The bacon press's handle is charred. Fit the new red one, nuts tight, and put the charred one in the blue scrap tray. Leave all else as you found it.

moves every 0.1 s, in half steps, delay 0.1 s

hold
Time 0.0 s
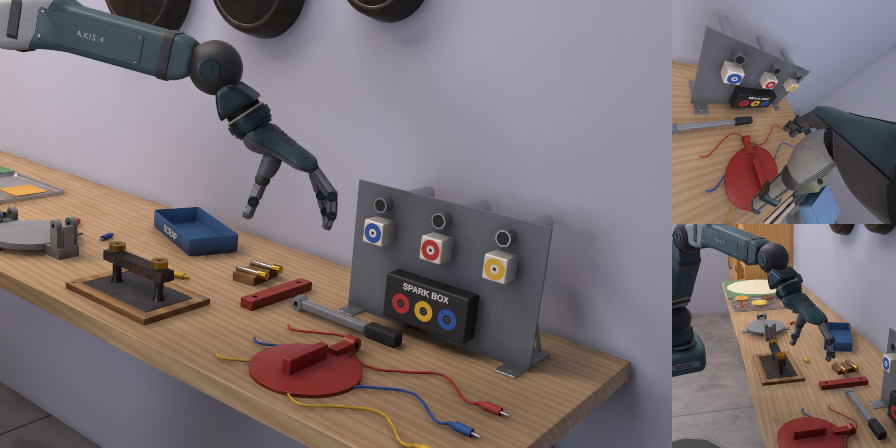C516 R488579539500600500600500491096t515488623i523605624m506606625e371520546

hold
Ri501500500
Ri502500500m501500500
Rm502500500
Rm502500500
hold
Ri501500500
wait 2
B495500500
B482500500
B466500500
B455500500
B453500500
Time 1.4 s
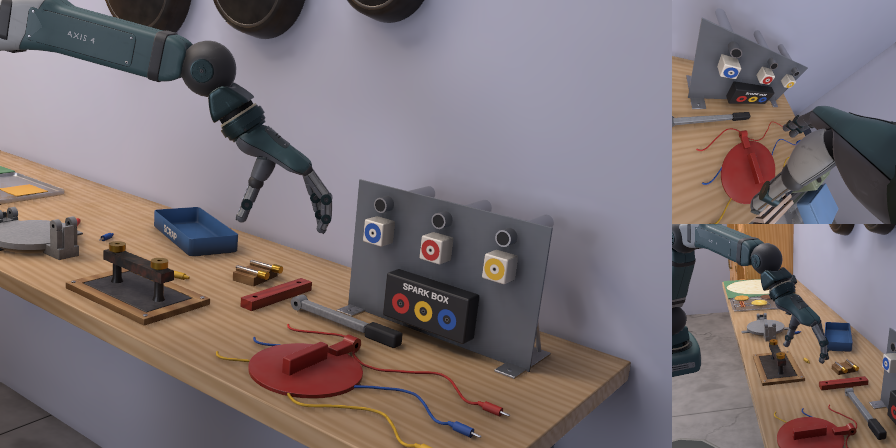C516 R485579533500600500600500491096t515488623i524605624m506606625e368520539

B460500500
B474500500
B490500500
hold
hold
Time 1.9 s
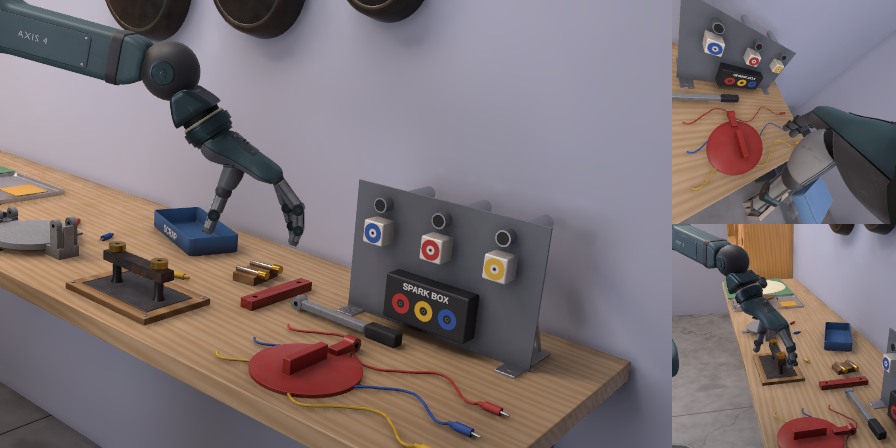C516 R477579516500600500600500491096t515488623i524605624m506606625e360520523

hold
hold
hold
hold
R477512530500494500500t500502501i500497501m500498500
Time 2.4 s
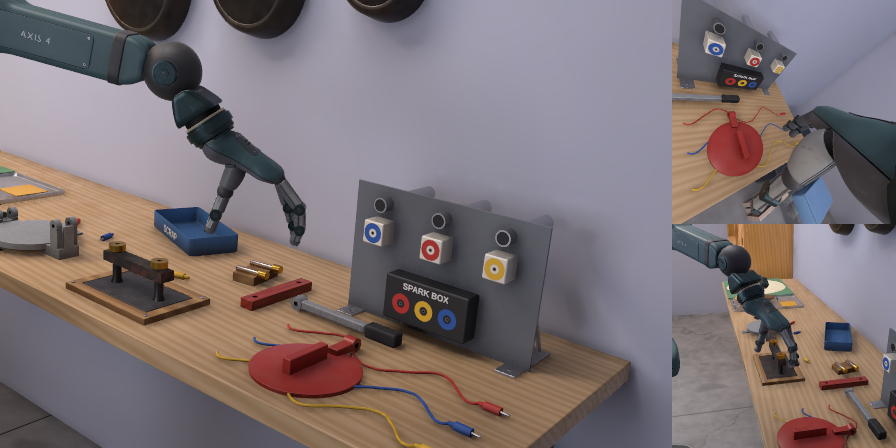C516 R477579517500600500600500491096t515488623i524605624m506606625e360520524

R455526561500488500500t500505502i500494502
R444530578500486500500t500520504i499487503m500489501
R442534581500486500500t500510501i500495500m500490500
R441534583500484500500t500503500m500491500
R438534586500482500500t500502498i500496498m500493499
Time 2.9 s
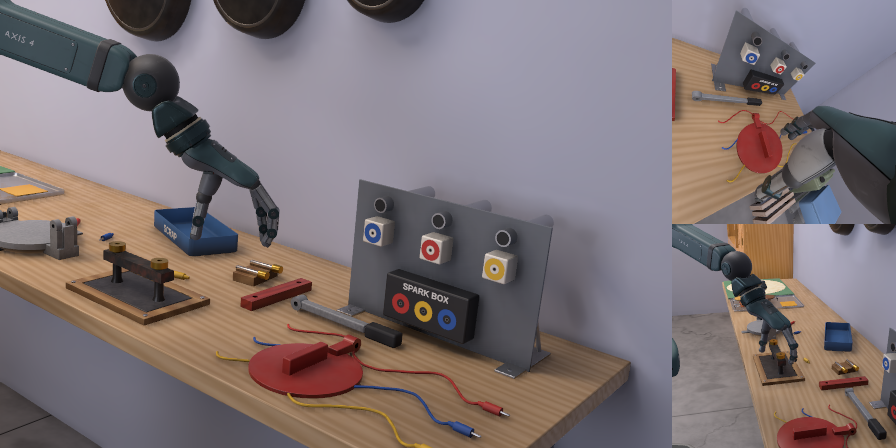C516 R467585532500600500600500501080t515501626i523595627m506598626e351516527

R440534587502482501500t500499499i500497500
R441534586502482501500t500507499i500491500m500495500
R440534587502480501500t500504500i500495500m500495500
R440534587500480500500t500509500i500491500m500489500
R440534587500478500500t500506500i500498500m500497500
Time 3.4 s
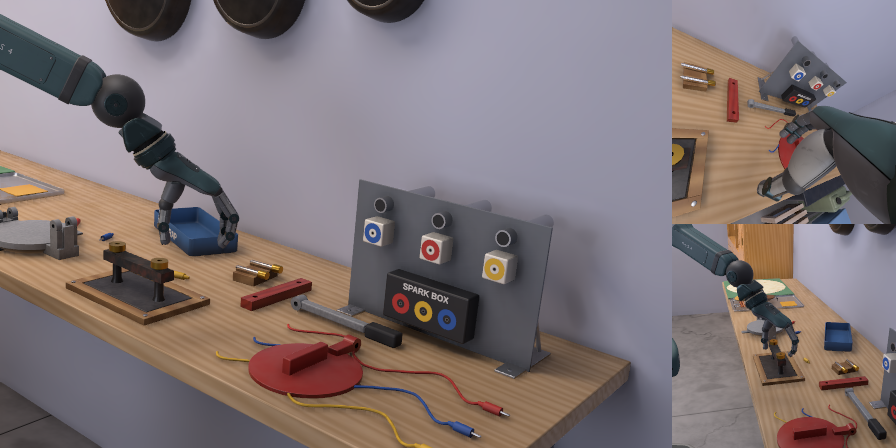C516 R450595554500600500598500518069t515505624i524589626m506589625e340513531

R441534586502478501500t501518499i500492500m500492499
R446532580502480501500t500507500i500496500m500495500
R455526568502484501500t500503500i500496500m500495500
R469516547502490501500t499500500i500495500m500496501
R483508525502494501500
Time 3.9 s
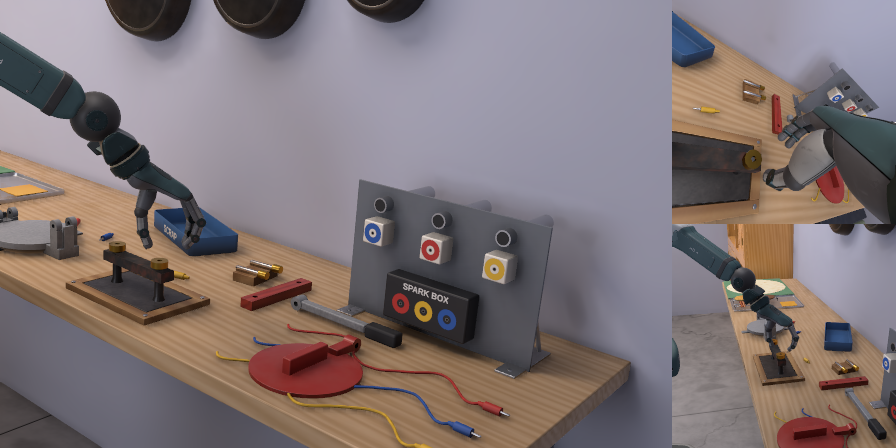C516 R436603575501600500593500536048t516517624i524581626m506579625e336513533

Rt500509499i500496499m500496499
R498500506t502523495i499490498m500489497
Rt500499500i500499500m501500500
hold
hold
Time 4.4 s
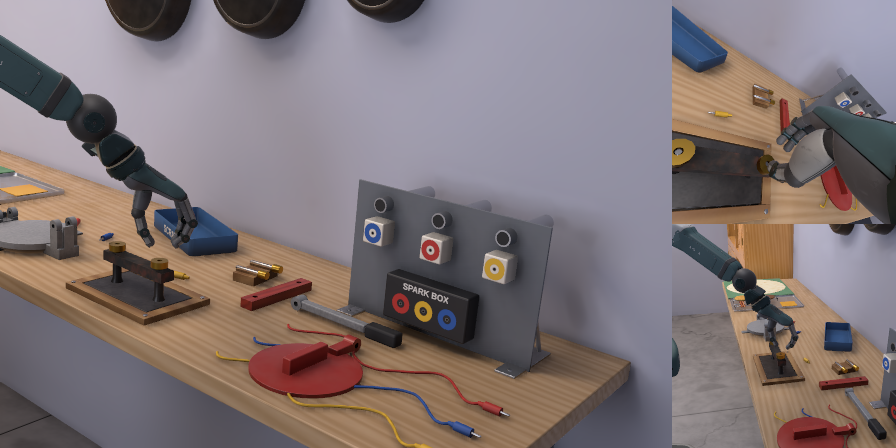C516 R434604578500600500592500538025t516531622i523572624m506571624e336513533

hold
R500518497
R501536496500500500500
R502542497
R504538498
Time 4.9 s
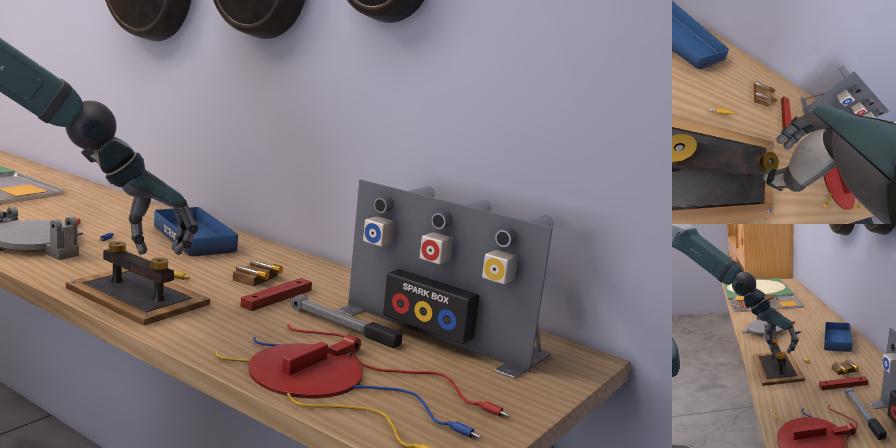C516 R434608578500600500592500538043t515518624i523576625m507576625e337513534

R512524504500500500500
R522508507
R524500496500502500500
R522500484500506500500
R527500485t499505500
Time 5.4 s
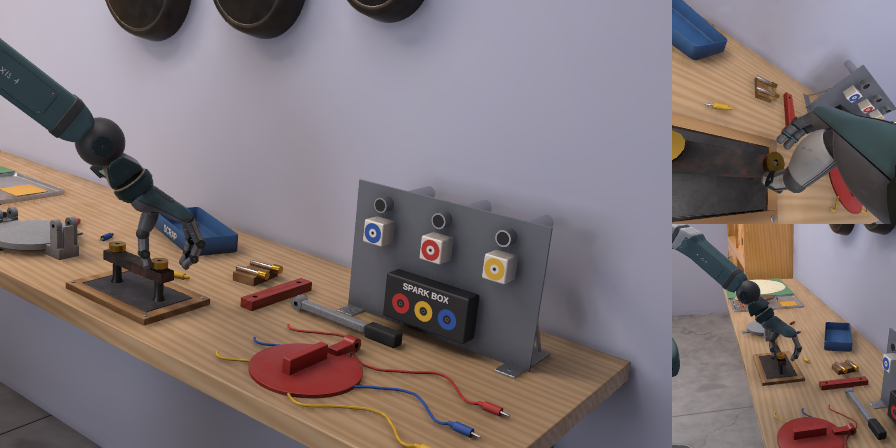C516 R438614578500600500593500537048t516513624i523576625m507576625e343514536

R533500493500504500500t499506500
R539498502t500508500
R539498515t501509500
R528500532501496498500
R513500545501492498500t501502500
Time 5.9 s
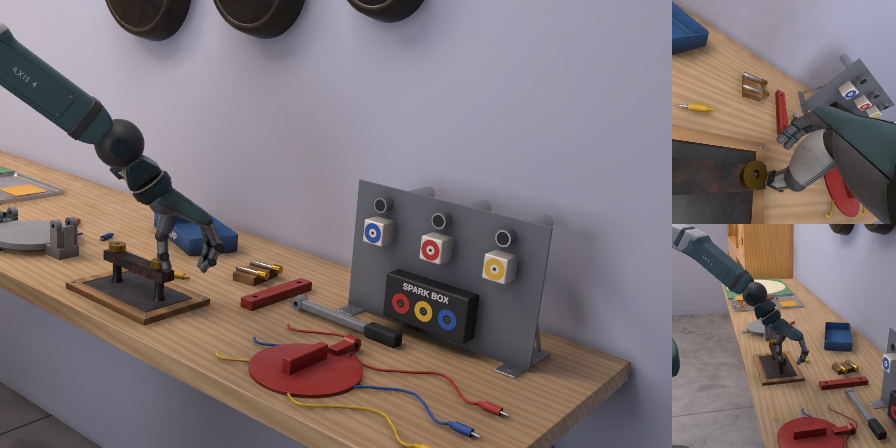C516 R446613577499600500594501535043t514518625i523576625m507576625e349516537

R489500547500490500500t501499500
R467500540500490500500t501497500
R455500518501492498500
R454500497t500498500
R466500479500502500500
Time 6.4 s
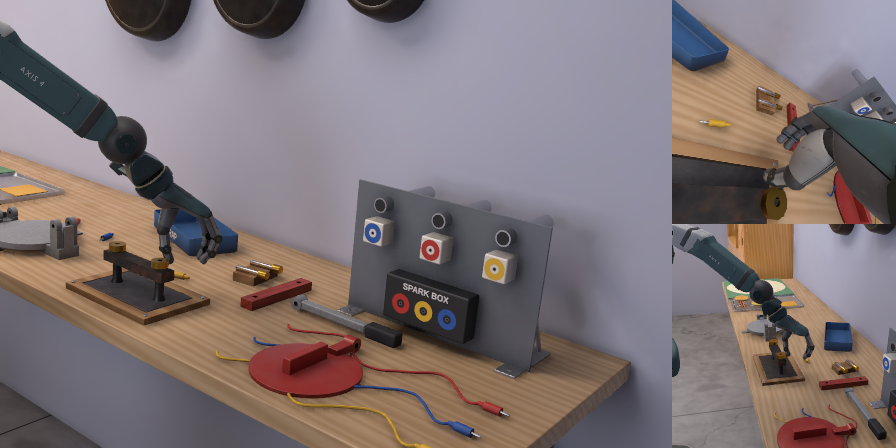C516 R442614587500600500591500542043t515518625i523576625m507576625e348516540

R479500468499504502500
R494500465499506502500
R503500467500508500500t496498500
R510500470500506500500t494498500
R520500475500506500500t492501499
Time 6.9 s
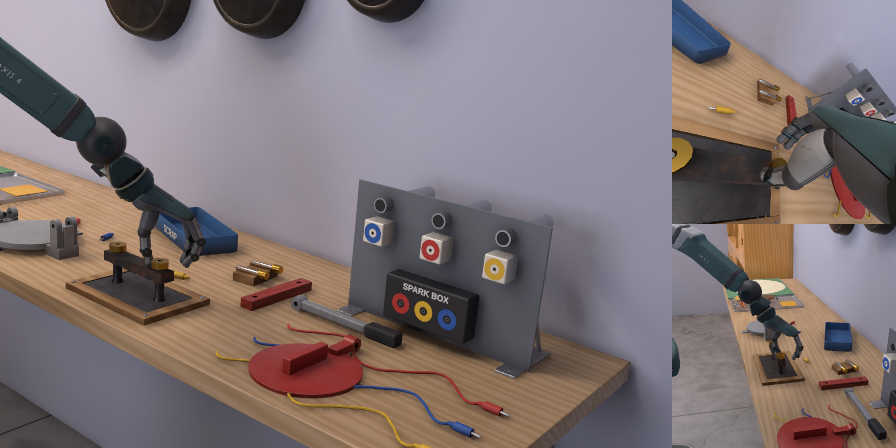C516 R437614580500600500592500538045t520516625i523576625m507576625e343514536

R528500484500506500500
R535500491t494506499
R540500503t497508499
R540500513t500509500
R528500532500496500500t503506500
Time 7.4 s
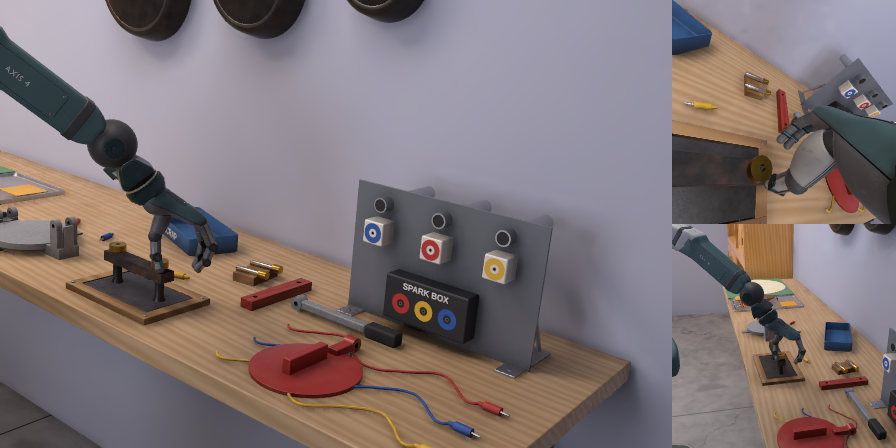C516 R444613576500600500594500535046t510515624i523576625m507576625e347516537

R513500545500492500500t504500501
R489500547501490498500
R467500540501490498500
R454498517500492500500t501499500
R454500497
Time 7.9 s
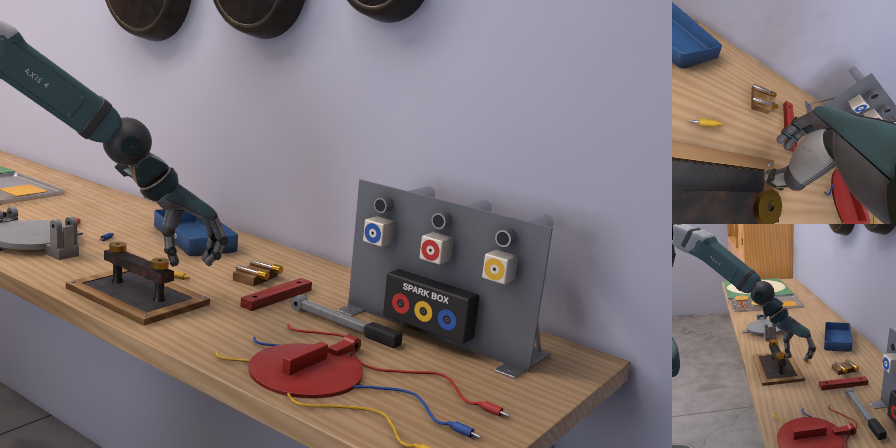C516 R445614586500600500591500541043t514518625i523576625m507576625e350517540

R466500479500502500500
R479500468500506500500
R495500468500506500500t500499500
R501500473500506500500
R503500482t495499500
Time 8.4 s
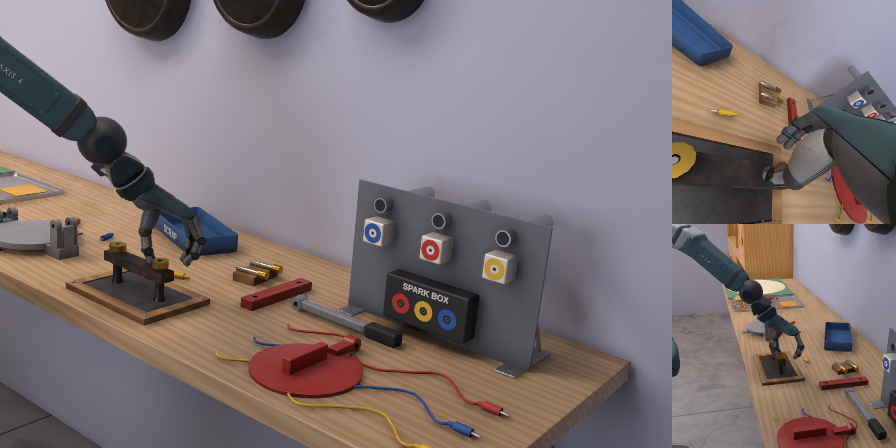C516 R437613582500600500592500540043t519518625i523576625m507576625e343514537

R505500491t494500500
R504500495t493502499
hold
Rt494504499
R503500500500500500500t495505499
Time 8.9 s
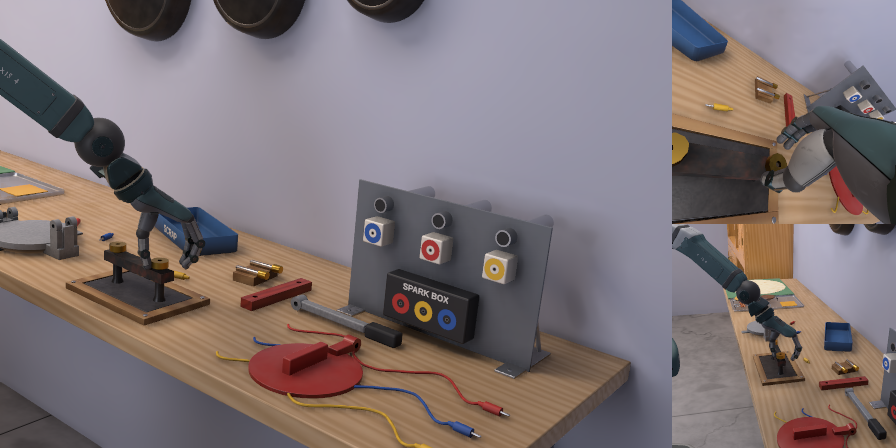C516 R437614579500600500593500538047t516514624i523576625m507576625e343514536

Rt496506499
hold
Rt498507500
R503498502t499507500
hold
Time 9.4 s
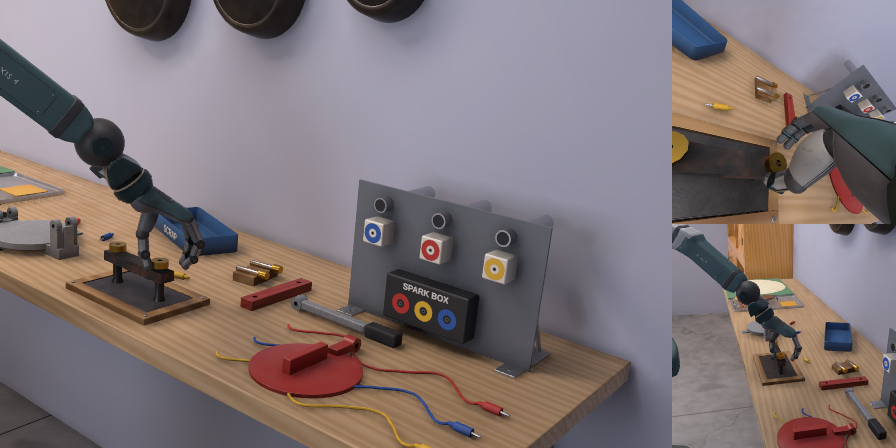C516 R437614579500600500593500538046t513515624i523576625m507576625e343514536

R511498493500502500500t500508499
R521498483500504500500
R529498485500506500500t500509499
R533498493t501509499
R532498505t502509499
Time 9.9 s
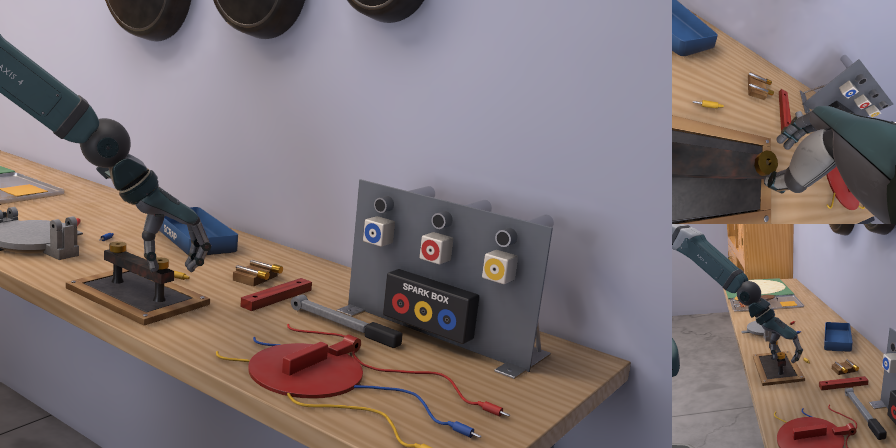C516 R441613576499600500594500535045t511516624i523576625m507576625e344515536

R526498515t504508500
R516500525500496500500t505506500
R505500532500494500500
R494500531501494498500t506500500
R484500528501494498500t506496501
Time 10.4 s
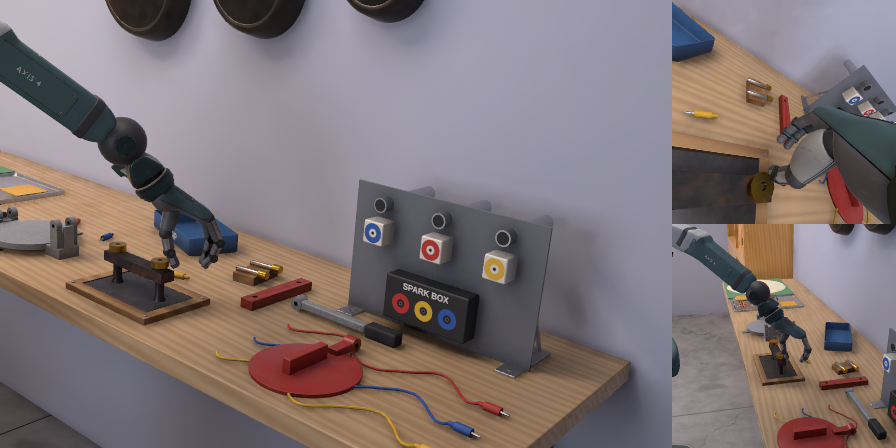C516 R445613581500600500593500537035t513526623i523576625m507576625e349516538

R477500520500494500500t505494501
R471502511500496500500t504492501
R472502496t501492501
R477500484t499492500
R486500476500504500500t497493500
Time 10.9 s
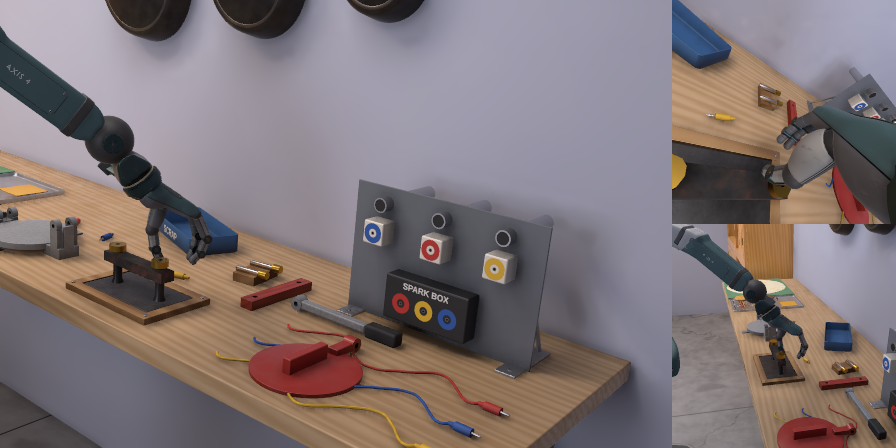C516 R438613584500600500591500541041t520520624i523576625m507576625e345515538

R495498471500506500500
R509498469500506500500t494496500
R519500472500506500500t493498500
R528500481500506500500t493502500
R530498490500504500500t494505500
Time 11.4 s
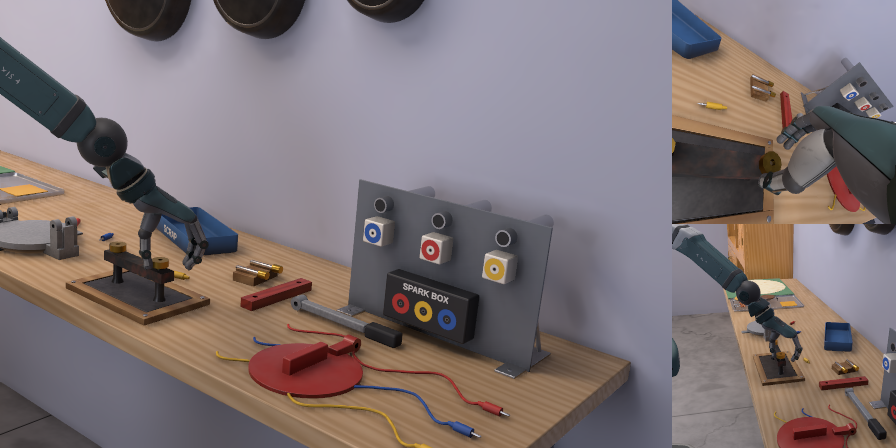C516 R439613577500600500593500536051t517510624i523576625m507576625e343514536

R530498503t496507500
R526500515500498500500t499509500
R518500526500496500500t502509500
R505500532500494500500t504507500
R494500531500494500500t507506500
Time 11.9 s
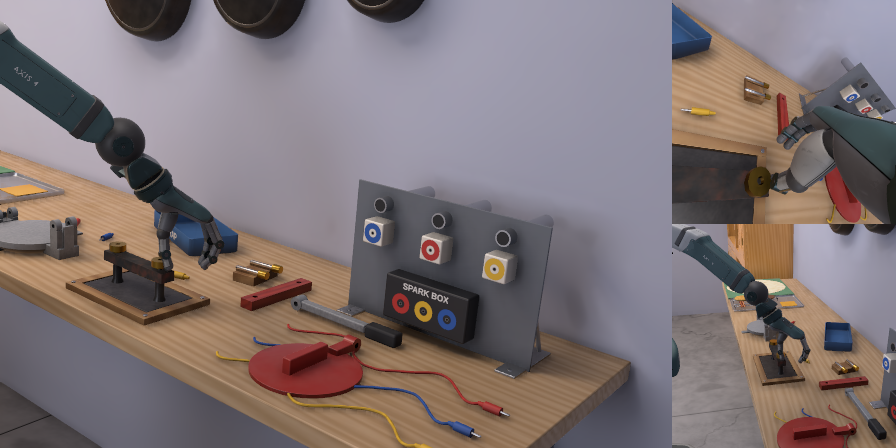C516 R445613579500600500593500536044t508517624i523576625m507576625e348516537

R484500528500494500500t509502500
R475502519500494500500t510498500
R468502508t509493501
R469502494t506490502
R475502483t502488502
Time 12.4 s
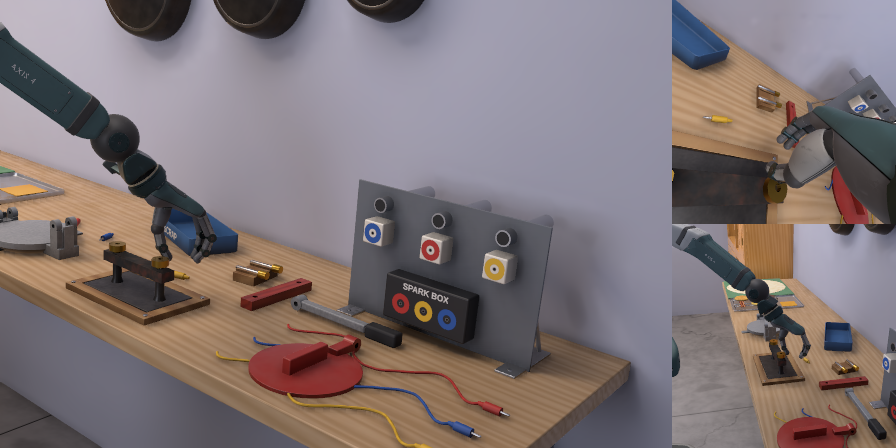C516 R440613585500600500591500541034t519527623i523576625m507576625e347516538

R484502475500504500500t498487501
R495502468500506500500t495489501
R507500468500508500500t493492500
R518500471500508500500t492497500
R526500480t492501500
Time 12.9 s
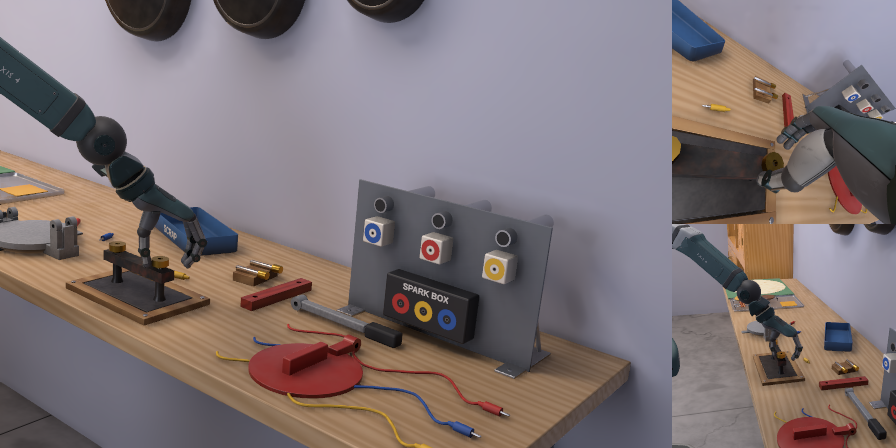C516 R438613578500600500593500537050t519511625i523576625m507576625e343514536

R530500490500504500500t495503500
R528500504500502500500t497505500
R522500514500498500500t501505500
R513500525500496500500t503505500
R504498531500494500500t504505500
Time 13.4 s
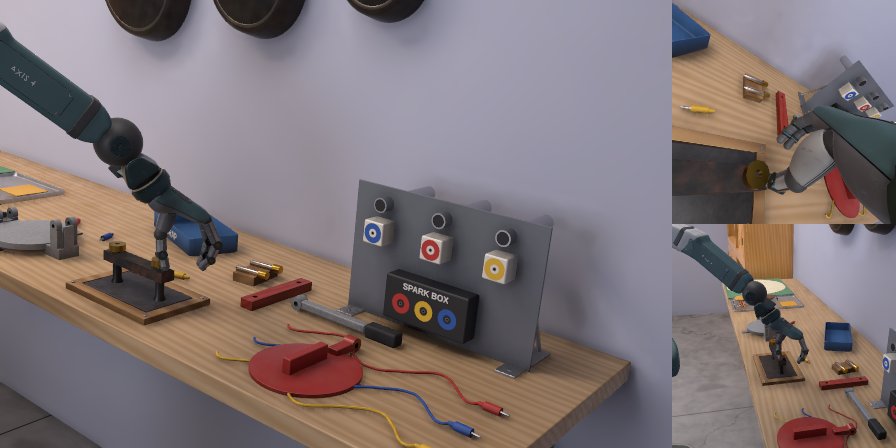C516 R445613578500600500594500535047t511514624i523576625m507576625e348516537

R494500531500494500500t507505500
R481500528500494500500t509502500
R472502519500494500500t509498500
R468502505t508494501
R469502494t505491501
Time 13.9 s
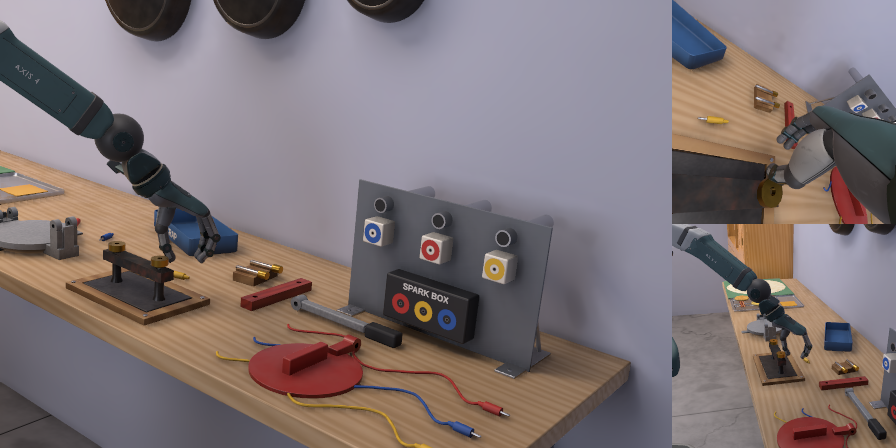C516 R442612585500600500591500541035t517526623i523576625m507576625e348516539

R473502482t501489501
R482502474500504500500t497488501
R493502467500506500500t494489501
R506502466500508500500t492492501
R518500471500508500500t491496500
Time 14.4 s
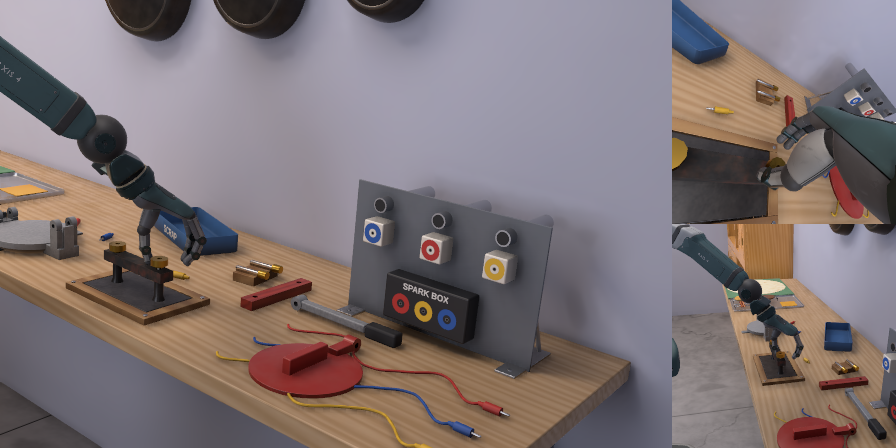C516 R437613579500600500592500538048t523513624i523576625m507576625e343514536

R525500481t491502500
R530500490500504500500t492505500
R529500502500502500500t496508500
R522500514500498500500t499507500
R512500524500496500500t501506500
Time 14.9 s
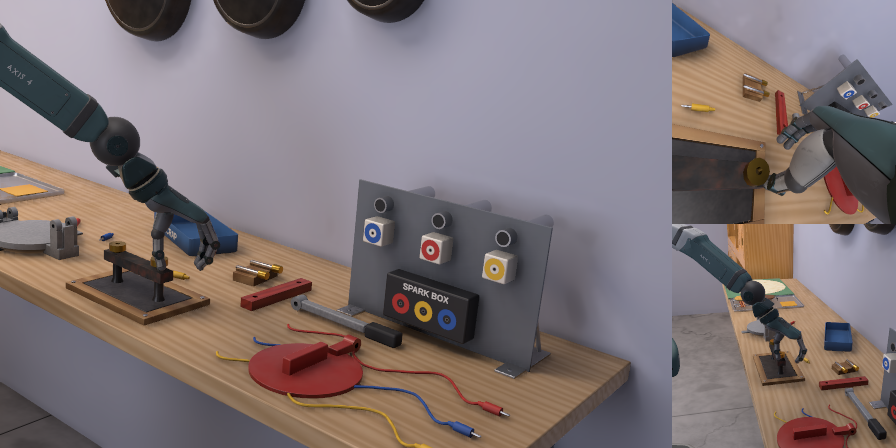C516 R444613577500600500594500535048t511513625i523576625m507576625e346515536

R505500529501494498500t503505500
R494500531501494498500t506504500
R482500529500494500500t508502500
R472500519500494500500t509498500
R468502505500496500500t508495501
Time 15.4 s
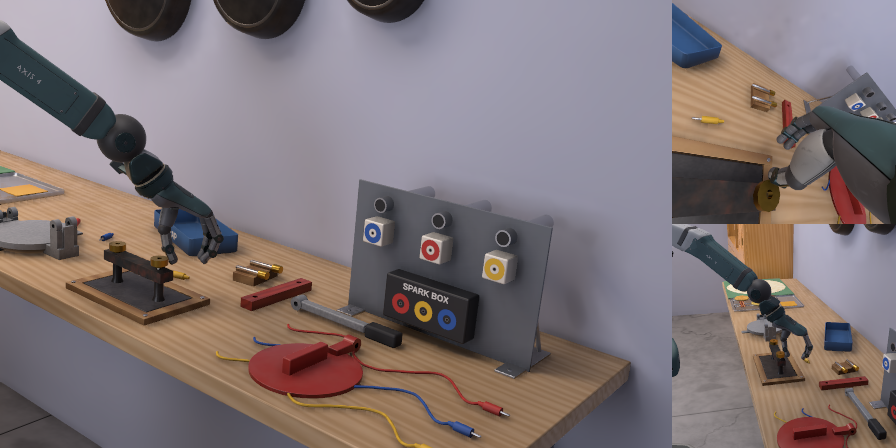C516 R443612584500600500592500540037t512524623i523576625m507576625e348516539

R469502494t505492501
R472502484500502500500t502491501
R482502474500504500500t498490501
R492502471500506500500t496491501
R500502477t493493500
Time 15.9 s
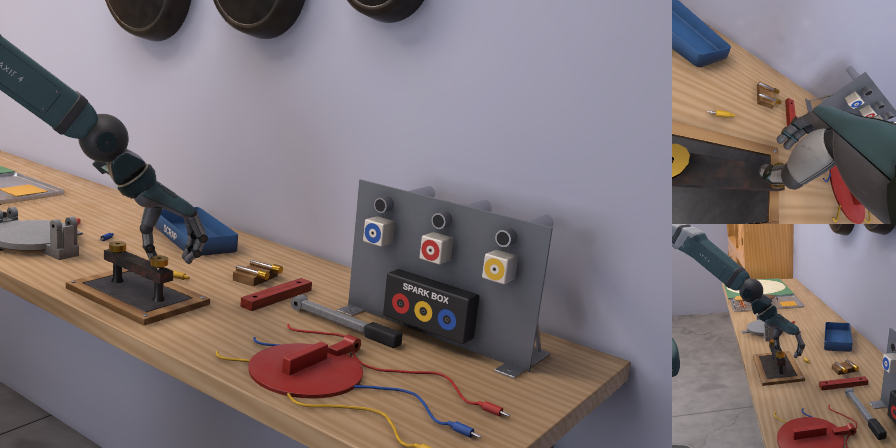C516 R437612581500600500592500540043t523518624i523576625m507576625e343514537

R501500486t491496500
Rt491500500
R500500497500500500500t492503500
R501500498t494505500
Rt496506499
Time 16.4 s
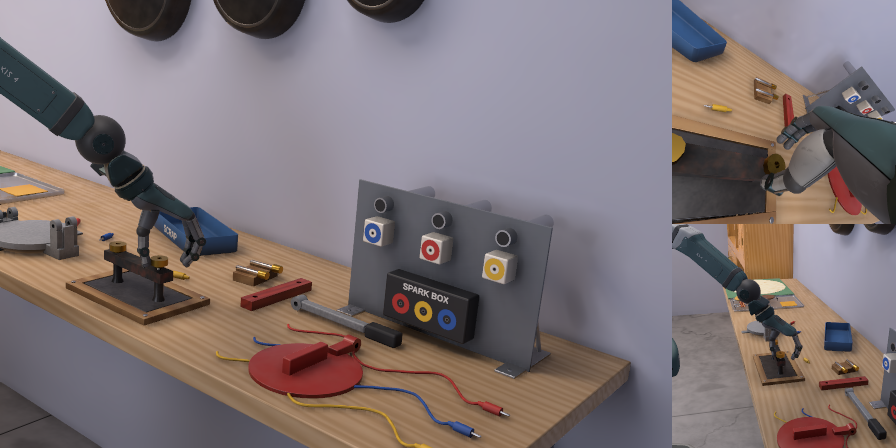C516 R437613579500600500593500538050t514511625i523576625m507576625e342514536

Rt499507499
Rt500508499
Rt501508500
R508498493500502500500t501509500
R518498483500506500500t502509500
R525498484500506500500t502510499
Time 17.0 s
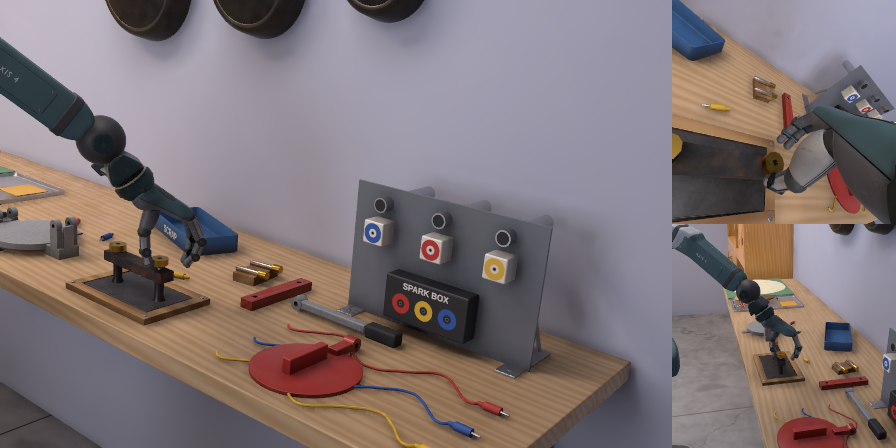C516 R438612577500600500593500537047t513514625i523576625m507576625e342514536

R529498492500504500500t502509499
R529500505
R526500515500498500500t504508499
R516500525500496500500
R504500531500494500500t506504500
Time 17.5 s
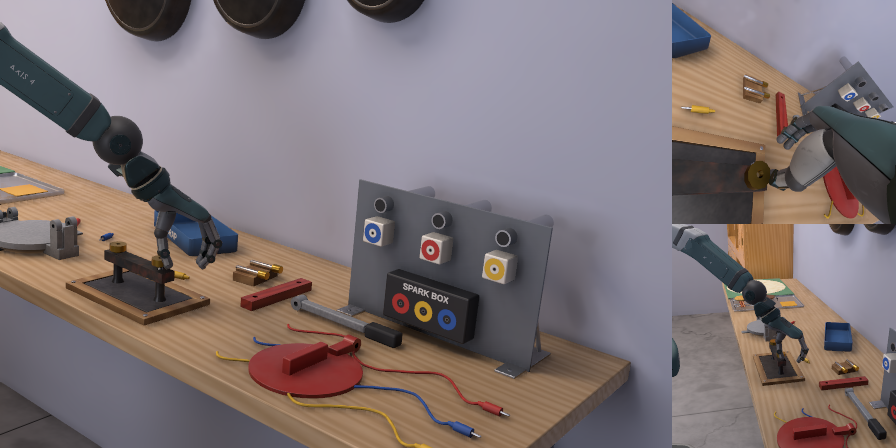C516 R445612578500600500593500536040t512521624i523576625m507576625e347516537

R491500531500494500500
R482502527500494500500t505497501
R477502517500496500500t503495501
R471500508501496498500t501493501
R471500498t499492501
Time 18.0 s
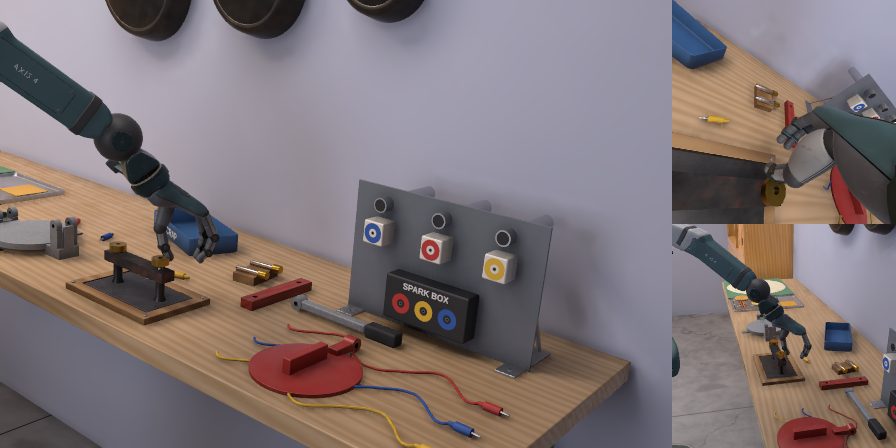C516 R441612585500600500591500541036t519525624i523576625m507576625e347516539

R475500486500502500500t498492501
R487500475t497493501
R496500469500506500500t496495500
R508500471500508500500t496498500
R519500472500508500500t496501499
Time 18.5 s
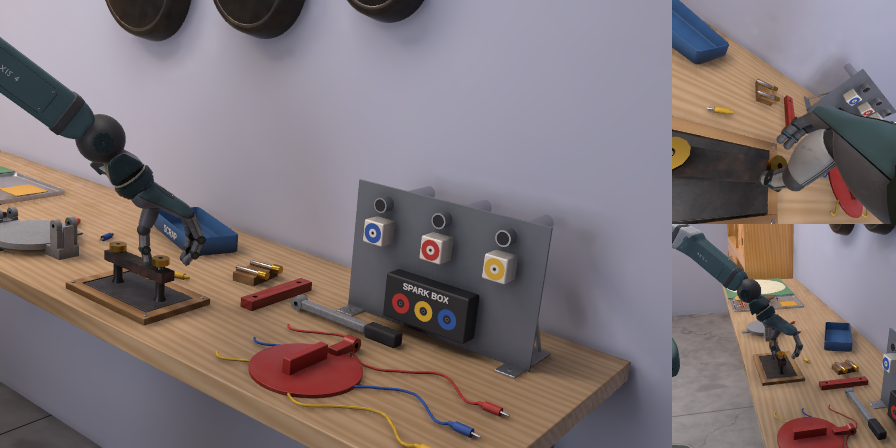C516 R437612579500600500592500538048t517513625i523576625m507576625e342514536

R528500481500506500500t497503499
R529500492t499504499
R528500504t500505500
R523500516t502505500
R514500524500496500500
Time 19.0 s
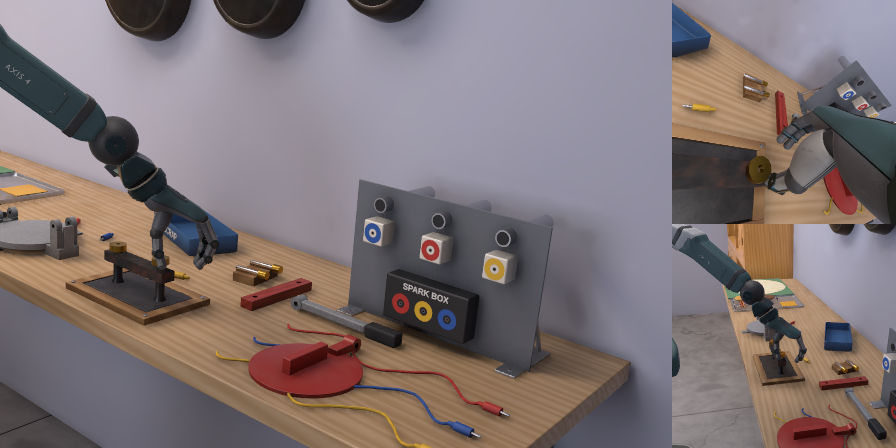C516 R444612577500600500594500535046t511515624i523576625m507576625e346515536

R504500531500494500500t505503500
R491500531500494500500t505500501
R479502527500494500500t506497501
R471502518500494500500t504494501
R468502508500496500500t503492501
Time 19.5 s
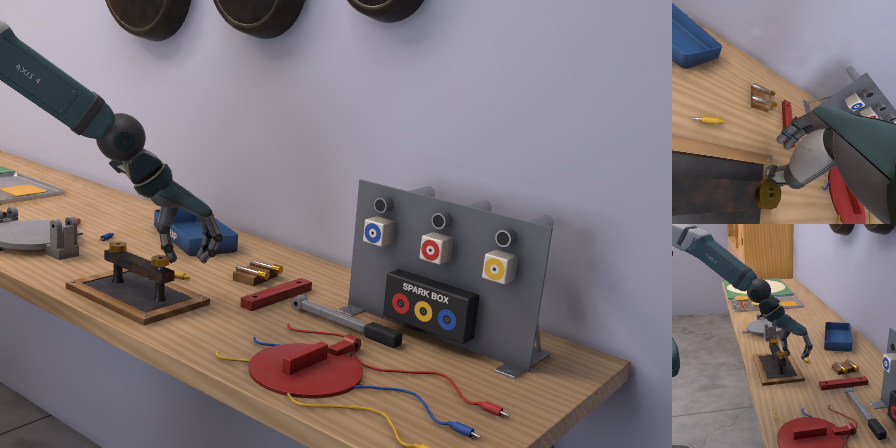C516 R443612584500600500592500540037t517524624i523576625m507576625e348516538

R471502495t500491501
R475502486t498493501
R477500474500504500500t496495500
R476500466500506500500t496497500
R482500471t497500500
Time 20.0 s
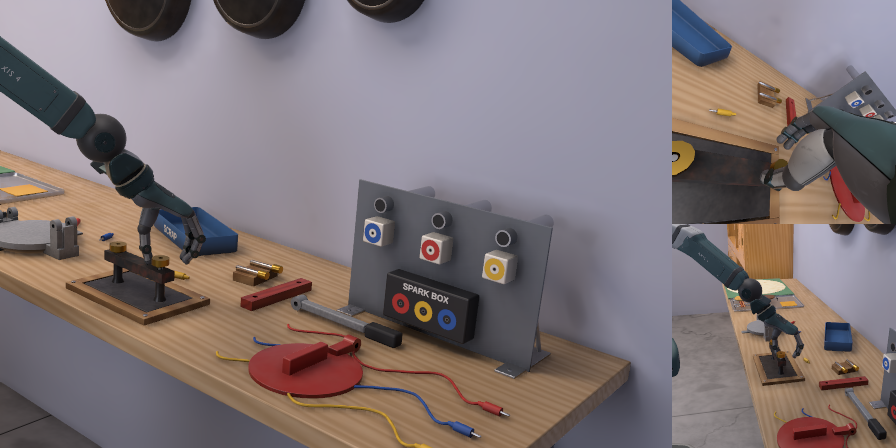C516 R436612581500600500592500539047t517515625i523576625m507576625e342514536

R492500484t499503500
R498500493
hold
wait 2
R503500500500502500500t499509500i500492500m500492500
R503500500t499513500i500488500m500488500
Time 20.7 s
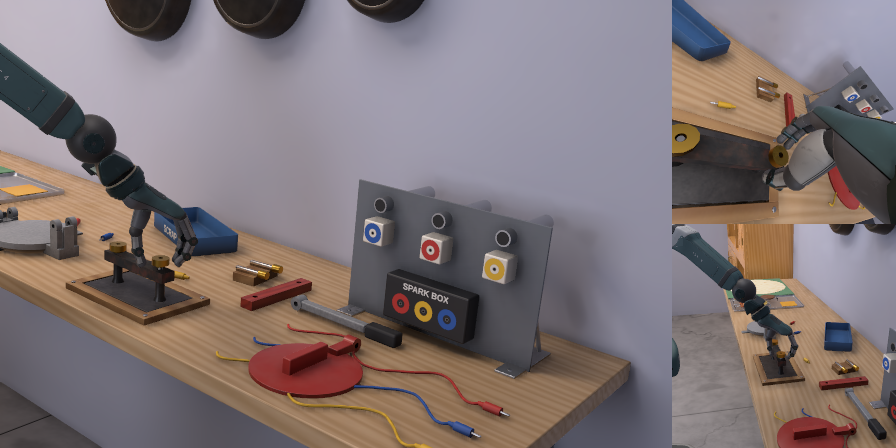C516 R434612577500600500592500538044t516517625i523576625m507576625e339513534

R503502500t500512500i500489500m499488500
R502500501500500500500t500505499i500498500m499498500
R500500500t501508498i500497499m499498499
R500498500t501511497i499496499m500497498
R500492500
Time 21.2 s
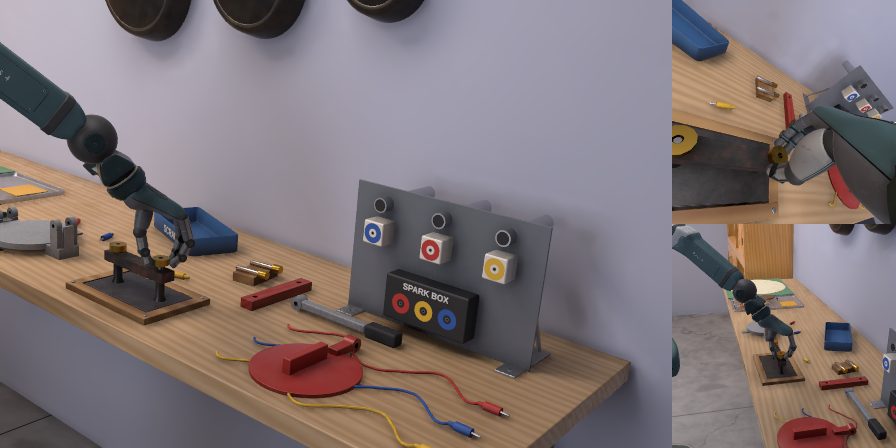C516 R434612577500600500593500538025t515527625i524566625m506566625e340513535

R502484501t501511498i499494499m500496499
R502480501t501510497
R500482500
R500490500t501506498i500495498m500498499
R500494500
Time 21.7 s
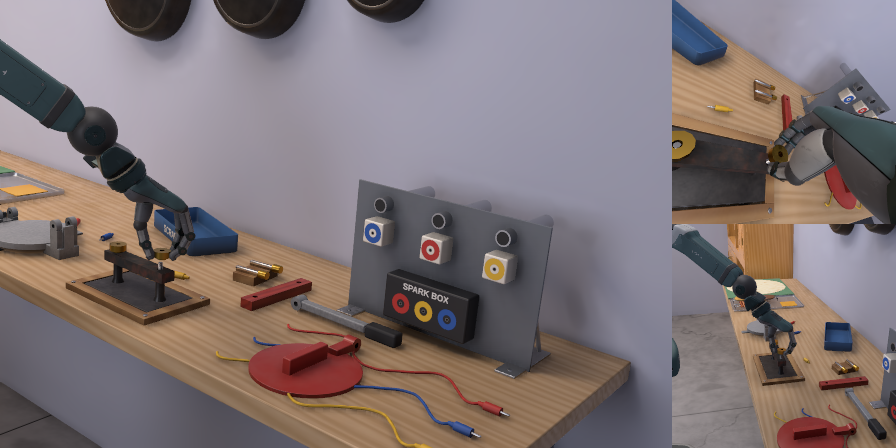C516 R435609577500600500593500538022t515529624i524566626m506565625e338513534

Rt501508498m500497499
Rt501509498i499495499
Rt502510498i499494499m500496499
hold
R505500496
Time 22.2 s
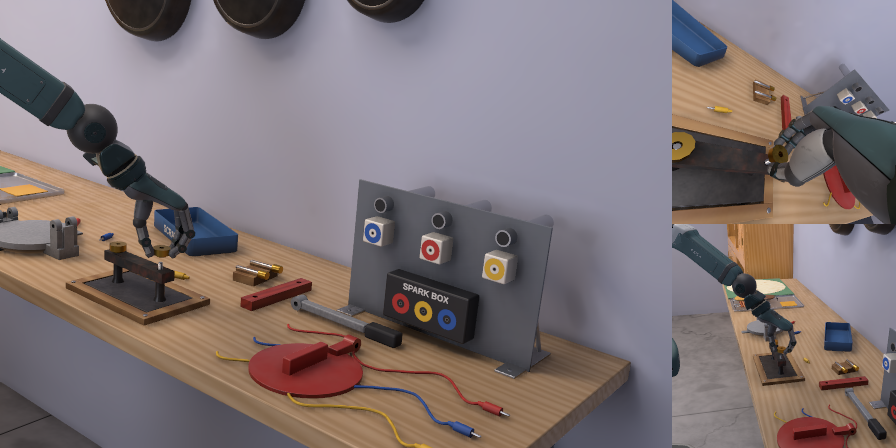C516 R435608577500600500593500538022t515529624i524566625m506565625e338513534

R525498481500506500500
R547496463500512500500
R566500447500516500500
R573510442500518500500
R562542449500514500500
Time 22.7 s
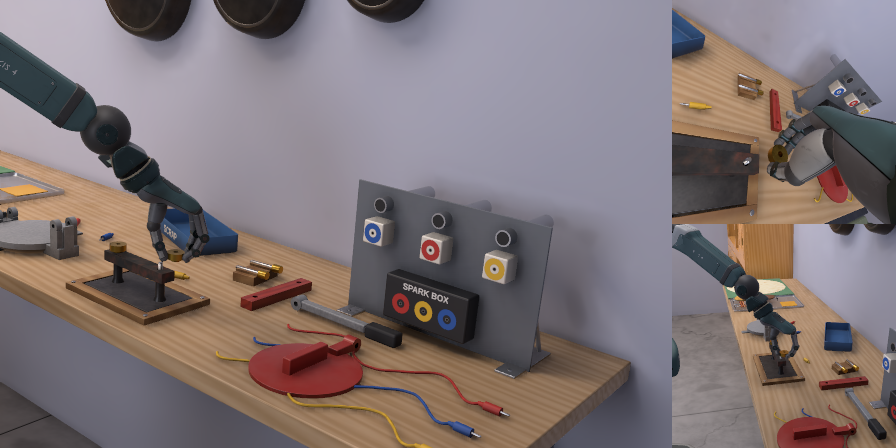C516 R443608570500600500595500531022t515528624i524566625m506564625e343514534

R544570463498508499500
R523582480498504499500
R507582491
R500562497
R498542499t501508498i499495499m500497499
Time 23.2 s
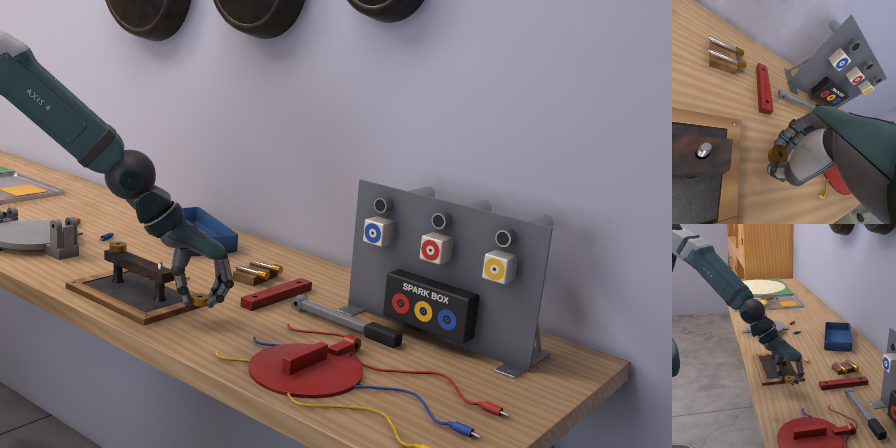C516 R453625563500600500597500523022t515528624i524566625m506564625e358520536

R498520499t500503500i500498500m500499500
Rt500499500i500501500m500501500
Rt500497500i500504500m500503500
Rt500495500i500506500m500505500
Rt500491500i500509500m500509500
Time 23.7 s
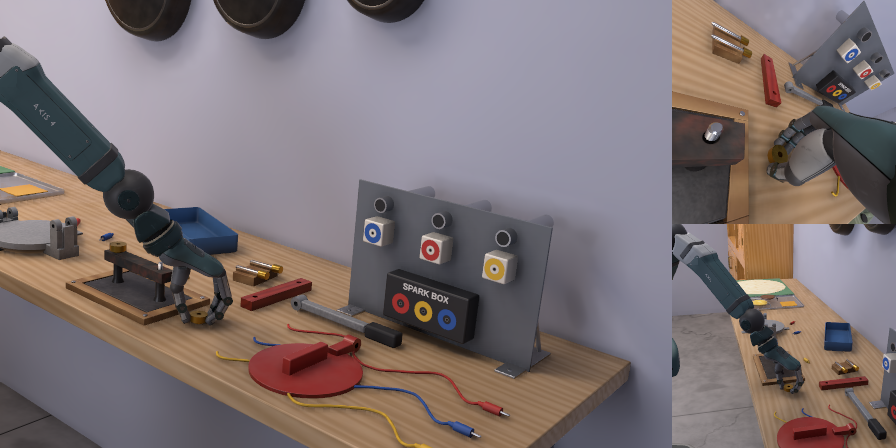C516 R453631562500600500597500523024t515527624i524567626m506566625e361521536

Rt500491500i500508500
Rt500492499i499507499
Rm500501500
Rt501500500
Rt500502501i500498501
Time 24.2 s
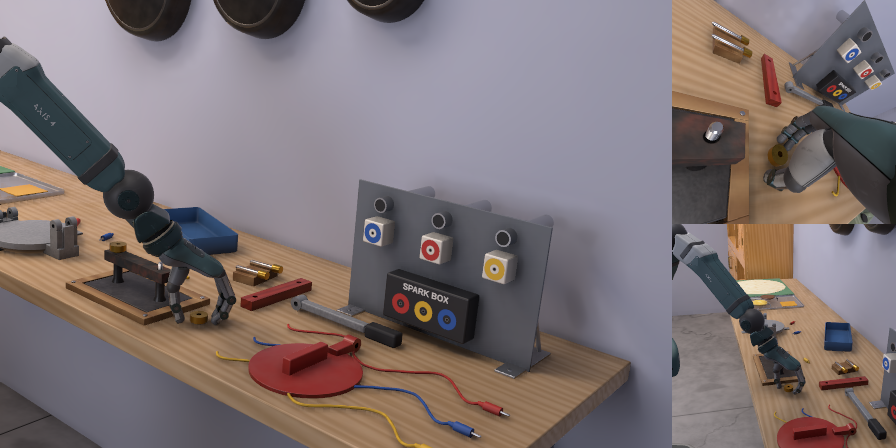C516 R453631562500600500597500523044t515517624i523577625m506574625e361521536

Rt500503501
Ri501497500
Rt500504500i500499500m500499500
Rt500508499i500497500m500497500
R500496500t500501500i500499500m500501500
R500472500m500501500
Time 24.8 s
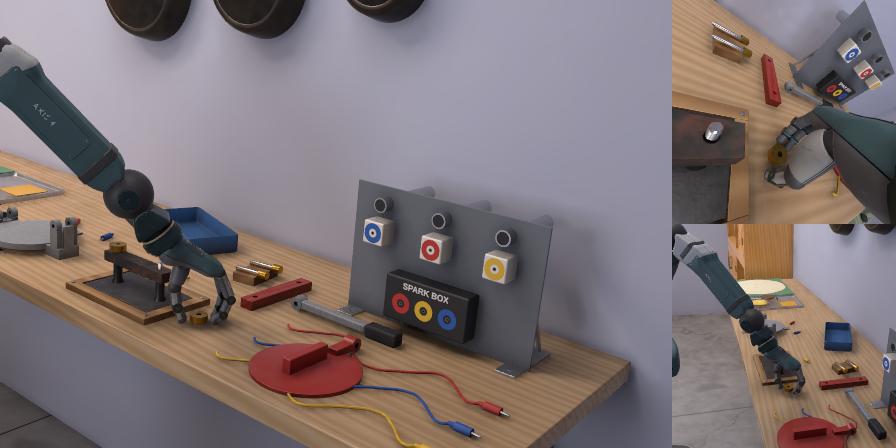C516 R453630562500600500597500523036t515523624i524574625m506572625e360521536

R500442500t500496500
R499418502
R492410507i500501500m500501500
R473418522500494500500
R452432539500490500500t500499500
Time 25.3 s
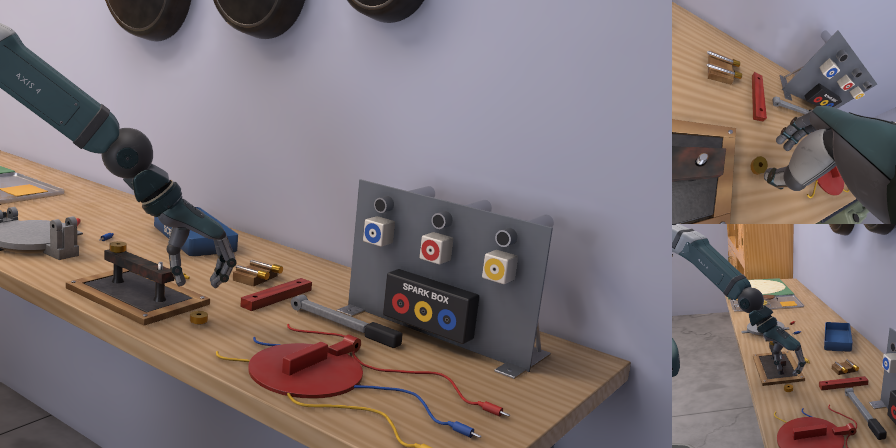C516 R452612563500600500597500524040t515520624i524574625m506574625e352517535

R433460554500484500500
R420484564500480500500i500501500m500501500
R413496569499480502500
R412498571500478503500t500499500
R412500571502476501500
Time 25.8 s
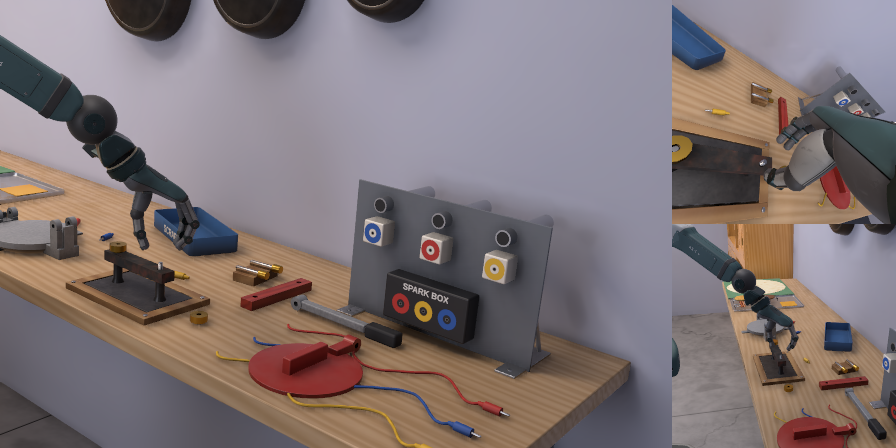C516 R432605579500600500592500540041t515519624i524575625m506575625e336513533

R414500572502476501500t500499500i500501500m500501500
R423500564502478501500
R437500555502482501500
R459500537500488503500
R480500520
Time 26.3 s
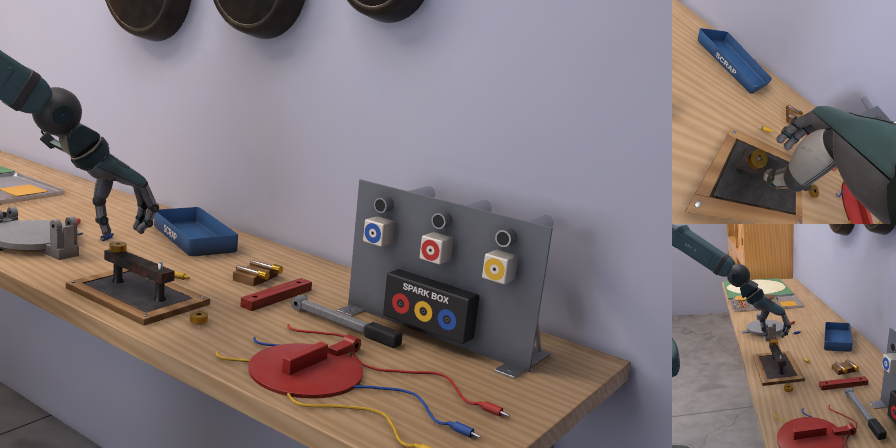C516 R413604594501600500582500557043t515518624i524576625m506576625e327511531

R490502510500498500500
hold
R499500502500500500500
hold
hold
hold
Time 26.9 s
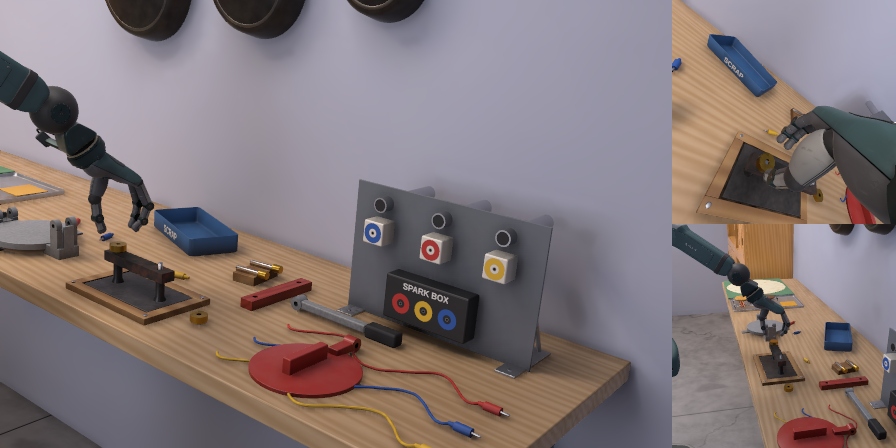C516 R412604596500600500581500558043t515518624i524576625m506576625e326511530

R500518500
R502536501
R503544500
R504540501
R512524507
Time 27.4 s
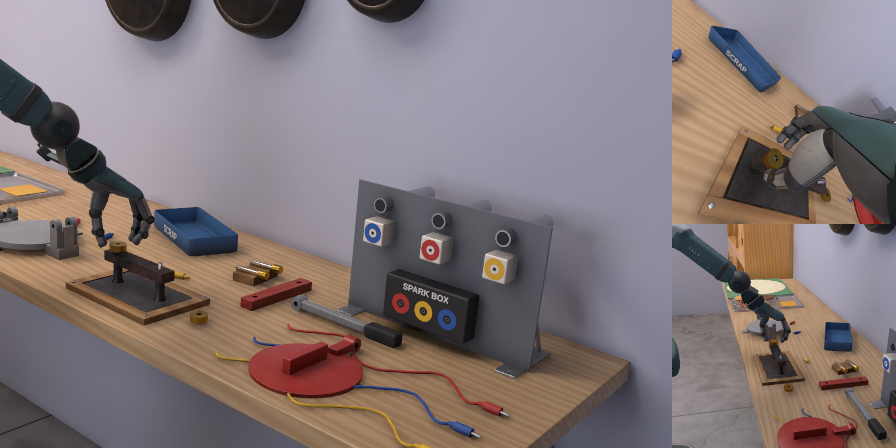C516 R412612596500600500582500558043t515518624i524576625m506576625e329512533

R521508512
R524500501500504500500
R525498491500506500500
R529500492500506500500
R533500500501504498500t499506500
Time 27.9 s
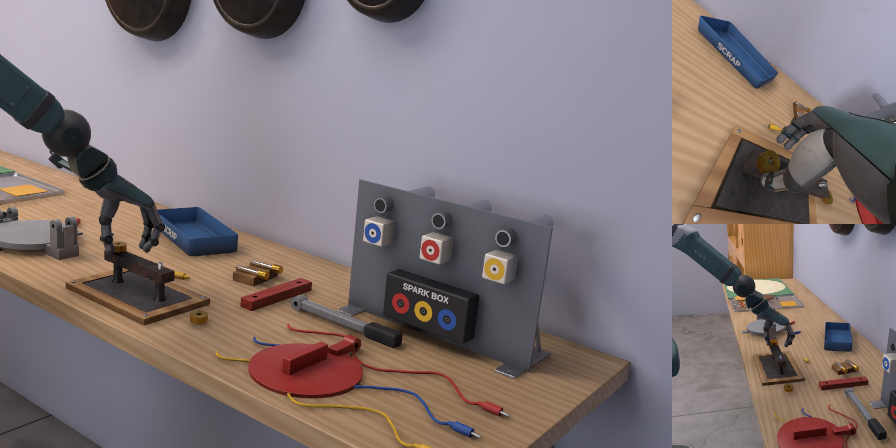C516 R417614596499600500583501556049t515513624i524576625m506576625e334512536

R537498511t500507500
R536500523t502508500
R523498538500496500500t502511499
R508498552501492498500t503519499
R485498552501490498500t508526499
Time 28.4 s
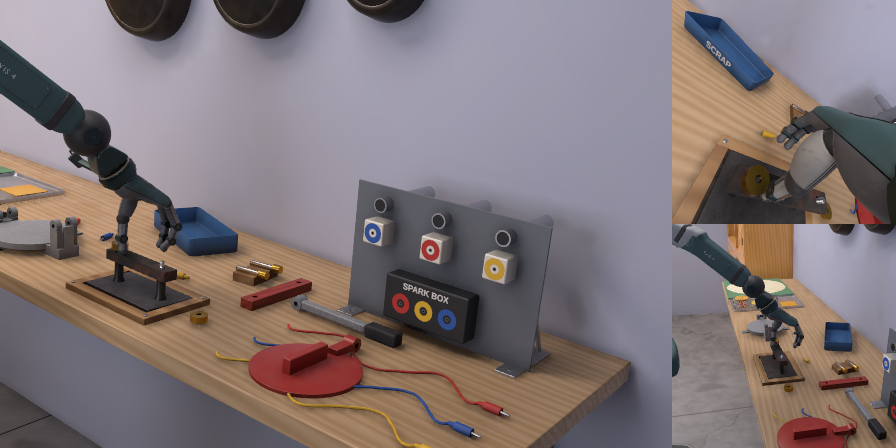C516 R424614601499600499583501556062t507500623i524576625m506576625e340514539

R465502541501490498500t515531499
R457504517502494497500t523532500
R457506497504498498500t531533500
R472508481503504500500t534533499
R488508470503508500500t535529497
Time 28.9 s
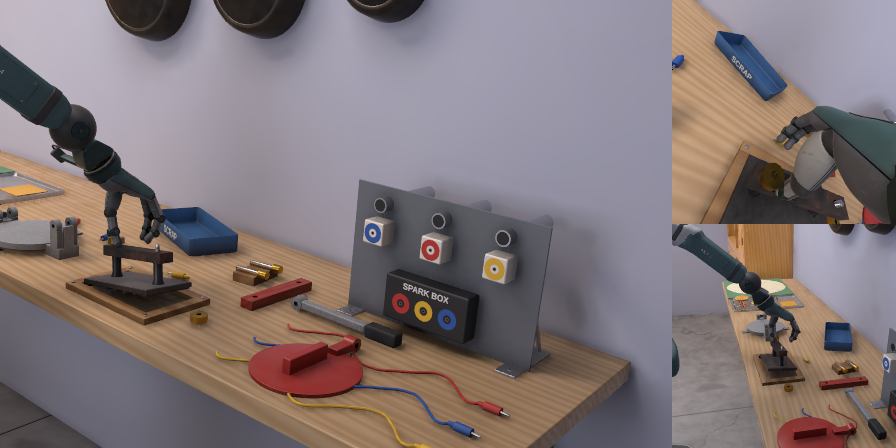C516 R414613604500600499578501563048t496513622i524576625m506576625e336513539

R502504471503510500500t532527495
R510506475503510500500t532522494
R519504479501510498500t529518494
R525502484501510498500t526515495
R531502493t522514495
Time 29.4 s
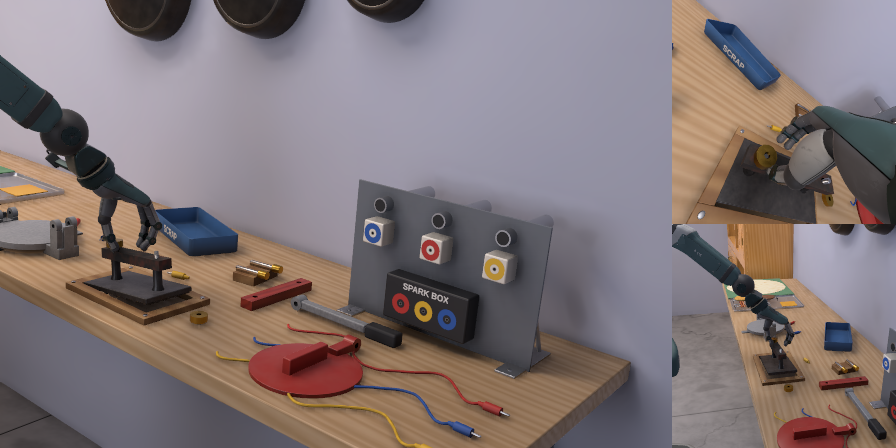C516 R416614596500600499582501557036t517525623i524576625m506576625e333512535

R533500503501506498500t519513495
R541500516503506500500t517514495
R539498528503504500500t515516495
R530500543503498500500t514522495
R514502554501494498500t514528495
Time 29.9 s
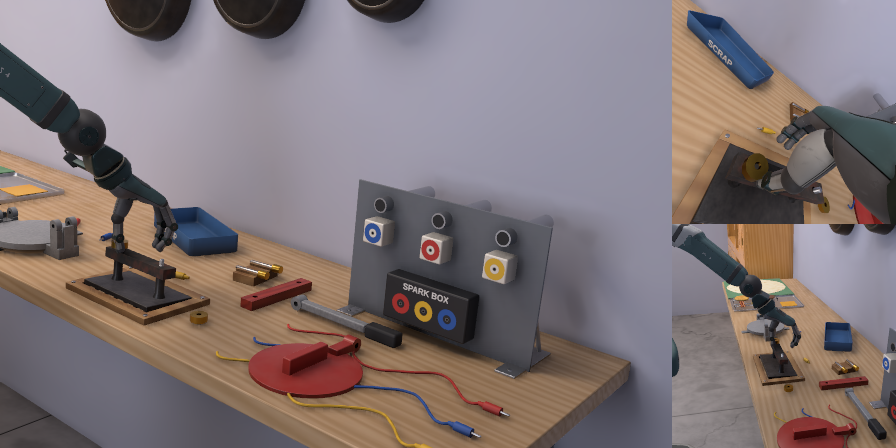C516 R423613598499600499583501556055t519507624i524576625m506576625e339514538

R491506551504492498500t517534495
R469510540505494496500t523538494
R461514515504496498500t531538494
R459516494t537536495
R470516480506506499500t539531495
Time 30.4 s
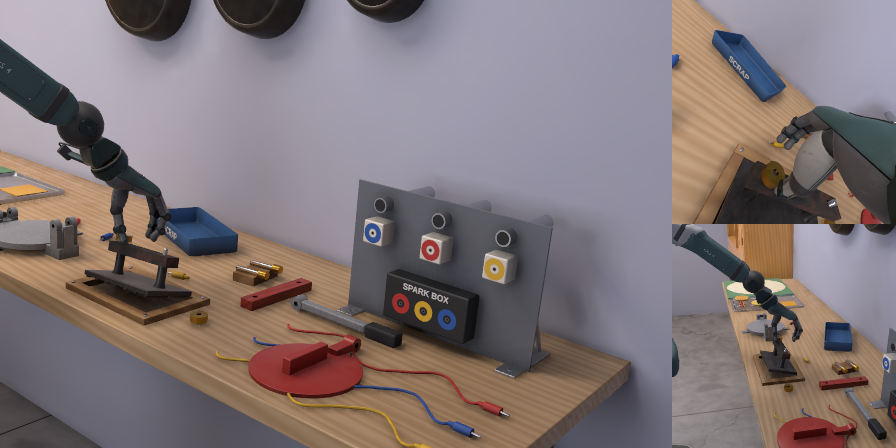C516 R417611605500600498577502564046t497515622i524576625m506576625e338514540

R486518472506510499500t540527494
R500518474504512501500t537523494
R506516479503510500500t533518494
R506514489503508500500t529514495
Rt526512495
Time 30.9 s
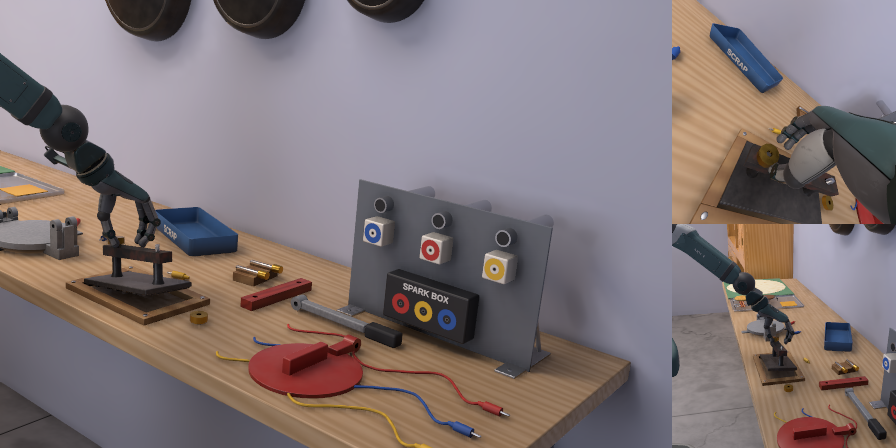C516 R414612597500600499580501559033t515528622i524576625m506576625e333512535

R502510504t524509496
Rt523508497
Rt522506497
Rt522505498
Rt521504498
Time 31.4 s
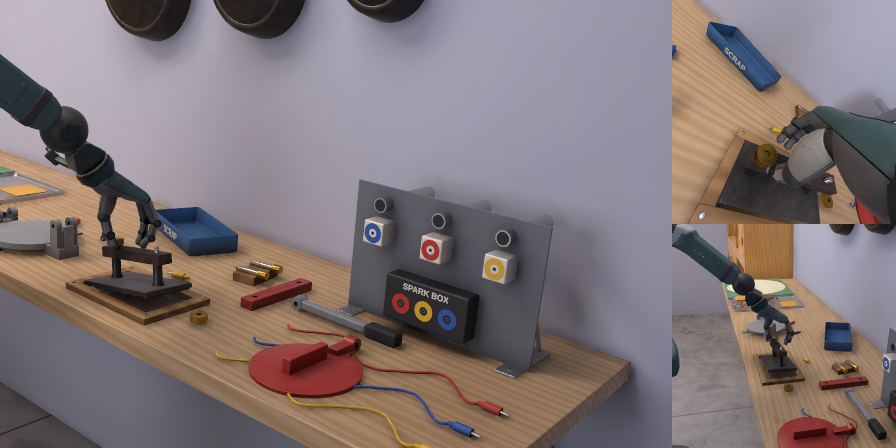C516 R415612597500600499581501559035t517526623i524576625m506576625e333512535

Rt521502498
Rt520504498
Rt519504498
Rt514509497
Rt492499501
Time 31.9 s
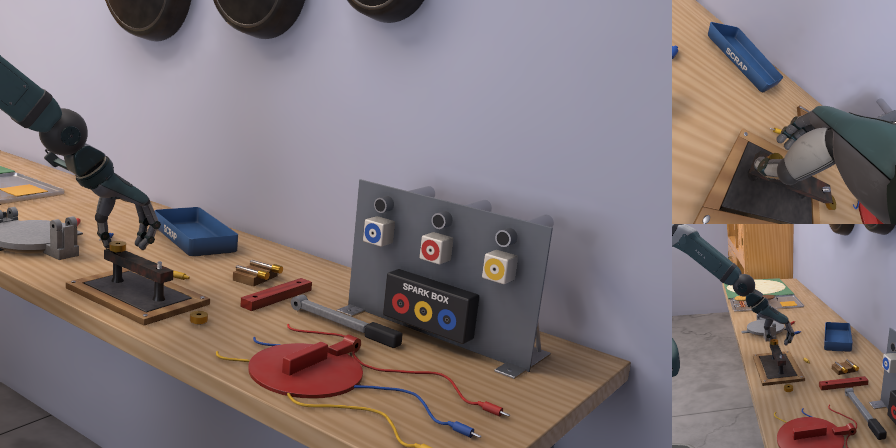C516 R414614599500600500581500558037t535524623i524576625m506576625e333512536

R505500494t486494502
R505500494t483493502
R506500492500502500500t484495501
R505500494t484498501
R505498496t487501500
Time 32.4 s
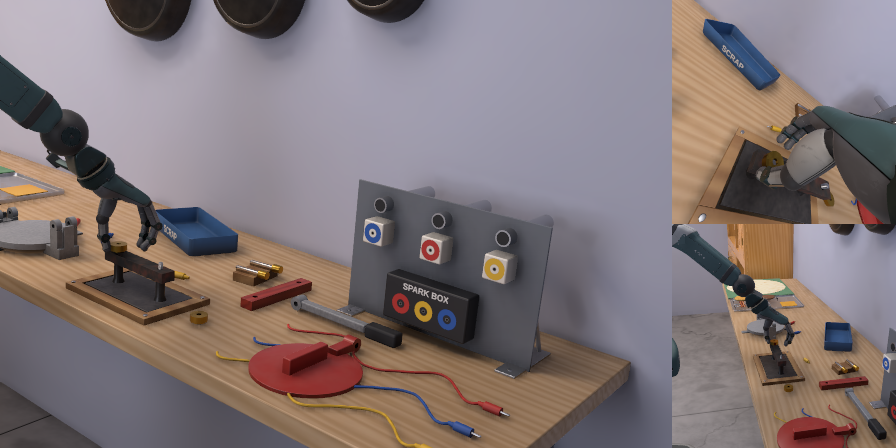C516 R415614597500600500582500557047t522514625i524576625m506576625e333512535

R505498496t489504499
R504500498500500500500t493505499
R502500497500502500500t499503500
R504500495t504501500
R504500495t506500500
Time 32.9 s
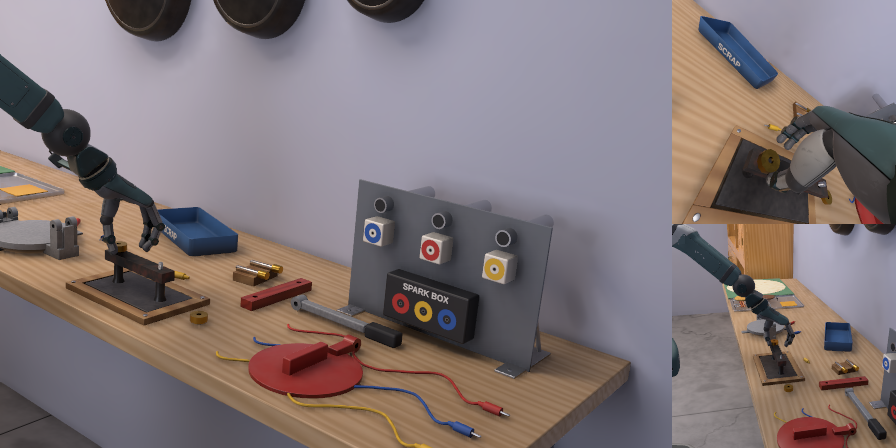C516 R416613596500600500583500556044t510517624i524576625m506576625e334512535

R504500495500502500500
R502498494
R502498494
R502500494
R502502494500502500500
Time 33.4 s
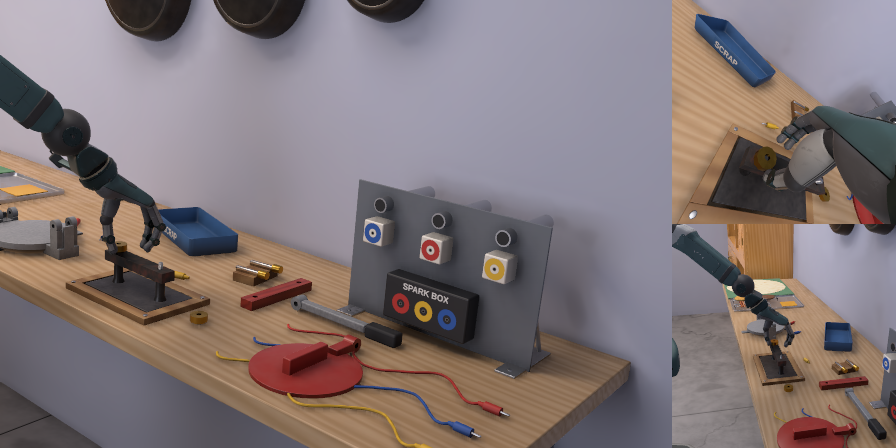C516 R417613594500600500583500555044t515517624i524576625m506576625e333512535

R502500494
hold
hold
hold
R488502503508508503500
R478502506514516508500t500501500
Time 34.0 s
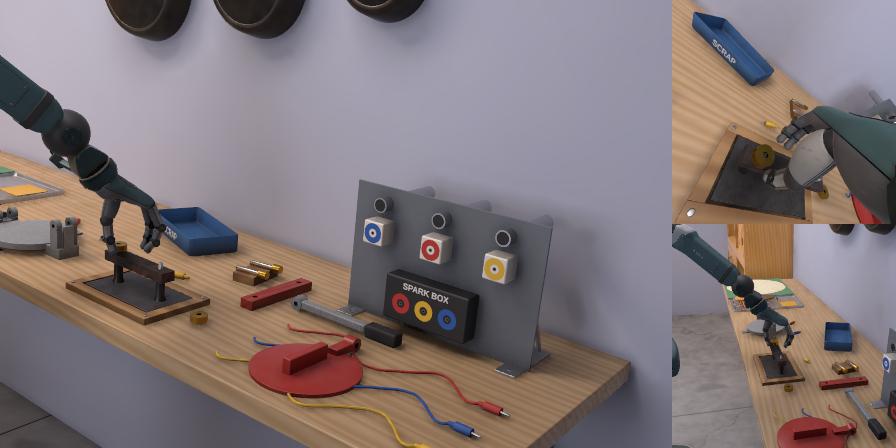C516 R417613594500600500584500555044t515517624i524576625m506576625e333512535

R478502506515522509500m500499500
R485502503518524509500m500499500
R492500501518526509500t500505500i500497500m500498500
R494500498519526508500t500500501i500500501m500500501
R498502496519526508500t500507500i500497500m500497500
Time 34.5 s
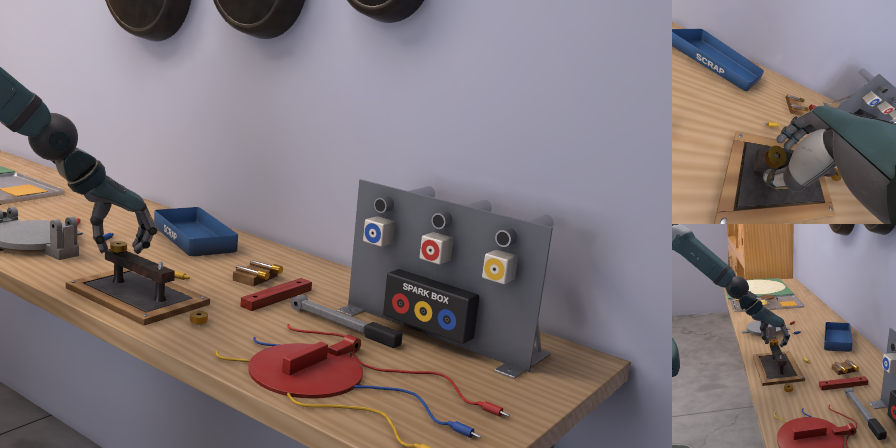C516 R413614595494599515593500536042t515518624i524576625m506575625e330512533

R499502494521526506500t500499500i500499500m500499500
R499502494522526504500t500500499
R498502496520522503500t500498500m500499500
R500502497512514501500
R500502497
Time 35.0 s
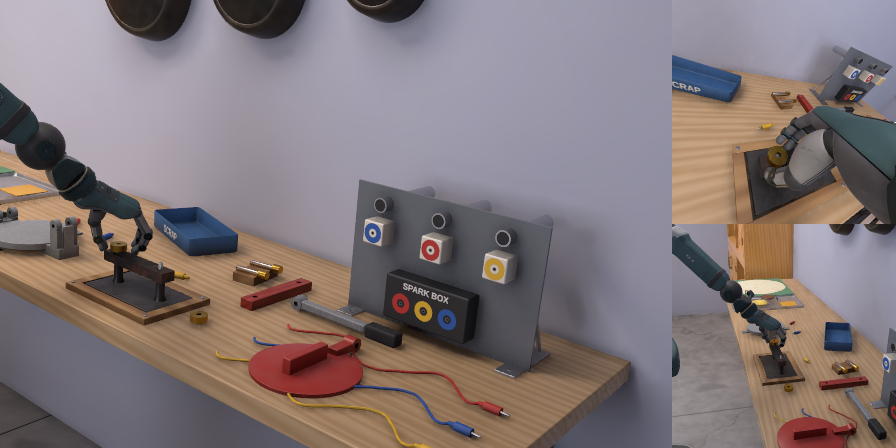C516 R412613595496593536599499513039t515520624i524574625m507575625e328512531

Rm499498500
R498502499499500502500t500506500i500494500m499493500
Rt500512500i500488500m499487500
Rt500509500i500491500m500499499
Rt501506498i499499499m499495497
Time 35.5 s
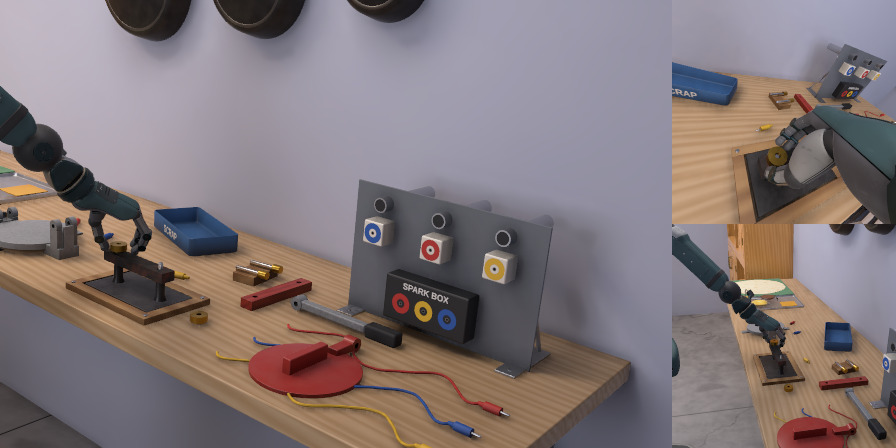C516 R412613595496593538599499511032t515524625i524569626m507574627e328511531

Rt502518494i499497498m499489495
Rt503530487i498489495m498481493
Rt504532486i498487495m499479492
Rt504533486i498486495m498475491
R501502498497498500500
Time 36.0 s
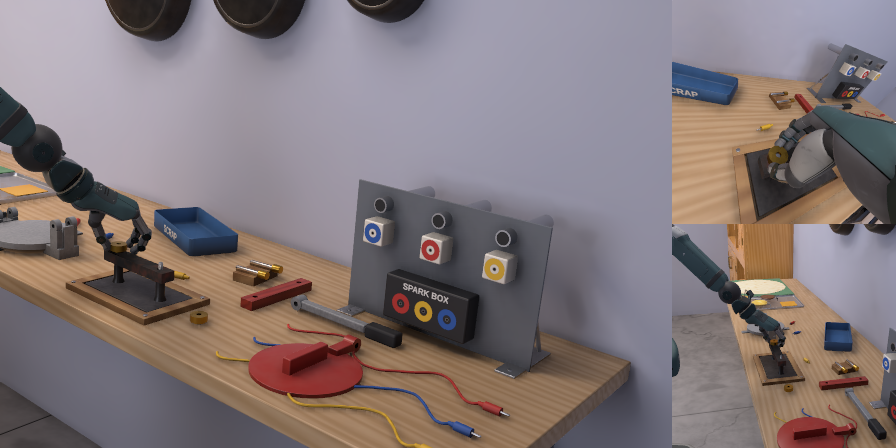C516 R412613595496593538599499511026t514529623i523564624m508574625e328511531

R503502500490490500500t505532487
R503502502481480498500t506533486
R503500502477474497500
R503500502475472496500m499478492
R502502501476472494500
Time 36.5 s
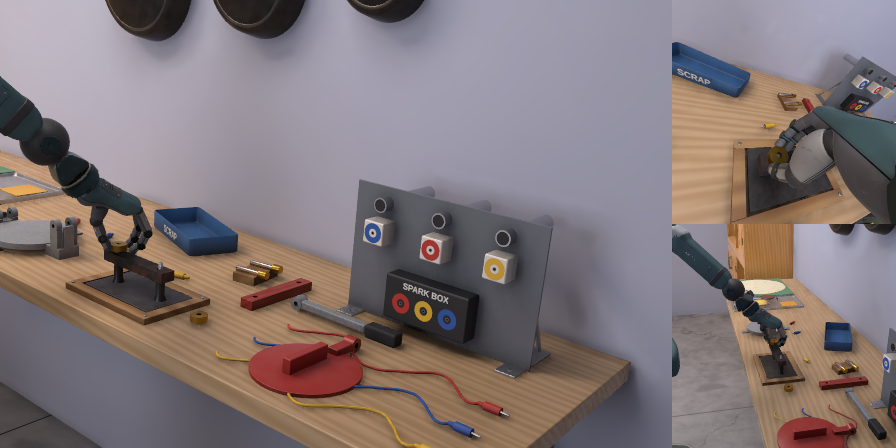C516 R412613595494597524596499527024t514528623i523564624m506572626e329512532

R502502501479472494500
R502502501481472492500
R500502503482470491500i499486496m498483493
R500502503482470491500
R500502503483470489500t506533486i498484495m499492496
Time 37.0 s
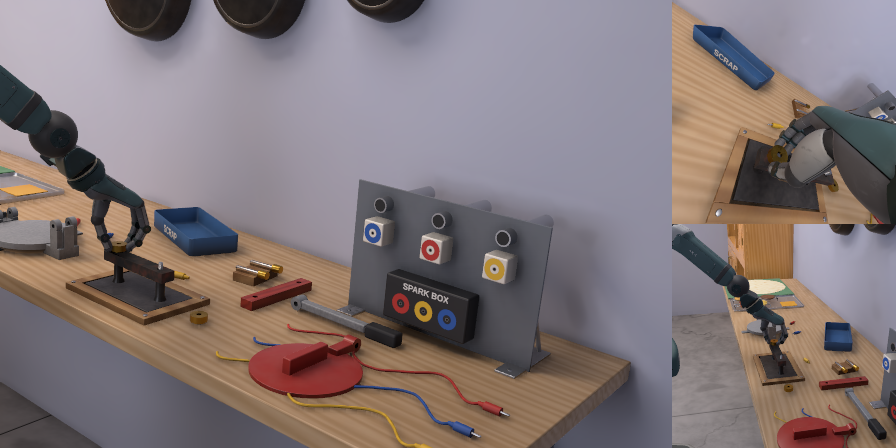C516 R412613596498600504585499552020t515529623i523565624m506563624e330512533

R500502503483470487500
R500502503483470487500
R500502503484470488500
R499502504485470486500
R499504504485470483500
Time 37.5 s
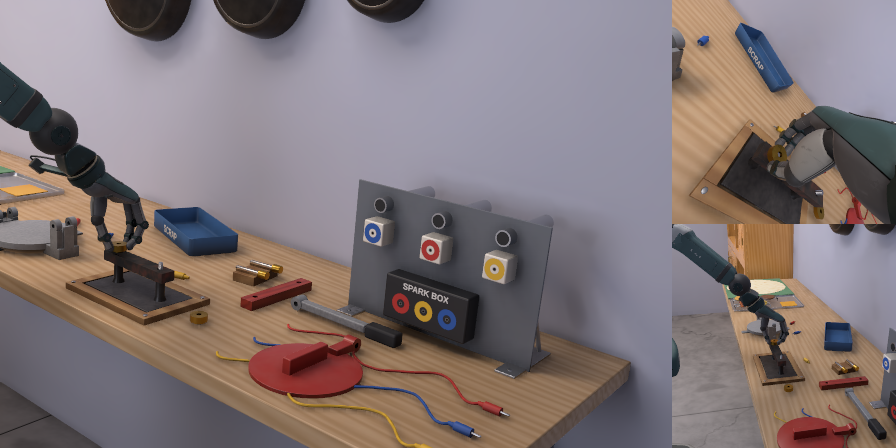C516 R412613596511599490568500573020t516530623i523565624m505563623e330512534

R498504503486470482500
R499504502488472483500t503532486i498483494m501493497
R499504502489476484500
R499504502493484489500
R502502501496492495500
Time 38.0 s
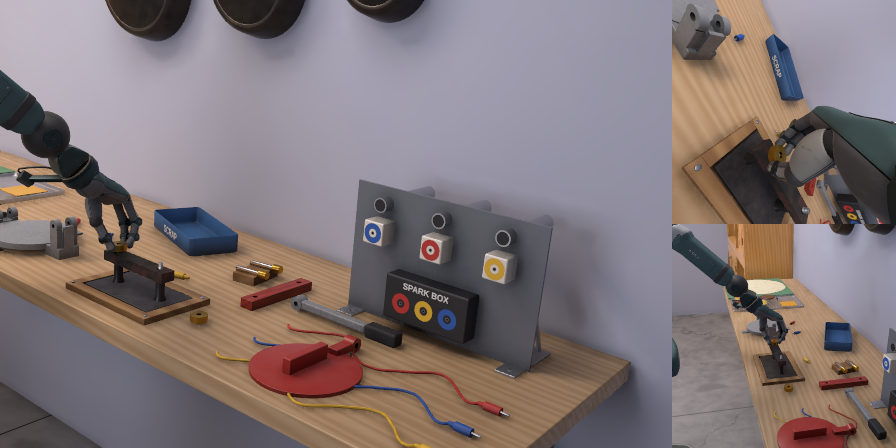C516 R412613596528595485549500587020t515530623i523565624m506564624e329512533

R502502501
R502502501498498499500
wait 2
Rt501517494i499491497m500496498
Rt501500500i500499500m500499500
Rt500498500i500502500m500502500
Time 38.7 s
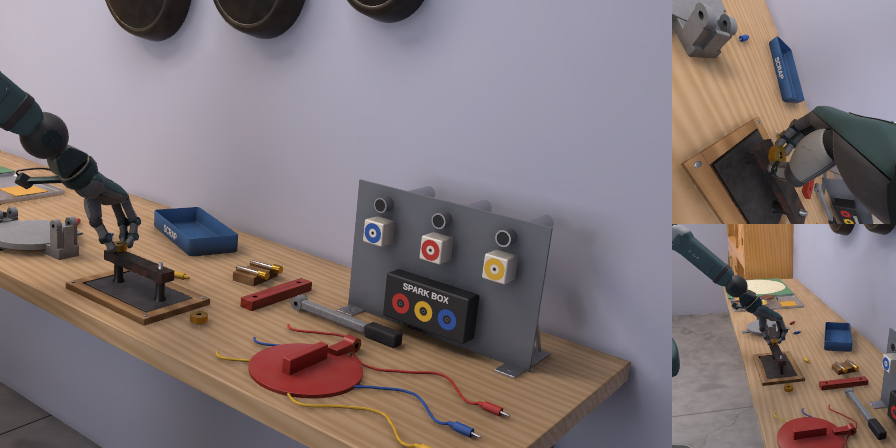C516 R412613596530594484547500588020t515529623i523565624m506564624e329512533

R503502500500500500500t500497500i500505500m500505500
R501502498504510505500t500490500i500511501m500511500
R503500500507520513500t500489500i501511501m500511501
R506498499509524517500t500492501i501506501m500507501
R504498498511524516500t500497501m500503501
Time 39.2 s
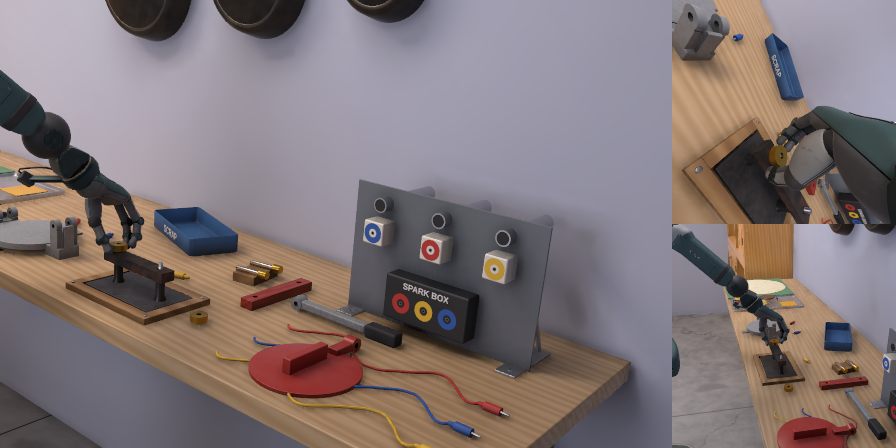C516 R412614596524596485553500585039t515520624i523575625m506573624e330512533

R501500498512524514500
R503500500512524514500t500501500
R504498498513524513500
R504498498513526513500
R502500497513526513500
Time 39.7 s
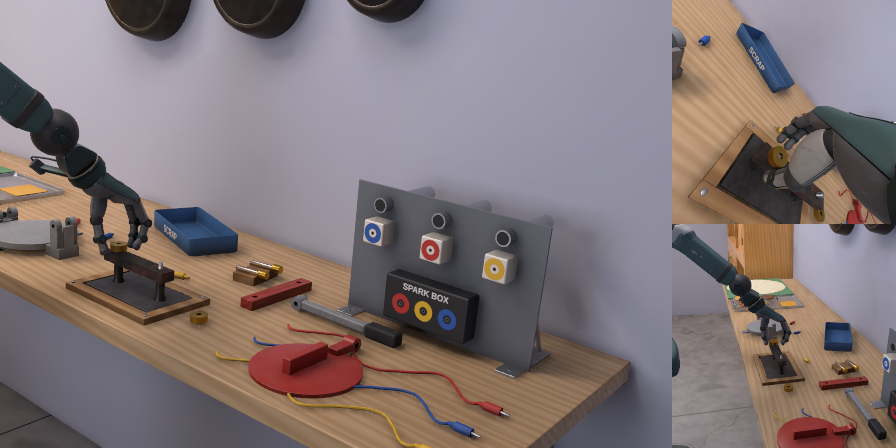C516 R412614596508599492571500570044t515517624i524576625m506576625e331512534

R504500498513522510500
R512500507508514506500
R521500512
R526500502500504500500
R526500490500504500500
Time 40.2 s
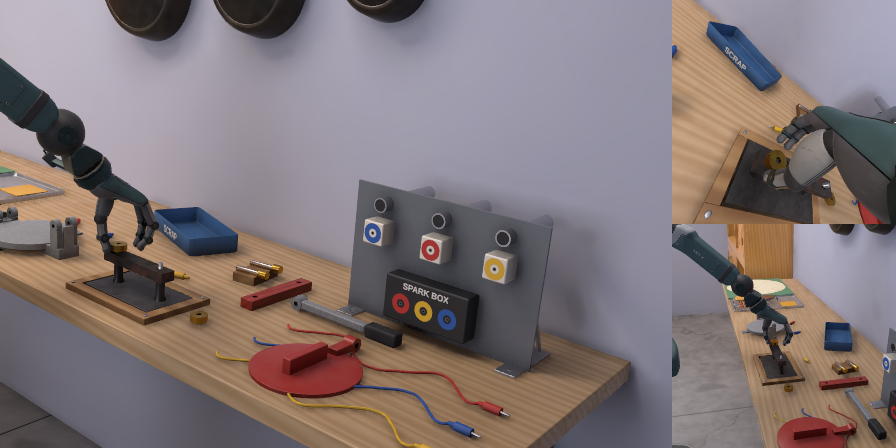C516 R414614597500600500582500558045t515516624i524576625m506576625e333512535

R529500489500504500500t499505500
R533500500501504498500t499506500
R536500513t500508499
R536500523t502509499
R522500537500494500500
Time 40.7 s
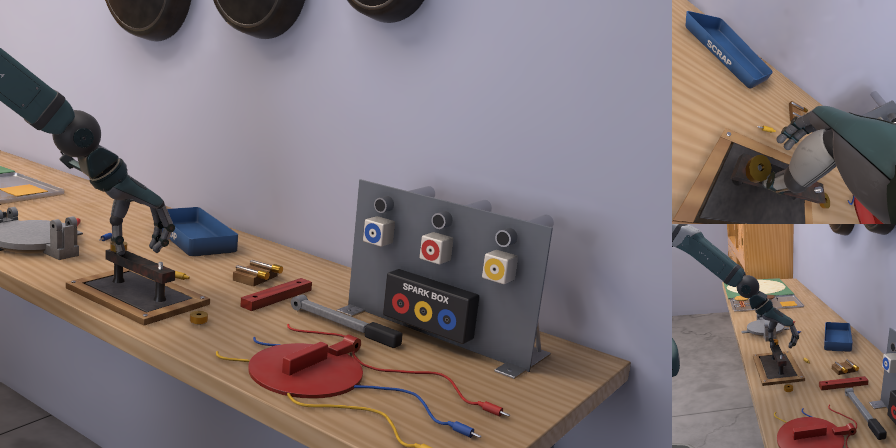C516 R422613597500600500584500554047t513514625i524576625m506576625e338513538

R502500547500490500500t502502500
R477500543500488500500t500498501
R458500531500488500500t500497501
R453498509501492498500
R456500488
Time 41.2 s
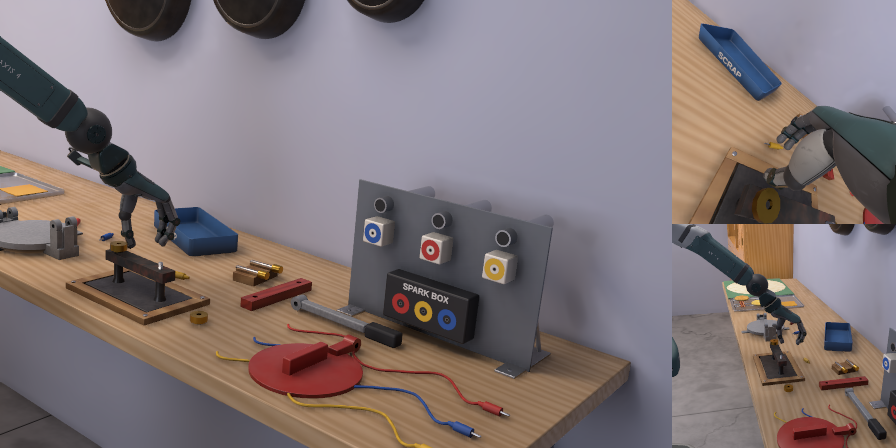C516 R420614607500600499579500561042t515519625i524576625m506576625e340514541

R469500471500502500500
R487500465499506502500
R501500466499506502500t498498500
R506500472500506500500t496497499
R508500483t493498499
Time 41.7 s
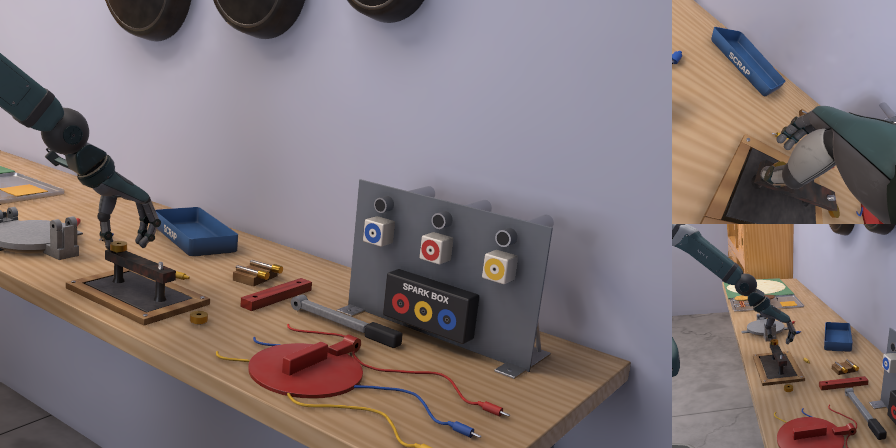C516 R414613600500600500580500560043t521518625i524576625m506576625e334513536

R506500492500502500500t493501499
R505500496t493503499
hold
Rt495505500
Rt496506500
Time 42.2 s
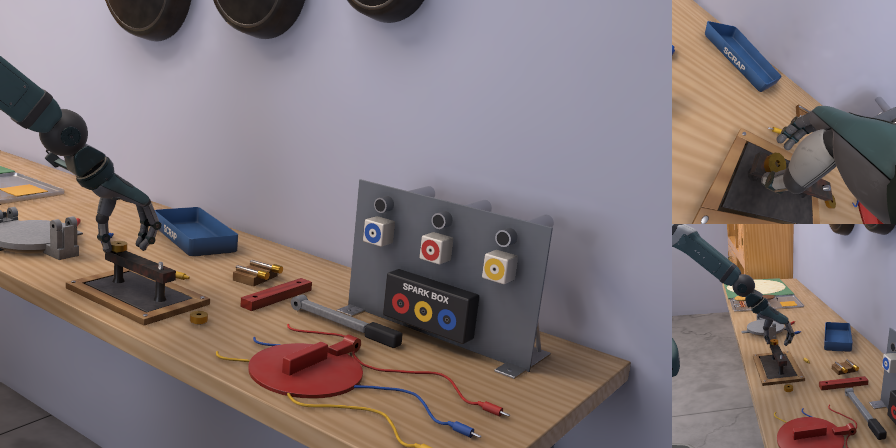C516 R415614598500600500582500558047t515514624i524576625m506576625e333512535

Rt497506500
Rt498507500
Rt499507499
Rt500508499
R506500499
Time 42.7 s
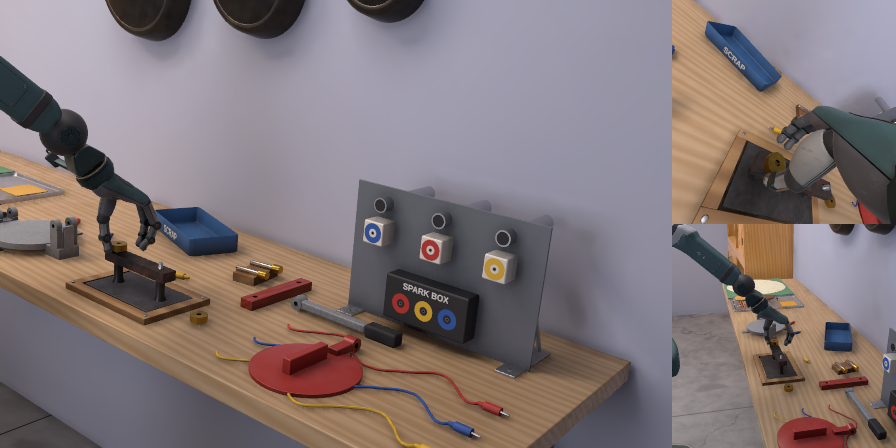C516 R415614598500600500582500558046t513515624i524576625m506576625e333512535

R516500492500502500500t501508499
R525498487500506500500t501508499
R531498493t501509499
R532498505501504498500
R528500516500500500500t502508500
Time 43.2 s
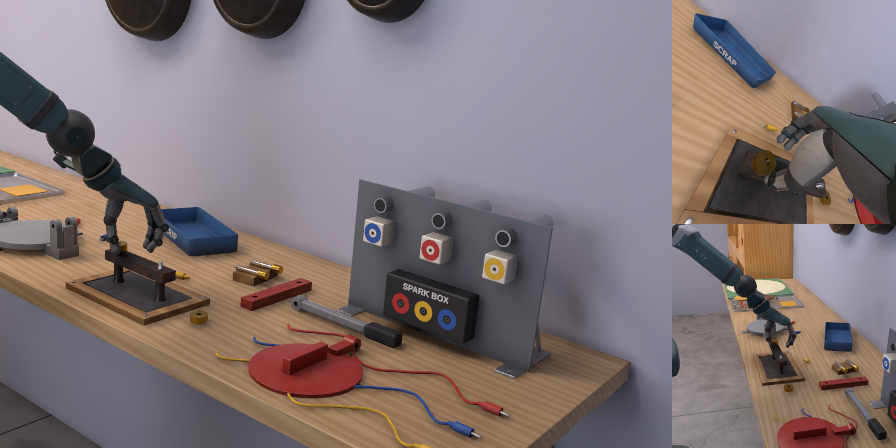C516 R419613596500600500583500555044t512517624i524576625m506576625e335513536

R519500525500498500500t504507500
R505500529500496500500t505505500
R494500531500494500500t506502500
R482500527500492500500t506498500
R474500520500492500500t506495501
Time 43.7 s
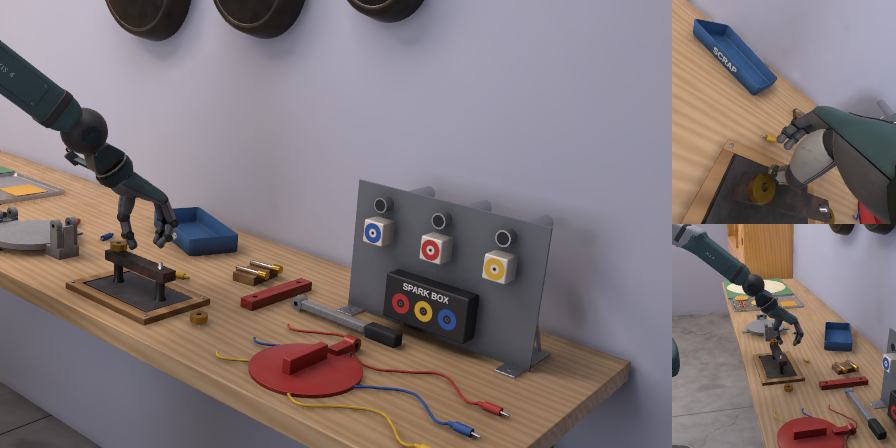C516 R421613603500600500581500558034t513527623i524576625m506576625e339514539

R471502508t505492501
R470502497500498500500t503490501
R475502486t501489501
R484502475500502500500t499489501
R496500469500506500500t497491501
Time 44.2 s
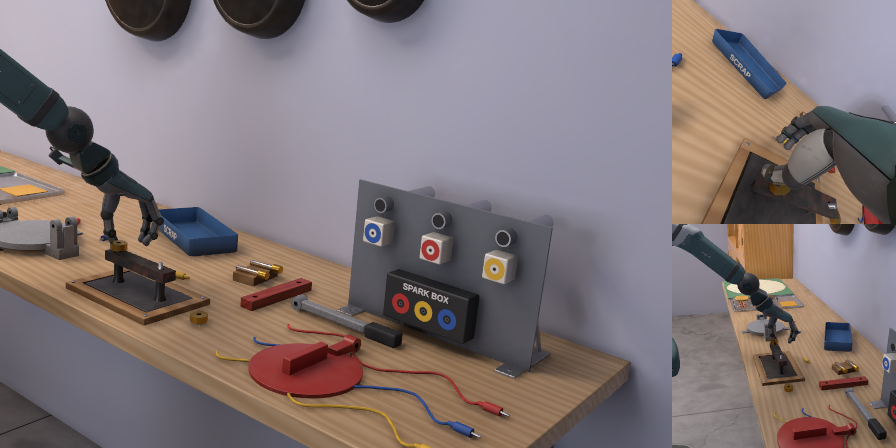C516 R414613603500600500579500561041t520520624i524576625m506576625e335513538

R508500471500508500500t496495501
R520498475500508500500t495498500
R526500480500506500500t496501500
R530500490500504500500t496503500
R530500503500502500500t497505500
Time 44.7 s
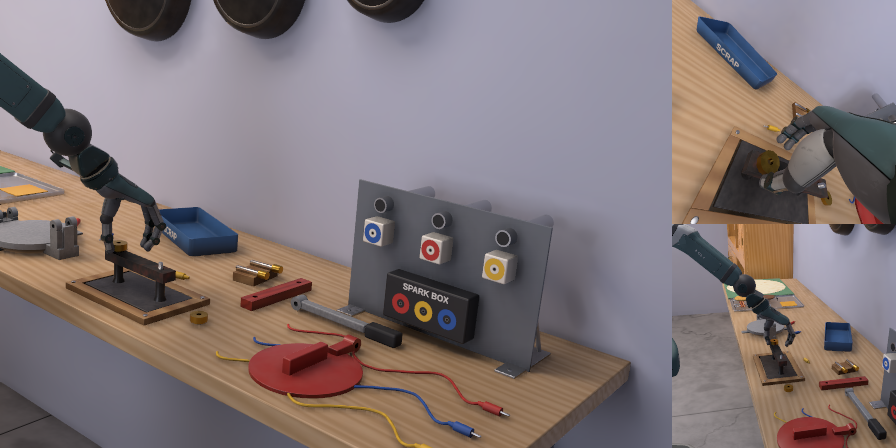C516 R418613596500600500583500556050t515511625i524576625m506576625e334512536

R525500514t499506500
R517500523500498500500t500508499
R505500529500494500500t503509499
R493498532501494498500t506509500
R481500528501494498500t509507500
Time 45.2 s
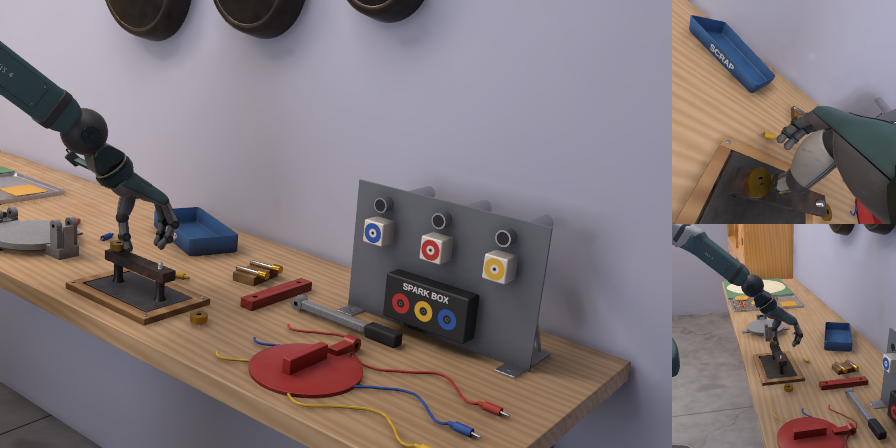C516 R422613601500600500582500557044t508517624i524576625m506576625e339514539

R474502520500494500500t510503501
R468502508499494502500t510497501
R468502495t508493501
R473502482t504490501
R481504475500502500500t500488501
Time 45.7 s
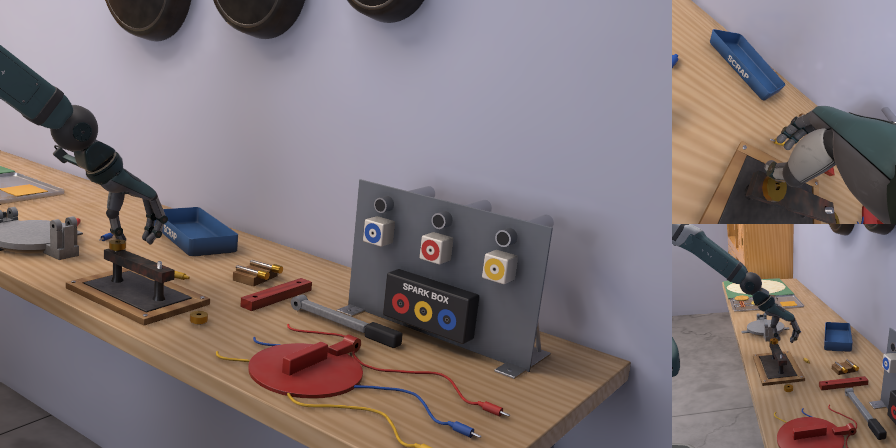C516 R416613604500600500579500561034t521527623i524576625m506576625e336513538

R493502469500506500500t496487502
R506502466500508500500t494488501
R518502471500508500500t492491501
R526502480500506500500t490496500
R529500492500504500500t489502500
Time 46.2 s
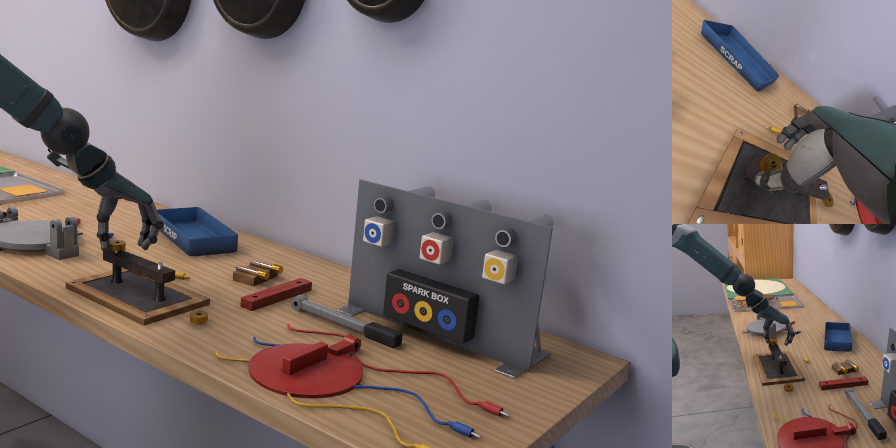C516 R416613597500600500583500556053t521508625i524576625m506576625e333512535

R530498503500502500500t491507500
R525500514t494510499
R517500523500498500500t498511499
R504500528500494500500t501509499
R494500531501494498500t504507500
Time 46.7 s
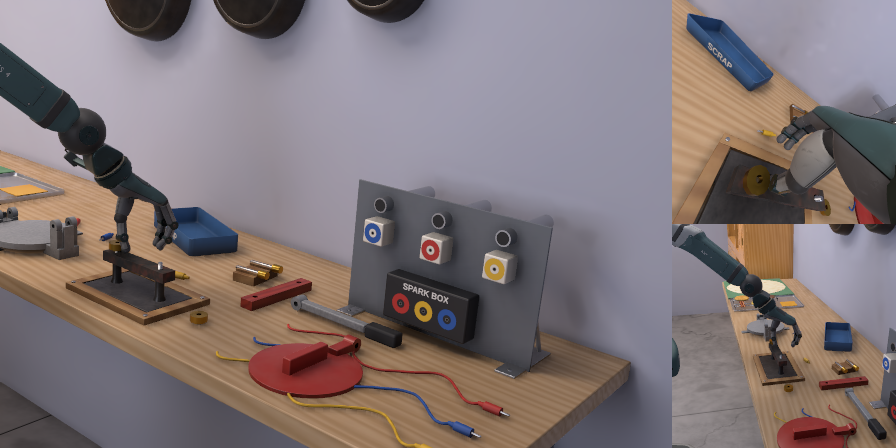C516 R422613599500600500583500556046t508515624i524576625m506576625e338513538

R481500528501494498500t506506500
R473500522500492500500t508502501
R468502508t508498501
R468502495500498500500t507495501
R475502483t505493501
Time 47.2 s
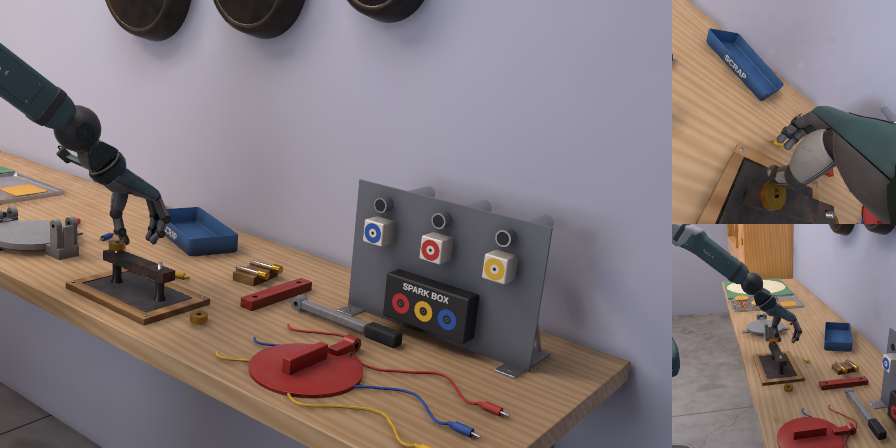C516 R417613605500600500579500561036t515525623i524576625m506576625e337513539

R482502474500502500500t502491501
R495502468500506500500t499490501
R506502466499508502500t496490501
R518502471499508502500t492492501
R526500477500506500500t491496501
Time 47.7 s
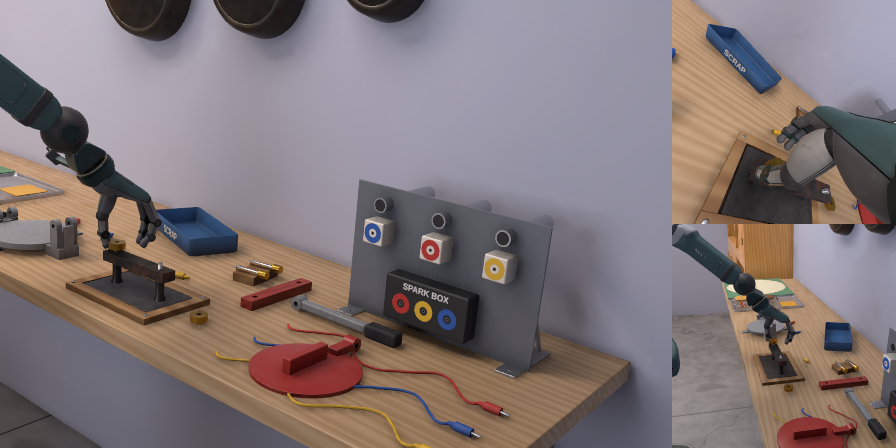C516 R415613598500600500582500557048t525513625i524576625m506576625e333512536

R530500490500504500500t489503500
R530500503500502500500t490507499
R526500515t492510499
R517500523501498498500t497511499
R504500528501494498500t501509500
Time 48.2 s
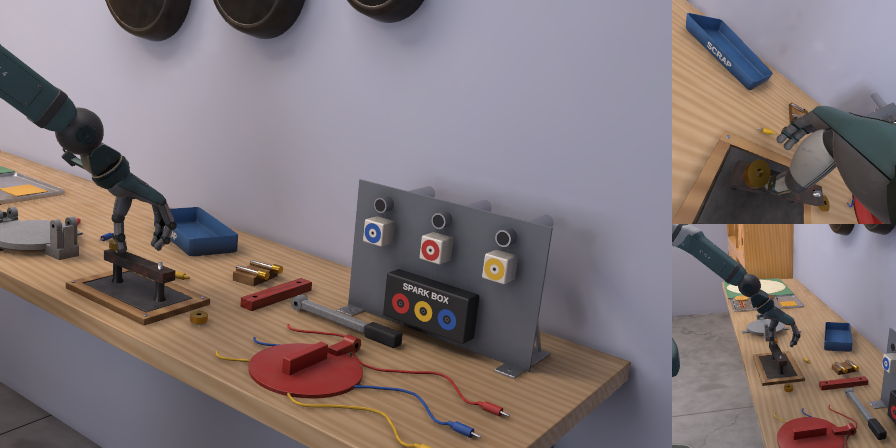C516 R422613598499600500584500555048t509513624i524576625m506576625e337513537

R492500529500492500500t504507500
R482500527500492500500t506505500
R474500520500494500500t508502500
R468502508500496500500t508497501
R468502495500498500500t508494501
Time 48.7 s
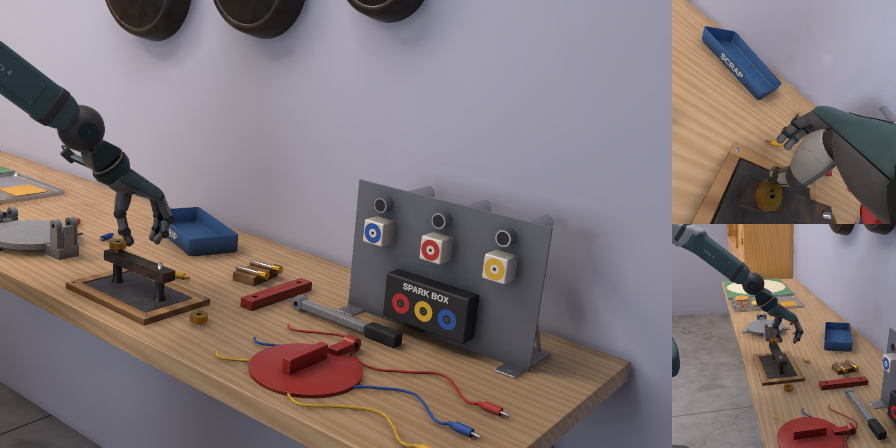C516 R419612605500600500580500560035t512526623i524576625m506576625e338514539

R473502482t506491502
R481502475500502500500t503490501
R492502471500506500500t499489501
R502502471500506500500t496490501
R503502480500504500500t492492501
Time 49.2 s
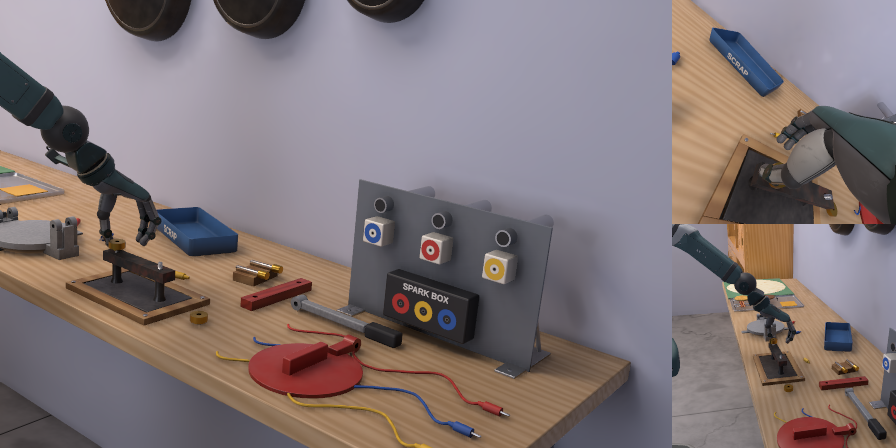C516 R414612600500600500581500559043t524518624i524576625m506576625e333512536

R503502490
Rt492502499
R501500498t494504499
Rt495506499
Rt497508499
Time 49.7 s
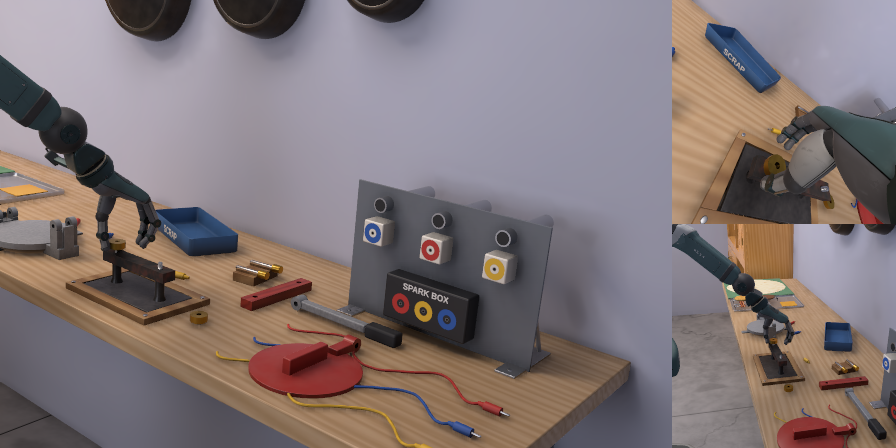C516 R415613598500600500582500558051t513510624i524576625m506576625e333512535

Rt499509500
Rt501510500
Rt503510500
Rt504509499
Rt504509499
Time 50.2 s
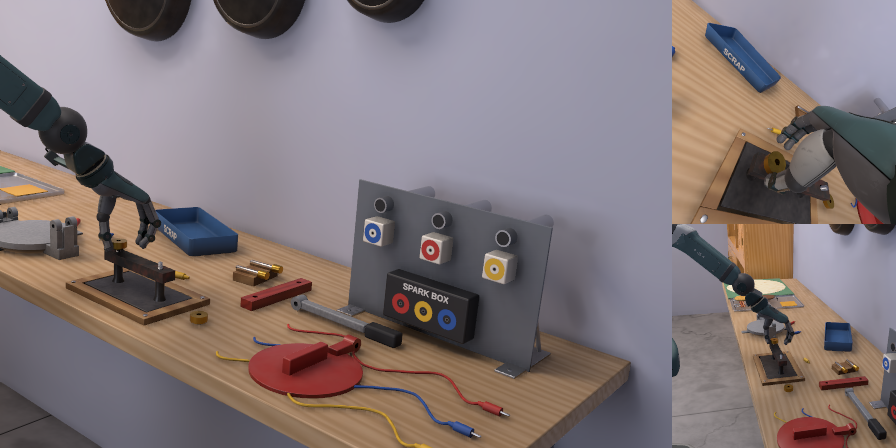C516 R415613598500600500581500558046t511515624i524576625m506576625e333512535

R509498495500502500500t504509499
R520498488500506500500t504509499
R529498489500506500500t504510499
R531498499500504500500t505509499
R527498511
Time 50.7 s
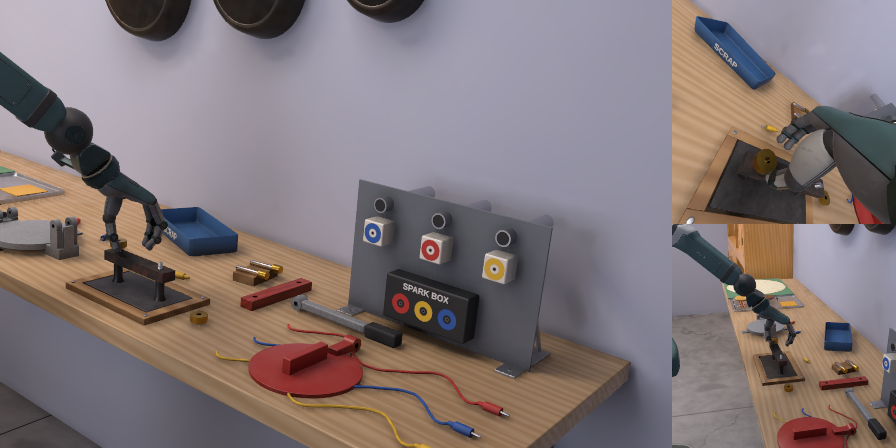C516 R419612596500600500583500555041t513520624i524576625m506576625e334512535

R520500520500500500500t505504500
R508500526500496500500t505500501
R495500529500494500500t503497501
R485500526500494500500t503494501
R477500523500494500500t502492501
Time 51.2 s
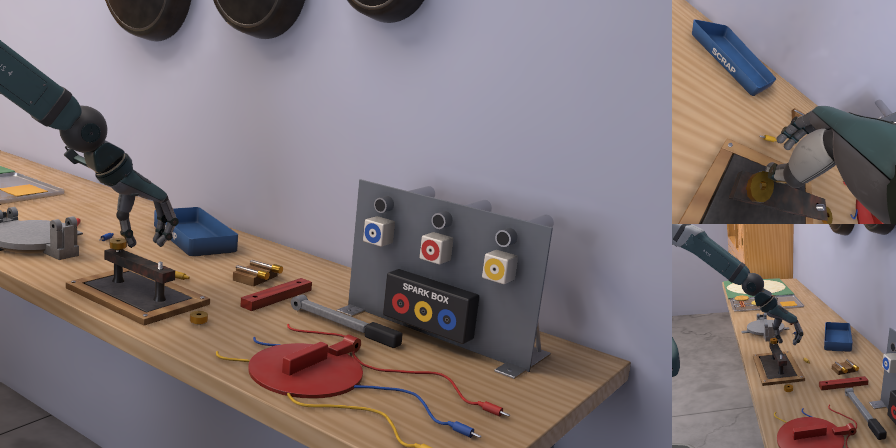C516 R421612602500600500582500558035t517526624i524576625m506576625e338514539

R470500512500494500500t500491501
R468502503500496500500t499490501
R471502488t497490501
R479500478t496491500
R483500469500504500500t495494500
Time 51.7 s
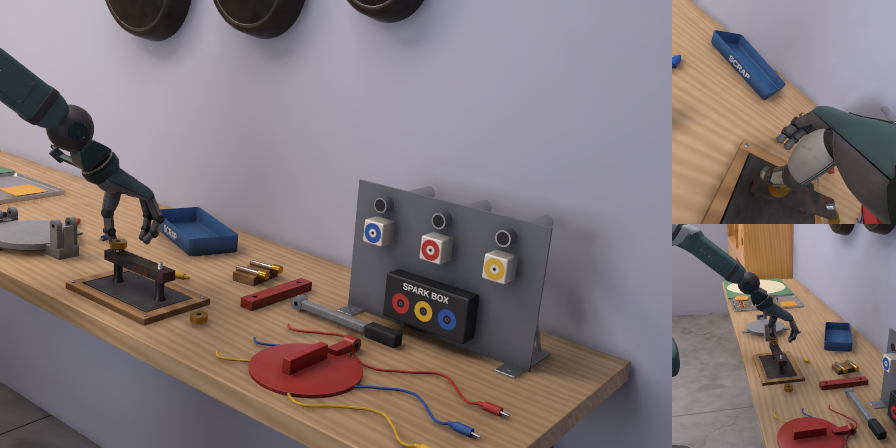C516 R414612603500600500579500561045t520516625i524576625m506576625e335513538

R487500462500506500500t495498500
R489500469t498502500
R493500482500502500500t500504500
hold
R502500497t500503500
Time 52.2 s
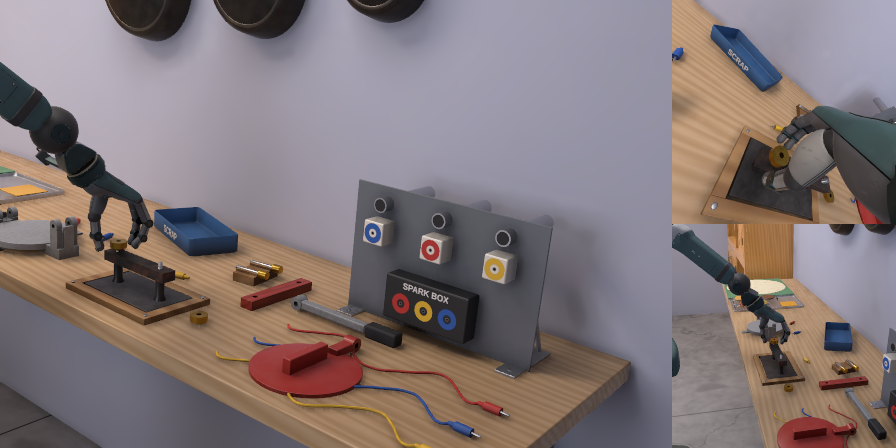C516 R411612596500600500581500558046t515515625i524576625m506576625e330512533

hold
Rt500501500
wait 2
Rt500508500i500492500m500492500
R502500501t500512500i500488500m500488500
Rt500512500i500488500m500488500
R502500501t500504499i500498499m500498499
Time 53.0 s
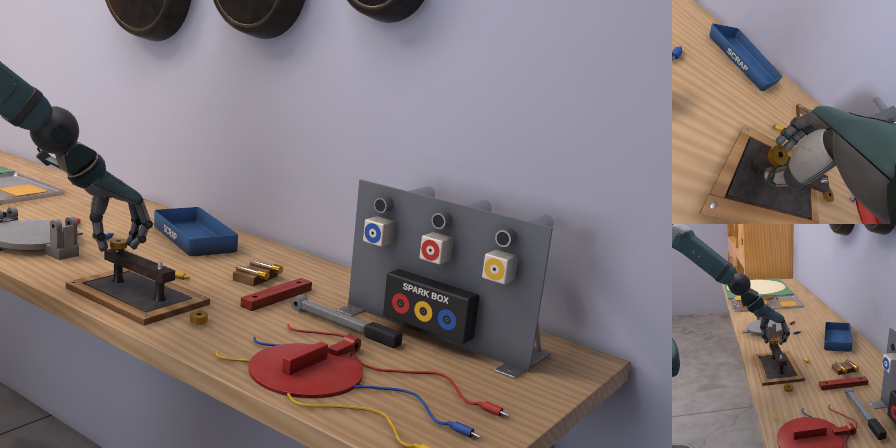C516 R412612596500600500581500558032t515523625i524570625m506570625e330512533

Rt501507498i500498499m500498499
Rt501510497i499496499m500497498
R500492500
R500484500i499495499
R500480500t501509498m500496499
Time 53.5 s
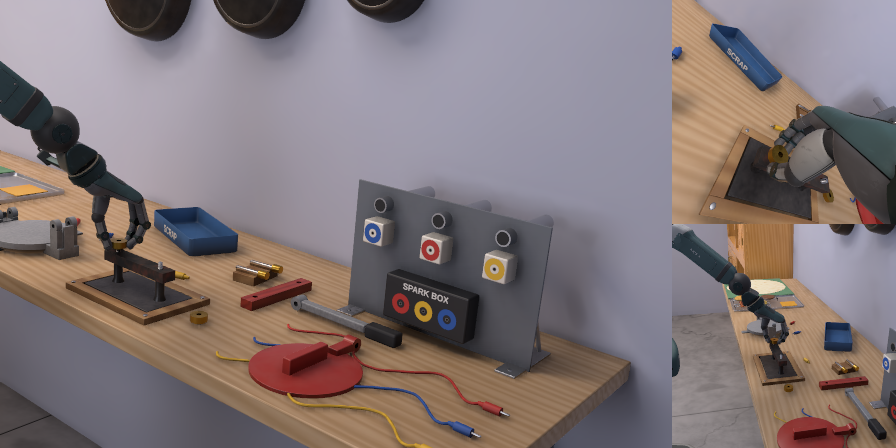C516 R412612596500600500581500558022t515528624i524566625m506565625e330512533

R500482500
R500488500t501509498
hold
hold
hold
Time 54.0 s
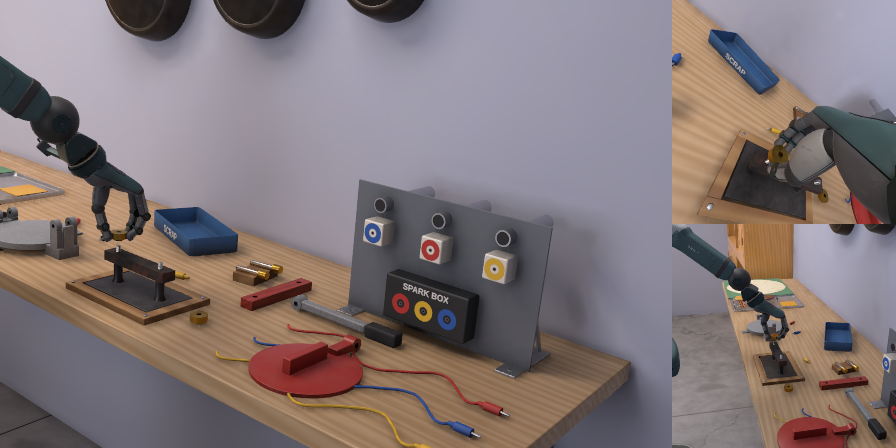C516 R412608596500600500581500558022t515528624i524566625m506565625e328512532

R482498514500494500500
R460496529500488500500
R440494542500482500500
R429498549500478500500
R428514550500478500500
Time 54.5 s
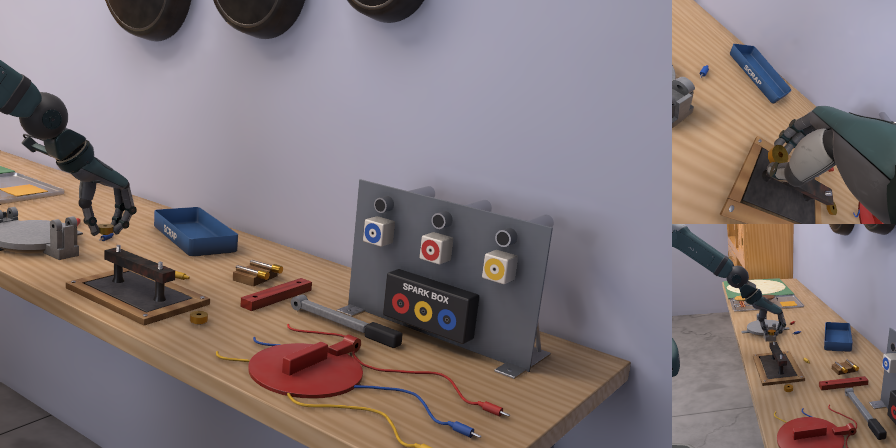C516 R403608603500600500575500566022t515528624i524566625m506565625e326511531

R433532547502480501500
R453558534500486503500
R472574519
R487576510502498501500
R494566505
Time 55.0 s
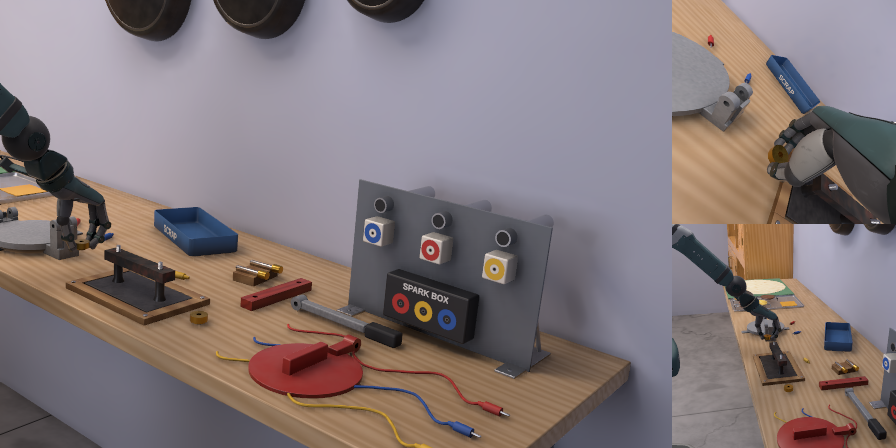C516 R391621611500600500566500575022t515528624i524566625m506565625e329512535

R498548503
R498530499t501507498i500496499m500497499
R498514499t500502500i500499500m500499500
Rt500499500i500501500m500501500
Rt500497500i500504500m500503500
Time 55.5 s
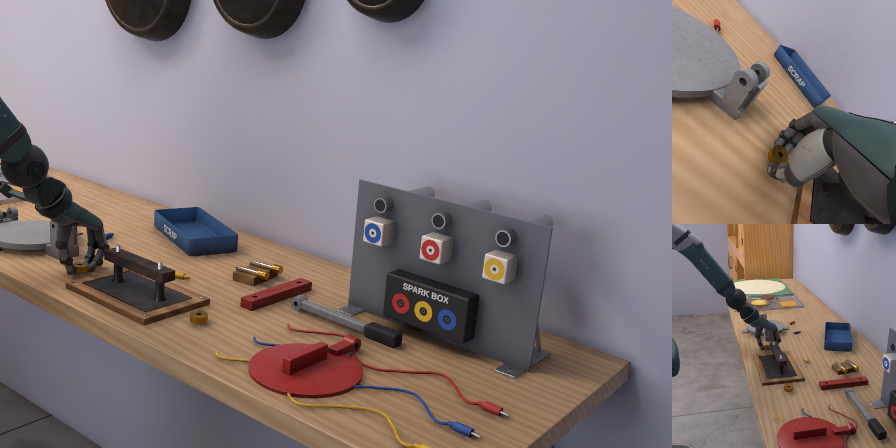C516 R390631611500600500566500575023t515528624i524566625m506565625e335513542

Rt500495500i500505500m500505500
Rt500492500i500508500m500509500
Rt500491500i500505500m500507500
Rt501492500m500504500
Rt500498500i500501500
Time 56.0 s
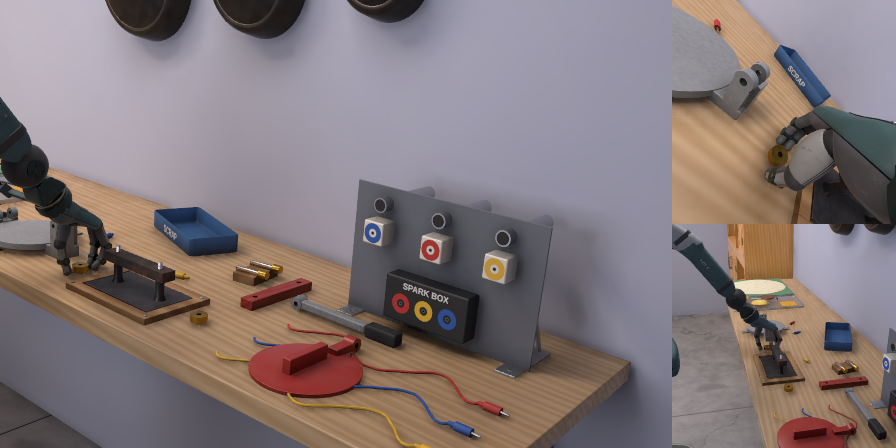C516 R390631611500600500566500575040t515519624i524574625m506574625e335513542

Rt500501500
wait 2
R500472500
R500442500
R502420497
R511414493497498498500
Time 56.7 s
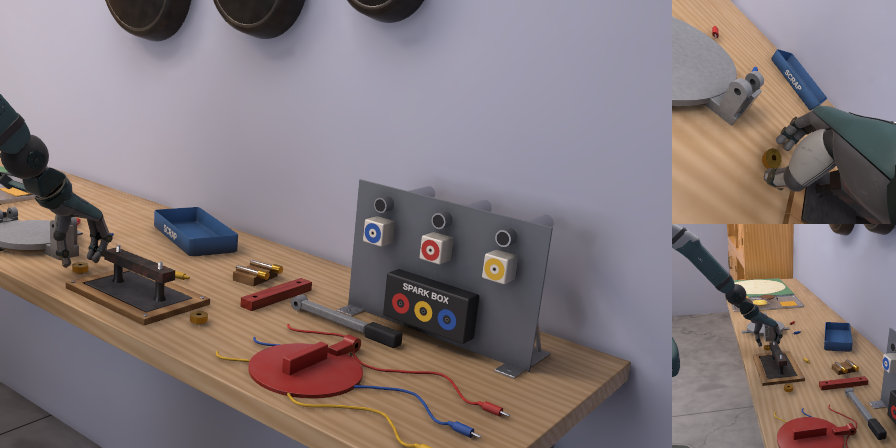C516 R390624611500600500566500575040t515519624i524574625m506574625e331512538

R529422479494498495500
R549440462492498491500i500501500m500501500
R569468450490498487500
R581492441487498485500t500499500m500502500
R585506437487498485500i500501500
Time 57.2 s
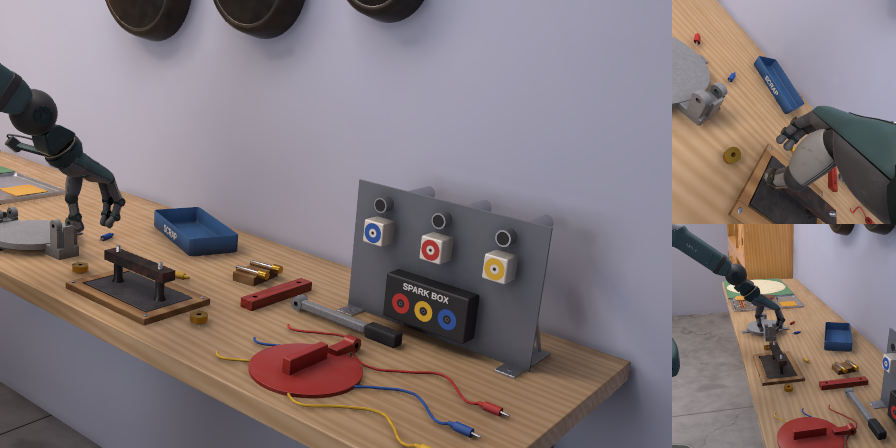C516 R400607604507600495565500576041t515519624i524575625m506575625e324511530

R585506437487498485500
R574506441488498486500t500499500
R560506453490498487500
R539504469
R518502483498500496500
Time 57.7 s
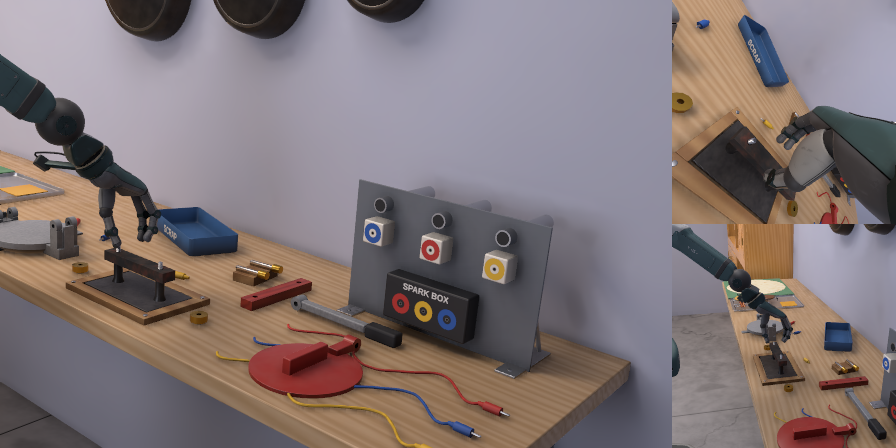C516 R420608589519597484563500577043t515518624i524576625m506576625e330512532

R506502492
hold
hold
R501500498
hold
hold
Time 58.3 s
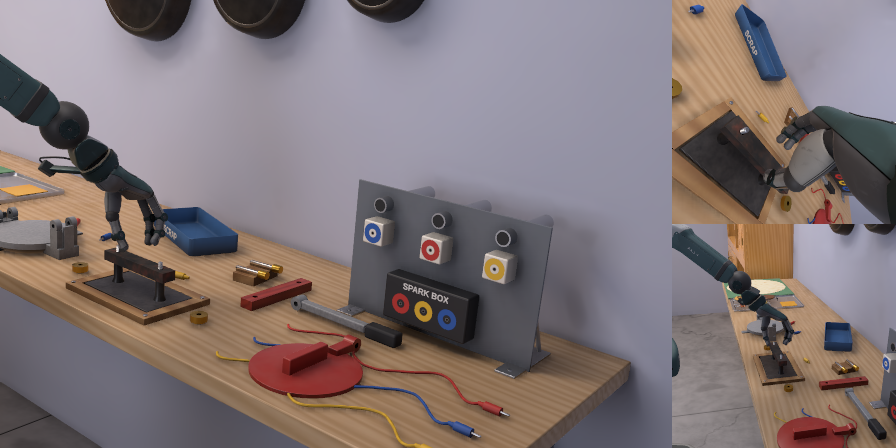C516 R422608587521596483564500577043t515518624i524576625m506576625e330512532

R502518501
R502538501498498499500
R502546501
R502540501
R500526500
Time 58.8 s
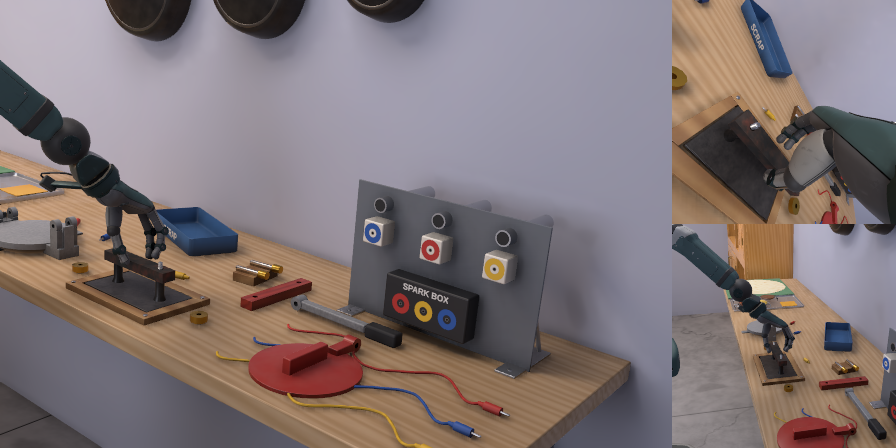C516 R423616587522596482563500578043t515518624i524576625m506576625e334512535

hold
hold
Rt500505500i500494500m500494500
Rt500512500i500488500m500488500
Ri500488500
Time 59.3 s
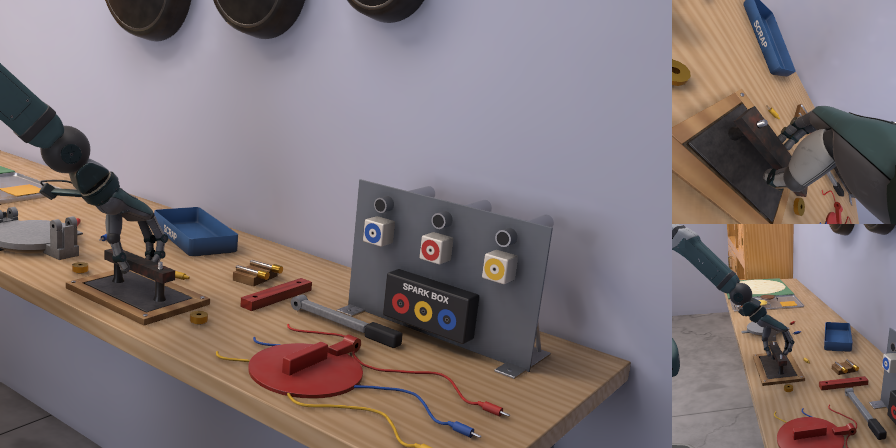C516 R423618587522596482563500578038t515520624i524573625m506573625e336513536

Rt500510500i500495500
Rt500499500m500499500
Rt501506499i499496499m500497499
Rt501513496i499492498m499494497
Rt502519494i498490497m499491496
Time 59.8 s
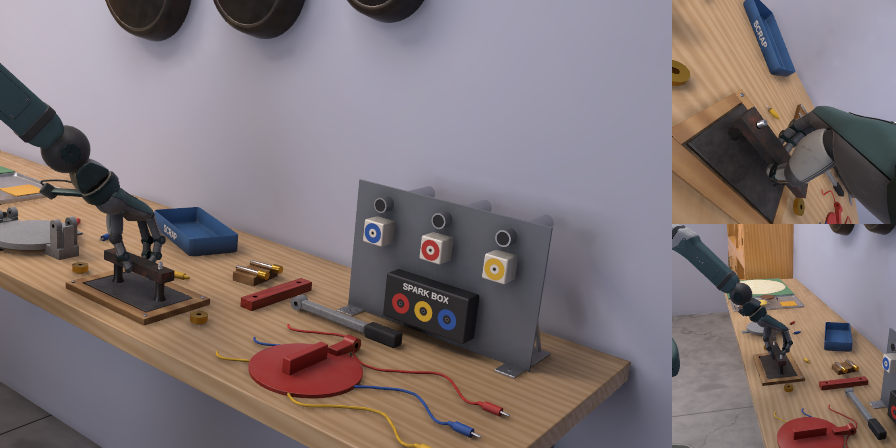C516 R423618587522596482563500578025t515526624i524566626m507566625e336513536

hold
Rt502519494i498489497m500490497
R500498500i499489497
R500486500
R500476500
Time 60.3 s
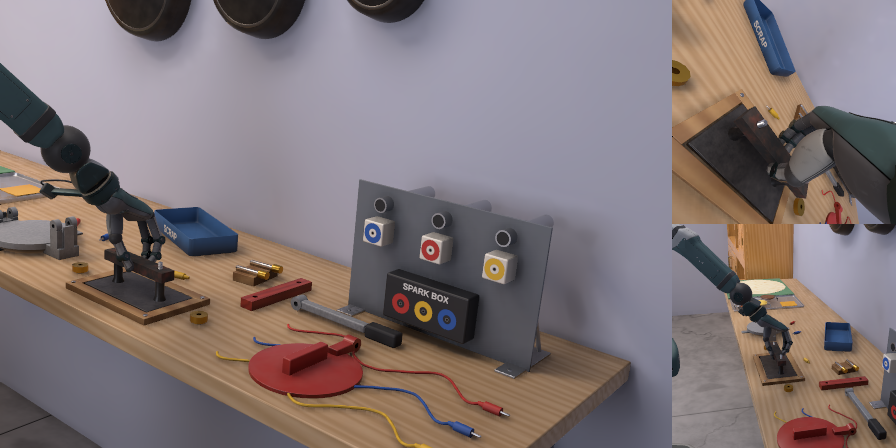C516 R423618587522596482563500578023t515528624i524565625m506565625e336513536

R500470500
R500468500
R500466500
R500460500
R500454500
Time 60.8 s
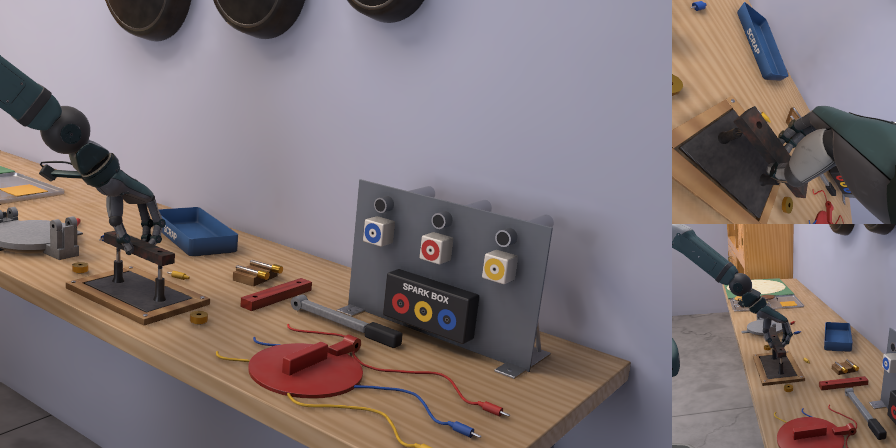C516 R423609587522596482563500578023t515527624i524565625m507565625e332512533

R500454500
R501466498
R501484498
hold
hold
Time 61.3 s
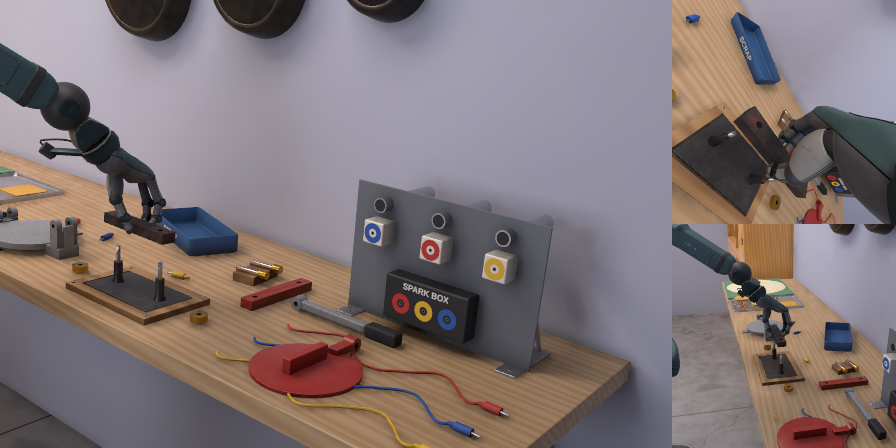C516 R423601587522596482563500578023t515527624i524565625m507565625e327511531

hold
R505498536503500502500
R508498575507498508500
R510502594507498511500
R510500599507500511500
R508500600508500509500
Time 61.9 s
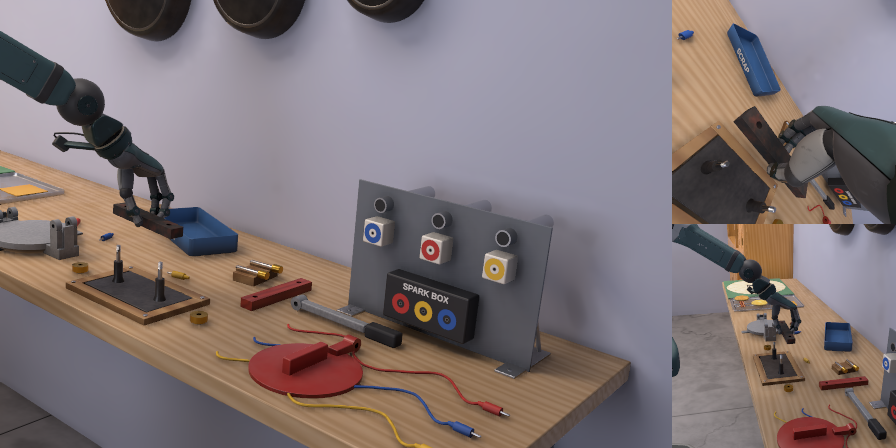C516 R425601600517597486562500578023t515527624i524565625m507565625e334513536

R509500603510502510500
R509500603510504510500
R507500602510504510500
R507500602508504509500
R507498602509506507500
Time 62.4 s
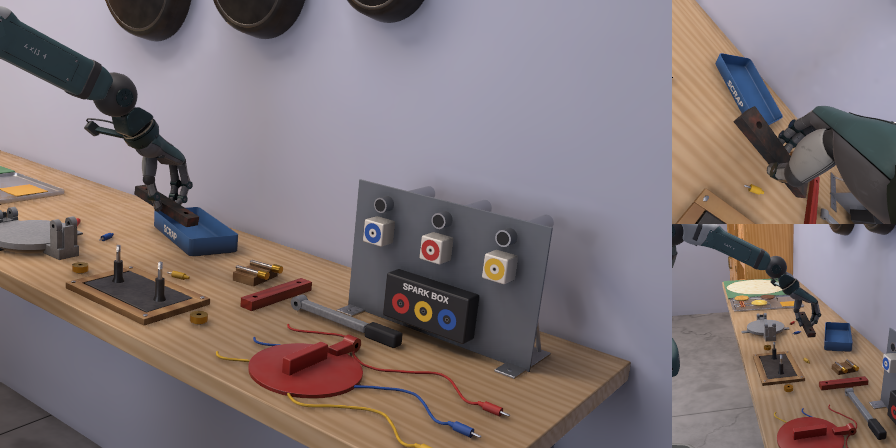C516 R427601627507599493564501577023t515527624i524565625m507565625e347518550

R509500603511506509500
R508500600511508509500
R508500600510508510500
R510500599508508509500
R509504593509508507500
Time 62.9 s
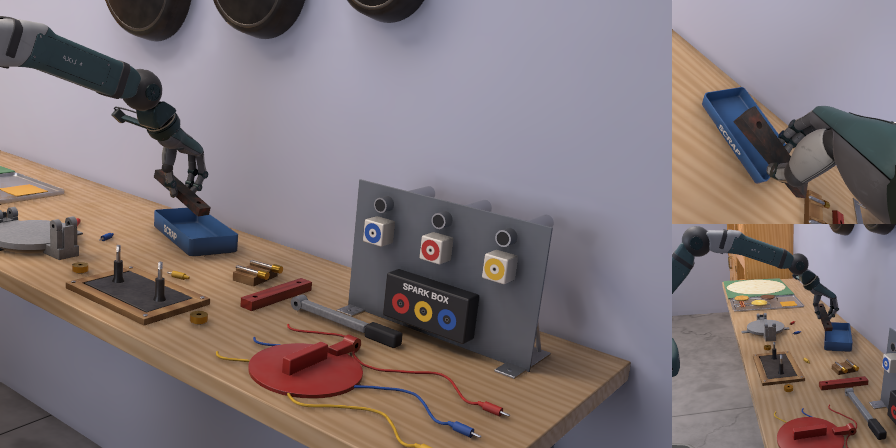C516 R430600655498600501569501573023t515527624i524565625m507565625e356529566

R506510583511508506500
R504524556
R503536532503502502500
R502530514
R501514506
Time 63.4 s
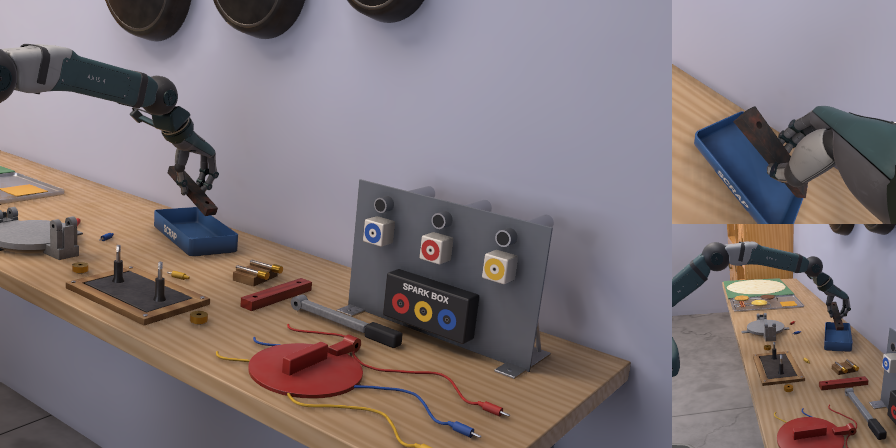C516 R432606673492599507572501569023t515527624i524565625m507565625e363542578

R499504502
hold
hold
hold
R500522500t501517495i499490497
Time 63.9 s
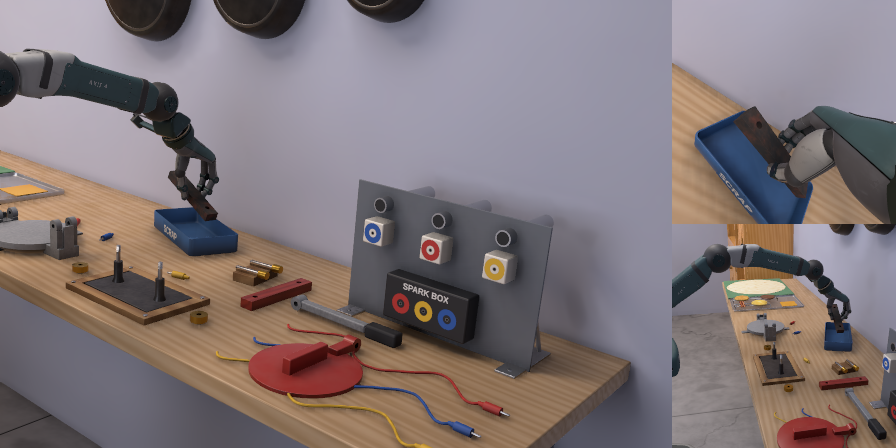C516 R432608674493599507572500569023t515527624i524565625m507565625e363543579

R502544501t500515496i499491498m499492497
R502554501t500513496i499492498m499493497
R502552501t501512497i499493498
R500540500
R500530500t501512497i499494498m500494498
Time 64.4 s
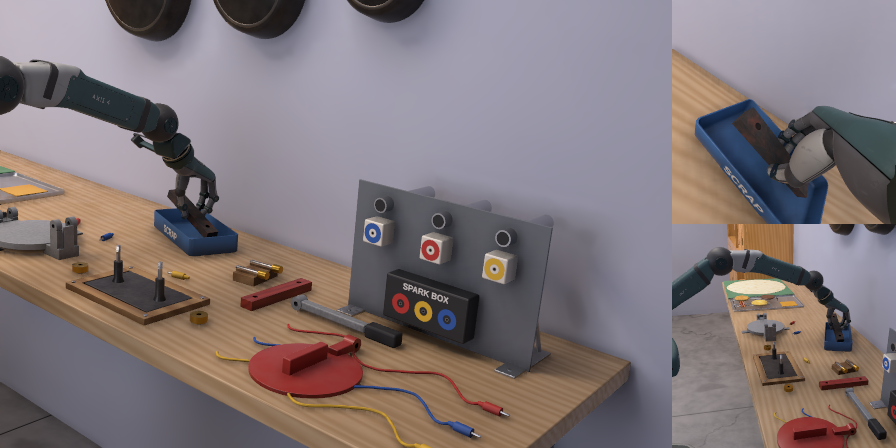C516 R432619674492599507572500569023t514527624i524564625m506565625e364545581

R500522500i499495499
R500522500t501511498m500495499
R501524498
R501524498
R500524500m500495498
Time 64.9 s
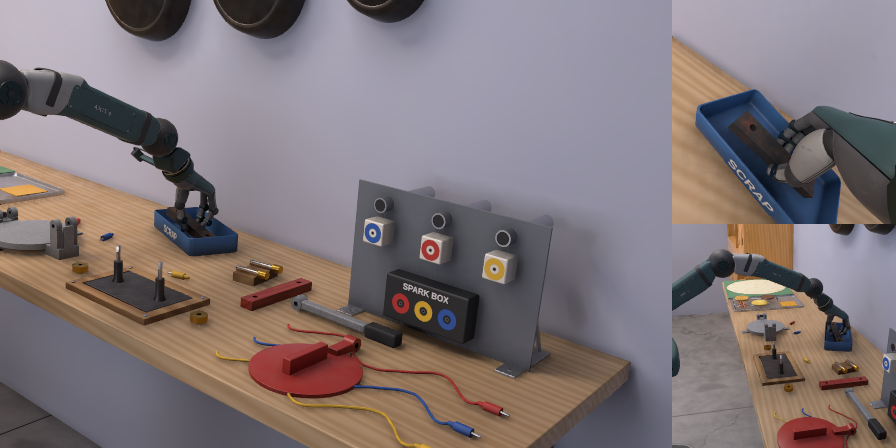C516 R432626674493599507572500569024t514526624i524565626m506565625e365547582

R499522502t501509498i499496499m500496499
R499512502t500503500i500499500m500499500
R500504500t500499500i500501500m500501500
Rt500497500i500503500m500504500
Rt500496500i500505500m500505500
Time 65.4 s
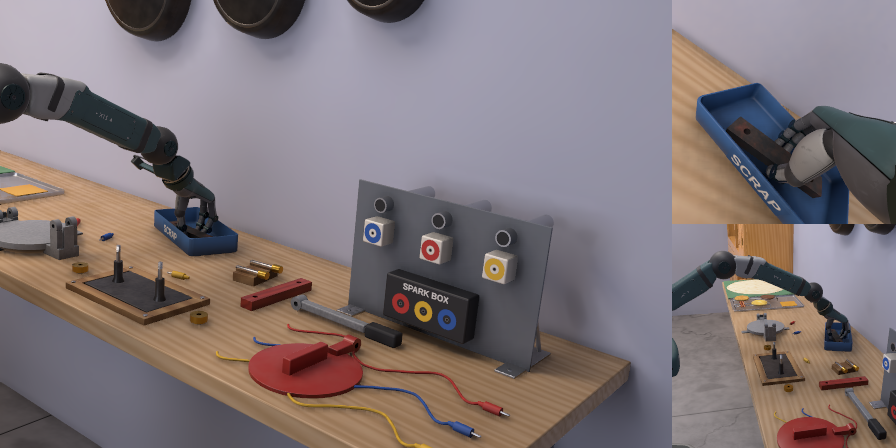C516 R432629674493599507572500569026t514525625i524566626m506565625e366549582

hold
Rt500498500m500504501
hold
Rm500503501
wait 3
R499474502m500503501
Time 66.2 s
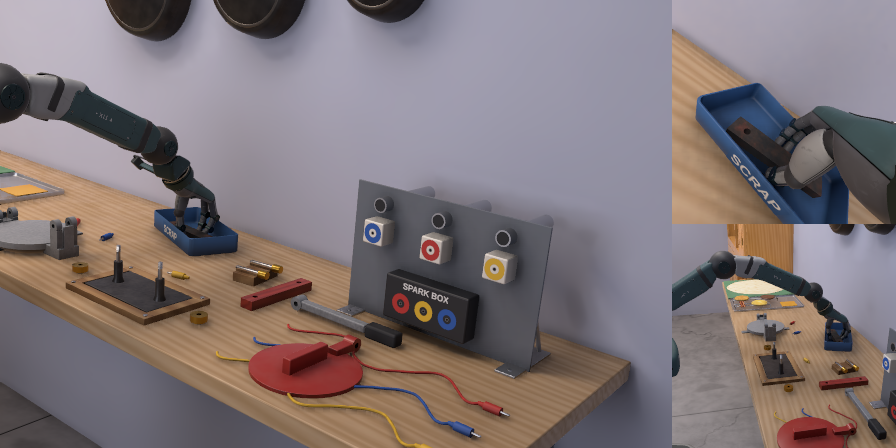C516 R432629674493599507573500569034t514521625i524570626m506570625e366549582

R500446500
R501422498502502501500t501501500i500501500m500500499
R506414492502504501500t501500500i500502500
R520422470503512502500
R536438450506520505500m500501500
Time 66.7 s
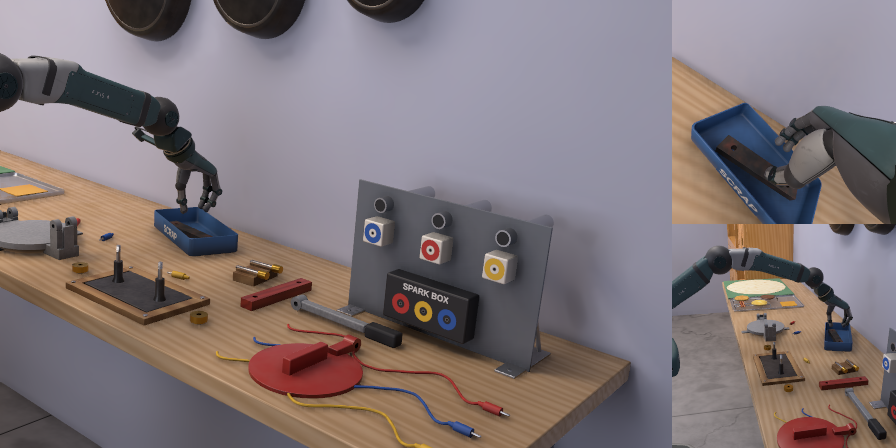C516 R433612673492599509574500567035t515522625i524571626m506572625e364544580

R549462434509528507500
R555486426511532509500t500499500i500501500
R558498421512532507500m500501500
R560500420511532506500t500498500i500502499m500502500
R559500417511532506500
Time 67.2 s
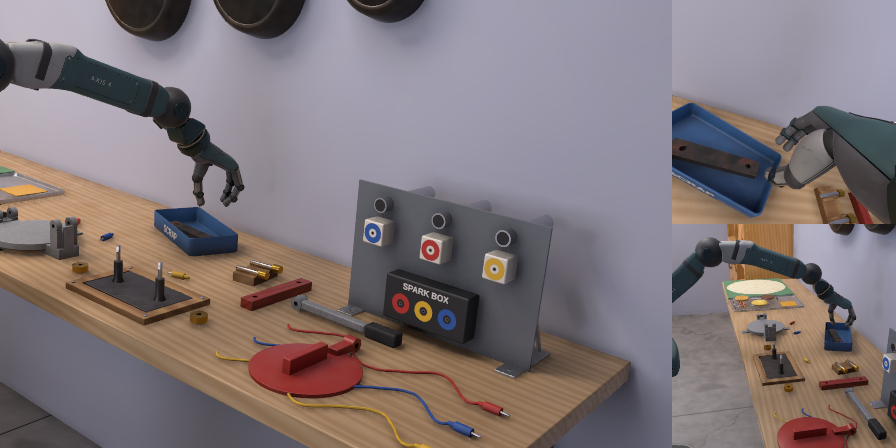C516 R447605655490597521590500544037t515521625i524573626m506573625e365536569

R559500417514532505500t500498500i500502500m500502500
R561502415515532504500
R561502415513532503500t500498500i500502500m500502500
R562502414513532503500
R563500412513532503500t501498500i500502500m500502500
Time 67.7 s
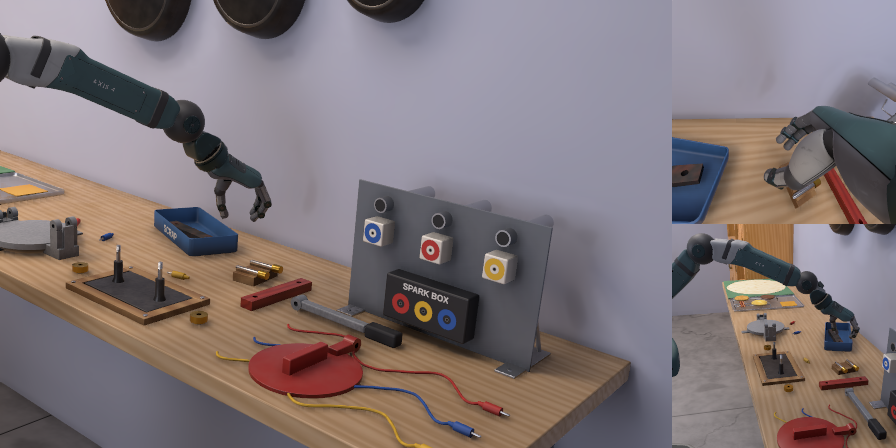C516 R463606633495593536599500515042t515519625i524575625m506576625e367532560

R563500412514532501500
R561502411516530499500t500498500i500502500m500502500
R560504413514530498500t500498500m500501500
R559508414514528498500t500498500m500501500
R553532425511524499500m500501500
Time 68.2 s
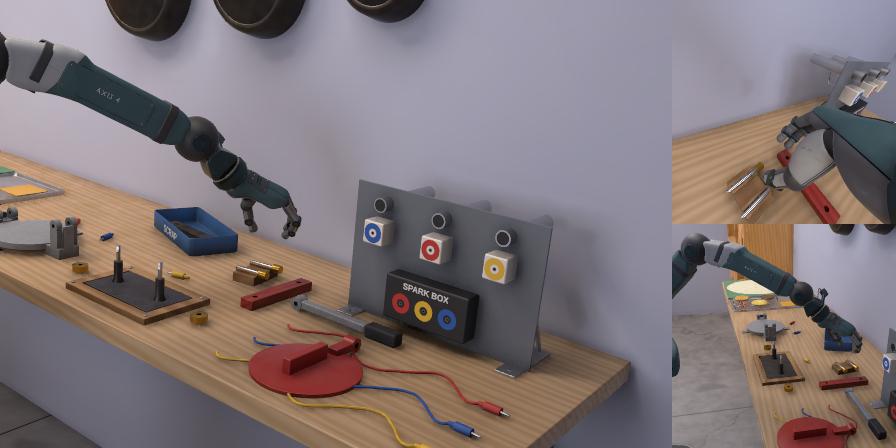C516 R479606610507587549599500486046t515516625i524578625m506578625e371531551

R542552439510518497500
R527560462505512496500
R511554483
R503536492500502500500
R501516496
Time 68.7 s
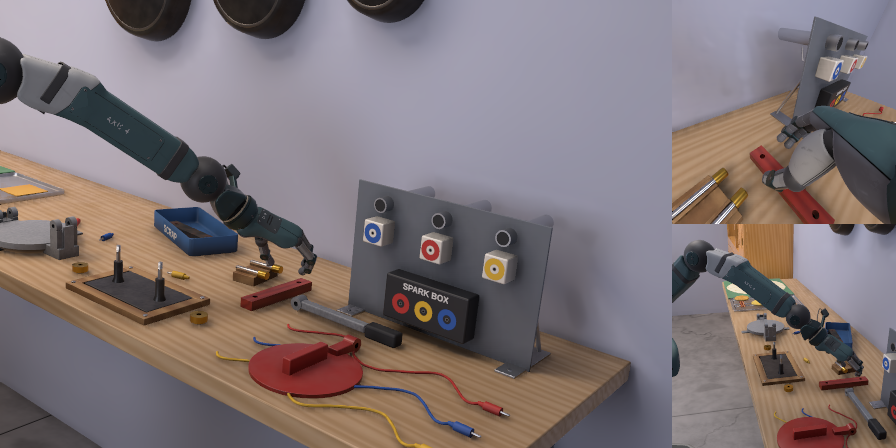C516 R487619600514584553597500474048t515516625i524578625m506579625e377535549

hold
R500502500
hold
hold
hold
R500512500
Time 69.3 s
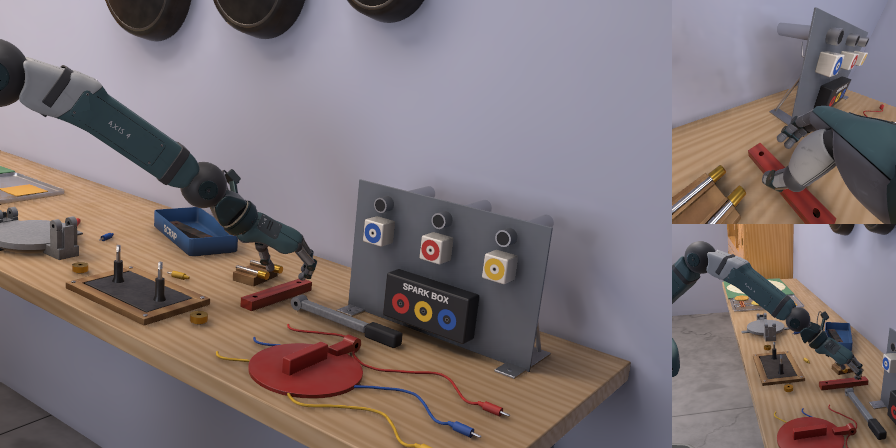C516 R487620599514584553597500474048t515516625i524578625m506579625e378536549

R500526500
R500532500
R500530500
R498530499
R500528500t500501500
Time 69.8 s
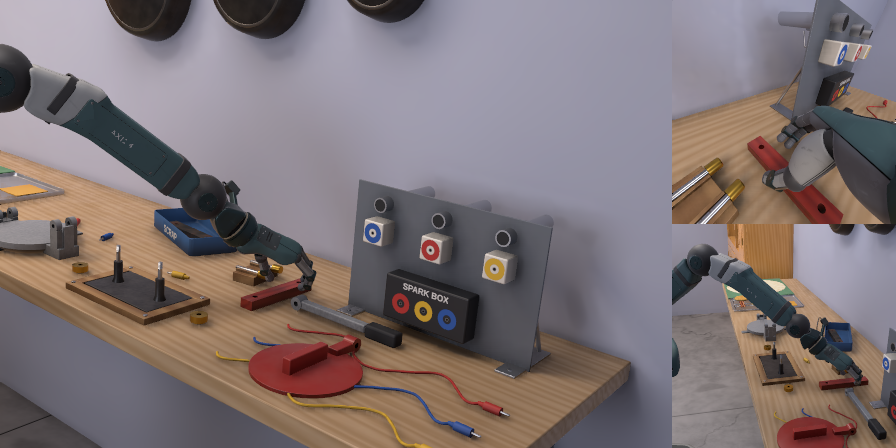C516 R487626599514584553597500474048t515516625i524578625m506579625e380538550

R500516500494496501500t500506500i499497500m500497500
R502506501488490503500t500505500i500495500m500495500
R500504503486488505500t500505500i500495500
R500504503486488505500t500505500i500495500m500495500
R499504504488488503500i500495500m500495500
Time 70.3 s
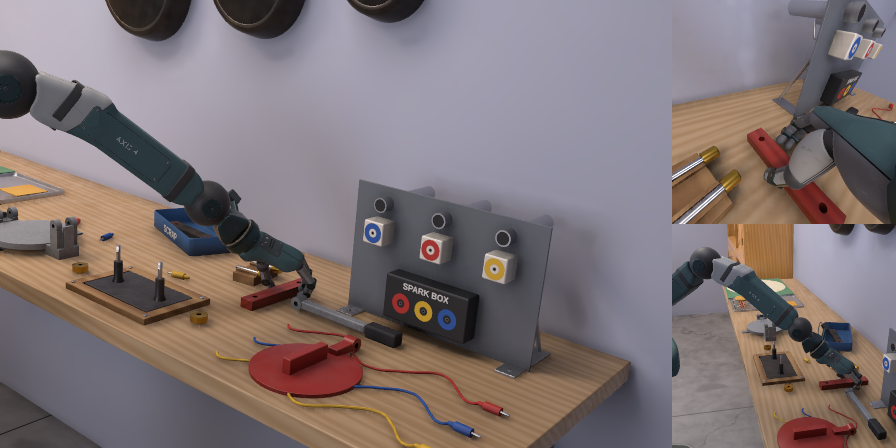C516 R487630599510587547598500479040t515520625i524574625m507576625e382541550

R499504504488488503500t500499500i500498500m499490500
R498504503496496502500t500504499m499499500
R499504502504504501500t500512497i499495499m499499499
Rt501519495i499492498m500499498
R496502499502502501500i499491498m500496499
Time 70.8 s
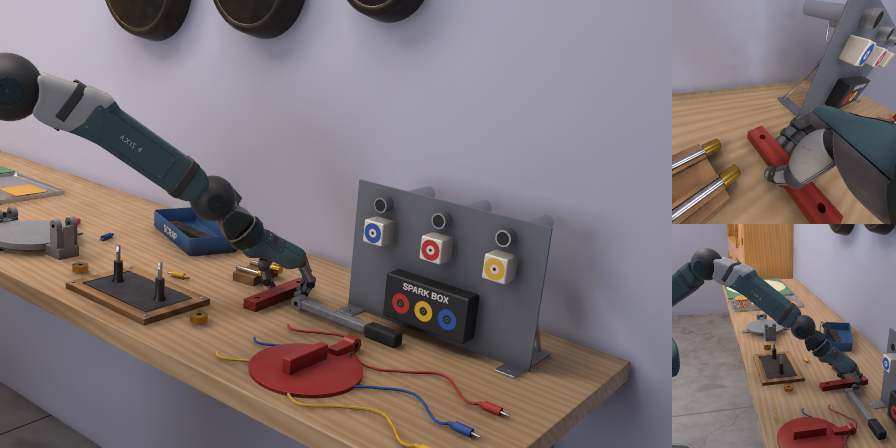C516 R487630599507590543599500485033t516523624i524572625m507571625e383541551

R487500490t501512497i499489498m500493499
R478498480500502500500
R471496472t501508499m499495499
R468496473500504500500t501506499i499493498m499498500
R468498473t502507499
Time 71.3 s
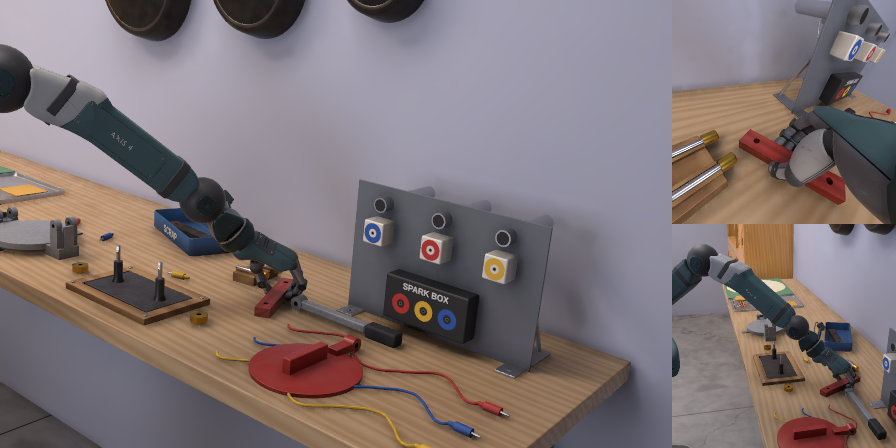C516 R483630595508590543599500483024t515529623i524568625m507568624e380537549

R469502471t502510498i499492498m500497500
R471502472499502502500
R474502475502504501500
R484502485
R492502494
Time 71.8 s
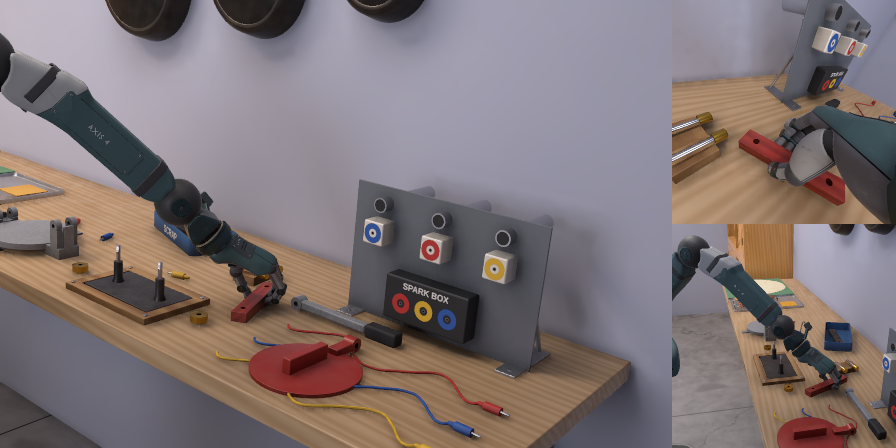C516 R475630588509590543598500480024t515529624i524568625m506568625e374532545

hold
R498502499t502511497i499491498m500496499
Rt502513497i499490498
Rt503514496i498489497m500494498
Rt503515496
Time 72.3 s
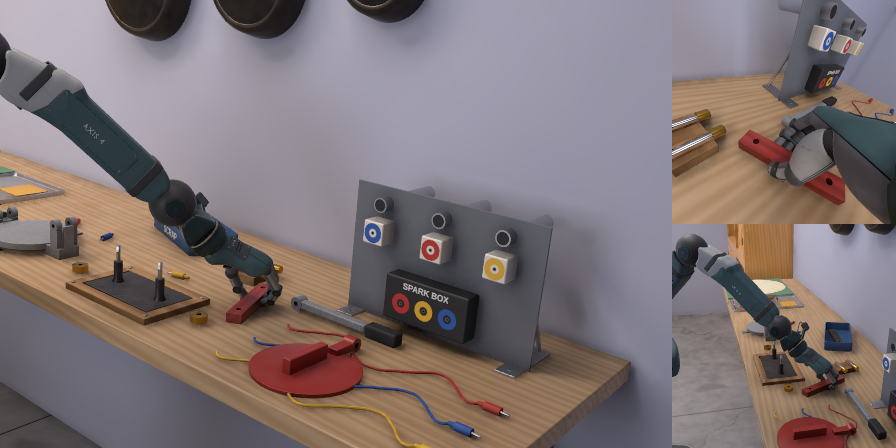C516 R474630587509590543598500480024t515529624i524568625m507568625e373531545

Rt503516496i498488497m499493498
Rt502512497i499491498m500495499
Rt501504499i500497499m500498499
Rt500499500i500501500m500501500
Rt500497500i500503500m500503500
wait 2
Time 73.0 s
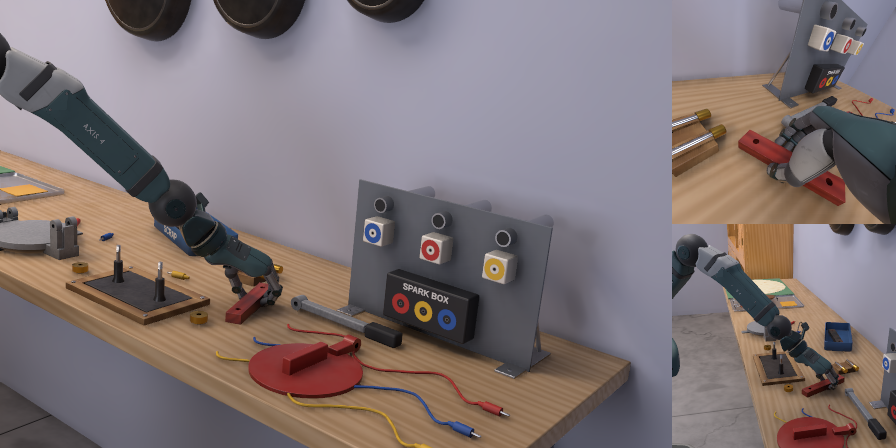C516 R474630587509590543598500480027t515527624i524570625m507568624e374531545

Ri500499500
Ri500499500m500502501
R500502500497498500500m500503501
R502500501489490501500
R503500500479480504500
R503500500475476503500m500503501
R500500500476474502500
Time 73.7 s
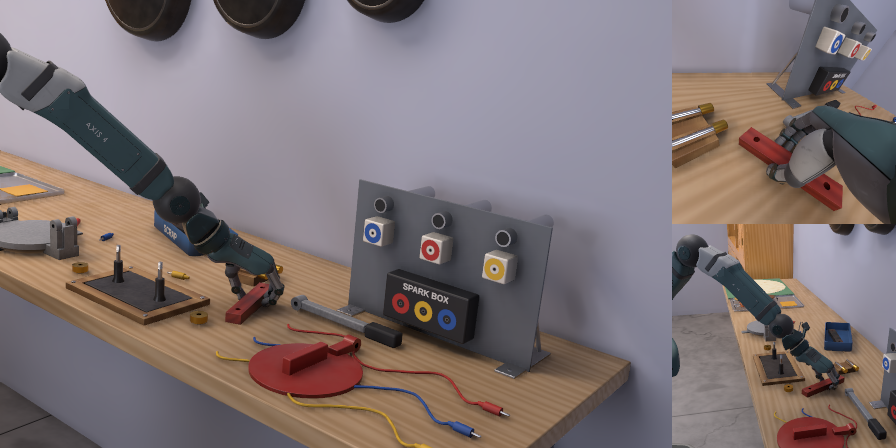C516 R474630587505593536599500488029t515526624i524570625m507570625e374531545

R500500500477474500500
R500500500478472498500
R502500501478472498500t500501500m500501500
R499498502480472497500m500498500
R499500502480472497500m500497499
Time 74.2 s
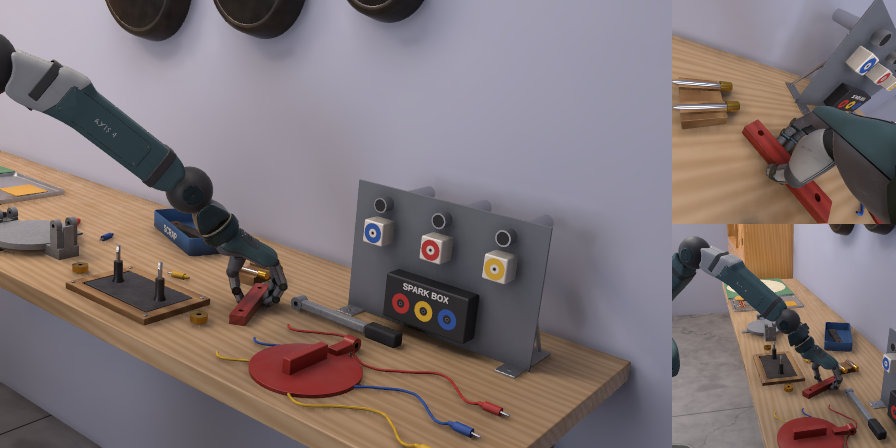C516 R474630586498599515599500513031t515525624i524571626m507572625e375533546

R499500502479472494500t499502499
R498500499481472492500
R498498499481472492500
R497500500481472492500
R496500502482472491500t500502500
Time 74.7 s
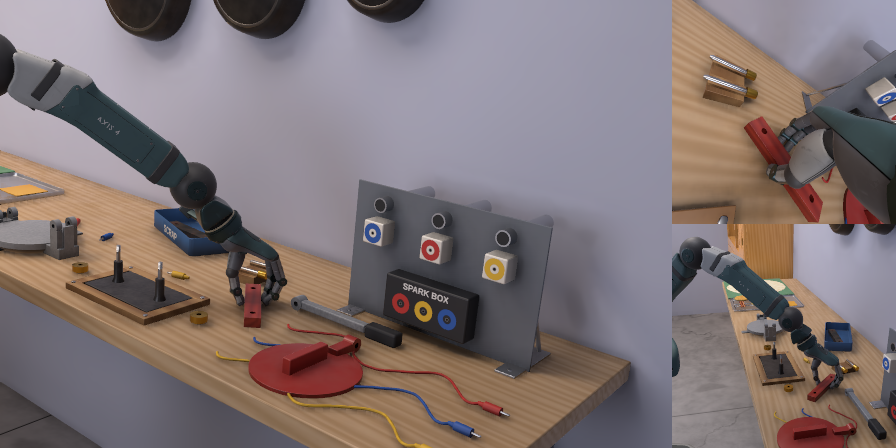C516 R474630585502600496592500539030t515526624i524571626m507570624e376533547

R496500499483472489500
R496500499481472488500i499498499
R496502499481472488500
R496502499483472487500
R496502499484474485500
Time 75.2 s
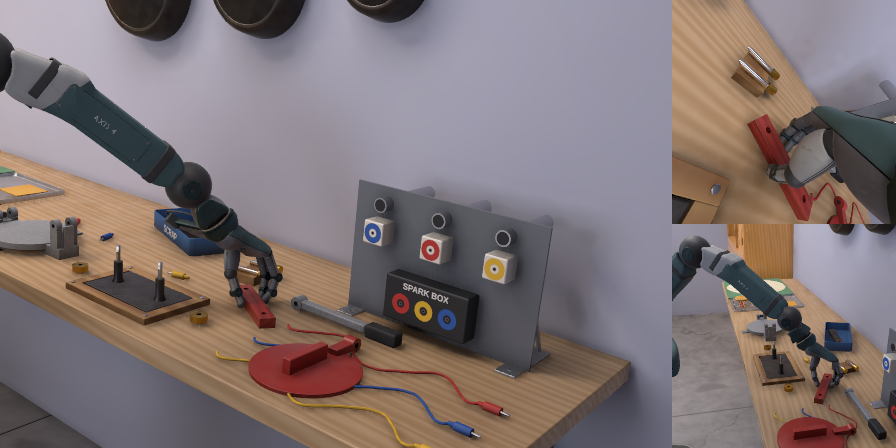C516 R473630584515597481578500562029t515526624i523571625m507570624e374532547

R495502496485478486500i500498500
R498502496497496498500i501498500
R502504497508514509500t500502500
R504504498515524514500
R504504498515524514500i500498500
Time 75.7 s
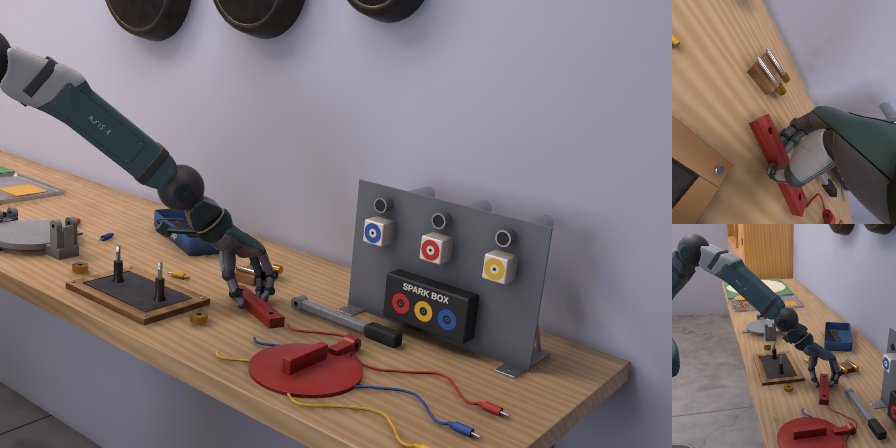C516 R473630584523595477572499569029t515526624i524570625m507570624e373531547

R502504497510516510500
hold
hold
Rt501499500i500501500m500497501
hold
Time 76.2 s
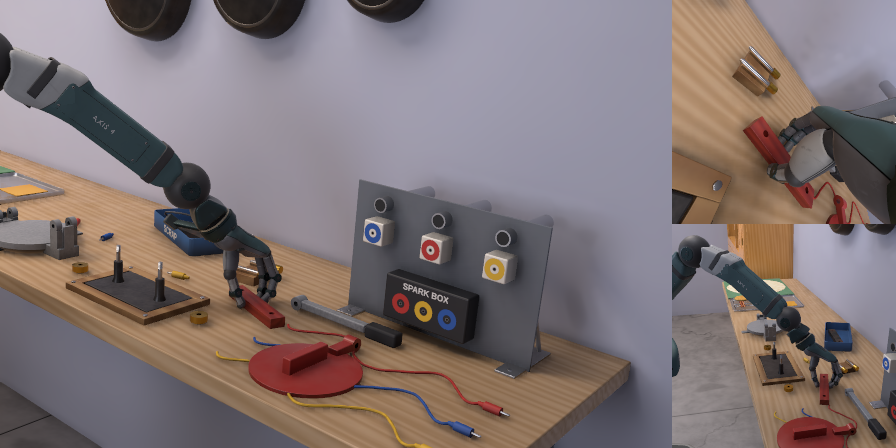C516 R473630584514597482580500560028t515527624i524569625m507570624e374532547

Rm500496500
Rt500499500m500495500
Rt500502500m500498500
Rt501511498i499497500m499496499
Rt502519495i499493499m499493497
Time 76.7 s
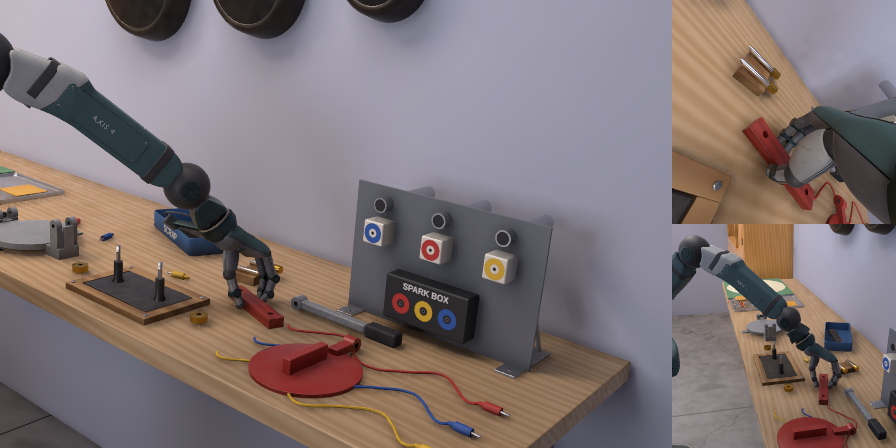C516 R473630584514597482580500560027t515525624i524569625m507566626e374532547

Rt502520494i499491498m499491496
Rt501519494i499490497m500489495
Ri499490498
R501502498
R501494498
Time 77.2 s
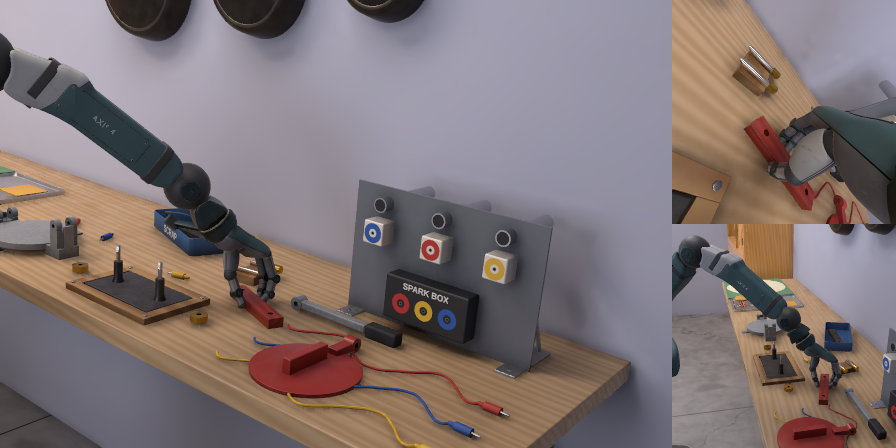C516 R473630584514597482580500560023t516529624i524568625m507566625e374532547

R501482498
R501464498t500515496i499493499m499491497
R498452499t500512497i499495499m499492498
R500440500
R500430500m500492497
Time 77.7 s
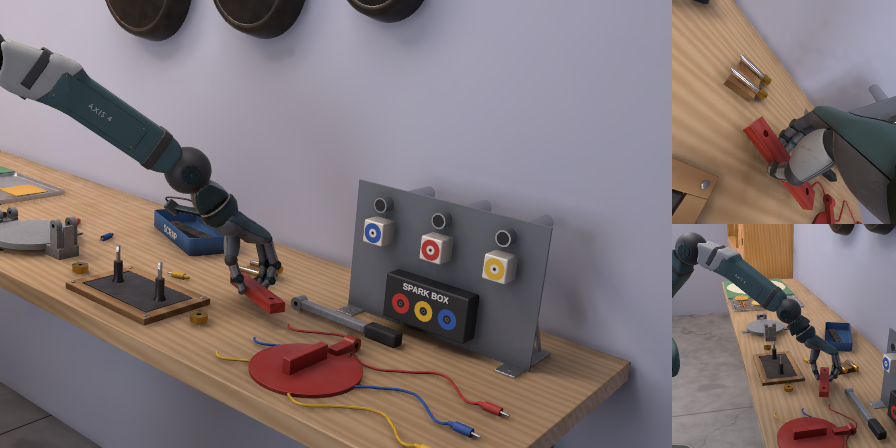C516 R473622583514597482580500560023t515528624i524568625m506566626e372530546

R500434500t500515496i499493498m500491496
R500446500t501517495m500490496
R501468498t501519494i499492498m499490496
R501484498
hold
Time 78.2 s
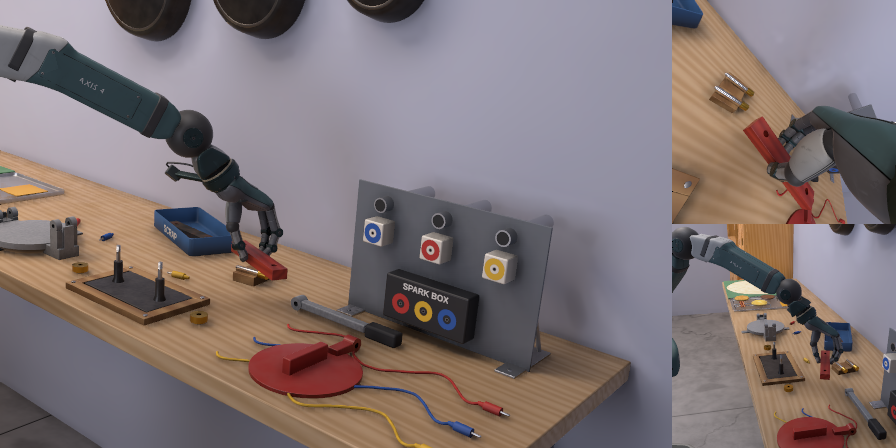C516 R473608583514597482580500560023t515528624i523567625m506565625e367526544

R500498500
hold
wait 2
R497478500
R492458501
R468460503498496499500
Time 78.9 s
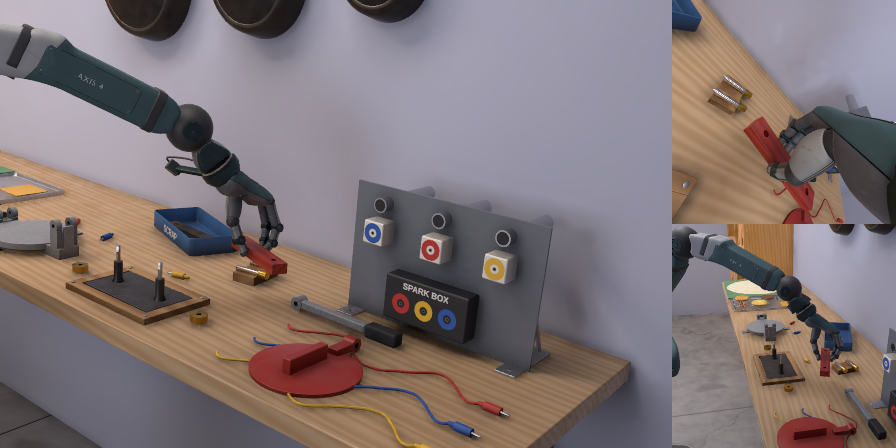C516 R473605584513597482580500560023t515528624i523567625m506565625e366526544

R442476506497490498500
R417490509495486496500t500516495i500493498m500491496
R403498511495484496500t500513497i500495499m500493497
R396500513495484496500m500492497
R395500512497482498500t500516495i499494498m500491496
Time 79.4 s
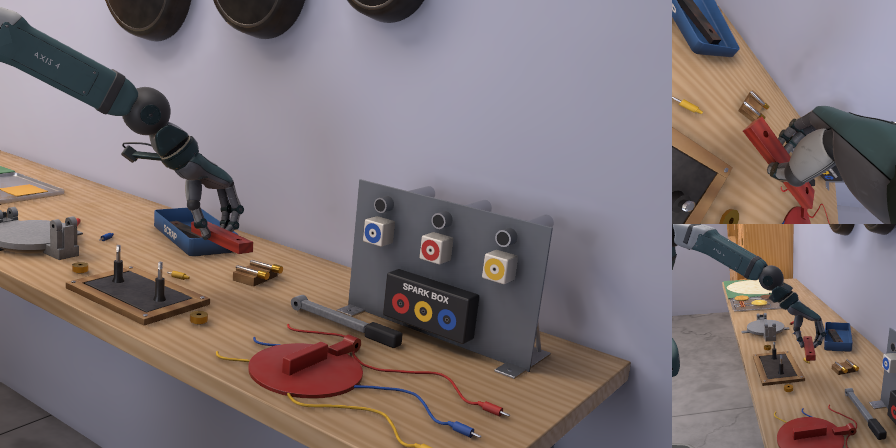C516 R453601586519596481573499569023t515528624i524567625m506566625e352518540

R393500513496482499500t501518494i499493498m499490496
R395500515497480498500t501519494i499492498
R402504512495480496500
R410510511497482498500m500489496
R437526509498488499500
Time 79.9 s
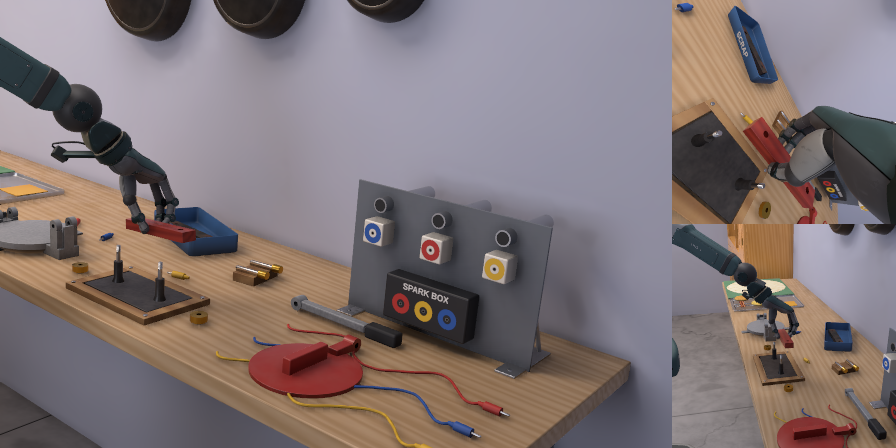C516 R426601589526595481559499581023t514528624i524567625m506566625e332512533

R464538507499492502500
R484530505499496502500t501516495i499494498m499491496
R492514504t501512497i499495499m499492497
R496506502
hold
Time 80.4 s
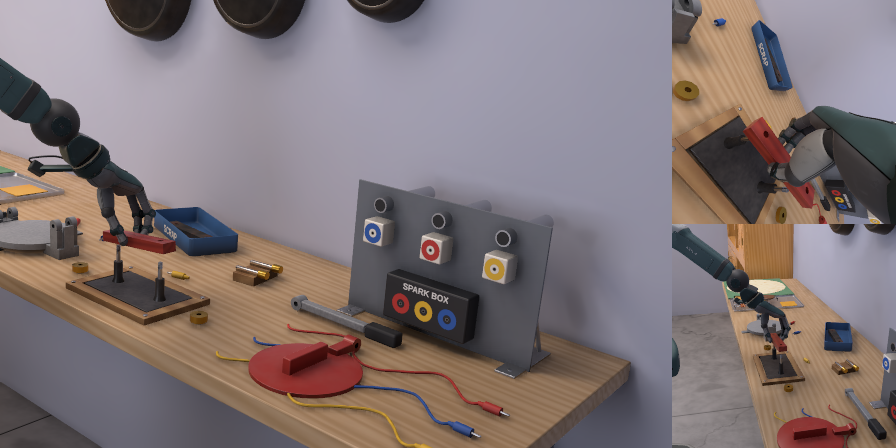C516 R419607590527595482555500584023t515528624i524567625m506566625e328512531

hold
hold
R503504500502502501500
R504510501502504504500
R503512500
R500512500502502501500
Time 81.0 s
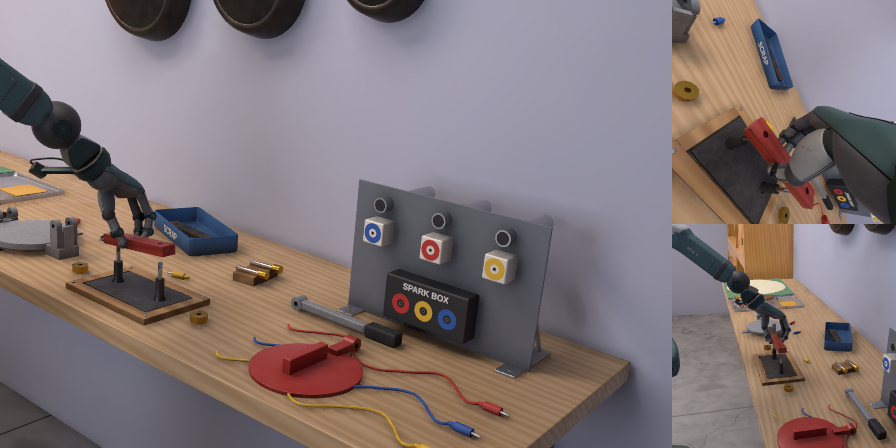C516 R419609590526595482556500583023t515528624i524567625m506565625e329512532

R500510500t501512497i500496499m500493497
R500512500
R500512500t501511497
R500510500
R500506500
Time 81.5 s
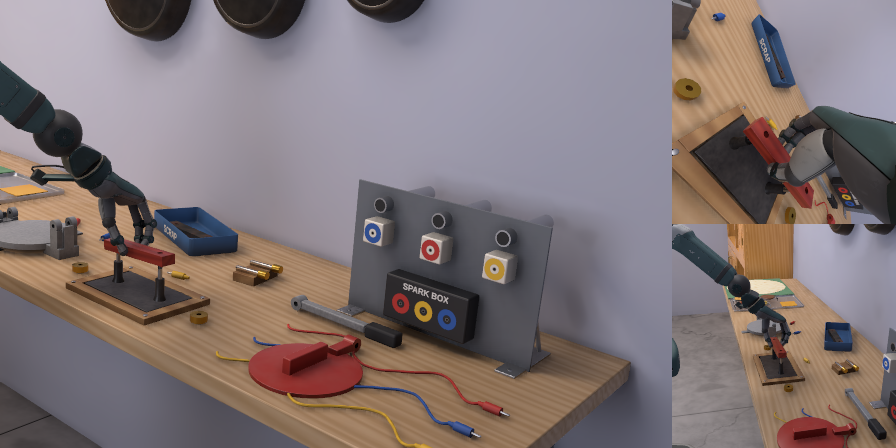C516 R419612590525595483557500582024t515528624i524567625m506566625e331512533

hold
R500500500
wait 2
R501504498503504502500t501510498i499497499m500494498
R501508498505510506500t501509498m500495498
R501512498t501508498i499498499
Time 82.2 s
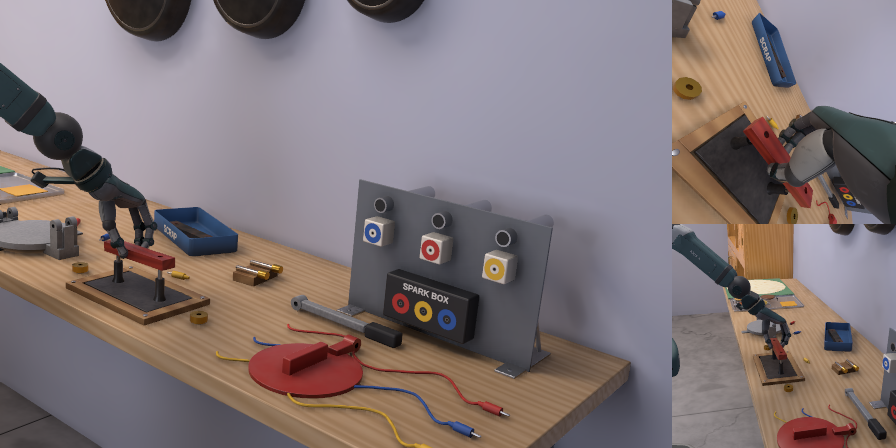C516 R419613590524596483558500581024t515528624i524567625m507566625e332512534

R500516500
R500516500t501507499i500498500
R500516500t501505499i500499500m500496499
R500510500t501502500m500499500
Rt500499500i500501500m500501500
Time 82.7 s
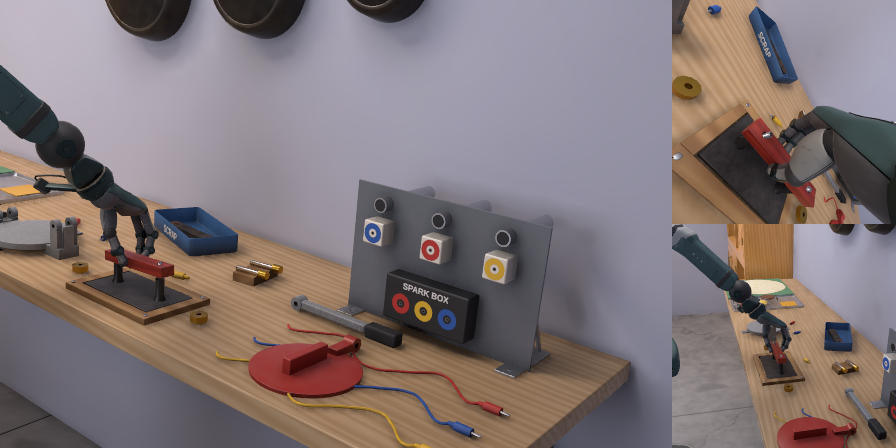C516 R419617590522596484561500580024t514527624i523567625m507566625e334512535

Rt500497500i500504500m500503500
Rt500495500i500506500m500505500
Ri500504500
Ri500501500m500505500
Rt501498500m500503500
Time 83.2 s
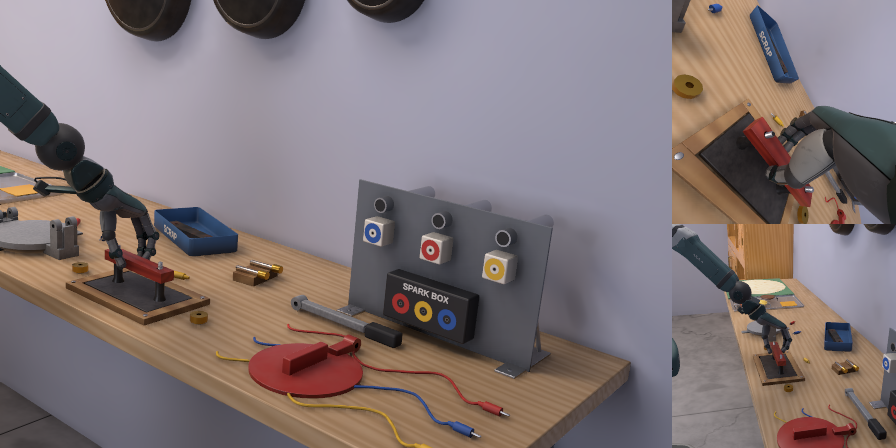C516 R419618590522596484561500580034t514523624i523572625m507570625e334513535

Ri500500501
hold
Ri500501500
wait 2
R500474500
R502450497502502501500
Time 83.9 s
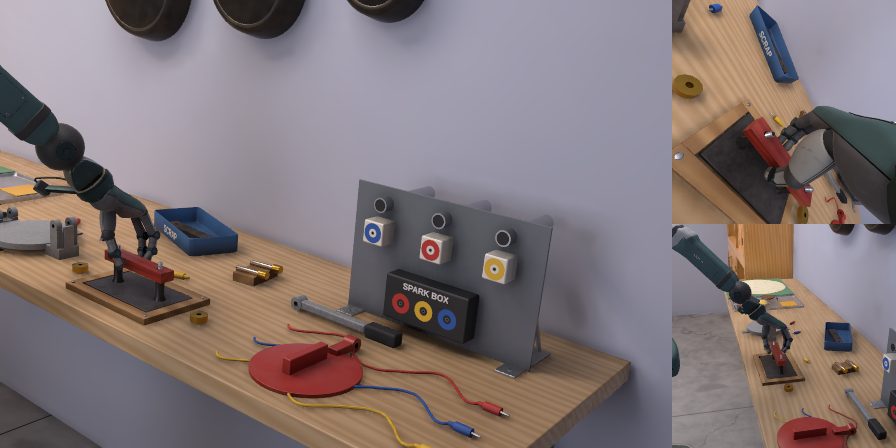C516 R419617590521596484561500580037t515521624i523573625m507573626e334513535

R515444487503510502500
R535452474505518506500t500499500i500501500
R551472464507526508500
R557490456508532509500t500498500i500502500m499501500
R561500451508534509500i500501500
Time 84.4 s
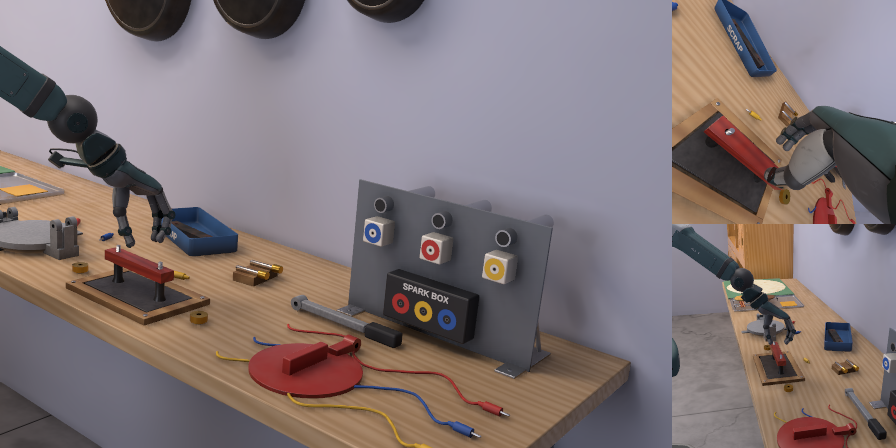C516 R427606584515598485572500569038t515520624i523574625m507573626e331512533

R562500449509534507500i500501500m500502500
R562500449511534506500
R562500449511532506500t500499500i500501500
R562504449511532506500
R560512448512532504500t500498500i500501500m500501500
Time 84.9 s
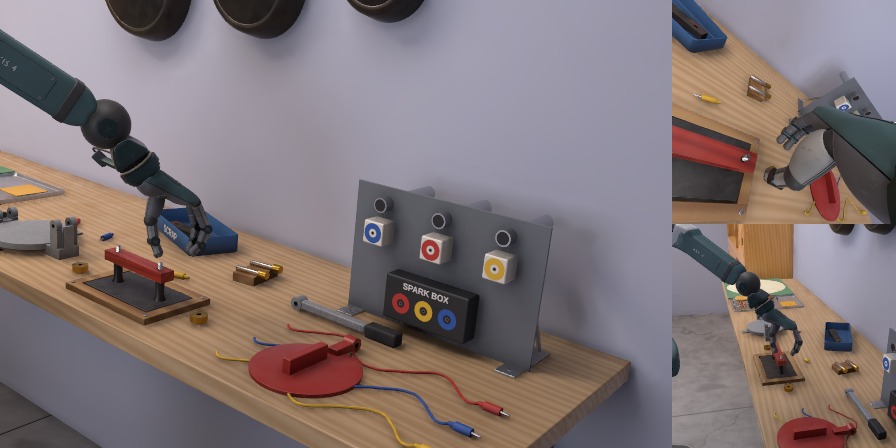C516 R443606572503600492590500543041t515519624i524575625m507575626e341514534

R554538453510528503500t500499500
R543560460509524502500
R527566475504514501500
R510556487
R501536496
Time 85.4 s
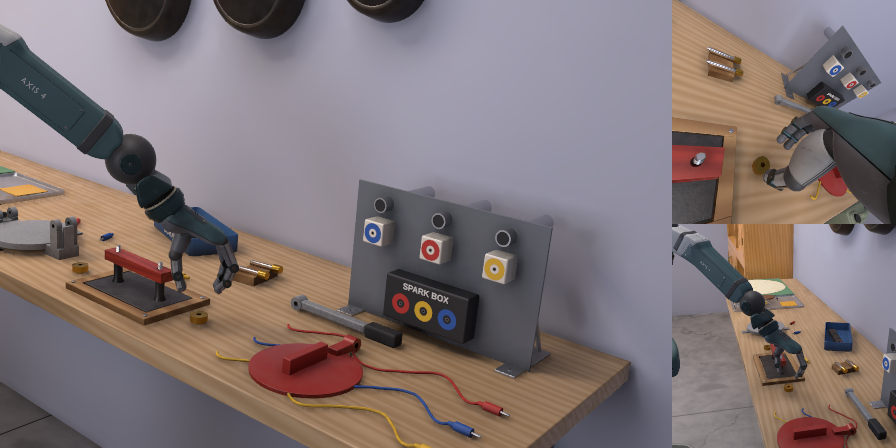C516 R453619563499600500597501524043t515518624i524576625m507576626e354518535

R500516497501500498500
R500504500
R500502500500500500500
hold
hold
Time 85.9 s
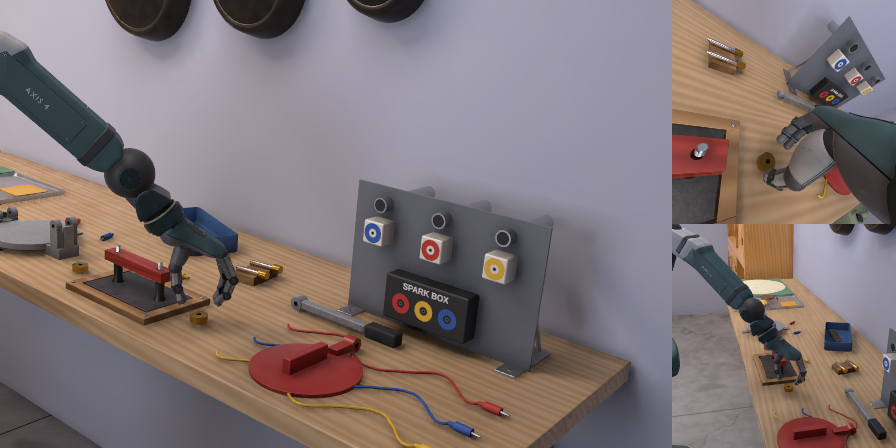C516 R454622563500600500597500523043t515518624i524576625m507576626e356519535

R500498500
hold
R500502500
R500516500
R500530500
R500538500
R500536500
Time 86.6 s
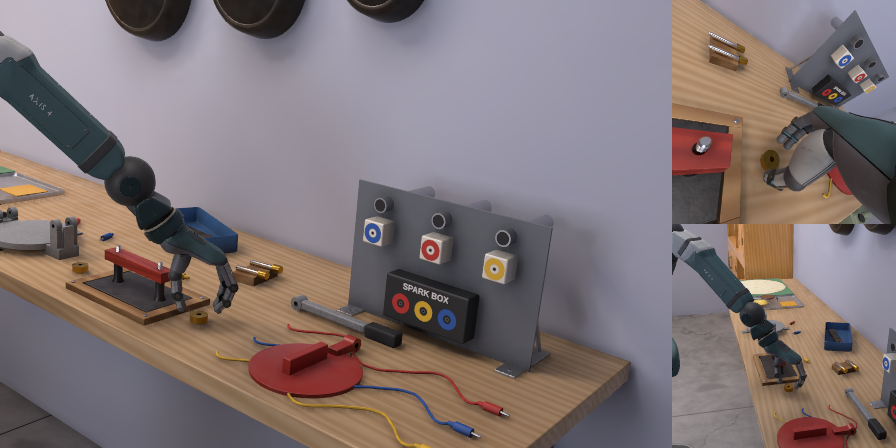C516 R454627563500600500597500523043t515518624i524576625m507576626e358520536

R500522500
hold
hold
Rt500506500i500495500m500494500
Rt500512500i500489500m500488500
Rt500512500i500489500m500488500
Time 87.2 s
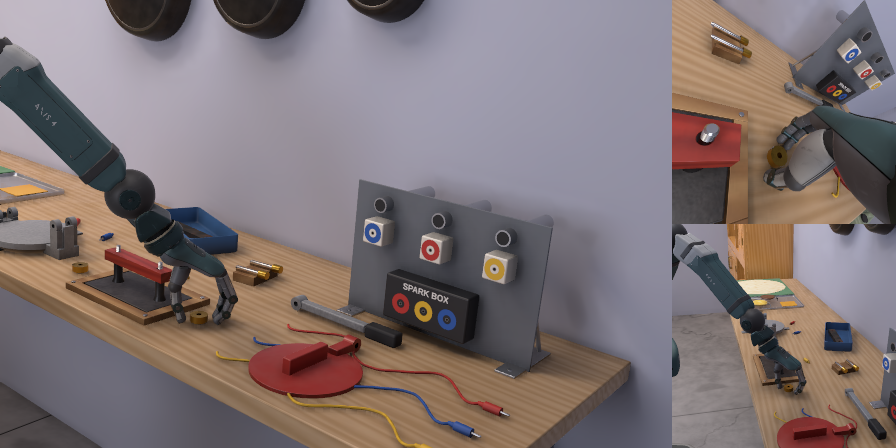C516 R454630563500600500597500523042t515519624i524575625m507575626e361521537

Rt500503499i500499500m500498499
Rt501505499i500499500m500499499
Rt501508497i499498499m499498498
Rt501510498i499495499m499495499
hold
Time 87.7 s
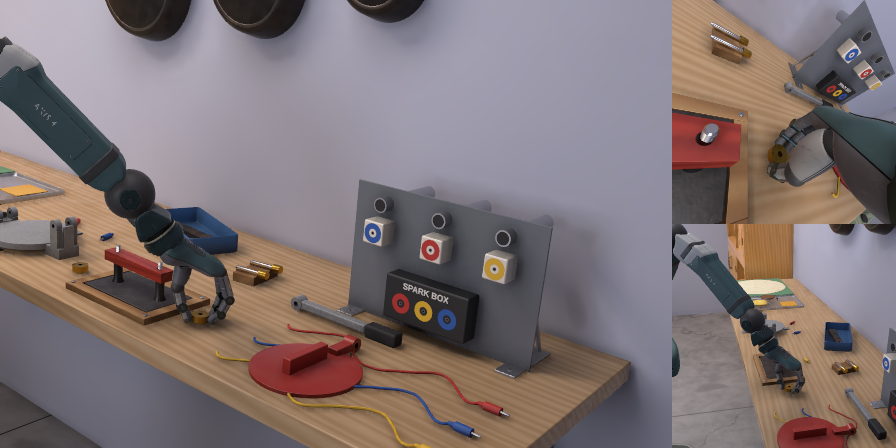C516 R454630563500600500597500523023t515529624i524568625m507566625e361521537

Ri500495499m500496499
R500492500i500494499
R500482500m500496499
R500470500t500508498
R500464500
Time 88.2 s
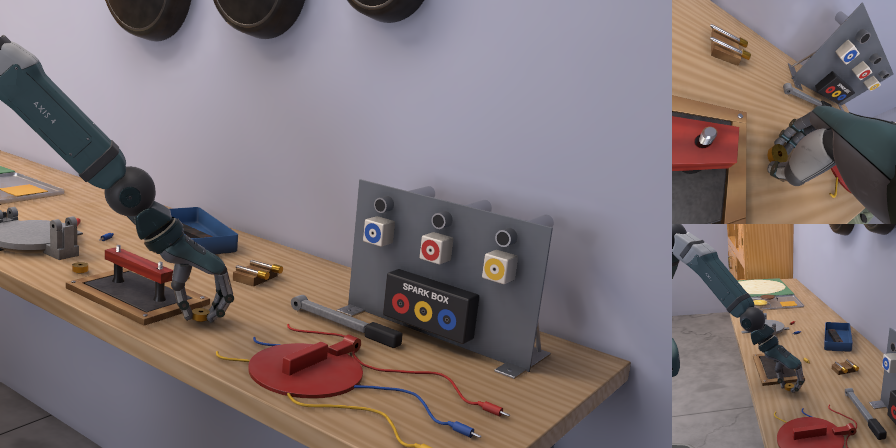C516 R454629563500600500597500523022t515529624i524567625m506565625e360521536

R498462499
R500464500
R500476500
R500488500
hold
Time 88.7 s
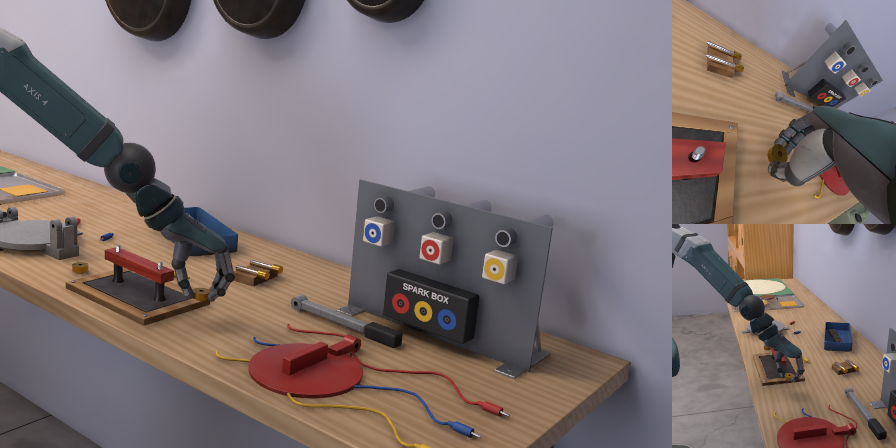C516 R454620562500600500597500523021t514529624i524567625m506565625e355518535

R500498500
hold
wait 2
R499472502
R494446505
R474440518500496500500
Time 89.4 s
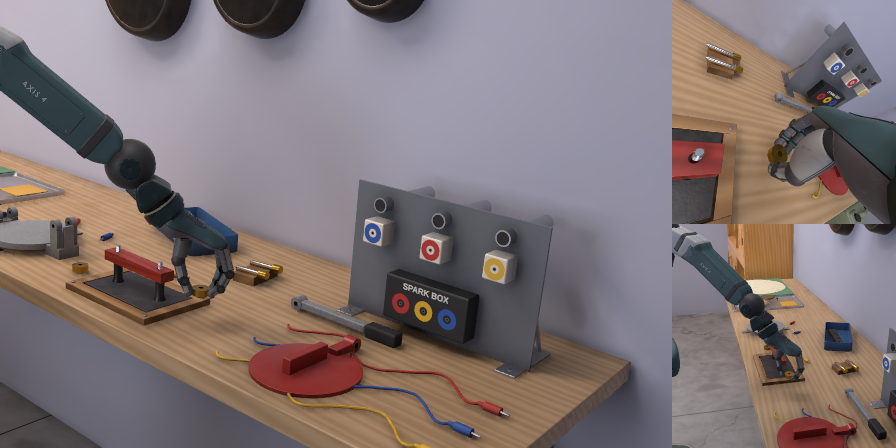C516 R454617563500600500597500523021t514529624i524567625m506565625e353518535

R453452534500490500500
R435472548500486500500
R428490553500484500500
R439506546499486502500
R455514536499490502500
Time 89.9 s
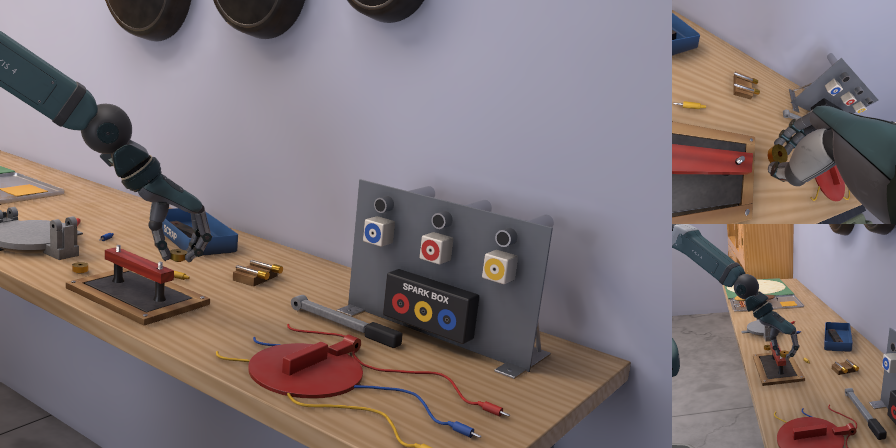C516 R441607572501600500595500533021t514529624i524567625m506565625e340513534

R472512524500494500500
R486506512
R495502506502498501500
R499500504
hold
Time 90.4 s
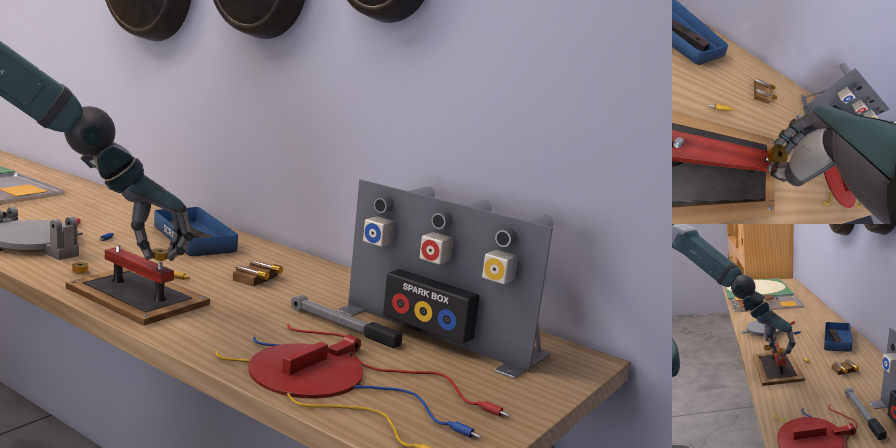C516 R434609577500600500593500538021t514529624i524567625m506565625e337513534

R499500502500500500500t502509498i499494498
R500500500
hold
hold
R500506500
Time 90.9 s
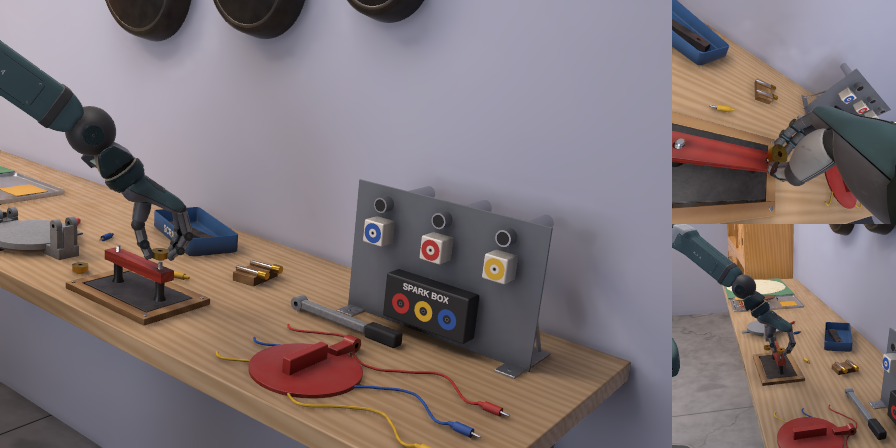C516 R434609577500600500592500538021t515529624i524567625m506565625e338513534

R500512500
R500512500
R498510499
R498508499
hold
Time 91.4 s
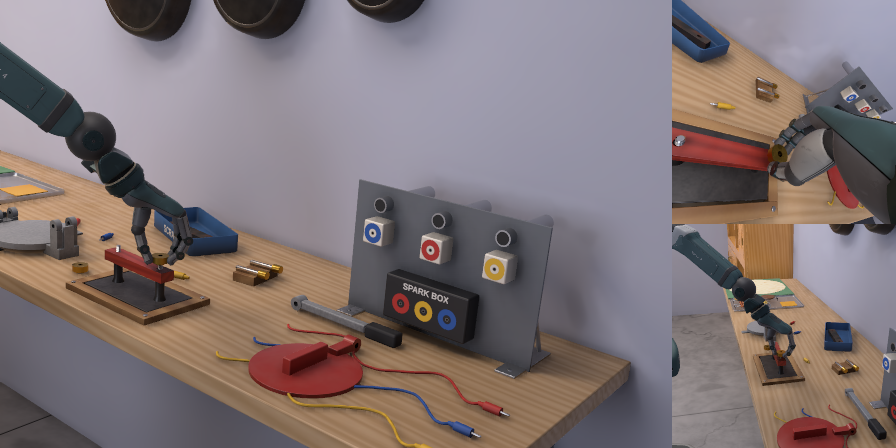C516 R434612577500600500593500538021t515529624i524567625m506565625e339513534

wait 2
R500500500t500504499i499497499m500498499
Rt500499500i500499500m500499500
Rt500498500i500502500m500502500
Rt500496500i500504500m500504500
Rt500490500i500510500m500511500
Rt500490500i500509500m500511500
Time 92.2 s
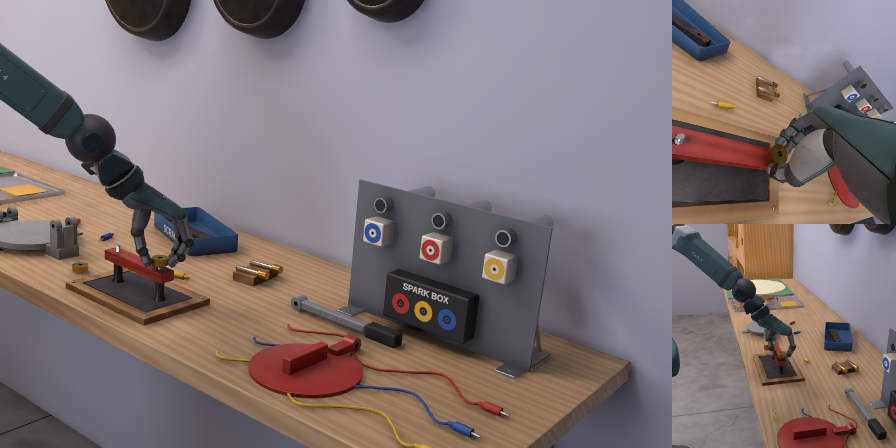C516 R434612577500600500593500538027t515526624i524570625m506568625e339513534

Ri500505500m500507500
hold
Ri500499500
hold
R507500511500498500500
R520500530500496500500
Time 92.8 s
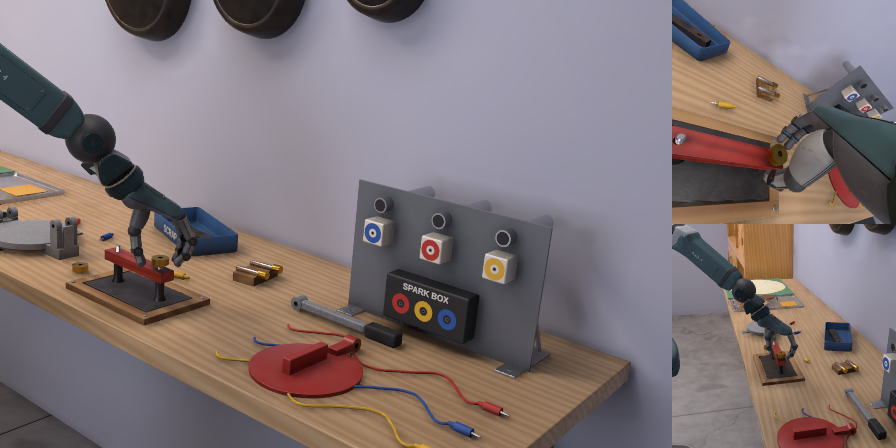C516 R434612577500600500593500538044t515517624i524576625m506576625e339513534

R525500540500494500500
R524500534
R524498521t500505500
R528500509t500508500
R531500496500504500500t498509500
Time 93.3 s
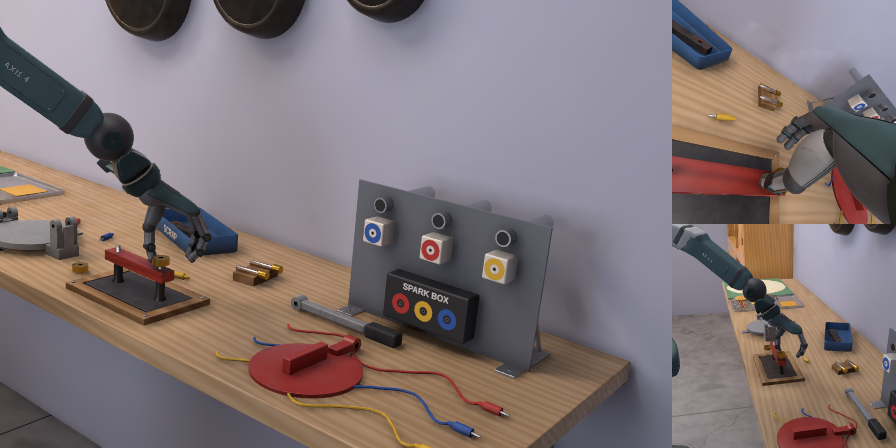C516 R439612584500600500591500541050t517511624i524576625m506576625e345515538

R528500484500506500500t496509499
R521500473501506498500t491509499
R511500466498506499500
R497502468498504499500t488498500
R485502473t492494500
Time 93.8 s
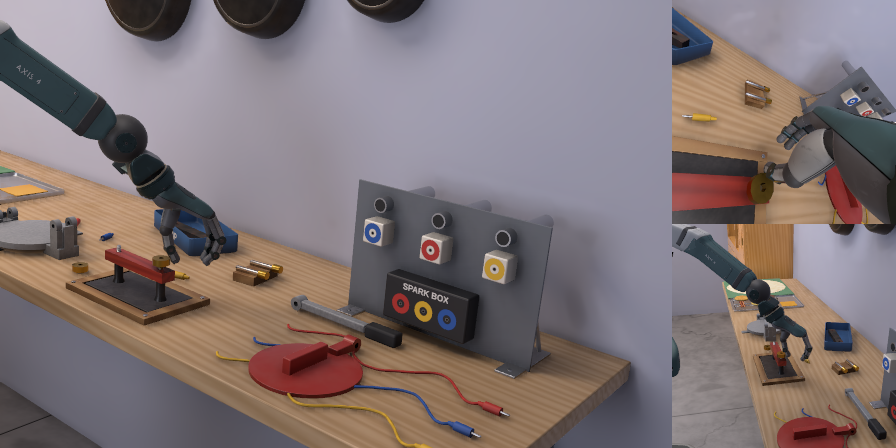C516 R446612580500600500593500536035t517526623i524576625m506576625e348516538

R478502480500502500500t494492501
R472500491500500500500t500494501
R472500504500496500500t504496501
R475500516500494500500t505498500
R482500527500494500500t505499500
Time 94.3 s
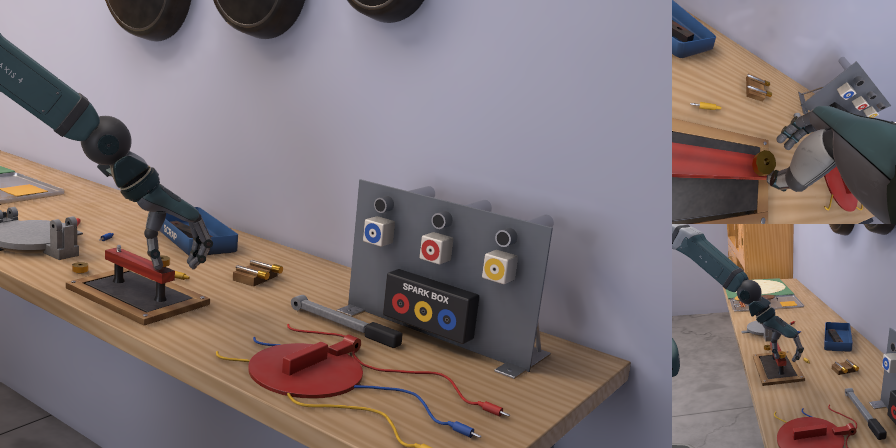C516 R440612576500600500593500536043t510519624i524576625m506576625e343514535

R490500533500494500500t507500500
R501500534500494500500t508502500
R514500528500496500500t507505500
R522500520t504506500
R528500509t501507500
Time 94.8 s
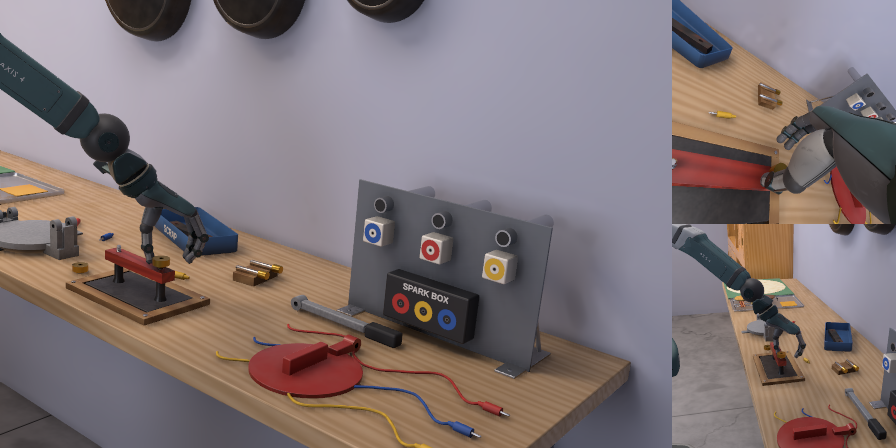C516 R438612583500600500591500541049t517513624i524576625m506576625e344515537

R530500498500504500500t499508500
R529500485500506500500t497507500
R522500474500506500500t493506499
R510500467500506500500t491501500
R497502468500506500500t489497500
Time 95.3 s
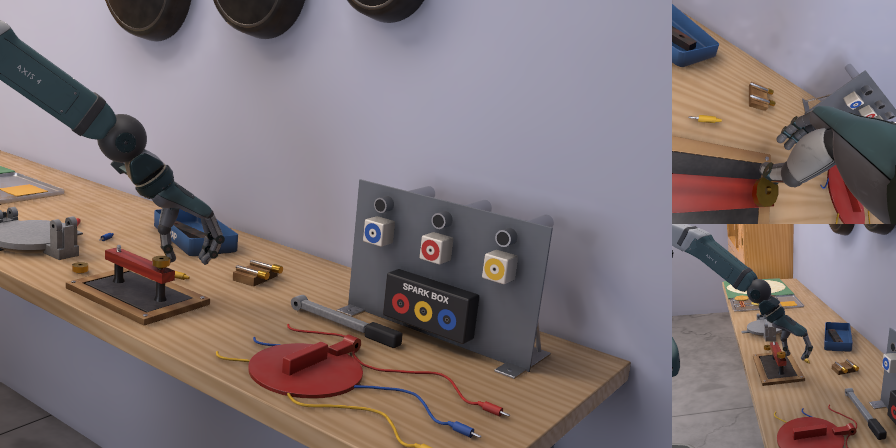C516 R445612582500600500593500538037t523524624i524576625m506576625e349516538

R486504472500504500500t491493501
R478502480t494490501
R472502491t497489501
R470502502500496500500t500489501
R475500516500494500500t502493500
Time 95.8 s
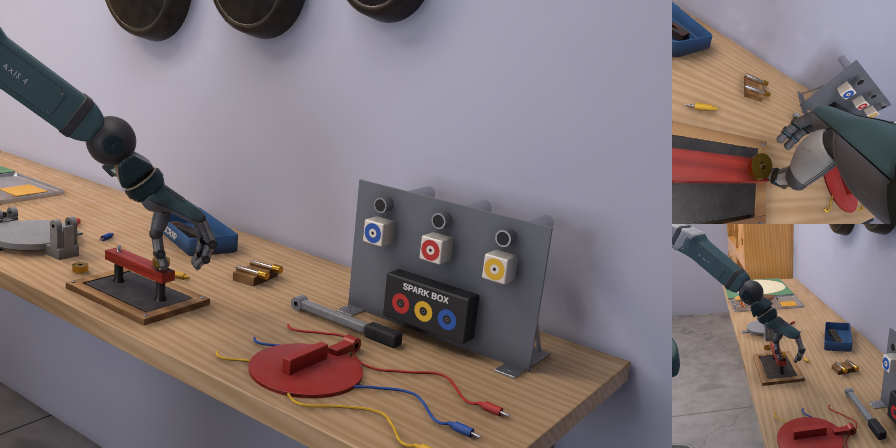C516 R441613576500600500594500535041t510520624i524576625m506576625e345515536

R482500524500494500500t503495500
R491500531500494500500t504498500
R501500531500494500500t504501500
R514500528500496500500t504503500
R520500520t503505500
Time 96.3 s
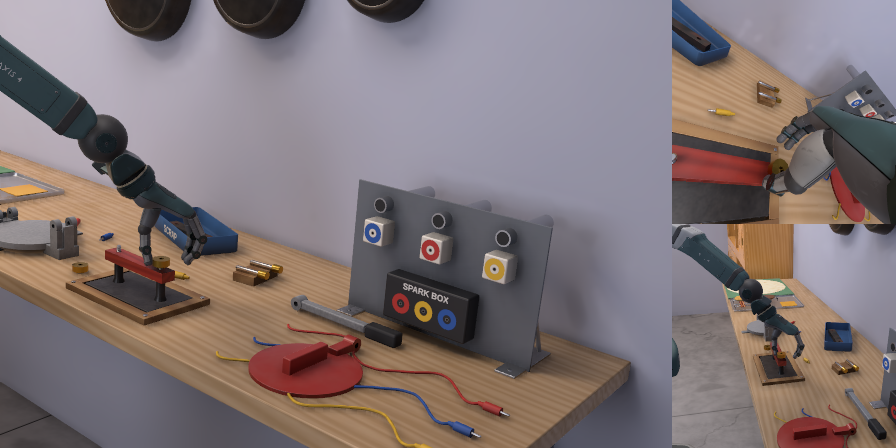C516 R438613582500600500592500540051t513511624i524576625m506576625e343515537

R527500511t502508500
R530500498500502500500t500510500
R528500484500506500500t497511500
R521500473500506500500t493510499
R513502467500506500500t490507499
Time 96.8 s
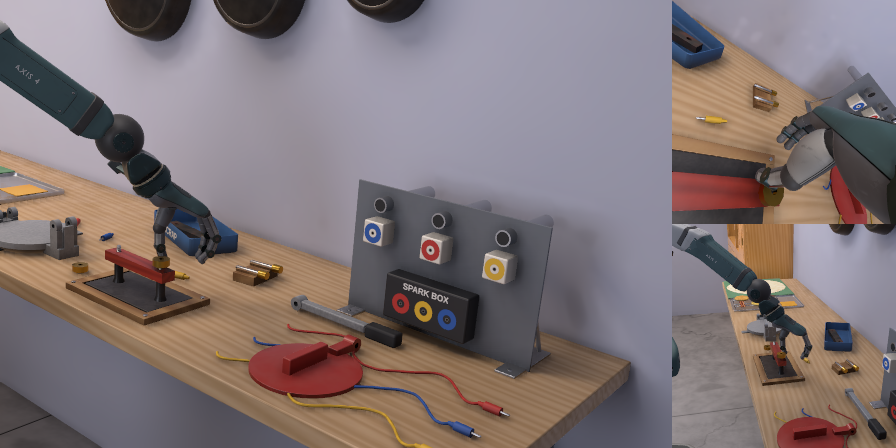C516 R444612584500600500592500539045t526516624i524576625m506576625e348516539

R499504466500506500500t488500500
R485504471t489495500
R478502480t492492501
R472502491t495490501
R472500504500496500500t501493501
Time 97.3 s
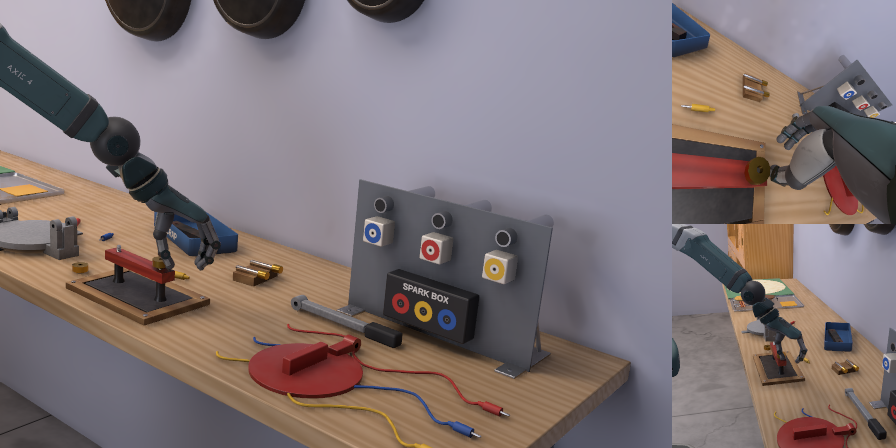C516 R443613576500600500594500535038t511524623i524576625m506576625e346515536

R475500516500494500500t504496501
R480500525500494500500t506498501
R491500531500492500500t507499500
R501500534500494500500t508502500
R512500530500496500500t507504500
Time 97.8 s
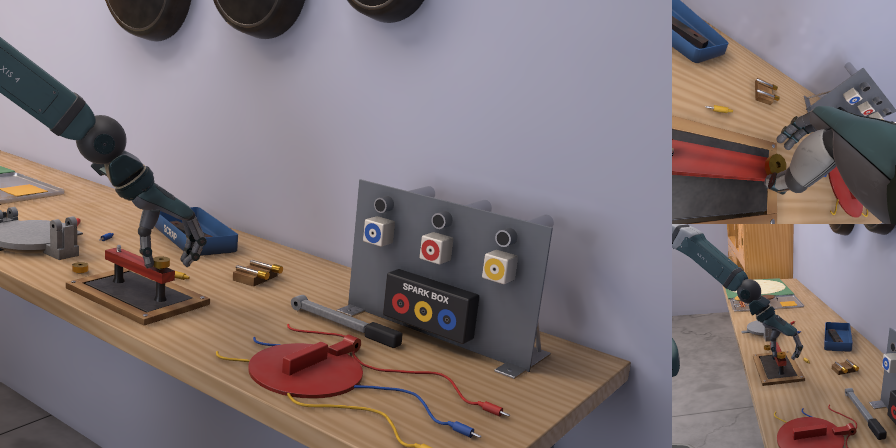C516 R437613580500600500592500540048t511513625i524576625m506576625e343514536

R522500520t505507500
R528500509500502500500t502508500
R529500495500504500500
R528500484500506500500t497505499
R520500475500506500500t493504499
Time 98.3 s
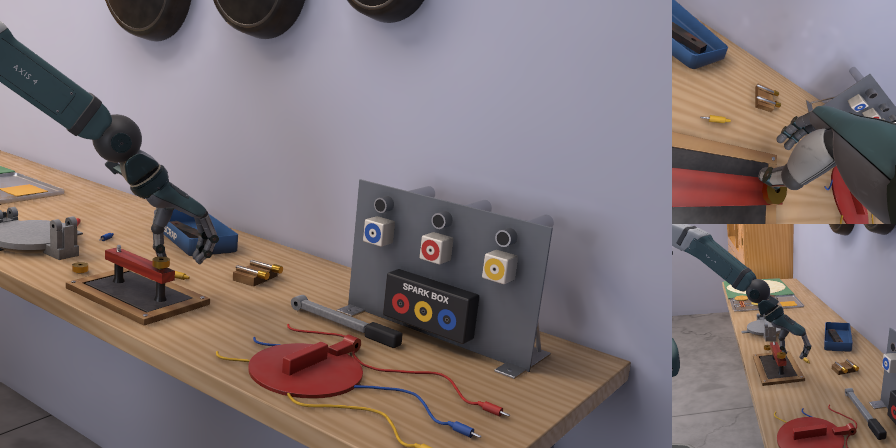C516 R442613584500600500592500540044t523517625i524576625m506576625e348516539

R510500467500506500500
R497502468500506500500t489497500
R485504471500504500500t491493501
R476504479t493490501
R472502491t496488501
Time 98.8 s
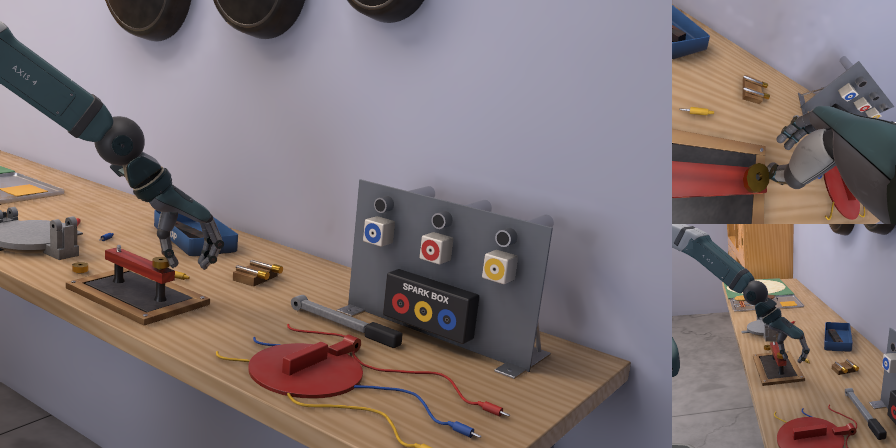C516 R444613577500600500594500535035t514527623i524576625m506576625e347516537

R470502502500496500500t500489501
R477500513500494500500t502493501
R483500515500496500500t504498501
R491500511500498500500t504502500
Rt503504500
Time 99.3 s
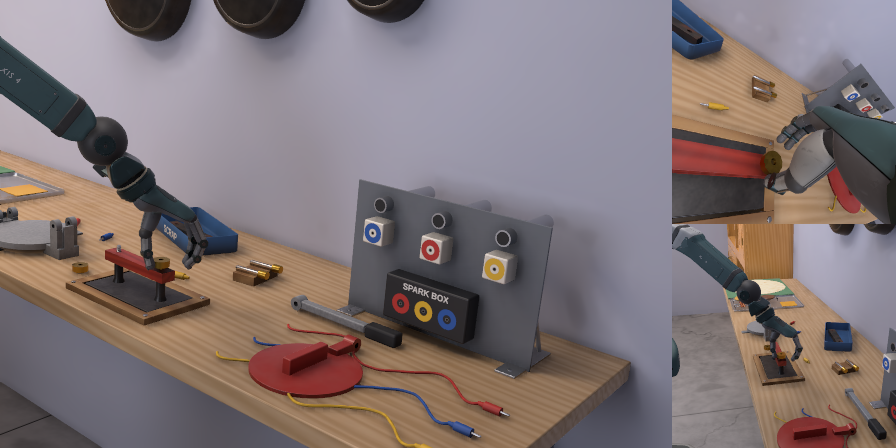C516 R438613578500600500593500537048t512513624i524576625m506576625e343514536

Rt503504500
R499498502t503504500
Rt503505500
Rt504505500
R502500501
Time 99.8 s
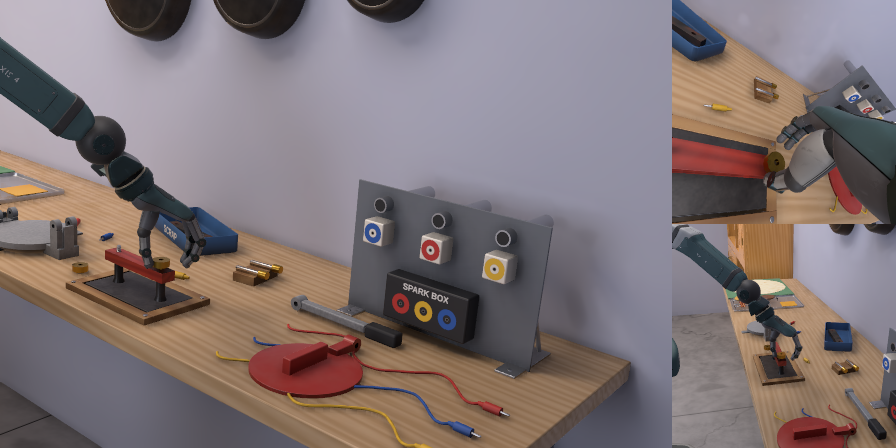C516 R437613579500600500593500538046t513515625i524576625m506576625e342514536

Rt504506499
Rt504506499
hold
Rt503507499
hold
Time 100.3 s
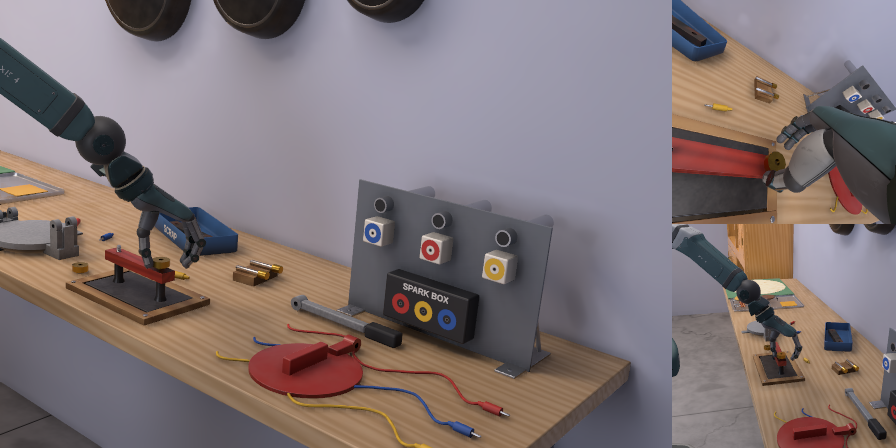C516 R437613579500600500593500538046t515516624i524576625m506576625e343514536

hold
R503498510500498500500t503507500
R503498522500496500500
R510500530500494500500t502508500
R516500528t501509499
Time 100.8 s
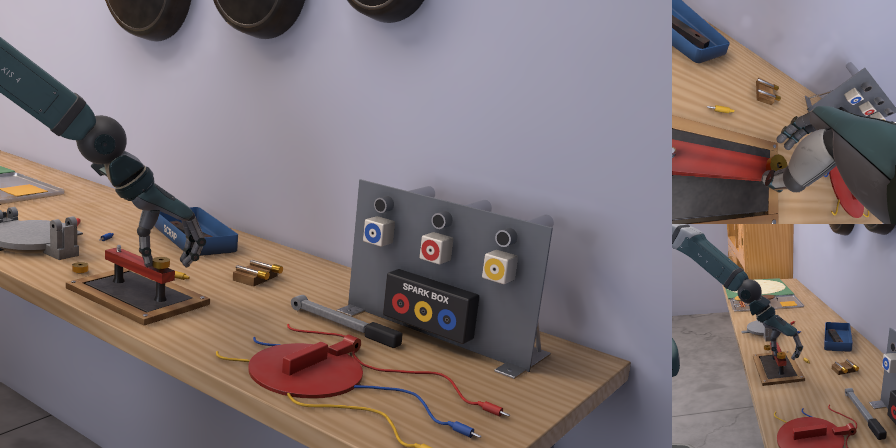C516 R437613581500600500592501539046t516515625i524576625m506576625e343514536

R524500518
R529500508t498508499
R529500495501504498500t497505499
R526500482501506498500t495503499
R518500473500506500500t494499500
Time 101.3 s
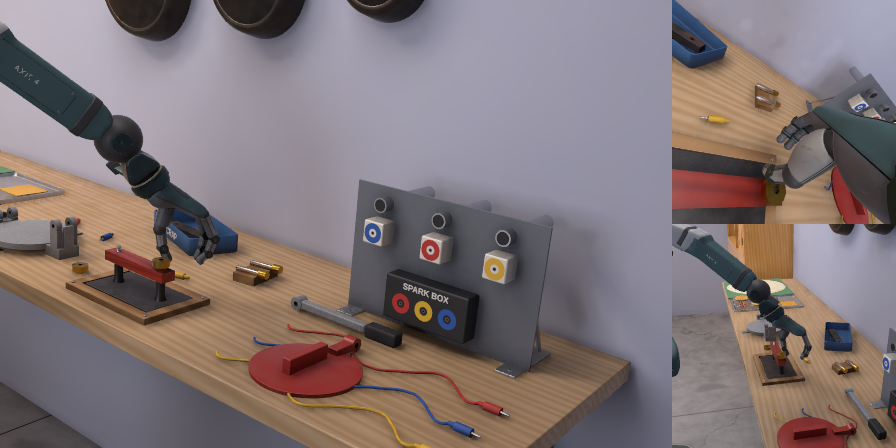C516 R443613584500600500592500540038t520524624i524576625m506576625e348516539

R510502467500506500500t493496500
R497502468500506500500t494494501
R488502470500504500500t495492501
R478502480t497490501
R472502491t499489501
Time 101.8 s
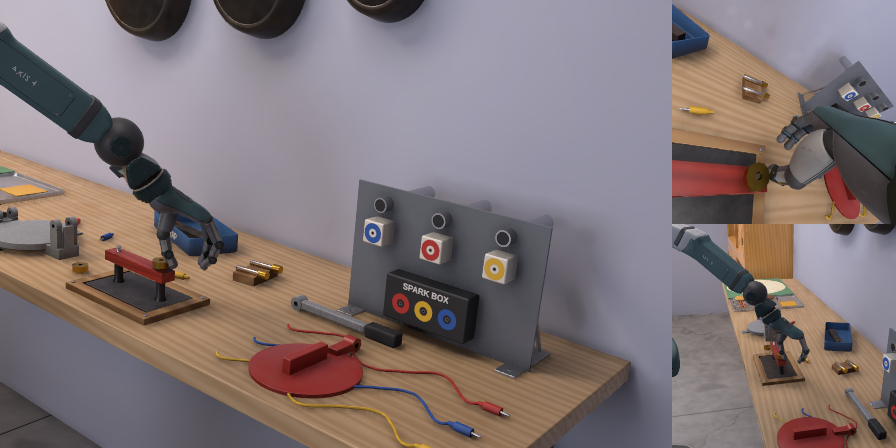C516 R444613577500600500594500535036t513525623i524576625m506576625e347516537

R471500505500496500500t501492501
R477500517500494500500
R483500525500494500500t503498501
R491500528500494500500t504500500
R498500532500492500500t504503500
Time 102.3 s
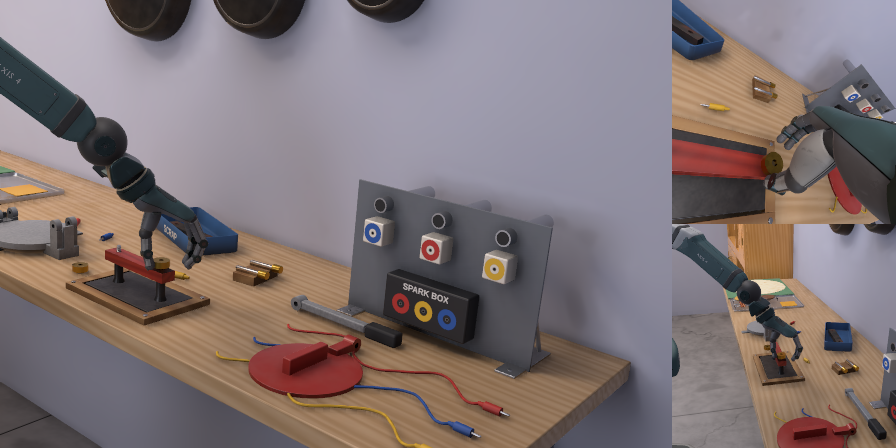C516 R438613579500600500593500538049t511512625i524576625m506576625e343514536

R504500534500494500500t504504500
R516500535500496500500t503507500
R529502528t502506500
R541500509500502500500t500503499
R549500482500508500500t499501499
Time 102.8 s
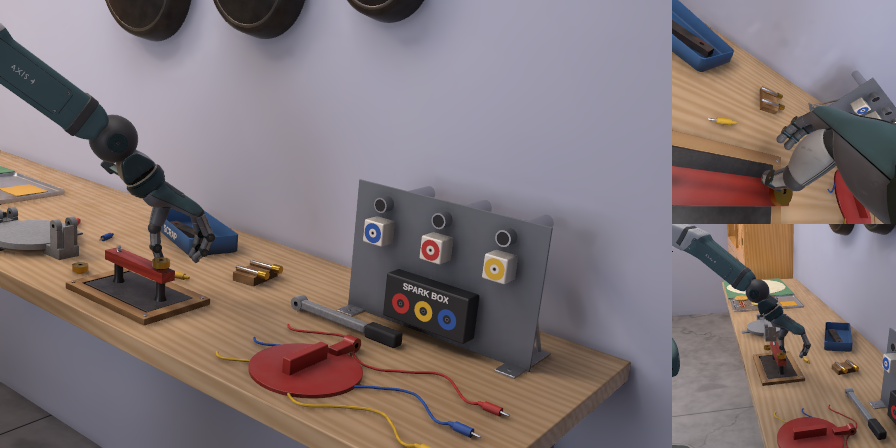C516 R441613587500600500591500542045t516516625i524576625m506576625e347516539

R539500459500512500500t499500500
R519500443500512500500t499500500
R493498444500510500500
R472500458
R462500481
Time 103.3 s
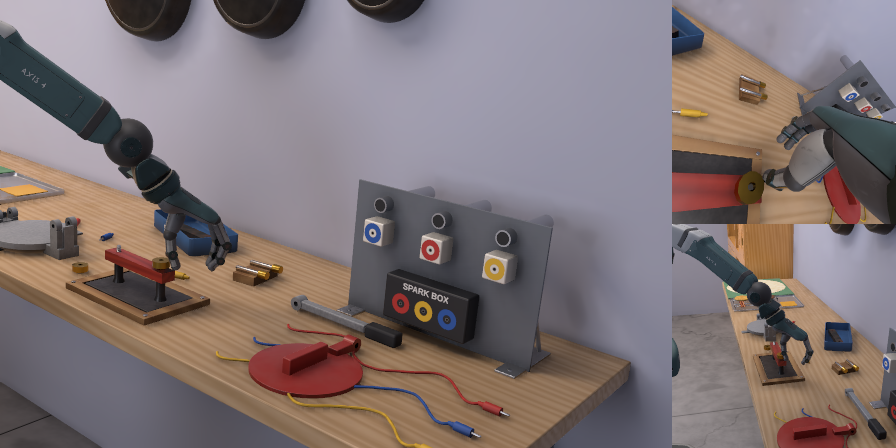C516 R447613577499600500594501534044t515517624i524576625m506576625e350517538

R460500502500496500500
R468500515500494500500
R476500522500492500500
R484500528500494500500
R491500531500494500500t505501500
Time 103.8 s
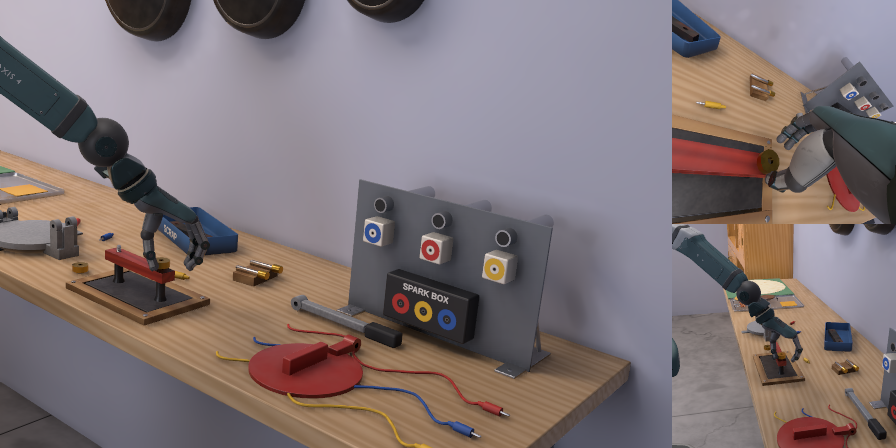C516 R438613577500600500593500537045t511517624i524576625m506576625e343514536

R499500534500494500500
R505500536500494500500t506505500
R519500535500496500500t504506500
R531500529500498500500t502505500
R541500509500502500500t499501500
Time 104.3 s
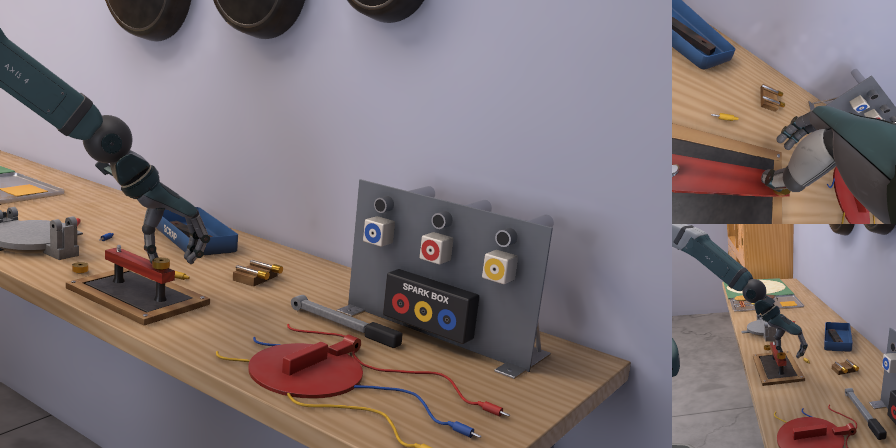C516 R439613586500600500591500542044t517517624i524576625m506576625e346515538

R549500482500508500500t498500500
R539500459501512498500t497499500
R519500443501512498500t498499500
R493498447500510500500
R473500459500506500500
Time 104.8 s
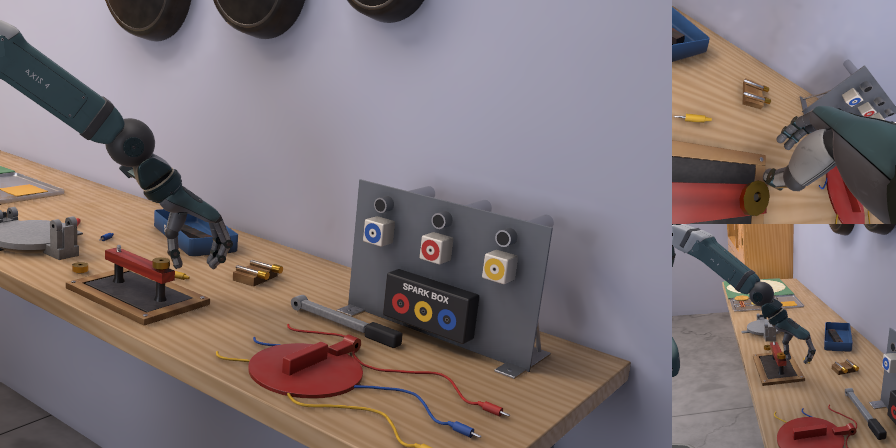C516 R448613580500600500593500536043t515518624i524576625m506576625e351517538

R462500481500500500500
R460500499500496500500
R468500515500494500500
R477500523500492500500
R484500528499492502500t503500500
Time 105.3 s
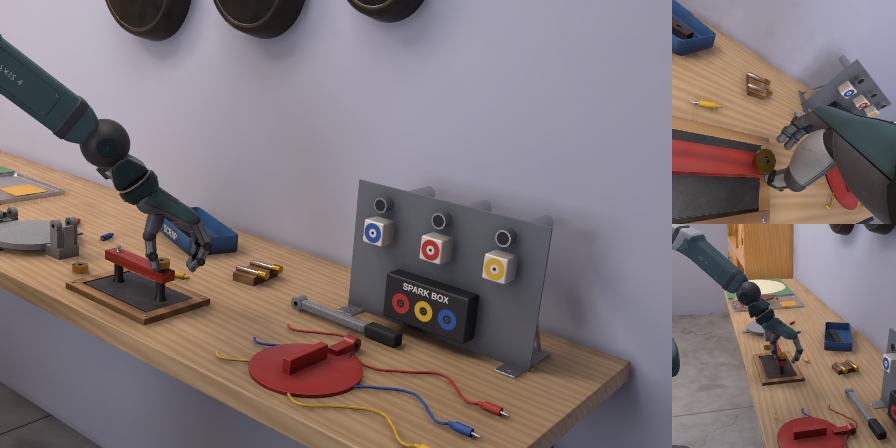C516 R440613576500600500593500536044t512518624i524576625m506576625e344514536

R491500531499494502500t505501500
R499500534500494500500t506503500
R505500536500494500500t506505500
R519500535t504507500
R531500529t501505500
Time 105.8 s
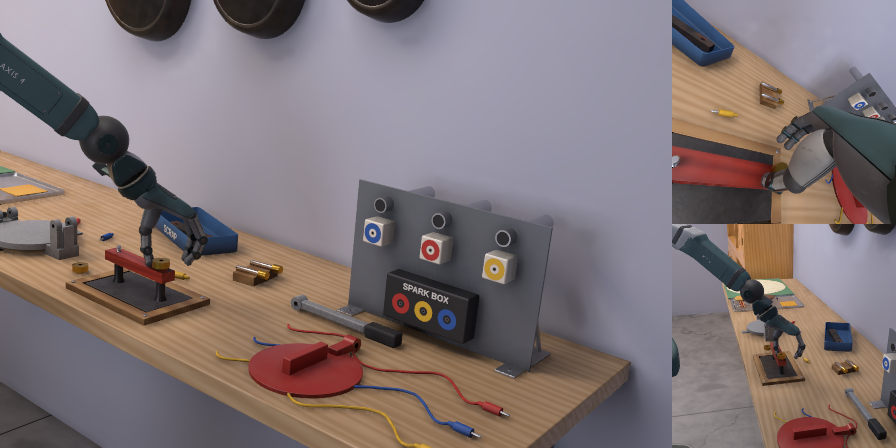C516 R438613584500600500591500542047t516514624i524576625m506576625e344515537

R541500509500502500500t498501500
R549500482501508498500t498499500
R540500458501512498500
R519500443500512500500t499499500
R492500445500510500500
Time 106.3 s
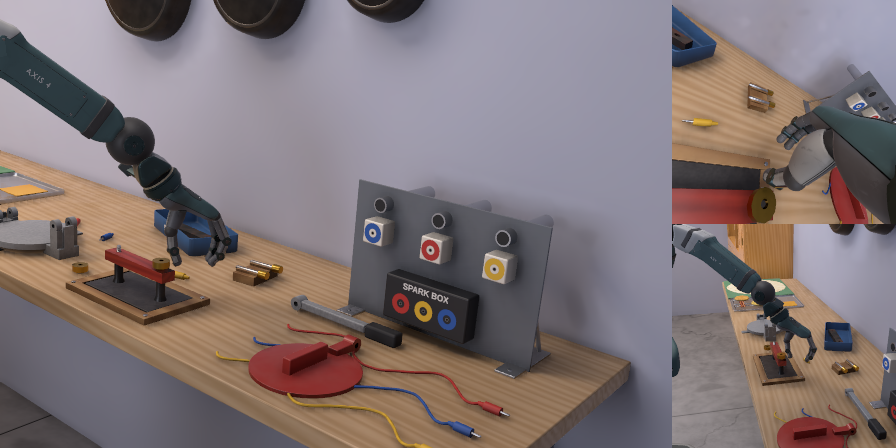C516 R448613583500600500593500538043t516518624i524576625m506576625e351517539

R472500458
R462498481
R460500502500496500500
R468500515500494500500
R477500523500492500500
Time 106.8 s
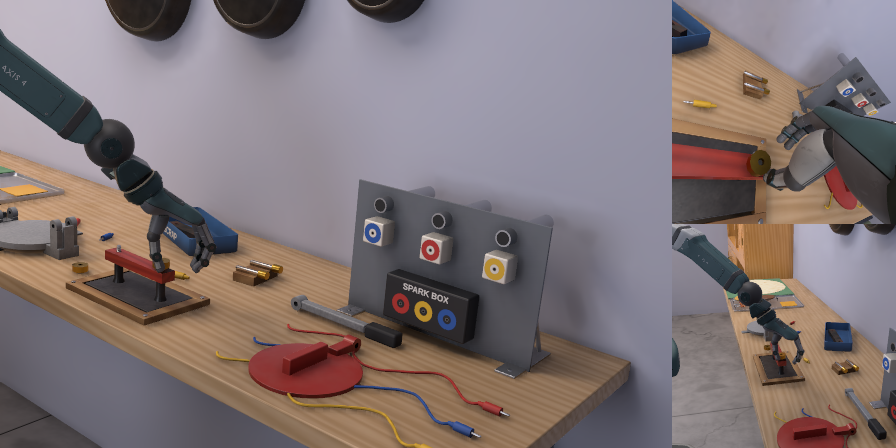C516 R441613575500600500594500534043t515518624i524576625m506576625e345515536

R479500517
R476500504t505501500
R480500497
R488500496
Rt500501500
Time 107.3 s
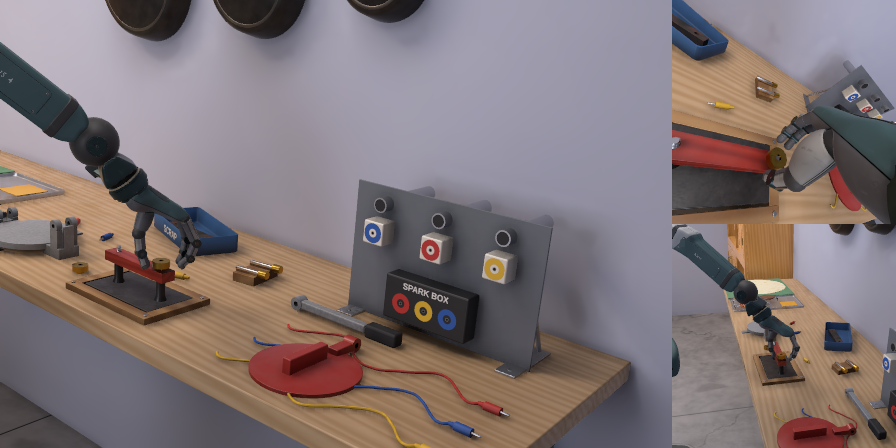C516 R435613578500600500593499538044t516517624i524576625m506576625e341514535

Rt499500500
hold
hold
R500500500492488497500
R499500502483474492500
R498500503482470491500t500505500i500498500m500498500
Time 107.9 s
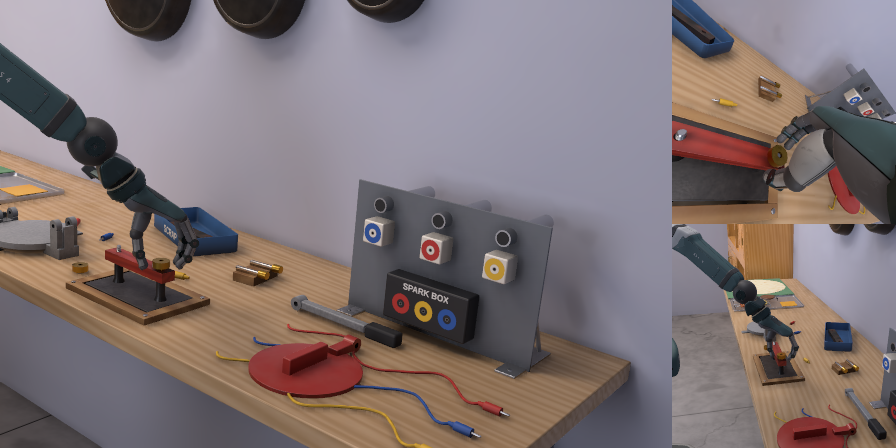C516 R434613577502600496590500543044t515518624i524576625m506576625e340514535

R498500503483470489500t500500501i500501500m501500500
R498500503483470487500t500507500i500497500m500497500
R498500503483470487500t500499500i500501500m501500500
R496500502483472487500i500498500m500499500
R495502504484472485500t500498500m500499500
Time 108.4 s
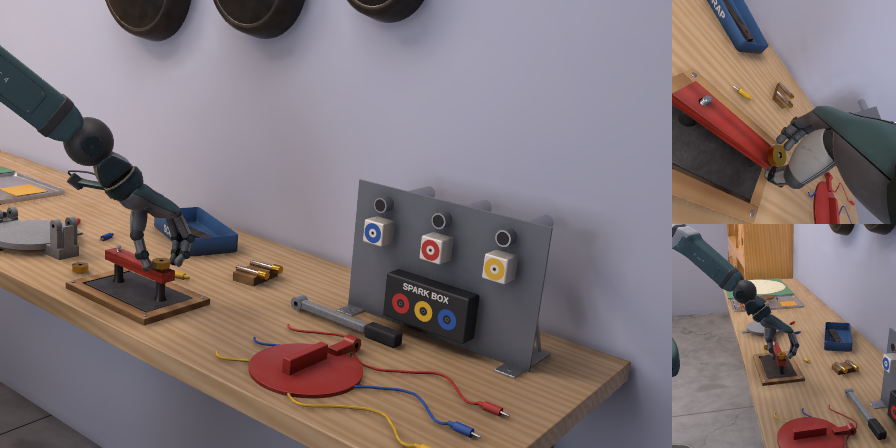C516 R434613577517597482574500567039t515521624i524575625m507575625e339513535

R495502504485472483500
R496502502486476482500
R497502500491486488500
hold
hold
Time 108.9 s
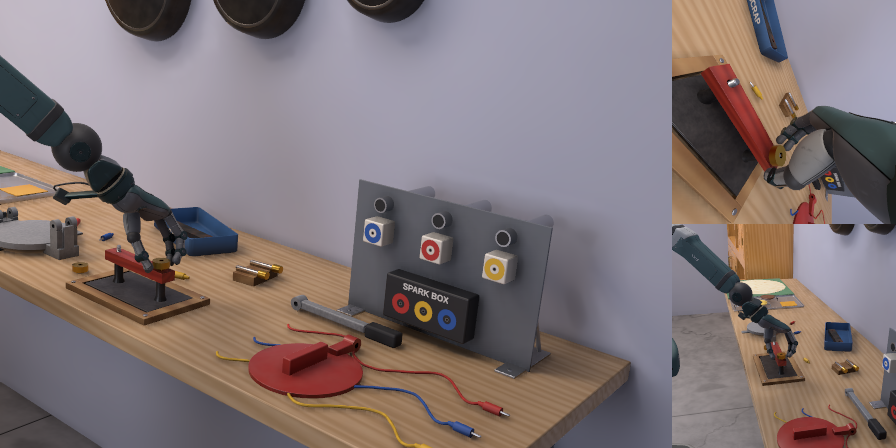C516 R434614578533591476559500580039t515520624i524574625m506574625e337513535

Rt500506500i500495500m500495500
Rt500512500i500489500m500489500
Rt500512500i500489500m500488500
Rt500504499i500499500m500499500
R500500500t501512496i499496498m500496497
Rt502523491i498490496m499491495
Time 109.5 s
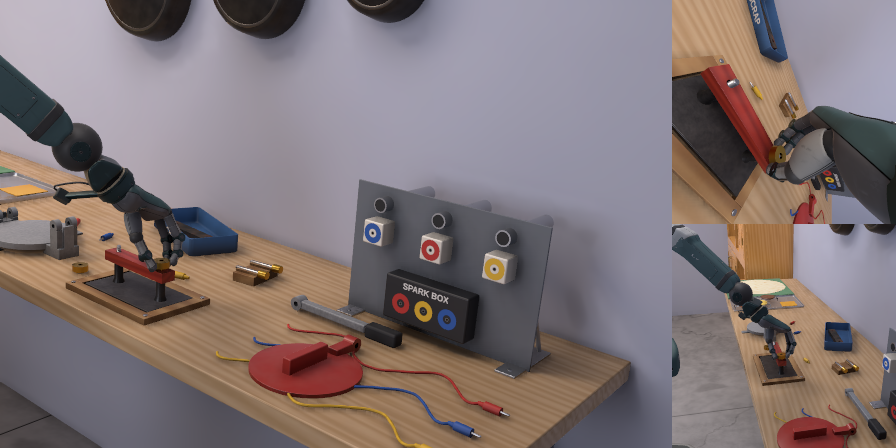C516 R434613578533591476560500580024t515527625i524567626m506566626e337513535

R500500500500500500500t503529488i498486495m499487494
Rt503527489
R502498501502502501500t503527490i498485496m500487495
R502496501507510508500
R504496501512520514500
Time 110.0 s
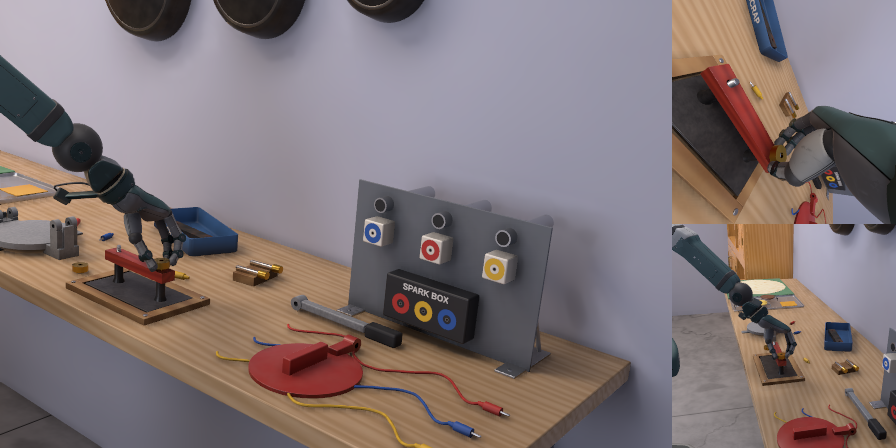C516 R434614578531592476561500579021t515530624i524566625m506565624e338513535

R506496499515526517500t503528489
R504496498515526517500
R504498498516528515500
R504498498517528513500
R504496498516528512500
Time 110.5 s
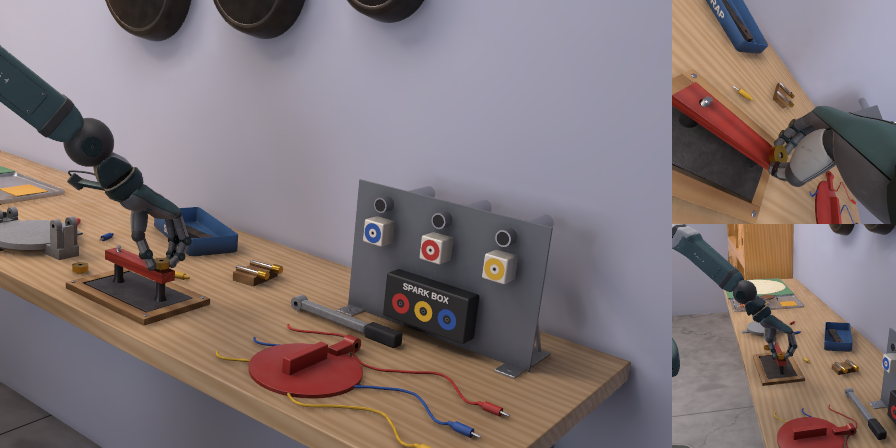C516 R434614578512598485578500562020t513530624i524566625m506564624e340513535

R505496496516528512500
R505498496517528511500t507528489m499489496
R502498497518528509500
R502498497519528508500
R502498497518528506500
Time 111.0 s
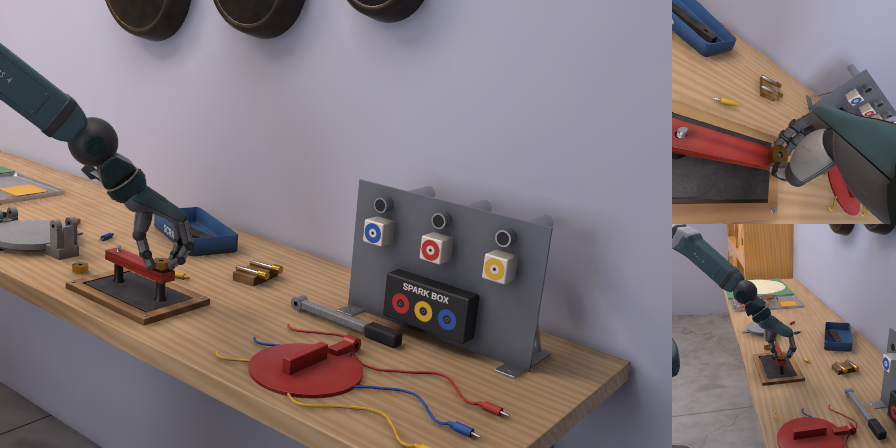C516 R434614577500600499592500539019t513530624i524565625m505563624e340514535

R502498497519528505500
R502498497521530506500
R502498497522530504500m500492497
R502498497520528503500
R502498497519526502500
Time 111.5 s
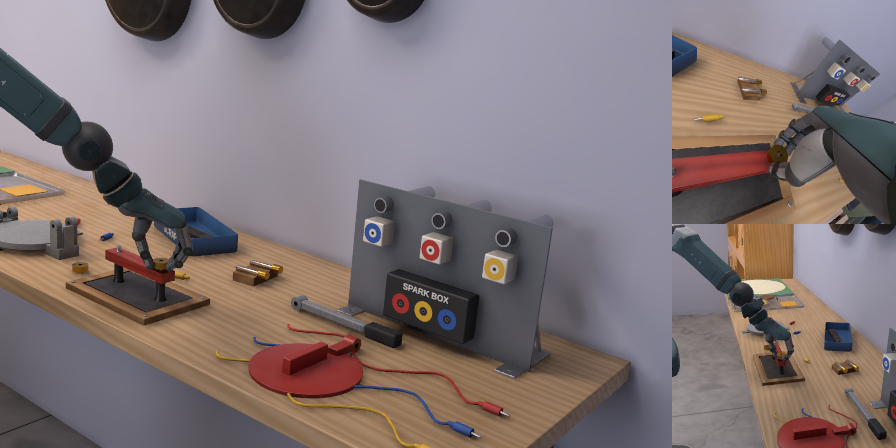C516 R434614577497598518599500513019t513530624i524565625m505562623e340513534

R501500498519524502500
R501500498513516500500
R501500498506508499500
R502500501503504500500t509529489
hold
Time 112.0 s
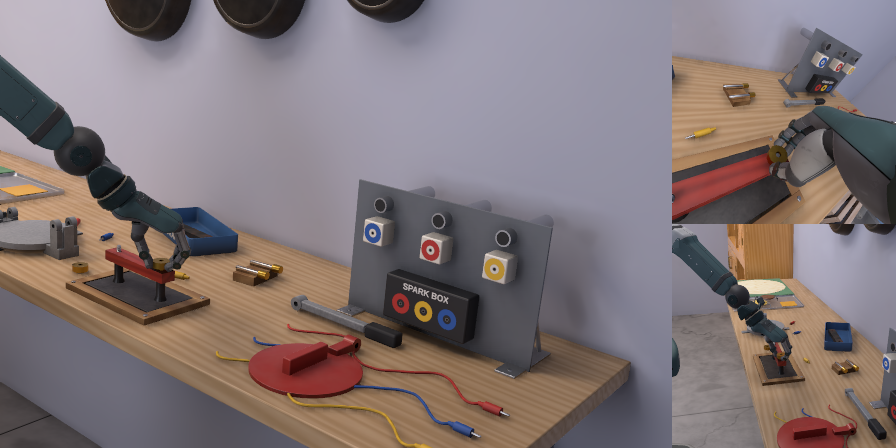C516 R434613577500596529600500499019t512529624i524565625m506562623e338513533

R502500501
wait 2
Rt505515496i499493498m500496499
Rt499500500i500499500m500499500
Rt500498500i500502500m500502500
Rt500496500i500505500m500505500
Rt501491500i500510500m500511501
Rt503491500i500508500m500513502
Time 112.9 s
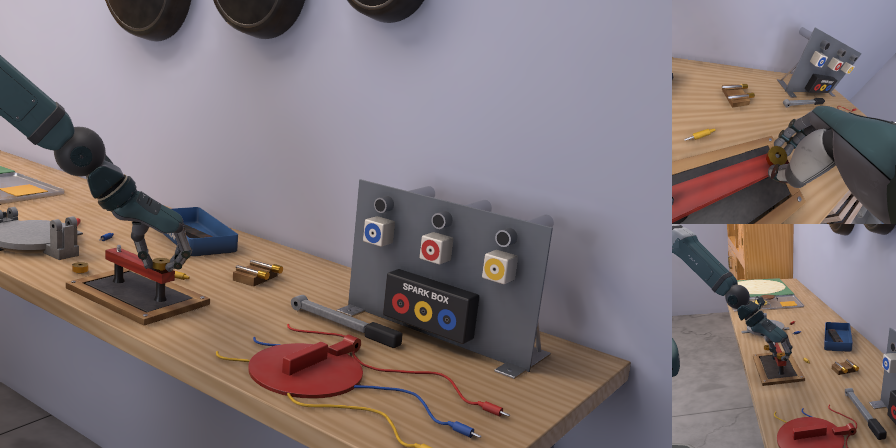C516 R435613577500596529600500498024t512526624i524566625m506564623e338513533

R500500500t503494500m501509502
Rt502498500m501503501
hold
Rt500501500
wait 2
R500498500
hold
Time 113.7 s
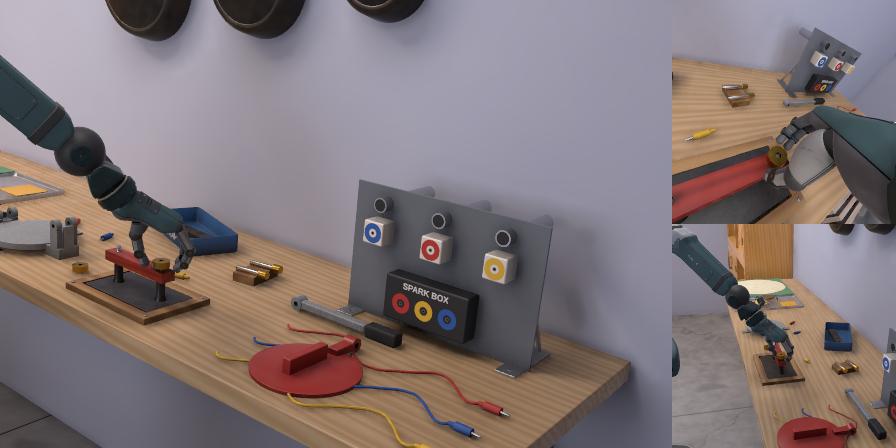C516 R435613577500596529600500499041t515519624i524574625m507575625e338513533

R499498502496494499500
R500498503486482499500
R502498504480474500500
R502500504478472498500
R499500504480472497500
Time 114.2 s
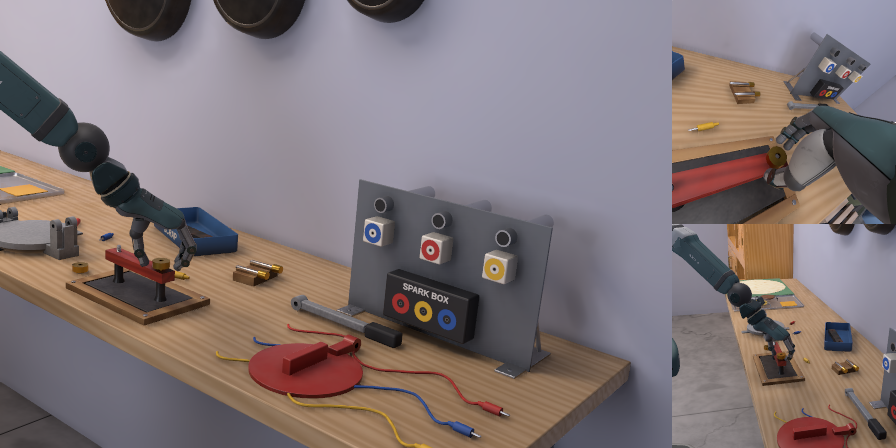C516 R435613577498598520600500510041t515519624i524574625m507575625e339513534

R499500504481472495500
R499500504482472494500
R499500504482472494500
R499500504482472494500t500503500i500499500m500499500
R499500504482472491500t501507500i499497500m500497500
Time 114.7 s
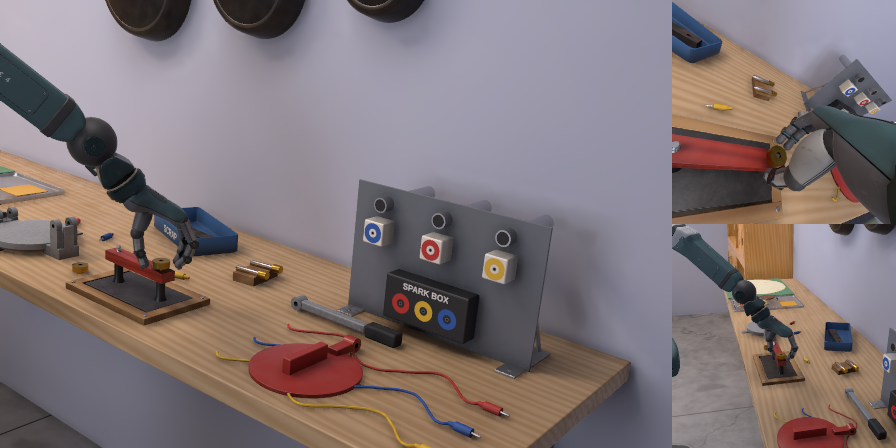C516 R435613577500600501593500536041t515519624i524574625m507575625e340514535

R498500503483472489500t500500501i500499500m500499500
R495500504483472489500t500498500
R496500505483472489500i500501500
R498502503484472488500i500501500
R498502503484472488500
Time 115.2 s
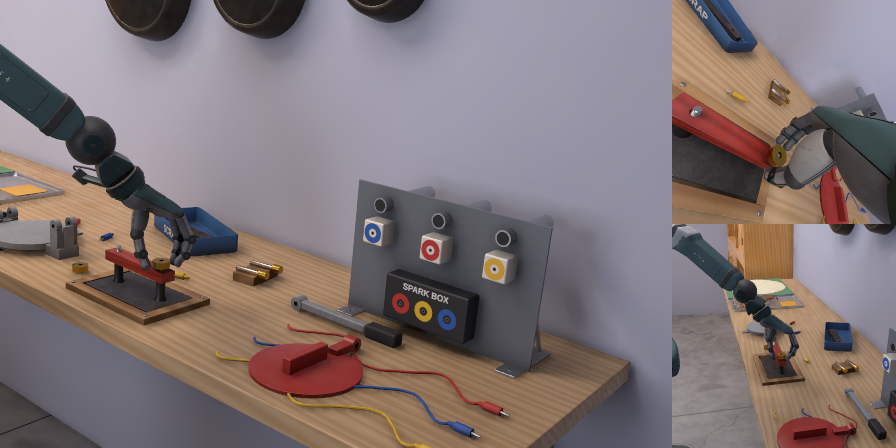C516 R434613577510598486580500559038t515520624i524573625m507574625e340513535

R496502502485474486500
R496502502485474483500
R494502501485474483500
R496502502488480486500
hold
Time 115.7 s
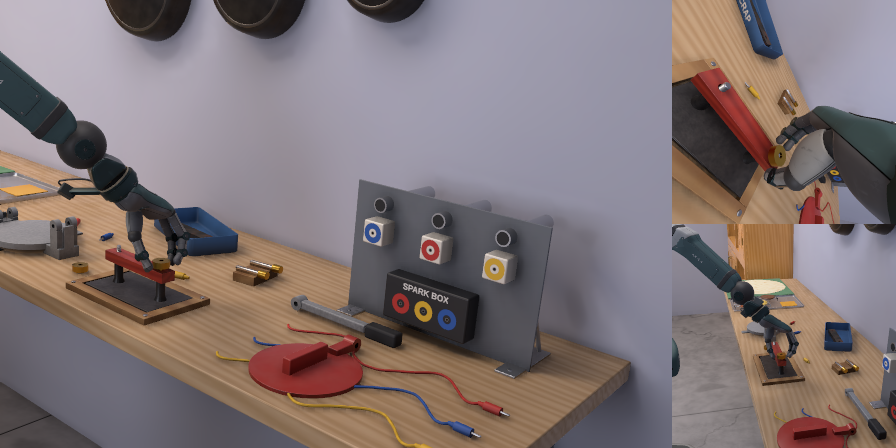C516 R434613578529593477563500578039t515519624i524574625m507574625e338513535

R500500500498498499500
hold
Rt500512500i500489500m500489500
hold
Rt500511500i500489500m500489500
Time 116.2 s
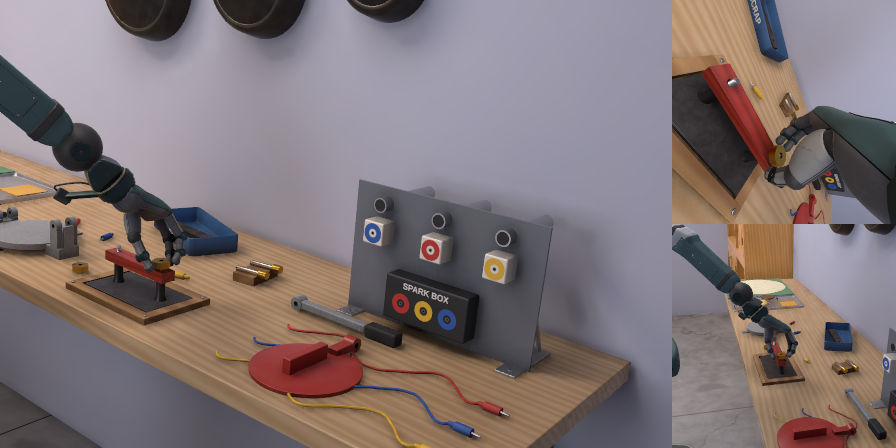C516 R434614578533591476559500580030t515524624i524569626m507569625e338513535

Rt501505499i499498499m500499499
Rt502516495i498493497m499495497
Rt503527489i498488495m499490494
Rt503527489i498486495m499488494
Rt503528489i498483495m500487495
R502498501505506504500
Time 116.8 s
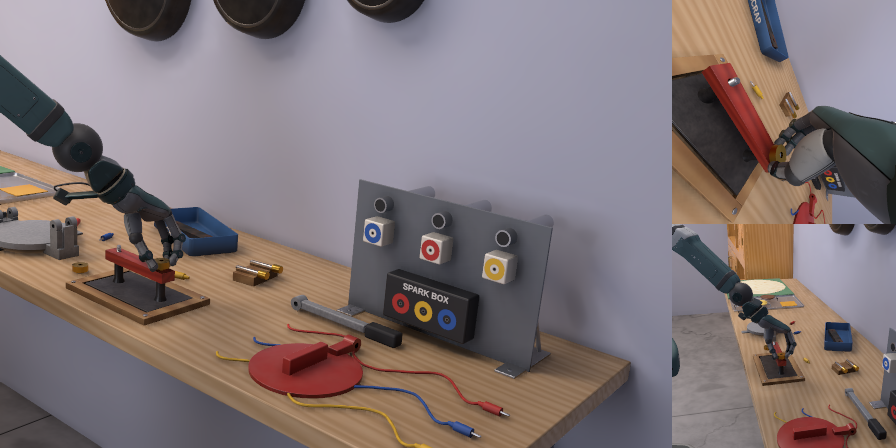C516 R434614577533591476560500580020t515530624i524566625m506564624e338513535

R502496501509516512500
R503496500513522515500i498484495m499488495
R504498498515526517500
R504498498516528515500
R504496498516528515500
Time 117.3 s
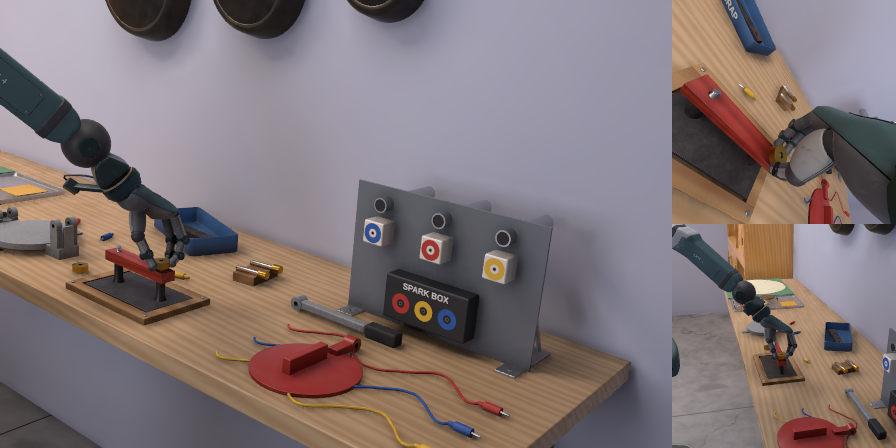C516 R434614578518597481573500568019t512530624i524565625m506563624e339513535

R504496498516528512500t507529488
R504498498517528511500
R502496497517528511500
R502496497517528511500
R502498497518530509500
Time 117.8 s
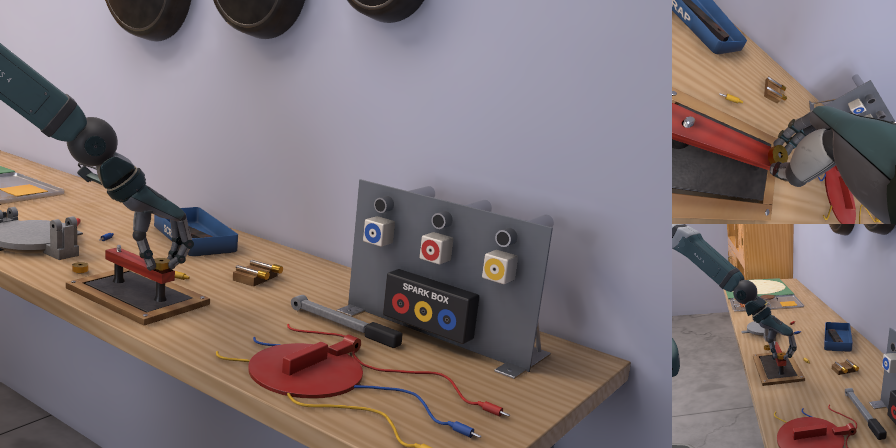C516 R434614577503600494588500547019t512530624i525564625m506563624e340514535

R502498497519530508500t509528489
R502498497518528506500
R502498497519528505500
R502498497519530505500t510529489
R502498497520530503500
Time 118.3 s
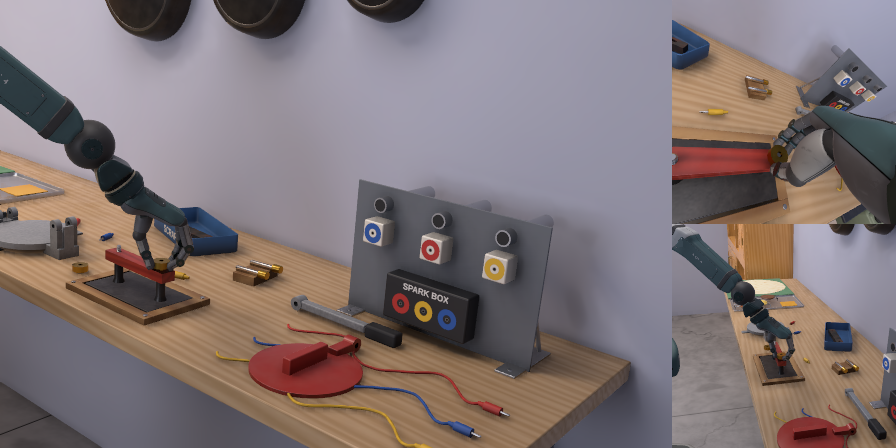C516 R434614577498599511598500522019t511530623i525564625m506563624e340513534

R501500496520528503500
R501500496520526500500t512529488
R501500496517520501500
R501500498509512502500t515529488m499489496
R501500498504506501500
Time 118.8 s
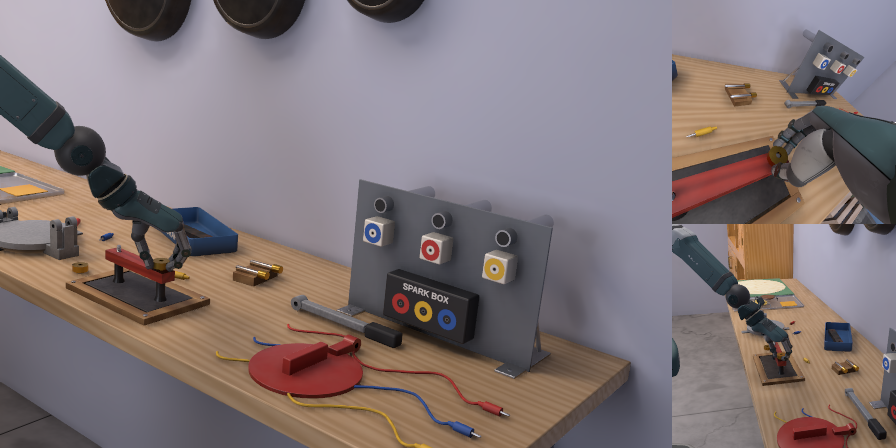C516 R434613577500596528600500500018t509530623i525563625m506564624e338513533

hold
Rt517529488
hold
Ri496485494
hold
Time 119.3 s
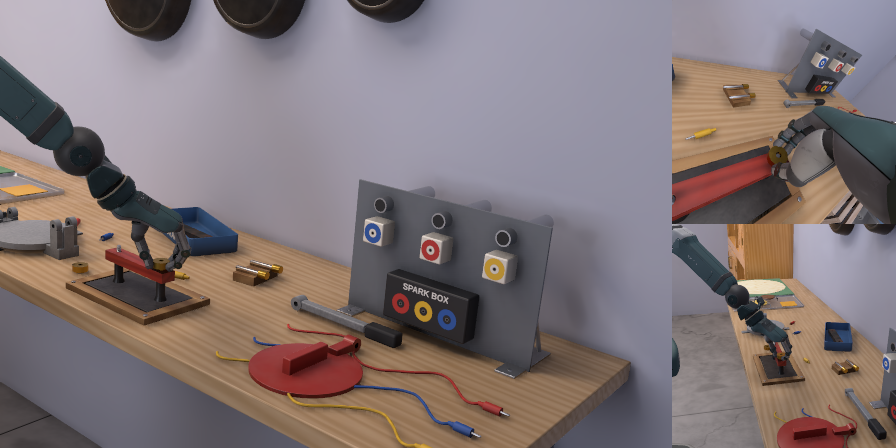C516 R434613577501596529600500499018t509530623i525563625m506564624e338513533

Rt518529487
Rt510515496i499492498m500494499
Rt500501500i501500500m501500500
Rt500498500i501502500m500502500
Rt500496500i500504500m500504500
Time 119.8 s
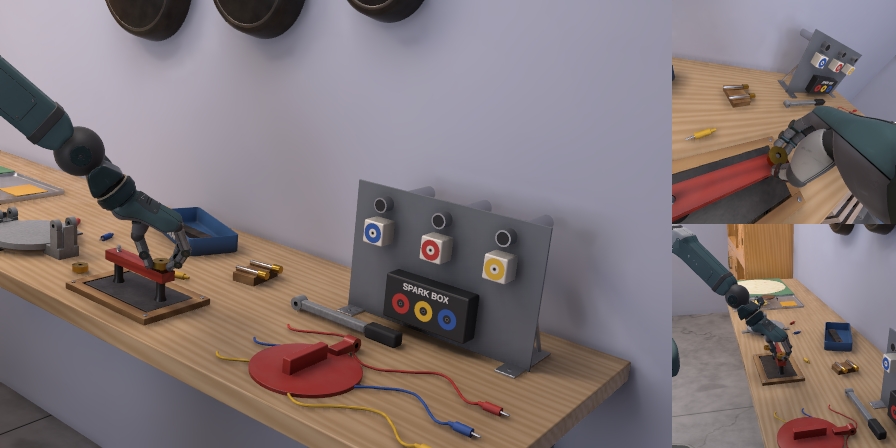C516 R435613577501596529600500499021t509528624i524564625m507564624e338513533

Rt503490500i500510500m500511501
Rt505489500m500513501
Rt505493501m500512501
Rt504498501m500502501
hold
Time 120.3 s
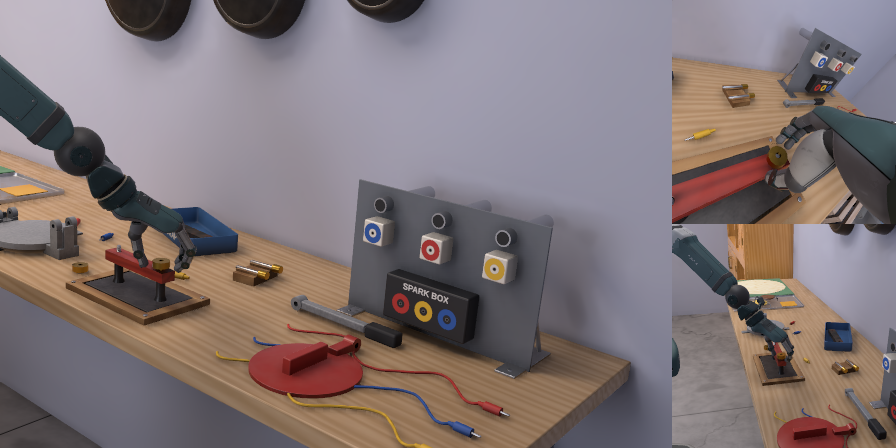C516 R435613577501596529600500499044t513518624i524575625m506578625e338513533

hold
Rm500498500
R500498500
R499486502
R498464503500498500500t500501500
R483460512497492500500
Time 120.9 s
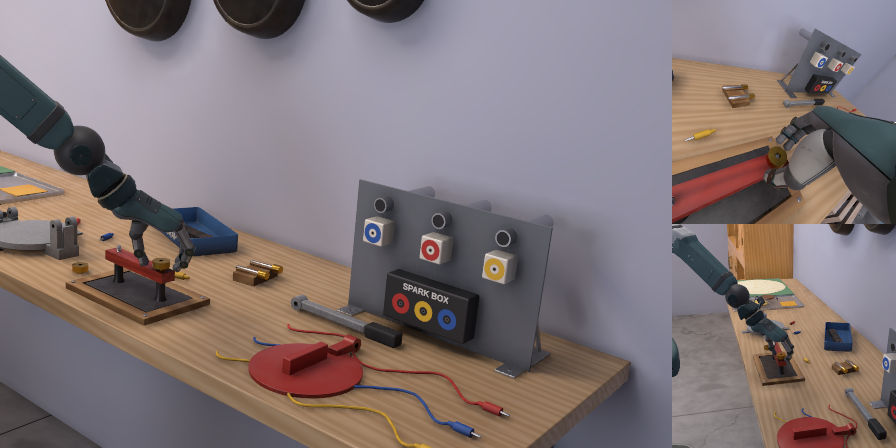C516 R435612577500596529600500499041t515518625i524575625m506575626e337513533

R464472530493482499500
R448486544490474500500t501500500
R439494549488468499500
R434500553488466499500t500499500m500501500
R434500555488466499500
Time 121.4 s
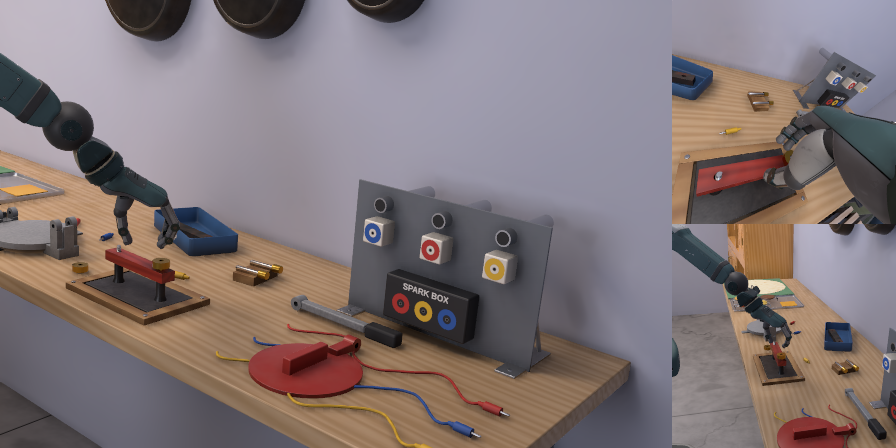C516 R424606585497598522599500517041t515519625i524575625m506575626e329512531

R437500555490466497500
R437500552490466497500
R437500552490466497500i500501500
R438500553491466495500
R437502552492464494500
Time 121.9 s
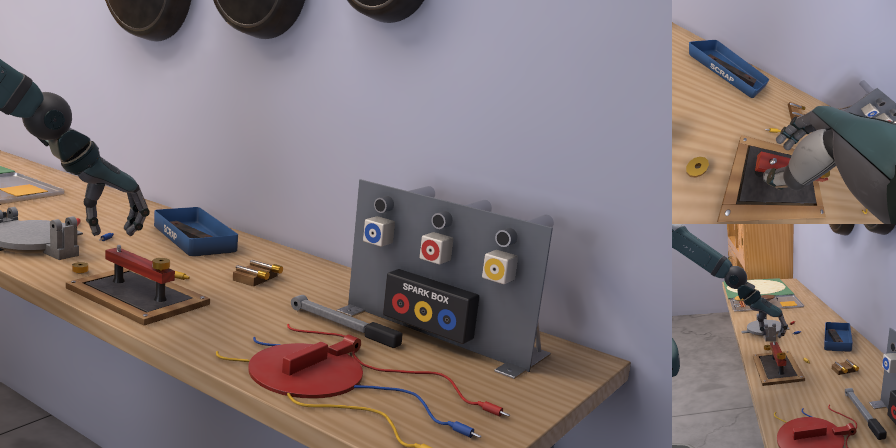C516 R408606598495599510588500547042t515518625i524575625m506576626e325511530

R436506549492464494500
R440524547492468494500t500499500m500501500
R447550542494472495500
R460564532495480496500
R479562517498490499500
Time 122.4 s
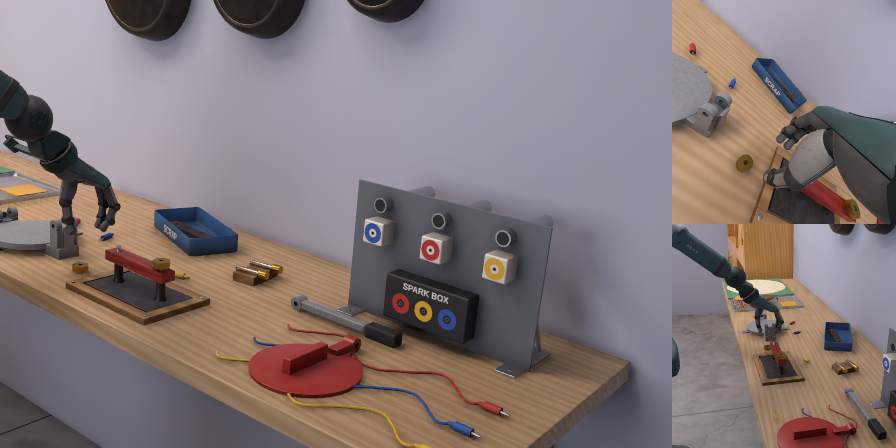C516 R393612609499600501569500572043t515518625i524576625m506576626e326511531

R492546507
R498526503
R499510502
hold
hold
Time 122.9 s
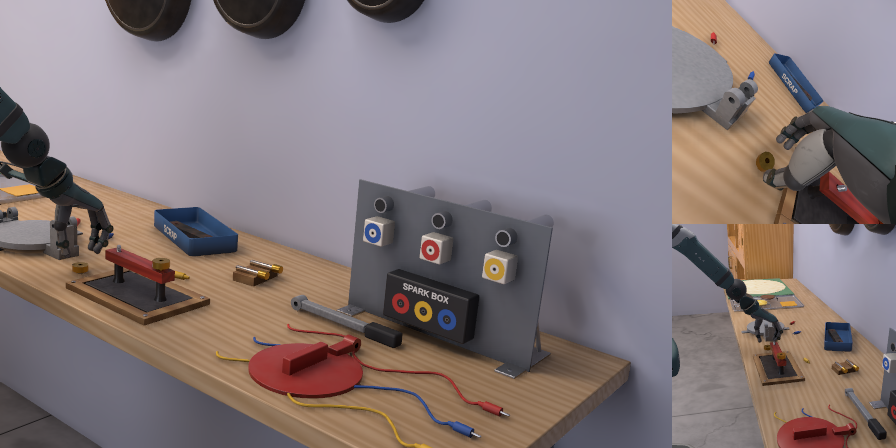C516 R390622611500600500566500575044t515518625i524576625m507576626e330512537

R500500500
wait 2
R500516500
R500532500
R500540500
R500536500
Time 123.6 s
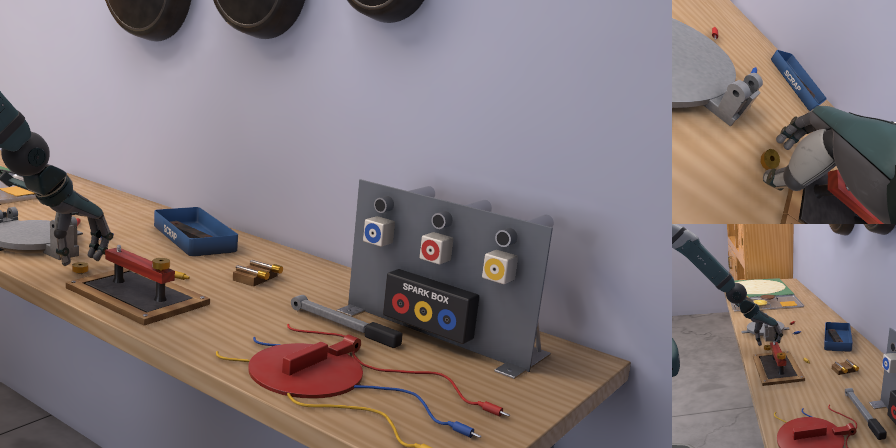C516 R390627612500600500566500575044t515518625i524576625m507576626e332513539

R500522500
hold
R498500499
Rt500507500i499494500m500494500
Rt500513500i499488500m500488500
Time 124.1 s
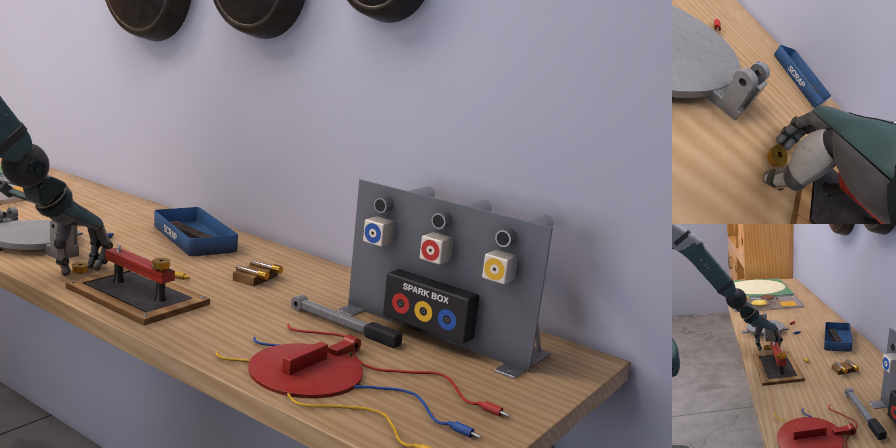C516 R390630611500600500566500575044t515518625i524576625m506577625e335513542

Ri500488500m500488500
Rt500505499i500498499m500498499
Rt501507498i500498499m500499499
Rt501510497i499497499m500498498
Rt501508498i499495499
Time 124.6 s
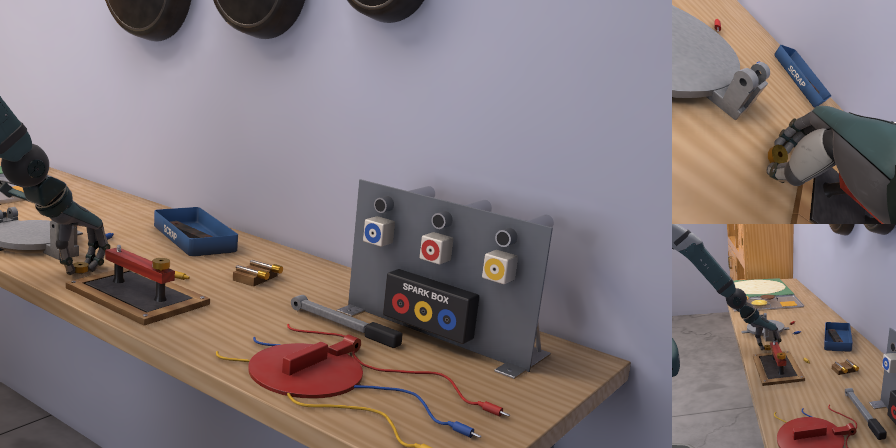C516 R390631611500600500566500575024t515528624i524567625m507567625e335513542

Rt501508498i499493499m500496499
hold
R500492500t500504499i499495499m500498500
R500482500
R500470500t501505499
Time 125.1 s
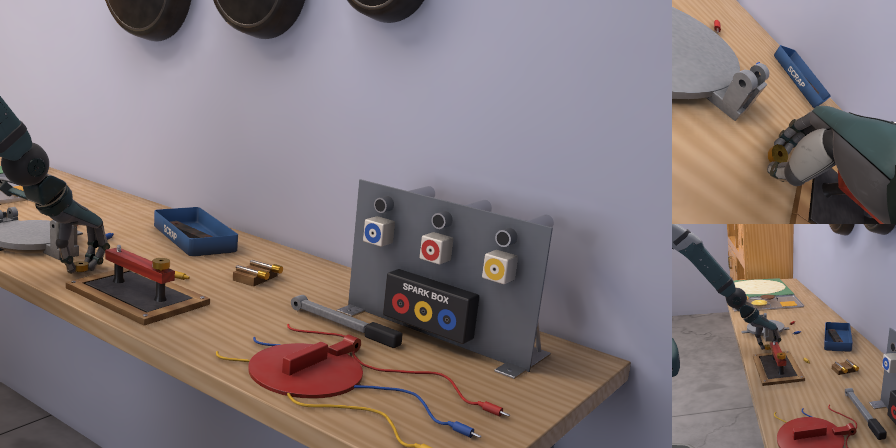C516 R390629611500600500566500575022t515529624i524567625m507566625e334513542

R500464500
R500462500
R500464500t501507499
R500474500t501508498i500495499m500498499
R500488500t501509498m500497499
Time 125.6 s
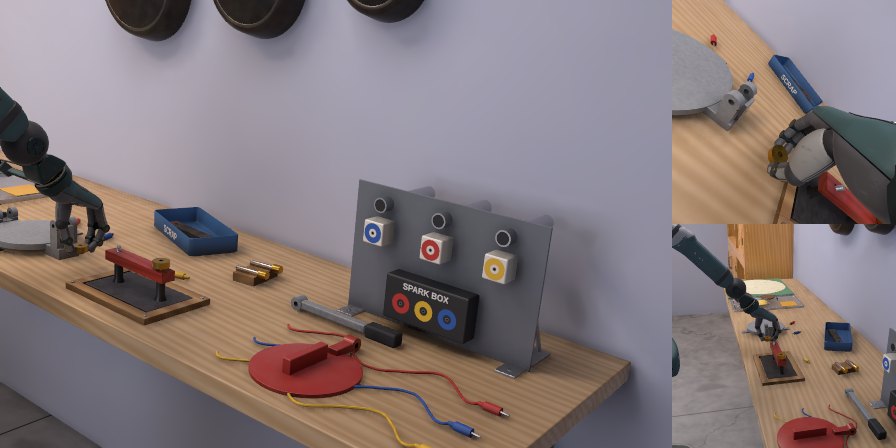C516 R390620611500600500566500575022t515528624i523566625m507565625e330512536

R502496501
Rt501509498i499493498m500496499
hold
hold
R498478499
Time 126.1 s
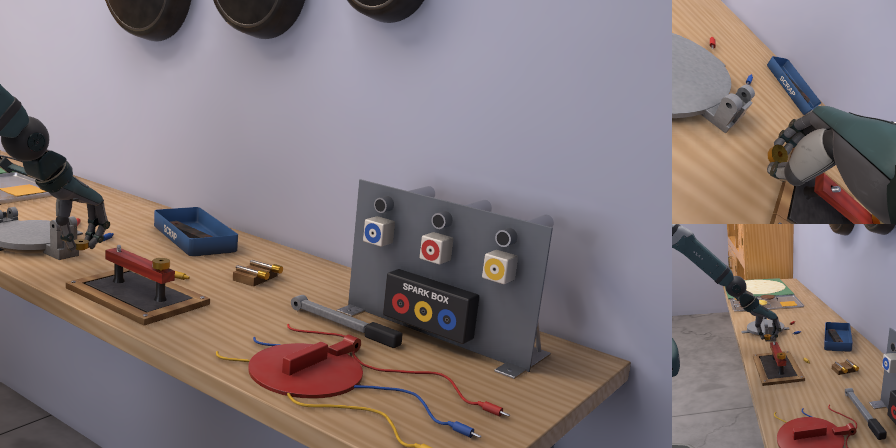C516 R390619612500600500566500575022t515529624i524566625m507565625e329512535

R502456497
R514446488500504500500
R532448479500510500500
R549466467500516500500
R560484455500518500500
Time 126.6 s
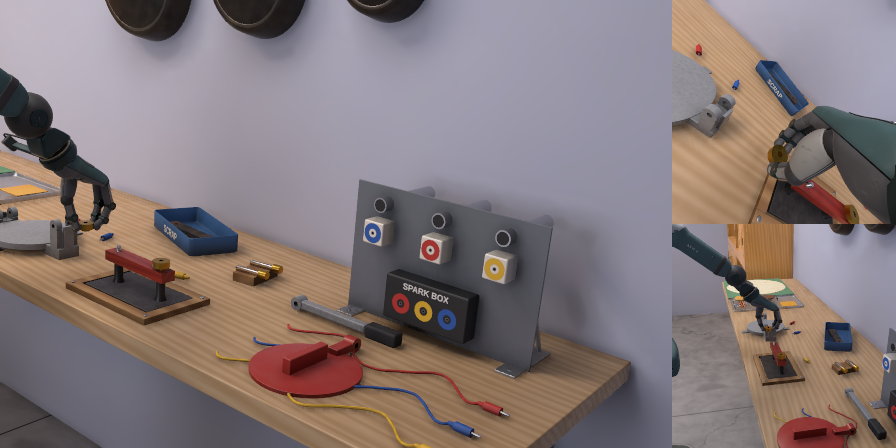C516 R395608608500600500570500572022t515529624i524566625m507565625e325511530

R565496452500520500500
R565500452500520500500
R555508459498516499500
R539514469498510499500
R525510481
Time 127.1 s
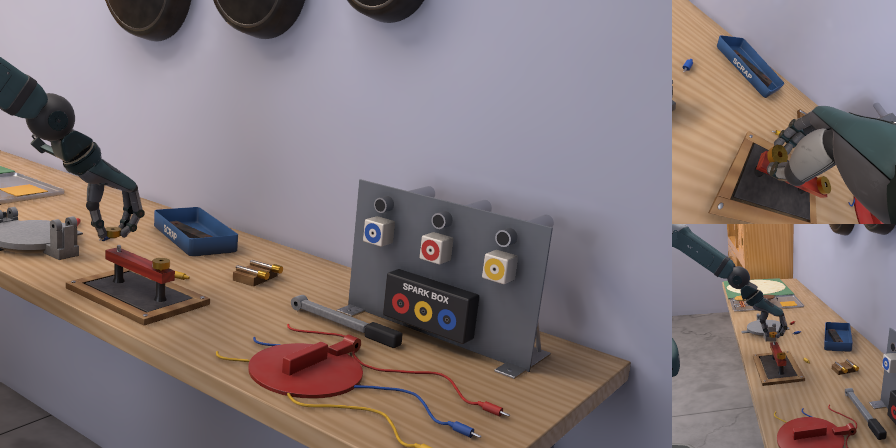C516 R410608597499600500580501559022t515529624i524566625m507565625e327511531

R513504490501504498500
Rt501508498i499495499
Rt501507499m499498499
hold
hold
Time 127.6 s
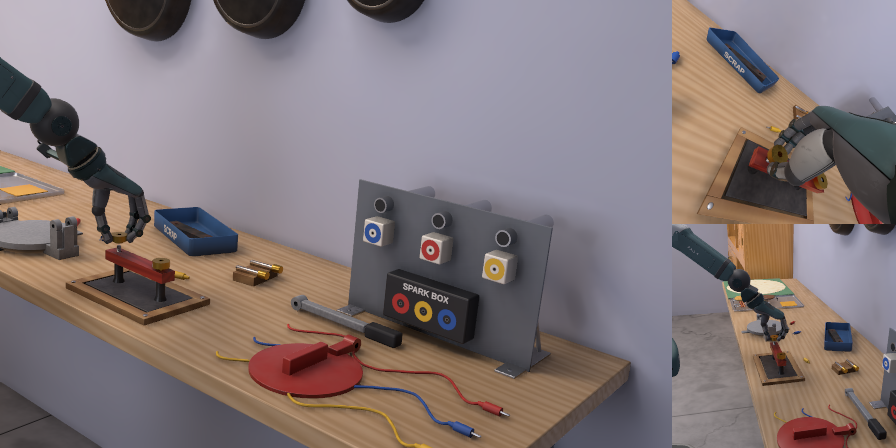C516 R412609595500600500582500557022t515528624i524566625m506565625e328512532

R500506500
R500512500
R500514500
R500512500
R500508500
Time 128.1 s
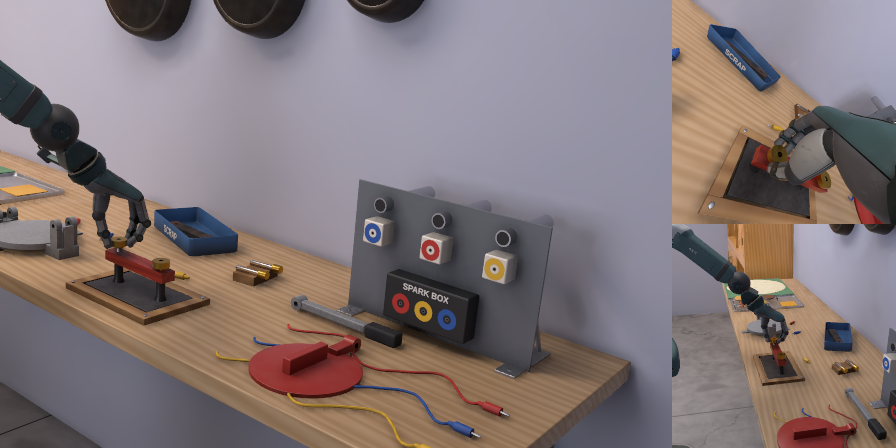C516 R412612595500600500582500557022t515528625i524566625m506565624e329512533

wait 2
R501502498t501505499i499496499
Rt500502500i500499500m500499500
Rt500499500i500501500m500501500
Rt500497500i500503500m500504500
Rt500495500i500505500m500506500
R500500500t500488500i500511500m500511501
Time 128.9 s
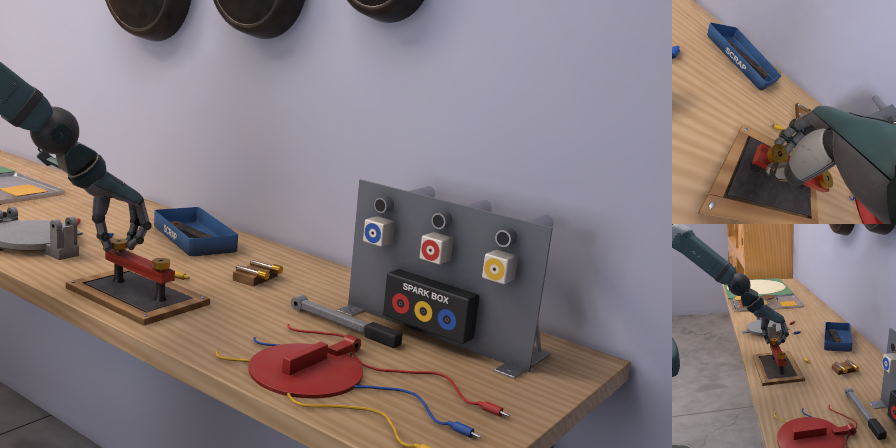C516 R412613595500600500582500557026t515527625i524568626m506567624e330512533

Rt500491500i500508500m500508501
Ri500504500
hold
hold
R502500504
R507500523500496500500
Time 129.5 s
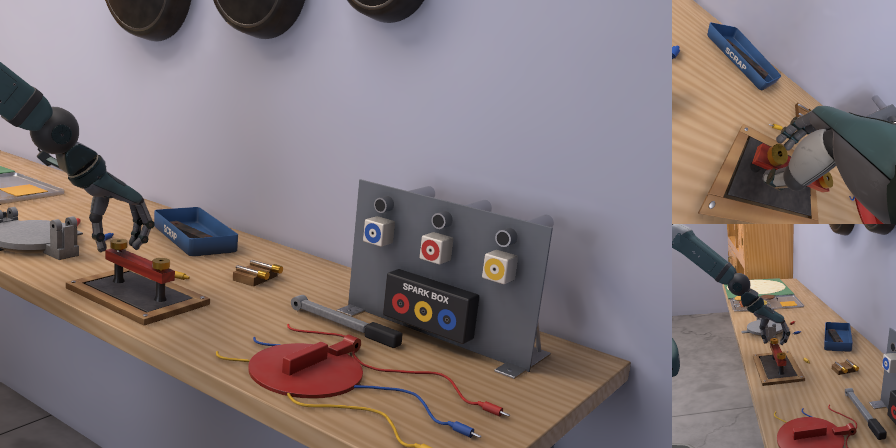C516 R412612595500600500582500557044t515517625i524576626m506576625e330512533

R511500541500492500500
R514500541
R515500532500496500500t500503500
R522500520t500506499
R528500509500502500500t499509499
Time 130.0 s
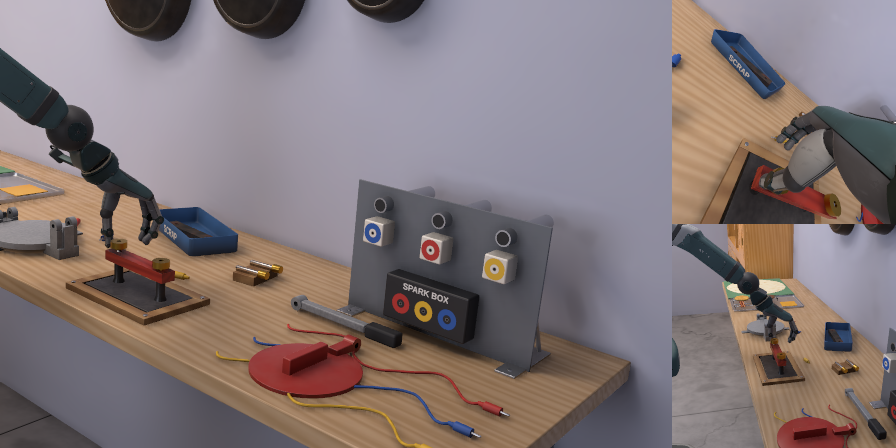C516 R415613604500600500579500561050t517511625i524576626m506576625e335513537

R531498496500506500500t496510499
R529500485501506498500t492509499
R522500474501506498500t489508499
R512500469500506500500t487501499
R496502469500504500500t490496500
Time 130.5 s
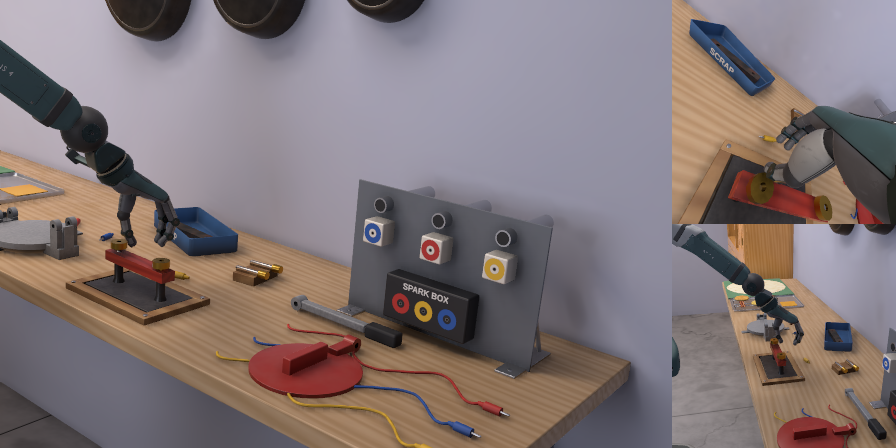C516 R423612601500600500583500556035t517526623i524576626m506576625e339514539

R486502472500504500500t493493500
R480500480500500500500t497493501
R475500490t501494501
R472500504500494500500t505497501
R473500515500492500500
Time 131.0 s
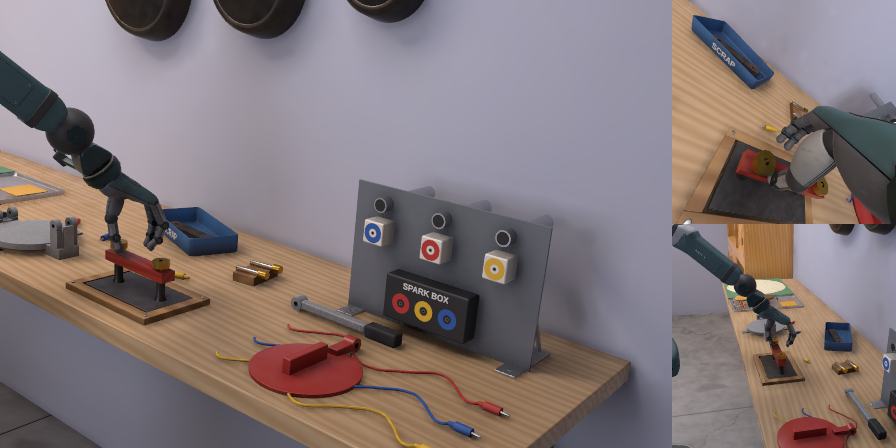C516 R418613596500600500583500555043t510518624i524576626m506576625e334513536

R480500525500492500500t506500501
R487500533500492500500t506502500
R500500533t507504500
R512500530502498501500t506507500
R523500523
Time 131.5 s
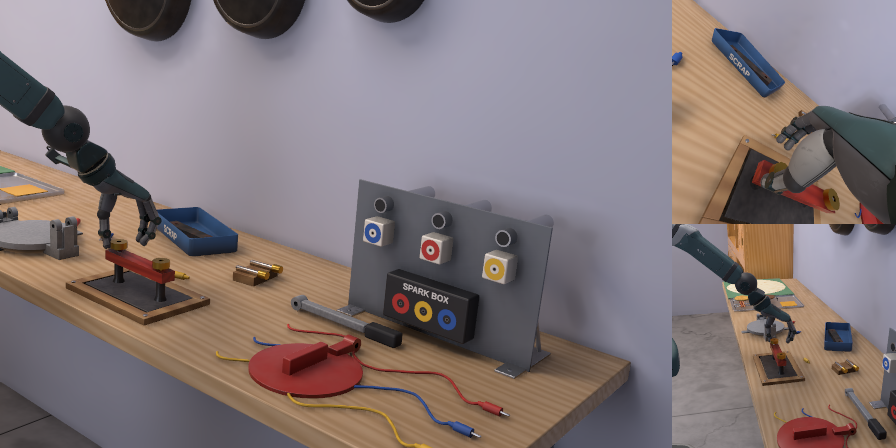C516 R414613602500600500580500561049t517512625i524576626m506576625e334513536

R530500510500502500500t501509499
R531500496500504500500t498508499
R529500485500506500500t495507499
R522502474500508500500t492503500
R512502469500508500500t490498500
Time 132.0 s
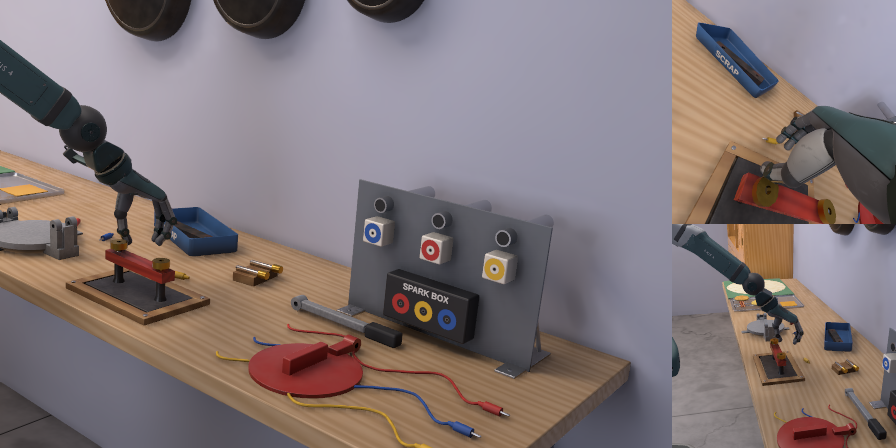C516 R421612602500600500582500558036t523525623i524576626m506576625e338514539

R499502469t490494501
R489502471500502500500t492491501
R479502478t495489501
R473502489500498500500t498489501
R472500504500494500500t501493500
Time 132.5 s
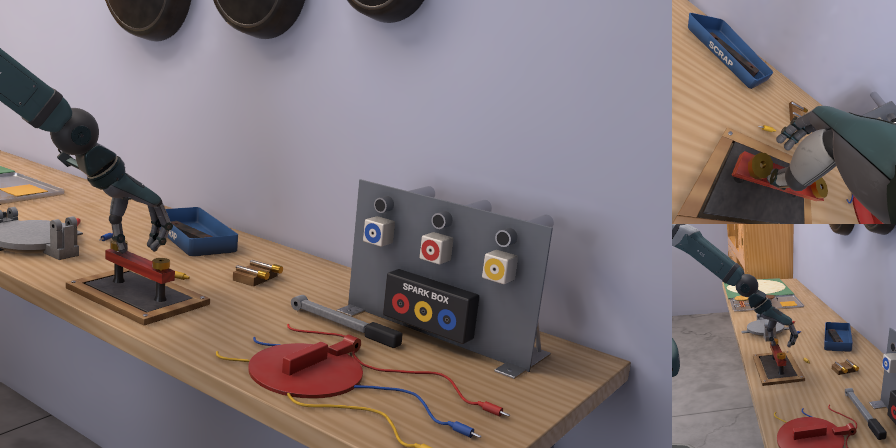C516 R419613596500600500584500555042t511519624i524576626m506576625e336513536

R473500515500494500500t503496500
R480500525500492500500t504500500
R488500531500492500500t504502500
R500500533500494500500t505505500
R511500529t504507500
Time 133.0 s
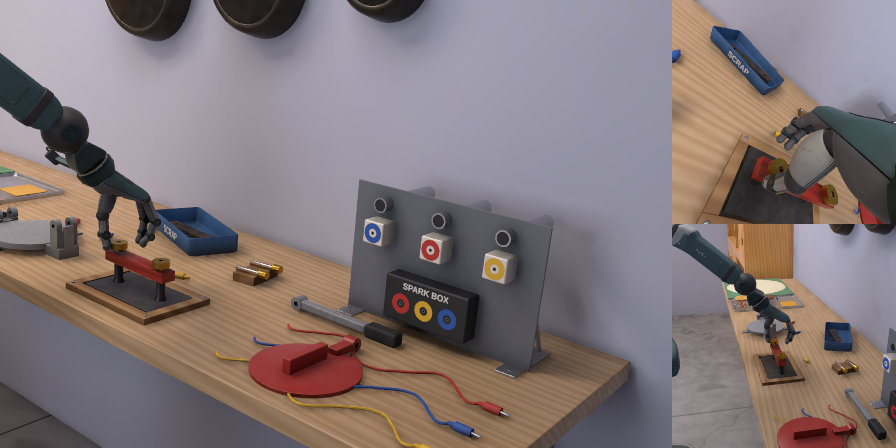C516 R414613601500600500580500560050t513511624i524576626m506576625e334512536

R522500520t503509500
R530500510500502500500t501511500
R532500497500506500500t498511500
R529500485501508498500t494509499
R522500474501506498500
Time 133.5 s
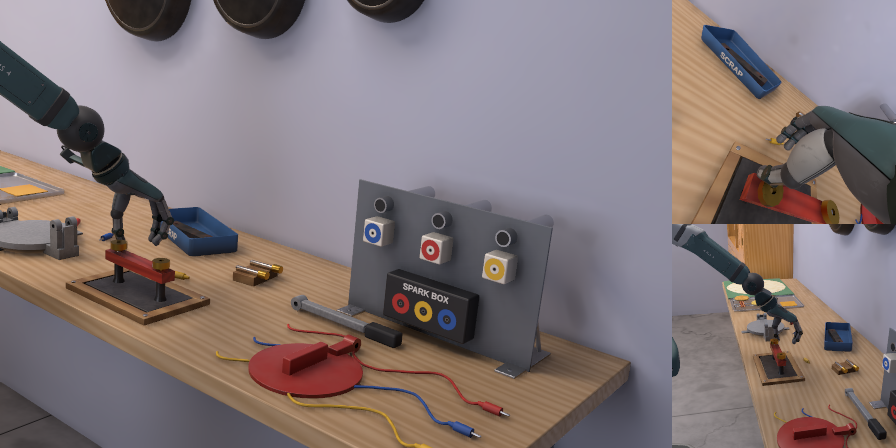C516 R420613604500600500581500559041t524520625i524576626m506576625e338514539

R512502469500506500500t489500500
R499502469500506500500t491495500
R489502471t493493501
R479502478t496491501
R473502489500498500500t499490501
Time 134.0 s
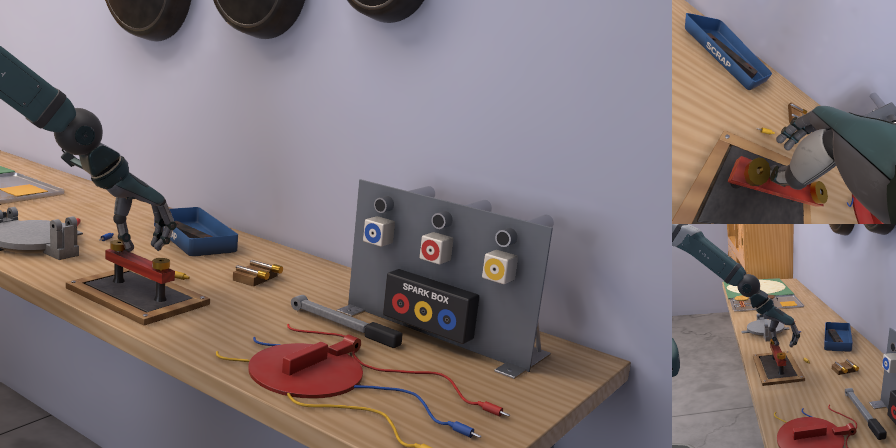C516 R421613596500600500584500554038t511523624i524576626m506576625e337513537

R472500504500494500500t502494500
R473500515499492502500t505496500
R480500525500492500500t505498500
R488500531500494500500t506501501
R500500533500496500500t507503501
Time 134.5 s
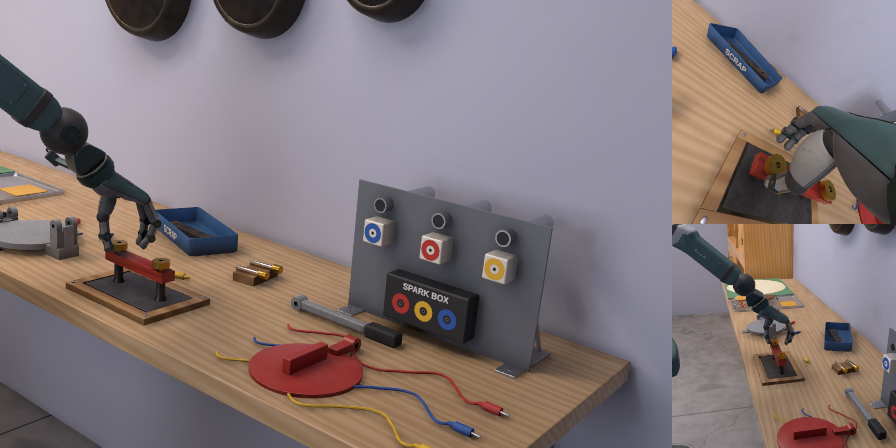C516 R414613599500600500581500559049t511512624i524576626m506576625e333512535

R512500530500496500500t506506500
R522500520500500500500t504508500
R528500509t501510499
R531500496500506500500t498510499
R531500486500508500500t495509499
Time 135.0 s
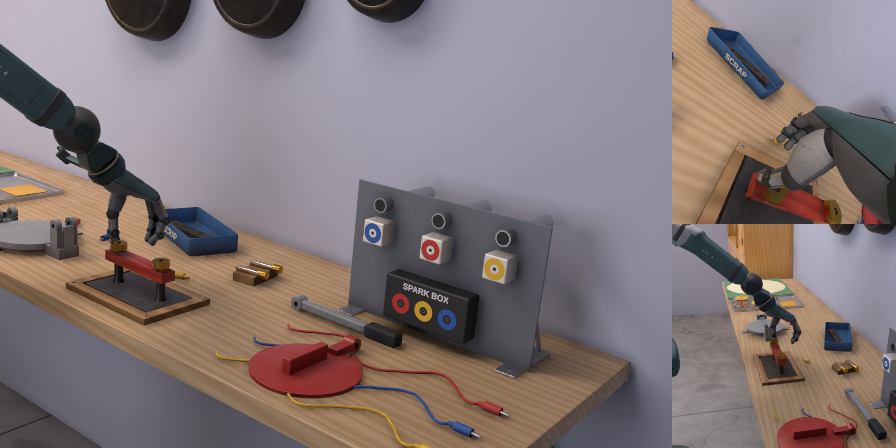C516 R418613604500600500580500560046t523515625i524576626m506576625e337513539

R524500476500508500500
R512502469500506500500t490499500
R497502468501504498500t490495501
R488504470500504500500t491492501
R479502478500500500500t494490501
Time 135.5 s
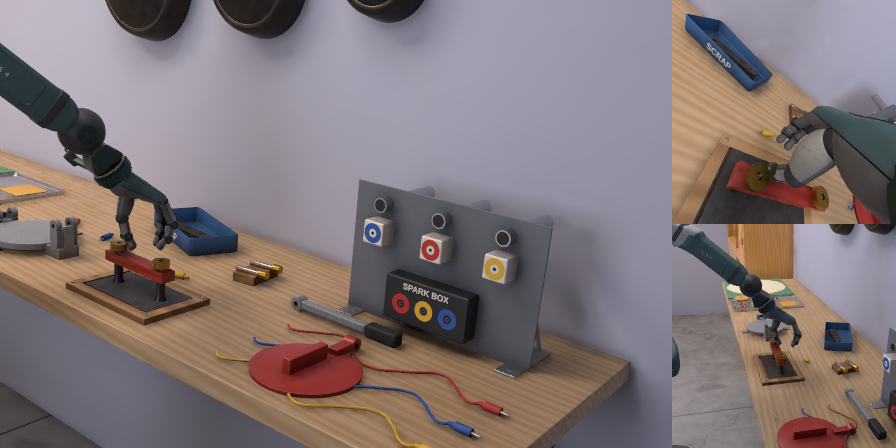C516 R422613598500600500584500555034t514527623i524576626m506576625e338513538

R473502489t498489501
R475500503500496500500t500492501
R479500511500494500500t502494501
R486500512t503497500
R491500505500498500500t504499500
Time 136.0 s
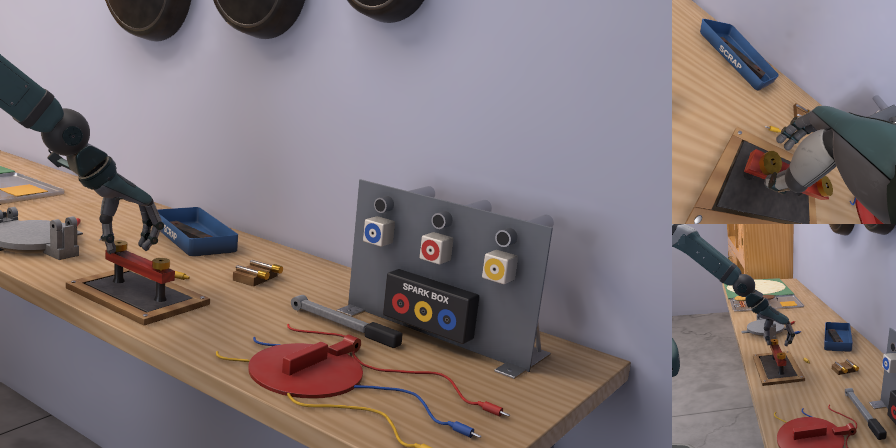C516 R416613597500600500582500557047t511514625i524576626m506576625e333512535

Rt504501500
R499500502t504503500
Rt503504500
hold
Rt502505500
Rt502505499
R500500503t502506499
R496500515500496500500
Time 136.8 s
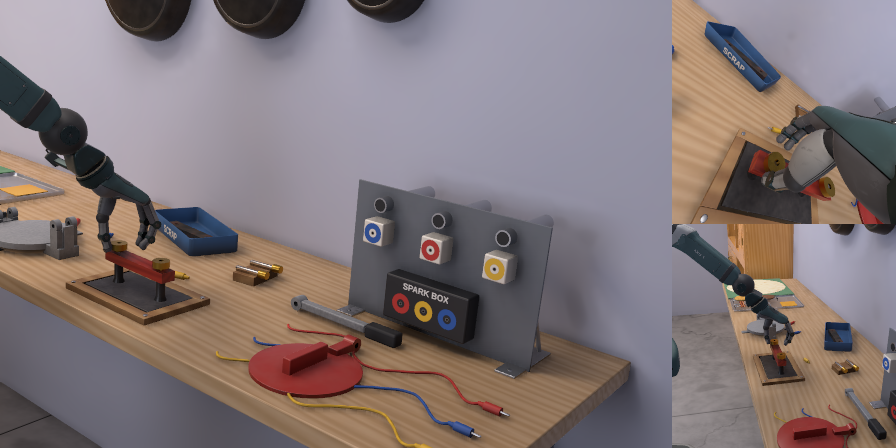C516 R415613598500600500582500558047t515514625i524576626m506576625e333512535

R496500528500494500500t501506500
R503500532500494500500t501507500
R512500530t501508500
R522500520t500510499
R528500509500502500500t498509499
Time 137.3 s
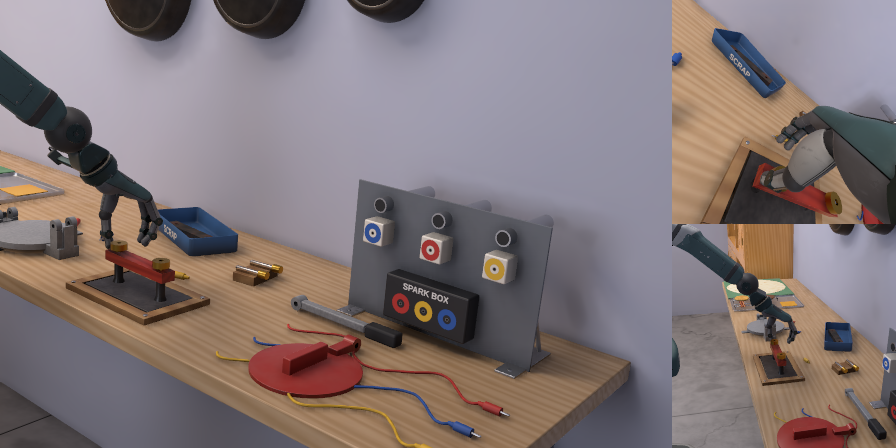C516 R415613603500600500579500561046t518515625i524576626m506576625e335513538

R531500496500504500500
R529500485500506500500t493504499
R520502475500506500500t492500500
R510502470500506500500t492496500
R499502469500506500500t494493501
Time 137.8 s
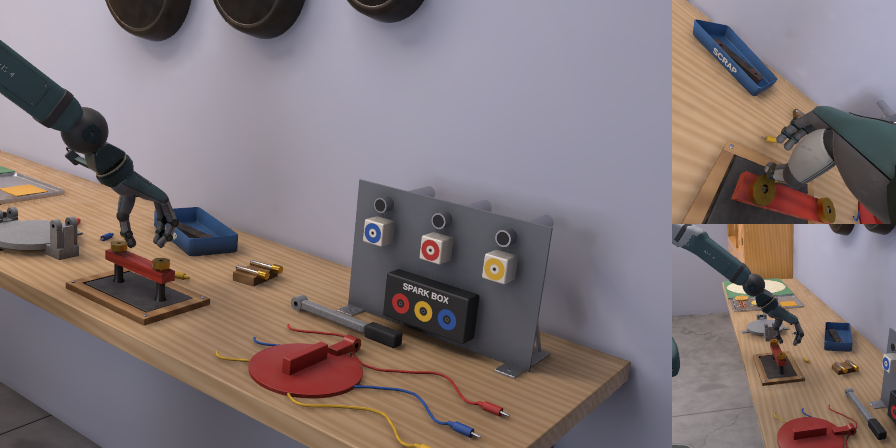C516 R422613602500600500582500557034t517527623i524576626m506576625e339514539

R488502470t496491501
R480500480t499492501
R473500492500498500500t501492501
R472500504500496500500t502496501
R473500515500494500500t504498501
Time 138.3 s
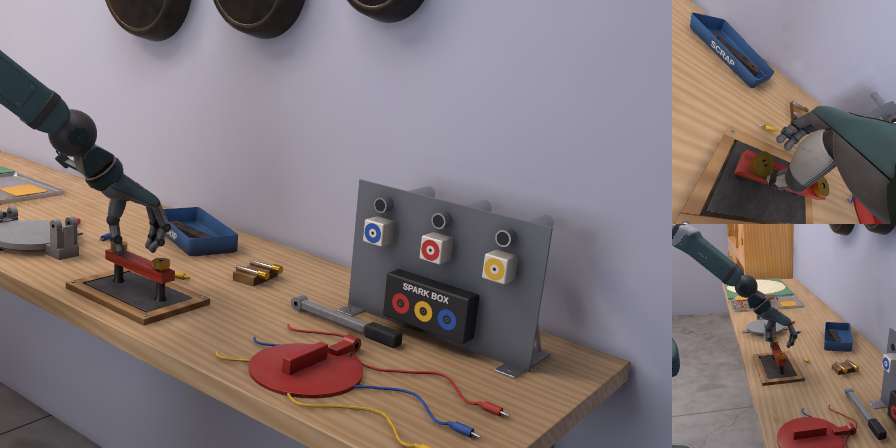C516 R419613596500600500583500555043t511518624i524576626m506576625e335513536

R479500524500492500500t505499500
R486500527500492500500t505501500
R494500534500494500500t506503500
R499500537500494500500t505506500
R515500537500496500500
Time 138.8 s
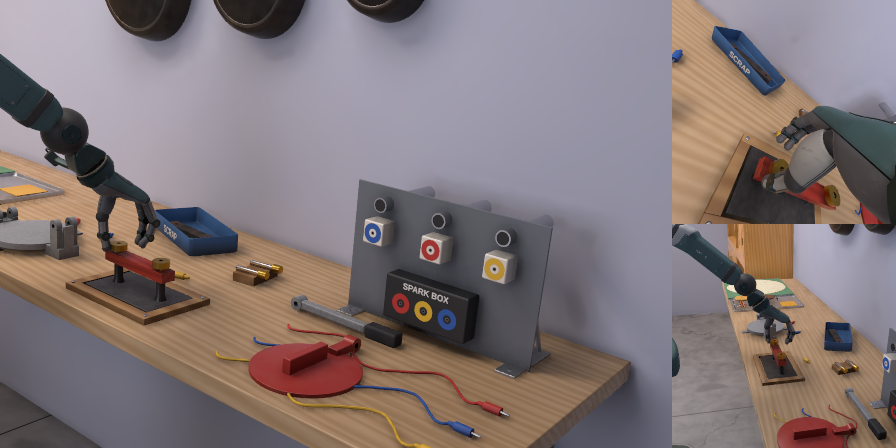C516 R414613602500600500580500561049t514512625i524576626m506576625e334513537

R528502529t500503500
R544500509500506500500t498501500
R552500485500510500500
R542500459501512498500
R523500444501514498500
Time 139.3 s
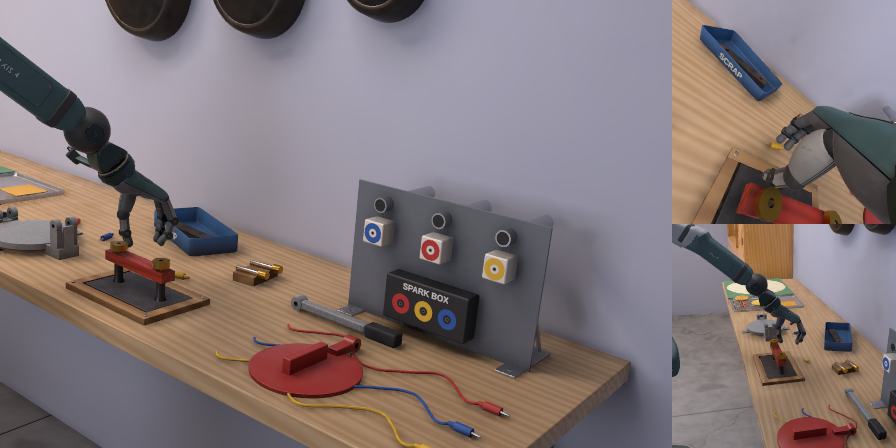C516 R422613606499600500581501559043t516518625i524576626m506576625e341515541

R496498446
R475500460500504500500
R463500482500498500500
R463500499500494500500
R469500511499492502500
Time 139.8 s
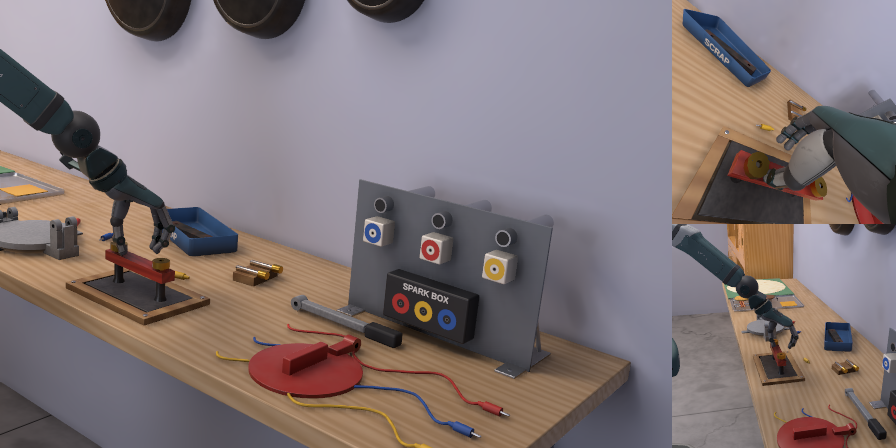C516 R420613595500600500584500554043t515518625i524576626m506576625e336513536

R474502518499492502500t502499500
R480500525500494500500t504499500
R487500530500494500500t505501500
R494500534500494500500t506503500
R501500538500494500500t505505500
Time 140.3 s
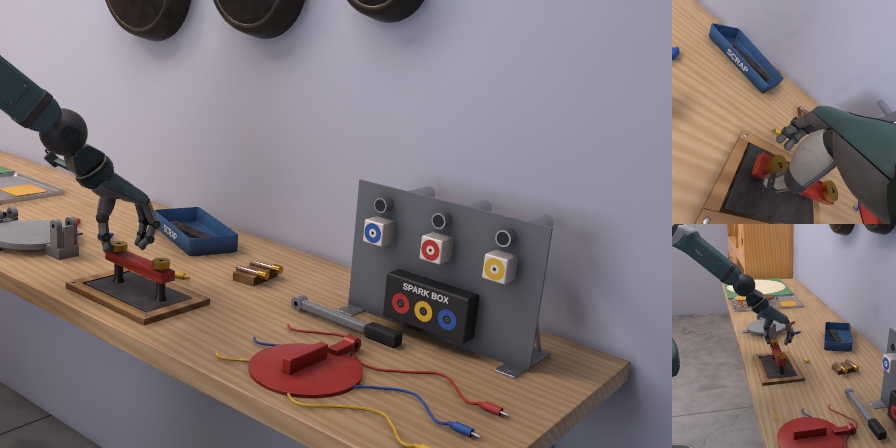C516 R414614600500600500580500560048t513513624i524576626m506576625e334512536

R515500539t504506500
R530502530t500503500
R544500509500504500500t498501500
R552500485500510500500
R542500459501514498500
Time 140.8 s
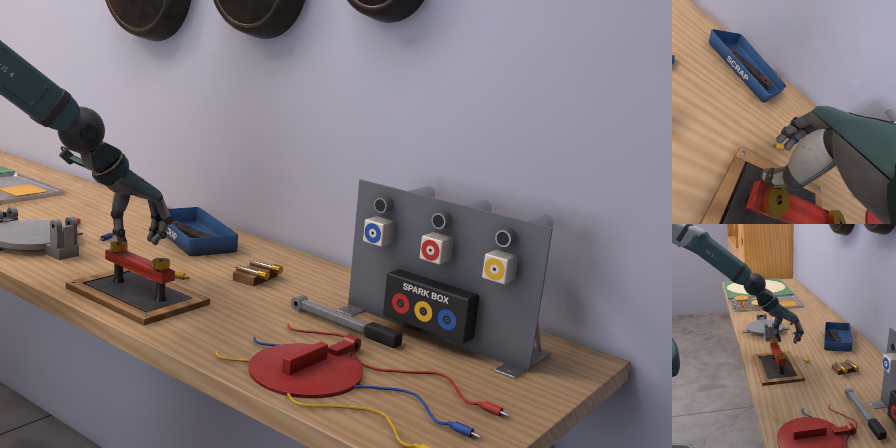C516 R420614607500600499579501561043t517518625i524576626m506576625e340514541

R523500444501514498500t499499500
R496498446
R475500460500504500500
R462500481500498500500
R461500498500494500500
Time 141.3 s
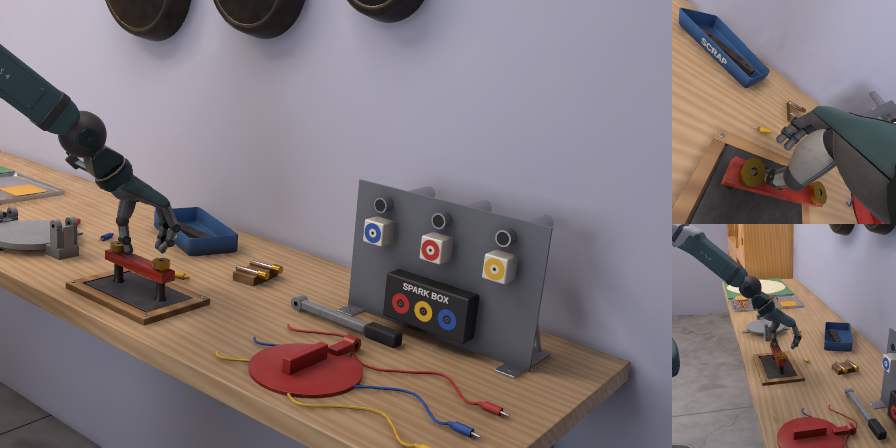C516 R422614596500600500585500553043t515518624i524576626m506576625e337513537

R469500511500492500500
R475500519499492502500
R480500525499494502500t503500500
R487500530500494500500t504502500
R494500534500494500500t505503500
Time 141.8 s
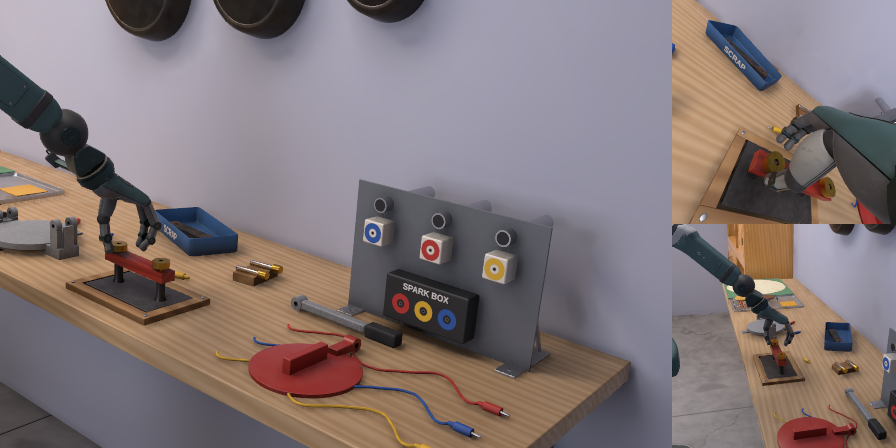C516 R414614598500600500581500559046t512514624i524576626m506576625e333512536

R501500538500494500500t505505500
R515500539t503506500
R530500530
R544500509500504500500t499501500
R552500485501510498500
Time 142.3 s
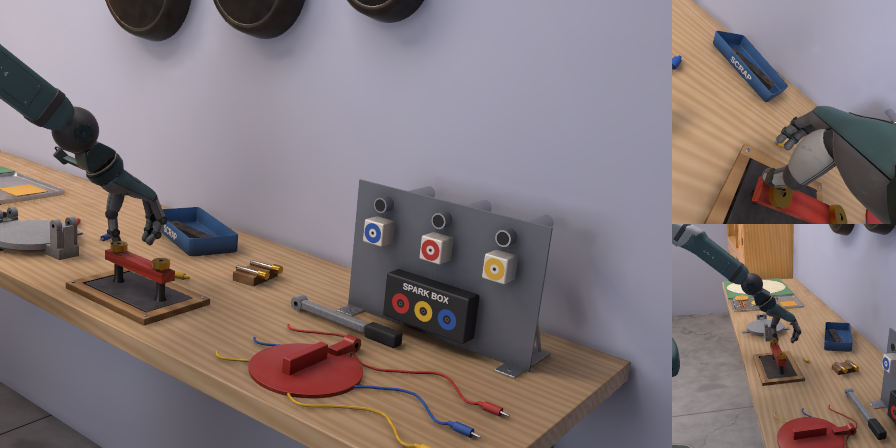C516 R417614607500600499578501562043t517518625i524576626m506576625e338514540

R543500460501514498500t498499500
R523500444500514500500
R495498448500510500500
R473500459
R465500480498498499500
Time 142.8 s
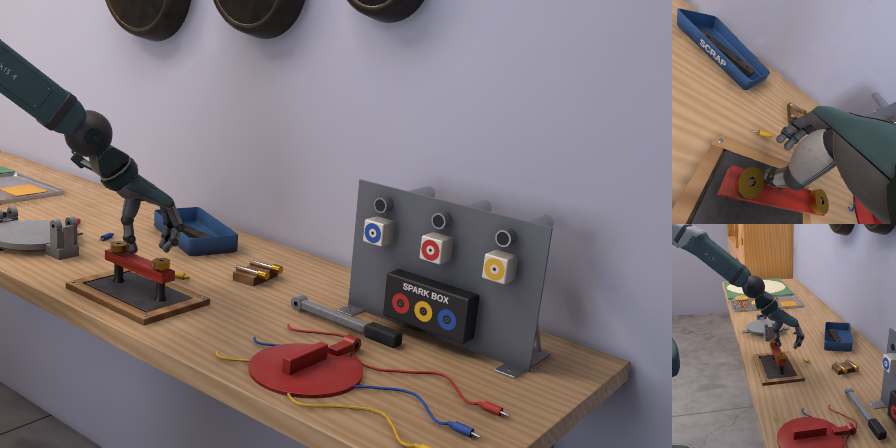C516 R424613597500600500584500554043t515518625i524576626m506576625e339514538

R463500499500494500500
R467500513500492500500
R474500520500492500500
R480500525500494500500t504500500
R488500529500494500500t505501500
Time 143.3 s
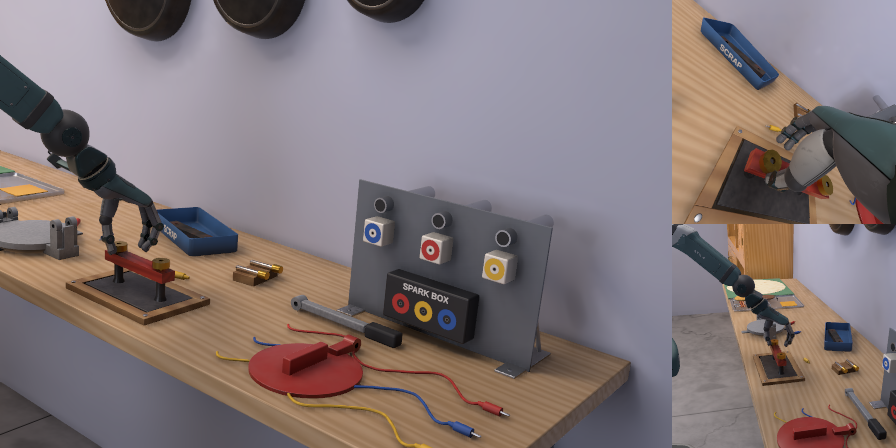C516 R415614597500600500582500558045t511516624i524576626m506576625e333512535

R494500534500494500500t506503500
R501500538500494500500t505505500
R515500539500496500500t503507500
R530500530t500504500
R544500509500506500500t499501500
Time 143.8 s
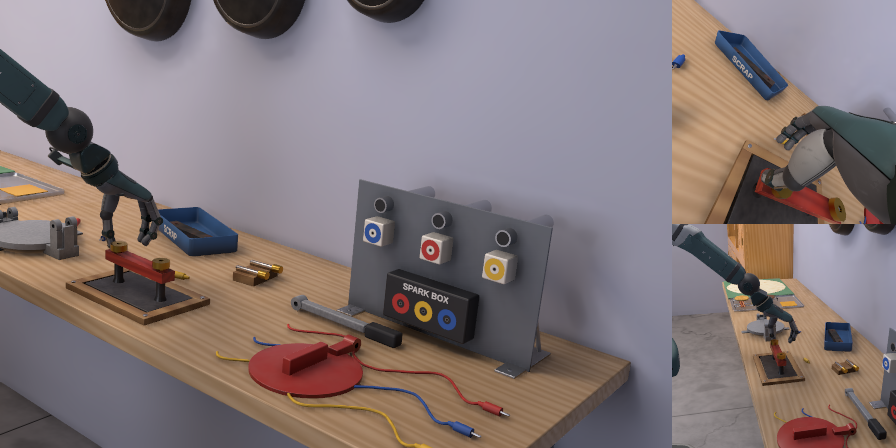C516 R415614606500600500578500562044t517517625i524576626m506576625e336513539

R550500488500510500500t498500500
R535500487t498499500
hold
hold
hold
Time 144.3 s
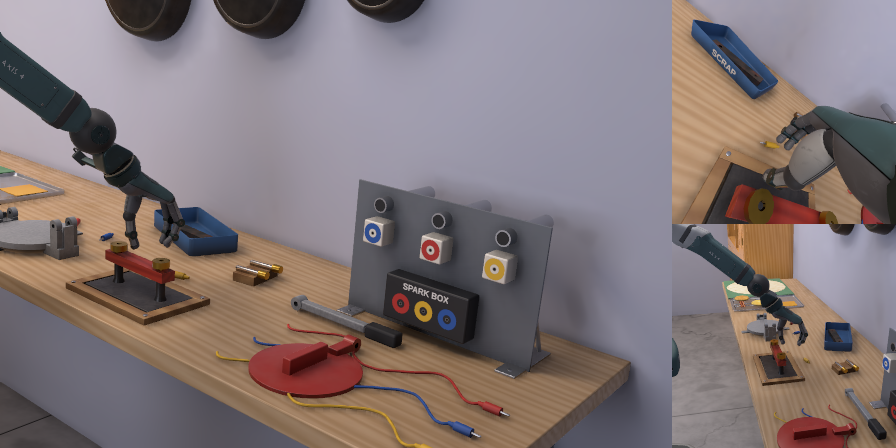C516 R424614605500600500581501559043t515518625i524576626m506576625e342515542

R508500471500506500500
R510500447500512500500
R495498448501510498500
R475500460
R463502482500498500500
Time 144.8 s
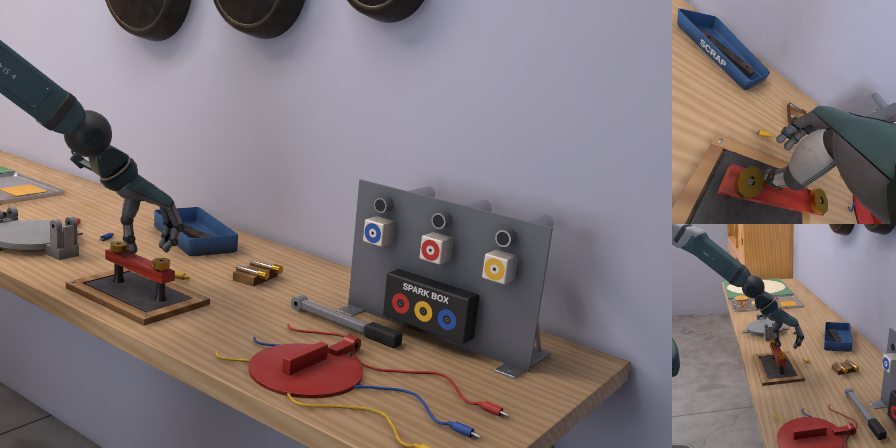C516 R424613597500600500584500554043t515518625i524576626m506576625e339514538

R463500499499494502500
R467500513499494502500
R474500518500494500500
R477500507500496500500t504499500
R479500494t505501500
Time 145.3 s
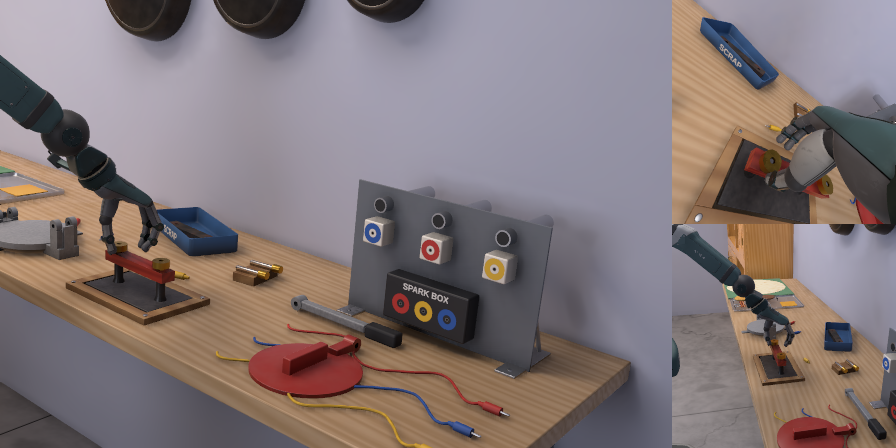C516 R415614597500600500582500557045t511516624i524576626m506576625e333512535

R486500492
R494500495t501501500
Rt499501500
R498500499
hold
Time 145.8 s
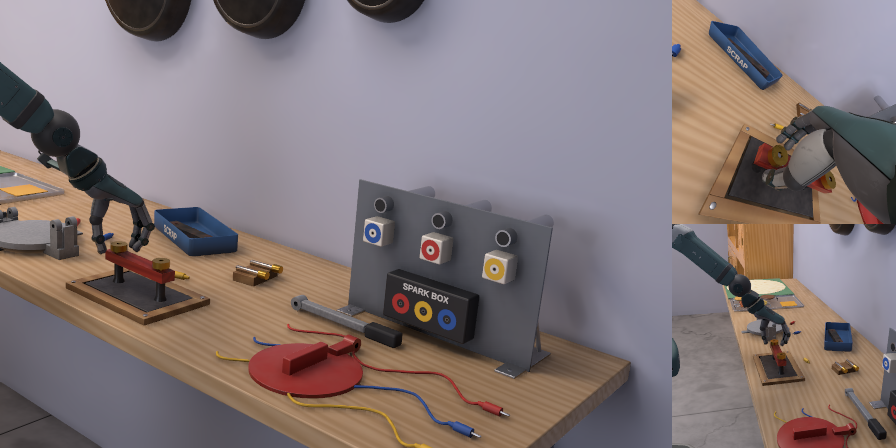C516 R412614596500600500582500558044t516517625i524576626m506576625e331512534

hold
hold
R500500503494488495500m501500500
R498500503486474489500t500501500i500499500
R498500503484470485500
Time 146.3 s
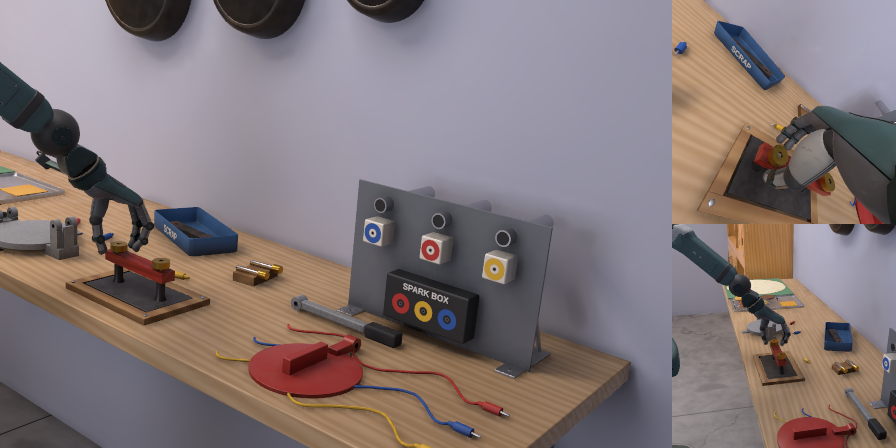C516 R412614596503600497578500563043t515518624i524576626m506576625e331512534

R498500503487470485500m500499500
R496500502487470485500i500499500
R496500502487470485500t500501500i500499500
R496500502488472483500m500499500
R496502502488472480500i500499500
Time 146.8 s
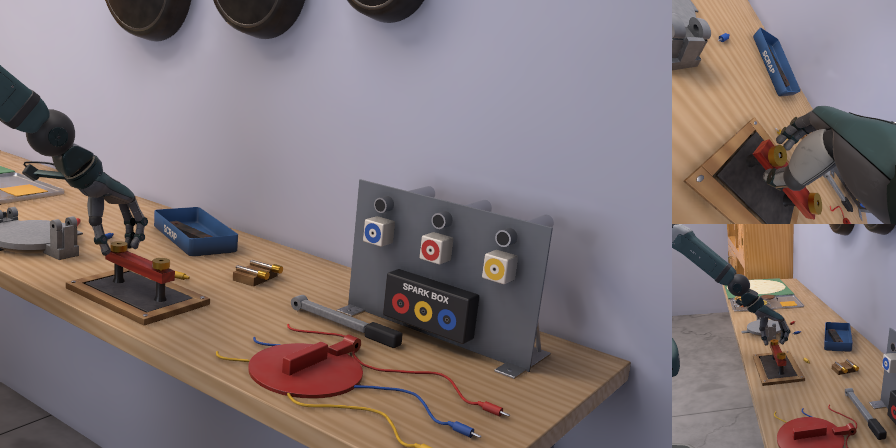C516 R412614596520597486557500582041t515519624i524575626m507575625e330512533

R494502501489472479500t500501500m500499500
R494502501490474480500
R497500500494484488500
hold
hold
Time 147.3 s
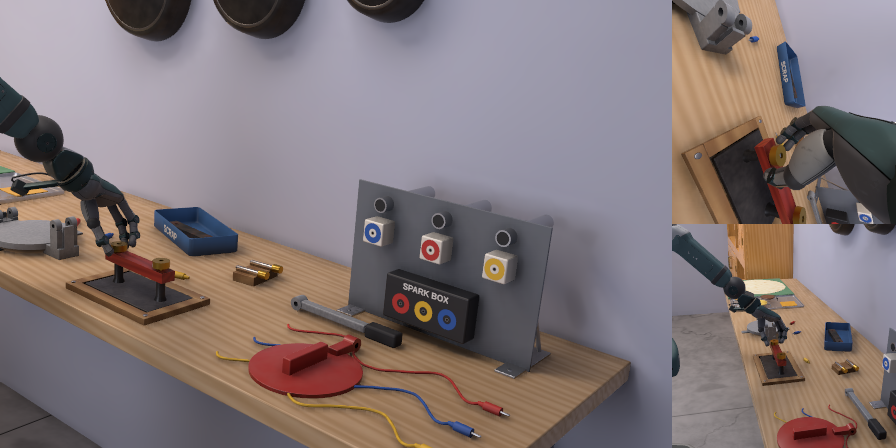C516 R412614596538591484539500592039t515519625i524574626m507574625e328512532

Rt500506500i500493500m500494500
Rt500512500i500487500m500488500
Rt500512500m500488500
Rt500505499i499497499m500499499
Rt500503498
Rt501511497i499492498m500495498
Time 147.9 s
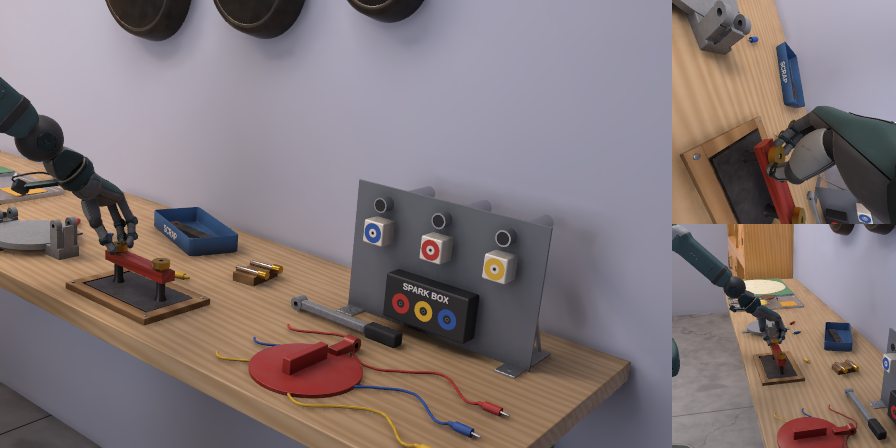C516 R412613596538591484539500592023t515527625i524566626m507565626e328512532

Rt501512498m500492499
Rt501512498i500490499
R500502500500502503500t501513497i499491498m499494498
R501502498503510510500t501515496m499493497
R504502498507520518500t501516495
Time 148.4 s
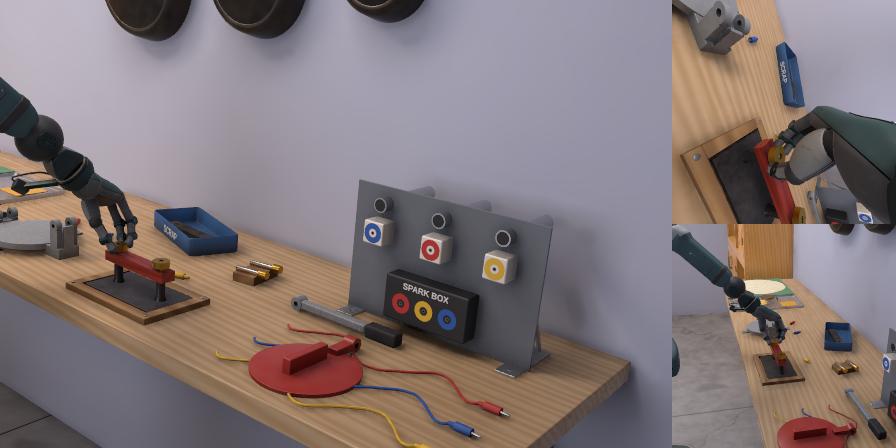C516 R412613596537592484540500592021t515528625i524564626m507564626e328512532

R504502498510526520500t502517495i499492497m500493497
R505500496511528519500t503518494i499492497m500493497
R505500496511528519500t505519494i499491497m500492497
R505500496512528517500
R505500496513528515500t507521494i498490497m499491497
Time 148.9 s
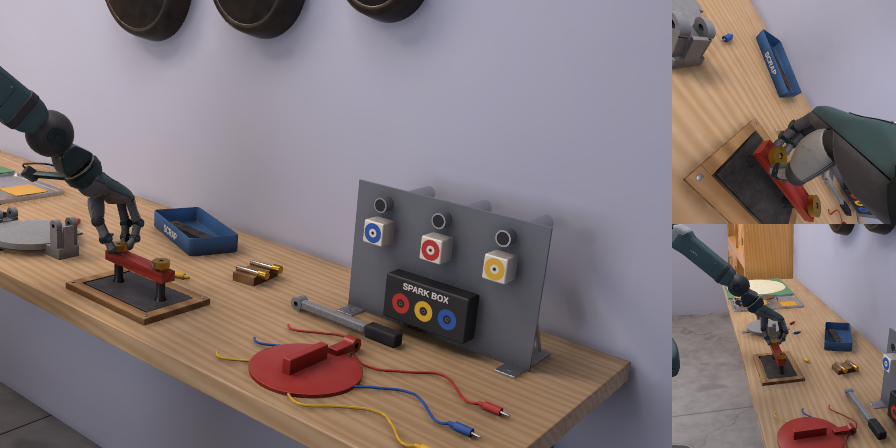C516 R412614596518598487560500580020t512529624i524564625m506564625e330512534

R505500496513530515500
R502500497515530514500t507522493i498489497m499490496
R502500497515530514500t507523492i498488496
R504500495516530512500t507524492i498487496m500490496
R502500497517530511500t508525492m500489496
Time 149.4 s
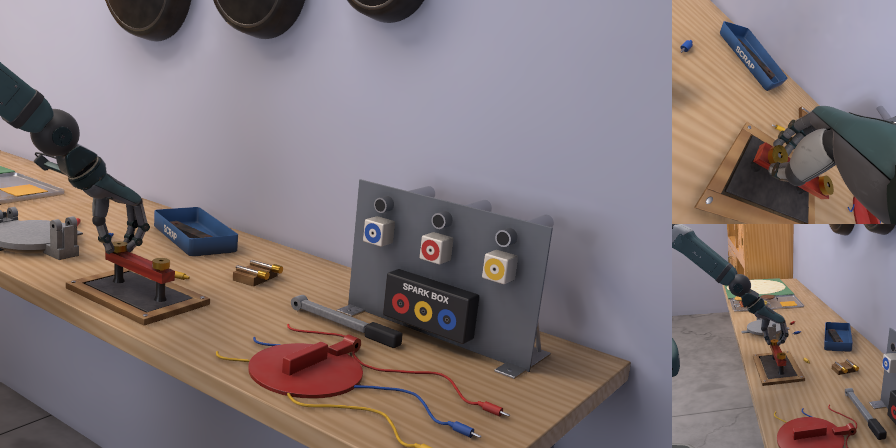C516 R412614596502600498579500561020t513529624i525564626m506563625e331512534

R502500497517528511500t508526491i497486496
R502500497517528511500t508527490
R501500496518528509500t509528489i497485495m500488495
R501502496519528508500
R501502496519528508500
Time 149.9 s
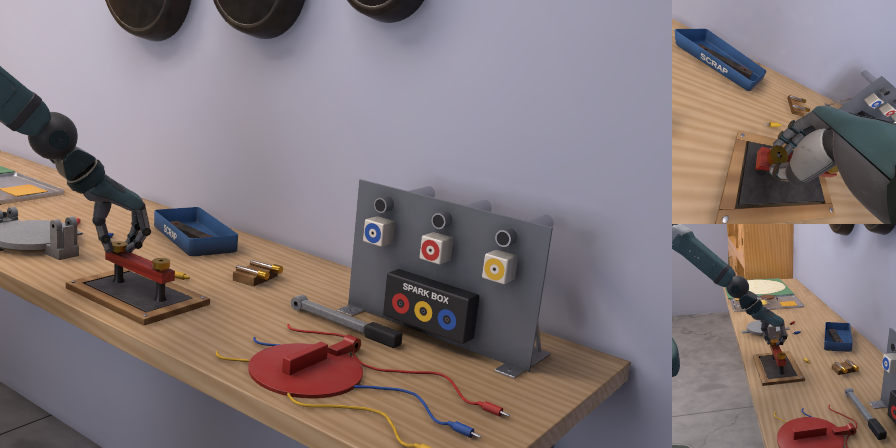C516 R412613595494599514592500538019t511529624i524564626m506563624e330512533

R501502496518524506500t512527490i497486495
R500502497512516504500i497487495
R501502498506508502500t514525491
Rt515525492m498488496
R501504498502502501500t516524492i497488496
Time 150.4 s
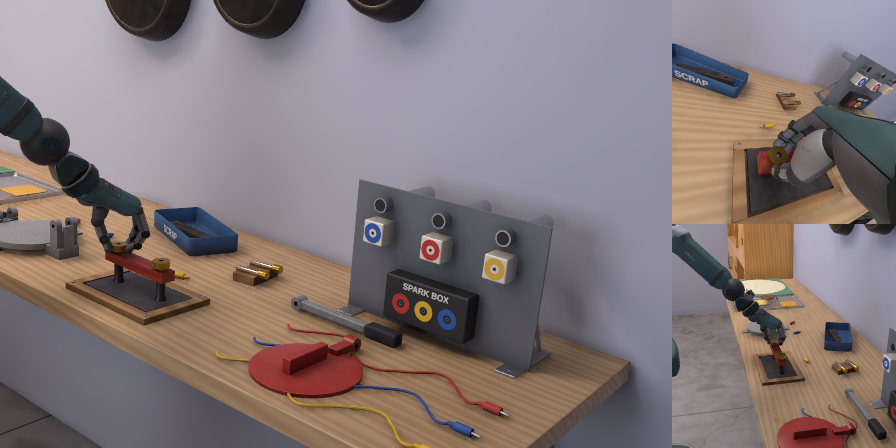C516 R412613595494596528598500522019t509530624i525563626m508564624e329512532

hold
Rt517524492
hold
hold
Rt509513497i499494498m499494498
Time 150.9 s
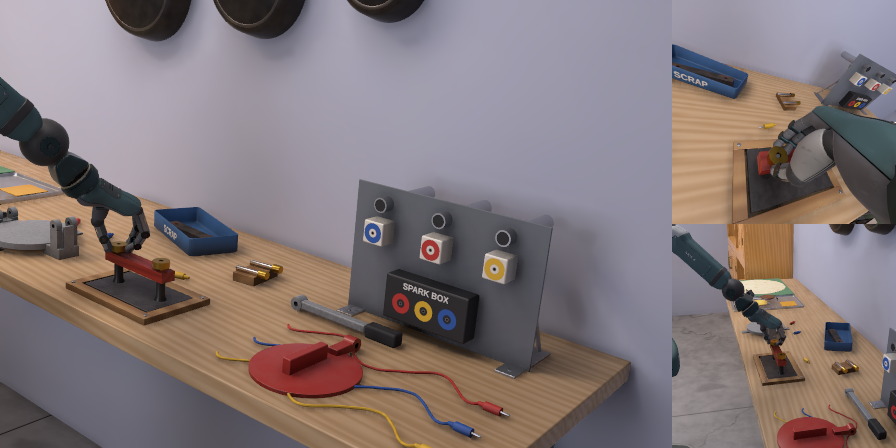C516 R412613595494596528598499522019t510529624i524563626m507564624e329512532

R501502498t499500500i500499500m500499500
Rt500498500i500502500m500502500
Rt500496500i500504500m500504500
Rt503490500i500512500m500512501
Rt505489500i499512499m500514501
R500502500t505493500i500507499m500515501
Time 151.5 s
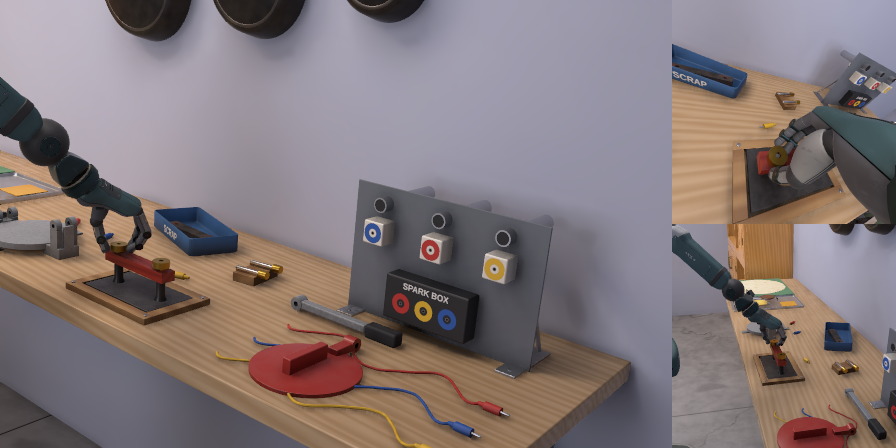C516 R412613595494596528598500521033t510522624i524571626m507569624e329512532

Rt503499500m499512501
Rt502502500i500499500m499510502
Rm500499501
Rm500493500
Rm500492500
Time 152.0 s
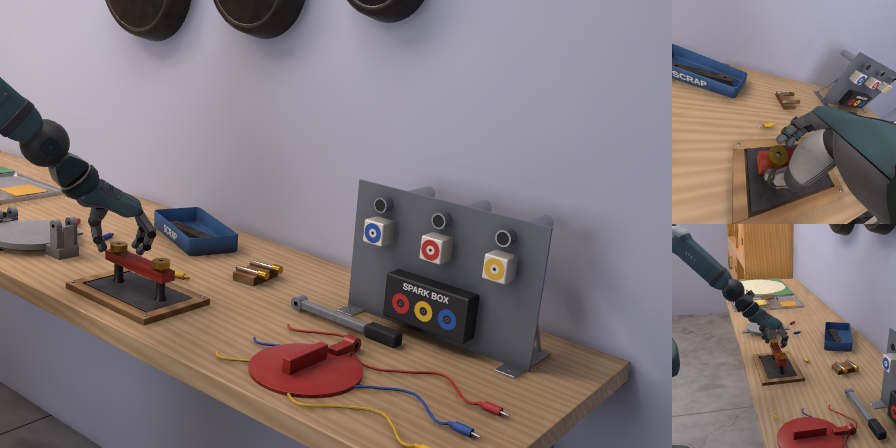C516 R412614595494596528598500521044t515519624i524575625m506582626e329512532

R500498500m500495500
hold
R500498500496494499500m500498500
R500498503487484497500
R499498504482476494500
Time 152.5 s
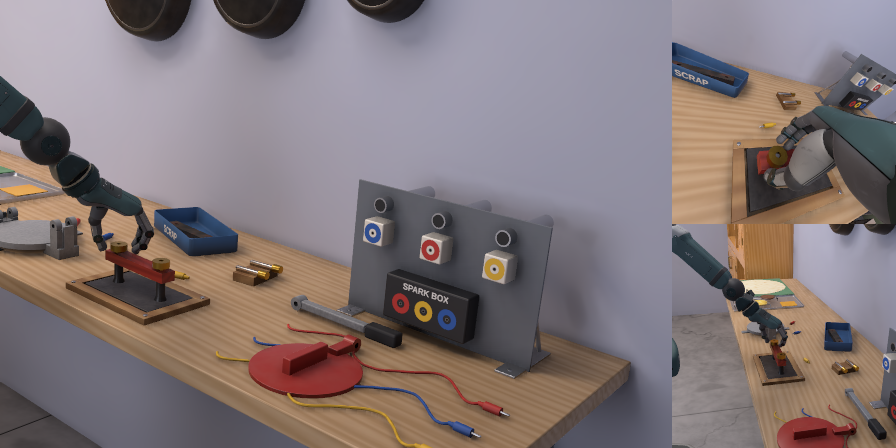C516 R412613595494596526597500524041t515519624i524575625m506575626e329512532

R499498504481472492500
R499500504481472492500
R499500504482472491500
R499500504483470489500
R498500503483470489500
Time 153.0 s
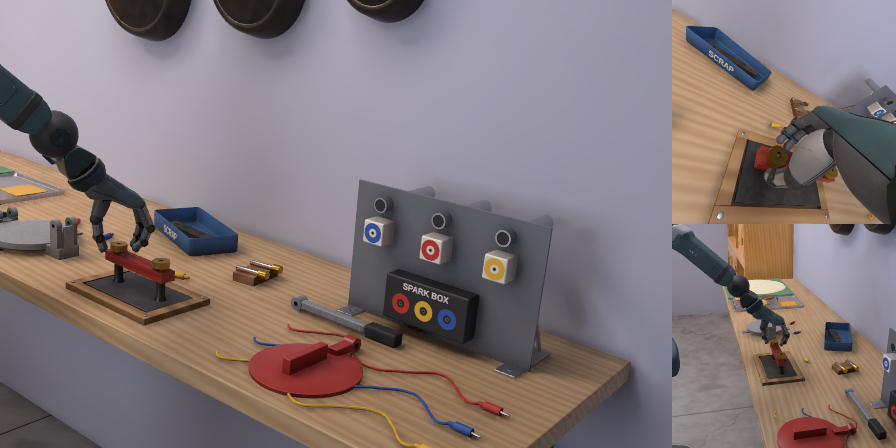C516 R412613595497600507587500549040t515519624i524575625m506574626e330512533

R498502503483472489500i500499500
R498500503484472488500
R496500505485472486500
R496500505485472486500
R498502503485472486500
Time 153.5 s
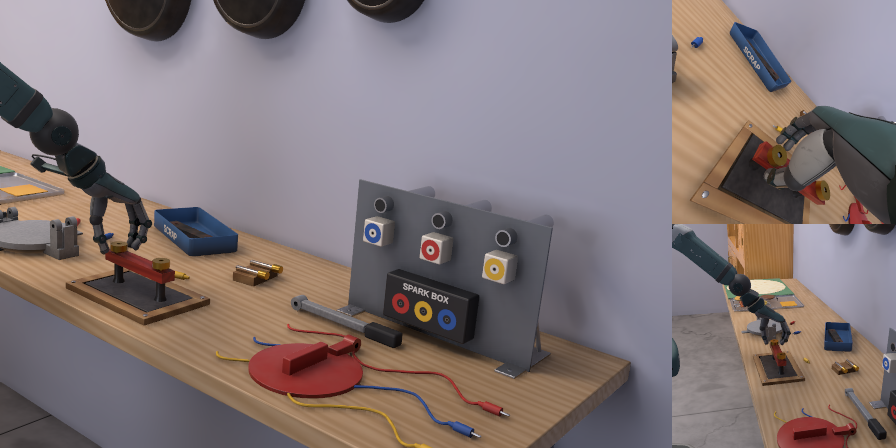C516 R412613596509599492571500571040t515519624i524574625m506574626e331512534

R496502502487472485500
R496502502488472483500t500501500
R494502501489472481500
R494502501489474481500
R494500501489474481500
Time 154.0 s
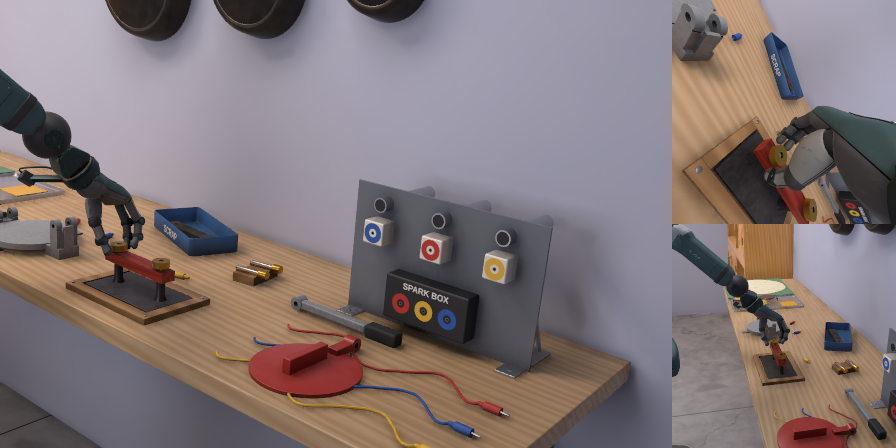C516 R412614596527595485550500587039t515520624i524574625m506574626e329512533

R496502502492480484500
R499500502
hold
hold
Rt500511500i500489500m500488500
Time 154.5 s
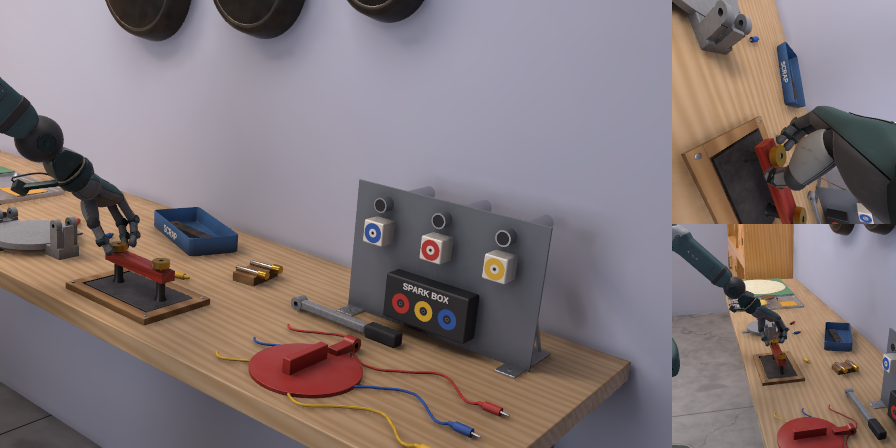C516 R412614596537591484540500592039t515520624i524574625m506574626e328512532

Ri500488500
Rt500511500i500489500m500489500
Rt501503499i499499499m500500499
Rt501505498m500501498
Rt501512497i499494498m500494497
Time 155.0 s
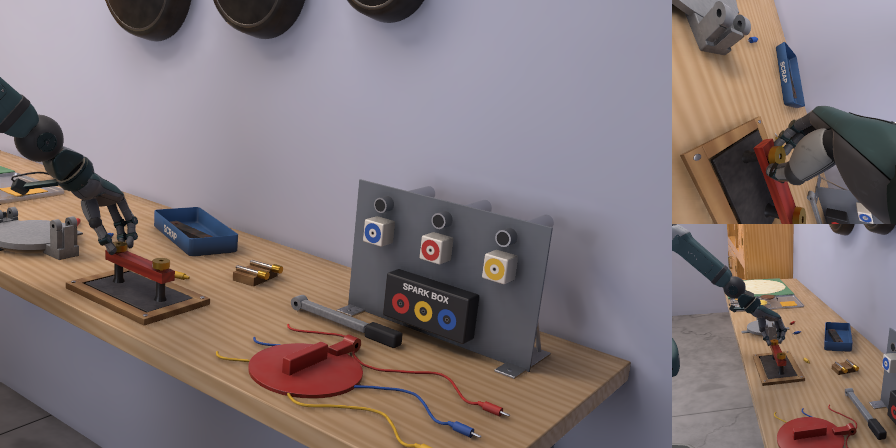C516 R412613596537591484540500592024t515526625i524566626m506565626e328512532

Rt501513497
Rt501513497i500492499m500492498
R501502498501506506500t501514497
R503500500505516514500t502516496
R504500498508524519500t502517496i499493499m499492498
R504500498511526519500t503518495i499493498m499492497
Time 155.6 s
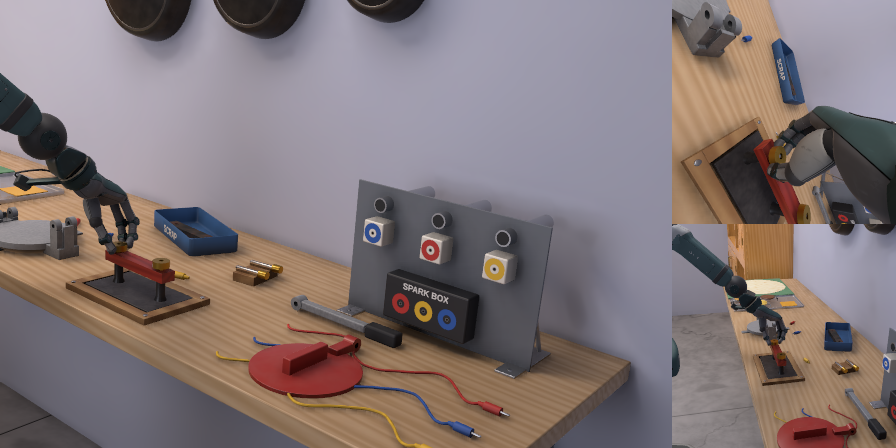C516 R412613596530594484547500588022t514527624i524564625m507564625e329512533

R505500496511528519500t503519495i499492498m499491497
R507500498511528519500t505520494
R505500496512528517500t506521494m500490497
R506500495513530515500t507522493m499489496
R506500495515530514500t507523493i498492498m499488496
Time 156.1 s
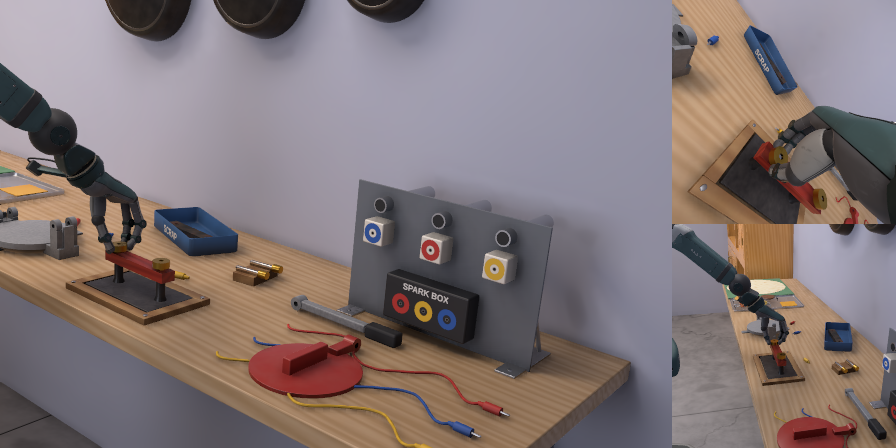C516 R412613596511599490568500574021t512528624i524563625m507565625e330512534

R505502494515530514500
R505502494515530514500t508524492i498491497m500487495
R505500494516530512500t509525492i498490497
R505500494517530511500t510525491i498489496m500486494
R505502494518530509500t511526491i497489496m499485494
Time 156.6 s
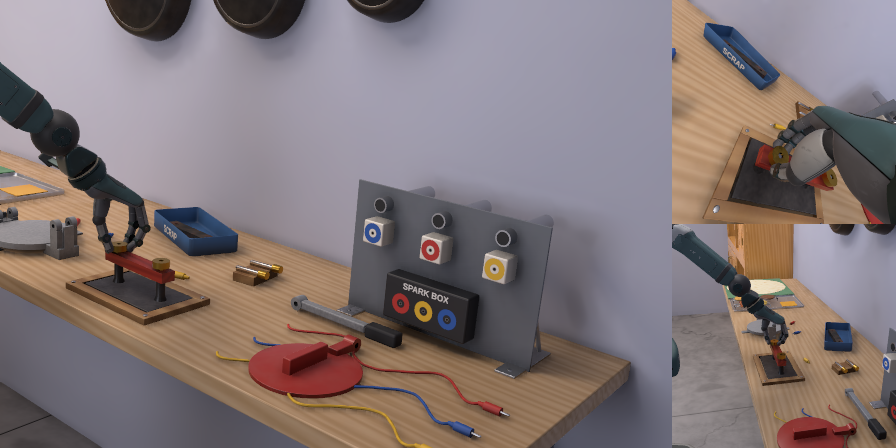C516 R412613596498600504585500552020t510529624i525563626m507565625e331512534

R503502492518528509500t512527490i497489496
R503502492518528509500t513528490i497489496
R503502492518528509500t514528490
R502504494519528508500t514527490i497487495m499487495
R501504496516522505500
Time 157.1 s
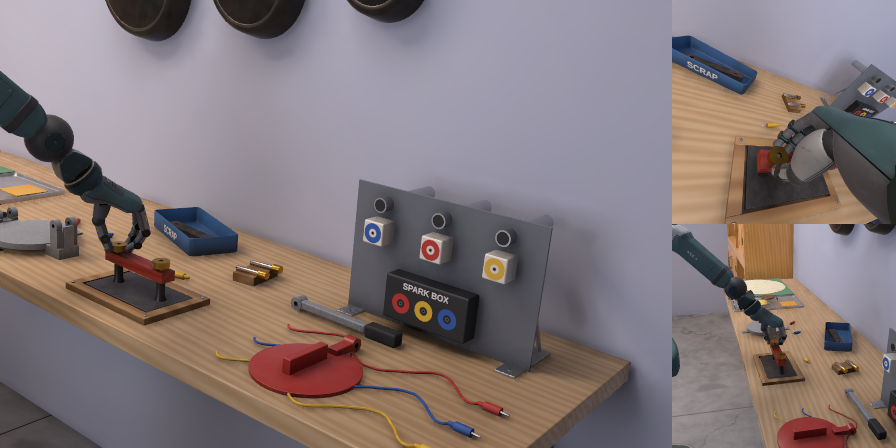C516 R412613596494597522596500529018t509530624i525563625m506563624e330512532

R501504496508512503500t516526491i497488496m499489497
hold
R501504498502502501500t518525491
hold
hold
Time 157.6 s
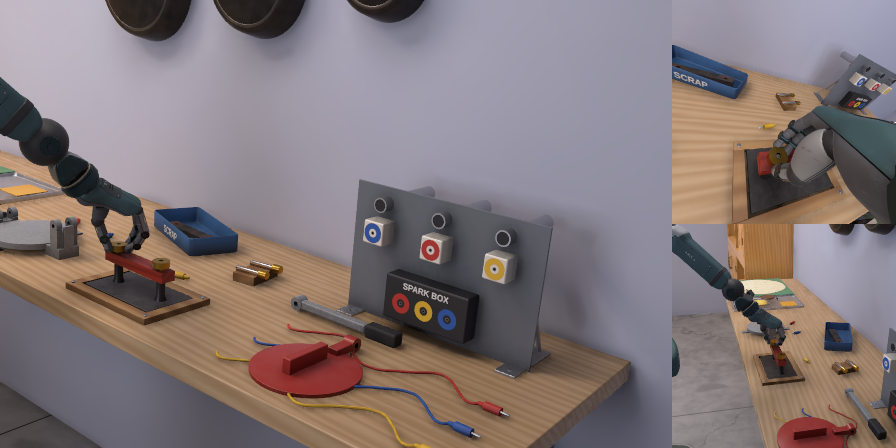C516 R412613595494596528598499522018t509530624i524563625m506563624e329512532

Rt514518495i498492497m500493498
Rt505506499i499497499m500497499
Rt500499500i500501500m500501500
Rt500497500i500503500m500503500
Rt501495500i500505500m500506501
Rt504489500i500512500m500513501
Rt506490500i500509500m500515501
Rt505494501m500516502
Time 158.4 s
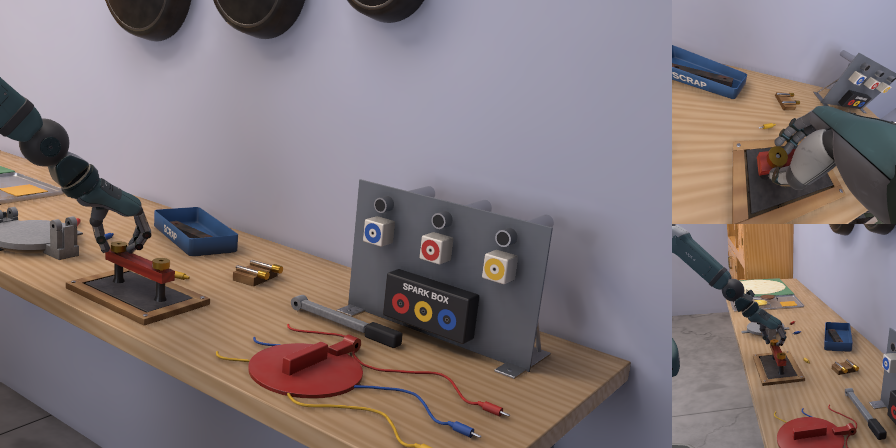C516 R412613595494596529598500521034t510521624i525572626m506569624e329512532

Rt504499501i499501500m500513502
Rt502501500
Rm500498500
Rm500493500
R500498500m500492500
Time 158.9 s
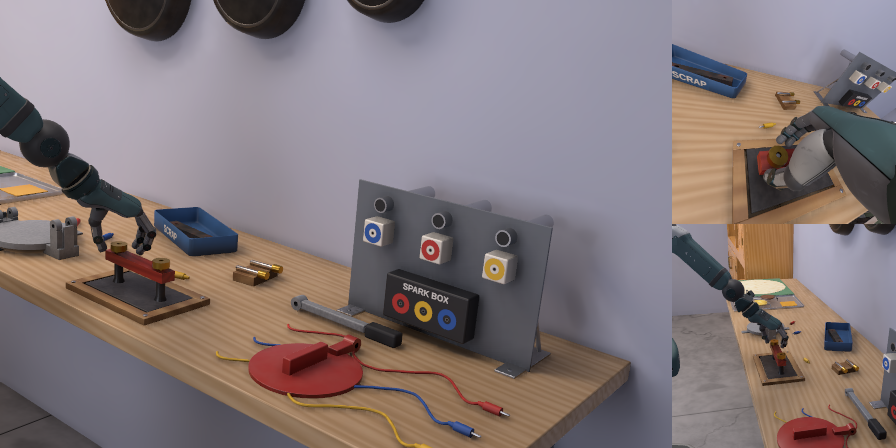C516 R412614595494596529598500521044t515519624i524575626m507581626e329512532

R500498500
R498494499i500501500m500499500
R498476499
R500458500t500498501i500503500m500502500
R497444498497496500500i500502500
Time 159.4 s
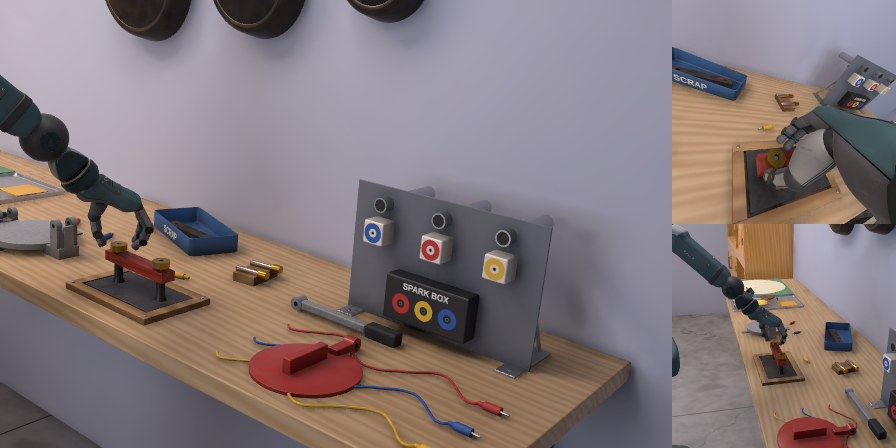C516 R412610595494596529598500521042t515519624i524575626m507576626e327511531

R492438497493492499500t500495500i500505500m500505500
R488436493490486497500
R485436491485480496500t500495500i500504500m500504500
R482438491484476495500t500495500i500505500m500505500
R480440490482476494500t501495500
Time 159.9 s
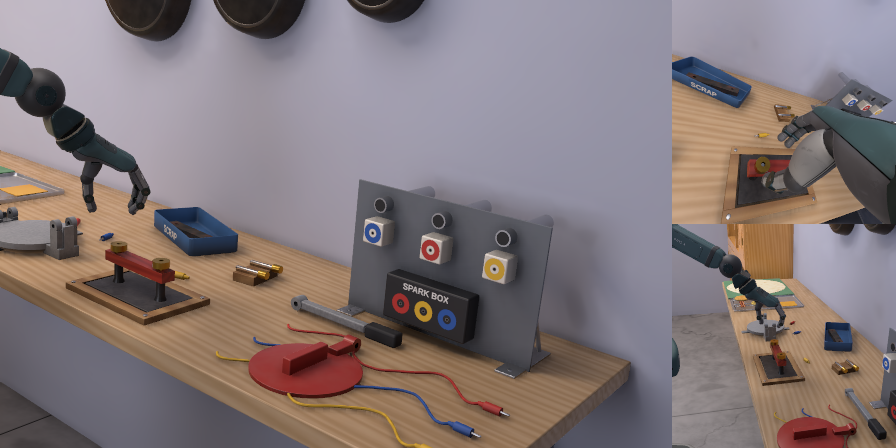C516 R409593593494598518594500533053t515513625i524581626m507581626e319511525

R480442490483474492500t501494500i500506500m500506500
R480442490483474492500t500495500
R482448491485476493500t500494500i500506500m500506500
R483458492488480493500
R491472495494488495500
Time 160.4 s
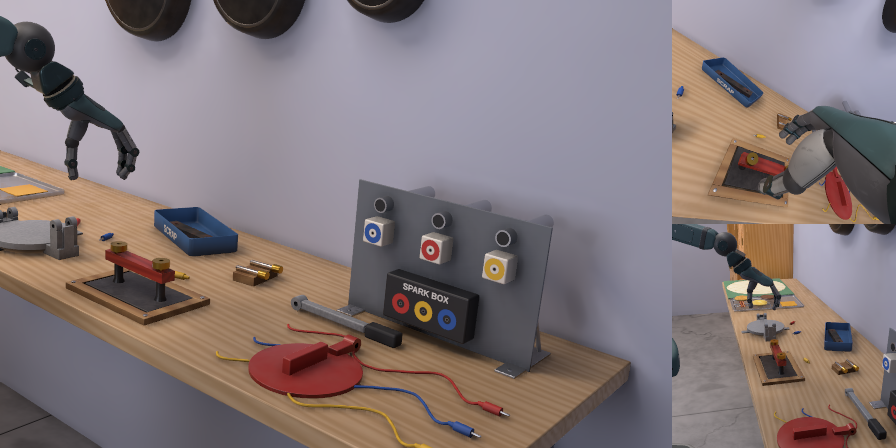C516 R404578589499600502584500554069t515505625i524589626m507589626e311512520

R496486499497494498500
hold
hold
R498500499
hold
R500500500
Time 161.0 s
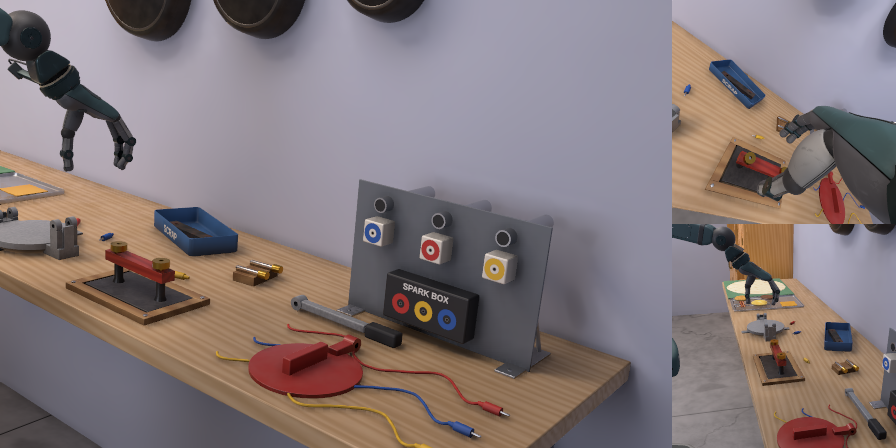C516 R403575589500600500582500557072t515503625i524590626m507591626e310513519

hold
hold
hold
hold
hold
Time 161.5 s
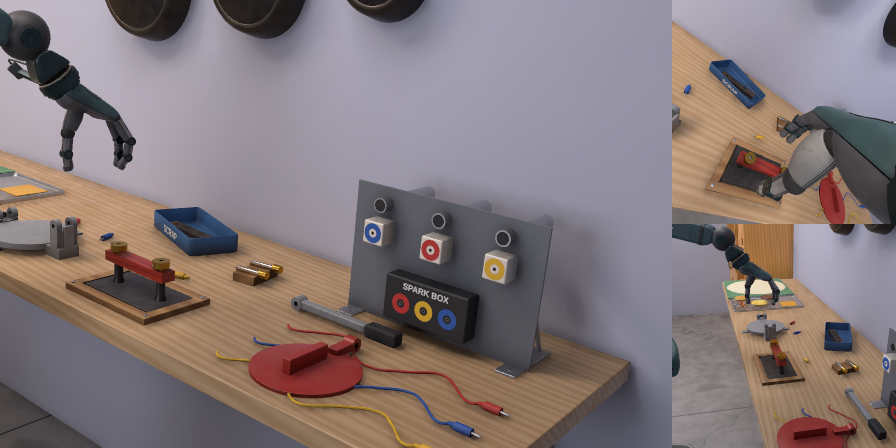C516 R403575589500600500582500557072t515503625i524590626m507591626e310513519

hold
hold
hold
hold
hold
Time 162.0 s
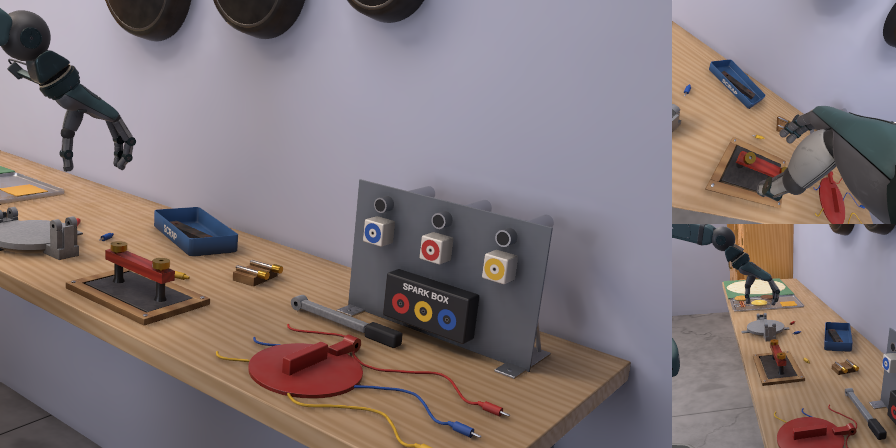C516 R403575589500600500582500557072t515503625i524590626m507591626e310513519

done
